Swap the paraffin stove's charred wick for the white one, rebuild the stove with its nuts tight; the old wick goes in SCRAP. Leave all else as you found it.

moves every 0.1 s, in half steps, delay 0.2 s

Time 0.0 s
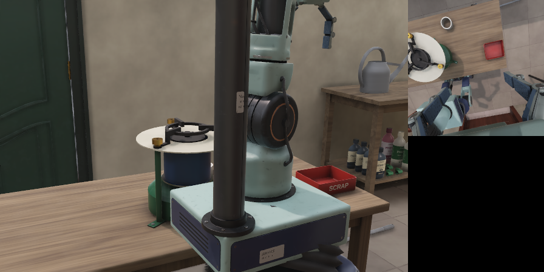C515 R567517549499600499589501546138e535452467

hold
B499498500
B498493499
B496487497
B494481495
B491475495
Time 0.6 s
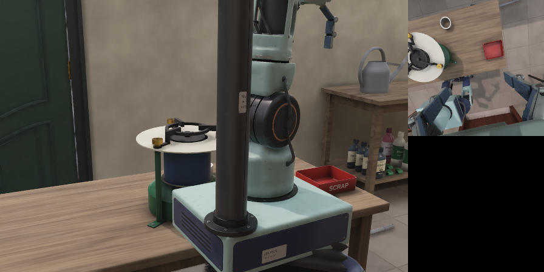C515 R569516549500600500589501546138e536452467

B490470494
B489467493
B489466493
B489466493
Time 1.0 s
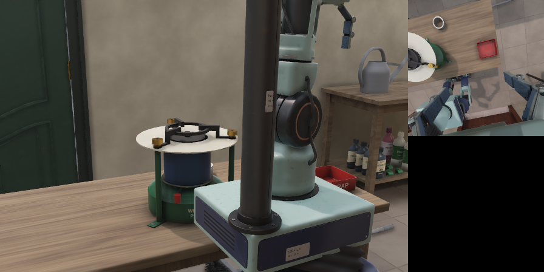C515 R583517550500600500590501544138e547452469

B489467493
B489469493
B490472494
B492477495
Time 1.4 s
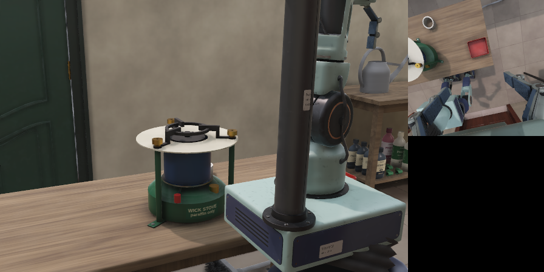C515 R600517552499600500591501543138e563452471

B495483497
B497489498
hold
hold
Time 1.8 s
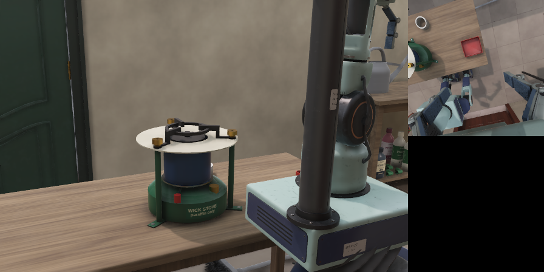C515 R611517552499600500591501541138e574452472

hold
hold
hold
hold
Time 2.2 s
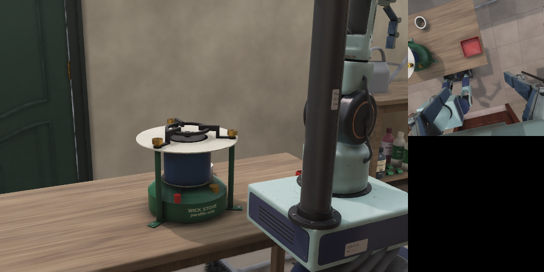C515 R612517552499600500591501541138e575452473

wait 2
R500502500
Re500486500
Re500476498
Re500470498
Re500468500
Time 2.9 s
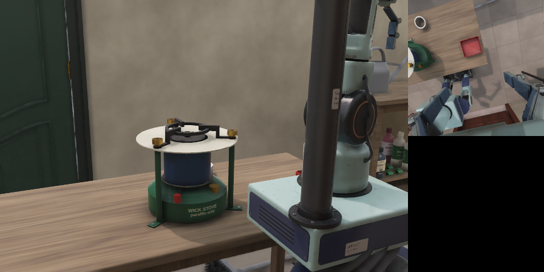C515 R612517552499600499591501541138e575450472

Re500464500
Re500462500
Re500460502
Re502460502
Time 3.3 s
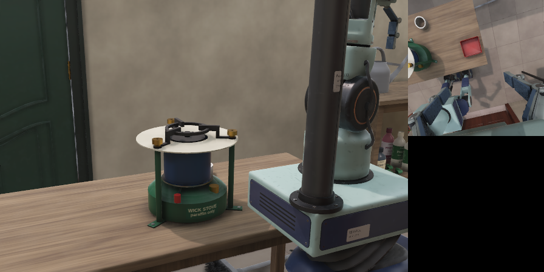C515 R612517552499600499591501541138e576442472

Re503460503
Re503462503
Re505466503
Re505472503
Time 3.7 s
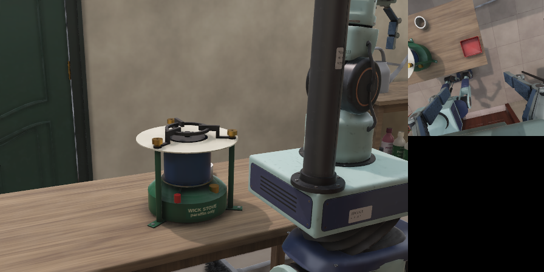C515 R612517552499600499591501541138e576435473

R502498500e503476503
Re503482503
hold
hold
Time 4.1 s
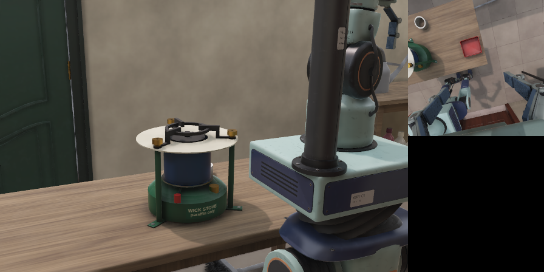C515 R612517552499600499591501541138e577429474

hold
hold
hold
R492490502500506500500
R476484503500516500460
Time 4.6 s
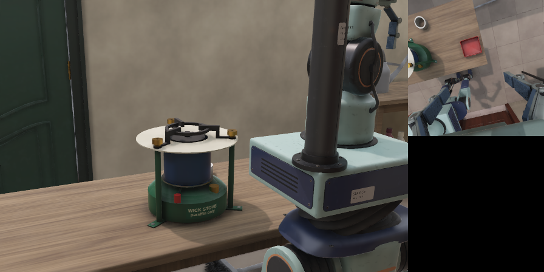C515 R612517552499600499591501541138e577428474

R442484508500526500460
R410486511500534500460
R386490515500538500500
R376494515500540500500
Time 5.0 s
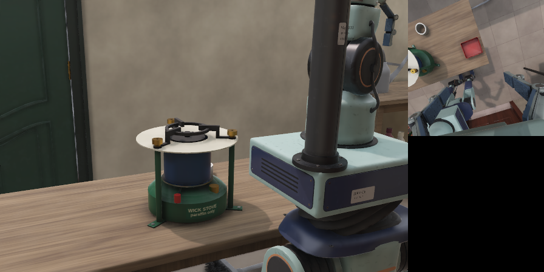C515 R606514553499600500595501531138e575427473

R374498515500540502500
R377498517500540502460
R375498517500540502460
R373500518500540502460
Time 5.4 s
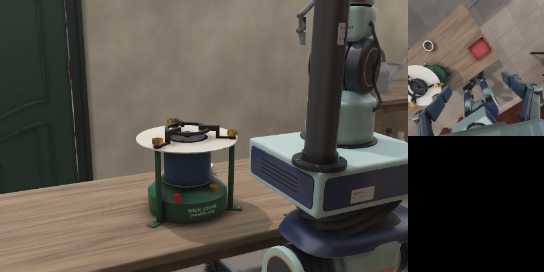C515 R577513557501600499600499497118e568427471

R373502518501542504460
R375502517501542504460
R375504517500540502473
R377508517500540502500e501510559
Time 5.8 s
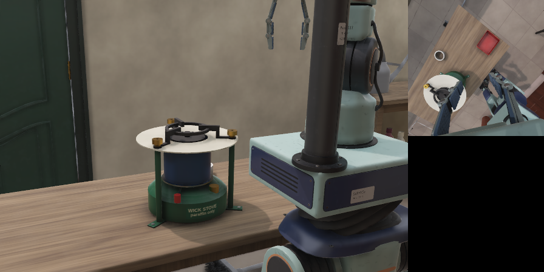C515 R553513560501600499596499471067e568427475

R375514517502542502500e494514567
R379518516502542502500
R377526517501540504500
R379532518501540504500
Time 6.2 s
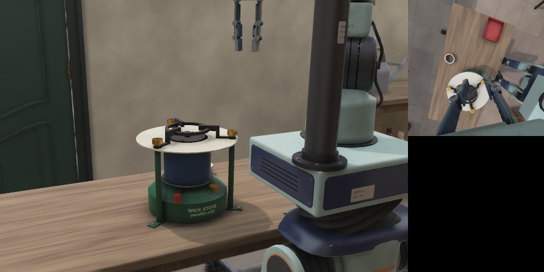C515 R525514563501600499582499443040e567430488

R385542517502540502500
R386554515502542502500
R397568514500542502500
R409580516500542502500
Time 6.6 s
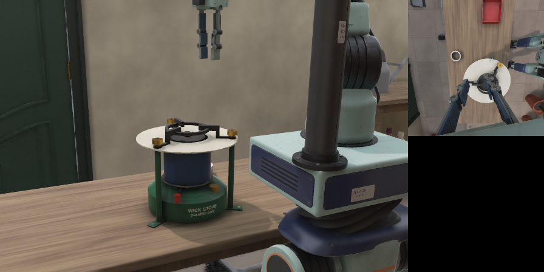C515 R499521567501600499562499421040e558437504

R427596514502540502500e448548544
R445604510503540503500
R469592507503540503500
R487572505502540502500
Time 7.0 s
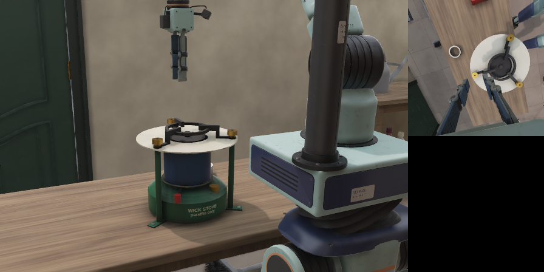C515 R477542569501600499531499405040e542450517

R499546504502530502500
R502526502500520502500
R502508502500510502500
hold
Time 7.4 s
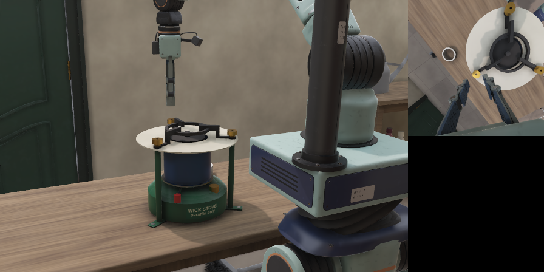C515 R473555570500600500508500400040e538453519

hold
hold
hold
R502514500
R502526498
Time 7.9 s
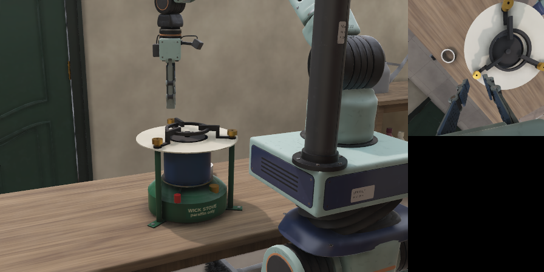C515 R474556570500600500504500400040e538453519

R500538498
R500542498
R500540498500502500500
R500530498500502500460e499514513
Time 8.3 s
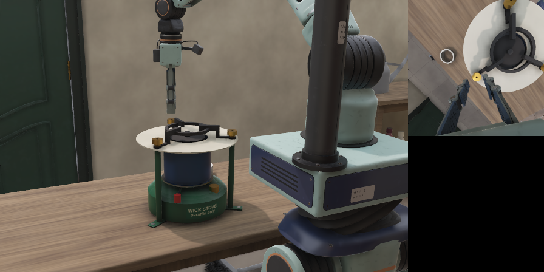C515 R474561570500600500504500400040e537455520

R500518500
R502510500
hold
R500502502
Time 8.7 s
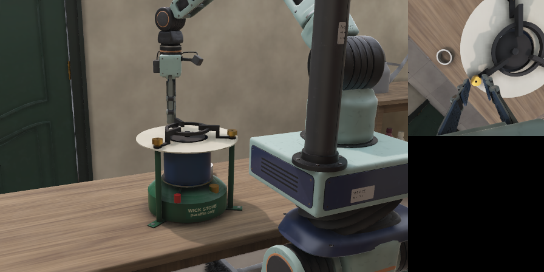C515 R474568569500600500503500400026e537458522

hold
hold
R500502502500468500500
R500502502500434498500
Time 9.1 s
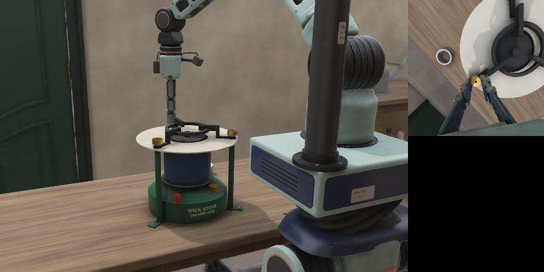C515 R474568569500600500503500400025e537458522

R500502502500406498500
R500502502500390500500e526514523
R500502502500382500500
R500502502500380500500e526518525
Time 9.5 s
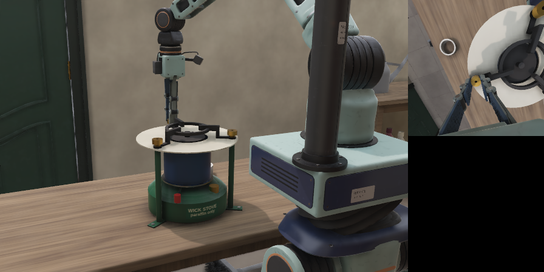C515 R474568569500600500544500410025e538459524

R500502502502380500500
R500502502502382498500e524522525
R500502502500380498500
R500502502500380498500
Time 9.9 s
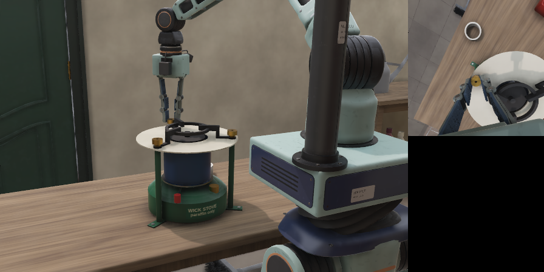C515 R474568569500600500597500477025e544462529

R500502502500380500500
R500502502500380500500e521528522
R500502502500380498500
R500502502502382498500e517530521
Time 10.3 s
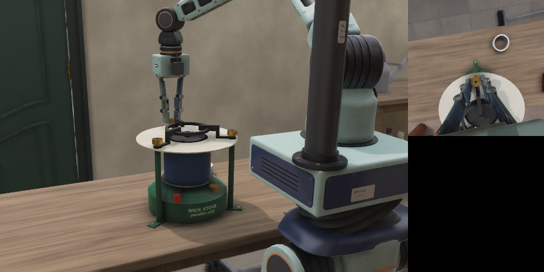C515 R474568569500600500579500561025e548467534

R500502502502380500500
R500502502500380500500
R500502502502380498500e514530517
R500502502502382498500
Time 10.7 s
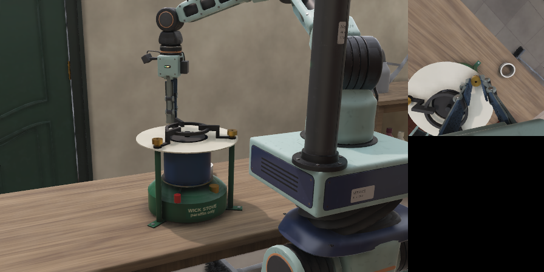C515 R474568569500600500503500600025e553473538

R500502502500382500500
R500502500500380500500e512528516
R500502500500380498500
R500502500500380498500e509530512
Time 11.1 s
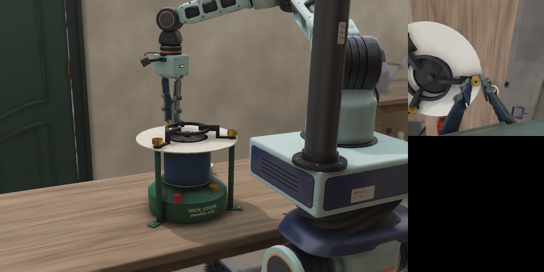C515 R474568570500600500424500565025e555478541

R500502500500382498500
R500502500500380498500
R500502500502382498500e506528511
R502502500502386498500
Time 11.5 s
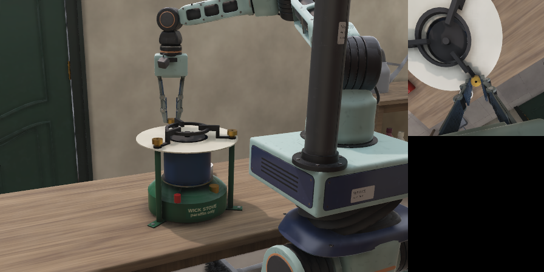C515 R474568570500600500402500481025e557484544

R502502502500398498500
R502502502500420498513
R502504502500456500500
R500502500500486500500
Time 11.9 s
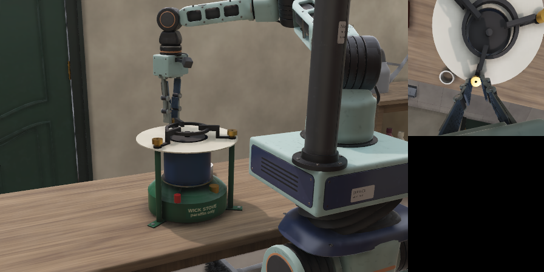C515 R474568569500600500455500411025e558489546

hold
R498496498500504500500
R500484500500528500500e500494498
R500472500500556500500e499482494
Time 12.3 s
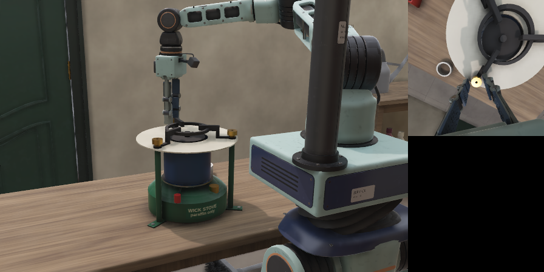C515 R474568570500600500466500406038e559489546

R500468500500586500500e496472491
R500472500500606500500e495468487
R500484500500616500500e495470487
R500494500500618500500e493472487
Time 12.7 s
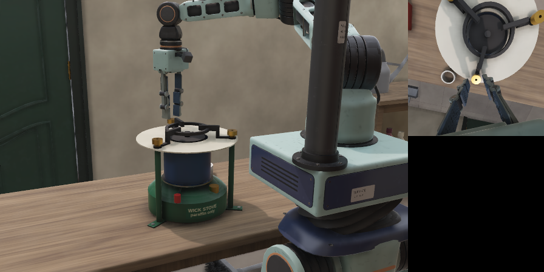C515 R474563570500600500433500426038e558486545

R500500500500618502500
R500500500500618502500e494474489
R500500500498618502500
R500500500498616500500
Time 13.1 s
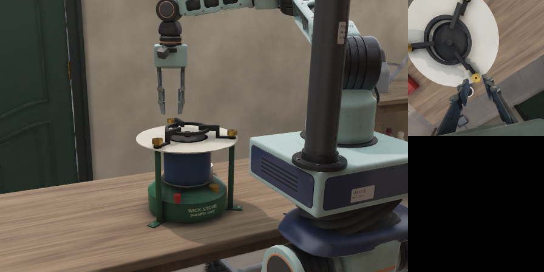C515 R474561570500600500400500505038e557479542

R500498500500616500500e488476484
R498498500500618500500
R500500500500620502500
R500500500500618502500e488474484
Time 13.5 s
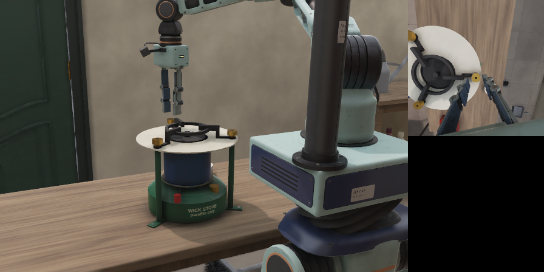C515 R474561570500600500440500580038e555473539

R502500500500618500500
R500500502498618500500
R498500500500618502500e486478483
R500500500500618502500
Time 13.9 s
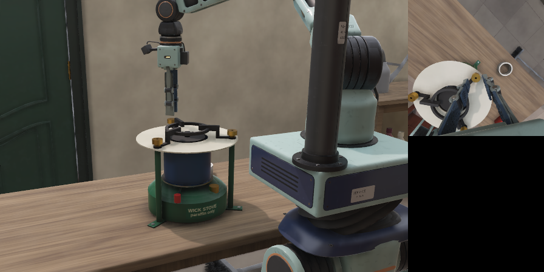C515 R474561570500600500525500597038e552468535

R500500500500618502500
R500498500500616500500
R500498498498618500500e481482480
R500500500498618502500
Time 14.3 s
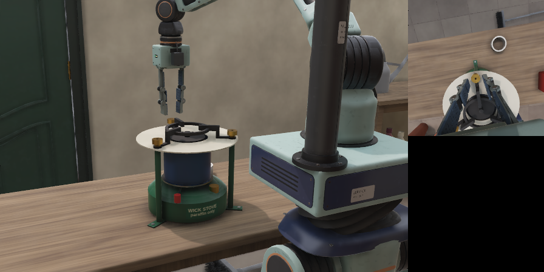C515 R474561570500600500595500531038e546461529

R500500502500618502500
R500500500500618500500e479484480
R500502498500616500500
R502506500500618500500
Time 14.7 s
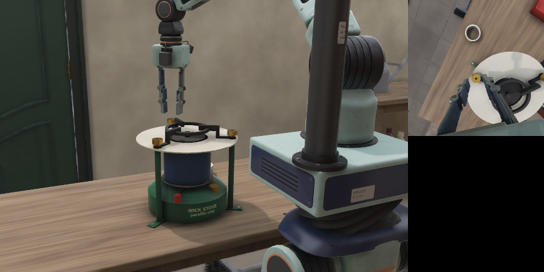C515 R474561570500600500589500455038e543458525

R500514500500618502500e476492483
R498524500500612502500e477500489
R500530502500596500500e477504491
R500528500500572500462
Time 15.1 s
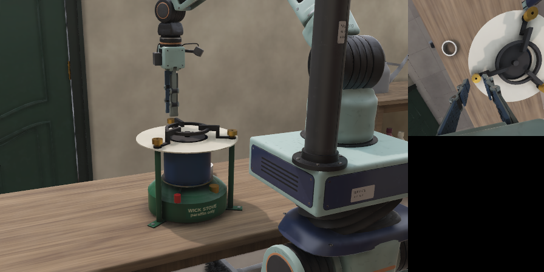C515 R474563569500600500521500402038e538456521

R500516500500540500500
hold
hold
hold
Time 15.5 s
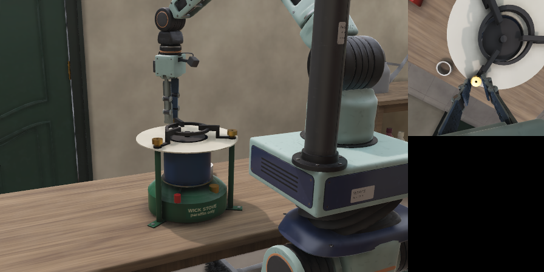C515 R474568570500600500466500406027e534457520

hold
hold
hold
R500500502500472500500
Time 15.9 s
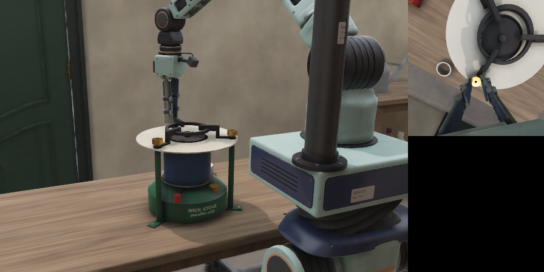C515 R474568570500600500467500406025e534457520

R500500502500442500500
R500500502502414500500
R500500502502392500500e526510523
R500500502500384500500
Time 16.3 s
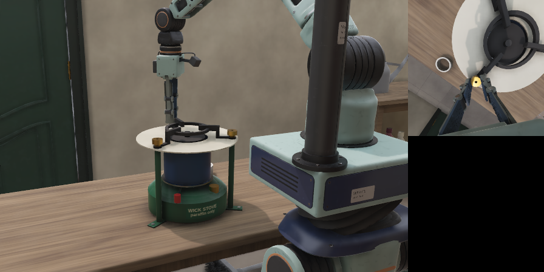C515 R474568569500600500487500401025e535457521

R500500502500382500500
R500500502500382500500e526516523
R500500502502382500500
R500500502502382500500e524520524
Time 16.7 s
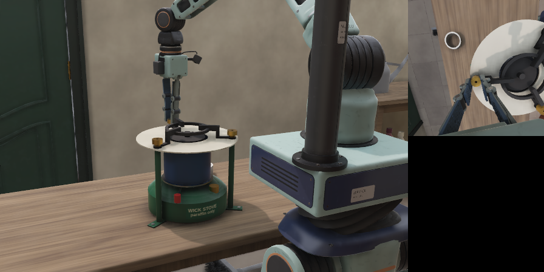C515 R474568569500600500565500424025e540459526

R500500502502382498500
R500500502500382498500
R500500502500382498500e522524524
R500500502500382498500
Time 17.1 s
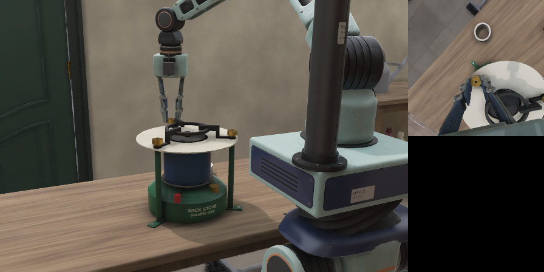C515 R474568569500600500599500514025e546464531

R500500502502382500500
R500500502502382500500e519526520
R500502502502382498500
R500502502502382498500
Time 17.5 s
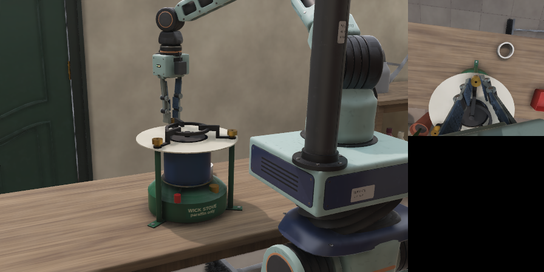C515 R474568569500600500561500580025e550468535

R500502502502380498500e516528517
R500502502502380500500
R500502502500382500500
R500502502500382500500e512528516
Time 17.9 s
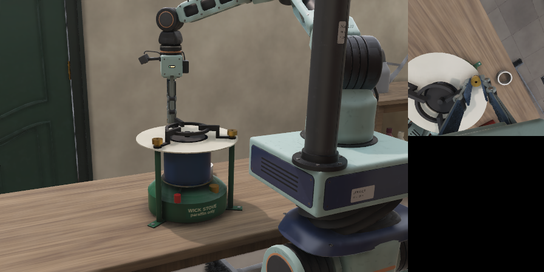C515 R474568569500600500476500597025e553474539

R500502502502382500500
R500502502502384498500e507528513
R500502502502382498500
R500502502500382500500e508524510
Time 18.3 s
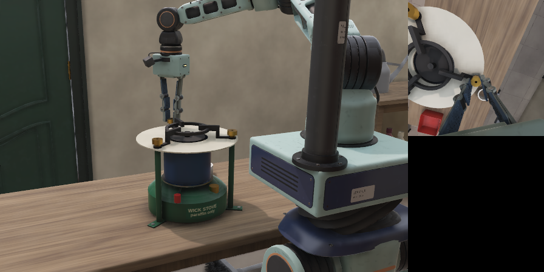C515 R474568570500600500405500532025e556481543

R500502502500380498500e506526511
R500502502502382498500
R500502502502386500500e506524509
R500502502502404500500
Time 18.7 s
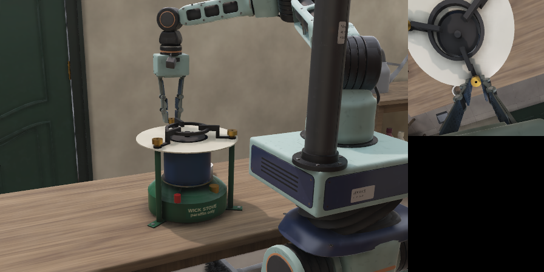C515 R474568570500600500410500456025e558485545

R500502502502428498513
R500502502502460498500
hold
hold
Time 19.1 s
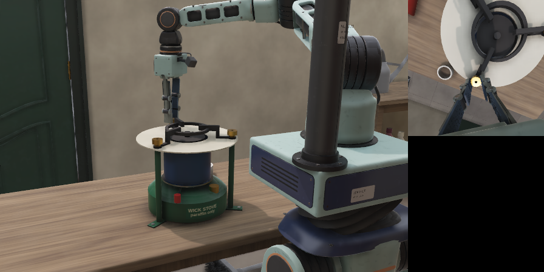C515 R474568570500600500464500407028e558489546

R500496498500504502500
R500484498500528502500e503490497
R502472498500556500500e499482494
R500468498500586500500e496474491
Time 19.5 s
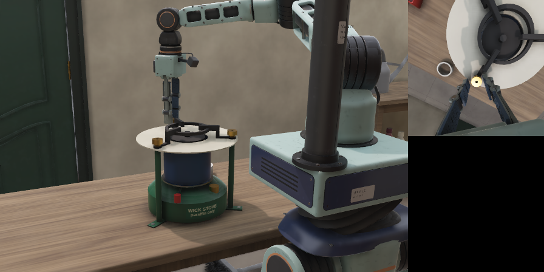C515 R474568570500600500465500406038e558489546

R498472498498608500500
R500484500498616502500
R500494500500616500500e495472487
R500500500500618500500
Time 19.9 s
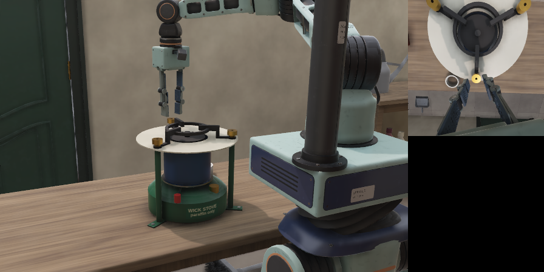C515 R474562570500600500418500443038e558484544

R500500500500618500500e492478490
R500500500500618502500
R500500500500618502500
R500500500500618500500e489476486
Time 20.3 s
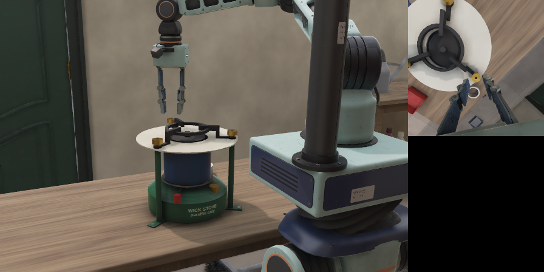C515 R474561570500600500404500527038e556478541

R500498500498618500500
R500500502498618502500
R498498500500618502500e488474482
R500500498500616500500
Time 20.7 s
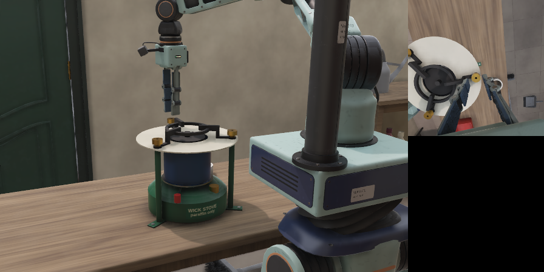C515 R474561570500600500460500592038e554472538

R500500500500618500500
R500500502500618500500e483476479
R500500500500616502500
R500500500500618502500e486480481
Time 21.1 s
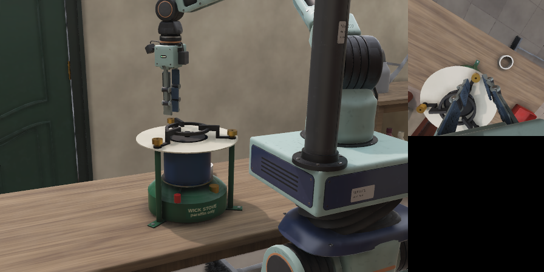C515 R474561570500600500547500588038e550466533

R500498498498618502500
R500500500498618502500
R500500500500616500500
R500498500500618500500e479484480
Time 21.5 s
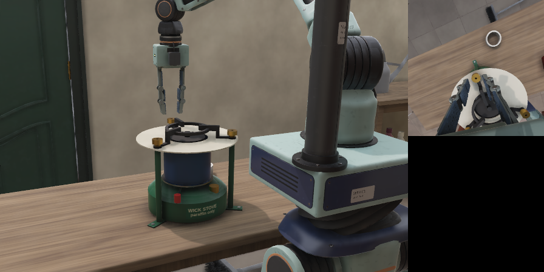C515 R474561570500600500598500519038e547461529

R500498500500618500500
R502502502500616500500
R498506500500616502500
R498516498500618502500e478492484
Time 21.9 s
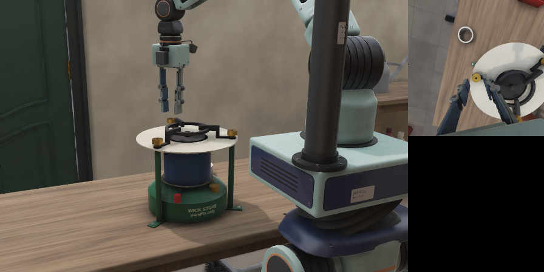C515 R474561570500600500577500436038e542457524

R500526500500616502500e477498491
R500530500500596500500
R500526500500572500462
R500516500500540500500
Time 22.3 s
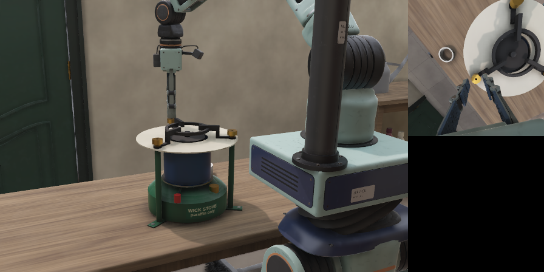C515 R474564570500600500500500400038e537456521

hold
hold
hold
hold
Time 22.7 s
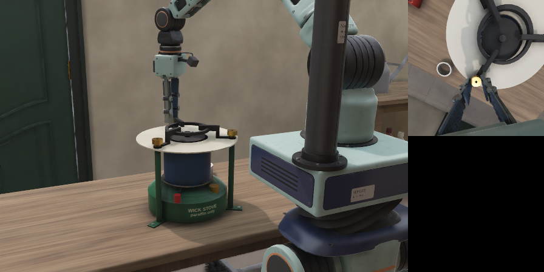C515 R474568569500600500466500406026e534456520

hold
hold
R500500502500472500500
R500500502500442500500
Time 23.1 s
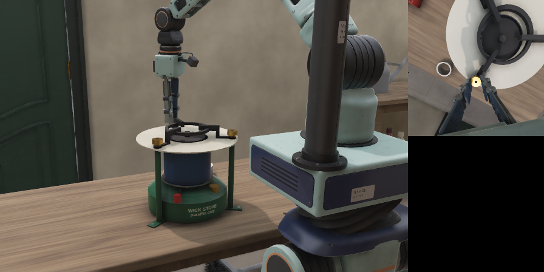C515 R474568570500600500467500406025e534456520

R500500502500414500500e522508518
R500500502502394500500
R500500502502384500500
R500500502500382500500e528516525
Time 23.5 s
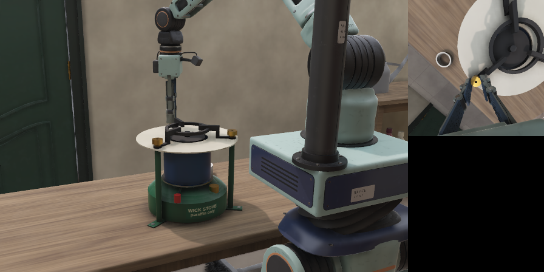C515 R474568569500600500505500400025e536457522

R500500502500382500500
R500500502502382500500
R500500502502380500500e526520525
R500500502500382498500
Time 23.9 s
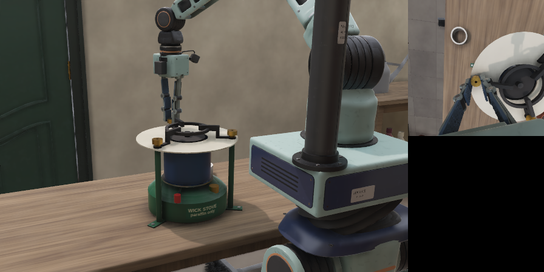C515 R474568569500600500580500440025e541460527

R500500502500384498500
R500500502500382500500e521522522
R500500502502380500500
R500500502502382498500e519526522
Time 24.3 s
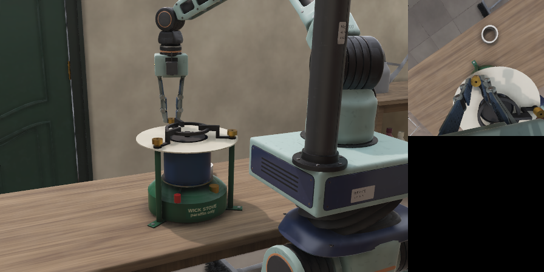C515 R474568569500600500597500524025e546464531

R500500502502382498500
R500500502500382500500
R500500502500382500500e516528519
R500500502502382498500
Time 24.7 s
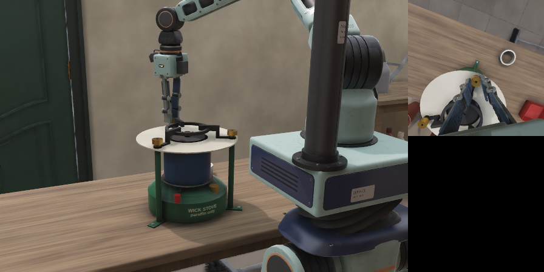C515 R474568569500600500542500591025e551470536

R500500502502382500500e514528517
R500500502502382500500
R500500502502382500500
R500500500502382500500e511526514
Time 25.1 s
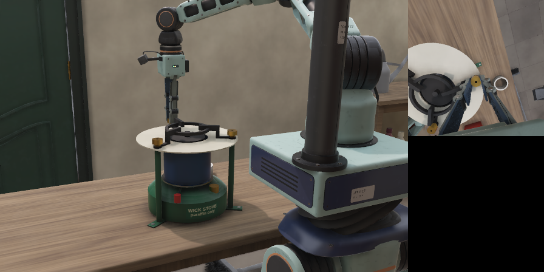C515 R474568569500600500455500589025e554475540

R500502500502382500500
R500502500500382500500e509528512
R500502500500382498500
R500502500502382498500e506526511
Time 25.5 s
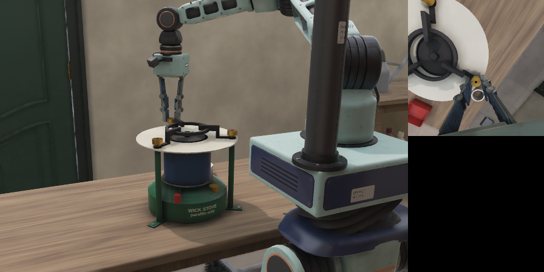C515 R474568570500600500402500522025e556481543

R500502500502382500500
R502502502500384498500
R502502502500404498500e501520506
R502502502502428500513
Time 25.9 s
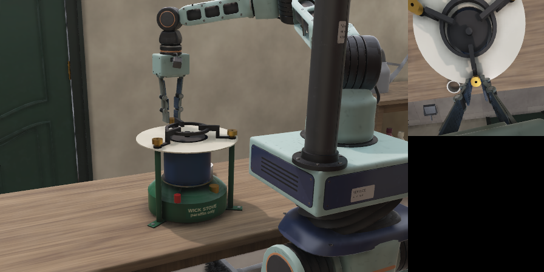C515 R474567570500600500422500438025e558486545

R502502502502460500500
R500500500
hold
R500500498500504500500
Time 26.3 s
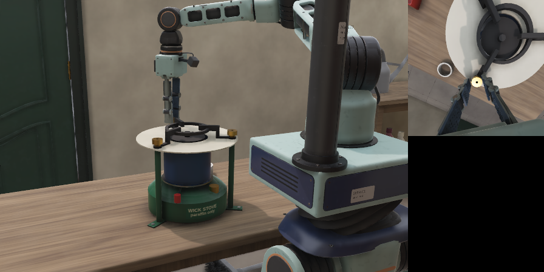C515 R474568570500600501465500406038e559489546

R500500498500520500500
R500500500498542500500e498496498
R498500500498574500500
R500500500500594500500e495486495
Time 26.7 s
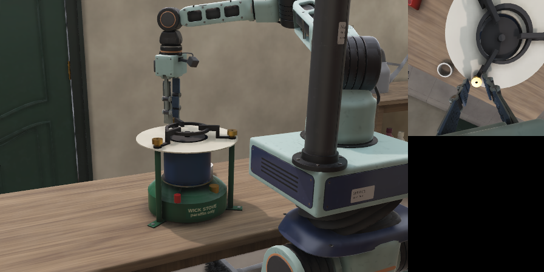C515 R474568570500600501460500408038e559488546

R500498500500584500500
R500500500500558500462
R500502500500530500500
hold
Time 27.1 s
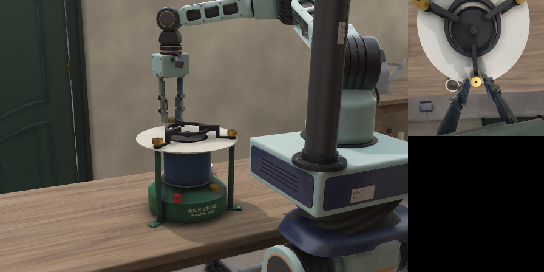C515 R474567570500600500416500446038e558486545

hold
hold
hold
hold
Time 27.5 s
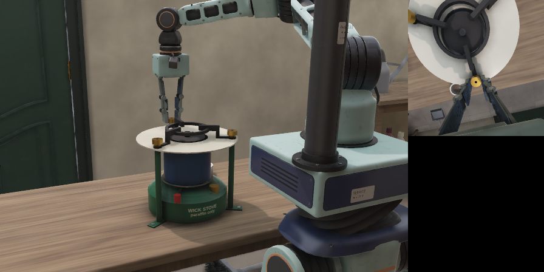C515 R474568570500600500409500458026e557485544

hold
R502498500500480500500
R502496500500456500500
R502494500500426500500e506516507
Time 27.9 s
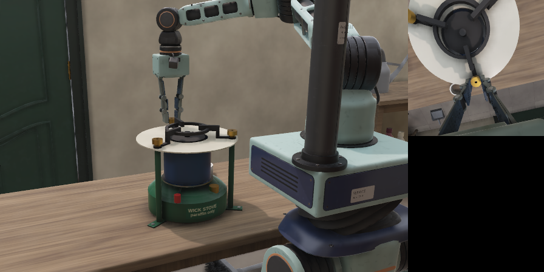C515 R474568570500600500410500456025e557485544

R502492500500404500500
R502490502500416500500
R500494500502444500500e501510504
R500500500502470498500
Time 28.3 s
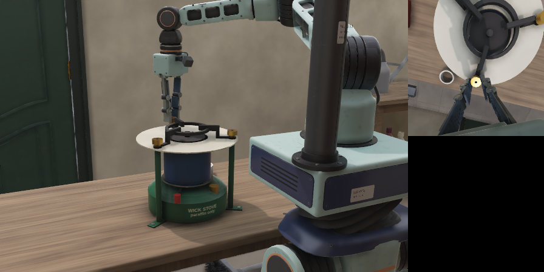C515 R474566570499600500454500411025e559488545

hold
hold
R500480500500520500500
R502462502500542502500
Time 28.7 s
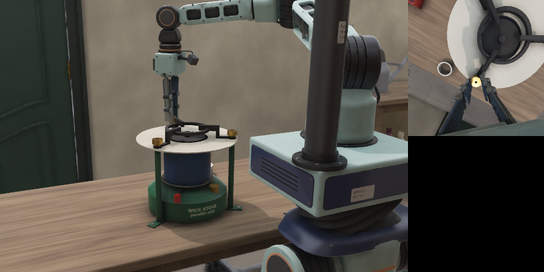C515 R474566570500600500466501406025e558489546

R514460509500570502500
R531470522498594500500e518470490
R554484539498606500500e536482494
R576500555500610500500
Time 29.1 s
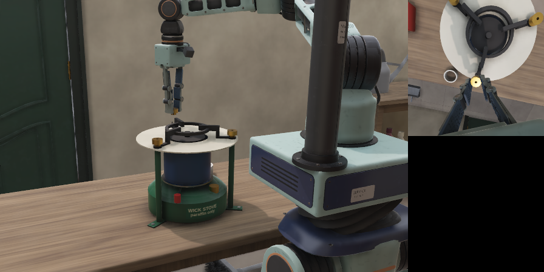C515 R476560571500600501432501427025e559484544

R585510561500610502500
R587514563500610502500e550488493
R585522561500610500500e542496495
R585530561500610500500e534498497
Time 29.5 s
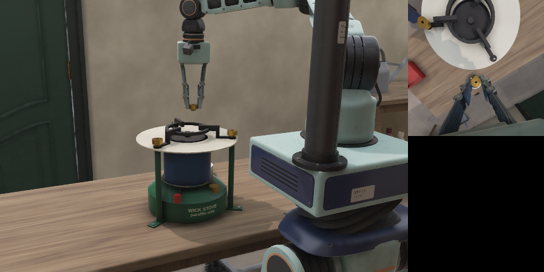C515 R492560583499600500400499500025e569479543

R583538560500610500500e530502497
R578548559500610500500e525510501
R573560554500610500500e519516504
R566568547502610500500e514522507
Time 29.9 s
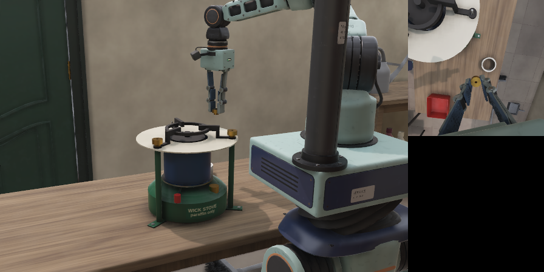C515 R511567596500600500433500574025e577479542

R558578542502610500500
R551588536502610500500
R541594530500610500500
R532600524502610500500e491546516
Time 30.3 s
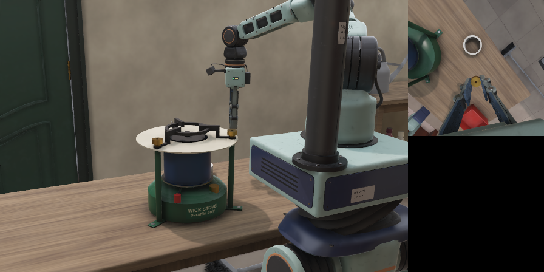C515 R524583606500600500510500600025e580484543

R522604518502610502500
R517602513502606502500
R510592508502590500500
R505578503502566500500
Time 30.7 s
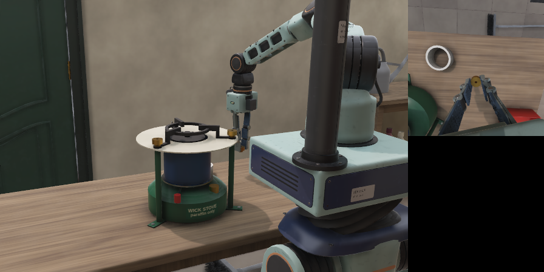C515 R531606611500600500580500560025e578494547

R500558502500536500500
R500538500500514502500
R500522500
R500512500
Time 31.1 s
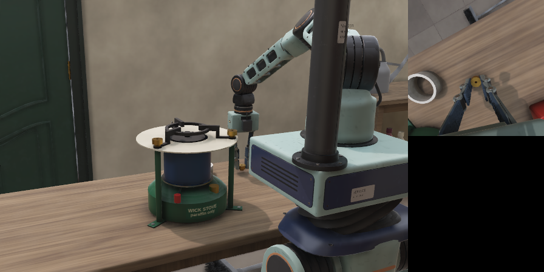C515 R532621612500600500597500522025e572503549

hold
hold
R500506500500500500515
hold
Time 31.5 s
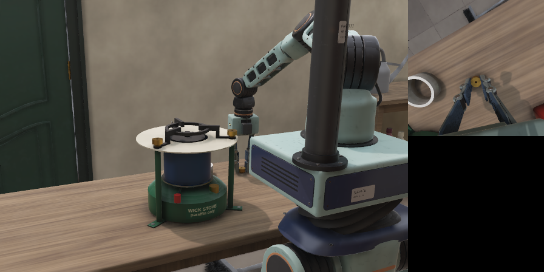C515 R532623612500600500598500522025e572505549

hold
hold
hold
R500498500
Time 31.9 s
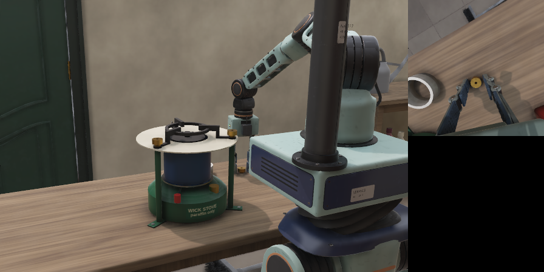C515 R532624612500600500598500521040e572506550

R500486500500506500500e504492499
R500462500500518500500e509476496
R499428496500536500500
R498396490500554500500
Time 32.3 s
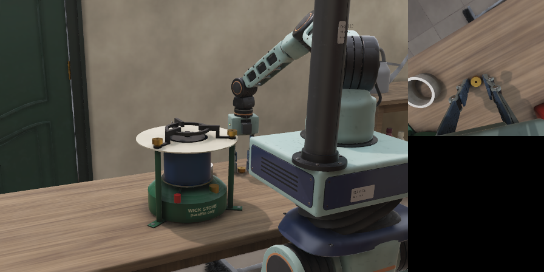C515 R532620612500600500599500516040e573503549

R496376482500566500500
R496374470498570500500e505400466
R492380455498572500500e505398456
R489388439498572500500e501394447
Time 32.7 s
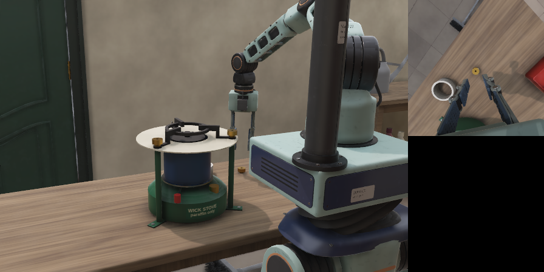C515 R531599609500600501597500476040e574488545

R483398424498572500500e495394438
R482408410498574502500
R480424400498572502500
R478438390498572500500
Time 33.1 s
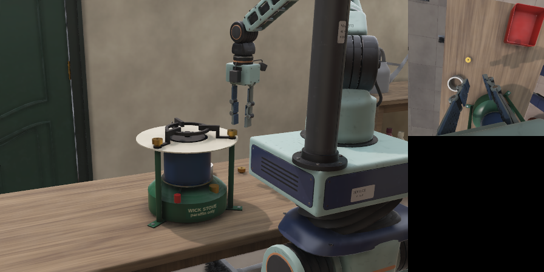C515 R529575595500600501571501429040e574464534

R476452382496572501500
R475462378496572501500e476432409
R477472376498572500500e476442409
R475480375498572500500
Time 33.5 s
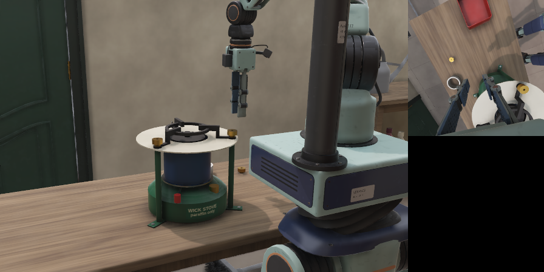C515 R524562571500600501523501403040e569444514

R477488386496570501500
R480496408497570503500
R486500436497562503500
R492500463498544500500
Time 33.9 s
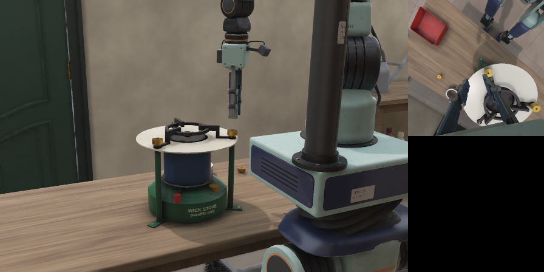C515 R519558545500600501470501405040e563432494

R497500484498524498500
R499500496498510500500
hold
hold
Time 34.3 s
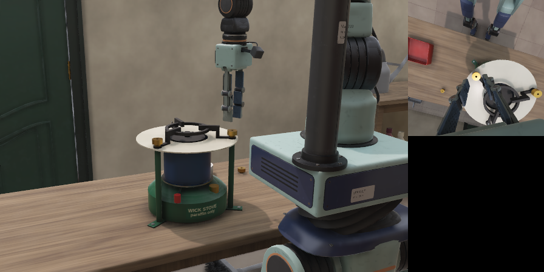C515 R518558538500600500444501417040e561430487

hold
hold
R500516500
R500534500
R498544500
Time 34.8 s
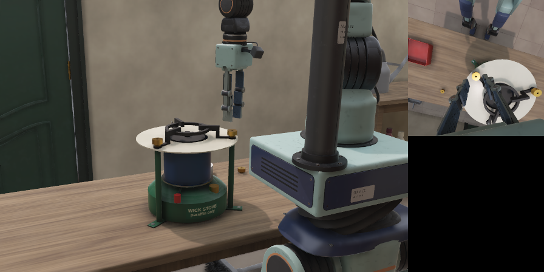C515 R518558538500600500443500418040e561430487

R500542500500500500460
R500530500e485508518
R500514500e484504503
hold
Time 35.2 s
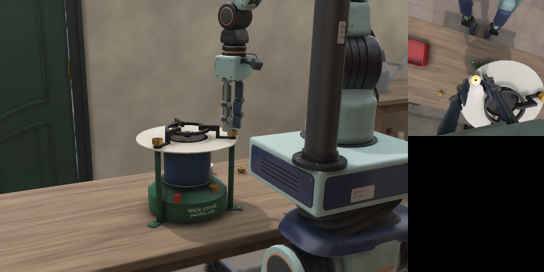C515 R518566538500600500444500417038e559432493

R500504500
hold
hold
R500504500500470500500
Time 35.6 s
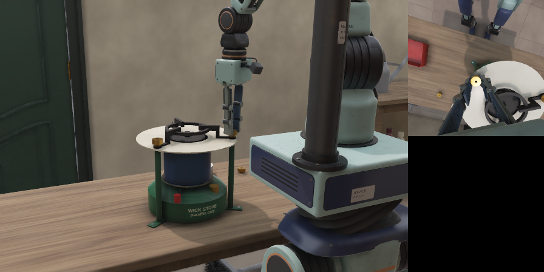C515 R518568538500600500443500418026e558432494

R500504500500436498500
R500504500500408498500
R500504500500390500500e522506516
R500504500500384500500
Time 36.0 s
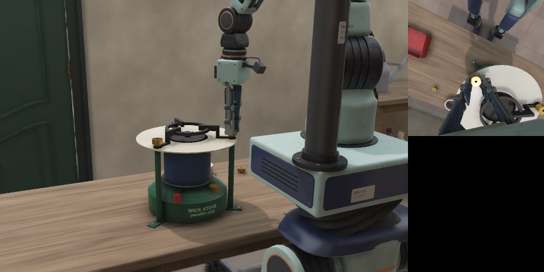C515 R518568538500600500463500407026e558433494

R500504500500382500500
R500504500500380498500e527508523
R500504500500380498500
R500504500500380500500
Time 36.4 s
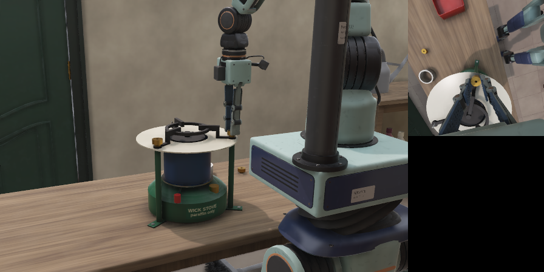C515 R518567538500600500545500411026e563434497

R500504500500380500500e537516529
R500504500500380498500
R500504500498380498500
R500504500498382498500e541526536
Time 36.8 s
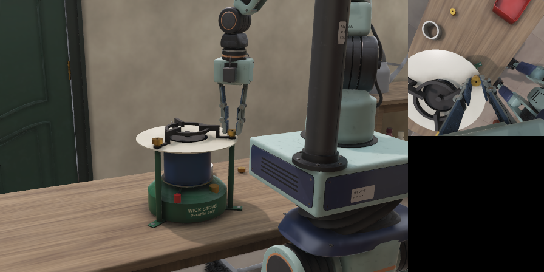C515 R518567538500600501598500479025e569436501

R500504500500380498500
R500504500500380498500e545532539
R500506500500380498500
R500506500500382498500
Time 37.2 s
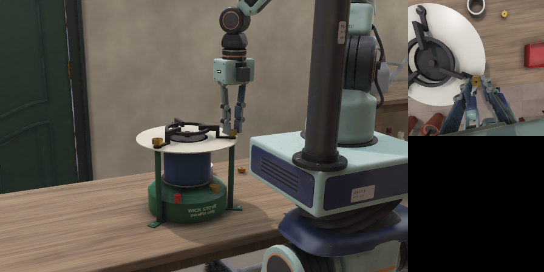C515 R518567538500600500578500563025e578440508

R500506500500380498500e546546541
R500506500498380498500
R500506500498382500500
R500506500498380500500e539550537
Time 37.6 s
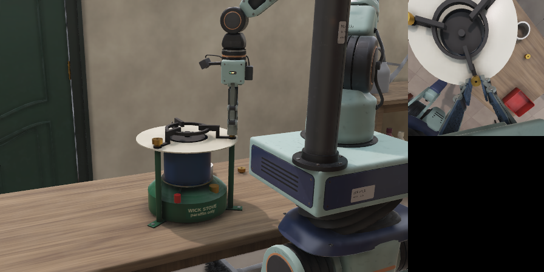C515 R518567538500600501500499600025e587448516

R500506500500382500500
R500506498500382498500e532556536
R500506498500382498500
R500506500498380498500
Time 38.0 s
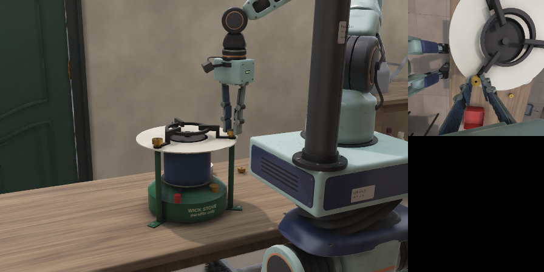C515 R518567538500600501416500554025e597461525

R500506500498380498500e522554528
R500506500498382498500
R500506500498382500500e517552523
R500506498500380500500
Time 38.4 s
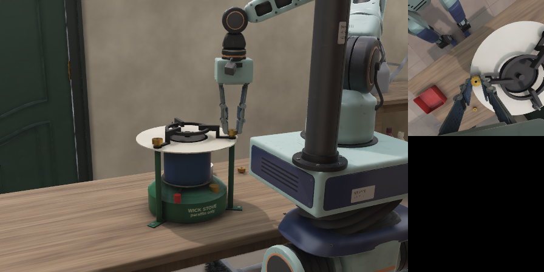C515 R518567538500600500402500479025e600469529

R500504500500382500500e513548520
R500504500500400498500
R500504500500422498513
R500504500500456500500
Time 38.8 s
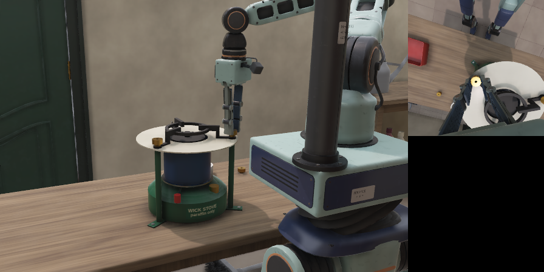C515 R518567538500600500454500411025e604479533

R500504500
R502500500500498500500
R502498500500504498500e500504502
R500484500500528500500
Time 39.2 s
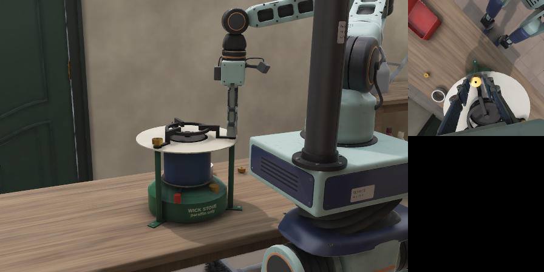C515 R518568538500600500489500401038e605482534

R500470500500556500500
R500468500500584500500
R498472500500606500500e492448475
R500484502500618500500e490448474
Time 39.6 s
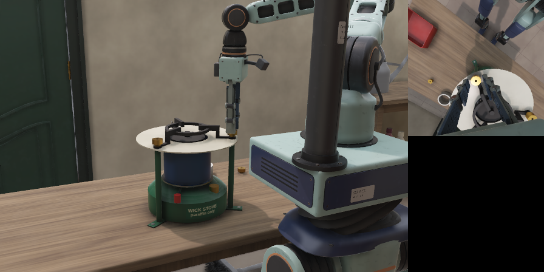C515 R518565538500600500468500405038e604479533

R500494500500620502500e488450472
R500500500500618502500
R500500500500618500500
R500500500500616500500e475448471
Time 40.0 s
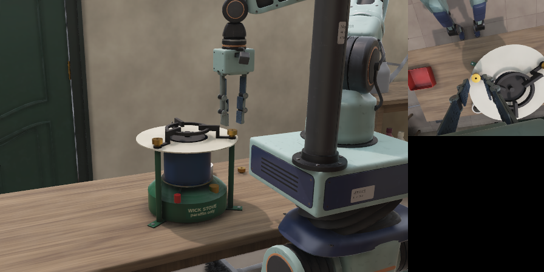C515 R518561538500600500408500460038e602468527

R500500500500618502500
R502500500500618502500
R500500500500618500500e465450463
R500500498500616500500
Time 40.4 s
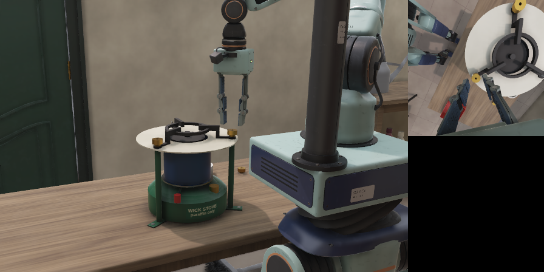C515 R518561538500600500411500546038e597456520

R500500500500618500500
R500498500500618502500e458458460
R500498500500618502500
R502500500500618500500
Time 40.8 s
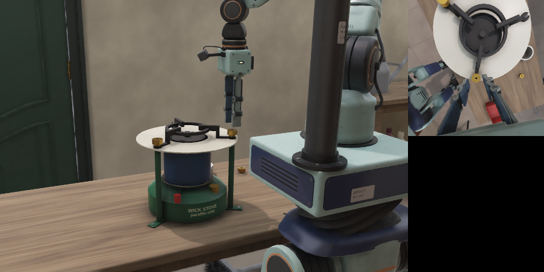C515 R518561538500600500480500598038e588445511

R500500500500618500500e455472465
R498500500500618502500
R500500500500618502500
R500500500500618500500e463482471
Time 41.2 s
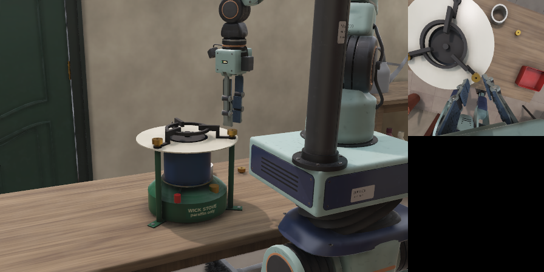C515 R518561538500600500564500577038e578437503

R500500500500616500500
R500500502500616502500
R500500500500616502500e475490481
R500500498500618500500
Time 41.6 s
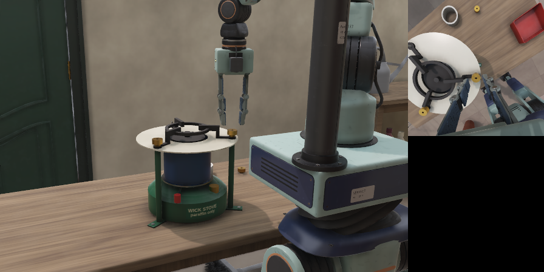C515 R518561538500600500600500498038e570433496

R500506500500616500500
R498516500500616502500
R500526500500616502500e483504508
R502528500500596500500
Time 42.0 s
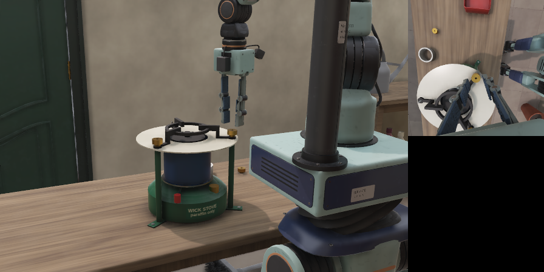C515 R518561538500600500562500422038e564432493

R500526500500570500462
R498516500500538500500
R500506500500514500500
hold
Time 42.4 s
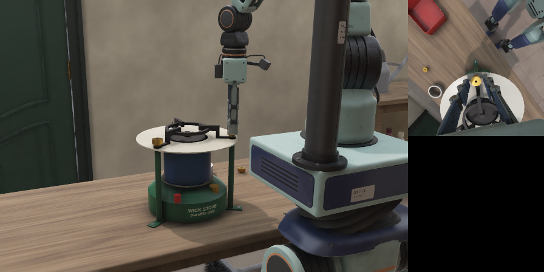C515 R518567538500600500495500400035e560433495

hold
hold
hold
hold
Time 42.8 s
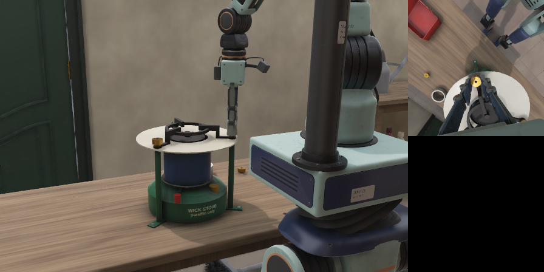C515 R518568538500600500489500401025e559433495

R500500500500472500500
R500500500500440500500
R500500500500412500500
R500500500500394500500e524506515
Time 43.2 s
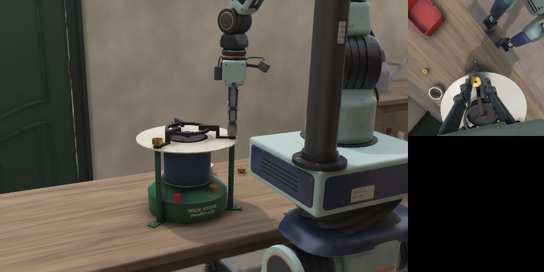C515 R518568538500600500511500401025e560433496

R500500500502384498500
R500500500502382498500e531510520
R500500500500382500500
R500500502498382500500
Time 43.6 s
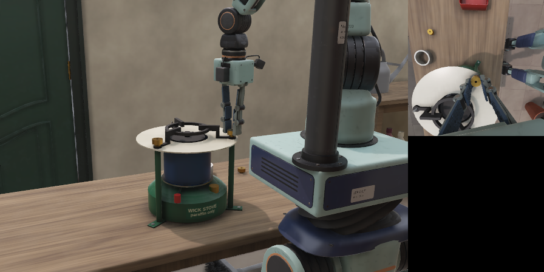C515 R518568538501600500581500441025e566435499

R500500502500382498500
R500500502500382498500e537518531
R500500500500382498500
R500500500500382498500e543526536
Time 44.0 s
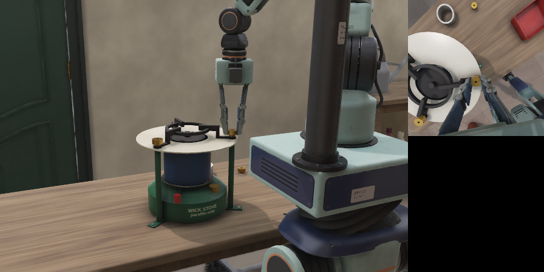C515 R518568538500600500599500515025e571437503

R500500500500384498500
R500502500500382498500
R498502500500382498500e543538538
R498502500500382498500
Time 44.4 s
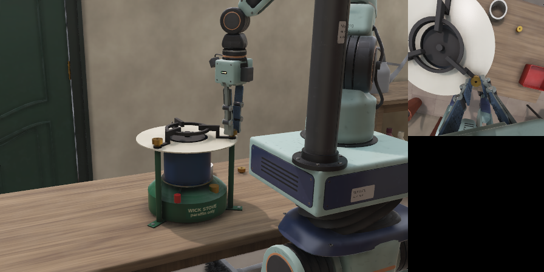C515 R518568538500600500551500586025e580442510

R498502500500382498500
R500502500500384500500e541548538
R500502498498384500500
R500502498498382498500
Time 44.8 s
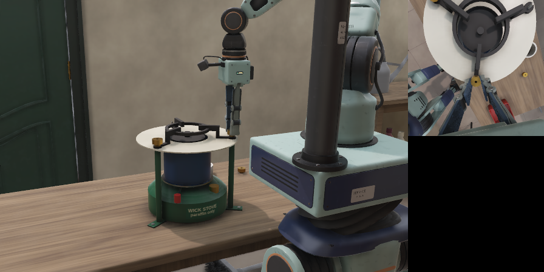C515 R518568538500600501465500594025e589450517

R500502498500382498500e530552532
R500502498500382498500
R500502498498380498500
R500502498498382498500e522552528
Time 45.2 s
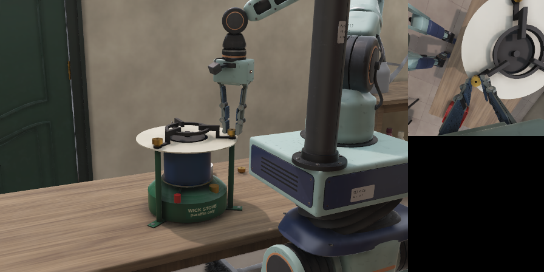C515 R518567538500600501405500531025e597461525

R500502498498384498500
R500502498500382498500e515550523
R502502498500382498500
R502502498500384498500e510544518
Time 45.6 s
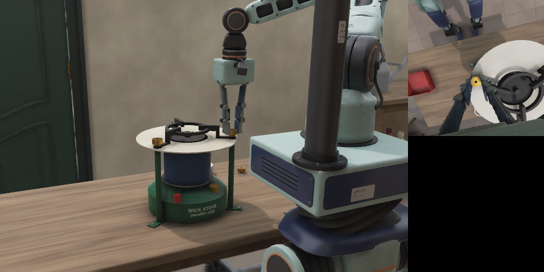C515 R518567538500600500416500446025e602471530

R502502498500404498500
R502502500500428498513
R502502500500460498500
hold
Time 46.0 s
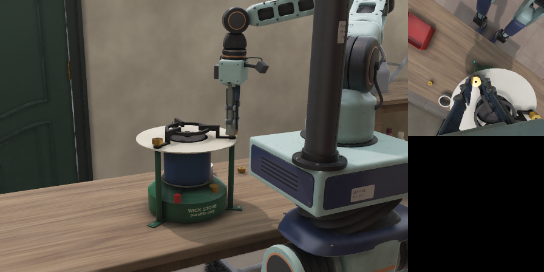C515 R518567538499600500478500403025e605481534

R498500498500498500500
R498498498500504500500
R500484500500528500500e499488494
R500470500500556500500e499472486
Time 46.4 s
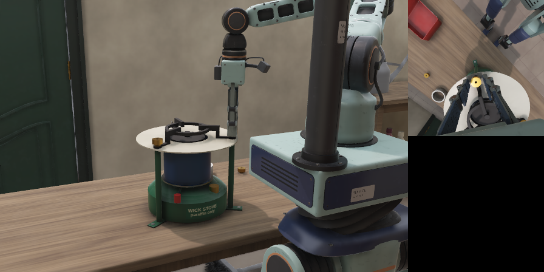C515 R518568538500600500489500401038e605482534

R500468500500586500500e497456478
R500472500500608500500e492446473
R500484500500616500500e490444472
R500496500500618502500e486446472
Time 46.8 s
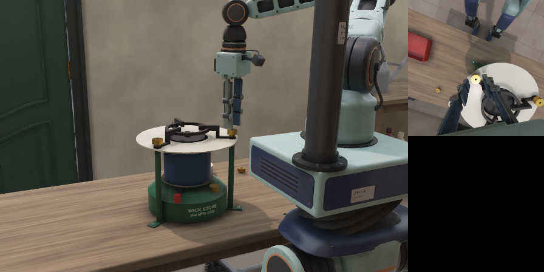C515 R518562538500600500443500418038e604476532

R500500500500616502500
R500500500500618500500
R500500500500618500500e475450469
R500500500500618502500
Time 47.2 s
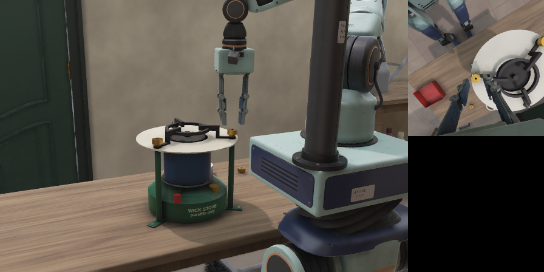C515 R518561538500600500400500493038e601464525

R502498500500616502500
R500498500500616500500
R500500500500618500500e461454463
R500500500500618502500
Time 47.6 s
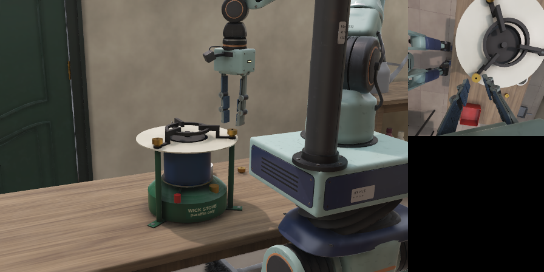C515 R518561538500600500432500573038e595452517

R502500500500616502500
R500500500500616500500
R498500500500616500500e457470464
R498498500500616502500
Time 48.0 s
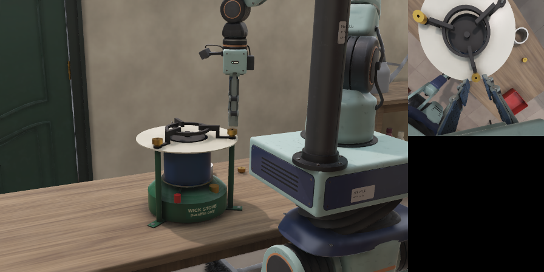C515 R518561538500600500514500599038e585442508

R500498500500618502500
R500500500500618500500e461478470
R500500500500618500500
R500500500500616502500
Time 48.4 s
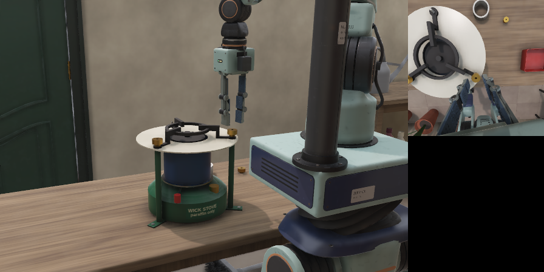C515 R518561538500600500591500541038e573435499

R500498500500618502500e473488477
R500500500500618502500
R500502500500616500500
R500506500500616500500
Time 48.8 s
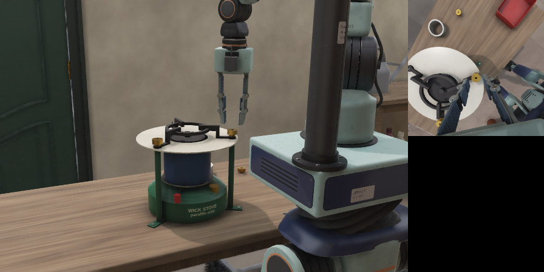C515 R518560538500600500594500465038e568433494

R500516500500618502500e482500500
R500526500500614502500e483504508
R500528500500596500500e482506512
R498526500500572500462
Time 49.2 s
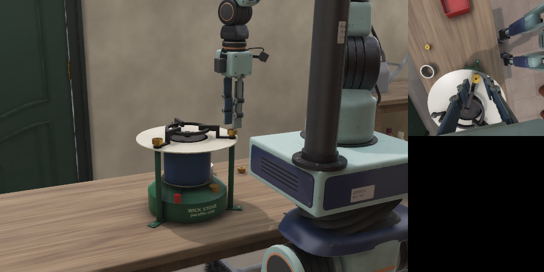C515 R518563538500600500533500406038e563432492

R500516500500538500500
R502504500500512500500
hold
hold
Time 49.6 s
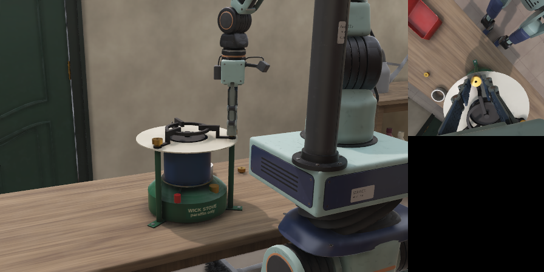C515 R518568538500600500489500401027e560433495

R500500500
hold
hold
R500500500500476500500
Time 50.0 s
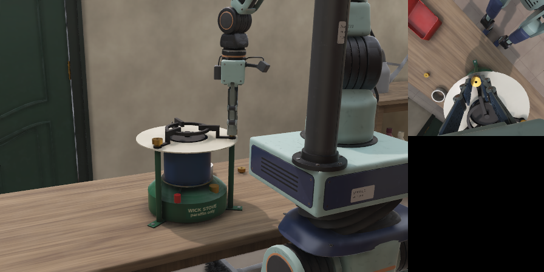C515 R518568538500600500489500401025e560433495

R500498500500448500500
R500498500502418500500
R500498500502394500500e523504513
R500498500500384500500
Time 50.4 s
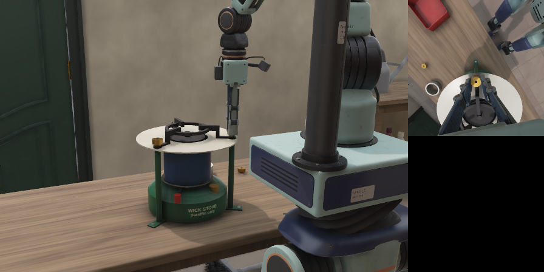C515 R518568538500600500515500401025e560433496

R500498500500382500500
R500498500500382498500e529510518
R500498500500382498500
R500498500500384500500e536514523
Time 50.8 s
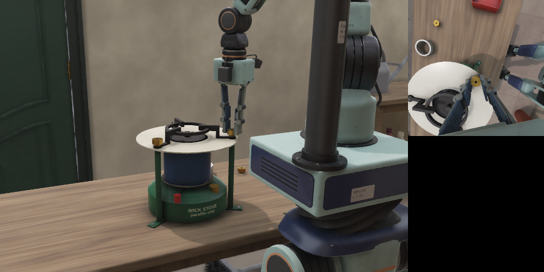C515 R518568538500600500591500458025e567435500

R500498500500382500500
R500498500500380498500e539520530
R500498500500382498500
R500498500500384498500
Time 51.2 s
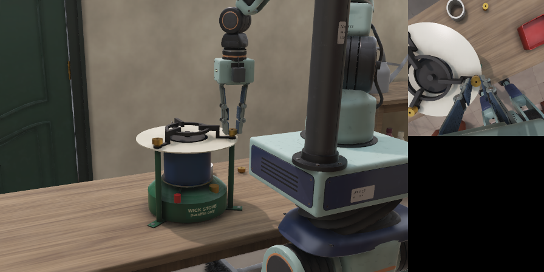C515 R518567538500600500590500544025e575439505

R500496500500384498500e545532535
R500496500500382498500
R500496500500382500500
R500496500500382500500e543542536
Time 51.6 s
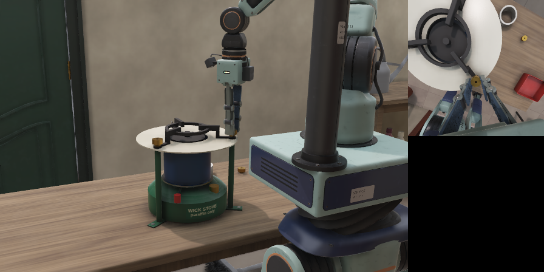C515 R518567538500600500534500594025e582443511

R500496500500382498500
R500496498500382500500e538548535
R500496498500384500500
R500496498500382500500e534552532
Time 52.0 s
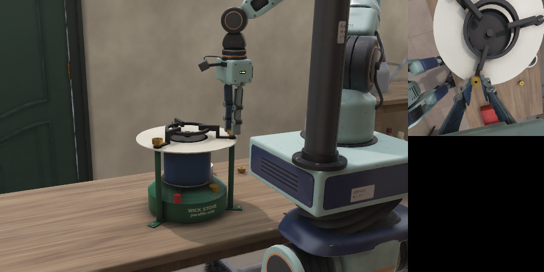C515 R518567538500600500448500585025e591452519

R500494498500382498500
R500494498500382498500
R500494498500382498500e524550525
R500494498498382500500
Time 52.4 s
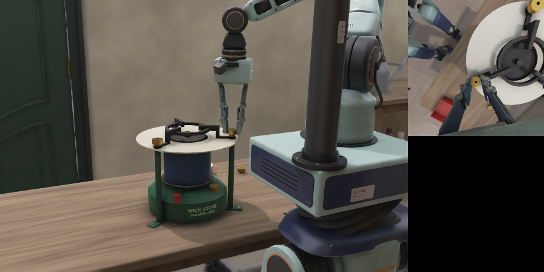C515 R518567538500600500401500513025e598463526

R500494498498384500500
R500494498500382498500e515546521
R500494498500386498500
R502494500500406500500
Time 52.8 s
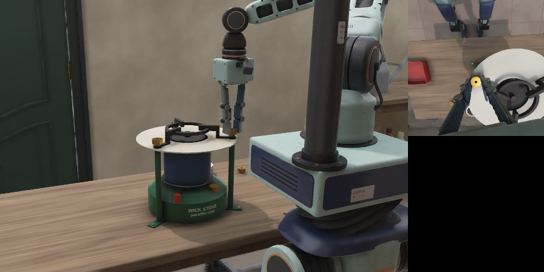C515 R518567538500600500427500432025e602473531

R500500500500434500500
R502500498500466498500
R500500498500490500500
R500500500500498500500
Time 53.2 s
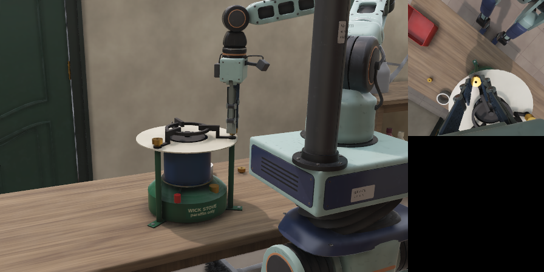C515 R518566538500600500480500402025e605481534

hold
hold
R500480500500520500500e503492495
R502462502500544500500
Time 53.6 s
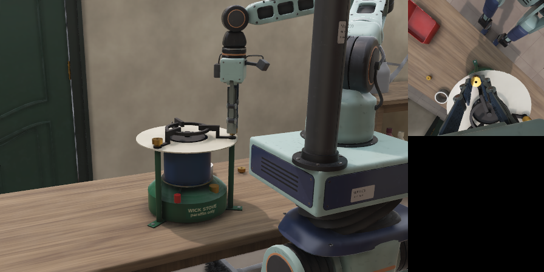C515 R518566538500600500482500402025e604481534

R513460513500576500500
R527470529500602500500
R543488548498612502500e526464461
R554500562500616502500e529474463
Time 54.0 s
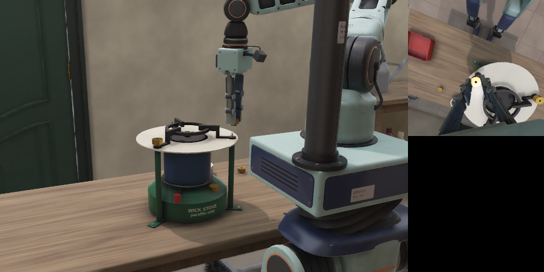C515 R520559540500600500443501418025e605475531

R562512566500618500500e521476467
R559520565502618500500e512474473
R555530564502616500500e504478481
R554538560502616500500e497484488
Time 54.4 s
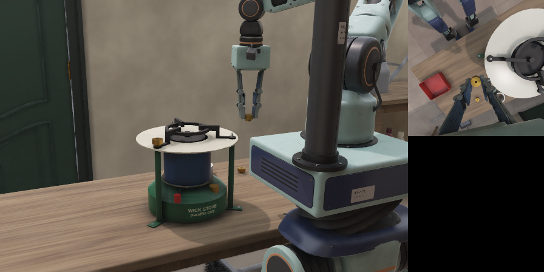C515 R532560553500600499400500492025e610469523

R551550554502616500500e493492497
R546558549502616500500e489498506
R538566543502618500500e483502514
R533572538502618500500e480506519
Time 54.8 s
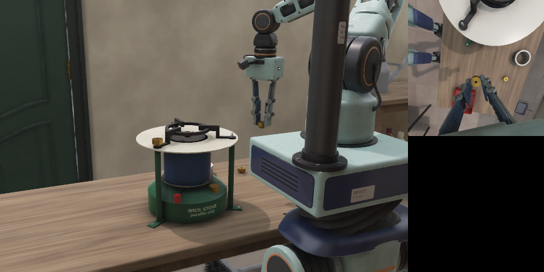C515 R544572567500600500439500579025e610466521

R527576531502616502500e476512524
R524580525502618502500e475516528
R519584520502618500500e470520531
R514586517500618500500e465524534
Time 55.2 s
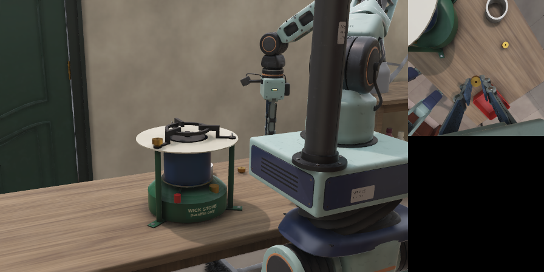C515 R550587574500600500512500599025e606468525

R509586512502616502500e461526535
R508586507502614502500e461528535
R505582505502596500500e462532533
R503576503500572500500
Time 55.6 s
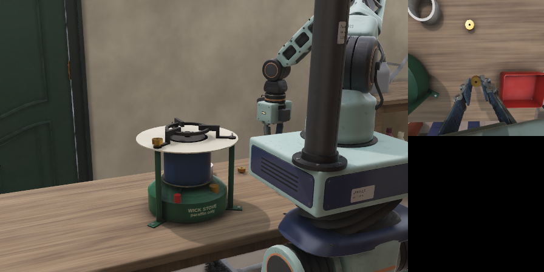C515 R553606577500600500584500554025e599473532

R500558502500542500500
R500538500
R500522500502502500500
R500512500
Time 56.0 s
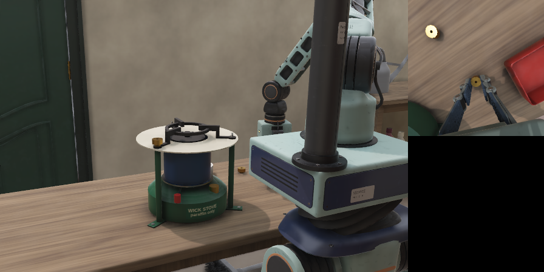C515 R553621578500600499599500511025e592481539

hold
hold
R498506500500500502515
hold
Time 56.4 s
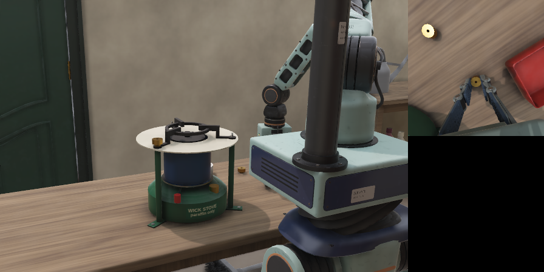C515 R554622578501600500599499511025e591482540

R498506500500500500500
R500502498
hold
hold
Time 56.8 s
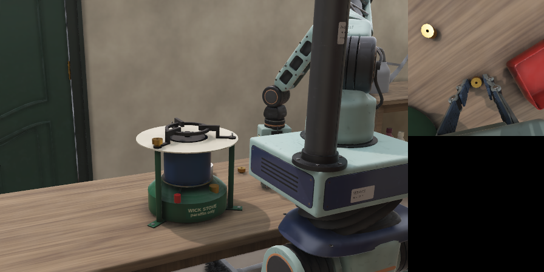C515 R553623578500600500599500511040e591483540

R500486500500504500500
R500466500500510500500
R500434500500518500500
R498402498500526500500e510432461
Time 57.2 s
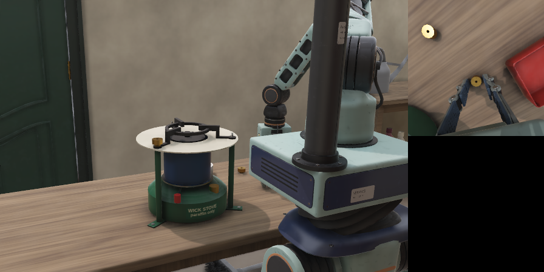C515 R553621577500600500600500508040e591482540

R490384492498534500500e508422451
R483378487498536500500e497418447
R473384481500536500500e488422445
R463386473500536500500
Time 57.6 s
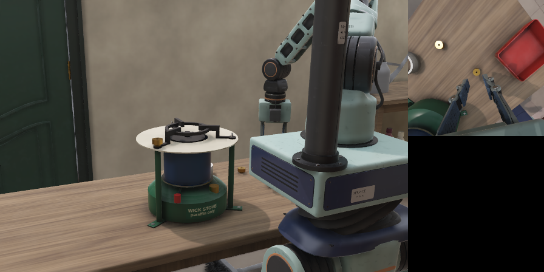C515 R552600577500600500599500487040e592468532

R453394465498536500500
R440402458498538500500
R427416448498538500500
R418428442498536502500e454452449
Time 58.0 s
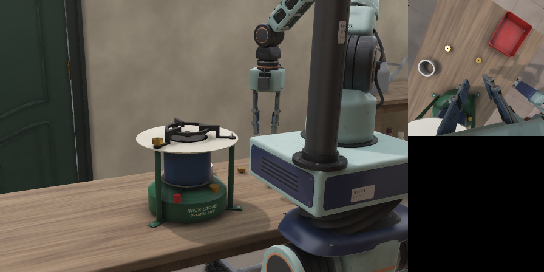C515 R544576570500600501592500461040e587451519

R412442435498536502500e455462455
R407454432498536500500e450470460
R405466431498536500500e448478468
R401476430498536500500e447482475
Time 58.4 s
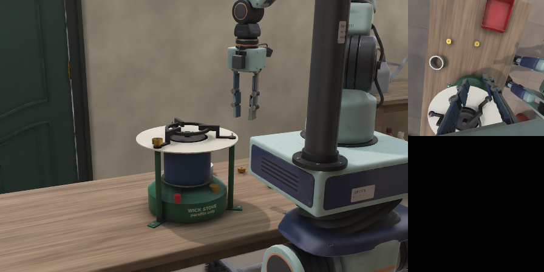C515 R526561557500600501577500436040e577439507

R403486429498536502500e447490483
R398492428498538502500e448496489
R401496430500536502500e448500495
R400500428500536502500e444504498
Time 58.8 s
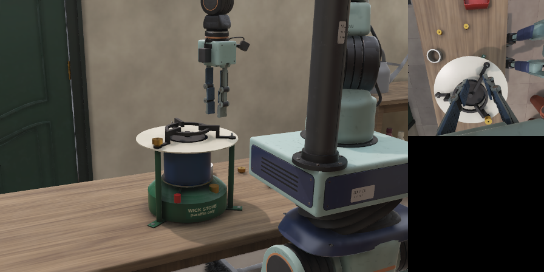C515 R504556542500600500557500418040e565435501

R402502427498536502500
R403504429498538502500
R413504437498538502500
R432506451498536502500
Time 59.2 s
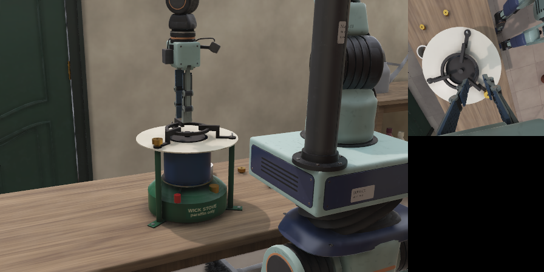C515 R483556526500600500533500405040e552436500

R454506467500530502500
R476506483500522500500e475502489
R488504492500514500500e488500490
Re497498495
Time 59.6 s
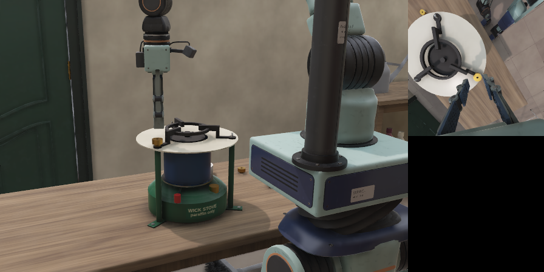C515 R469557516501600500509500400040e541438499

hold
hold
hold
hold
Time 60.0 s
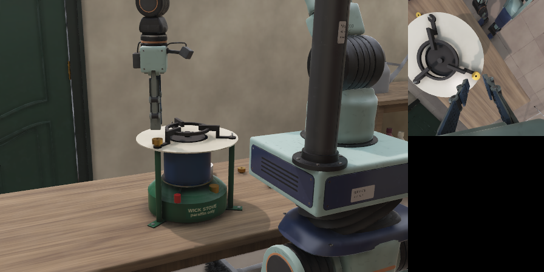C515 R469558516501600500504500400040e539438497

R502516502e493502497
R504534501498502502500e485504495
R502544500e477508497
R502542502500500500460e475510499
R500530500e479506498
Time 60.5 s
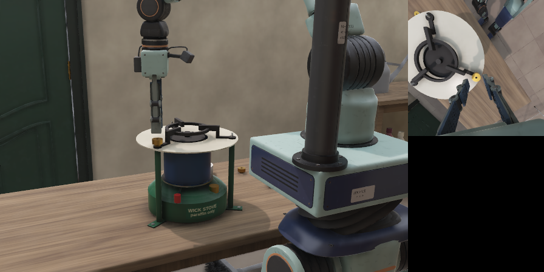C515 R469561516500600500504500400040e537439497

R500516500e489502494
hold
hold
hold
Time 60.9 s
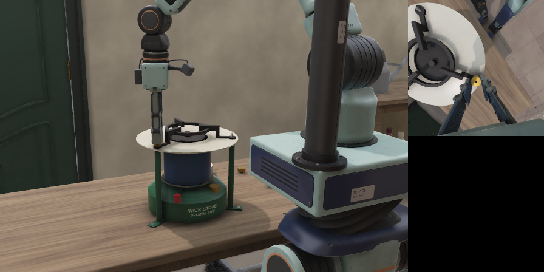C515 R469568516500600500504500400026e533440497

R500504502500482500500
R500504502500456500500
R500504502502424500500
R502504502502400500500
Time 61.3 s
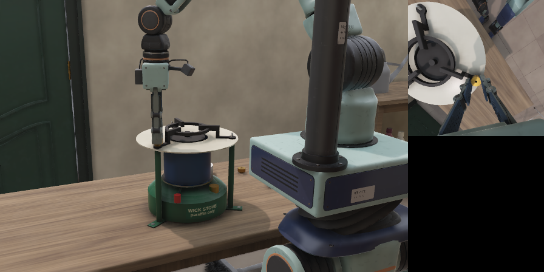C515 R469568516500600500509500400025e533440497

R502504502502386500500e516512535
R502504502502384498500
R502504502502380498500
R502504502500382500500e519520541
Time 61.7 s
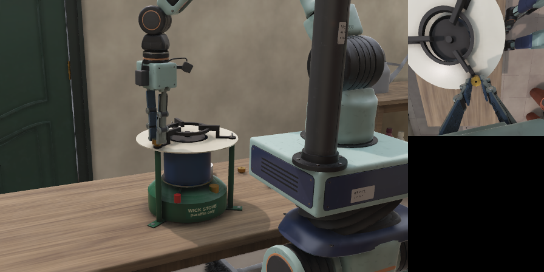C515 R469568516500600500570500428025e536442501

R502504502500382498500
R502506502500380498500
R502506502500382498500e518526545
R502506502502382498500
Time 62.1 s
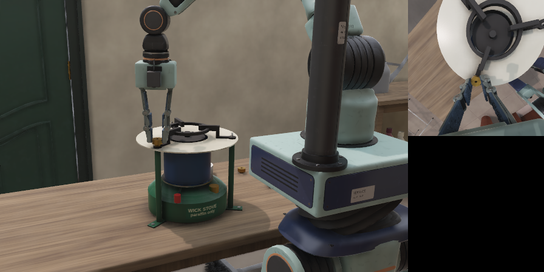C515 R469567516500600500600500508025e540445509

R502506502502382498500e518532545
R502506502502382498500
R502506502500382498500
R502506502500382498500e516540546
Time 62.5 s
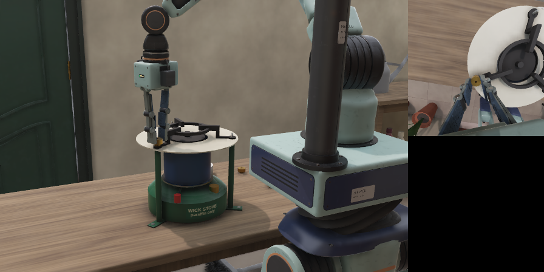C515 R469567516500600500557500582025e544450518

R502506502502382498500
R502506502502380498500e513544542
R502506502502382498500
R502506502500382498500
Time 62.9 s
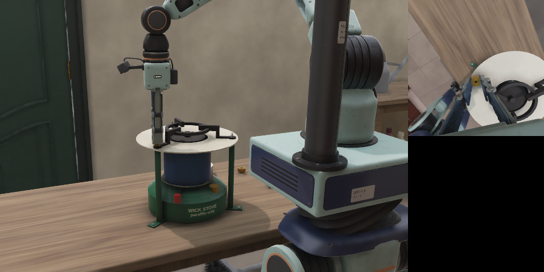C515 R469567516499600500472500596025e547458526

R502506502500382498500e512546534
R502506502500382498500
R502506502502382498500e509546531
R502506502502380500500
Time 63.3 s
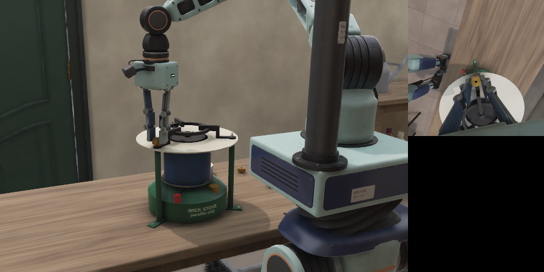C515 R469567516500600500408500540025e550466534

R502506502500382498500e506544525
R502506502500382498500
R502506502500382498500e502542520
R502506502502382498500
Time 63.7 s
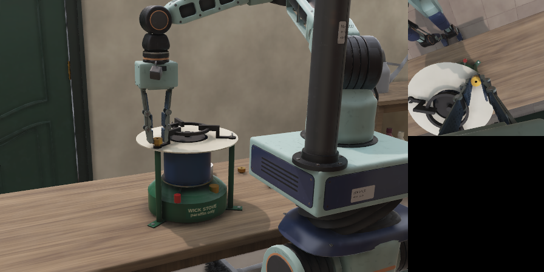C515 R469567516500600500411500454025e551475539

R502506502502382498500e500540516
R502506502502390498500
R502506502500412500500
R502506502500440500513e502522508
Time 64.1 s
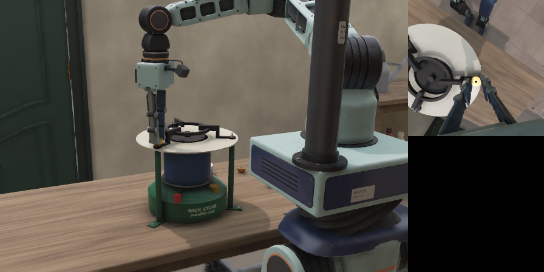C515 R469567516500600500488500401025e552485543

R502506502500470498500
R500504502500490500500
hold
R500496502500504500500
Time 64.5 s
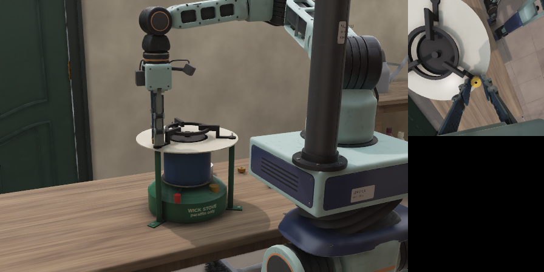C515 R469568516500600500525500403035e552488544

R500484502500528500500
R500470500500556500500
R500466500500586500500e503462485
R500472500500606500500e502460483
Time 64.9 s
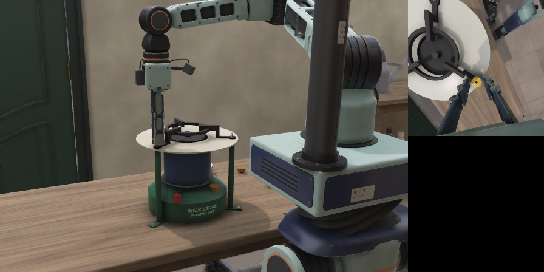C515 R469567516500600500518500402038e552486544

R500484500500616500500e502458481
R500494500500618500500e500458480
R500500500500618500500
R500500500500618502500e499458476
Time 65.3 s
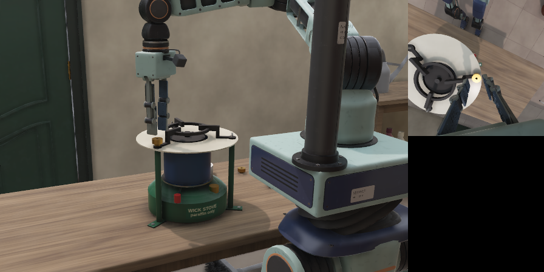C515 R469561516500600500446500416038e553477540

R500500500500618502500
R500500500498618500500
R498500500498618500500e494458471
R500500500500618500500
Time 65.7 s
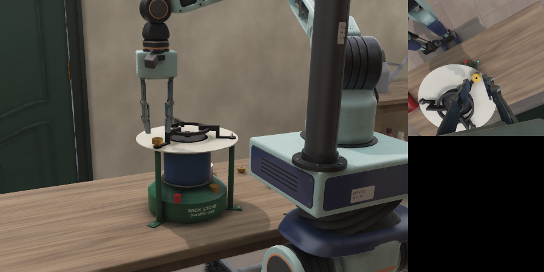C515 R469561516500600500401500489038e552468535

R500500500500616500500e491460467
R500500500500616502500
R500500500500618502500e489462461
R500498500500618500500
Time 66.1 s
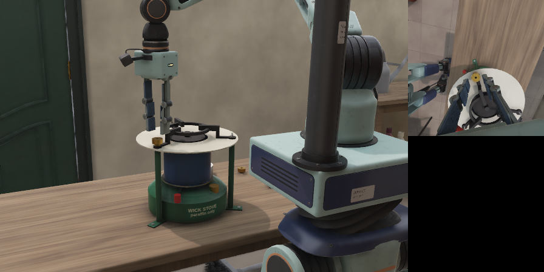C515 R469561516500600500429500570038e550458528

R500498500498616500500
R500500500498616502500e487468460
R500500500500616502500
R500500500500618500500e483474461
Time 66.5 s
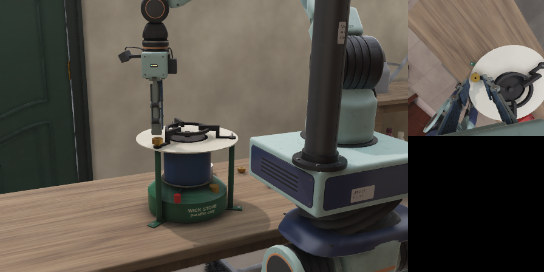C515 R469561516500600500510500599038e547450518

R500500498500618500500
R500500500500618500500
R500498500500618502500e486480462
R500498500498616502500
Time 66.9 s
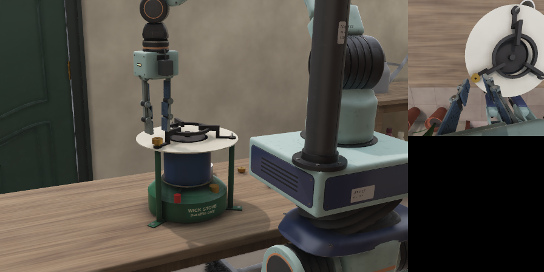C515 R469561516500600500583500555038e543444510

R500502500498616500500
R500506500500618500500
R500516500500616500500e480494476
R500524500500614502500e478500484
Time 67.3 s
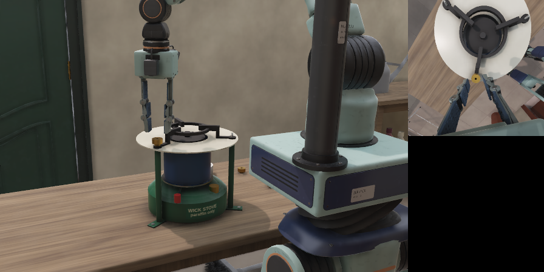C515 R469561516500600500595500469038e540440502

R500530500500596502500
R500528500500572500462
R500516500500540500500
hold
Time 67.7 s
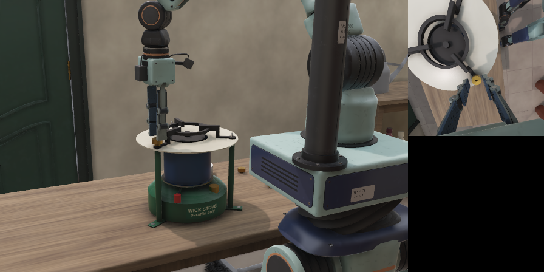C515 R469566516500600500543500410038e535440497

hold
hold
hold
hold
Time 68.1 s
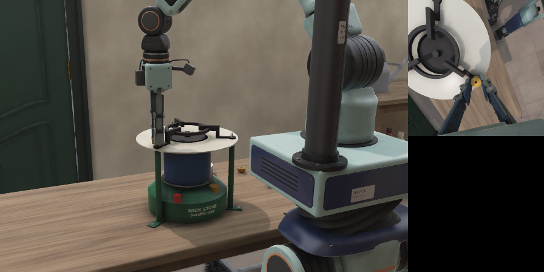C515 R469568516500600500526500403025e533440497

hold
R500500502500472500500
R500500502500442500500
R500500502500414500500
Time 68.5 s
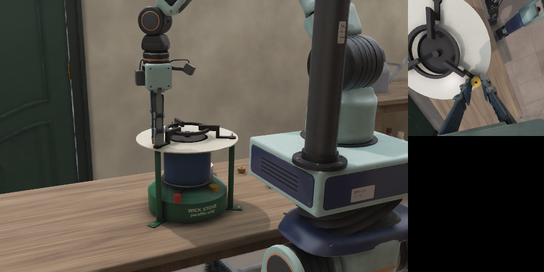C515 R469568516500600500528500404025e533440497

R500500502502392500500e517510531
R500500502502382500500
R500500500500382500500
R500500500500382500500e518516537
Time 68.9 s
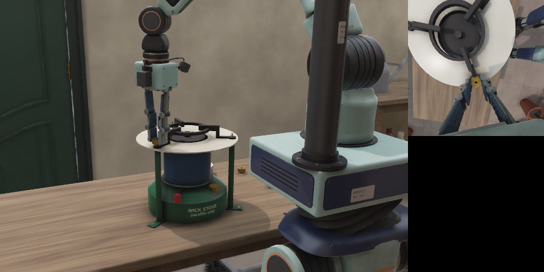C515 R469568516500600500583500445025e536441501

R502500500502384500500
R502500500502382500500e519522541
R502500500502380498500
R502500502500382498500
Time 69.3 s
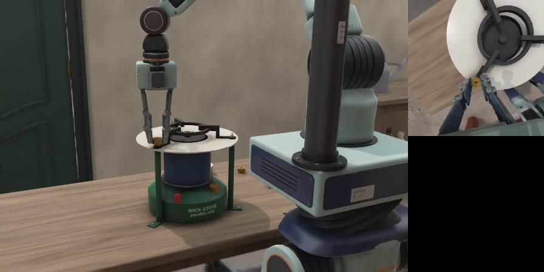C515 R469568516499600500596500529025e540445509

R502500502500382498500e518530543
R502500502502382498500
R502502502502382498500e515536542
R504502501502384498500
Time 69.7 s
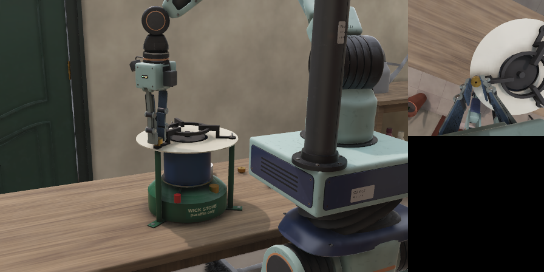C515 R469568516499600500537501593025e544450518

R504502501502384498500e513538540
R504502501502382498500
R503502503502382498500e510540535
R503502503502382498500
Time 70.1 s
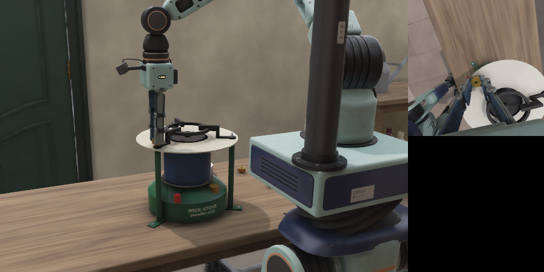C515 R469568516499600499442500581025e548460529

R503502503502382500500e509542531
R503502503502382500500
R503502503502384500500e506540525
R503502503502382500500
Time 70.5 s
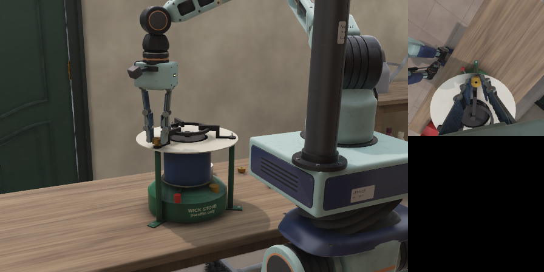C515 R469568515500600499401500517025e550467534

R503502503502382500500e505540521
R501502504502382500500
R501502504502382500500e502538518
R501502504502382500500
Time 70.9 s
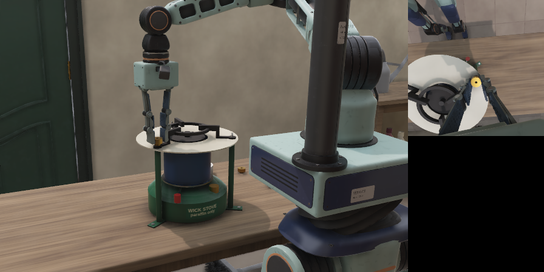C515 R469567516500600499425499434025e551476539

R501502504502386500500e501534514
R500502502502402500500
R500502502502428500513
R500502502502460500500
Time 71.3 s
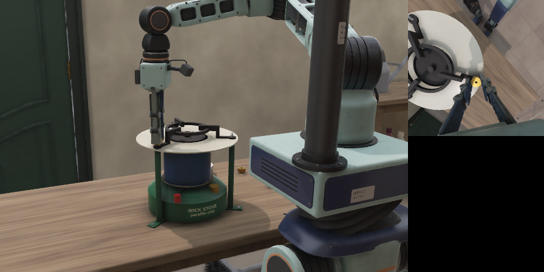C515 R469567516500600499500499400025e552484543

R500502502502486500500
hold
R502498498500506500500e500504502
R502486498500528500500e502492498
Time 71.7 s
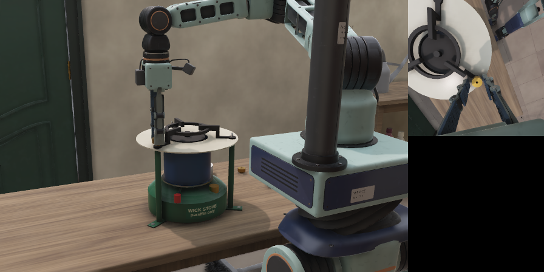C515 R469568516500600500526500403038e552486544

R500472500500556500500e504472491
R500466498500586500500e502458483
R500472498500606500500e504454481
R500484500500616500500e502454479
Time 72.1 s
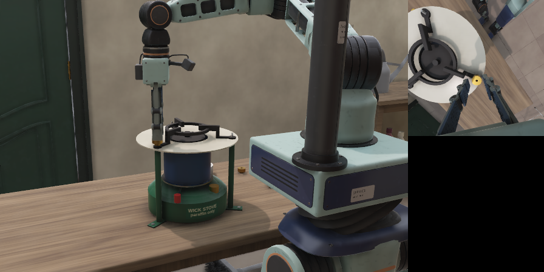C515 R469563516500600500486500401038e552481542

R498494500500620502500e499456478
R498500500500618502500
R500502500498616500500
R500500500498616500500e496460474
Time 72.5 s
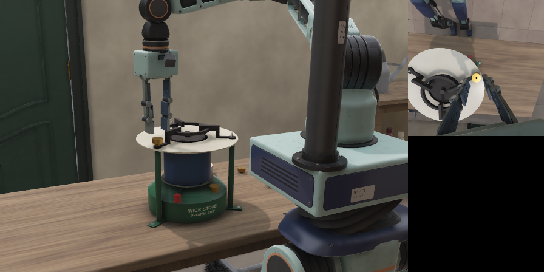C515 R469561516500600501421500439038e552473538

R500498500500618500500
R500498500500618500500e493458469
R500500500500618502500
R500500500500616502500
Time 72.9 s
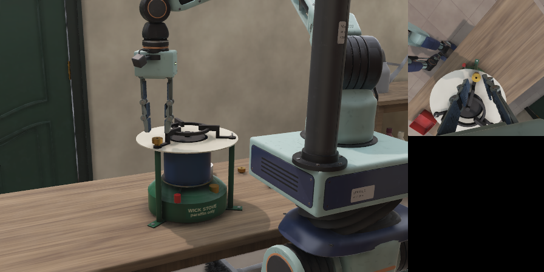C515 R469561516500600500403500523038e551464532

R500500500500618500500e490462463
R500500500498618500500
R500500500498618502500
R500498500500618502500e487464458
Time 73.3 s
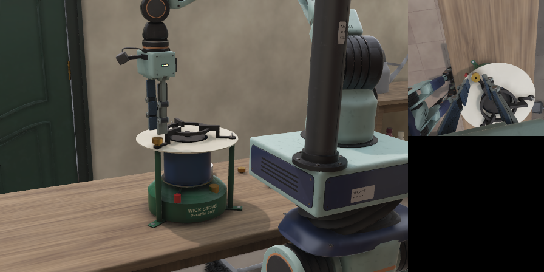C515 R469561516500600500456500590038e549455524

R500498500500618500500
R500500500498618500500
R500500500498618500500e485476460
R500500500500618500500
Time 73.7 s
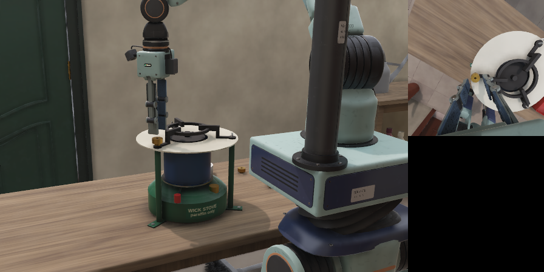C515 R469561516500600500542500591038e546447515

R500500500500618500500
R500498498500618502500e486482464
R502498500500618502500
R500502502500616500500
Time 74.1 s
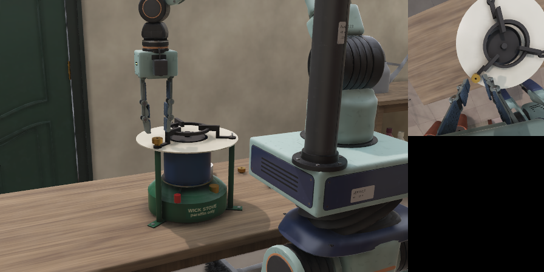C515 R469561516500600500597500524038e542442506

R500506500498616500500
R498516498498618502500
R500524500500614500500e478500484
R500528500500596500500e478504493
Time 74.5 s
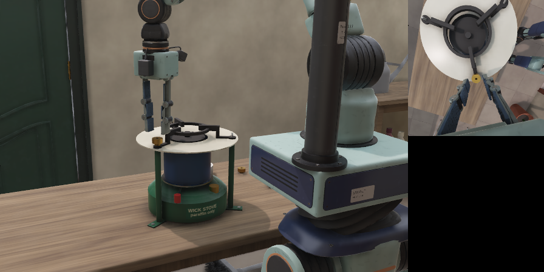C515 R469562516500600500580500440038e538439499

R500528500500570500462e480504494
R500518500500540500500e489504496
hold
hold
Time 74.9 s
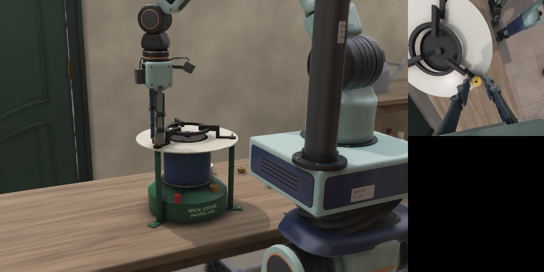C515 R469567516500600500528500404036e533440496

hold
hold
hold
hold
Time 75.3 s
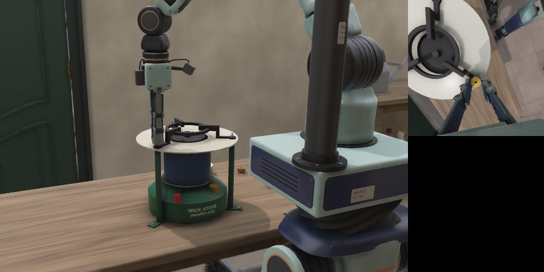C515 R469568516500600500526500403025e533440496

R500498502502472500500
R500498502502442500500
R500498502502414500500
R500498502502392500500e517508529
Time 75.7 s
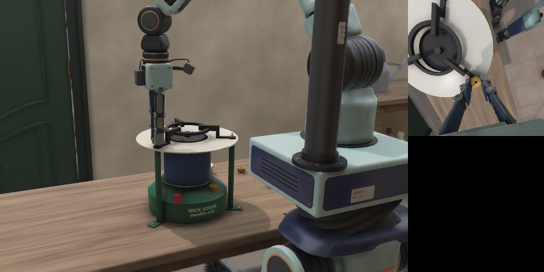C515 R469568516500600500539500408025e533440497

R500498502502382500500
R500498502500384500500
R502498502500382500500e520512535
R502498502502382500500
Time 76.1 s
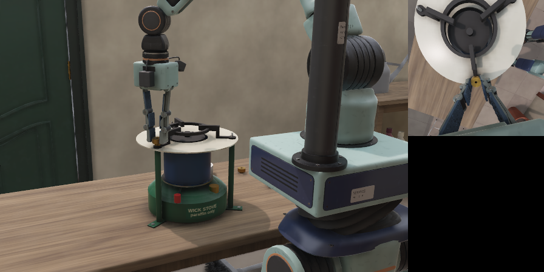C515 R469568516500600500597500474025e537443504

R502496502502382500500e521518538
R502496502500382500500
R502496502500382498500
R502496502502382498500e517526539
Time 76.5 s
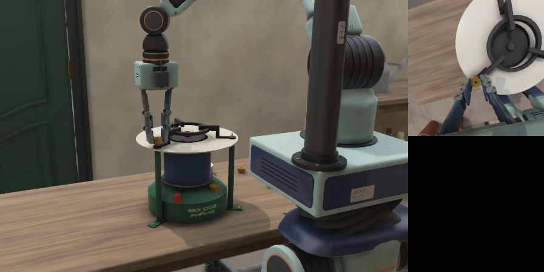C515 R469568516500600500587500550025e540445510

R502496502502382500500
R502496502502382500500e519532541
R502496502502382498500
R502496502502382498500
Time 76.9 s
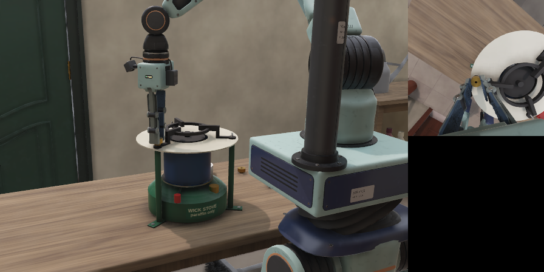C515 R469568516499600500516500599025e544451519

R502496502502382500500e516536537
R502496502502384500500
R503494503502382500500e514540534
R503494503502382500500
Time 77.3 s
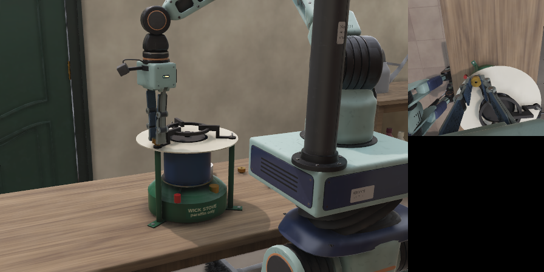C515 R469567516500600499433500575025e548459527

R503494503502382500500e508538529
R502494502502382500500
R503494503502382500500e508538525
R503494503502382500500
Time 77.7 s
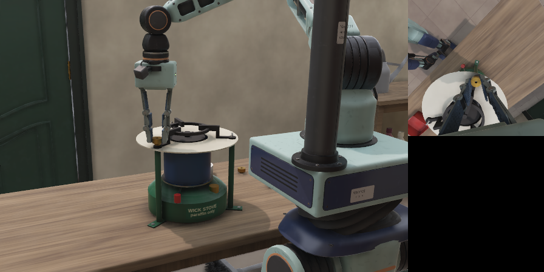C515 R469567516500600499400500495025e550468535

R503494503502384500500e504538520
R502492502502384500500
R502492502502382500500e504536518
R502492502502384500500e501534516
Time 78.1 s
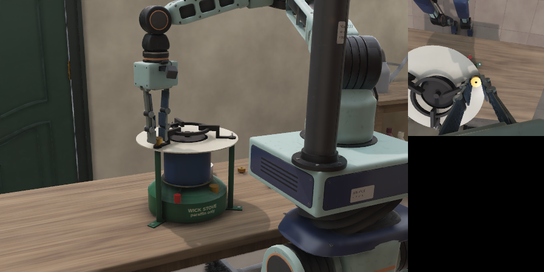C515 R469567516500600499441499420025e552477540

R502492502502402500500e500526510
R502492502502428500500e501516506
R502494502502460500500
hold
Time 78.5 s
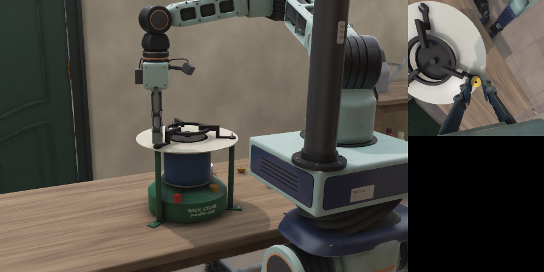C515 R469567516500600500514500401025e552484543

hold
hold
R502482498500518500500
R498466492500540500500
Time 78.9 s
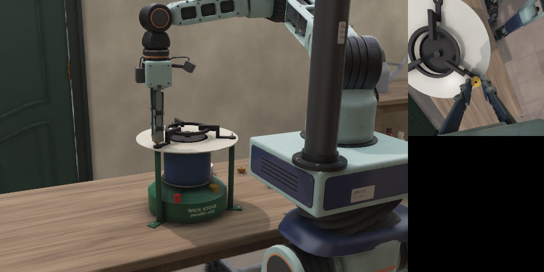C515 R469566516499600500526500403025e552485544

R492468471500570500500e484460481
R485484448500594498500e470458476
R480504435498604498500e459458470
R479518431498606500500e454462469
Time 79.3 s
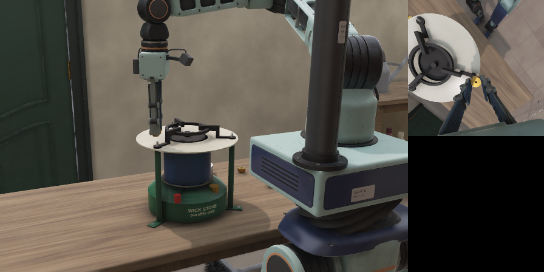C515 R468561512500600500486500401025e551480541

R479534433500608502500e450470470
R481548441500608502500e450478470
R485560450498606502500e451486472
R487566458498608502500e451492474
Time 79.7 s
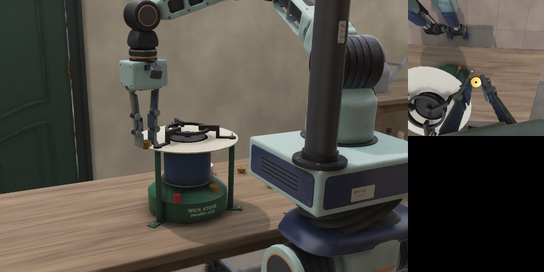C515 R463566497500600501419501441025e541471534

R488570466498610502500
R492572473498608500500
R493576479498608500500e454508477
R495576485498606502500e455514479
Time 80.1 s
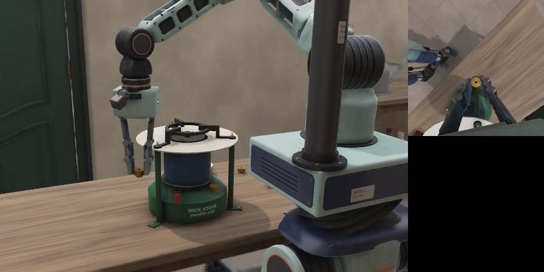C515 R461583488500600500404500528025e526469526

R495576489500608502500e454514477
R495578489500608502500e452518476
R496578491500608502500e452522476
R499576494498604500500
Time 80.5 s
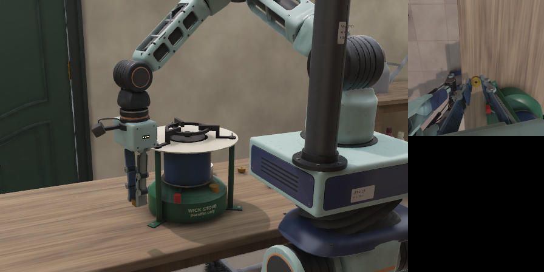C515 R460599485500600500446500584025e518472523

R500574498498586500500
R500568500500562502500
R500552500500534502500
R500536498500512500500
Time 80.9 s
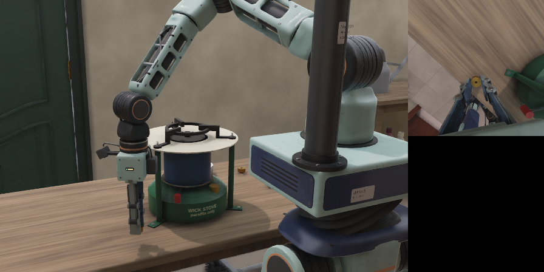C515 R459616484500600500512500599025e508478518

R500522500
R500512500
hold
hold
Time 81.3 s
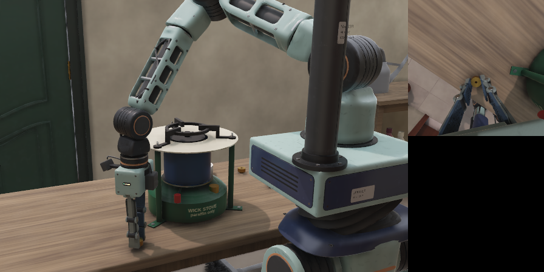C515 R459622484500600500522500598025e503483516

R500506500500500500515
hold
hold
hold
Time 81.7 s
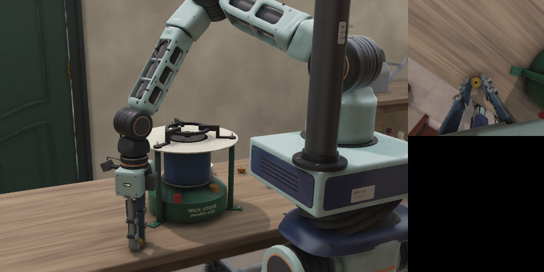C515 R459623484500600500522500597033e503483516

R500486500
R500468500e515478505
R502438500e528462506
R502406500500502500500e544438505
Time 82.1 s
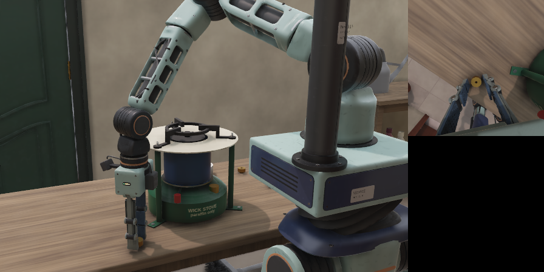C515 R459621484500600500522500598040e503483516

R503386503500508500540e555426498
R503380505500516500540e560424493
R504382507500520498540e561430491
R507380513500522498540e565432488
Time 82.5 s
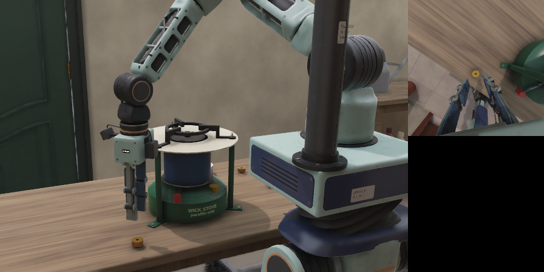C515 R460600485499600500526500597042e512470516

R513384522500524498540e569436487
R517386533500526498540e575440486
R522404546498526498540e573452488
R530432561498524498537e569464495
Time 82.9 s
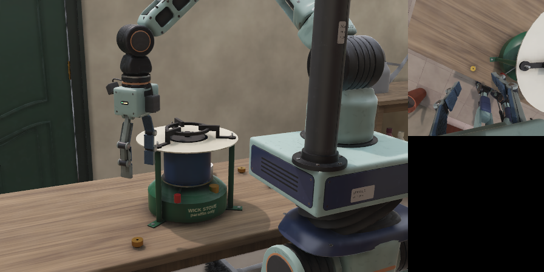C515 R462571490500600501545500589101e531451513

R538460580500526500500e564476502
R548484596500526500500
R552498605500524498500
R553502609500524498500
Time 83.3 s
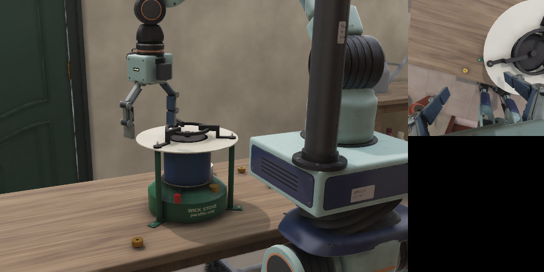C515 R469561503499600500559500581138e542446512

R552504607502526498500e547504518
R551504603502526500500
R547504594502524500500
R536506572500524500500
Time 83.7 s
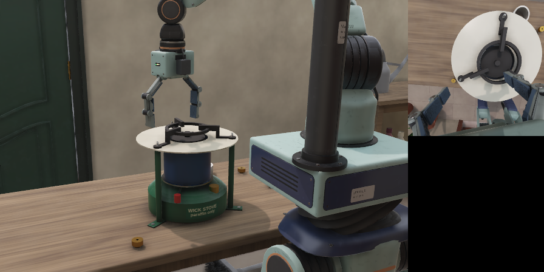C515 R480562526500600500573500568138e554446516

R523506548500520500500
R512506528502516500500
R505504511502510500500
hold
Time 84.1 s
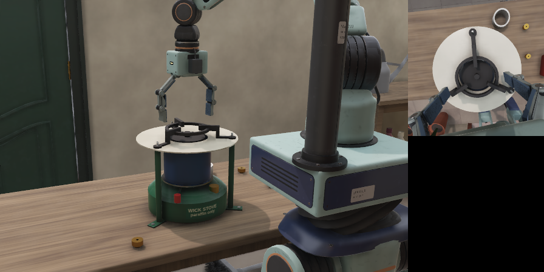C515 R487563541499600499583501555138e559447518

R500500500
hold
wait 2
R500516498
R498530498
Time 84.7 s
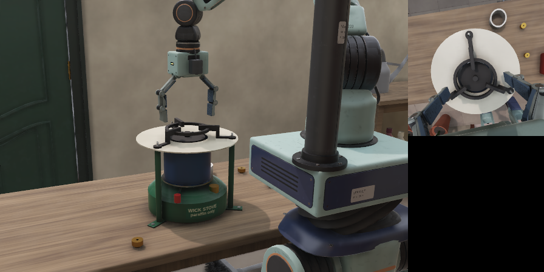C515 R487563541500600500585500553138e559447518

R498536498
R498532498500500500460e491516516
R500522500500500500460e497512513
R500510502500500500460e499506506
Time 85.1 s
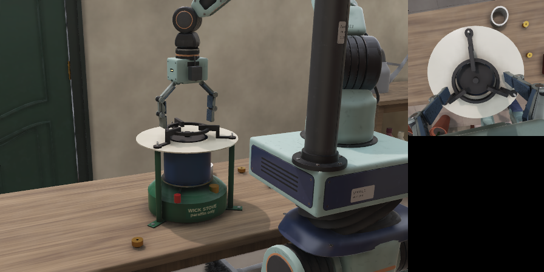C515 R487568541500600500585500553138e557449520

R500504500500500500460
R500502500500500500490
R500502500500500500490
R500502500500500500490
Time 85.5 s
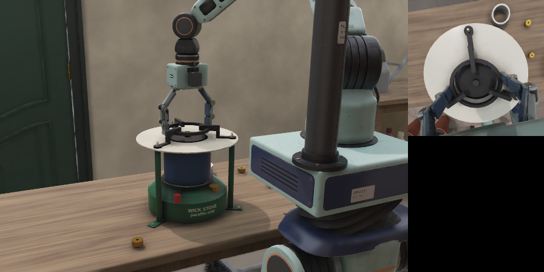C515 R487571541500600500585500553122e557451522

hold
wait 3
R500492498
R500480498
R500466500
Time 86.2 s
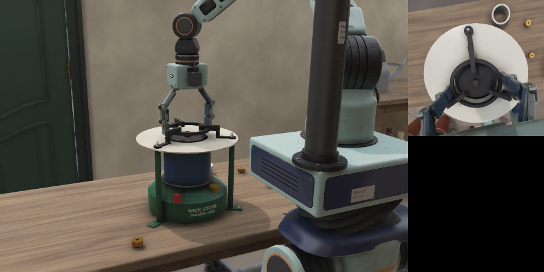C515 R487571541500600500585500553122e557451522

R500458502
R500466500
R500480500
R500492500
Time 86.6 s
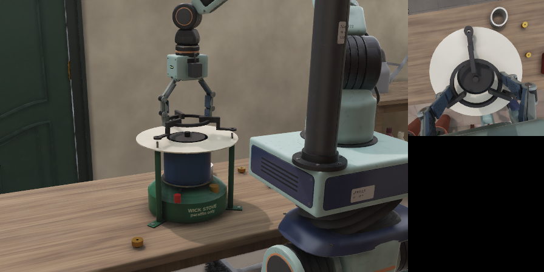C515 R487564541500600500585500553122e558448519

hold
hold
hold
R495486497
R481474490
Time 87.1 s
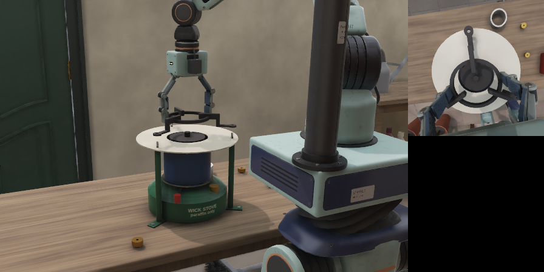C515 R487563541500600500585500553122e559447518

R449468474e473500498
R415472457e447510501
R394480447e427518502
R387484443e418524501
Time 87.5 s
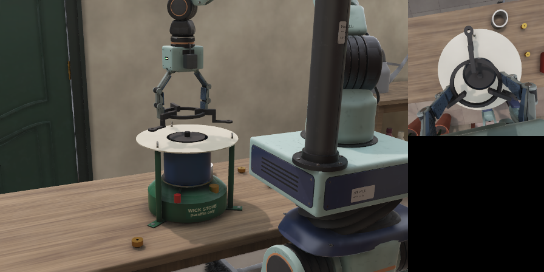C515 R482559539500600500585500553122e556447517

R385488441e416528498
R385492443e412532493
R385496443e410538489
R389496442e412540482
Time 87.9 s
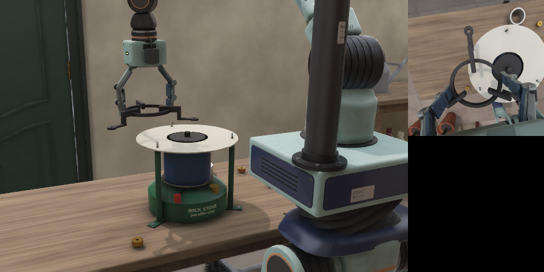C515 R458555527501600500585499553122e539452518

R401504450e420542481
R415520457
R432556468
R445588473
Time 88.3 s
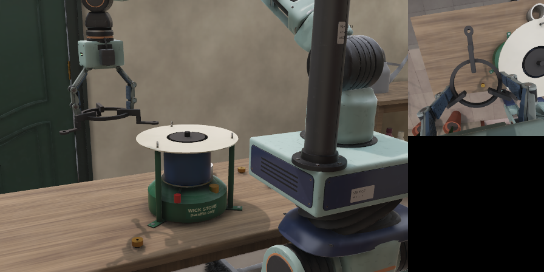C515 R434556514501600500585499553122e518462514

R461612482
R475620489e462566506
R484624493e467570509
R489626496e469572507
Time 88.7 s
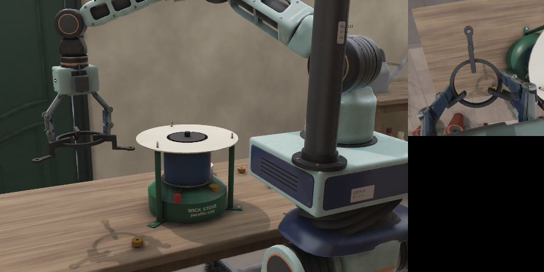C515 R422573508501600500585499553122e504474511

R491626498e472574504
R496624499
R498608502
R500588502
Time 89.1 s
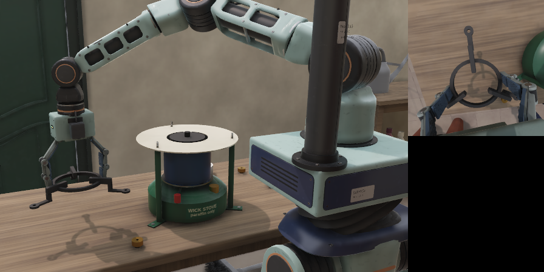C515 R418601506501600500585499553122e496491512

R500562502
R500542500
R500522502500500502500
R502510502
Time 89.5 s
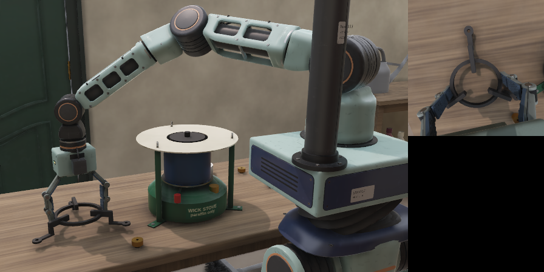C515 R418621506501600500585499553122e492504511

hold
hold
R500504500500500500516
hold
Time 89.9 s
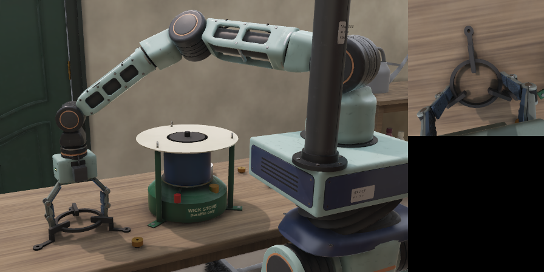C515 R418625507500600500585500553122e492506510

hold
hold
R502496500
R502478500
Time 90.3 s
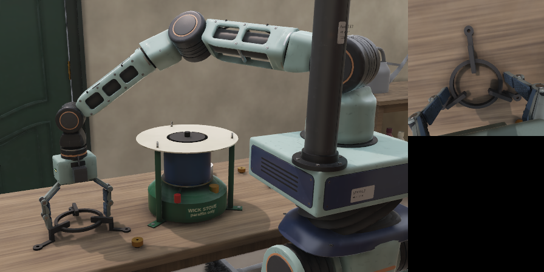C515 R418625507500600500585500553138e491506510

R500452500
R502418502e519448512
R507394503500500500460
R514382507500502500460
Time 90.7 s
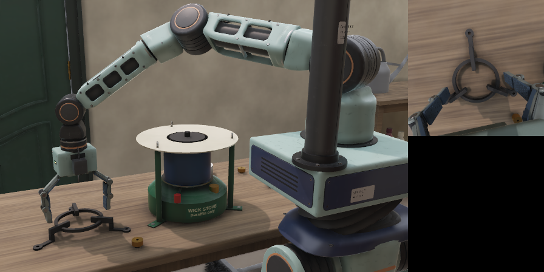C515 R418618507500600500585500553138e492502511

R523382509500502498460
R532384516498504498460e548422514
R541390520498504498460e557426516
R555400529500504498460e565426515
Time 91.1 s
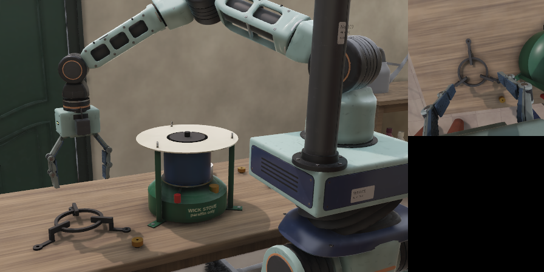C515 R422592508499600501585500552108e500485513

R569410534500504498460e573426515
R583428541500504498468e581432515
R594444547500504498500e587440514
R601460552500504498500e589448513
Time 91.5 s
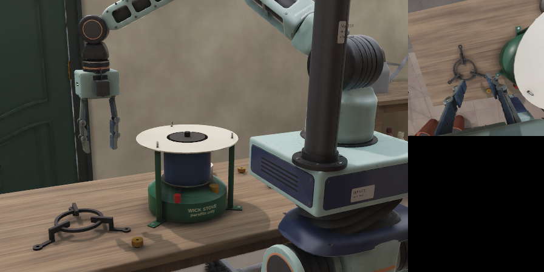C515 R435571515499600500587501549050e514468516

R606474555498504498500
R607488557498504498500
R609496556500504498500
R606500553500504498500e578474499
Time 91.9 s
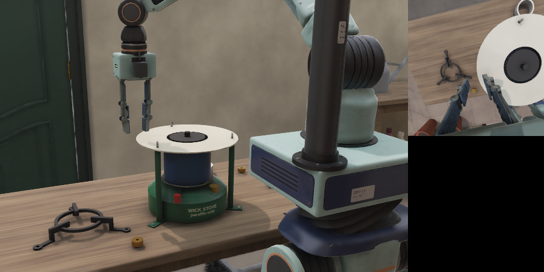C515 R457563526499600500589501546040e534455519

R603500551500504498500e574480500
R585502543500504498500e559484497
R562502529500504498500e540490495
R537500519500504498500
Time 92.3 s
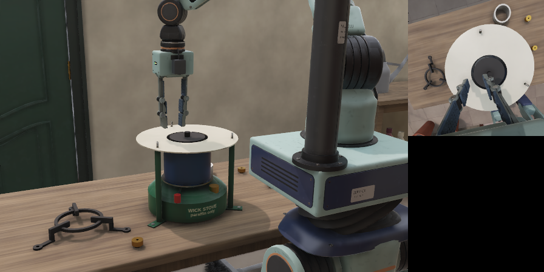C515 R480563538499600500590501544040e552448518

R519500510
R507500505
hold
R500500500
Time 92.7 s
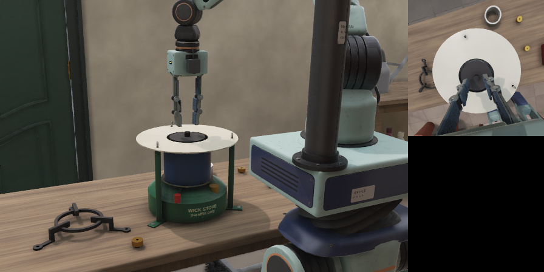C515 R487563541499600500591501542040e559447517

hold
hold
R500514500
R500526500
R498530500
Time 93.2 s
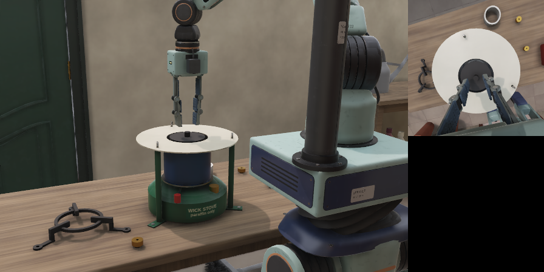C515 R487563541500600500591500542040e559447517

R498526500502502500460
R500518500
R500510500500500500500
hold
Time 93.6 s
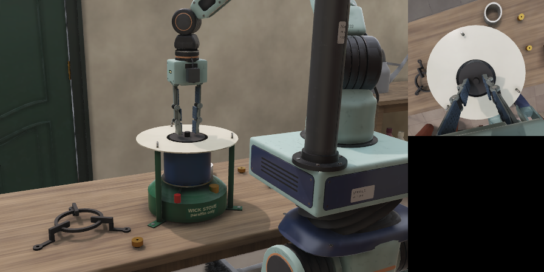C515 R487569541500600500591500541033e556449520

hold
hold
R500478500
R500456500
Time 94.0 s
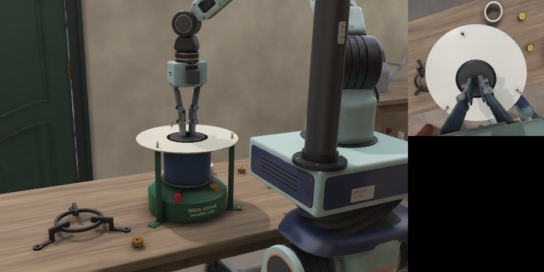C515 R487570541500600500591500541015e556449520

R502446500e518482482
R505450505
R524468524
R542482544
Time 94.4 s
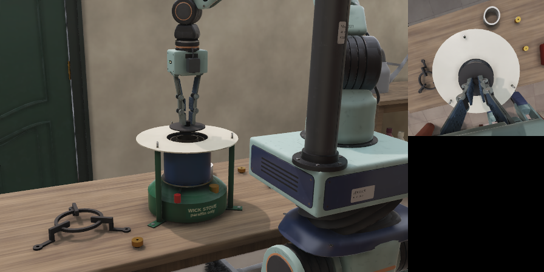C515 R487561541500600500591500541015e558446517

R564492566
R579496581e552508511
R589500587e554514515
R589502587e549516516
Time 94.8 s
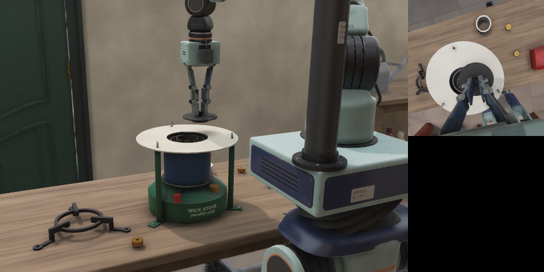C515 R498557552500600500591500541015e565445516

R584508584e543522519
R582518582e538528522
R576546576e532538532
R561574562e524548542
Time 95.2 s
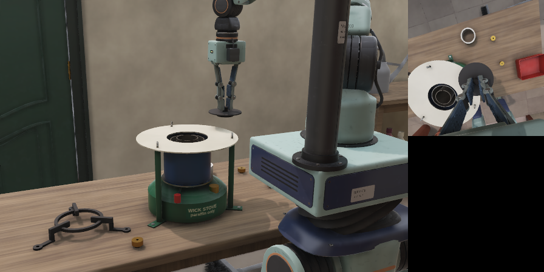C515 R517558571499600499591501541015e576449520

R543598546e514554546
R532610534e506558546
R521616522e498560546
R514620515e493564544
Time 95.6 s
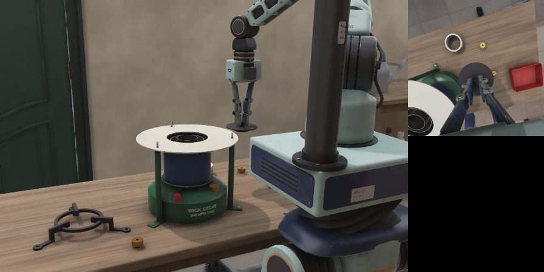C515 R530579585500600499591501541015e582463531

R506620511e489566541
R503616505e486566538
R500600502e484558530
R498580500e487550523
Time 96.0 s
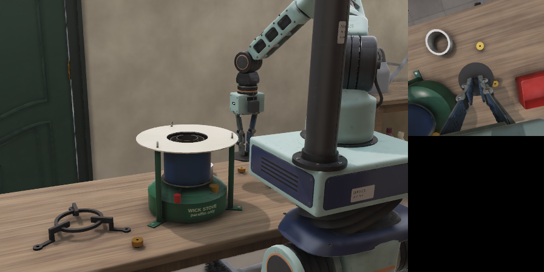C515 R532602587500600499591500541015e581474539

R498558498
R500538500
R498520498
R498510500
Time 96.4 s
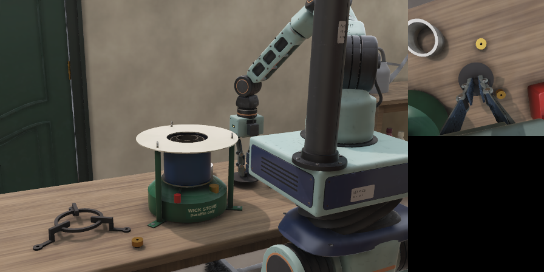C515 R533618587500600500591500541015e579486544

R500504500
hold
hold
R500506500500500500525
hold
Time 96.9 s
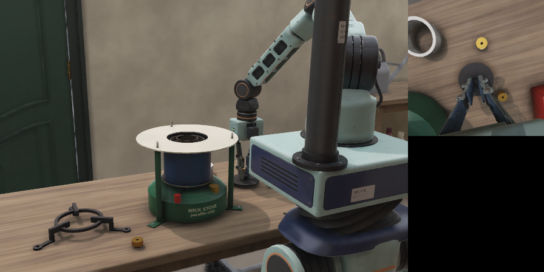C515 R532620587500600500591500541015e578487545

hold
hold
hold
hold
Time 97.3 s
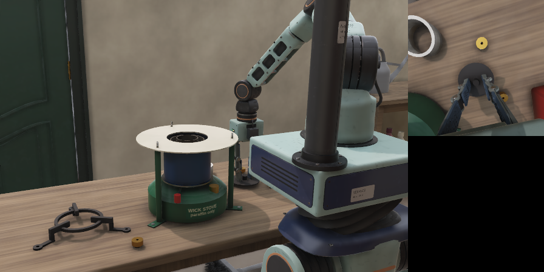C515 R532621587500600500591500541040e578488545

R500486500
R500462498
R500430498500498500500
R499400496500494500500e520438469
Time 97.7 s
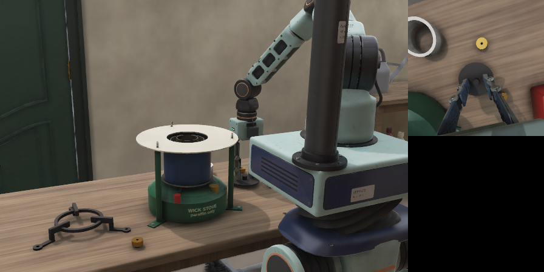C515 R532617587500600500591500541040e578485544

R497380495500484500540e524432462
R495374489500470498540e524432460
R492374481498460498540e524436458
R486376474498454498540e521440455
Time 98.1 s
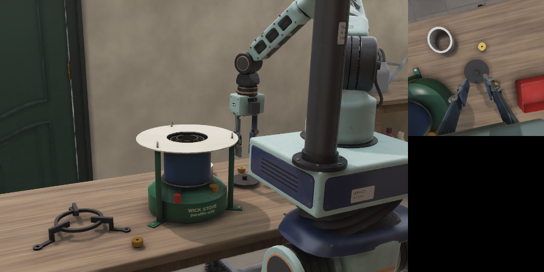C515 R532596586500600501587500549044e582474538

R481384461498452498536e516444451
R472394447498450500500e512446450
R461418427498450500500e506450454
R453452408498450498500e498462464
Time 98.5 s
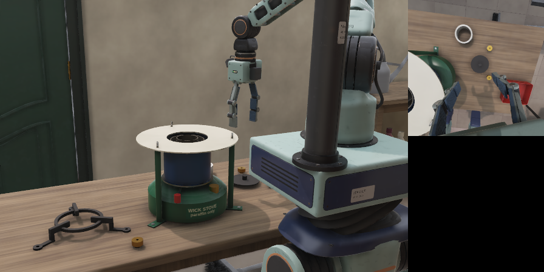C515 R528570580500600501565499576096e586460528

R445480397498450498500e490472474
R442496392498450500500e486476481
R441502388498450500500e482482485
R440504386498450500500e477488491
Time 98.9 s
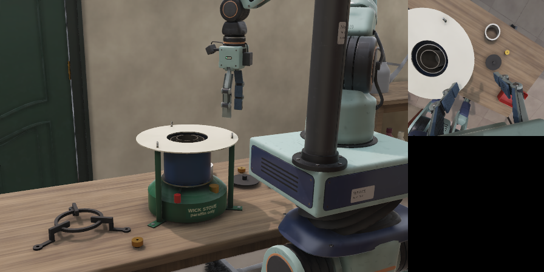C515 R518560559500600501533499594097e586451519

R440506386498450500500e471492496
R443508390498452500500e466494503
R448510401498452500500e465502510
R458510421498452500500e471510517
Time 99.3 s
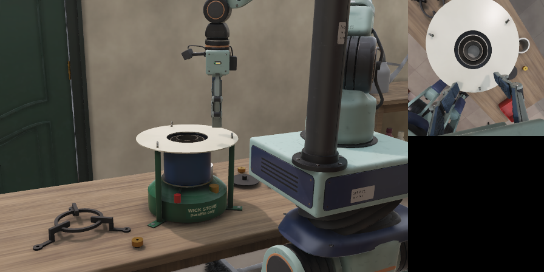C515 R505561535500600501495499600097e580447516

R472512447498458500500
R486512472498470500500
R495508489498484500500
R500504498498494500500
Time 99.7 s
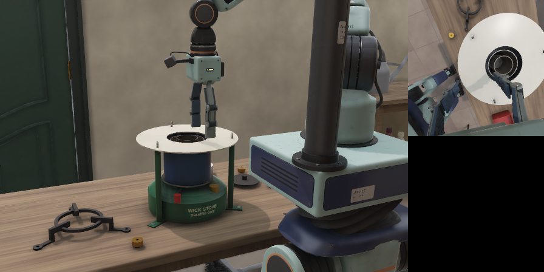C515 R497564520500600501463499593097e573448519

hold
hold
hold
hold
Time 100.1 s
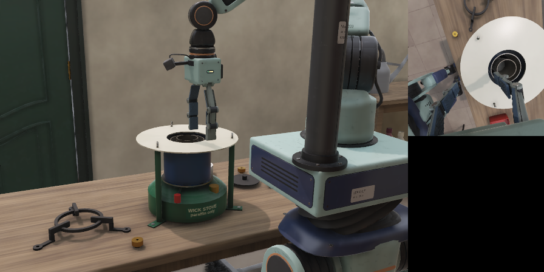C515 R497565519500600500458500591097e572449520

R500514500
R500530500
R498536498
R498534500
R500522500
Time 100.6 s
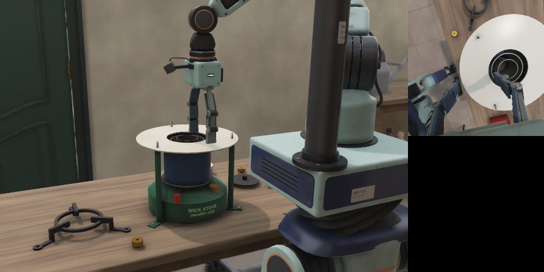C515 R497569519500600500459500591097e570451522

R500510502500500500460
R500504500500500500460
R500502500500500500460
R500502500500500500460
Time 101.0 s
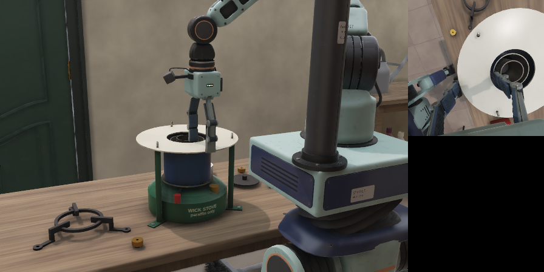C515 R497573519500600500459500591097e569452524

R500500500502500500460
R500500500502500500490
R500500500500500500490
R500500500500500500490
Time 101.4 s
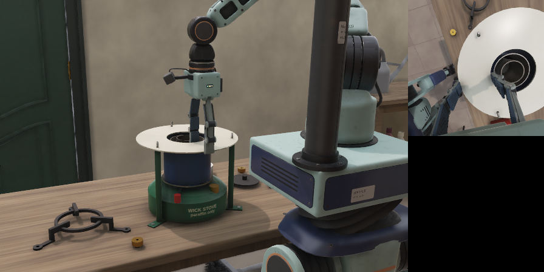C515 R497573519500600500459500591081e568452524

hold
hold
hold
R500490500
R500478500
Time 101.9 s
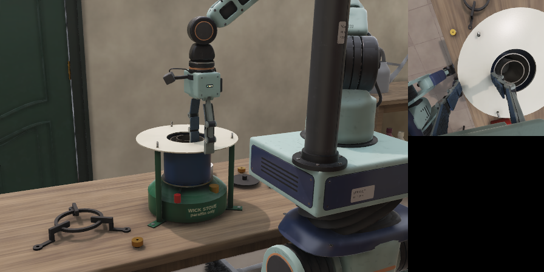C515 R497573519500600500459501591081e568452524

R498466500e518488488
R500460500
R500468500
R500480500
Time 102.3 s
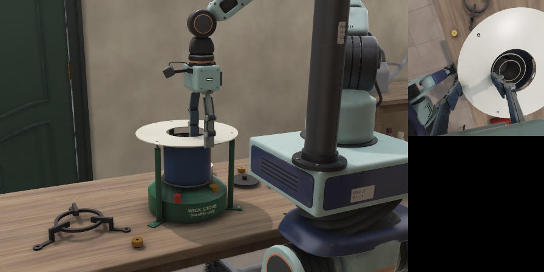C515 R497567519501600499459501591081e571450522

hold
hold
R498498500502500502500
hold
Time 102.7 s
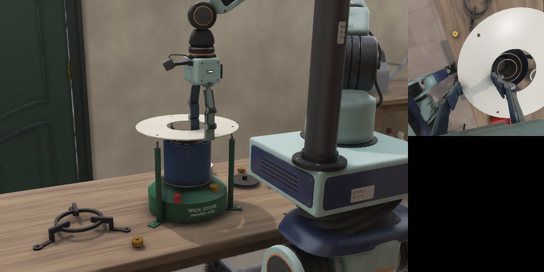C515 R497565519501600499459501591081e572449521

R500498500
R500498500504500501500
R498492498
R490482494
R466478483
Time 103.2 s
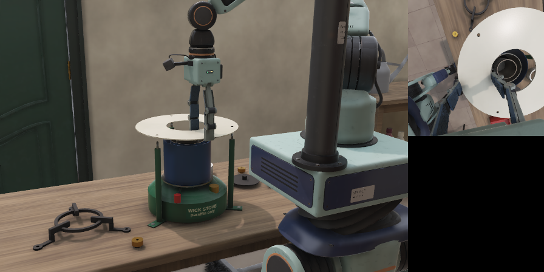C515 R497565519500600500459500591081e572449520

R429478464
R399482450e414510511
R387486443e402518511
R387490443501498504500e398520502
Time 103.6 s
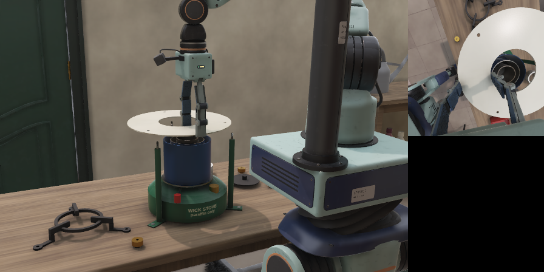C515 R489561515501600500459500591081e565448519

R385492441
R382494440
R385496441
R390502444e401542479
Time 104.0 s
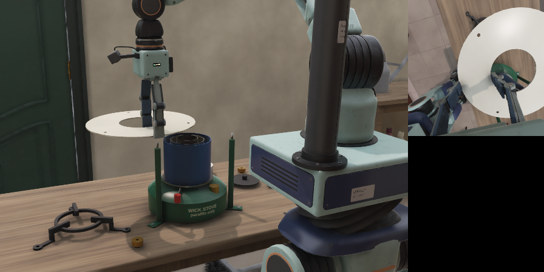C515 R464559502501600500458501591081e542453521

R399514448e409548479
R415542459e418550479
R434578467e427556483
R453606480e439562491
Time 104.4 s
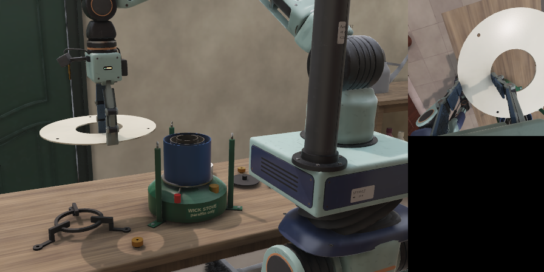C515 R441560490501600500458500591081e519463516

R471622488
R484624493
R494626499
R497618503
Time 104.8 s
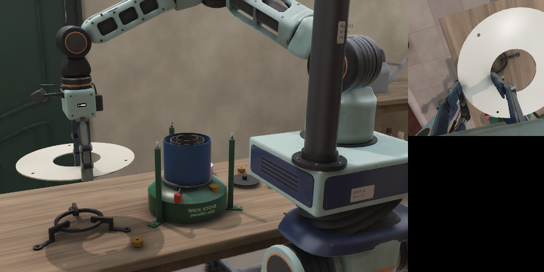C515 R429582484501600500458500591081e504477513

R498602502e478560503
R500576502e484550503
R502554502e490532500
R502532502e493516497
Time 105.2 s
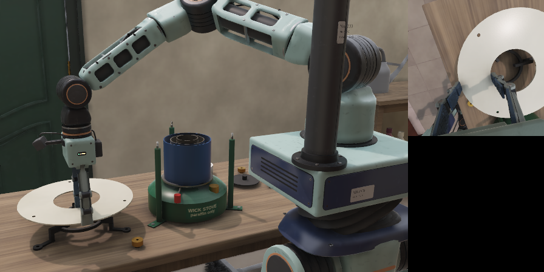C515 R428608484501600500458500591081e497491513

R500516502e495508497
R500506502e497500497
Re500496498
hold
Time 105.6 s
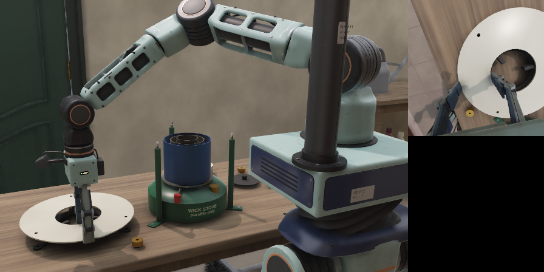C515 R428617484500600500458500591081e495497513

R500500500
hold
R500502500498500500516
hold
hold
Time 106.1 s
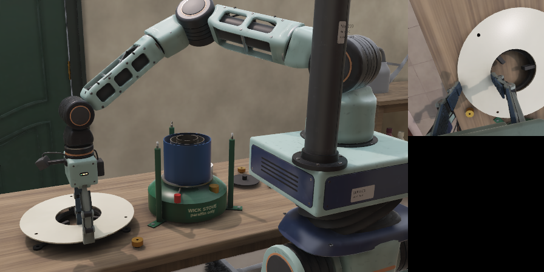C515 R428617484500600501458499591081e495497513

hold
hold
hold
R500486500
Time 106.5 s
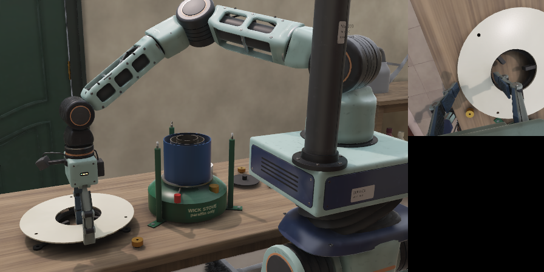C515 R428617484500600500458500591097e495498513

R502460500
R505428503500506500540
R508394508500514500540
R516378515500528500539
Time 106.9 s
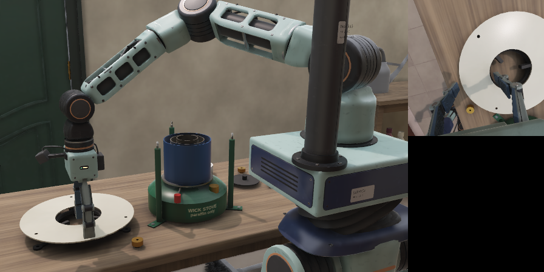C515 R429611484500600500459500591097e496495513

R528374525500542500500e555412506
R541384538500550498500e566418510
R554396552500552498500e574420512
R567412565500554498500
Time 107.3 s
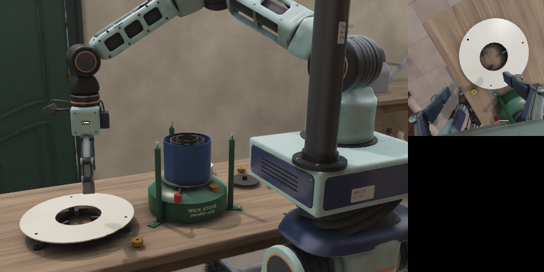C515 R433585488499600500482500598138e506477514

R578430575500554498500
R586450584498554498500
R591468589498554498500e592452509
R594484592500554498500e585464506
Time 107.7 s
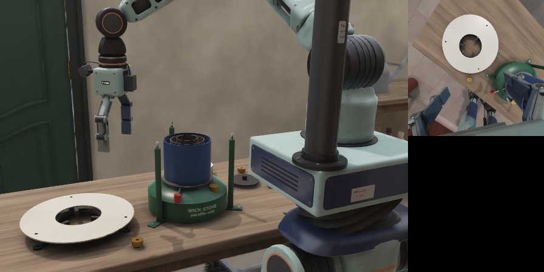C515 R451566506499600500527500596138e529456517

R594494592500552498500e576470502
R594500592500552498500e569474499
R593506590500552498500e563480498
R583510582502552500500e551486497
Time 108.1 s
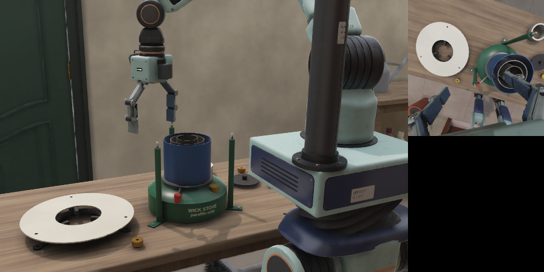C515 R468564523499600500559501581138e543450517

R567512565502552500500
R544514544500544498500
R524514524500532498500
R508510510502518500500
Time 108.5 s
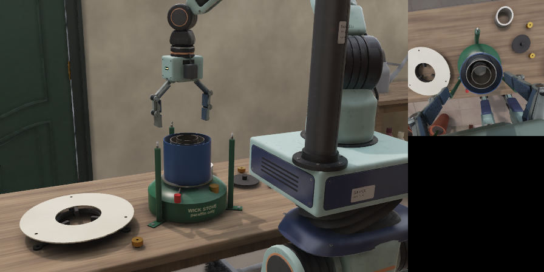C515 R485566539499600500586500552138e554447517

hold
hold
hold
hold
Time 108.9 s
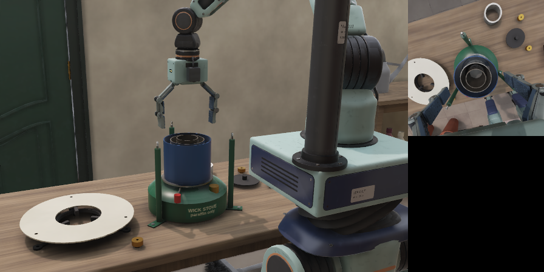C515 R487568541500600500591500541138e555447517

hold
R500514500
R498530500
R498542500
R500548498
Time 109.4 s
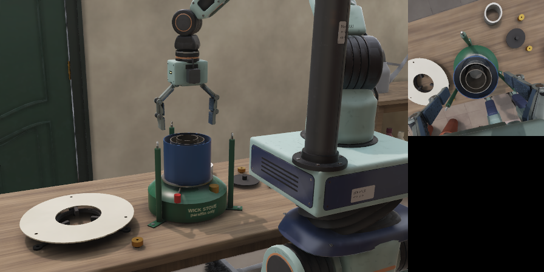C515 R487571541500600501591500542138e553448518

R500546498
R500540500
R500524500500500500500
R500510500
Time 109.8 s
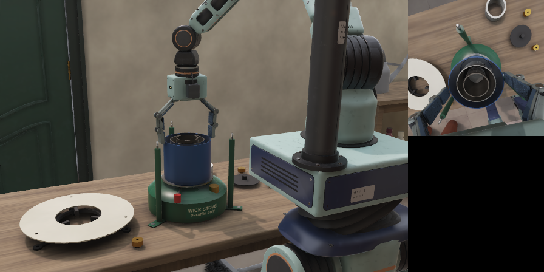C515 R487580541500600500591500542138e550451521

R500502500
hold
hold
R500500500500500500460
R500500500500500500460
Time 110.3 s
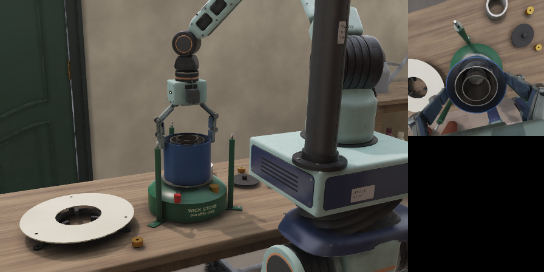C515 R487582541500600500591500542138e549453522

R500502500500500500460
R500502500500500500490
R500502500500500500490
R500502500500500500490
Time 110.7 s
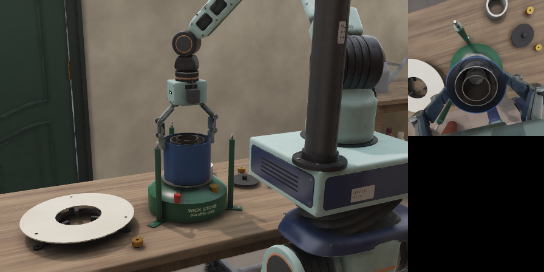C515 R487582541500600500591500542134e549453522

hold
hold
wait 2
R500478500
R500450500e521480485
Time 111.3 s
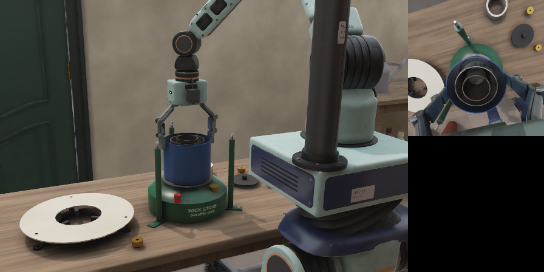C515 R487582541500600500591500541133e549453522

R500414500e532466470
R502388500e535456455
R500376498e534454448
R500382498e526462451
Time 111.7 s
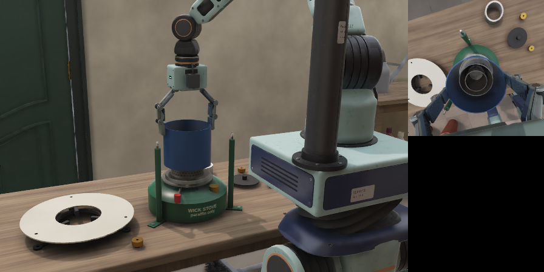C515 R487569541500600501591500542133e553448518

R502406500
R513430503
R544452507
R578466510
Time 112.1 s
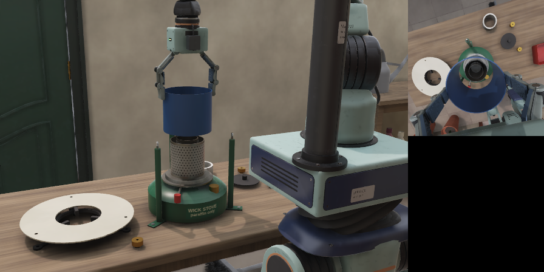C515 R487546541500600500591500542133e560439508

R605478512
R618488513e545474435
R624494514
R624498514
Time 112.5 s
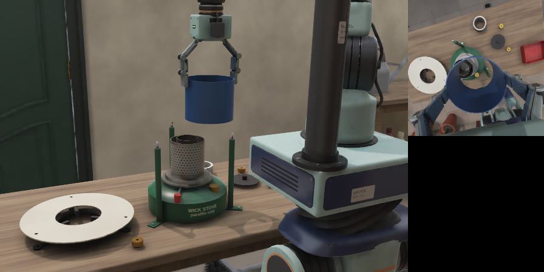C515 R505539543499600501591501542133e568433496

R619508513499500496500
R609524513
R593556512
R576586510e547518545
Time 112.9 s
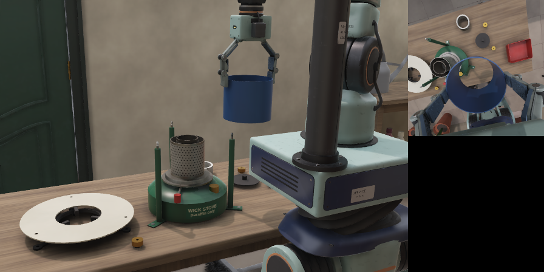C515 R531541546499600500591501542133e573429481

R555608506
R536616504
R521620504
R515622503
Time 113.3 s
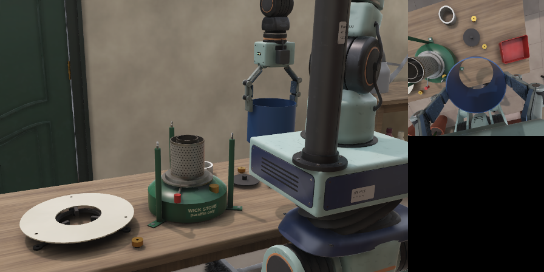C515 R547560548500600500591500542133e581432489

R511624502
R504620501e488562593
R500604500e479558580
R500586500e471548564
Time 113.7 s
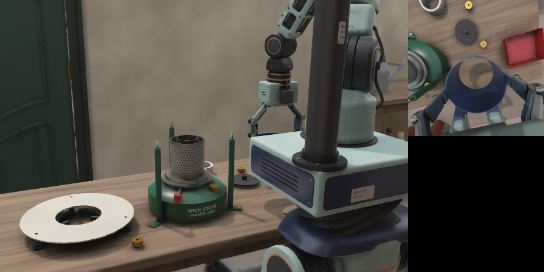C515 R550587549500600500591500542133e584443509

R498562500e471536545
R498542500e478524529
R500522500e485514516
R500512498e492506508
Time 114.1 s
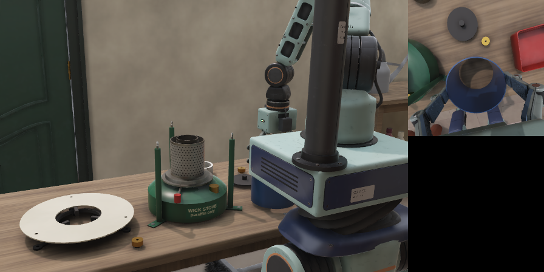C515 R550604549500600500591500542133e579454524

Re495504503
R498504500500500500500
hold
hold
R500506500500500500510
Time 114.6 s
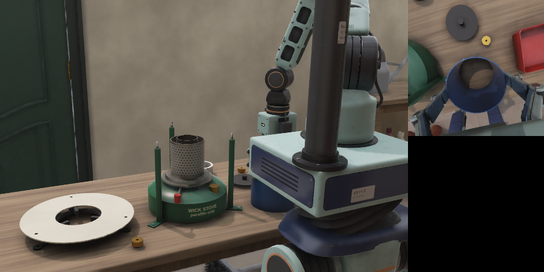C515 R550606549500600500591500542133e578455526

hold
R498502500
hold
R500494500
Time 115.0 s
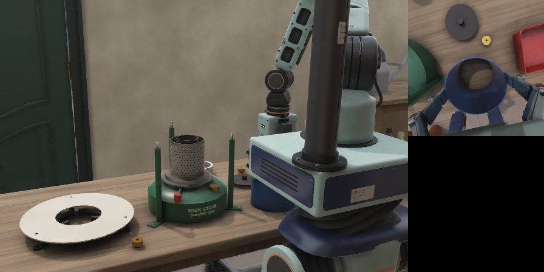C515 R550607549500600500591500542138e578456526

R500474500
R500448498
R498412498
R491386498500500500474
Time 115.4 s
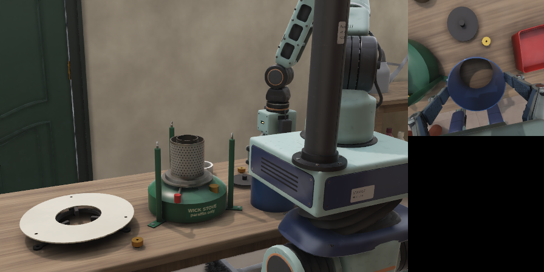C515 R550603549500600500591500542138e579454525

R483376496
R468376495
R443386494e487458429
R422406490
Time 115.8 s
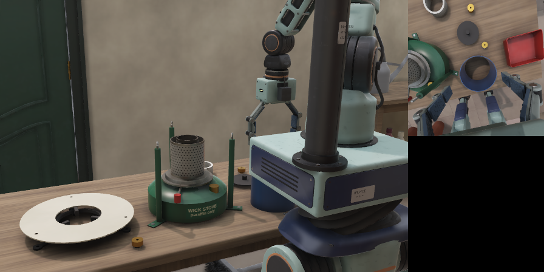C515 R547578548500600501591500542123e583441508

R399434489
R380464485
R370486485
R368498486e451524556
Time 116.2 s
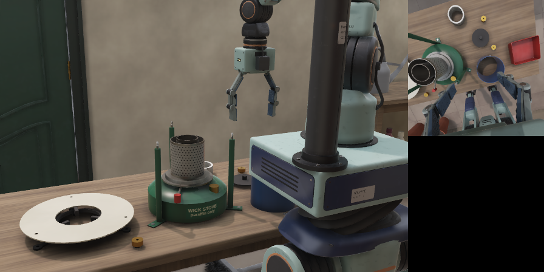C515 R526559545500600501591499542112e575434497

R370508485e446532561
R376514486
R399520489
R428522491
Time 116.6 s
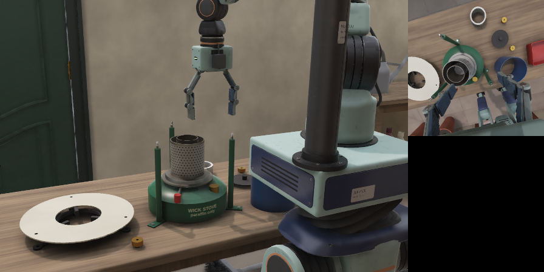C515 R497561542501600500591499542112e562441510

R460520496
R484516500
R498510500
hold
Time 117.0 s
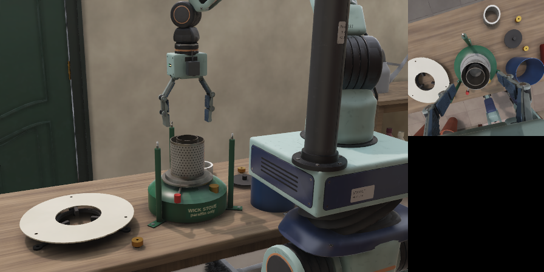C515 R487565541501600500591499542112e554445514

R500500500
hold
hold
R500514500
R500530500
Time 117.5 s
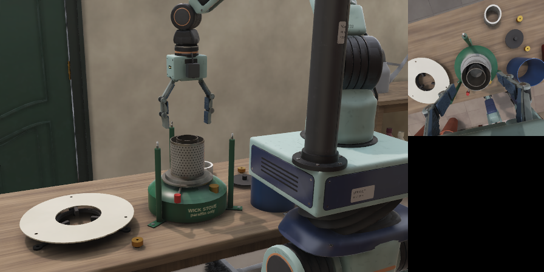C515 R487566541500600500591500542112e554445515

R500542500
R500546500500502500500
R500546498e491522523
R500540500500500502460e492520520
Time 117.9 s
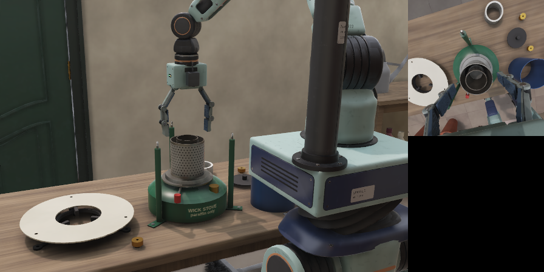C515 R487572541500600500591500542112e552447517

R500526500500500502460
R500512500500500500460
R502504500500500500460
R500502500500500500460
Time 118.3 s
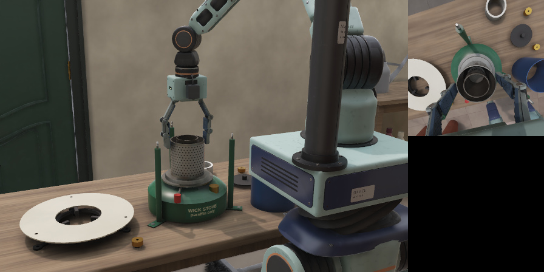C515 R487580541500600500591500541099e550451521

R500502500500500500490
R500502500500500500490
R500502500500500500490
hold
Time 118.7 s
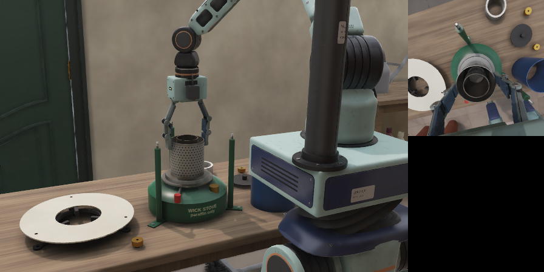C515 R487580541500600500591500541095e550451521

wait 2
R500478500
R500448500
R502410500
R502386500e535456453
R500378500e534460452
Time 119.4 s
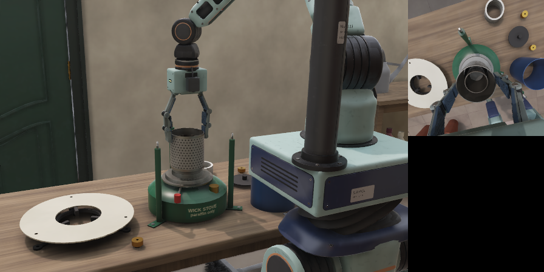C515 R487572541500600500591500541095e551449518

R500388500
R505414505
R518440517
R544468542
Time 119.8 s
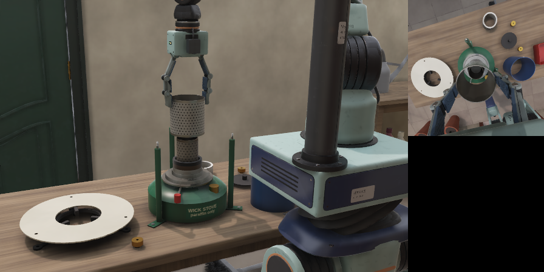C515 R487546541500600500591500541095e559438506

R568484567
R585496582e544508515
R593502588e545512521
R593506588e540516524
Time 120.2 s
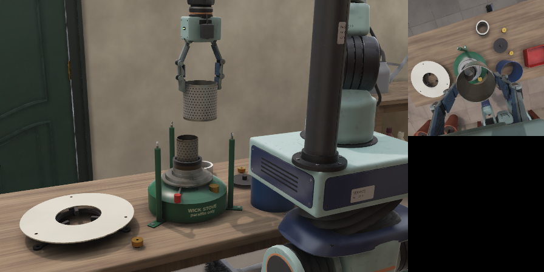C515 R498541552499600500591501541095e564437504

R591510587e537520527
R591516587e535524531
R590522585e536530535
R590530585e535536539
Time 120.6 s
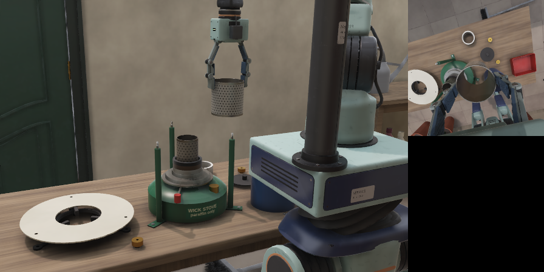C515 R518543571499600499591501541095e573441510

R586538584e534540542
R583550580e530546545
R578562577e529552547
R573574570e527558547
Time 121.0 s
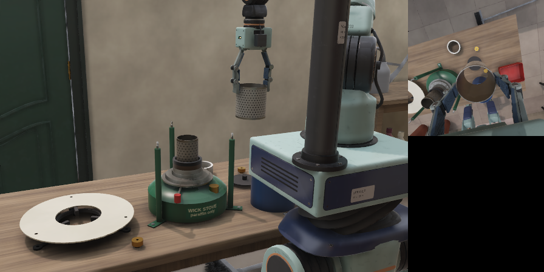C515 R538550589499600499591501541095e582449519

R565584564e522564546
R555598554e518568545
R542608544e513568542
R530614532e507570541
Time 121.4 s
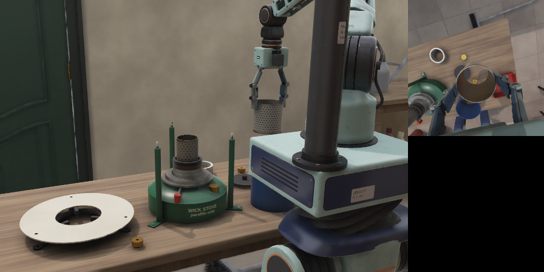C515 R553568604499600499591501541095e588462529

R519616522e504568536
R509604512e500560529
R503586505e496548521
R500562502e495536515
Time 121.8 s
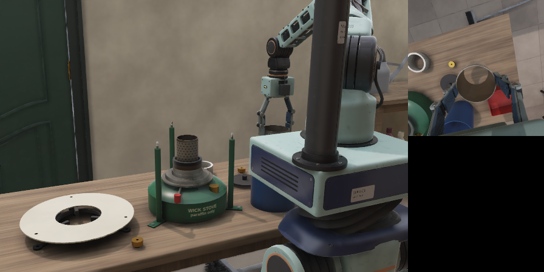C515 R560593610500600499591501541095e590479539

R498540500e498522509
R498524498e497514507
R498512498e499508504
R500506500
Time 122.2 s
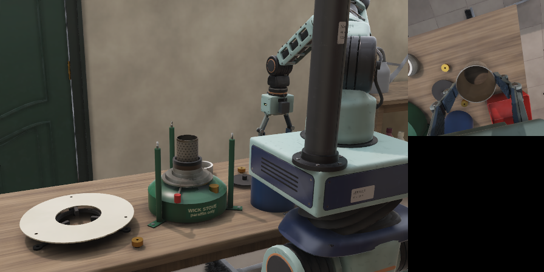C515 R560605611499600500591501541095e589487542

hold
R500500500
hold
R500502500500500500517
hold
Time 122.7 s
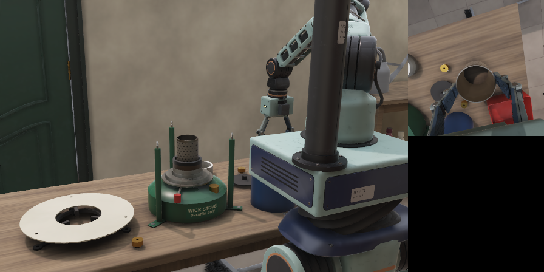C515 R560606611500600500591500541095e589488543

hold
hold
R500494500
R500476500
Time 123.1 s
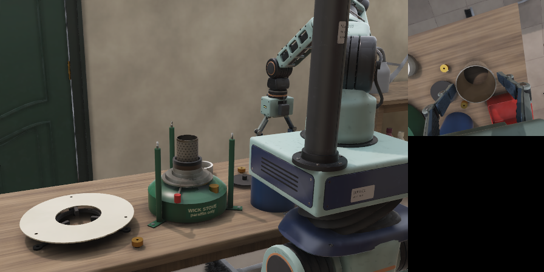C515 R560607611500600500591500541112e589488543

R498450498
R490418490
R479394478500500500486
R461392463e494422462
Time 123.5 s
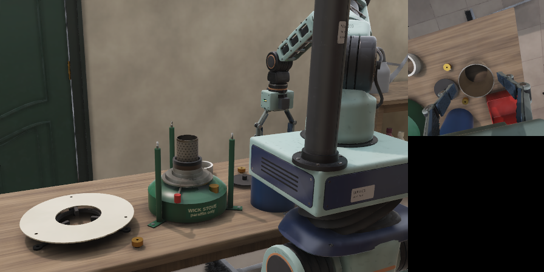C515 R560599610500600500591500541112e589485541

R446404448e489426459
R433422435e479430460
R422436425e471434459
R415450418e467442462
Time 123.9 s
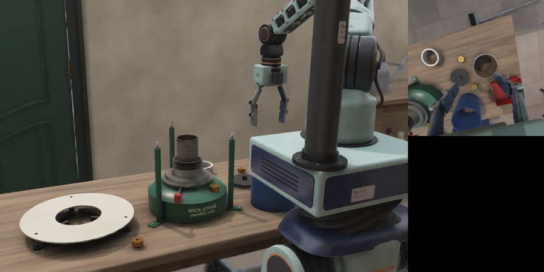C515 R550577602500600501591500541098e588468533

R412462417e464452467
R410472417e463460469
R408478416e459464472
R409484413e458470474
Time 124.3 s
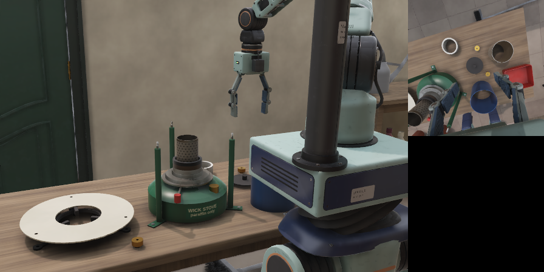C515 R529566582500600501591500541098e579452522

R409488411e456474477
R410492415e455480481
R407494414e451484484
R409498413e450490486
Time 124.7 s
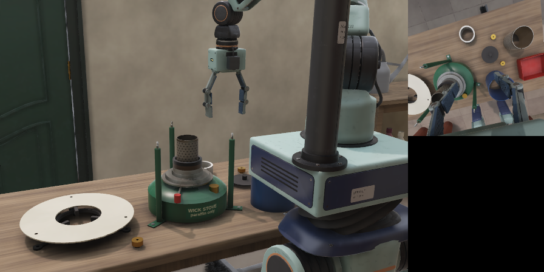C515 R512563565500600501591500541098e571447518

R415502418
R430504433
R446506448
R469508470
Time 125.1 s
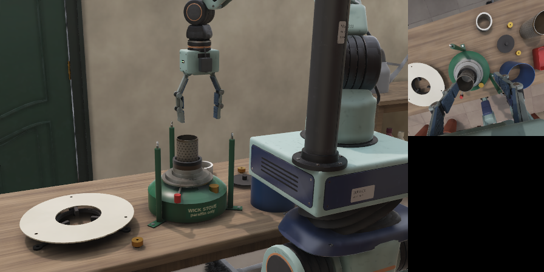C515 R493563547500600501591499541098e560444514

R485510487
R495506497
hold
hold
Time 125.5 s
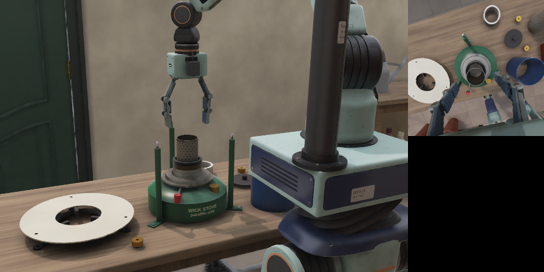C515 R487565541500600500591500541098e554444514

R500500500
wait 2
R500516500
R500534500
R500548500
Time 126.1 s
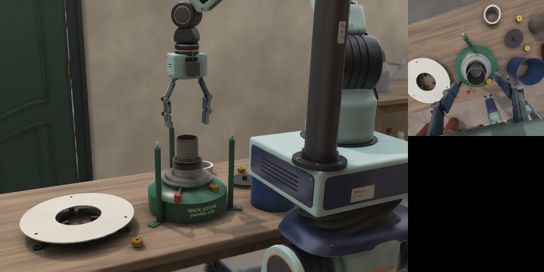C515 R487565541500600500591500541098e554444514

R500550500
R500552500e487526525
R500552500
R500552500
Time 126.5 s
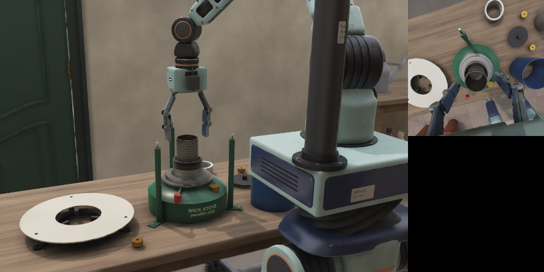C515 R487575541500600500591500541098e551448518

R500550500
R498552500
R498550500500500500480
R500534500
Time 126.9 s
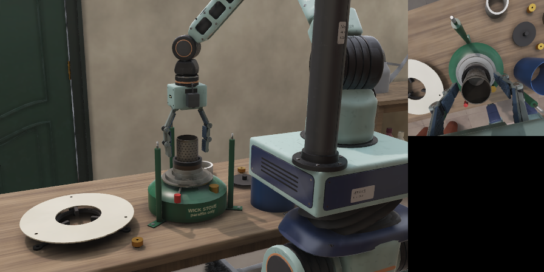C515 R487587541500600500591500541098e548454523

R502516500
R500504500
hold
hold
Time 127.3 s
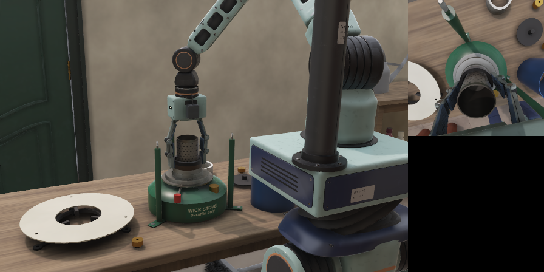C515 R487593541500600500591500541082e544458526

R500476500
R500446500
R502410500e539458471
R502386500e547450461
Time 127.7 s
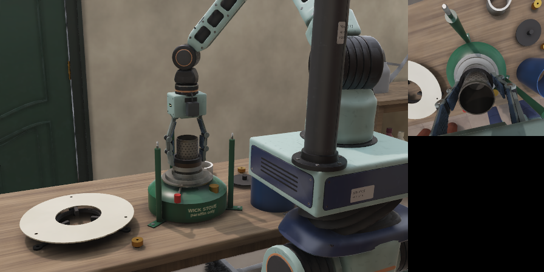C515 R487589541500600500591500541082e545457525

R500386500e541452454
R502400500e532460458
R513430503
R531460512
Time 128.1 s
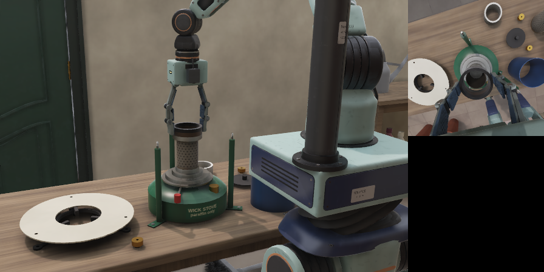C515 R487566541500600500591500541082e554446516

R567484524
R600496535
R620500541e566484475
R622500541e565488478
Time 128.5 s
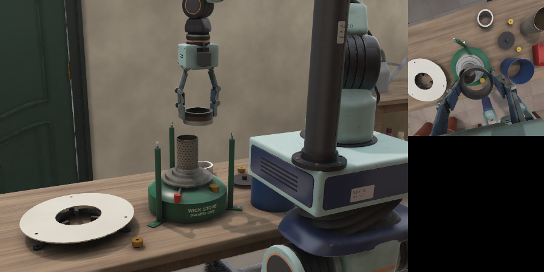C515 R501558546500600500591500541082e564440508

R622502543e558492477
R622502541e553494480
R624506541e551498483
R622508543e549504489
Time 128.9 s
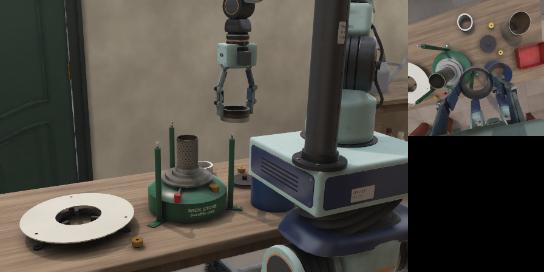C515 R524559554499600500591501541082e575438505

R622514543e550510495
R622518541e551514501
R619526539e551520509
R618532542e552528515
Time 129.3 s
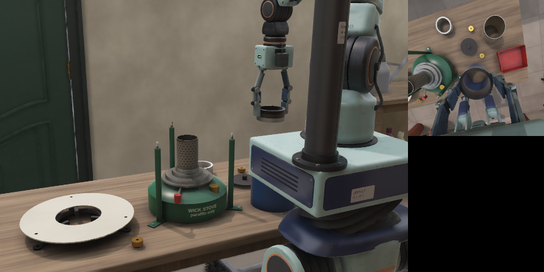C515 R551561563499600500591501541082e587439502

R615544540e554536521
R611554537e553542525
R600568535502500498500e552550532
R589582532
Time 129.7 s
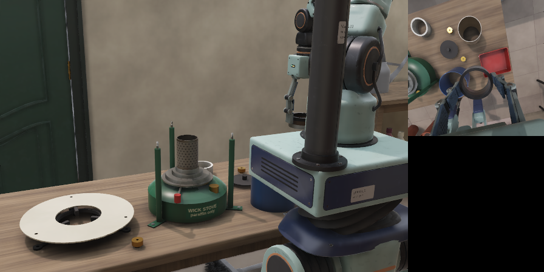C515 R576569572499600499591501541082e599445505

R571600525
R551608519
R527596512
R511576506
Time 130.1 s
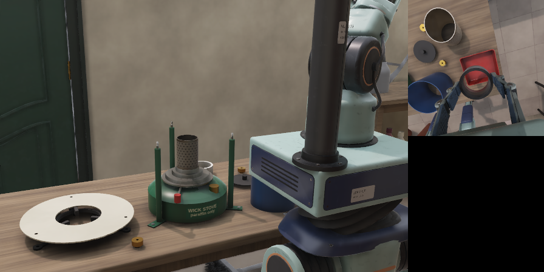C515 R595592578499600499591501541082e611462516

R500546502
R498526500e504516509
hold
hold
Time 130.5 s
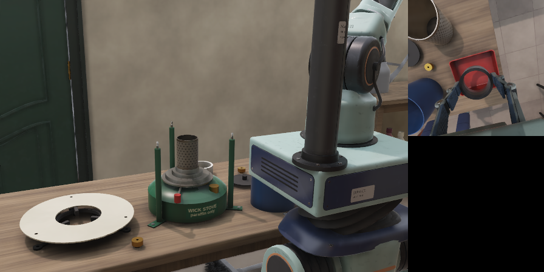C515 R597603579500600500591500541082e612468521

hold
hold
hold
R501508504
R503514505
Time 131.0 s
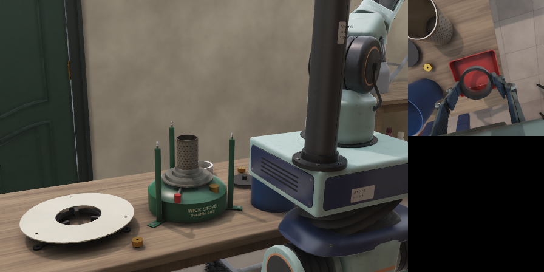C515 R597604579500600500591500541082e613469521

R503512505
R500508502
R500518500
R500532500
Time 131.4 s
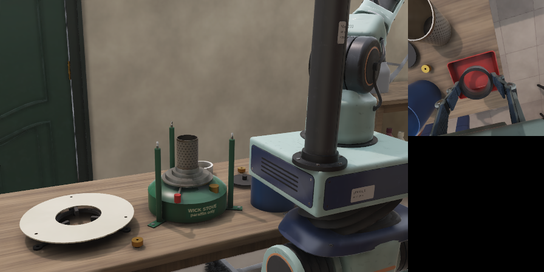C515 R597606580500600500591500541082e613471522

R500546500
R500552500
R500542502
R500526500
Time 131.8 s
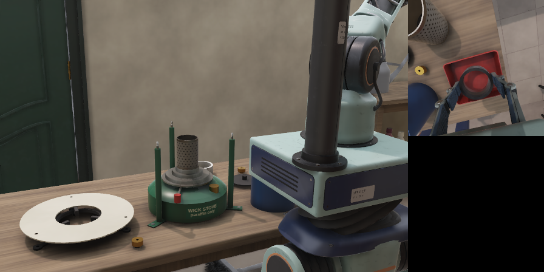C515 R597614580500600500591500541082e613475525

R502516500
R500510500
hold
R500500500
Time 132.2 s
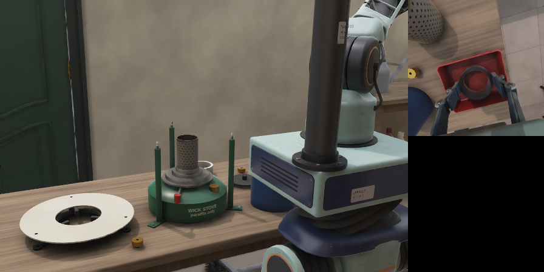C515 R597620580500600500591500541082e613480528

hold
hold
R500502500
R500504500
R500504500
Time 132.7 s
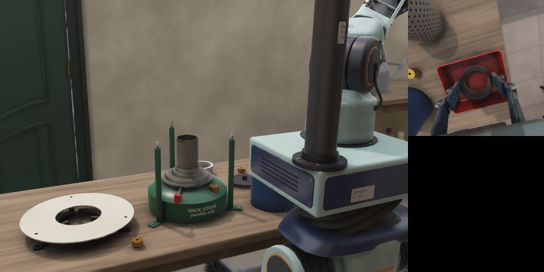C515 R597620580500600500591500541082e612480529

hold
hold
R500502500500500500510
hold
hold
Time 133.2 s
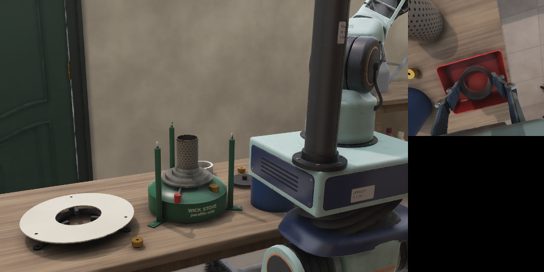C515 R597621580500600500591500541082e613480529

hold
R500486500
R500462500
R494432501e502456473
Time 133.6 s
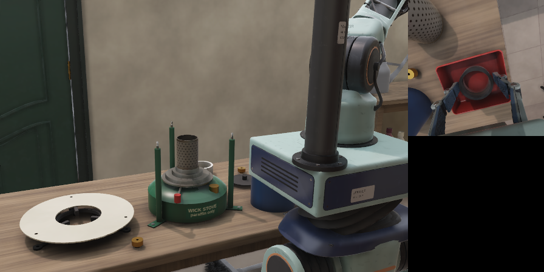C515 R597621580500600500591500541092e613481529

R482410504e497444466
R457410511500500500506e479446478
R421430521e459462501
R394454529e445480520
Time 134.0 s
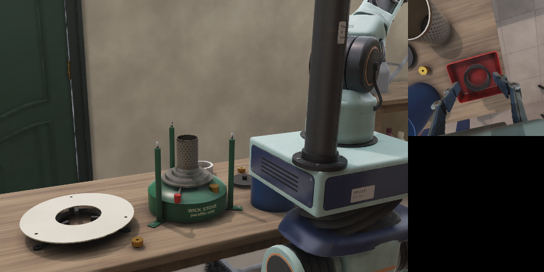C515 R596607580500600500591500541092e612472524

R379474535e436498535
R373486538e431508542
R373496536e430518544
R375502536e429524542
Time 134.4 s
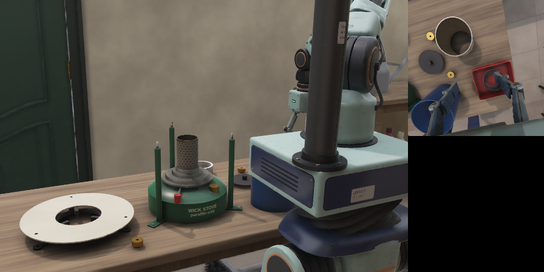C515 R575596586500600500591500541098e601466527

R373504536e427530541
R373506536
R375508536
R373512536
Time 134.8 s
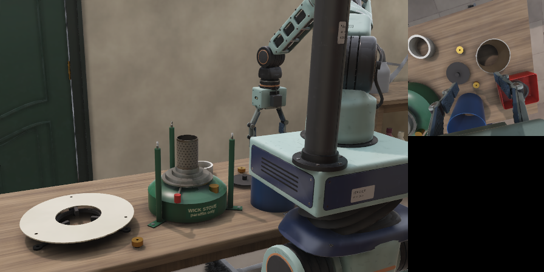C515 R547596594500600500591500541098e585471536

R375516536
R377522535
R379532535e411580522
R396542529
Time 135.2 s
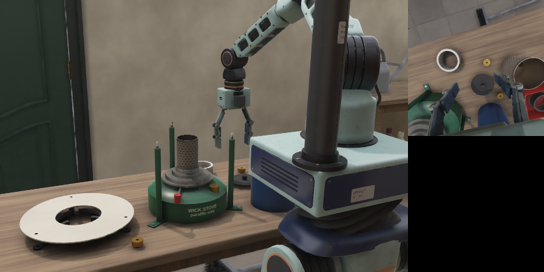C515 R520598602501600499591500541098e566482544

R429552520
R462546512
R487532507
R499516504
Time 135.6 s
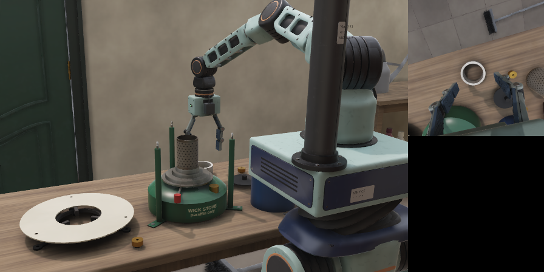C515 R497607608501600499591500541098e548499547

hold
hold
hold
hold
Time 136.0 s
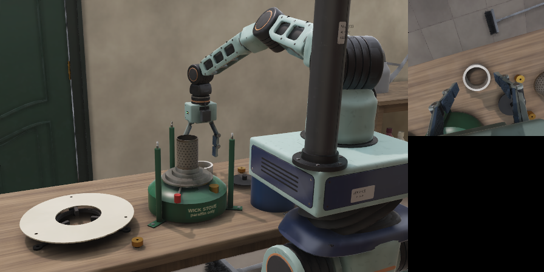C515 R496612609501600500591500541098e545503547

hold
R502516500
R504532499
R502544500
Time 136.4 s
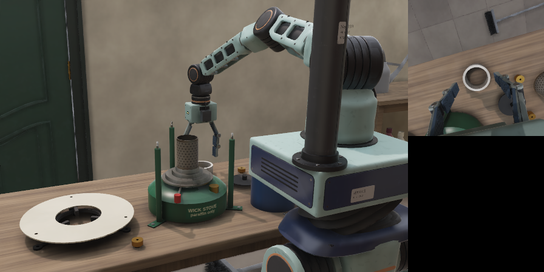C515 R496612609500600500591500541098e546503547

R500544500500500502480
R500532500
R502516502
hold
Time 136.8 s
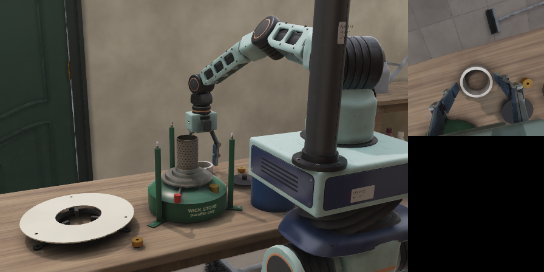C515 R496621608500600500591500541094e545509547

hold
hold
R502478500
R502448498
R499406496
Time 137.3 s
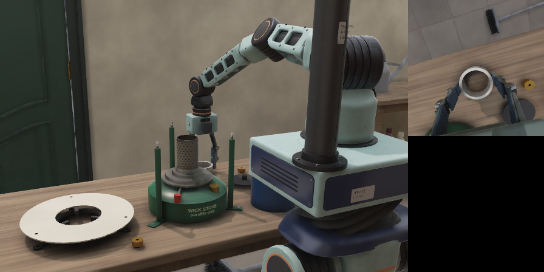C515 R496622609499600500591501541082e545510548

R498380490e521420491
R497368484e523414485
R497372476e520416479
R495374466
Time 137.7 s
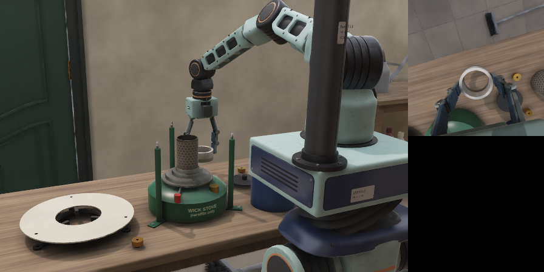C515 R496604608499600501591500541082e548496546

R494376454
R490386437
R489400421
R485420405e519420449
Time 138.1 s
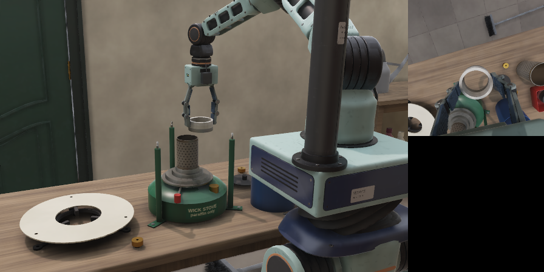C515 R495576601499600501591500541082e553476540

R484438389e519426445
R483466377e512432442
R480486369e504440442
R480500371e498450445
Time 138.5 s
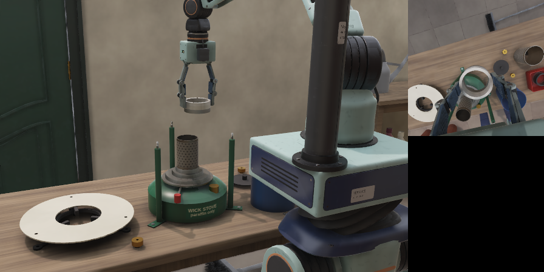C515 R493558581499600501591500541082e557457528

R481506375e493458450
R485510395
R489514421
R492516453
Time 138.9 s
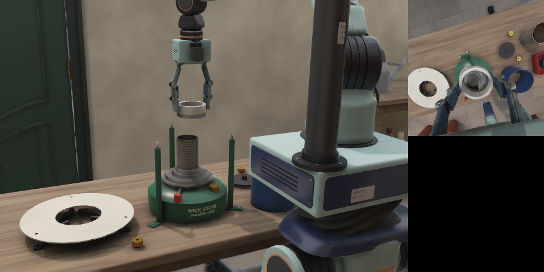C515 R489557553500600501591500541082e557445515

R495514479
R499508494
hold
hold
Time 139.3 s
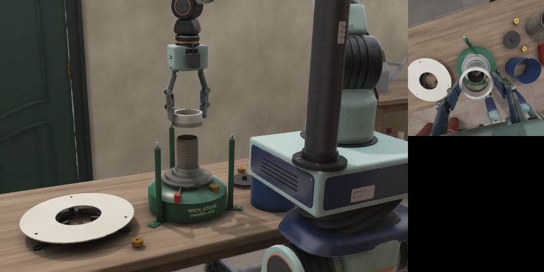C515 R487559541500600501591500541082e555442511

hold
hold
R500516500
R498538500
R498558502
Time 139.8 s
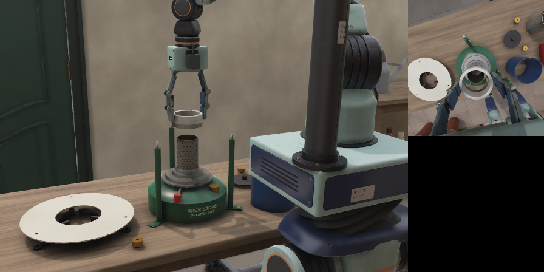C515 R487560541499600500591500541082e555443512

R498572502
R500582500e478538538
R500584500
R500574500
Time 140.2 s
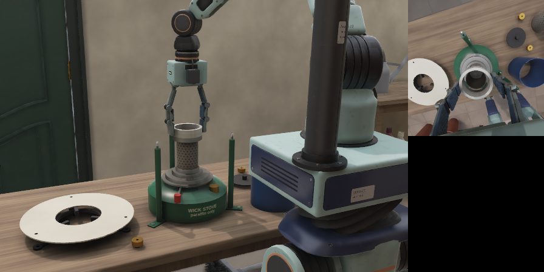C515 R487574541500600500591500541082e550449519

R498560500
R500542500
R500528500
R500516498
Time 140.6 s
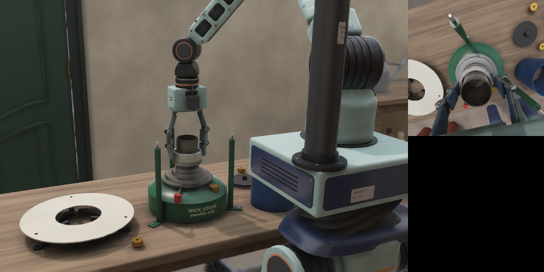C515 R487588541500600500591500541082e546455523

R500510500
hold
hold
R500502502500500500516
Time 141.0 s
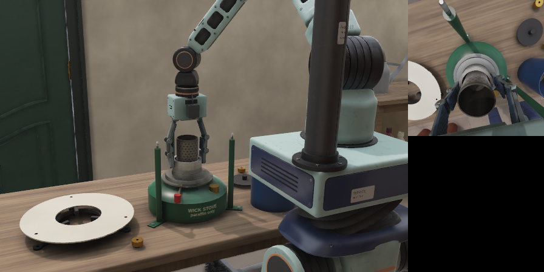C515 R487593541500600500591500541082e544457525

hold
hold
hold
hold
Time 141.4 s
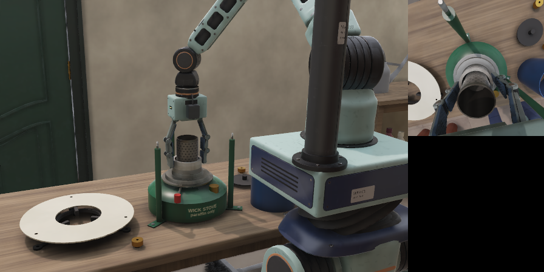C515 R487593541500600500591500541092e544457525

hold
R500486500
R500462498
R502430498
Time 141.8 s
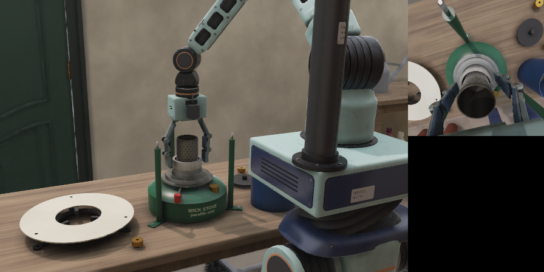C515 R487592541500600500591500541098e544457524

R502398500e542454466
R502392500
R502410502
R510438510498500498514
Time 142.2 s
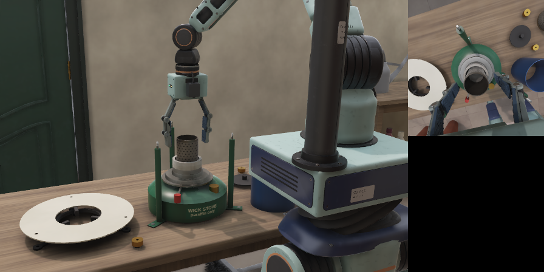C515 R487572541499600501591500541098e552447517

R529466530
R555486554
R578496575500500500500e550506512
R591502587e555512519
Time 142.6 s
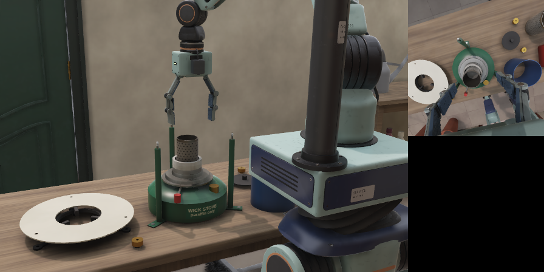C515 R492563546500600500591500541113e556444513

R595504590e554516521
R593504590e549518520
R593508588e546522523
R593512588e543528527
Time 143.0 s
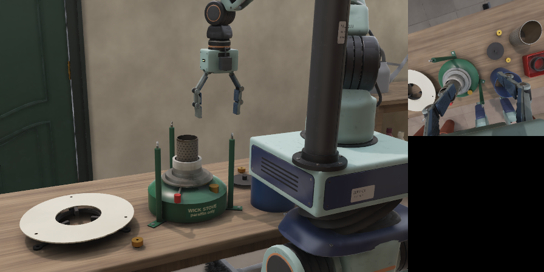C515 R511563564499600500591501541112e568446517

R593516588e541534530
R591520589e540540532
R593528588e536546535
R591536587e533552538
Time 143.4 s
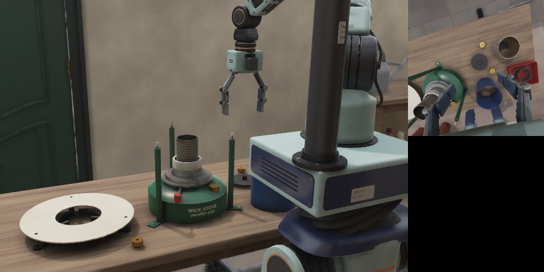C515 R531566584499600499591501541112e578452522

R587548581e531560540
R578564575e525568542
R567582565e518574543
R548586549e511570539
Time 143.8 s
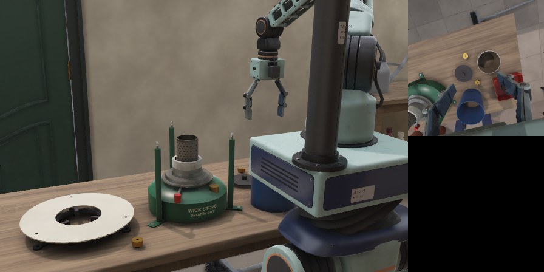C515 R551575602499600499591501541112e586464531

R526580527e504556530
R506560511e498536519
R501536504e498518509
R498516500e498506502
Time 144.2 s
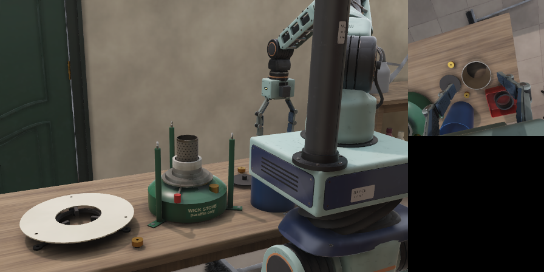C515 R560593611499600499591501541112e589479539

Re498500500
hold
hold
hold
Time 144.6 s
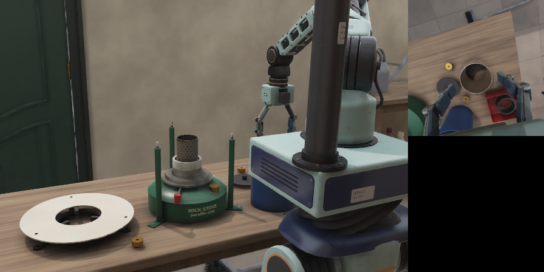C515 R560596611499600500591501541112e589482540

R500500500
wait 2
R500516500
R500534500
R500544500
R498542500500500500460
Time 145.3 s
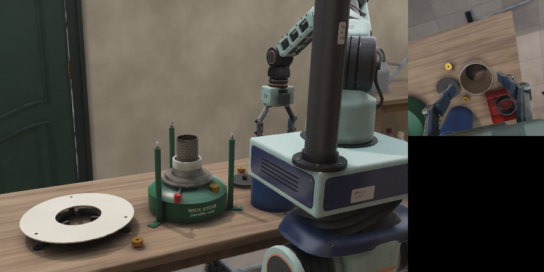C515 R560599611499600500591500541112e589482541

R498530500500500500460
R500514500500500500460
R502504500502500500460
R502502500500500500460
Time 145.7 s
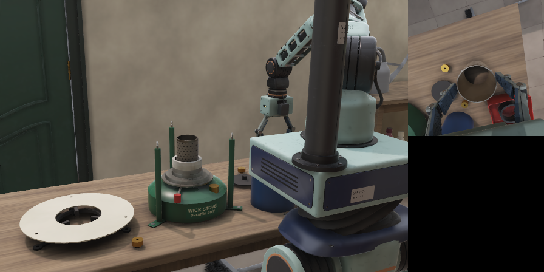C515 R560606611499600500591501541099e588487543

R502502500500500498490
R500502500500500498490
R500502500500500500490
hold
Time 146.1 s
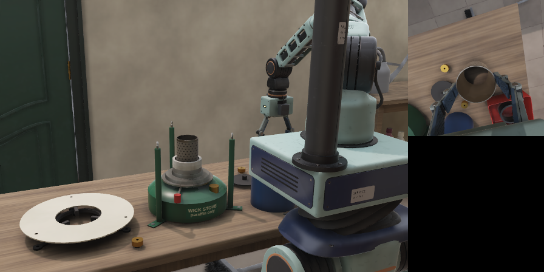C515 R560606611500600500591500541095e588487543

hold
hold
R500478500
R500450498
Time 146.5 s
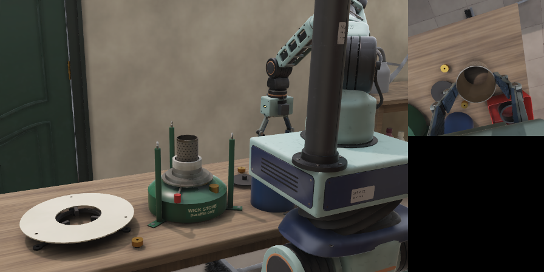C515 R560606611499600500591501541095e588488543

R495412495e507448478
R487388487e506434470
R477378478e498426464
R469382470e491428461
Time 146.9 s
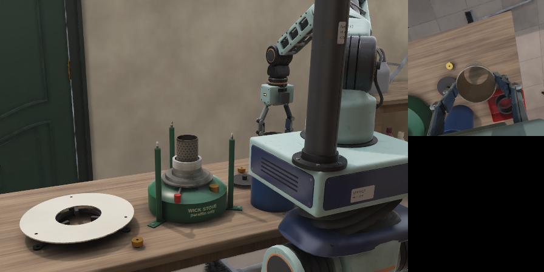C515 R559593610500600501591500541095e589481540

R458390460e487430458
R448398450
R438410440
R428420434
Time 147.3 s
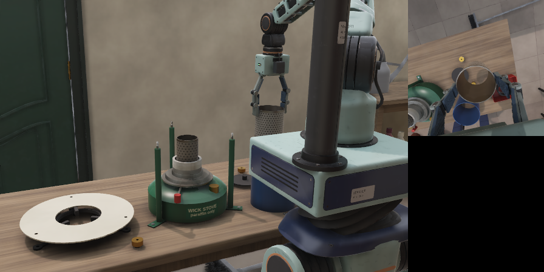C515 R552568603500600501591500541095e587464531

R423434429
R417444422e470454457
R415456418e471460459
R415466418e467464462
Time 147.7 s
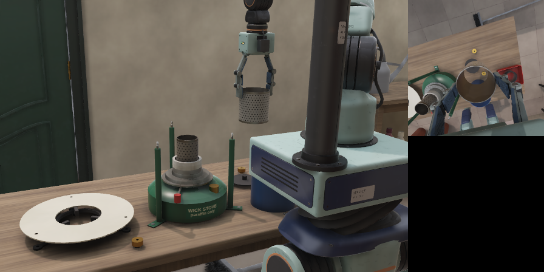C515 R536551588500600501591500541095e581450520

R412474417e464470465
R410480415e463476469
R409486413e461480474
R409492413e460484478
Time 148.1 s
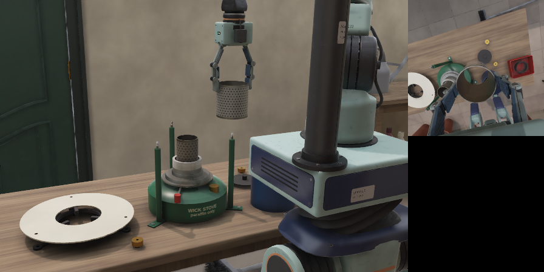C515 R517544570500600500591500541095e574442511

R410496415e459488482
R413500419e461494488
R428504432e468498495
R448506450
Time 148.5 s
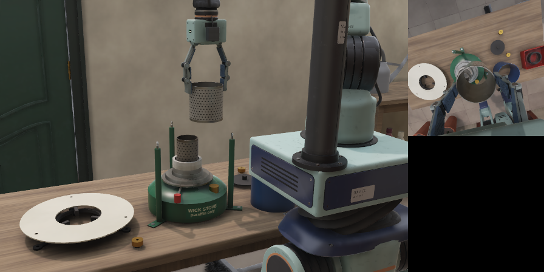C515 R495543549500600500591499541095e563438505

R471508471
R487508487
R495504497
hold
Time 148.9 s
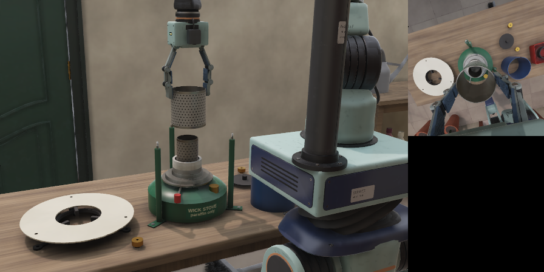C515 R487545541500600500591500541095e559438505

hold
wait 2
R498514500
R498532502
R498550502
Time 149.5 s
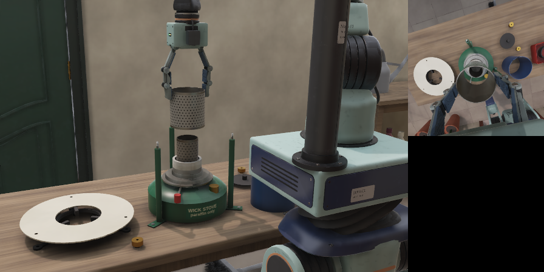C515 R487545541500600500591500541095e558438505

R498562500
R498568500
R500574500
R500576500e485530536
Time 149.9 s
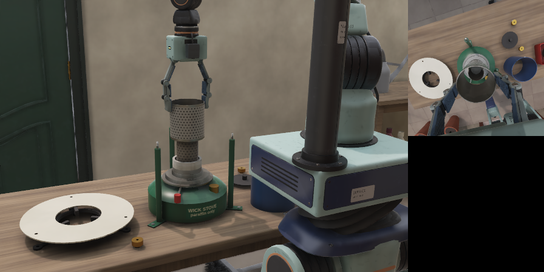C515 R487555541500600500591500541095e556441510

R500572500
R502558500
R500542500
R500528500
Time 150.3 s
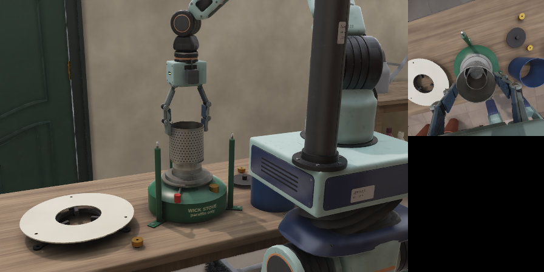C515 R487572542500600500591500541095e552448517

R500520500
R500512500
R500508500
hold
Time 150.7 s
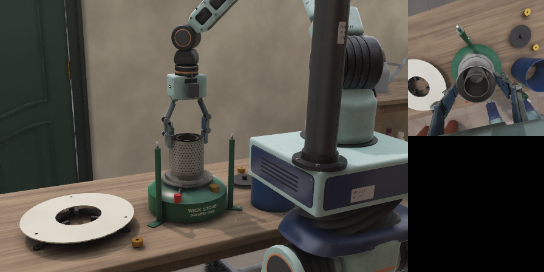C515 R487579541500600500591500541095e549451520

hold
R500502500500500500517
hold
hold
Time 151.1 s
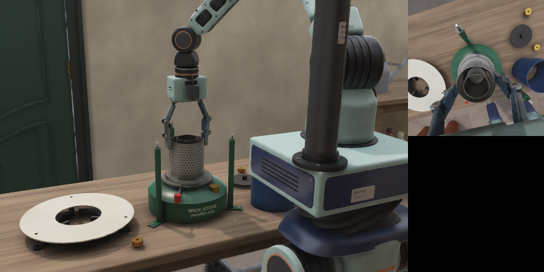C515 R487580541500600500591500541095e549451520

hold
R500500500
hold
R500488500
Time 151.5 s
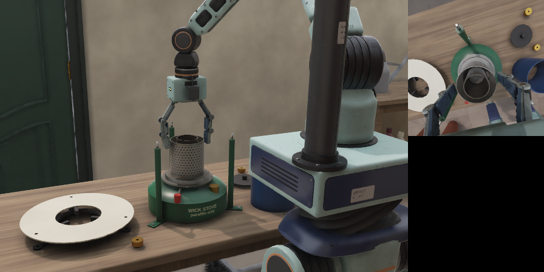C515 R487580541500600500591500541112e549451520

R500464500
R502438500
R504424499
R521428504500498500526e538470469
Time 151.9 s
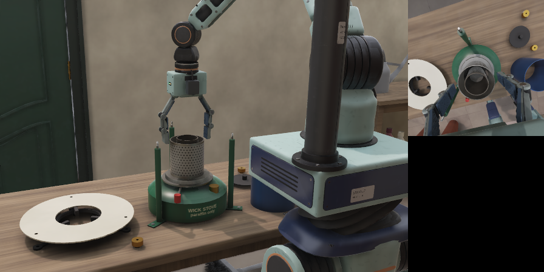C515 R487575541500600500591500541112e550449519

R553446507498496500500
R586468510498492500500
R611484513500488498500
R624492514500488498500
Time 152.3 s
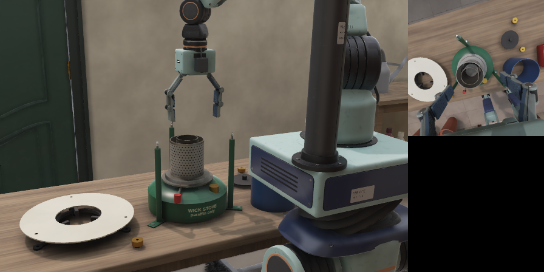C515 R497561543499600500590501544135e562440509

R628498515500488498500e566478455
R630506513500486498500e562486464
R626518513500486498500
R616540514500488498500
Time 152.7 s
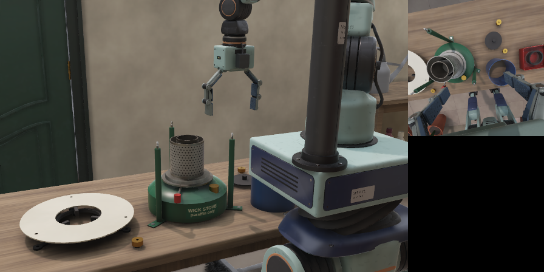C515 R521560545499600501586500552138e573436501

R597570512500488498500
R574596508500488498500
R548612506500486498500
R526610505502486498500e507554580
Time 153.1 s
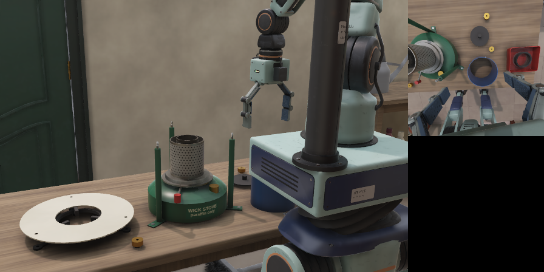C515 R545571548499600500580501560138e584437499

R511590502502488498500e494548567
R502562500502490500500
R500536500502492500500
R500516500
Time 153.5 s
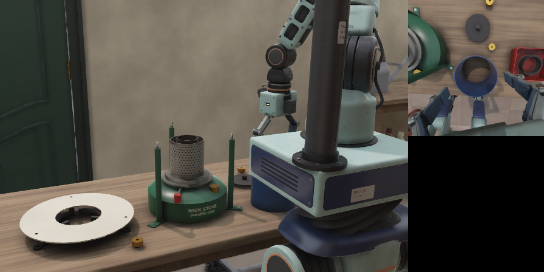C515 R550593548500600499574501568138e587448515

R500506500500498500500
hold
hold
hold
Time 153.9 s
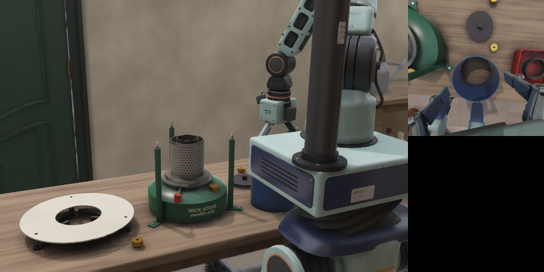C515 R550596548499600500571501570138e585450519

hold
R498516500
R498534500
R498542500
R500542500
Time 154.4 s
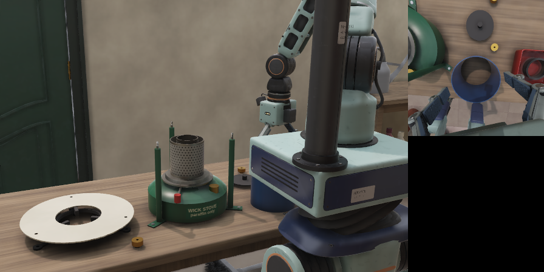C515 R550598548499600500571501570138e585451520

R500528500
R500512500502500500460
R500504500502500500460
R500502500500500500460
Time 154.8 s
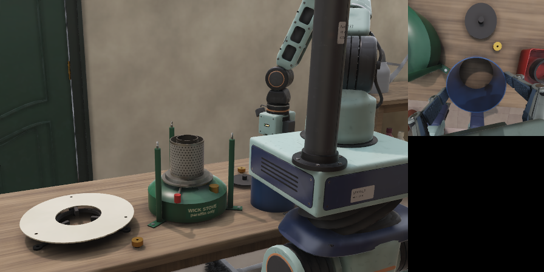C515 R550606549499600500571500570138e581456526

R500502500500500498490
R500502500500500498490
R500502500500500500490
hold
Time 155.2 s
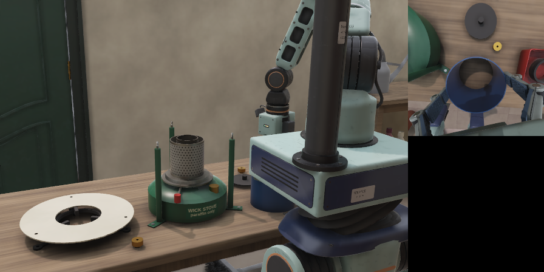C515 R550606548500600500571500570133e580456526

hold
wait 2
R500480500
R500452500
R500416500
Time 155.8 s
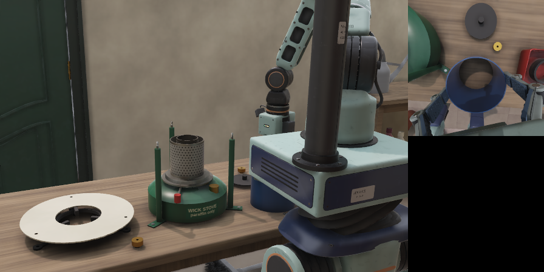C515 R550606548500600500571500570133e580456526

R498390498500502500500e538442422
R494378499498506500500
R491376498498508500500
R485376497500510500500
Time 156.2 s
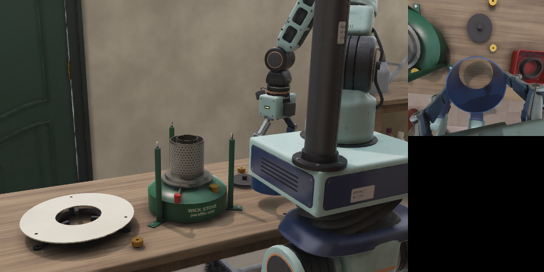C515 R550589548500600501572499569133e586446514

R479376496500510500500
R469382497498510500500e472462420
R458386497498512500500e464470430
R441400492500512500500e457478446
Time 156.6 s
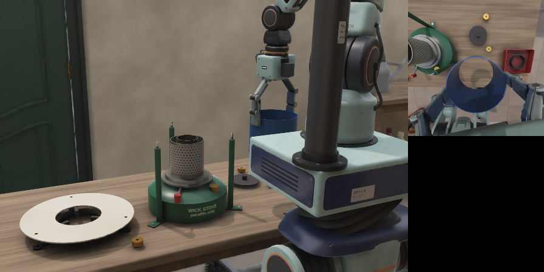C515 R547562548500600501577499564133e584434493

R420418491500510500500e461486470
R402450491500510500500
R389480489498510502500
R381498487498510502500
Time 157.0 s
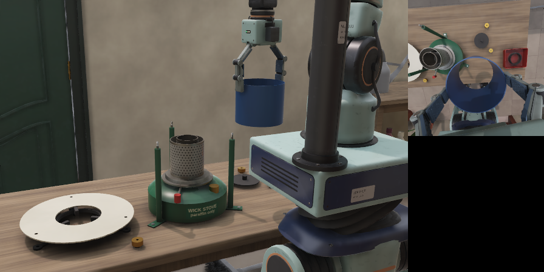C515 R534541546500600500582499557133e575429481

R377504488500510502500
R379508488500510502500
R382512485501510504500
R405518488501510504500e458528552
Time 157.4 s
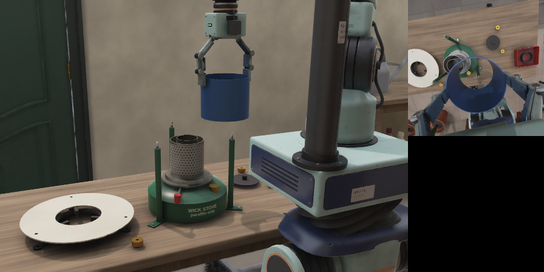C515 R509539544501600500586499551133e570432493

R433520492500510502500
R464518496500508502500
R485512499500504502500
R498506498500502502500
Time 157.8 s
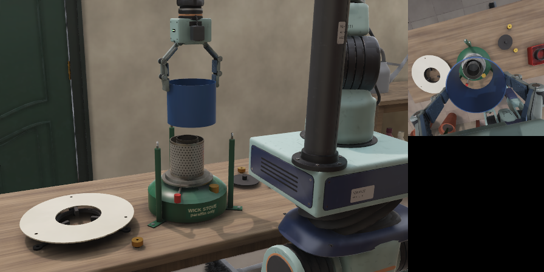C515 R488543541501600500590499543133e560438505

hold
hold
hold
hold
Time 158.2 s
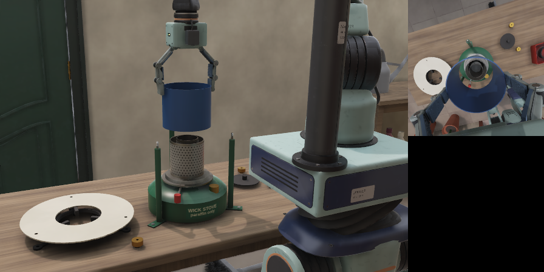C515 R487545541500600500591500541133e559439506

R500514500
R500532502
R500550502
R500564500
R500576500
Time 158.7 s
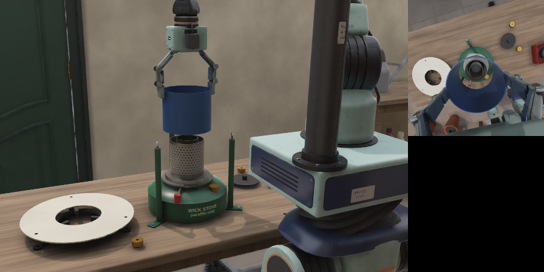C515 R487548541500600500591500541133e559440508

R500578500e485528536
R500578500e483530536
R500576500e481532533
R500564500e481526527
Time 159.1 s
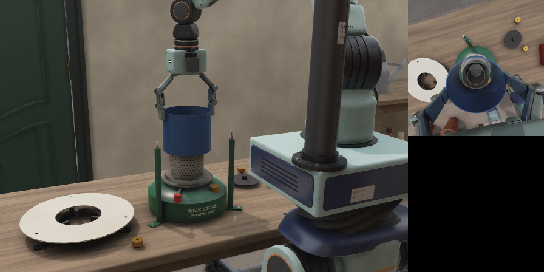C515 R487564542501600500591500541133e555445515

R500548500e486520519
R500532500
R500522498
R502512500
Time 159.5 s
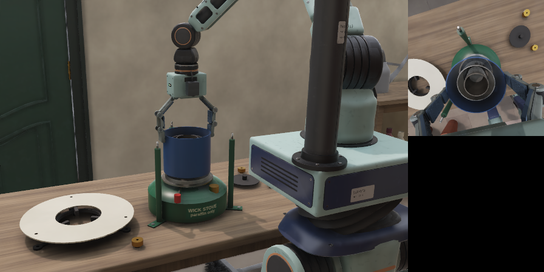C515 R487579542500600500591500541133e551451521

R502508500
hold
hold
R500502500500500500510
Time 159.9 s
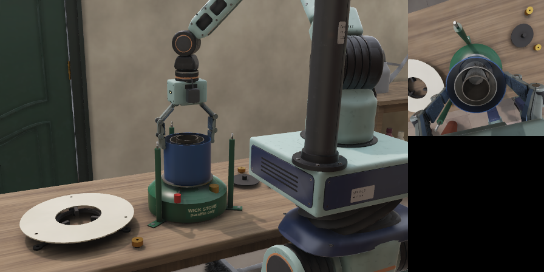C515 R487582541500600500591500541133e549453523

hold
hold
hold
R500488500
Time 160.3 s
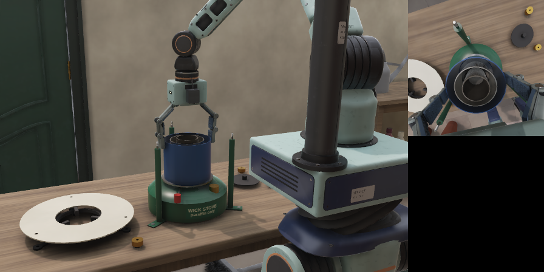C515 R487583541500600500591500541138e549453523

R500466500
R500442500
R500424498
R485426487500496500460e518472471
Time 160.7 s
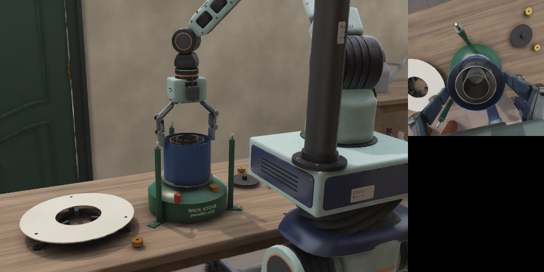C515 R487579541500600500591500541138e550451521

R466444466500488500460
R443466445500476500461
R422484425500462500500
R412494415500456498500
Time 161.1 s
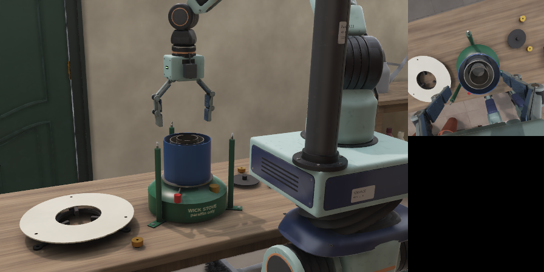C515 R484564538500600501589500545127e553445515

R409500411500454498500e436526508
R409504411500452500500
R411508413498452500500
R412516415498454500500
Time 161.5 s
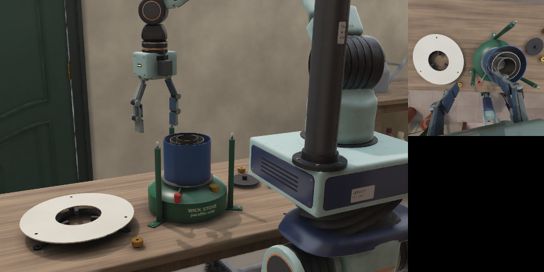C515 R466562521501600501571499570097e541448514

R412530417498454502500e420548499
R419548421500454502500e418558498
R427564430500454502500
R435582438500452502500
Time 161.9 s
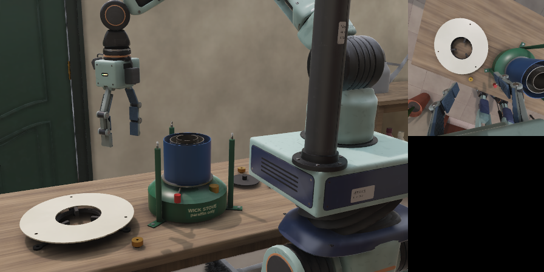C515 R446566502501600500542500591097e524457514

R449598452498454502500
R461610463498454502500
R474616477500454502500e451582502
R485604487500454502500e465578508
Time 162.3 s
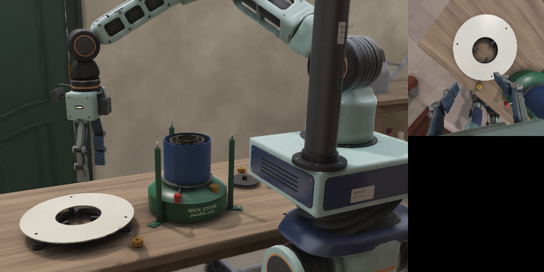C515 R432583488501600500507500600097e506473512

R493586497500454502500
R498558500500460502500
R498534500498472502500
R500514502500484502500
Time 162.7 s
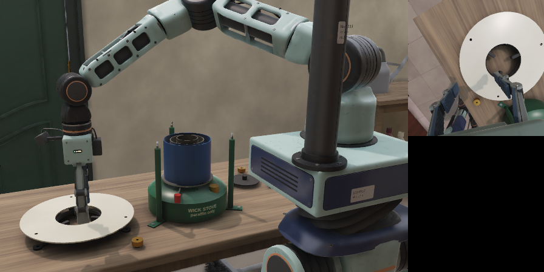C515 R428606484501600500472500596097e497489512

hold
hold
hold
hold
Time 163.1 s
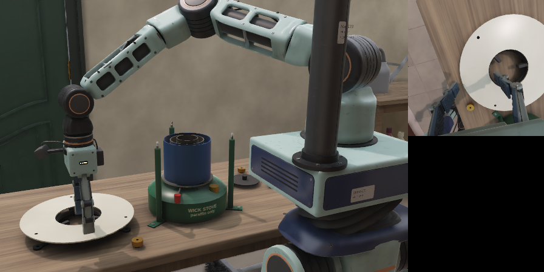C515 R428610484500600500458500591097e497492513

hold
R500512502
R498524502
R498528500
R500524500
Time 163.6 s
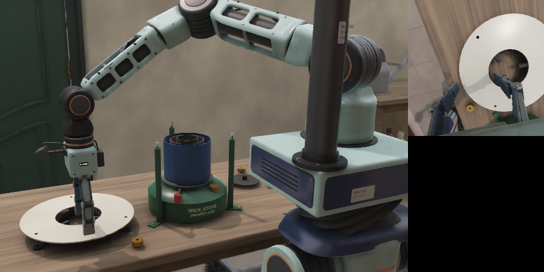C515 R428612484500600500459500591097e496493513

R502516500
hold
hold
R500500500498498500460
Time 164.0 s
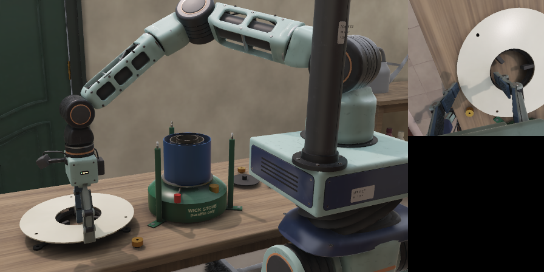C515 R428616485500600500459500591097e495496512

R500502500498498500460
R498502500500500500460
R498500500500500500460
R500500500500500500490
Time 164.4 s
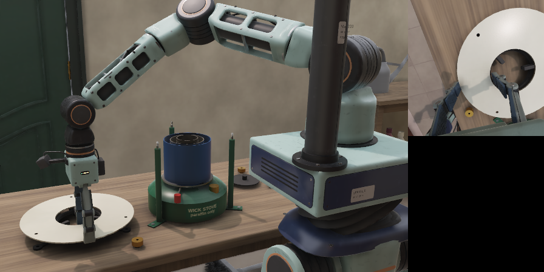C515 R428617484500600500458500591082e495496513

R500500500500500500490
R500500500500500500490
hold
hold
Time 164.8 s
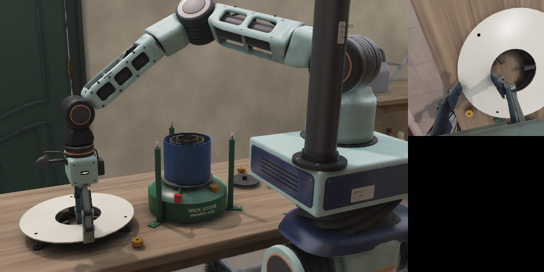C515 R428617485500600500458500591081e495496513

hold
R500476500
R500446500
R500406500e524444505
R502378500e529430502
R504366501e534424499
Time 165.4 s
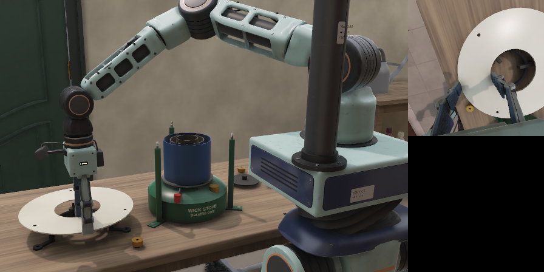C515 R428606484500600499458501591081e498490514

R509366504e538426498
R516370509e545428498
R528374514e551428499
R548388522e565428506
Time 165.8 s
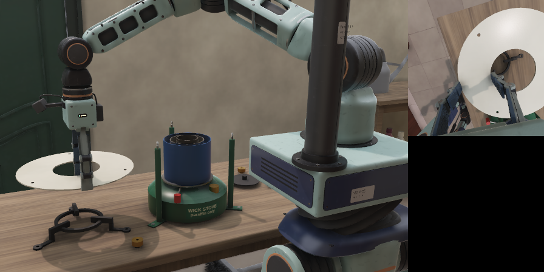C515 R430581485500600499458501591081e504478514

R566410533e578434512
R586446545502502500500e588442518
R601478552e595452520
R611496558e603458520
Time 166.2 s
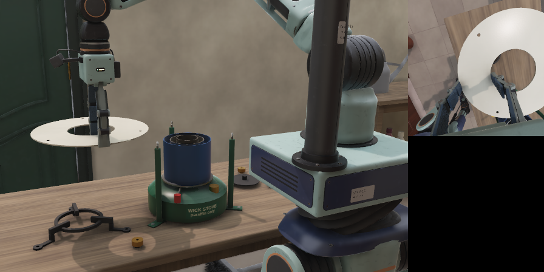C515 R441559491499600499458501591081e519463516

R618500560e607462513
R617502558e606466506
R615504559e604470500
R615508559e603476494
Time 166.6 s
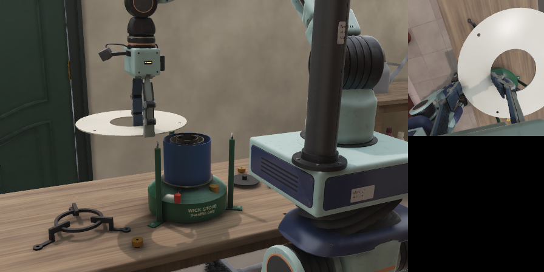C515 R469558505499600499459501591081e548452521

R612512555e596484491
R594518545e577490489
R567522534e550496493
R537518521e522500497
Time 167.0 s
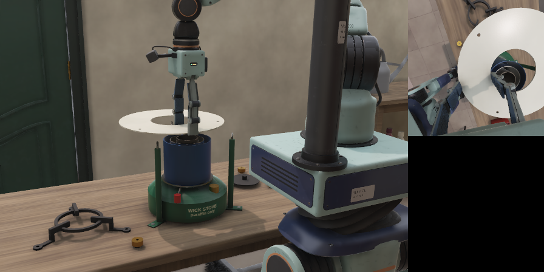C515 R492561516499600499459501591081e569448520

R516514509e504500499
Re498500498
R500500500
R500498500504500501500
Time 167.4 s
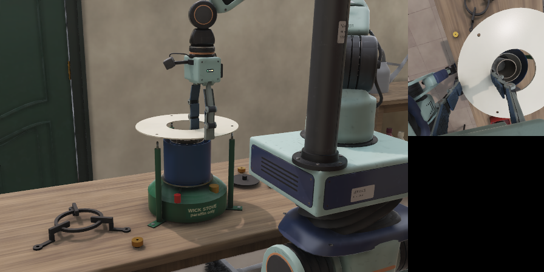C515 R497564519500600499459501591081e572449520

R500498500
hold
hold
hold
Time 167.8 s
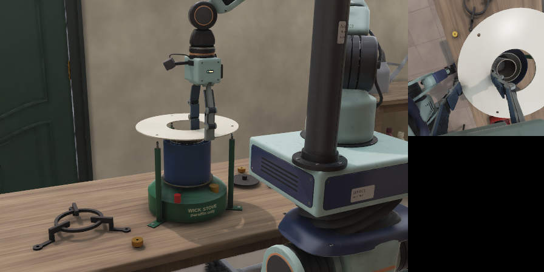C515 R497564519500600500459500591081e572448520

R500512500
R500526500500498502500
R500524500
R500512502
R500502500502500502500
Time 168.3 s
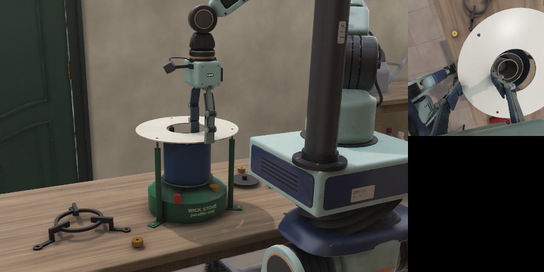C515 R497568519500600499458501591081e571450521

hold
R500498500
hold
hold
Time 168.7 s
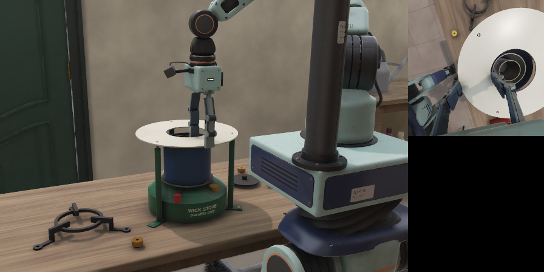C515 R497569519499600499458500591081e571450522

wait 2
R502500500
R502510500
R500518500
R500516500
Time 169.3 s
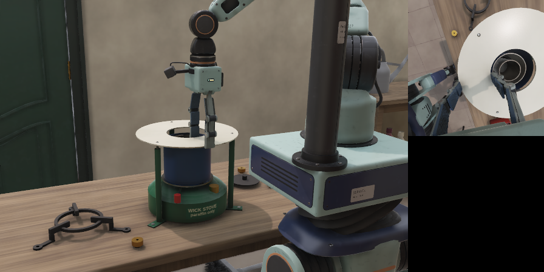C515 R497570519499600499458500591081e571450522

R500508500
R500502500
hold
hold
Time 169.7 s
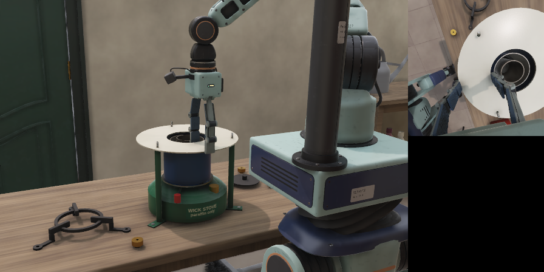C515 R497573519499600499458500591081e569451523

R500502500500500500516
hold
hold
hold
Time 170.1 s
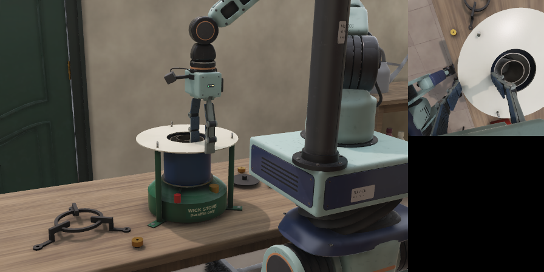C515 R497573519500600499458501591085e569452523

hold
hold
R500486500
R500464500
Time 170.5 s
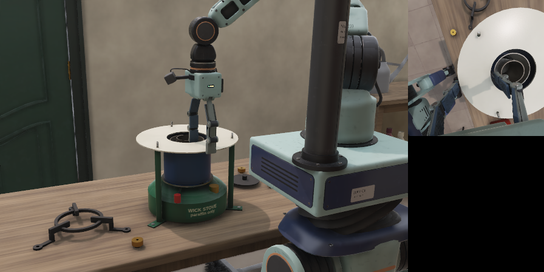C515 R497573519499600500458500591097e569451523

R506450509500502500500e531488483
R514446528500504500500
R528458555498512500460
R543478585498526500460
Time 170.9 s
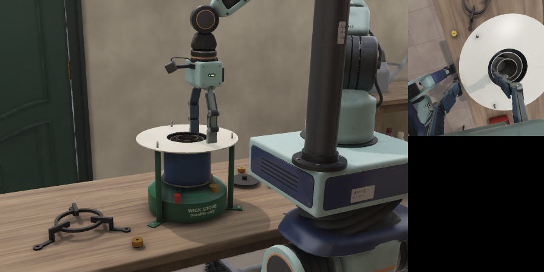C515 R498565520499600500459500591097e572449520

R554492607500540500460
R557500612500546498460e534512505
R560500614500548498469e529516510
R560502614502550500500e523516511
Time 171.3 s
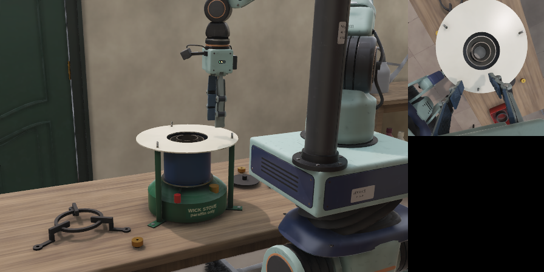C515 R508561540499600499480501598064e582449518

R559510612502550500500e514520517
R555526609502550500500e506530525
R551550603502550498500e499540535
R544574591502550498500e495548544
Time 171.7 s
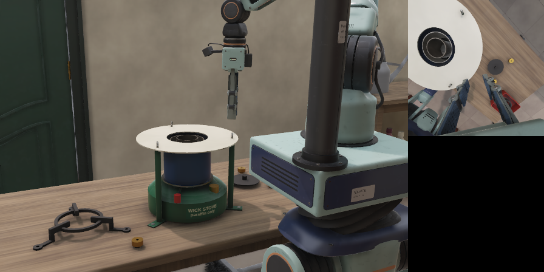C515 R521562564499600498518502598041e588453521

R536594572504550499500e491552545
R526610554504550499500e486556546
R517618539504550499500e479558544
R510620526502550500500e474558540
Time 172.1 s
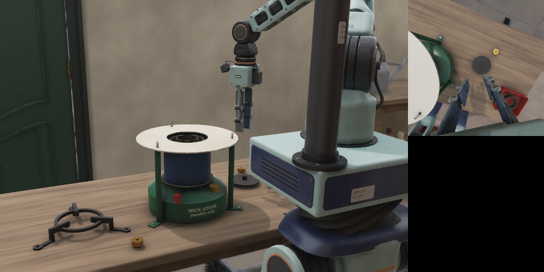C515 R530580582500600499553501585041e588464531

R505612513502550500500e473554535
R501590506504550499500e475542526
R498562500502542502500e477526517
R496536499502530502500e483512508
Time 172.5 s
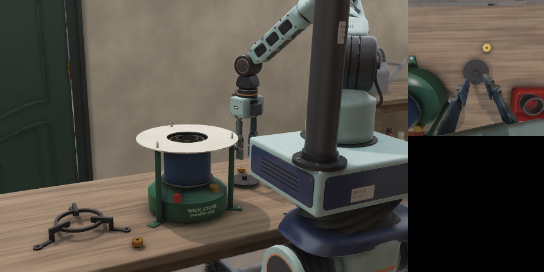C515 R533604587500600499581501559041e583478540

R498516500502518500500
hold
R500500500
hold
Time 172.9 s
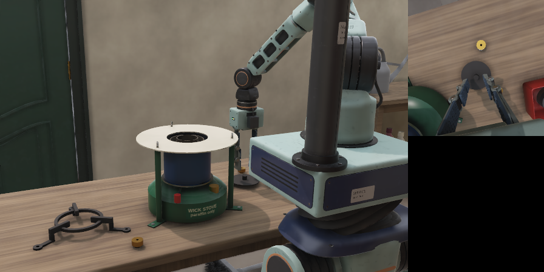C515 R532611587500600500591500541041e579482542

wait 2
R500514500
R500528500
R500538500
R500536500500502500460
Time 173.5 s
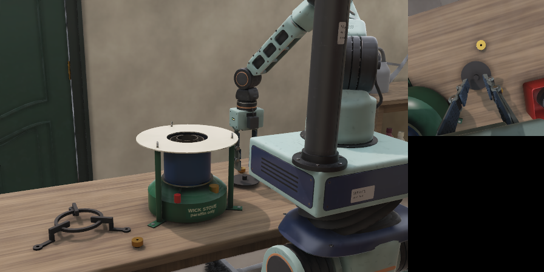C515 R532613587500600500591500542041e579484543

R500524500
R500512500
R500504500
hold
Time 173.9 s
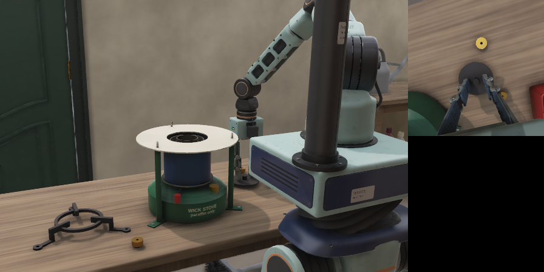C515 R532620587500600500591500541027e577487545

hold
R500476500
R500446500
R498408498e519442473
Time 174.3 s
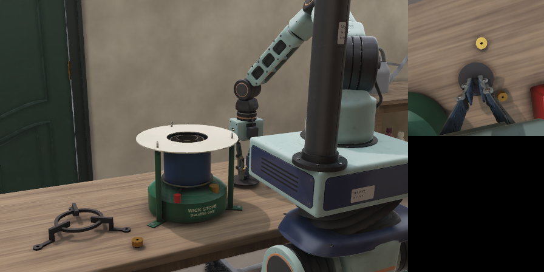C515 R532620587500600500591500541015e577486544

R497384495e523430464
R492370492e517424457
R489370488e511426455
R482372482e506430452
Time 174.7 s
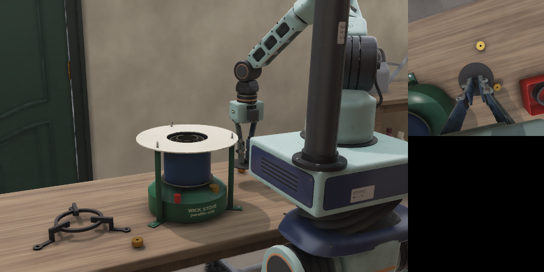C515 R532602587500600500591500541015e580475539

R476374475
R463384463
R450396451
R434422434e476452458
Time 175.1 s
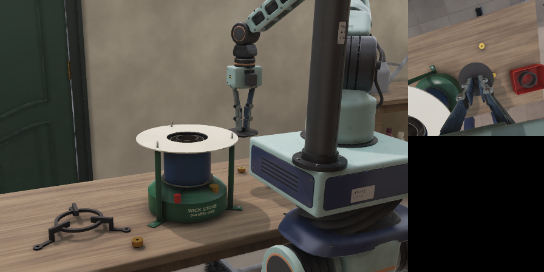C515 R528574583500600500591500541015e582459528

R419452421e468464468
R412480415e458474476
R409496409e453480484
R409502409e452486486
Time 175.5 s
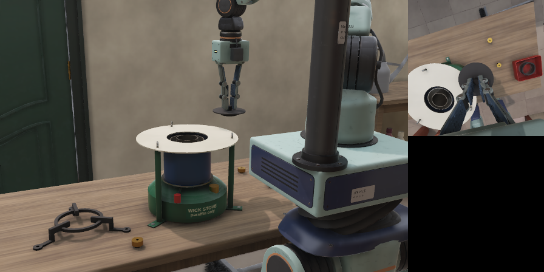C515 R515557570500600500591500541015e576448519

R411504413e450490488
R426504426e458494493
R445506445
R466506466
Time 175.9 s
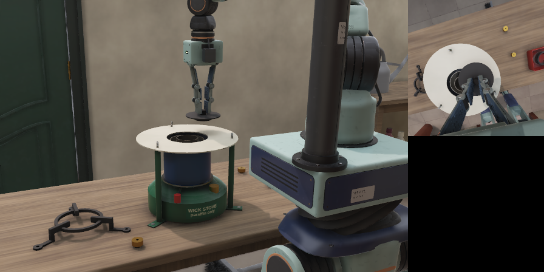C515 R495557550501600500591499541015e565445516

R484506483
R494504493
R500502500500500502500
R500500502
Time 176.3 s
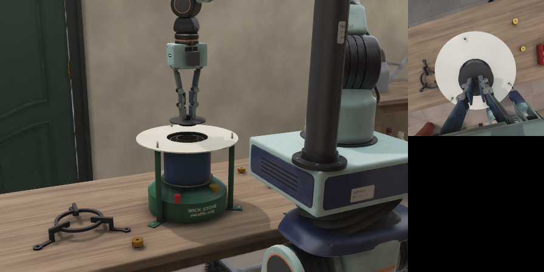C515 R487558541501600500591499541015e559445515

hold
hold
R500514500
R500530500498500500500
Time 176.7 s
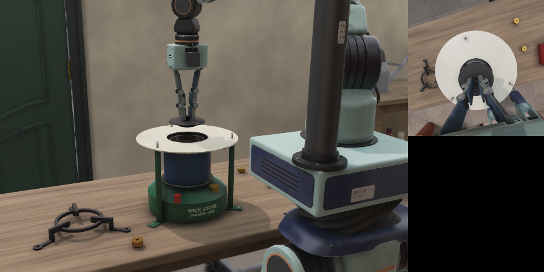C515 R487558541500600500591500541015e559445515

R500540500
R498540500
R500534500
R500524500
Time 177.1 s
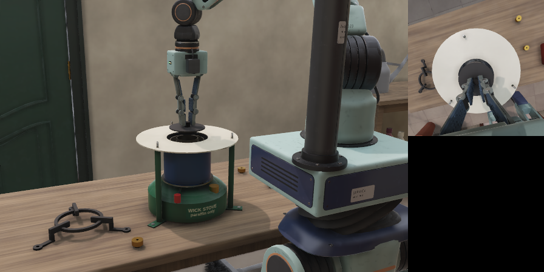C515 R487564541500600499591501541015e558447518

R500514500
R500508500
R500504500
hold
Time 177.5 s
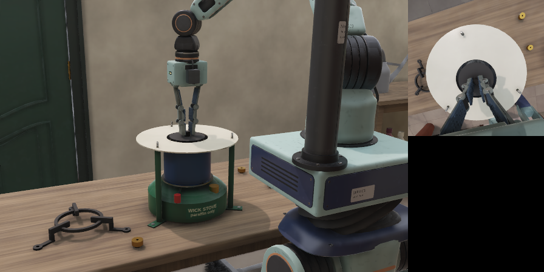C515 R487570541500600499591501541015e556449520

hold
R500504500500500500525
hold
hold
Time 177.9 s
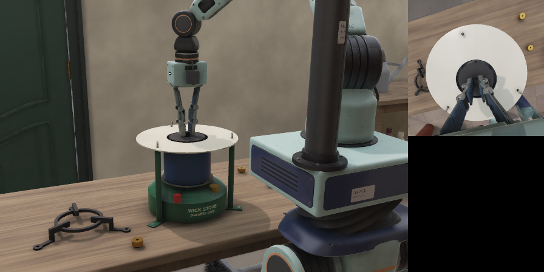C515 R487570541500600500591500541015e556449520

hold
hold
hold
R500488500e508500500
R500470500
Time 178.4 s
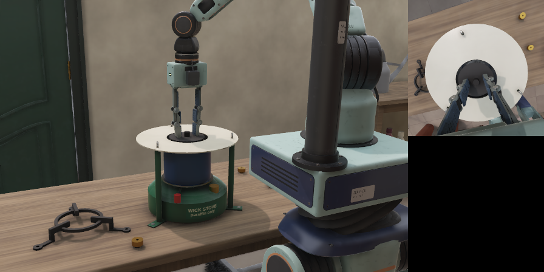C515 R487570541500600500591500541040e555449520

R486458493
R463456479
R433464466500498500540
R406476453500496500540
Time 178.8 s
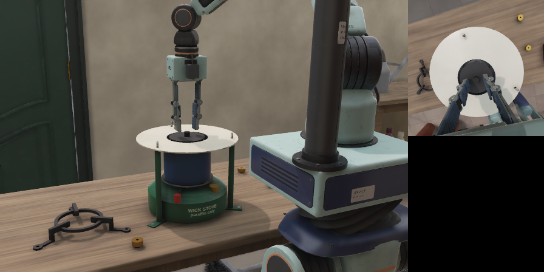C515 R486565541500600500591500541040e557448518

R392490446500496500540e424526508
R388502445500496500540e418536510
R390512444500496500540e411540503
R390522444500496502540e407544498
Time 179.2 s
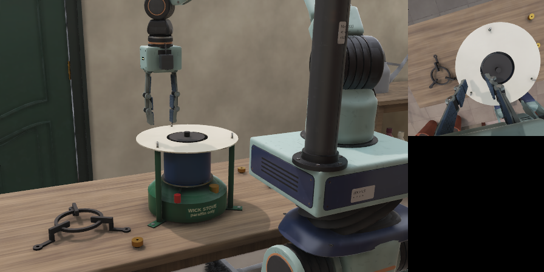C515 R467559531500600500590500543057e545450518

R394534445500496502540e408550493
R399550448500496502539e408560490
R406566453500496502500
R415582459500496502500
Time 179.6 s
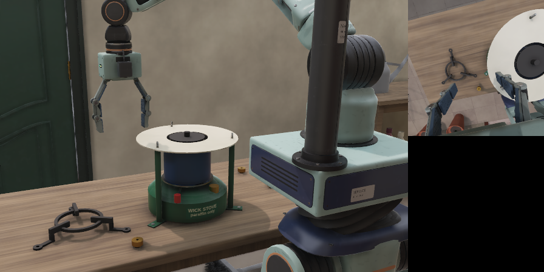C515 R444564519501600500589499546113e524460517

R432596468501496504500
R445608475501496504500
R459614482501496504500e450582495
R471618488500496502500
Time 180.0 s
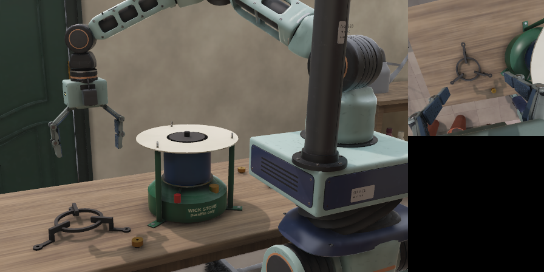C515 R425581510501600500588499548138e505476514

R482606494500496502500
R491586498501496504500
R498558502501496504500
R500534502
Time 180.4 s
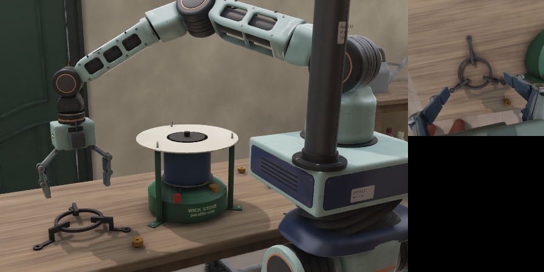C515 R418606506501600500586499551138e495494511

R498516500500498502500
hold
hold
hold
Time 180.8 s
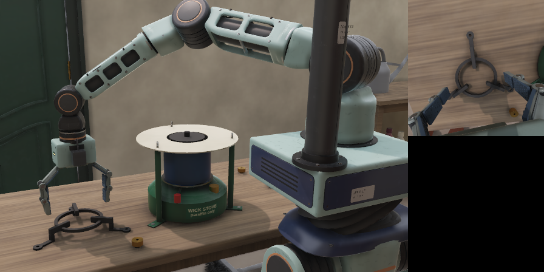C515 R418615506500600500585500553138e493499511

hold
hold
R502516502
R502532502
R500542500
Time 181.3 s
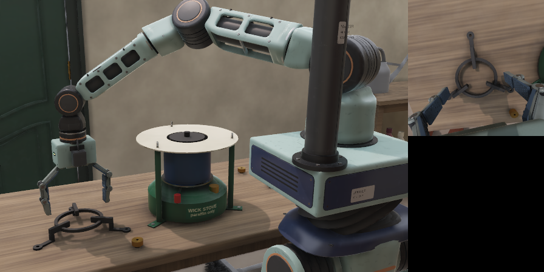C515 R418615507500600500585500553138e493499511

R500540500500500500460
R500530500500500500460e497528503
R500516502500500500460
R500504502500500500460
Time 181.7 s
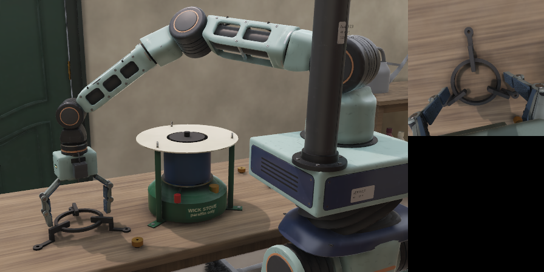C515 R418623507500600500585500553135e492504510

R500500502500500500460
R500500500500500500490
R500500500500500500490
R500502500500500500490
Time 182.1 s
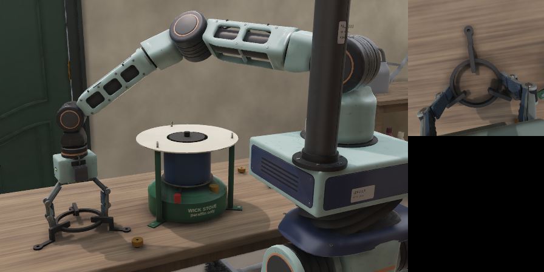C515 R418625507500600500585500553122e492506511

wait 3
R500478500
R500448500
R500408500
R502382500
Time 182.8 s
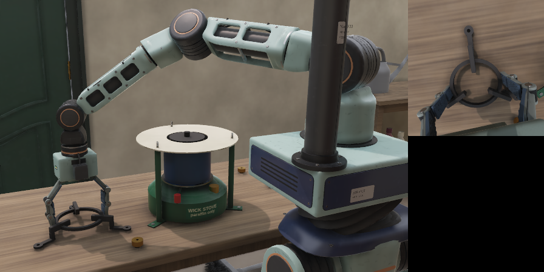C515 R418622507500600500585500553122e492505511

R502370502e528422504
R506370501e531426503
R509372504e533430499
R513374505e534434499
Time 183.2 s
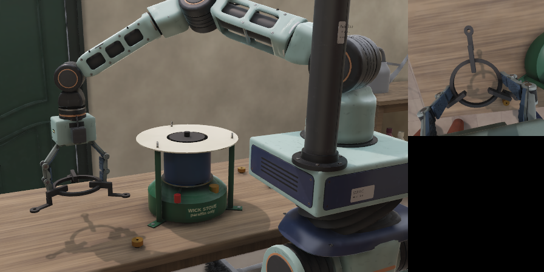C515 R419597507500600500585500553122e497489512

R521378510
R530392516
R544428521
R557462526
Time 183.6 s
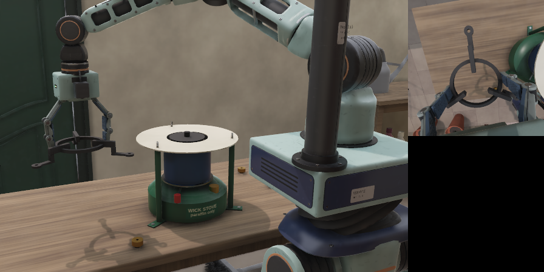C515 R422571509500600500585500553122e505474512

R578488540e567460526
R597496550e581460531
R610498556e590458525
R615498557e590458517
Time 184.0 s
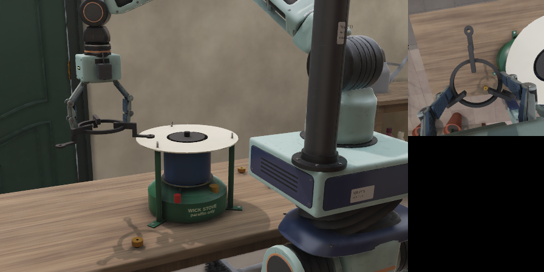C515 R437564516499600500585500553122e518463515

R615498557e588462511
R613498557e585468506
R612498555e582472502
R608498552502500498500e577476497
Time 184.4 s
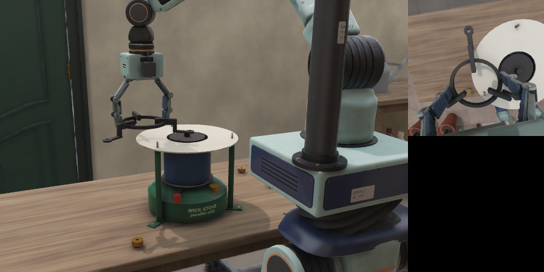C515 R462563529499600500585501553122e538454519

R588498544
R567498534
R541500520
R521498510
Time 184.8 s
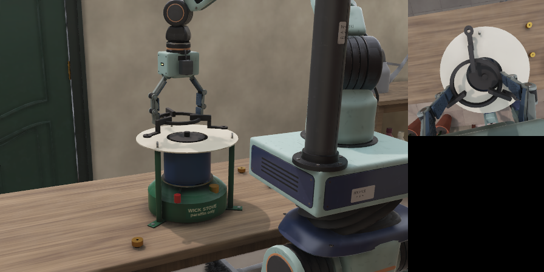C515 R483563539499600500585501553122e555448519

R507498505
R502498502
hold
hold
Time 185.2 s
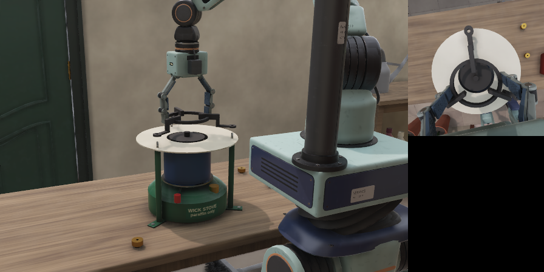C515 R487563541500600500585500553122e559447518

hold
R500510500
R498520498
R498524498498500500500
R498520500
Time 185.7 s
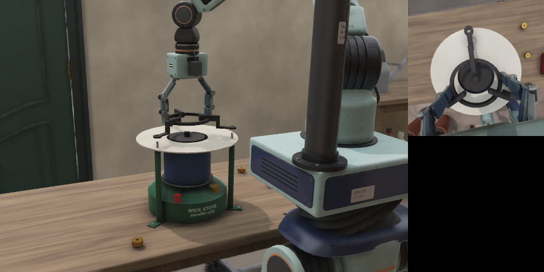C515 R487565541500600500585500553122e558448518

R500514502
R500506500
hold
hold
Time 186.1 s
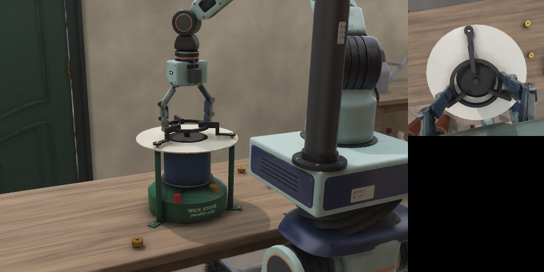C515 R487569541500600499585501553122e557450521

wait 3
R502498500
R504500499
R502504500
R500508500
R500508500
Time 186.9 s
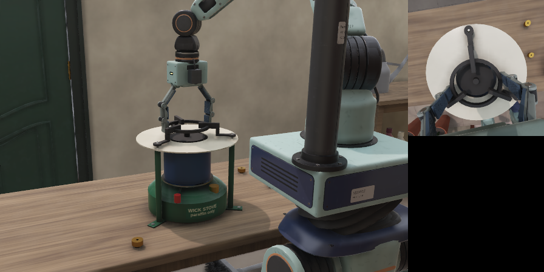C515 R487570541500600499585501553122e557450521

R500504500
hold
hold
hold
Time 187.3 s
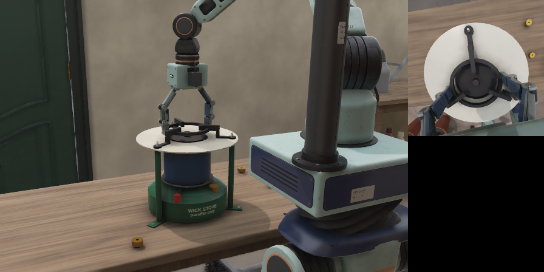C515 R487571541500600499585501553122e557450521

R500502500500500500516
hold
hold
hold
R502488500
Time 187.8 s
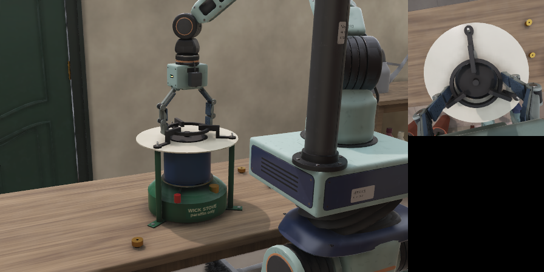C515 R487572541500600499585501553135e556451522

R502468498500496500500e514488491
R495446489500490500500e518480482
R488432474500484500500e514474470
R474436448500480500460e501472465
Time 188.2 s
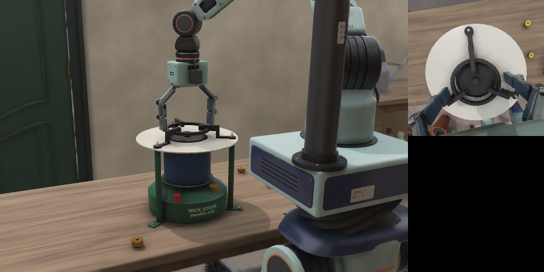C515 R487568541500600499584501554138e558449520

R460454419500478500460e485476468
R450474400500478500460e470484474
R446494393500478500460e457492481
R448512395500478500460e449502491
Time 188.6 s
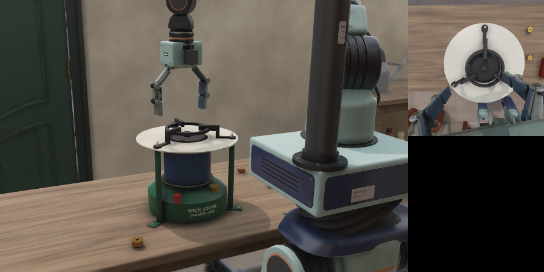C515 R482555530499600500576501565129e558444513

R449530397500478500460e440512499
R452550402498480500460e431524505
R456568413498480500467e424534508
R463584426498478500500e421542513
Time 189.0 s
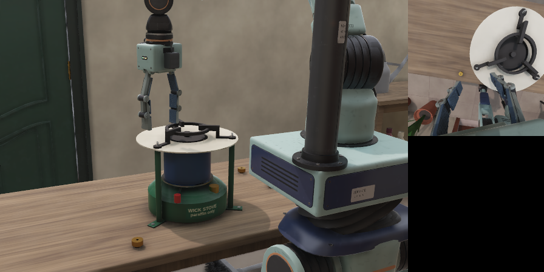C515 R471557507500600501564500577073e547443511

R471598441500478500500e419550514
R478606456500480502500e423556513
R483612467498478502500
R487614478498478502500
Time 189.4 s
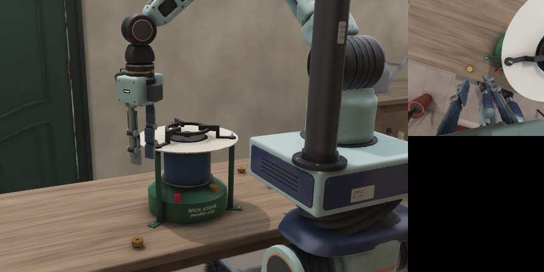C515 R462575491501600500551499586040e529453513

R491616486500478502500
R494602491500480502500e446564506
R497578497500480500500e463556510
R500552500500482500500e479538509
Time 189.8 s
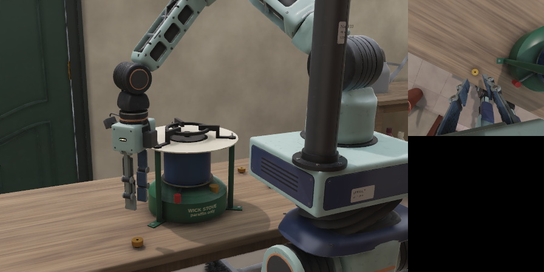C515 R459603484500600500534500594040e510471515

R500528502500488502500
R500512502500492502500
R500504500
hold
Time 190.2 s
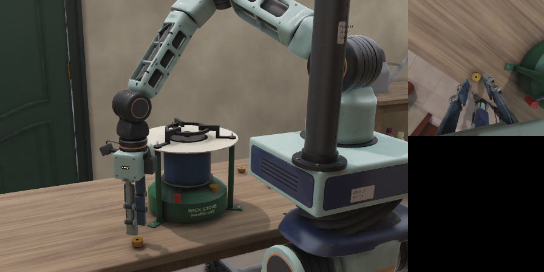C515 R459613484500600500524500597040e507476516

hold
hold
hold
R500514500
R500530500
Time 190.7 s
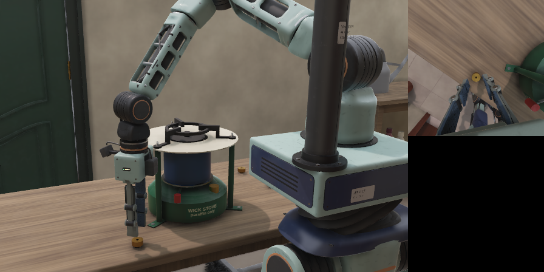C515 R459614484500600500522500598040e507477516

R500538500
R500534502500500500460
R500524500
R500512500
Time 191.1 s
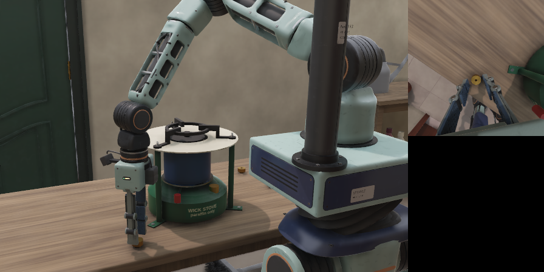C515 R459620484500600500522500598040e505480516

R500504500
hold
hold
R500482500500482500500
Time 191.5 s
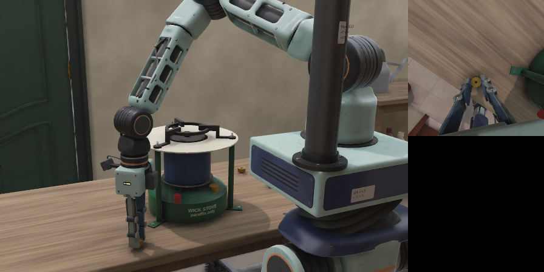C515 R459622484500600500522500598025e503482515

R500458500500460500500
R502430502502432500500e539468520
R503416503502408500500
R504410507500396498500
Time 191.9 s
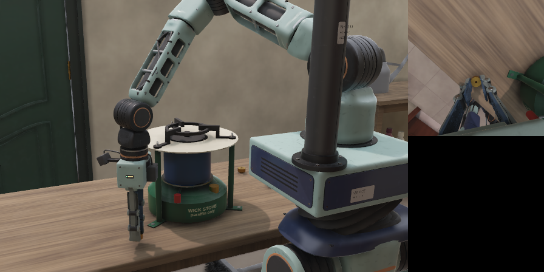C515 R459614484500600500493500600025e508478518

R504410507500394498500e555472529
R505410511500394498500e555478529
R505412515502392498500e555480525
R508412519502392498500e557484524
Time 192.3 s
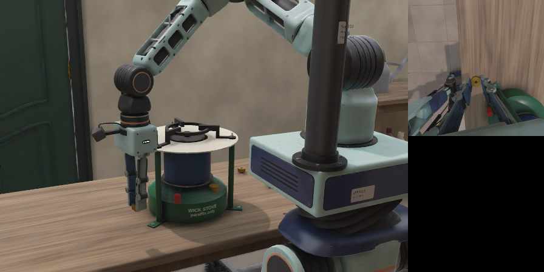C515 R460596486499600500431500572025e517472522

R511414524500392498500e557488524
R513416532500390498500e559494528
R514420538500392500500e560502530
R516426546500394500500e560508530
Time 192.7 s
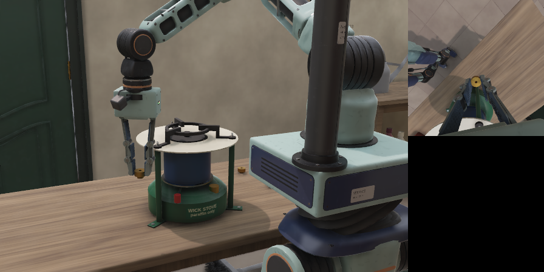C515 R462577490500600500400500499025e529468527

R522432555502394498500e558516530
R527446566502392498500e558524532
R526458574502390498500e559532534
R525474568500394498500e548538532
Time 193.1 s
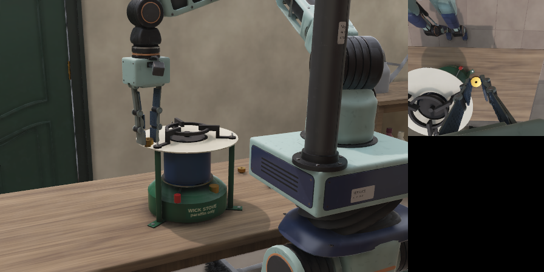C515 R466561501500600500432500427025e543469534

R523486556500400498500e539540528
R514494538502422500500
R507500521502446500500
R504502507502472500500
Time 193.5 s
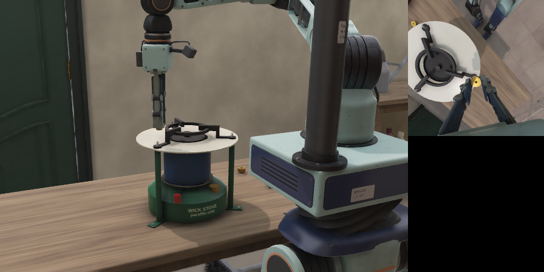C515 R471556515500600499501499400025e554477541

R500500502
hold
hold
hold
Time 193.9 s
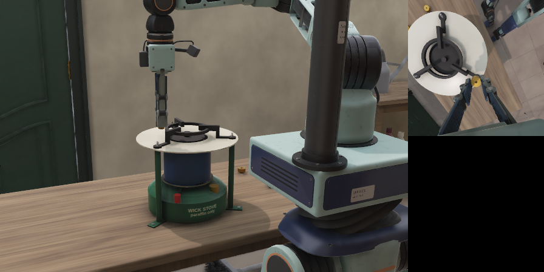C515 R472556516500600500519500402025e556479542

R491516498500494500500
R485532497500488500500
R485538497
R494532499500496500500
R498528500e495520507
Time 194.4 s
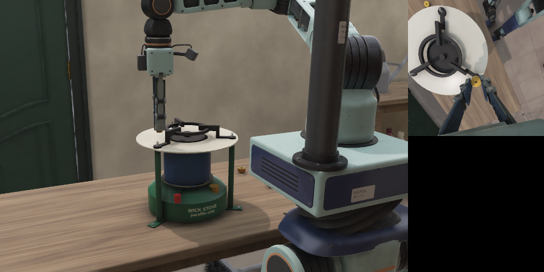C515 R470560516500600500523500403025e554481542

R500522500
R500518500
R500512500
hold
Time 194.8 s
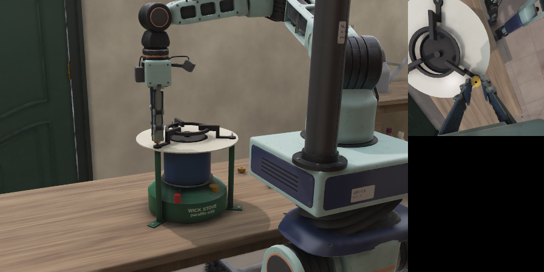C515 R469566516500600500525500403025e552485544

hold
R500506502500520500500
R500506502500544500500
R500506502500574500500e501484494
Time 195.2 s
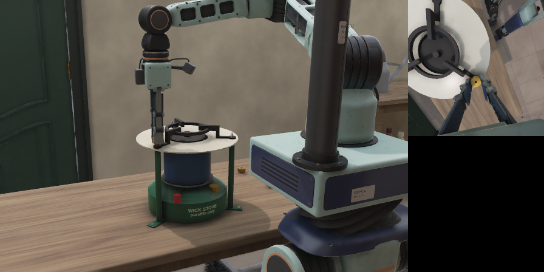C515 R469567516500600500524500403025e552485544

R500506502500600500500
R500506502500614500500e497470486
R500506502500618502500
R500506502500620502500
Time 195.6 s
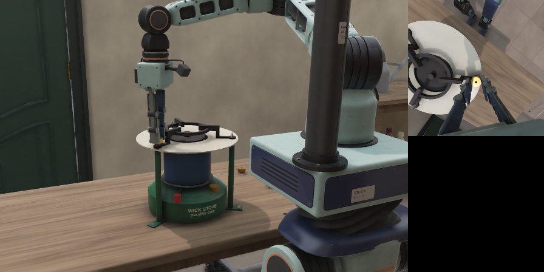C515 R469567516500600500464500407025e551481542

R500504502500620500500e496464480
R500504502498620500500
R500504502500620502500
R500504502500618500500e492462475
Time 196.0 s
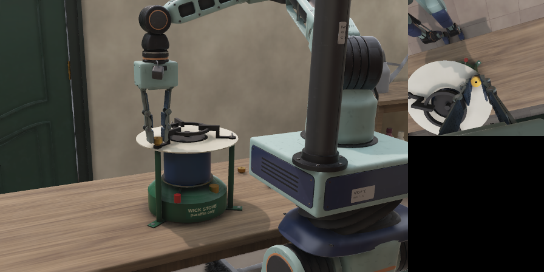C515 R469567516500600500402500480025e550471536

R500504502500618500500
R500504502500620500500
R500504502500618500500e489462468
R500504502500620502500
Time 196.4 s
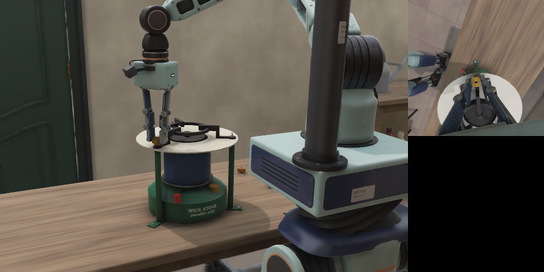C515 R469567516500600500415500553025e549464532

R500504502500618502500e488464464
R500504502500620500500
R500502502500618500500
R500502502500618500500e483468461
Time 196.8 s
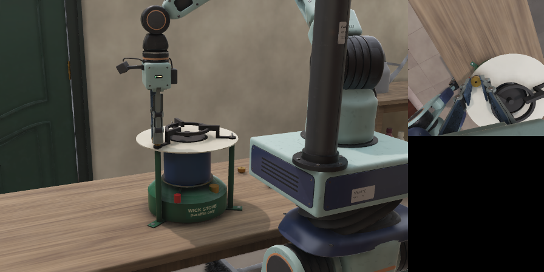C515 R469567516500600500488500599025e546456524

R500502502500620500500
R500502500500618502500
R500502500500618502500e483476461
R500502500500618502500
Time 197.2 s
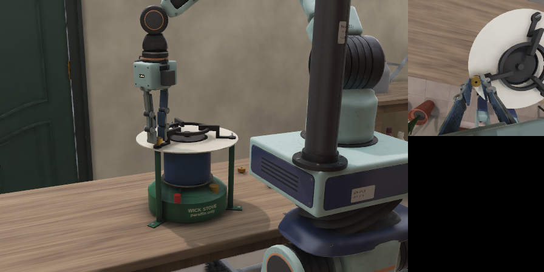C515 R469567516500600500569500572025e542449516

R500502500500616502500
R500502500500618502500
R500502500498618502500e485486468
R500500500500618502500
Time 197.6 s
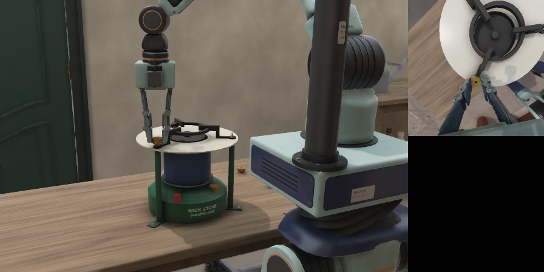C515 R469567516500600500600500492025e538444507

R498500500500616502500
R498500500500614502500e486492472
R498500500500608502500
R498500500500586502500
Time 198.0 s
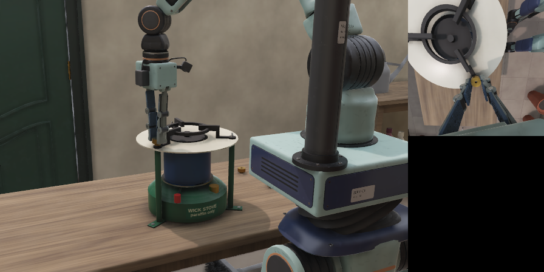C515 R469568516500600500557500418025e535441499

R498500500500558502513
R498500500500528500500
R500500502500510500500
hold
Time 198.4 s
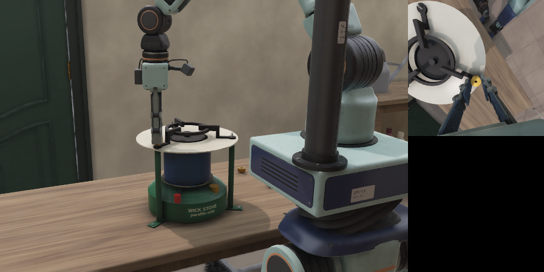C515 R469568516500600500504500400032e532440495

R502498500500494500500
R500486498500470500500
R500472500500444500500
R500466502502414500500
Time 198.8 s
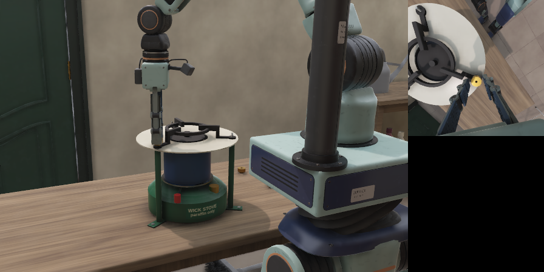C515 R469566516500600500511500401038e533439495

R500472500502394500500e527498519
R500486500500384498500
R500496502500382498500
R500500500500384498500
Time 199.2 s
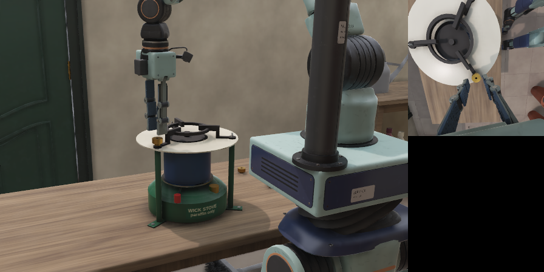C515 R469561516500600501568501427038e537438496

R500500498500384500500e518514535
R500502500500382500500
R502502502500380498500
R500500500500382498500e517520539
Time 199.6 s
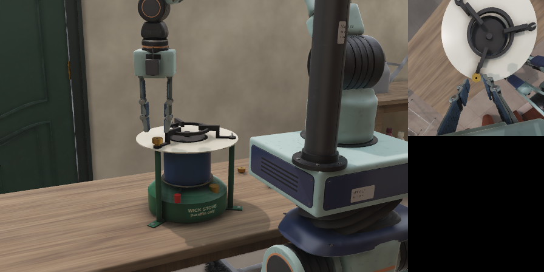C515 R469560516500600500600500506038e541441503

R500500500500384500500
R500500500500382500500e518526543
R500502500502382500500
R500502500502382500500e516532546
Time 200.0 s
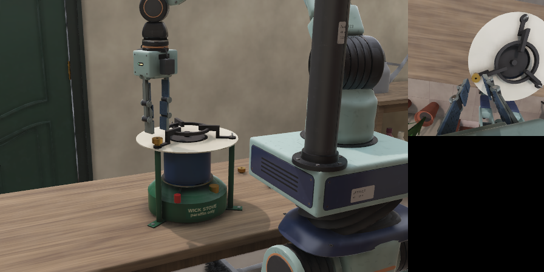C515 R469560516500600500558500582038e544445511

R500500500500384498500
R500500502500384498500
R500502500500382500500e513540540
R500502498500382500500
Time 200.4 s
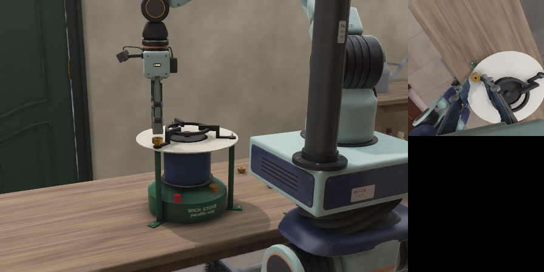C515 R469560516500600500473500596038e548452521

R500500500500382498500e511544539
R500500500502382498500
R500502500502382500500e508544535
R500500500500384500500
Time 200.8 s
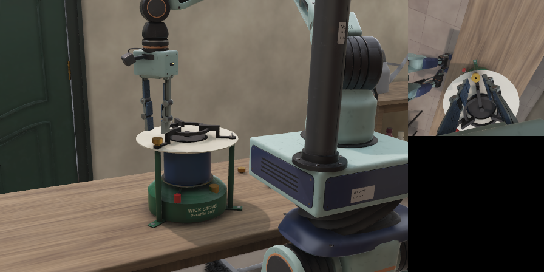C515 R469560516500600500408500539038e551460529

R500500500500384500500e504544530
R500502500500382500500
R502508500502380498500e499546525
R500516500502384498500e497550525
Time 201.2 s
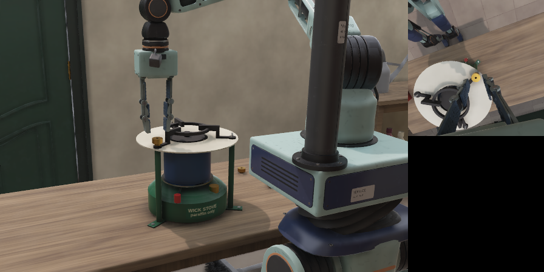C515 R469560516500600500412500453038e552470536

R498526498500386500500e497550523
R500530500500404500500e498544519
R502528500500428500462
R500516498500460500500
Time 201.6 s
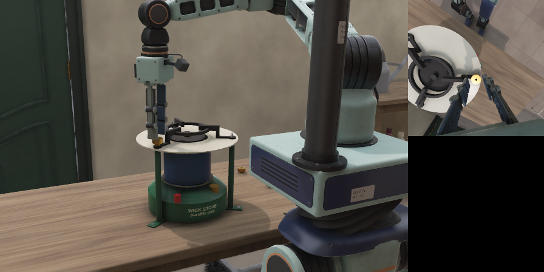C515 R469565516500600500477500403038e552480542

hold
R500500500
hold
hold
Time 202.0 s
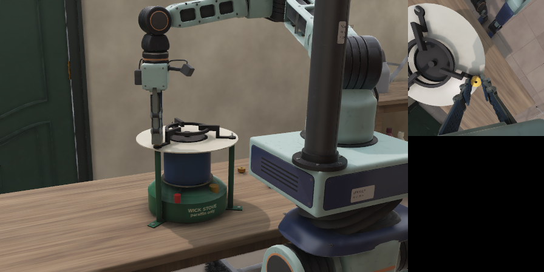C515 R469568516500600500503500400026e551485543

R500500502500500500500
hold
hold
R500500502500526500500
R500500502500558500500
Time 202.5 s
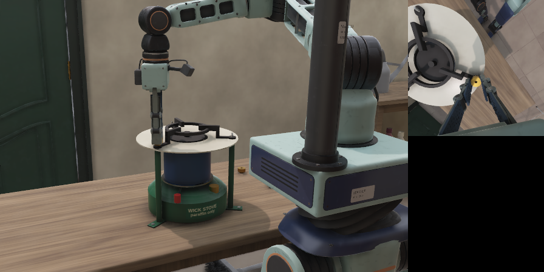C515 R469568516500600500503500400025e552485543

R500500502500586500500e498478490
R500500502500608500500
R500500502500618500500e499466484
R500500502500618502500
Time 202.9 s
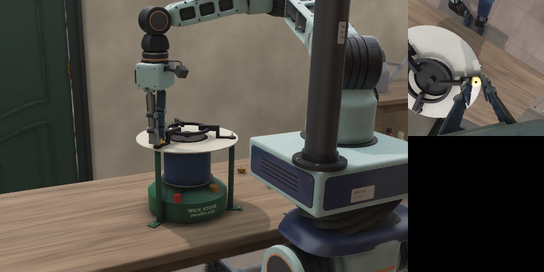C515 R469568516500600500455500411025e551481542

R500500502500620502500e498462480
R500500502500620502500
R500500502500618500500
R500500502500618502500e494460475
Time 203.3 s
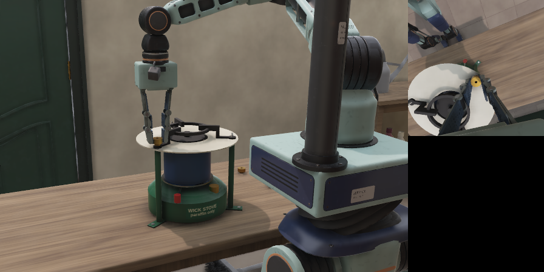C515 R469568516500600500402500478025e551474538

R500500502500620502500
R500500502500620502500
R500500502500618502500e491460467
R500500502500620502500
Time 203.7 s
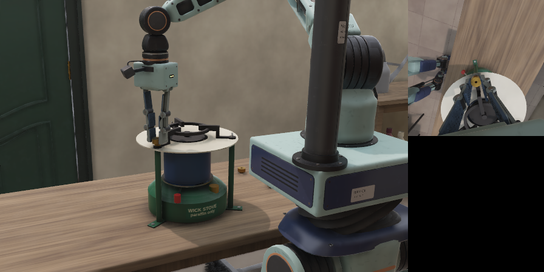C515 R469568516500600500421500562025e549465532

R500500502500620502500
R500500502500618500500e486464462
R500500502500618500500
R500500502500618500500e485468460
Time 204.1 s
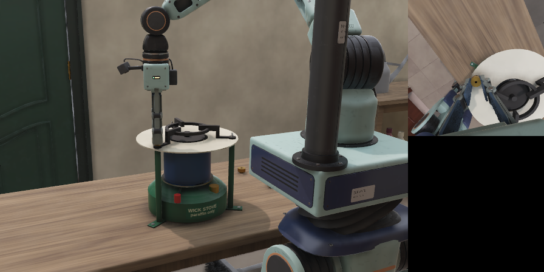C515 R469568516500600500499500600025e546456525

R500500502500618502500
R500500502500618502500
R500500502500618500500e483476461
R498498502500618500500
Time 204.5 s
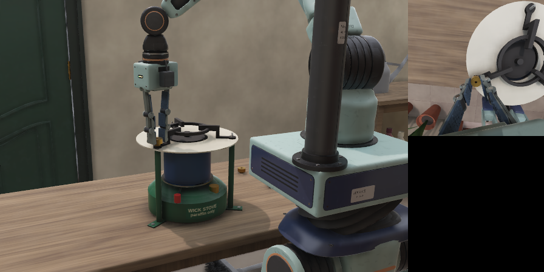C515 R469568516500600500577500563025e543449516

R500498502500618500500
R500498502500618502500e484482465
R500498502500618502500
R500498502500618502500
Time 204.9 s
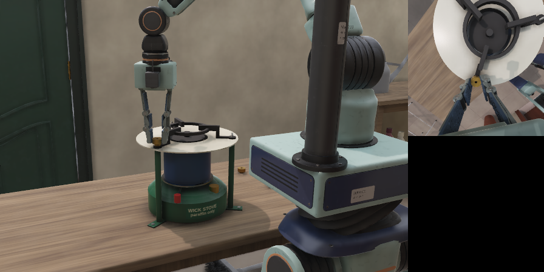C515 R469568516500600500595500470025e538444506

R500498502500620502500
R500498502500614500500e485490470
R500498502500594500500
R500498502500570500513
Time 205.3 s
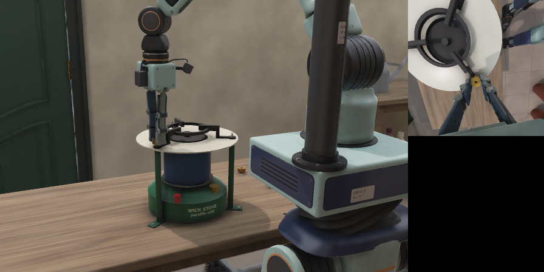C515 R469568516500600499546500411025e535441500

R500498502500540500500
R498498500
hold
R500498498500494500500
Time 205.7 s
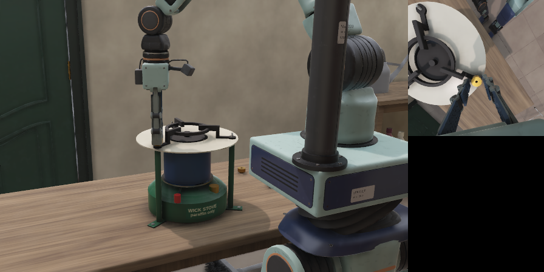C515 R469568516500600500504500400038e533440496

R502486498502472500500
R502472500502444500500
R500468500500414500500e526496515
R500474500500392498500e526502525
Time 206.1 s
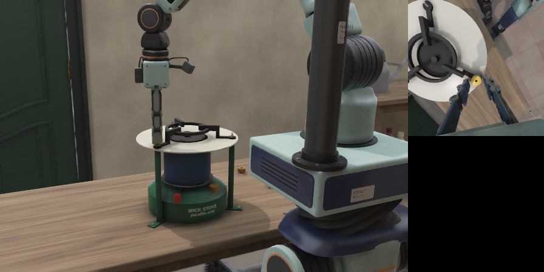C515 R469566516500600500519500402038e534440496

R500486502500384498500e521506528
R500494500500384500500e517510529
R500500500500382500500
R500502500500382498500
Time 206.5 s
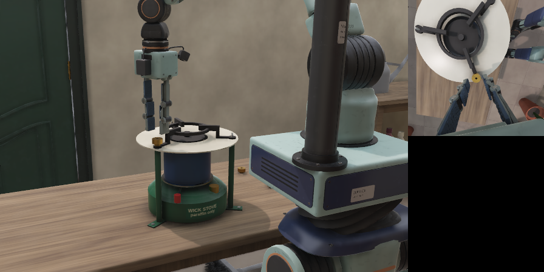C515 R469561516500600500584500445038e539439499

R500500500500382498500e517518539
R500500500500382500500
R500502500500382500500e519522541
R500502500502384500500
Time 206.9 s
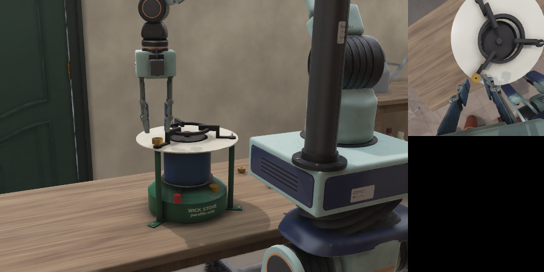C515 R469561516500600500595500531038e542442507

R500500500502382500500e518530543
R500500500500382498500
R500500500500382498500
R500502500500384500500e514536544
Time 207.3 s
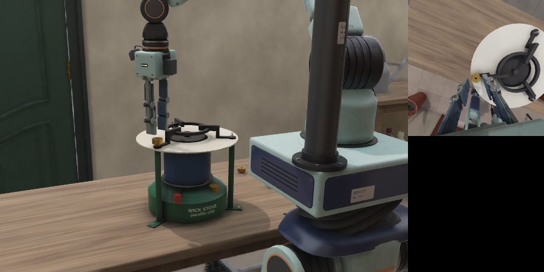C515 R469561516500600500536500593038e546448515

R500502500500384500500
R500500502500382498500e511542541
R500500500502382498500
R500500498502382500500e510544537
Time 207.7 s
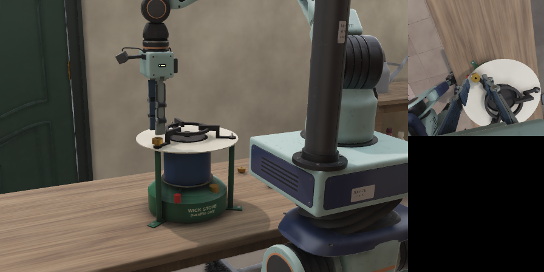C515 R469561516500600500441500581038e550458527

R500500498500382500500
R500502502500384498500
R500502500500382500500e504544530
R500502498500382500500
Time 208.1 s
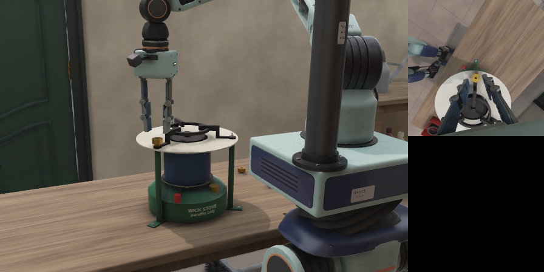C515 R469561516500600500401500516038e552465533

R502502500502382500500e501544524
R500506500502384500500
R500516500500384498500e499548523
R500526500500386498500e495550522
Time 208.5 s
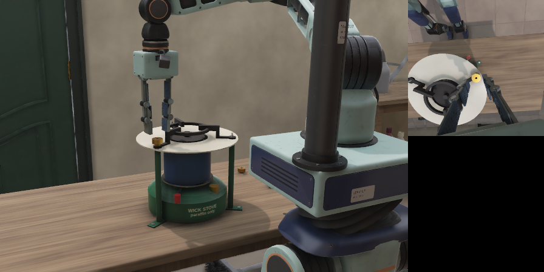C515 R469561516500600500426500433038e552474539

R500530500500404500500e496544517
R500528500500428500462e499532513
R500516500500460500500e499518506
R500504500500486500500
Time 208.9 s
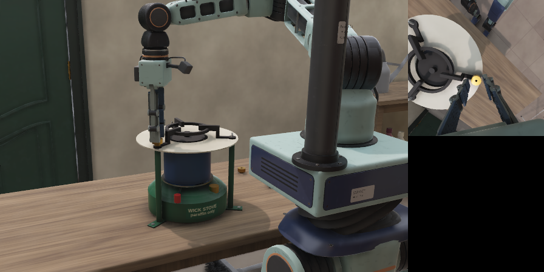C515 R469566516500600500493500400038e552484543

R500500500
hold
hold
hold
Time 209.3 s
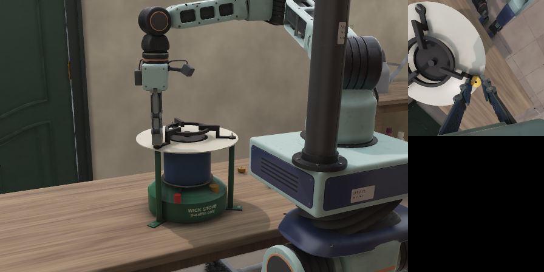C515 R469568516500600500505500400025e552487544

hold
R500500502500536500500
R500500502500574500500e500478492
R500500502500598500500e500474490
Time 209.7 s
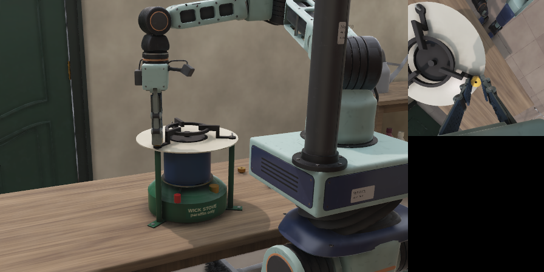C515 R469568516500600499501499400025e552487544

R500500502500612500500
R500500502500620500500e497464484
R500500502500618500500
R500500502500620502500e496462480
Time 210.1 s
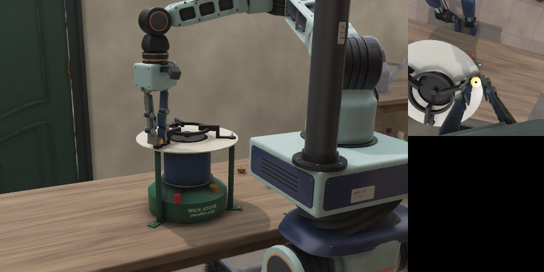C515 R469568516500600500425500434025e551479541

R500500502500620502500
R500500502500620500500e495460477
R500500502500620500500
R500498502500620500500e492460473
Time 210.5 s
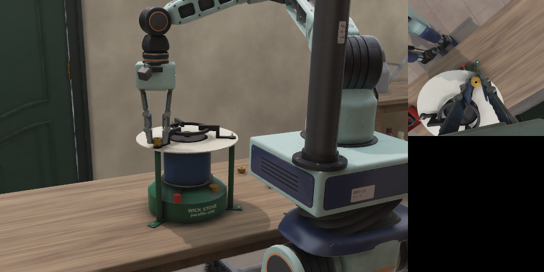C515 R469568516500600500400500506025e550473538

R500498502500618500500
R500498502500618500500e491460467
R500498502500620500500
R500498502500620500500e488460464
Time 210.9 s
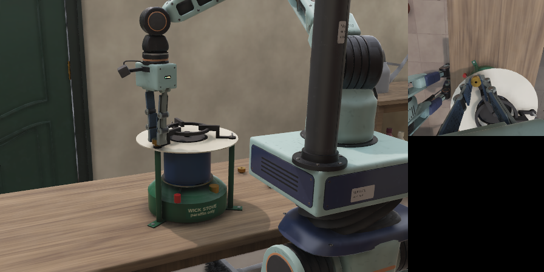C515 R469568516500600500442500581025e549464532

R500498502500618500500
R500498502500620500500e485462460
R500498502500620500500
R500498502500618500500e483468459
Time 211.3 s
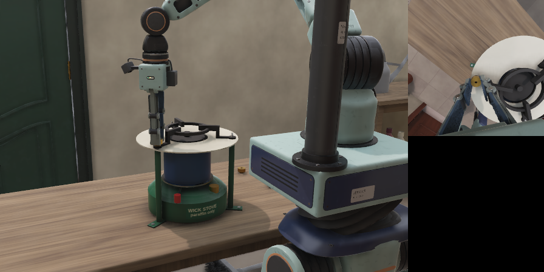C515 R469568516500600499538500593025e545454522

R500498502500620502500
R500498502500620502500e483472459
R500498502500618500500
R500498502500618500500
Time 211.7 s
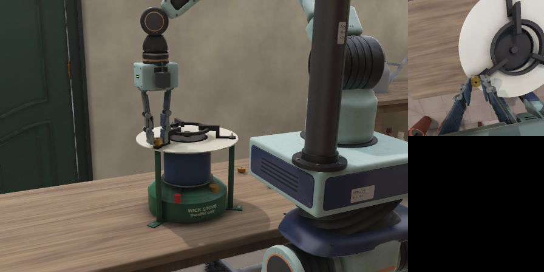C515 R469568516500600500592500539025e542449515

R500498502500618500500e483480461
R500498502500618500500
R500498502500618502500e484484465
R500496500502618500500
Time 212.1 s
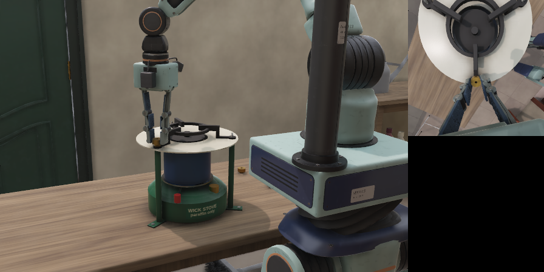C515 R469568516500600499588500453025e538444507

R500496500500616500500
R500496500500604500500
R500496500500586500500e481490461
R498496500502552500500
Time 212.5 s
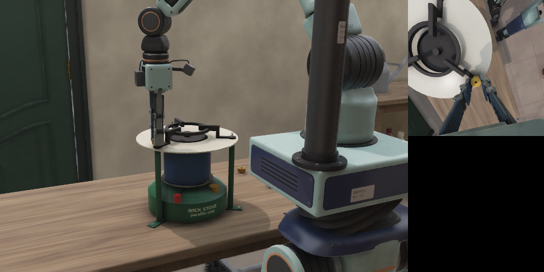C515 R469568516500600499522499402025e534441499

R498496500502522500500
hold
hold
R500496502500504502515
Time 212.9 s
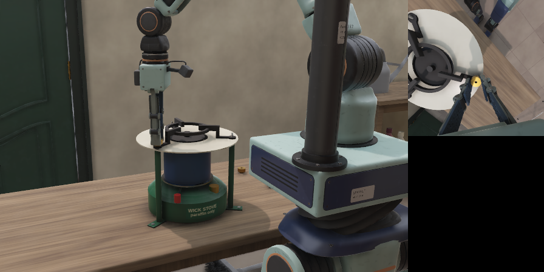C515 R469568516500600500492500400025e531440494

hold
R502498500500502500500
hold
R500498500
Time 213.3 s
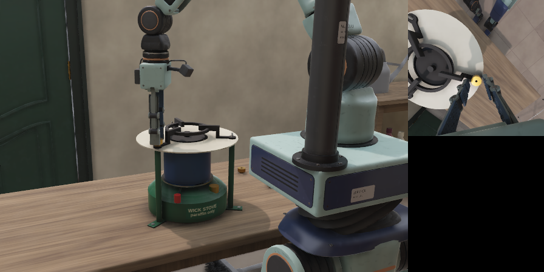C515 R469568516500600500490500400041e532440494

R500476500500494500500e504490481
R502452500500484500500e516482470
R509438502500474500500
R522440516500466500500
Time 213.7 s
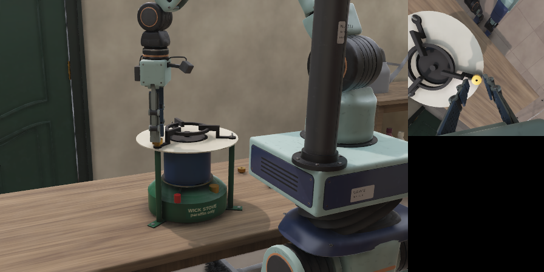C515 R469564516500600500494500400041e532439492

R552454540500462500500
R581472560500460498500
R600488572500460498500
R605498575500460498500
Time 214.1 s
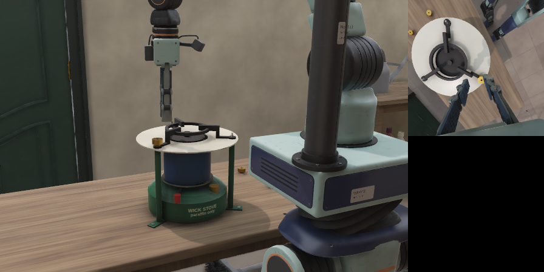C515 R477553522499600500519500402041e541434488

R607506577502460498500
R605510577502460500500
R605516577500460500500
R605522577500460498500
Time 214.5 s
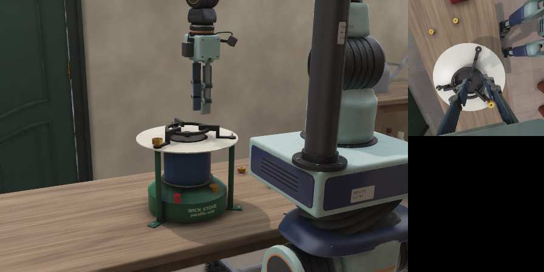C515 R500553538500600500547500412041e551432488

R603530576502460498500e534512542
R600538574502458498500e537516549
R597550571502460498500e535524558
R593562568502460498500
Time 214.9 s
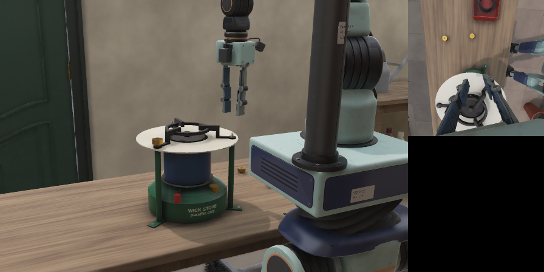C515 R522558555499600499571500430041e558433495

R583574562502460500500
R576588557502460500500
R564602547502460500500
R551612538502460498500
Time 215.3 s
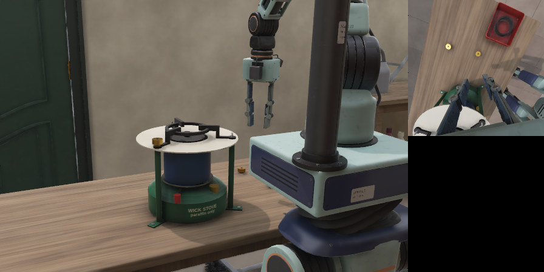C515 R542573569499600499589500455041e566440509

R537618529502460500500
R525620519502460500500e519578569
R512606510502460500500e512570557
R503580505504462499500e502554538
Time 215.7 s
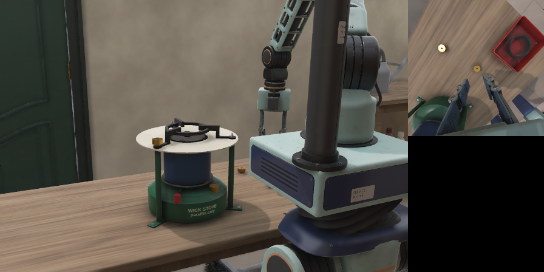C515 R552598577499600499599500483041e573455526

R498550500504470499500
R498526500502480500500
hold
hold
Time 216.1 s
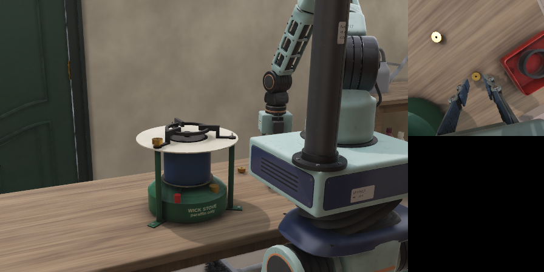C515 R553613578500600500600500508041e575468536

hold
hold
hold
R500516500
R498530500
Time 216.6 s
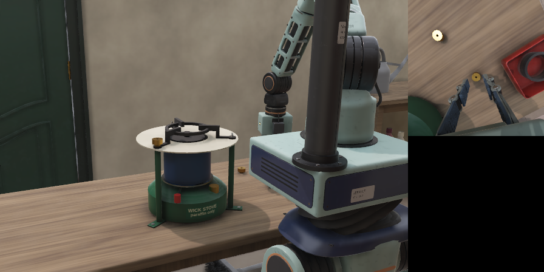C515 R553614578500600500599500510041e575468536

R498538500
R500536502500500500460
R500526500
R500512500
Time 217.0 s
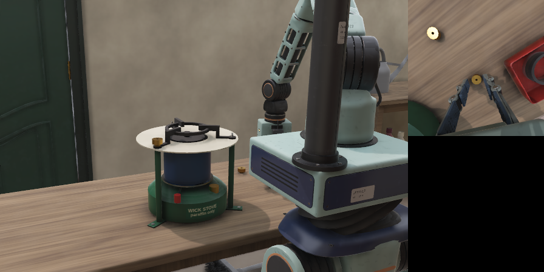C515 R553620578500600500599500510041e574472539

R500504500
hold
hold
R500480500500480500500
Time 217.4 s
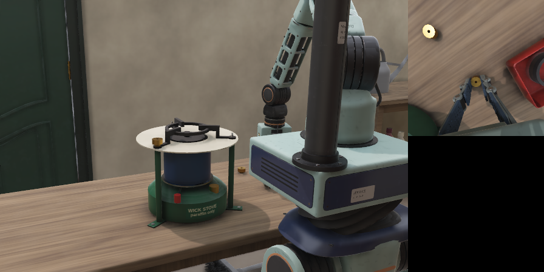C515 R553622578500600500599500510025e573475540

R500454500500456500500
R500428498500426500500
R497414495500400498500
R494408491500388498500e558456459
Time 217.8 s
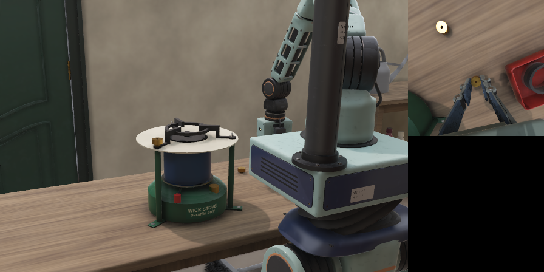C515 R553616578500600500594500533025e576472538

R491408488500384498500
R491412486498384500500
R486412481498382498500
R480414474498382498500e540474458
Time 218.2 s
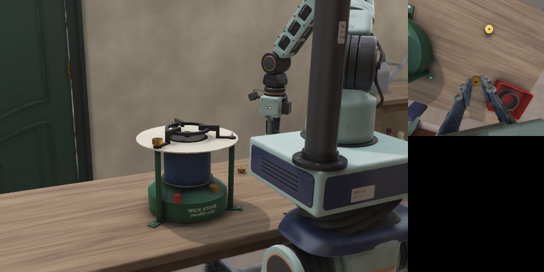C515 R552596576500600501538499592025e587462529

R475418469498384500500e539478461
R469422462498384500500e533480464
R464428457498384500500e528484469
R458436450498384498500e525492476
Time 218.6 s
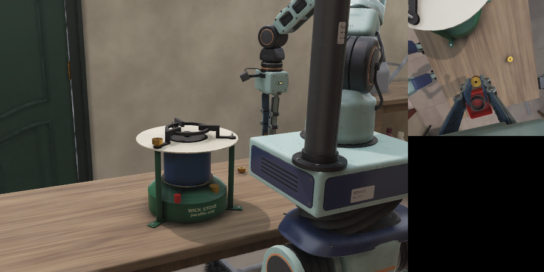C515 R547577570500600501452499588025e596455520

R453444443498382498500e523498483
R449454437498382500500e521504491
R447462434498384500500e518510500
R444472432498384500500e513518512
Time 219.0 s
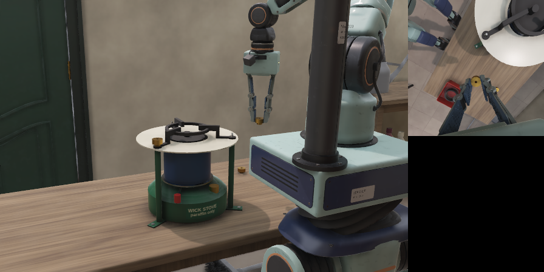C515 R538563558501600501402500518025e601452513

R444482430498384498500e508526525
R447488438498384498500
R458494448498390500500
R472498467498416500500
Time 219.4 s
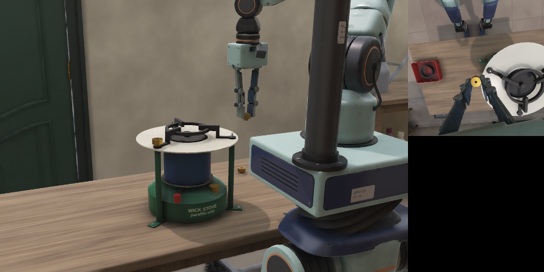C515 R526557544501600501424501436025e603455515

R486500483498444500500
R492500493498472500500
hold
R500500500
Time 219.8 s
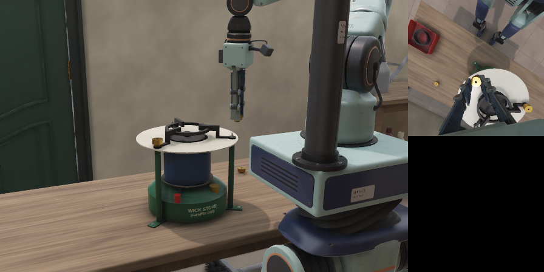C515 R521557537500600500470500405025e604461521

R500500500500500500500
hold
R500500500
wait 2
R493516504500490500500
R485530505500482500500
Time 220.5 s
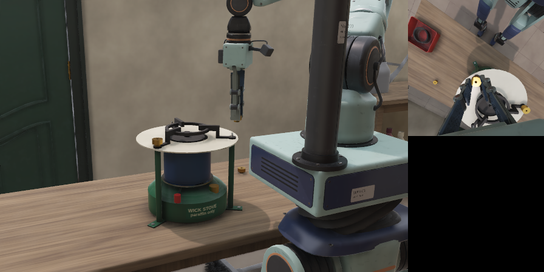C515 R521557537500600500471500404025e603462522

R485536505500486500500
R492532502500492500500
R498528498
R500522500
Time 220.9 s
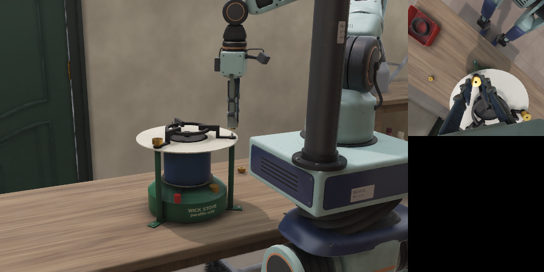C515 R518563538500600500480500402025e601465526

R500516500
R500512500
hold
hold
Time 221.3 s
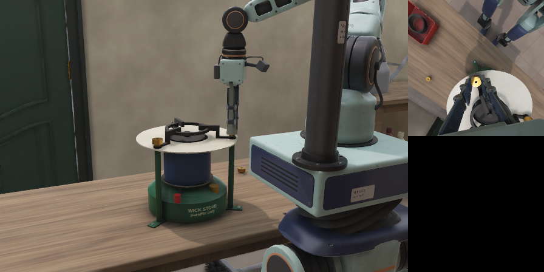C515 R518567538500600500481500402025e600467528

R500508500500528500500
R500508500500558500500e492484492
R500508500500586500500e486472485
R500508500500608502500e478460476
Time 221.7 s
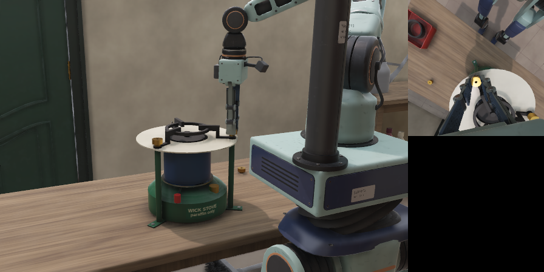C515 R518567538500600500461500408025e599465527

R500508500500618502500e471452471
R500506500500618500500e467452470
R500506500500620500500
R500506500500620500500
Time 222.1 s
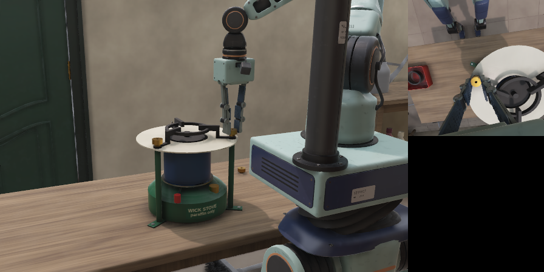C515 R518567538500600500410500457025e595457522

R500506500500620500500
R500506500500620500500e458462466
R500506500500620500500
R500506500500620500500
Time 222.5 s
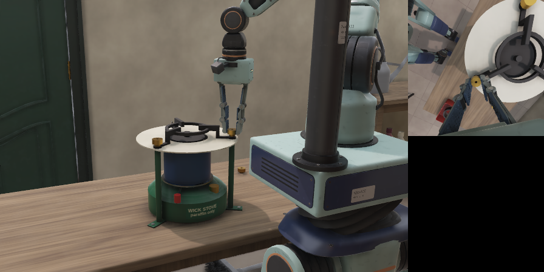C515 R518567538500600500410500543025e586447515

R500506500500620502500
R500504500500620502500e459474470
R500504500500620500500
R500504500500620500500
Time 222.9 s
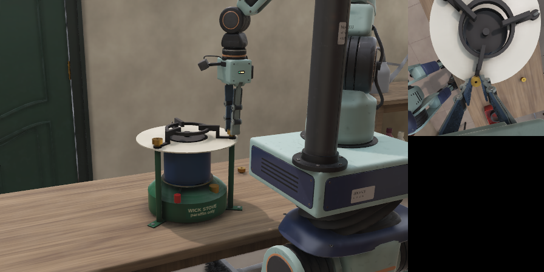C515 R518567538500600500476500597025e577440507

R500504500500620500500
R500504500500620500500e469488478
R500504500500620502500
R500502500500620502500
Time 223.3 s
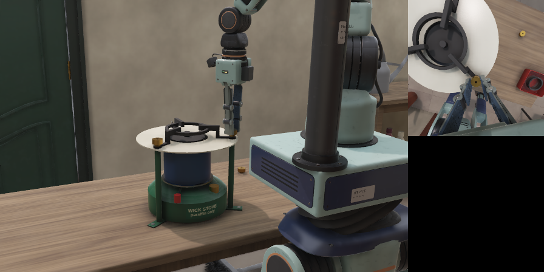C515 R518567538500600500561500580025e569436501

R500502500500620500500
R500502500500620500500
R500502500500620502500
R500502500500618502500e483496489
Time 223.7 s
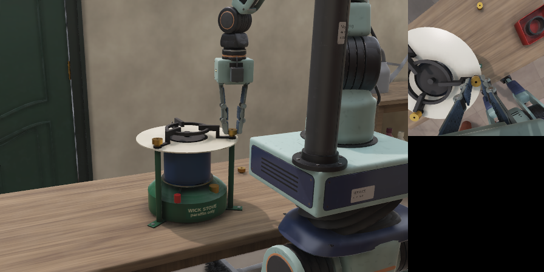C515 R518567538500600500600500502025e562434497

R500502500500616502500
R500502500500618502500
R500500500500618502500
R500500500500618502500
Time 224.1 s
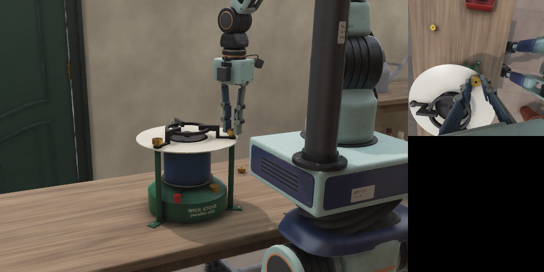C515 R518568538500600500565500424025e558433494

R500500500500618502500
R500500500500614502500
R500500500500596502500
R500500500500572500513e495500497
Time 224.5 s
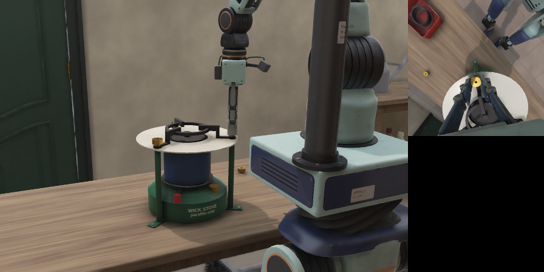C515 R518568538500600500482500402025e554432491

R500500500500540500500
hold
R500500500500502500500
R498498500500496500500
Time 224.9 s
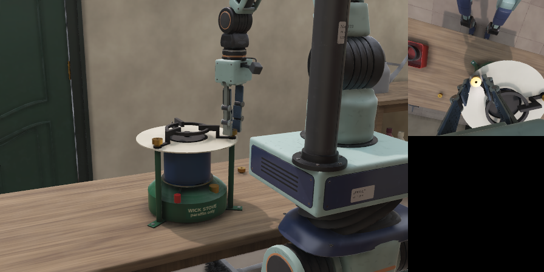C515 R518568538500600500441500419038e552432490

R498486500500472500500
R500472500500444500500
R502468500500414500500
R500472500500392500500
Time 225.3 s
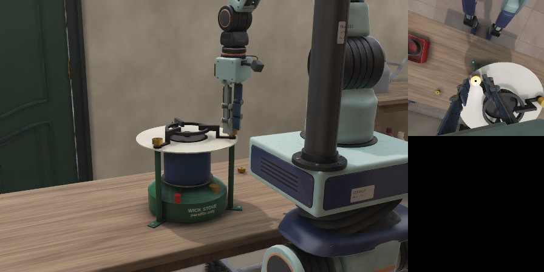C515 R518565538500600500453500412038e553432489

R500484500500384498500
R500496500502382498500
R500500500500382500500
R500500500500382500500e517502513
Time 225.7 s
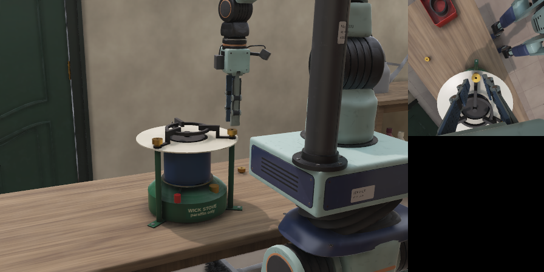C515 R518561538500600500530500405038e556430486

R500500502500382498500
R502502500500382498500
R500502500500382500500
R500500500500382500500
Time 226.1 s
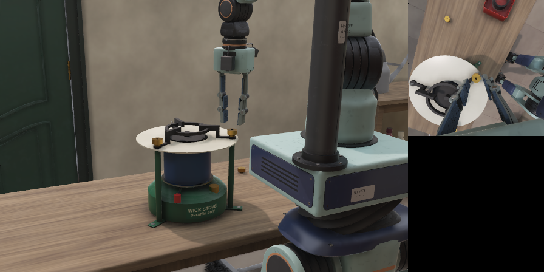C515 R518561538500600500593500464038e559430488

R500500500500382498500
R500500500500382498500
R500500500500382500500e523506513
R500500500500384500500
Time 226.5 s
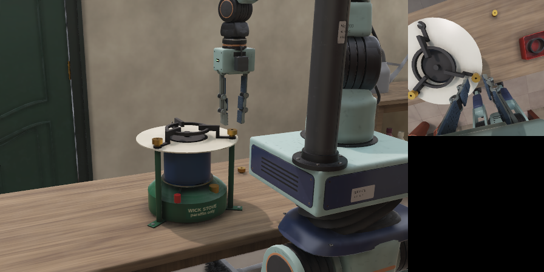C515 R518561538500600500580500560038e562431491

R502500500500384500500
R500500500500382498500
R500502500500382498500e530510524
R500502500500384500500
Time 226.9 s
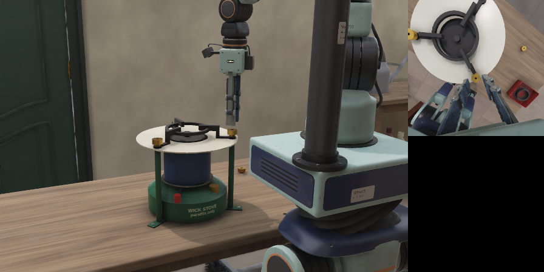C515 R518561538500600500516500599038e566432493

R500500500500384500500
R500500498500382500500
R500500500500382500500e542522534
R502502502500382498500
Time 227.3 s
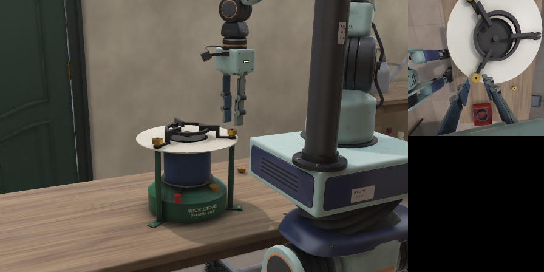C515 R518561538500600500433500574038e573434498

R500504502500382500500
R498506500500384500500
R500516498500384500500
R500526500500386500500
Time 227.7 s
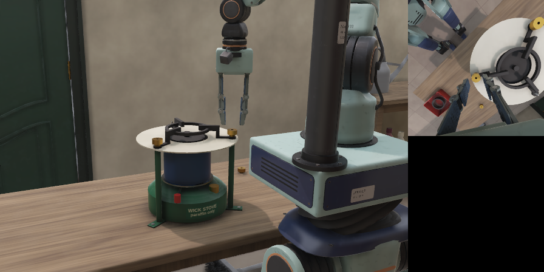C515 R518561538500600500400500495038e582440506

R500530500500404500500
R500526500500430500462
R500516500502462500500
hold
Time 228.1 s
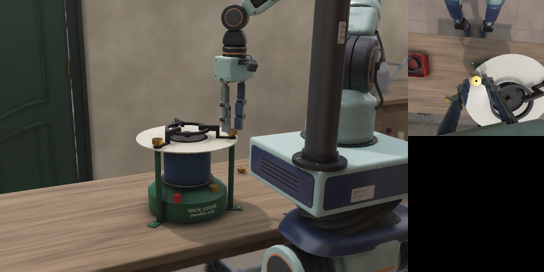C515 R518566538500600500433500426038e590450516

hold
hold
hold
hold
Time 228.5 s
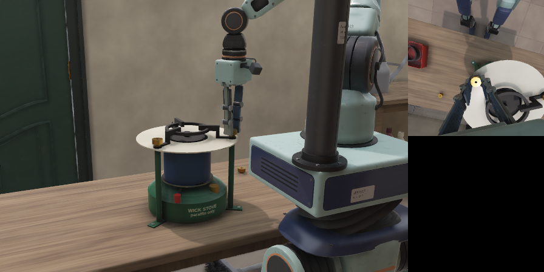C515 R518568538500600500441500419025e591452518

hold
R502500500500530500500e495494497
R502500500500566500500
R502500500498594500500
R500500500498610500500
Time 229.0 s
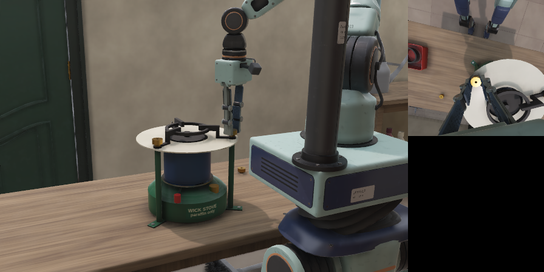C515 R518568538500600500434500425025e590451518

R500500500500616500500
R500500500500620500500
R500500500500618500500
R500500500500618500500
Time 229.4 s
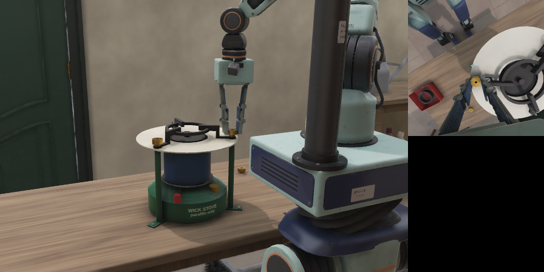C515 R518568538500600500400500492025e582444512

R500500500500618500500
R500500500502618500500
R500500500502618500500
R500500500500616502500
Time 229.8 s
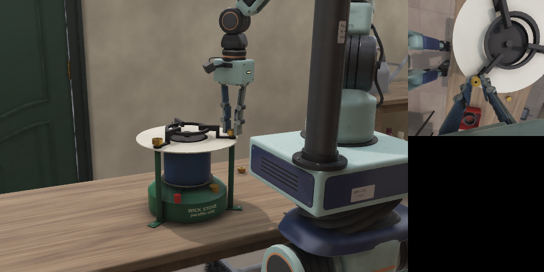C515 R518568538500600499432500573025e573438505

R500500500500616502500e475490479
R500500500500618500500
R500498500500618500500
R500498500500618500500
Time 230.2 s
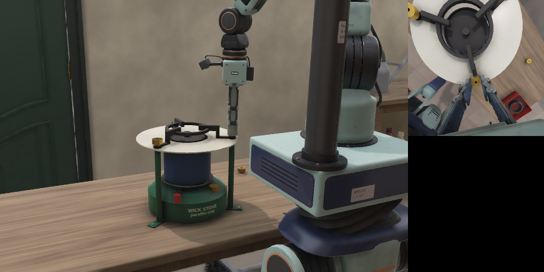C515 R518568538500600500514501599025e566435499

R500498500500616500500
R500498500500618500500
R500498502500618502500
R500498502500618502500
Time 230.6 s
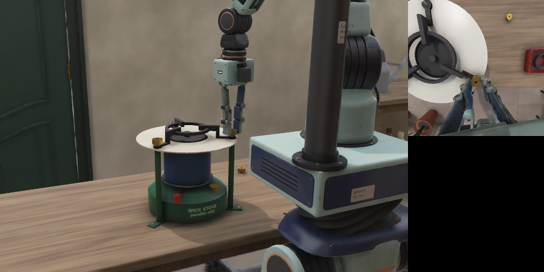C515 R518568538500600500585500552025e560433495

R500498502500618502500e488498490
R500498502500618502500
R500498502500618502500
R500498500500618502500
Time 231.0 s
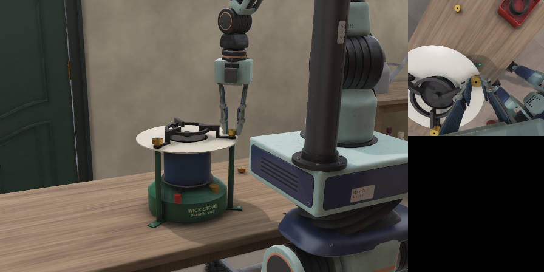C515 R518568538500600500594500466025e556432493

R500498500500618502500
R500498500500618502500
R500498500500616500500
R500498500500616500500
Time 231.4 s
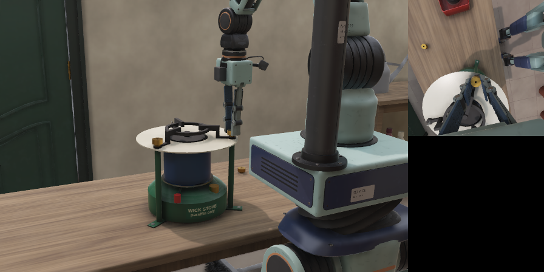C515 R518568538500600499532499405025e552432491

R500498500500600500500
R500498500500578500513
R500498500500546500500
hold
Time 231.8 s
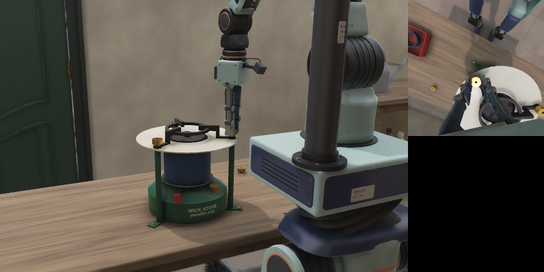C515 R518568538500600500452500412025e549432488

hold
R500498500500494500500
R500486500500472500500
R500472500500444500500
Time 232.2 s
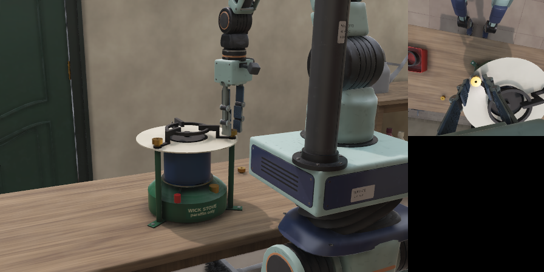C515 R518568538500600500435500424038e548432488

R500468500500414500500
R500472500500394500500
R500484500502384500500e522498497
R502496500502382498500
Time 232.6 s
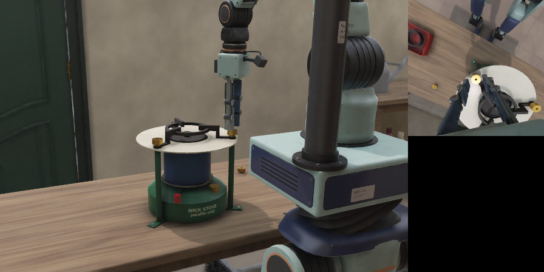C515 R518563538500600500470500405038e551430485

R502500500500382498500
R498500500500382498500
R500500500500382500500
R500500500500382500500
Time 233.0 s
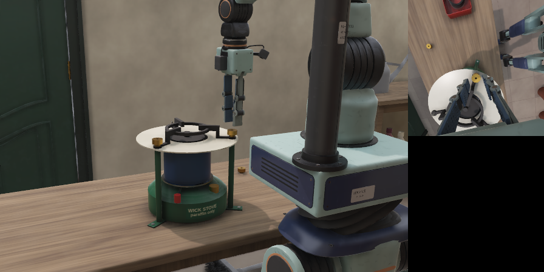C515 R518561538500600500554500416038e555430485

R500502500500382498500
R500502500500382498500
R500500500500382500500
R500500500500382500500e517502511
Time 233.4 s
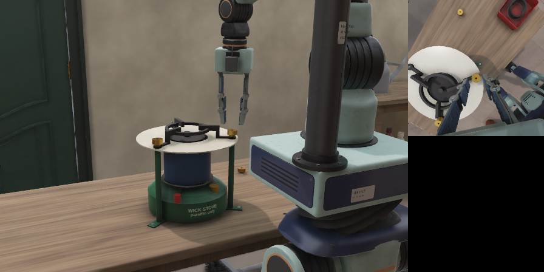C515 R518561538500600500599500490038e556430487

R500500500500382498500
R500500500500382498500
R500500500500382500500
R502500500500384500500
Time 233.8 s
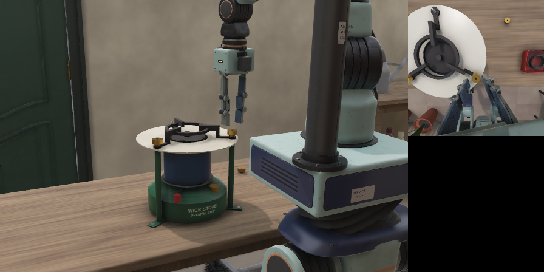C515 R518561538500600500571500571038e559431489

R500500500500382500500
R500500500500380498500e522504516
R500500500502382498500
R500500500500384500500
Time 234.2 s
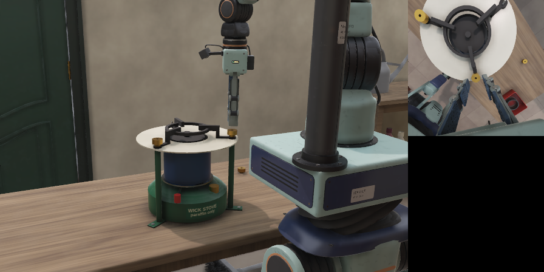C515 R518561538500600500490500599038e562431491

R500502498500382500500
R500502500500382500500
R502502500500382498500e532512526
R500506502500382498500
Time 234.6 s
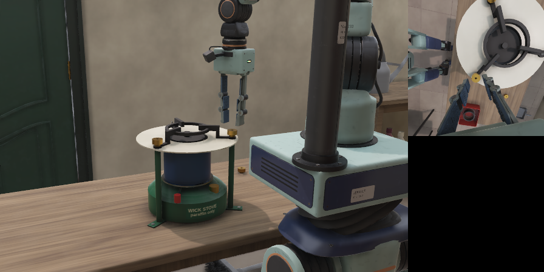C515 R518561538500600500416500555038e567432494

R500516502500382500500
R500526500500386500500
R500530500500404500500
R498528500500428500462
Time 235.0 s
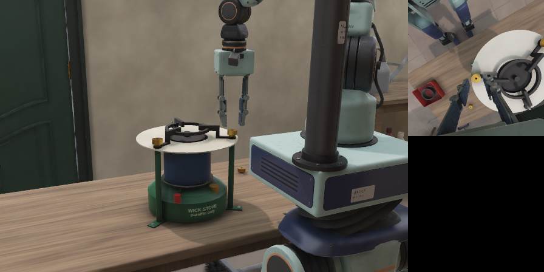C515 R518563538500600500405500469038e574436501

R500516500500460500500
hold
hold
hold
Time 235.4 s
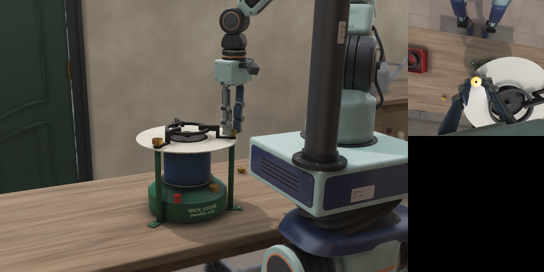C515 R518568538500600500435500424028e579441509

hold
hold
hold
R500500500500522500500
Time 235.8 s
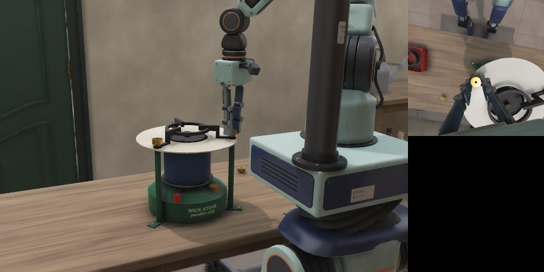C515 R518568538500600500436500423025e579441509

R500500500500548500500
R500500500500578500500
R500500500500602502500
R500500500500614502500
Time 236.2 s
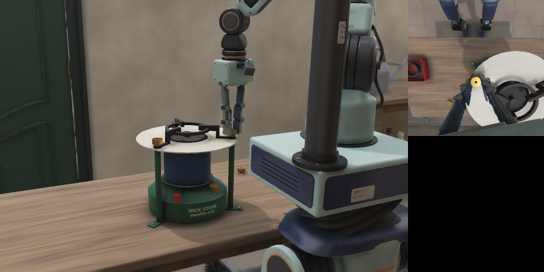C515 R518568538500600500419500441025e577440508

R500500500500616500500
R500498500500618500500
R500498500500618502500
R500498500500616502500
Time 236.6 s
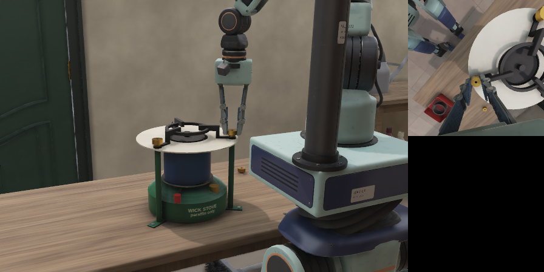C515 R518568538500600500406500534025e567435501

R500498500500616502500
R500498500500618500500
R500498500500618500500
R500498500500618500500
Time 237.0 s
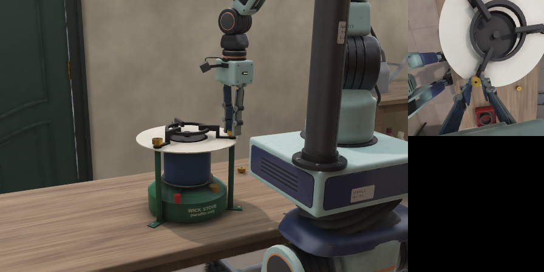C515 R518568538500600500457500590025e563434498

R500498500500616502500
R500498500500618502500
R500498500500618502500
R500498500500618500500
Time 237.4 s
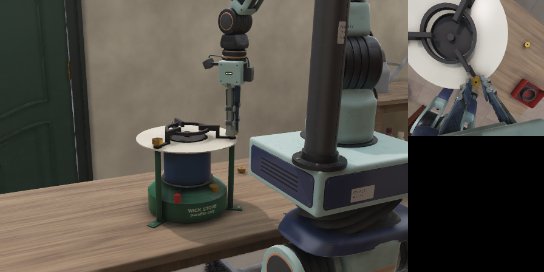C515 R518568538500600500543500590025e558433494

R500498500500618500500
R500498500500618502500
R500498500500618502500
R500498500500618502500
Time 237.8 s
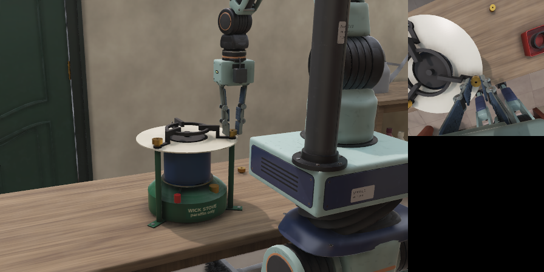C515 R518568538500600500597500524025e554432492

R500498500500616502500
R500498500500618502500
R500496500500620502500
R500496500500620502500
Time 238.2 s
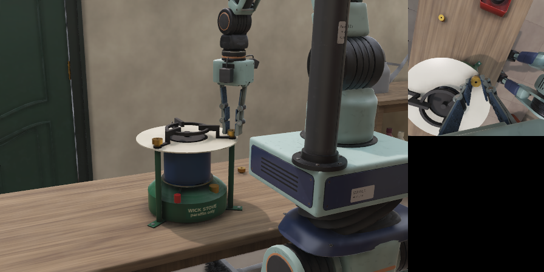C515 R518568538501600500580499440025e550432489

R500496500500618502500e494498493
R500496500500616502500
R500496500500612502500
R500496500500590502500
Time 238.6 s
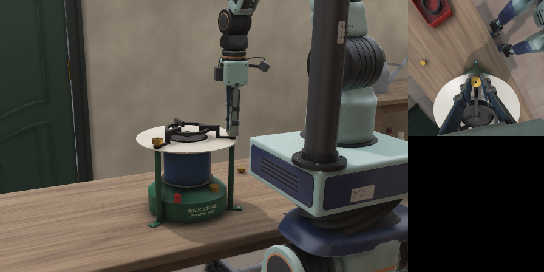C515 R518568538500600499503499400025e547432488

R500496500500562500500
R500496500500536500500
hold
hold
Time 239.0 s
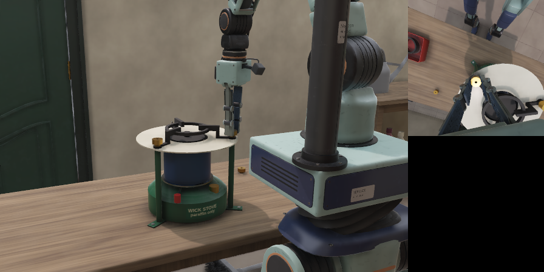C515 R518568538500600500449500414025e545432487

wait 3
R500494500
hold
hold
R500494500500504500515
hold
hold
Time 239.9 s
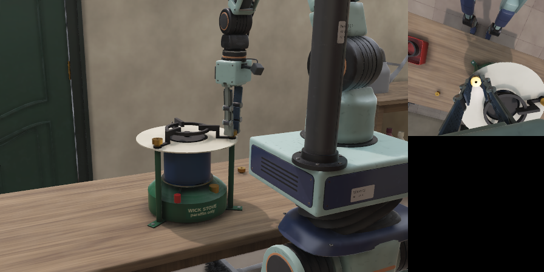C515 R518568538500600500447500415025e545432486

hold
R500488498500494500500
R500464498502484500500
R501450504502468500500
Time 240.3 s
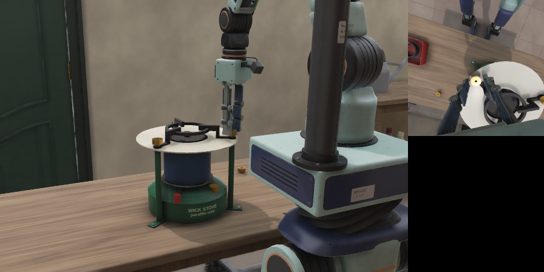C515 R518567538500600500445500416041e545432486

R504450509500450498500
R507464533500440498500
R513484569500438500500
R520500600498438500500
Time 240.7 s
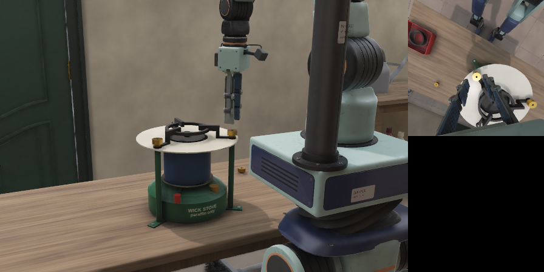C515 R518558539500600500467500406041e550429481

R524510620500436498500
R523518626502436498500
R523526626502436500500
R525538624502436500500
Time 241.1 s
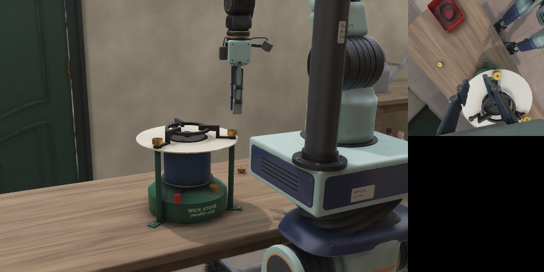C515 R522557559500600499514499401041e548434493

R524548620502436500500
R521562614502434502500
R518578602502436502500
R518594590502436500500e521590586
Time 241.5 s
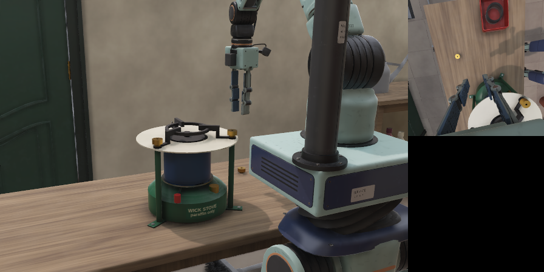C515 R527565586501600499558499419041e547447515

R512606575504436499500e521596577
R508616558504436501500
R505622540502436502500
R501614524502436500500
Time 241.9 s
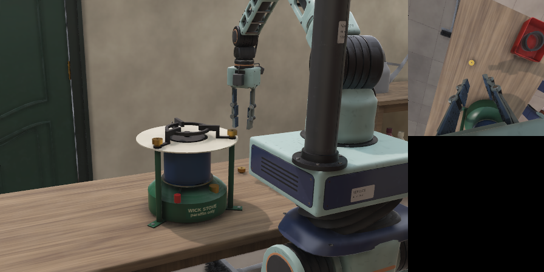C515 R531584605500600499589499455041e551467534

R501596512504436499500
R497566505504444501500
R498538500502460502500
R500518500500476500500
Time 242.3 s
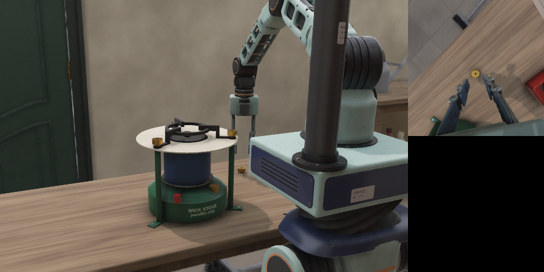C515 R532608612500600499600500502041e554486544

hold
hold
hold
hold
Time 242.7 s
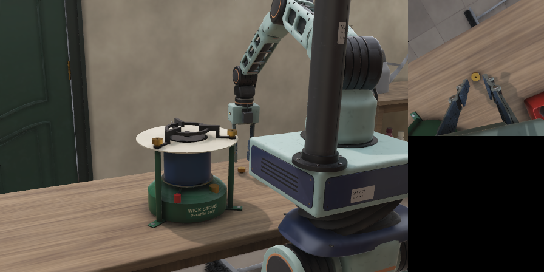C515 R532614612500600499598500522041e555490546

hold
hold
hold
R498504500
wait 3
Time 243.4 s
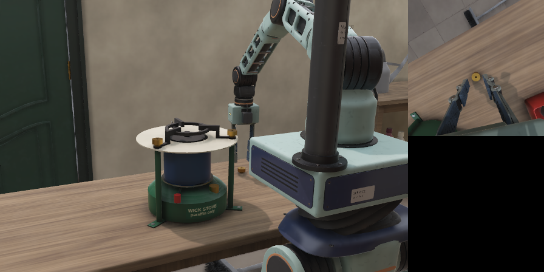C515 R532614612500600500598500522041e555490546

R500514500
R498530500
R498540500
R500540500502500500460
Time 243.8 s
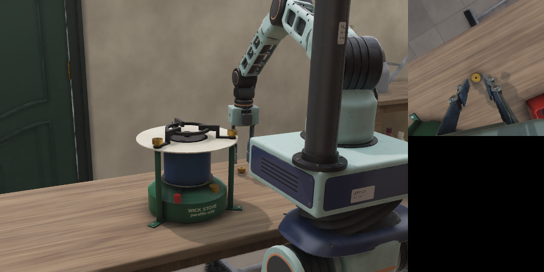C515 R532616612500600500598500522041e555491546

R500528500
R500514500
hold
hold
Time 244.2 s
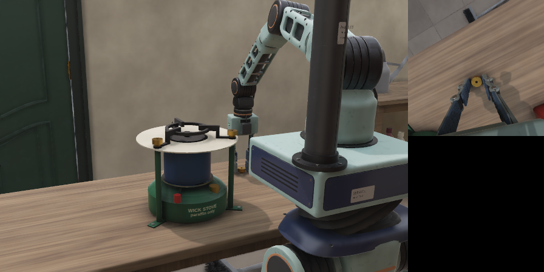C515 R532623612500600500598500522026e554497547

hold
R502478500500482500500
R500452498500460500500
R495420497500432500500
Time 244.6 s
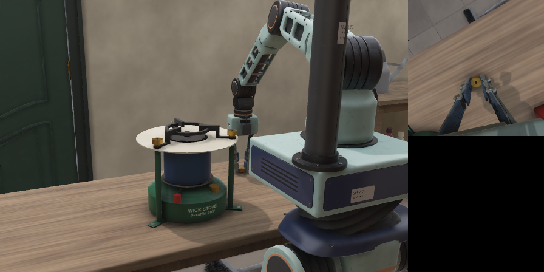C515 R532623612500600500597500523025e554497547

R492402493498408498500
R487390488498394498500
R480390484500392498500
R473394477500392498500
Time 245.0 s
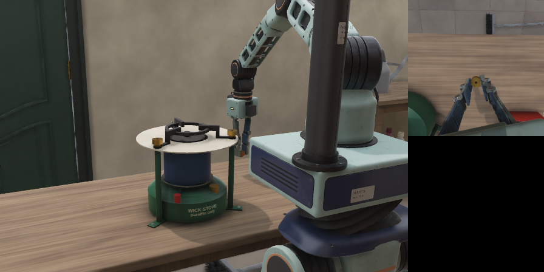C515 R531605611500600500569500572025e558486545

R465400471498394498500e525450476
R455408465498394498500
R448414458498392500500
R438424450500392500500
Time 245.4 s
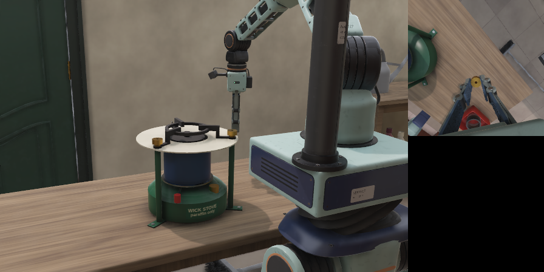C515 R524582605500600501495499600025e564472539

R431432446500394498500
R426444441498394498500
R421454437498392498500
R418464436500392500500
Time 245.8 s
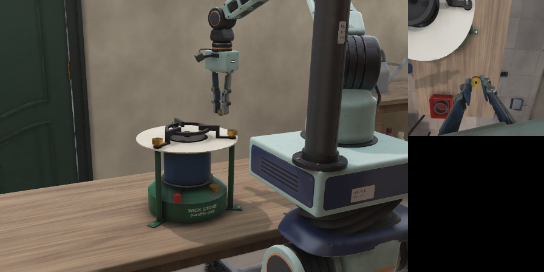C515 R510565594500600501424500565025e565463533

R414472435500392500500e486502501
R414480433498394500500
R416488434498394500500
R428494444500394500500
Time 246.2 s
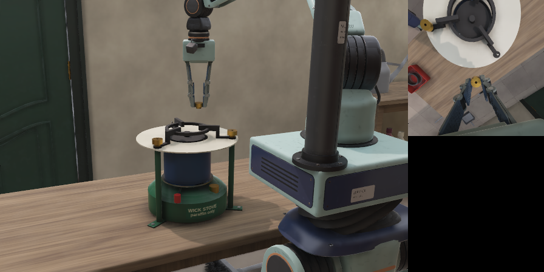C515 R492558580500600501401500489025e561461532

R448496458500398500500
R468498474498420500500
R483500489500448500500
R493500495500474500500
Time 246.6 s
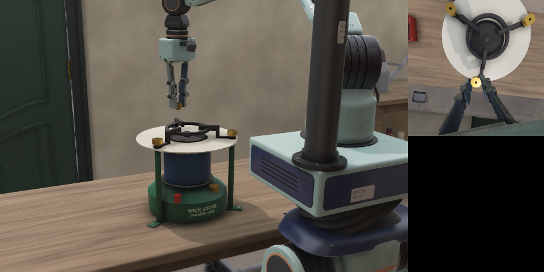C515 R478556569500600500437500422025e556464533

hold
hold
hold
hold
R493518504500496500500
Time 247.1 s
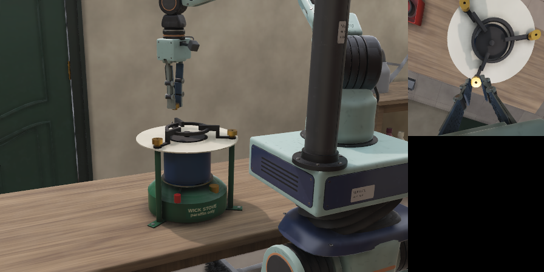C515 R477556568500600500451500413025e555466534

R483534508500492500500
R483538508500494500500
R491534504500496500500
R498528502e500520510
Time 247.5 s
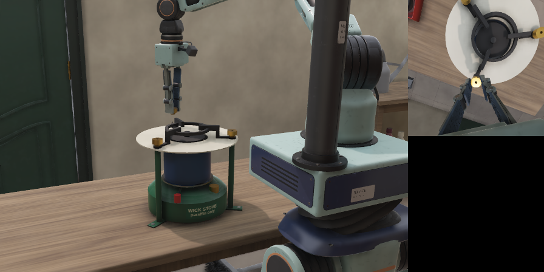C515 R474561569500600500454500411025e554468536

R500524500
R500516500
R500512500
R500508500
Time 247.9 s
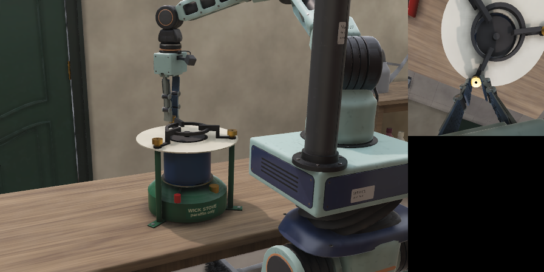C515 R474567570500600500455500411025e552473538

hold
hold
R498502500500520502500
R498502500500544502500
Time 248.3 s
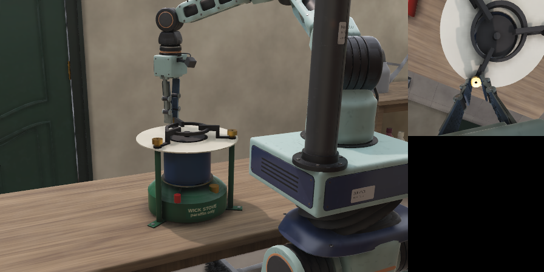C515 R474568569500600500455500411025e552473538

R498502500500574500500
R498502500500600502500
R498502500500614502500
R498502500500618502500e484478483
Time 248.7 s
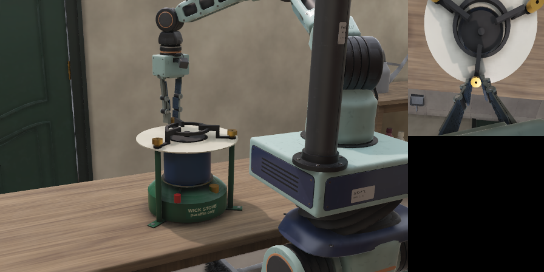C515 R474568569500600500416500445025e550469536

R498502500500618502500
R498502500500618502500
R500502500500618502500
R500500500500618502500
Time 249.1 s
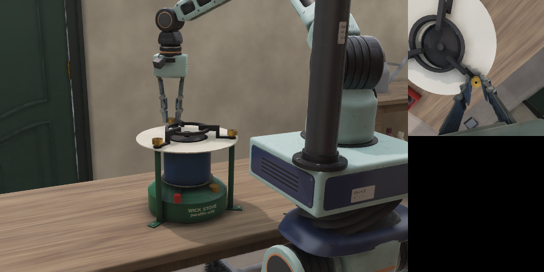C515 R474568569500600500402500519025e547466533

R500500500500616502500
R500500500500618502500
R500500500500618502500
R500500500500618502500e482486482
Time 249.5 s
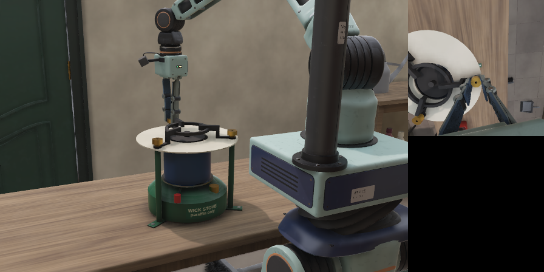C515 R474568569500600500453500588025e542461527

R500500500500618502500
R500500500500616502500
R500500500500618502500
R500500500500618502500
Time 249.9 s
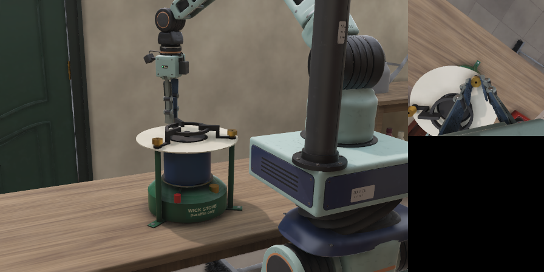C515 R474568569500600500539500592025e537458523

R500500500500618502500
R500500500500616502500
R500500500498616502500
R498500500498616502500
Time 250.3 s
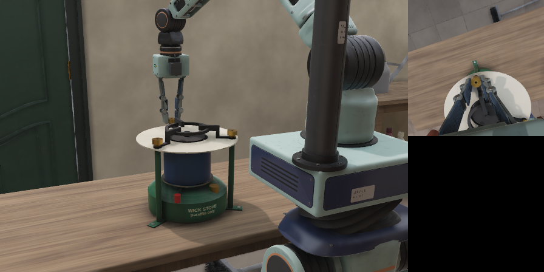C515 R474568569500600500596500528025e531456518

R498500500500616502500e480498484
R498500500500618502500
R498500500501618504500
R498500500500618502500
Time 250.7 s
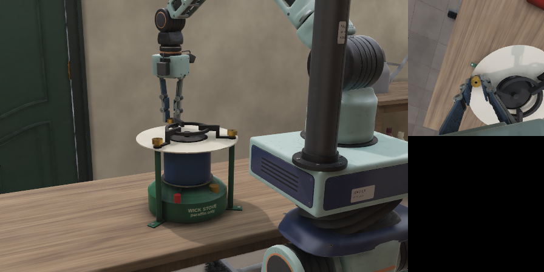C515 R474568570500600500583500444025e526455513

R498500500500618502500
R498500500500616502500
R498500500500616502500
R498500500500612502500
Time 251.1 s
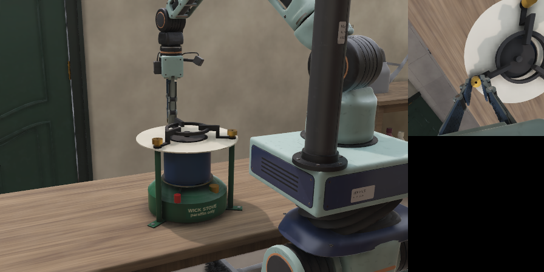C515 R474568570500600500508500400025e521455509

R498500500500586502500
R498500500500558500513
R498500500500530500500
hold
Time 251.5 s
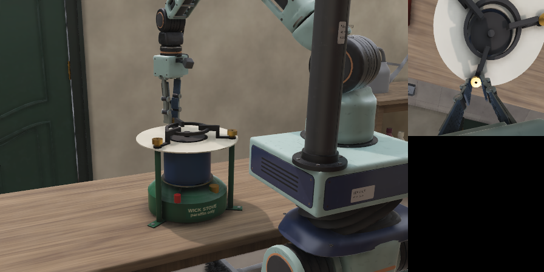C515 R474568570500600500440500420025e516456504

hold
R502498500500494500500
R502484500500472500500
R502472500500444500500
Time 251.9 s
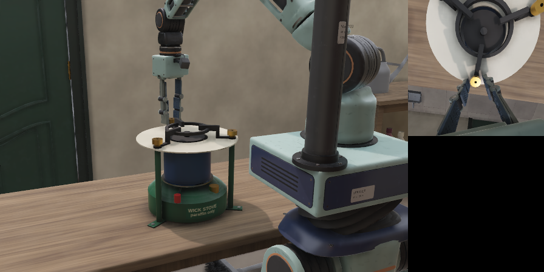C515 R474568570500600500434500425038e515456504

R500468500500414500500
R500472500500394500500
R500484500500386498500e533490519
R500496500502382498500
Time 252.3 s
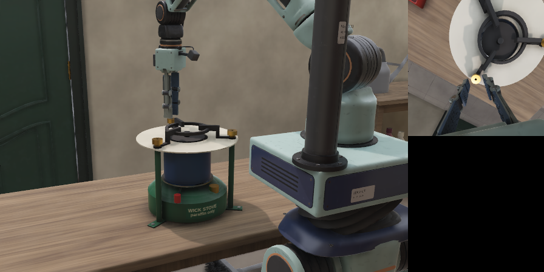C515 R474563569500600500478500402038e518453504

R498500502500382500500
R500500500500382500500
R500500500500382500500
R500500500500384500500
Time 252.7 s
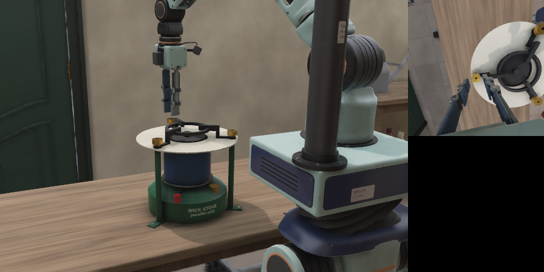C515 R474561570500600500570500429038e526452510

R500500500500382498500
R500500500500384498500
R500500500500382500500
R502502500500382500500
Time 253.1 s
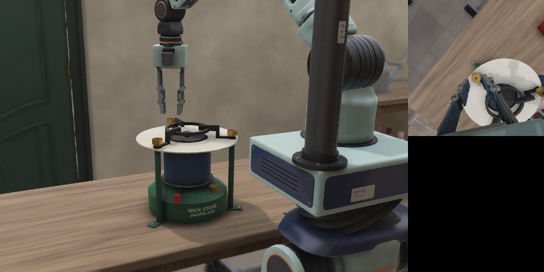C515 R474561569500600500600500498038e529452513

R502502500500382500500
R500500500500384500500e528510525
R500500500502382500500
R500500502502382500500
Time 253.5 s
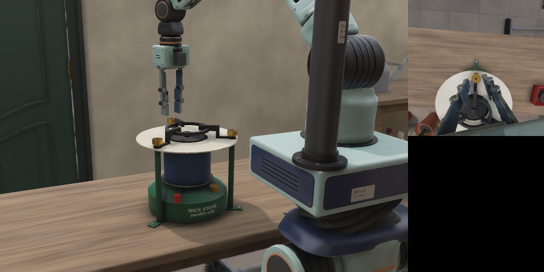C515 R474562569500600500564500577038e534453517

R500500500500384498500
R500500500500382498500
R500500500500382500500
R500502500500382500500e526518525
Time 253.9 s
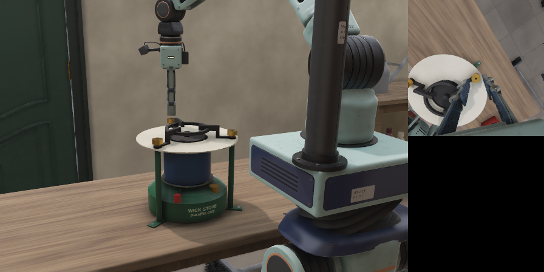C515 R474561569500600500481500598038e540456522

R500500500502382500500
R500500500502382498500
R500502498500384498500
R500508500500384500500
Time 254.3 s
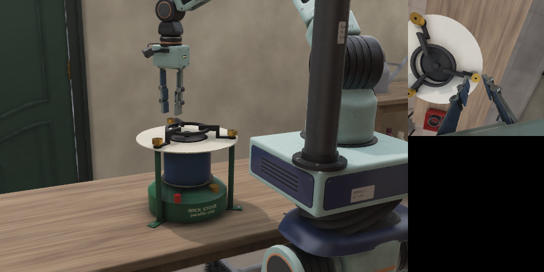C515 R474561570500600500411500546038e545459527

R500516502500384500500e522530528
R500526500500386498500e519538531
R498530500500404500500
R500528500500428500462
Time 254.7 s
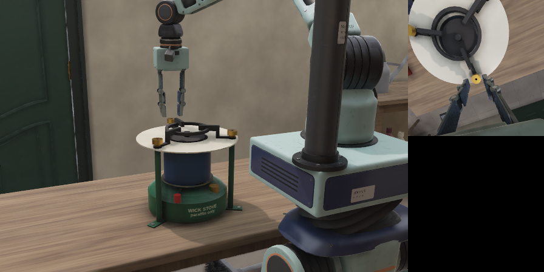C515 R474564569500600500408500461038e549465532

R502516500500462500500
R500506500500488500500
hold
R500500500
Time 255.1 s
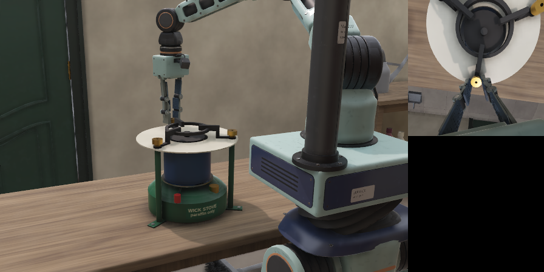C515 R474568569500600500434500425026e551470536

hold
hold
hold
R500500500500528500500
R500500500500562500500
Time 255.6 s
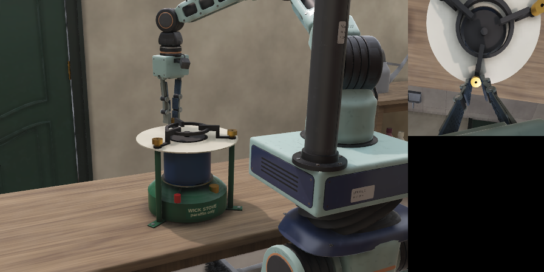C515 R474568569500600500434500425025e551470536

R500500500500590500500
R500500500500608500500
R500500500500616502500
R500500500500616502500e484480481
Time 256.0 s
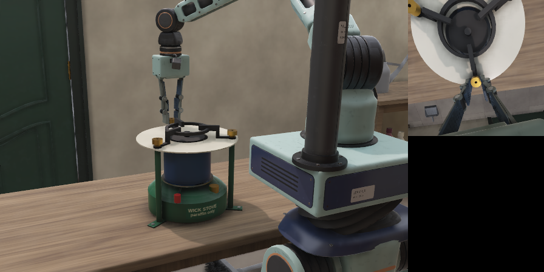C515 R474568570500600500409500458025e549468534

R500500500500618502500
R500500500500618502500
R500500500500618502500
R500500500500618502500
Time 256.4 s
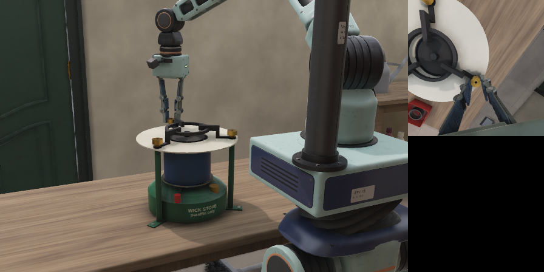C515 R474569570500600500410500543025e544463530

R500500500500618502500
R498500500500618502500
R498500500500618500500
R498500500500616500500e480490482
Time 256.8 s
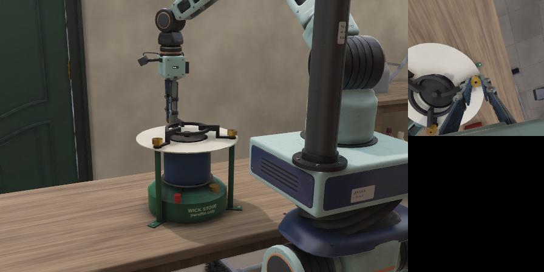C515 R474569569500600500477500597025e539459525

R498500500500618502500
R498500500500618502500
R498500500500618502500
R498500500500618502500
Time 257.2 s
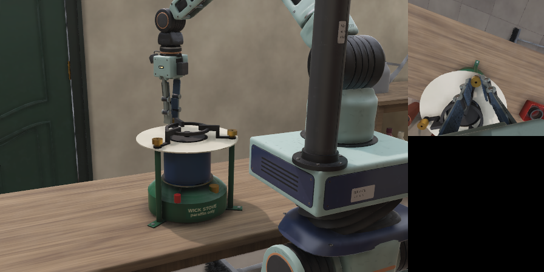C515 R474569569500600500561500579025e534457520

R498500500500616502500
R498500500500618502500
R500500500500618502500
R500500500500618502500
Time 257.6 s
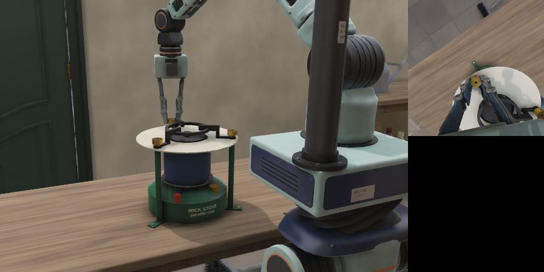C515 R474569569501600500600499503025e528455515

R500500500500618502500
R500500500500618502500
R500500500500618502500e482500482
R500500500500618502500
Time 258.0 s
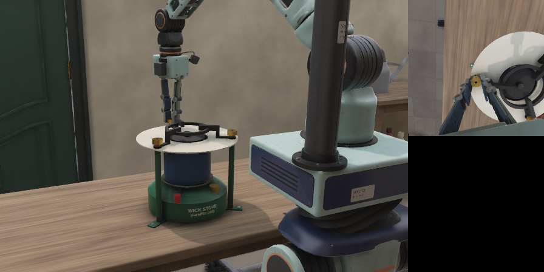C515 R474569569500600499565499424025e522455510

R500500500500616502500
R500500500500614500500
R500500500500598500500
R500500498500574500513
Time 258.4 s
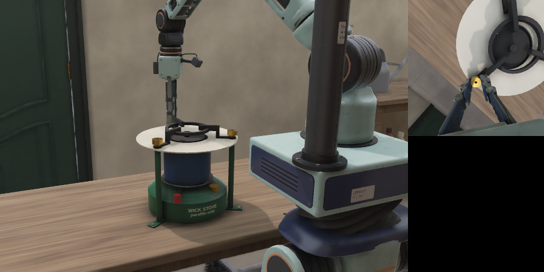C515 R474569570500600500482500402025e517455506

R500500498500542500500
R500500500500514500500
R500500502
R500498500500496500500
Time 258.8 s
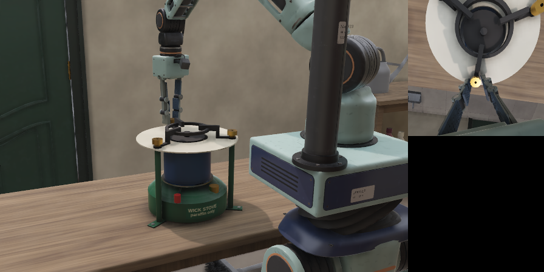C515 R474569569500600500432500427035e513456503

R500484500500472500500
R500470500500444500500
R500466500500414500500
R502474500502392498500
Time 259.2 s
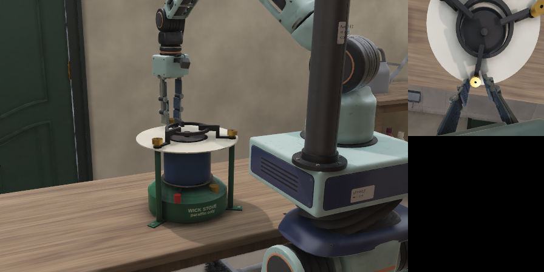C515 R474566570500600500443500418038e516455503

R500484500502384500500
R500494500500382500500
R500500502500384498500
R500500502500382498500e528500527
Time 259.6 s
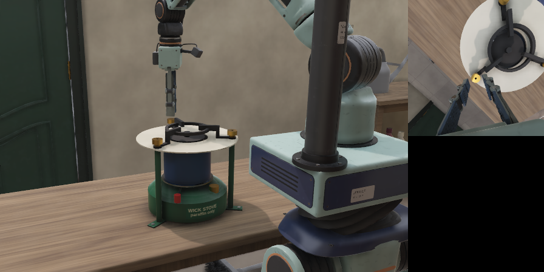C515 R474562569500600501508501400038e520452505

R500500500500382500500
R500500500500384500500
R500500500500382500500
R500500500500382500500
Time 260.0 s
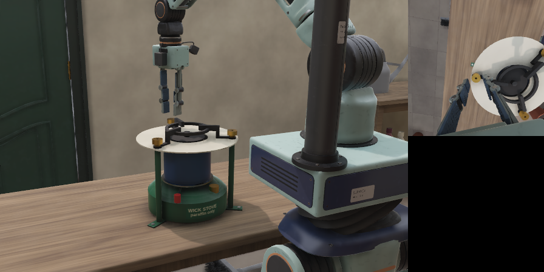C515 R474562570500600500582500443038e526452510

R500500500500382500500
R500502500502382498500
R500502500502382498500
R500500500500382498500
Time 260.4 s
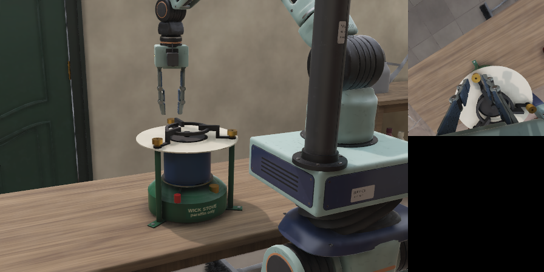C515 R474562569500600500596500529038e531453514

R500500500500384500500
R500500500500384500500
R500500500500382498500e528514527
R500500500500382498500
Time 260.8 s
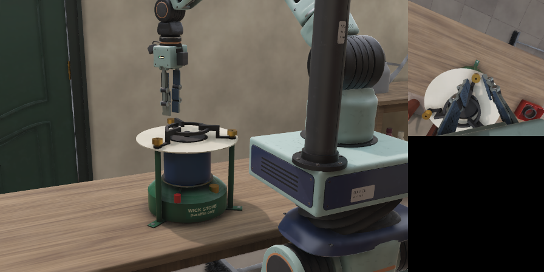C515 R474562569500600500528500596038e537454519

R500502502500382500500
R500500500500384500500
R500500500500384500500
R500500500502382500500
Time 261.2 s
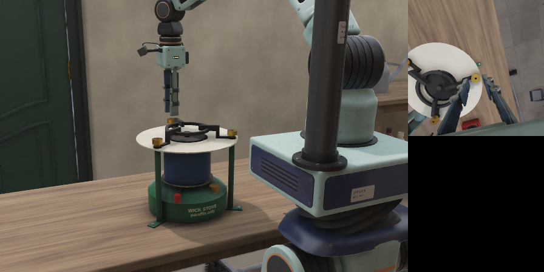C515 R474562570500600500452500588038e541457524

R500504500502382498500
R500506498500380498500
R500516500500382498500
R500526502500386500500e521534530
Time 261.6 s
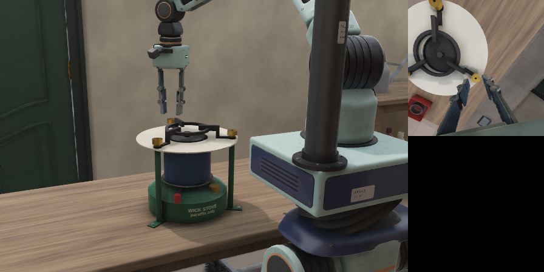C515 R474562569500600501402500518038e545460528

R500530500500404500500e519534529
R500528500500430500462
R500516498500462500500
R502506500500486500500
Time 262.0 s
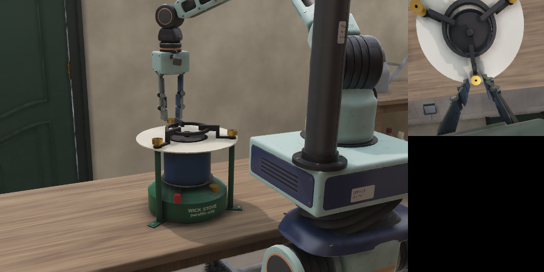C515 R474567570500600500420500440038e549467534

hold
R500500500
hold
hold
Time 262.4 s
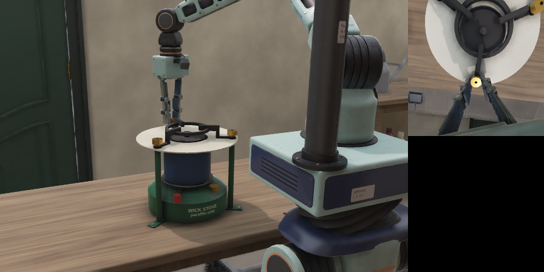C515 R474569569500600500432500427026e550469536

hold
R500500500500534500500
R500500500500570500500
R500500500500594500500
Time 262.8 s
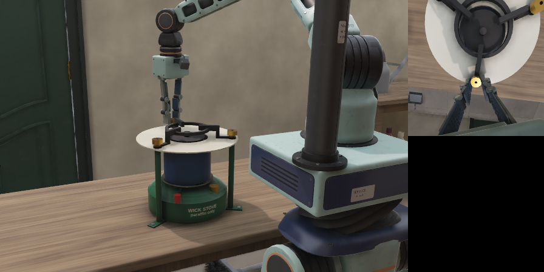C515 R474569569500600500432500427025e550469535

R500500500500608502500
R500500500500616502500
R500500500500618502500
R500500500500618502500
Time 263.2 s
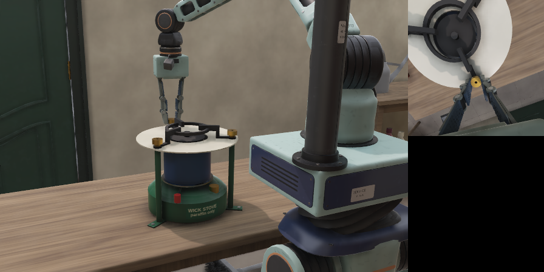C515 R474569569500600500401500484025e546465532

R500500500500620502500e482486482
R500498500500618502500
R500498500500616502500
R500498500500616502500
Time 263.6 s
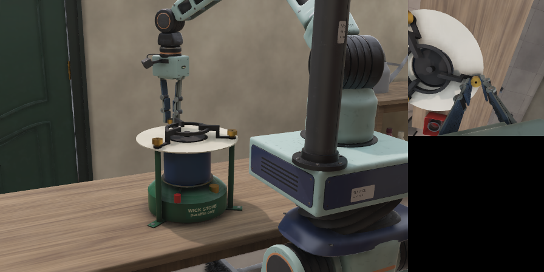C515 R474569569501600500426500567025e541461527

R500498500500618502500
R498498500500618502500
R498498500500618502500
R498498500500618502500
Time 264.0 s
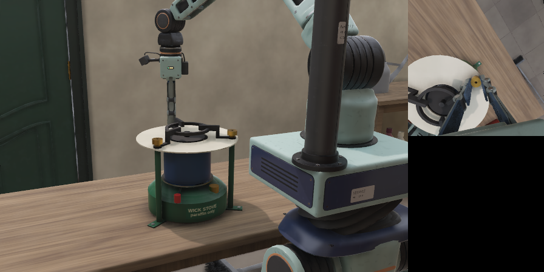C515 R474569569500600500505500600025e536458522

R498498500500616502500
R498498500500618502500
R498498500500618502500
R498498500500618502500
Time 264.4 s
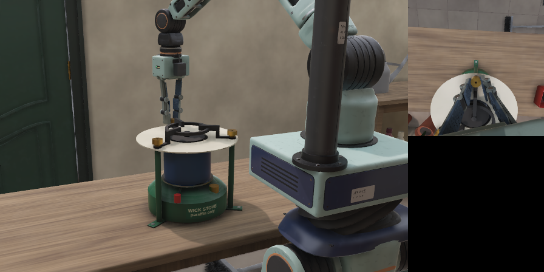C515 R474569569500600500581500559025e531456517

R498498500500618502500
R500498500500618502500
R500498500500618502500
R500498500500616502500e482498483
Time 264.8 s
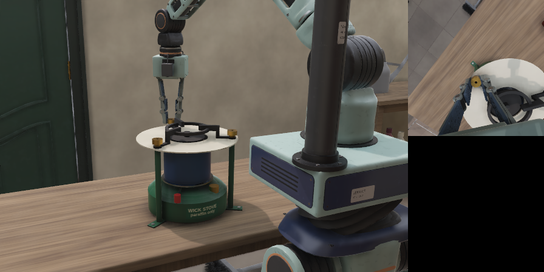C515 R474569569501600500597499474025e525455512

R500498500500616502500
R500498500500618502500
R500498500500618502500
R500498500500618500500
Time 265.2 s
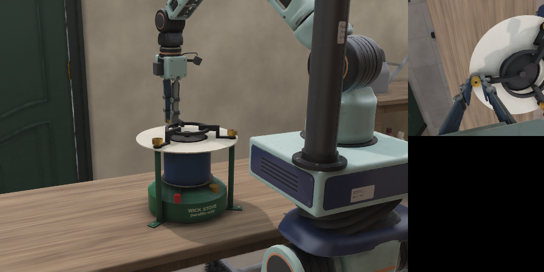C515 R474569570500600499541499409025e520455508

R500498498500616500500
R500498498500602500500
R500498498500582500500
R500498498500548500500
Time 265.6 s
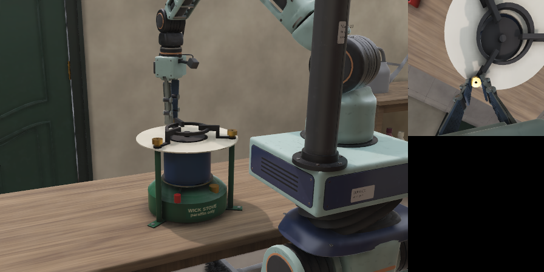C515 R474569570500600500448500415025e513456503

R500498498500520500500
hold
hold
R500498498500504500514
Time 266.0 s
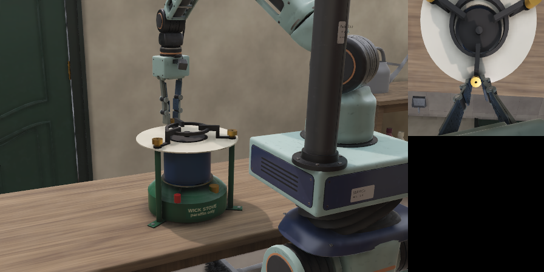C515 R474569570500600500426500432025e512457501

hold
hold
hold
R502498502500500500500
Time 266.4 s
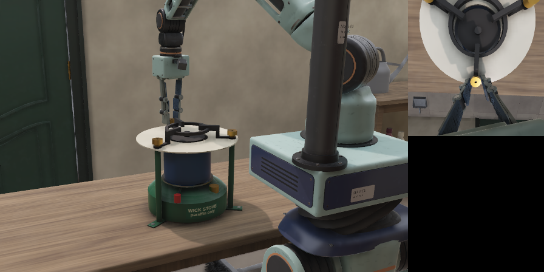C515 R474569569500600500425500434038e512457501

R502484500500488500500
R502466500500474500500
R504440501500456500500
R515422501500440498540
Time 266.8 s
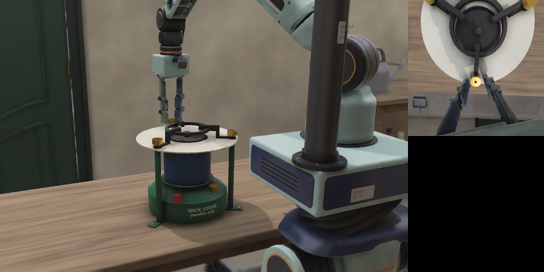C515 R474567569500600500427500431040e512456501

R542422503500430498500
R571434507500426500500
R596448508500428500500
R606458508500432498500
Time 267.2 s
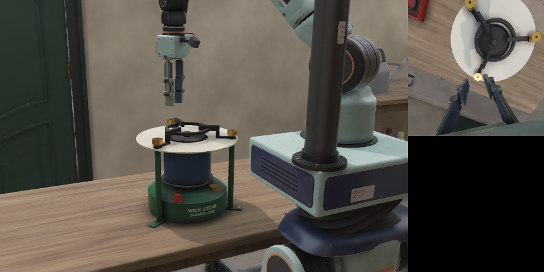C515 R478552570500600500462500408045e520449499

R602466506500438498500
R587472505500446498500
R567478506500458498500
R546486504498472498500
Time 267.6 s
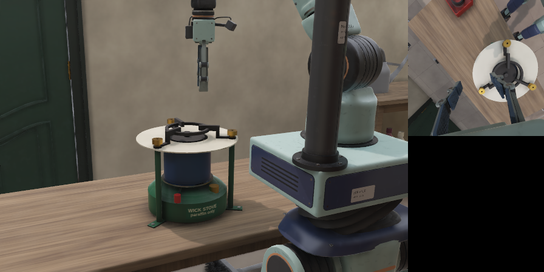C515 R500542571499600501512501401080e535440497

R525494503498484498500
R513498501500492498500
R504498499
hold
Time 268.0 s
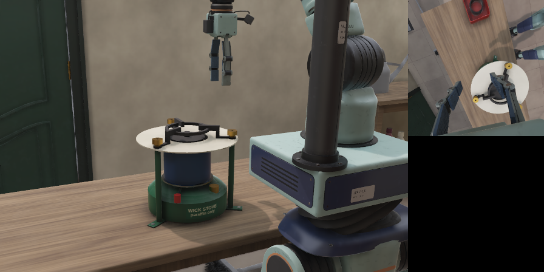C515 R511539572500600500535500406080e541437496

hold
hold
hold
hold
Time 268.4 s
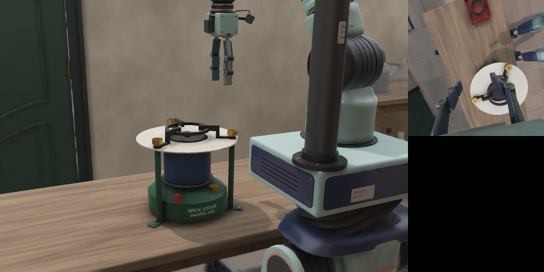C515 R511539572500600500536500407080e541437496

hold
hold
hold
hold
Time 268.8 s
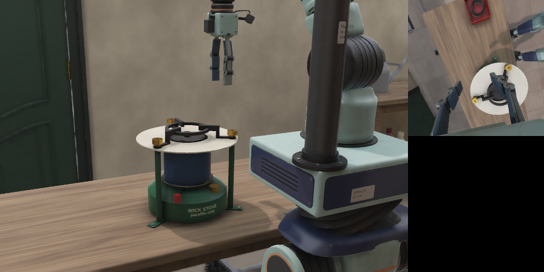C515 R511539572500600500536500407080e541437496

hold
hold
hold
hold
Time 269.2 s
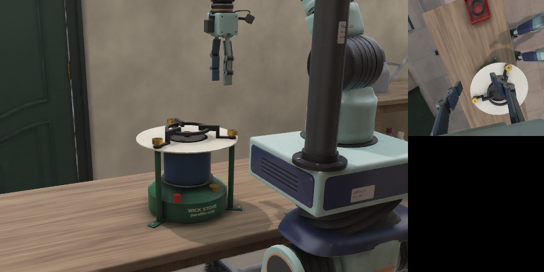C515 R511539572500600500536500407080e541437496

done
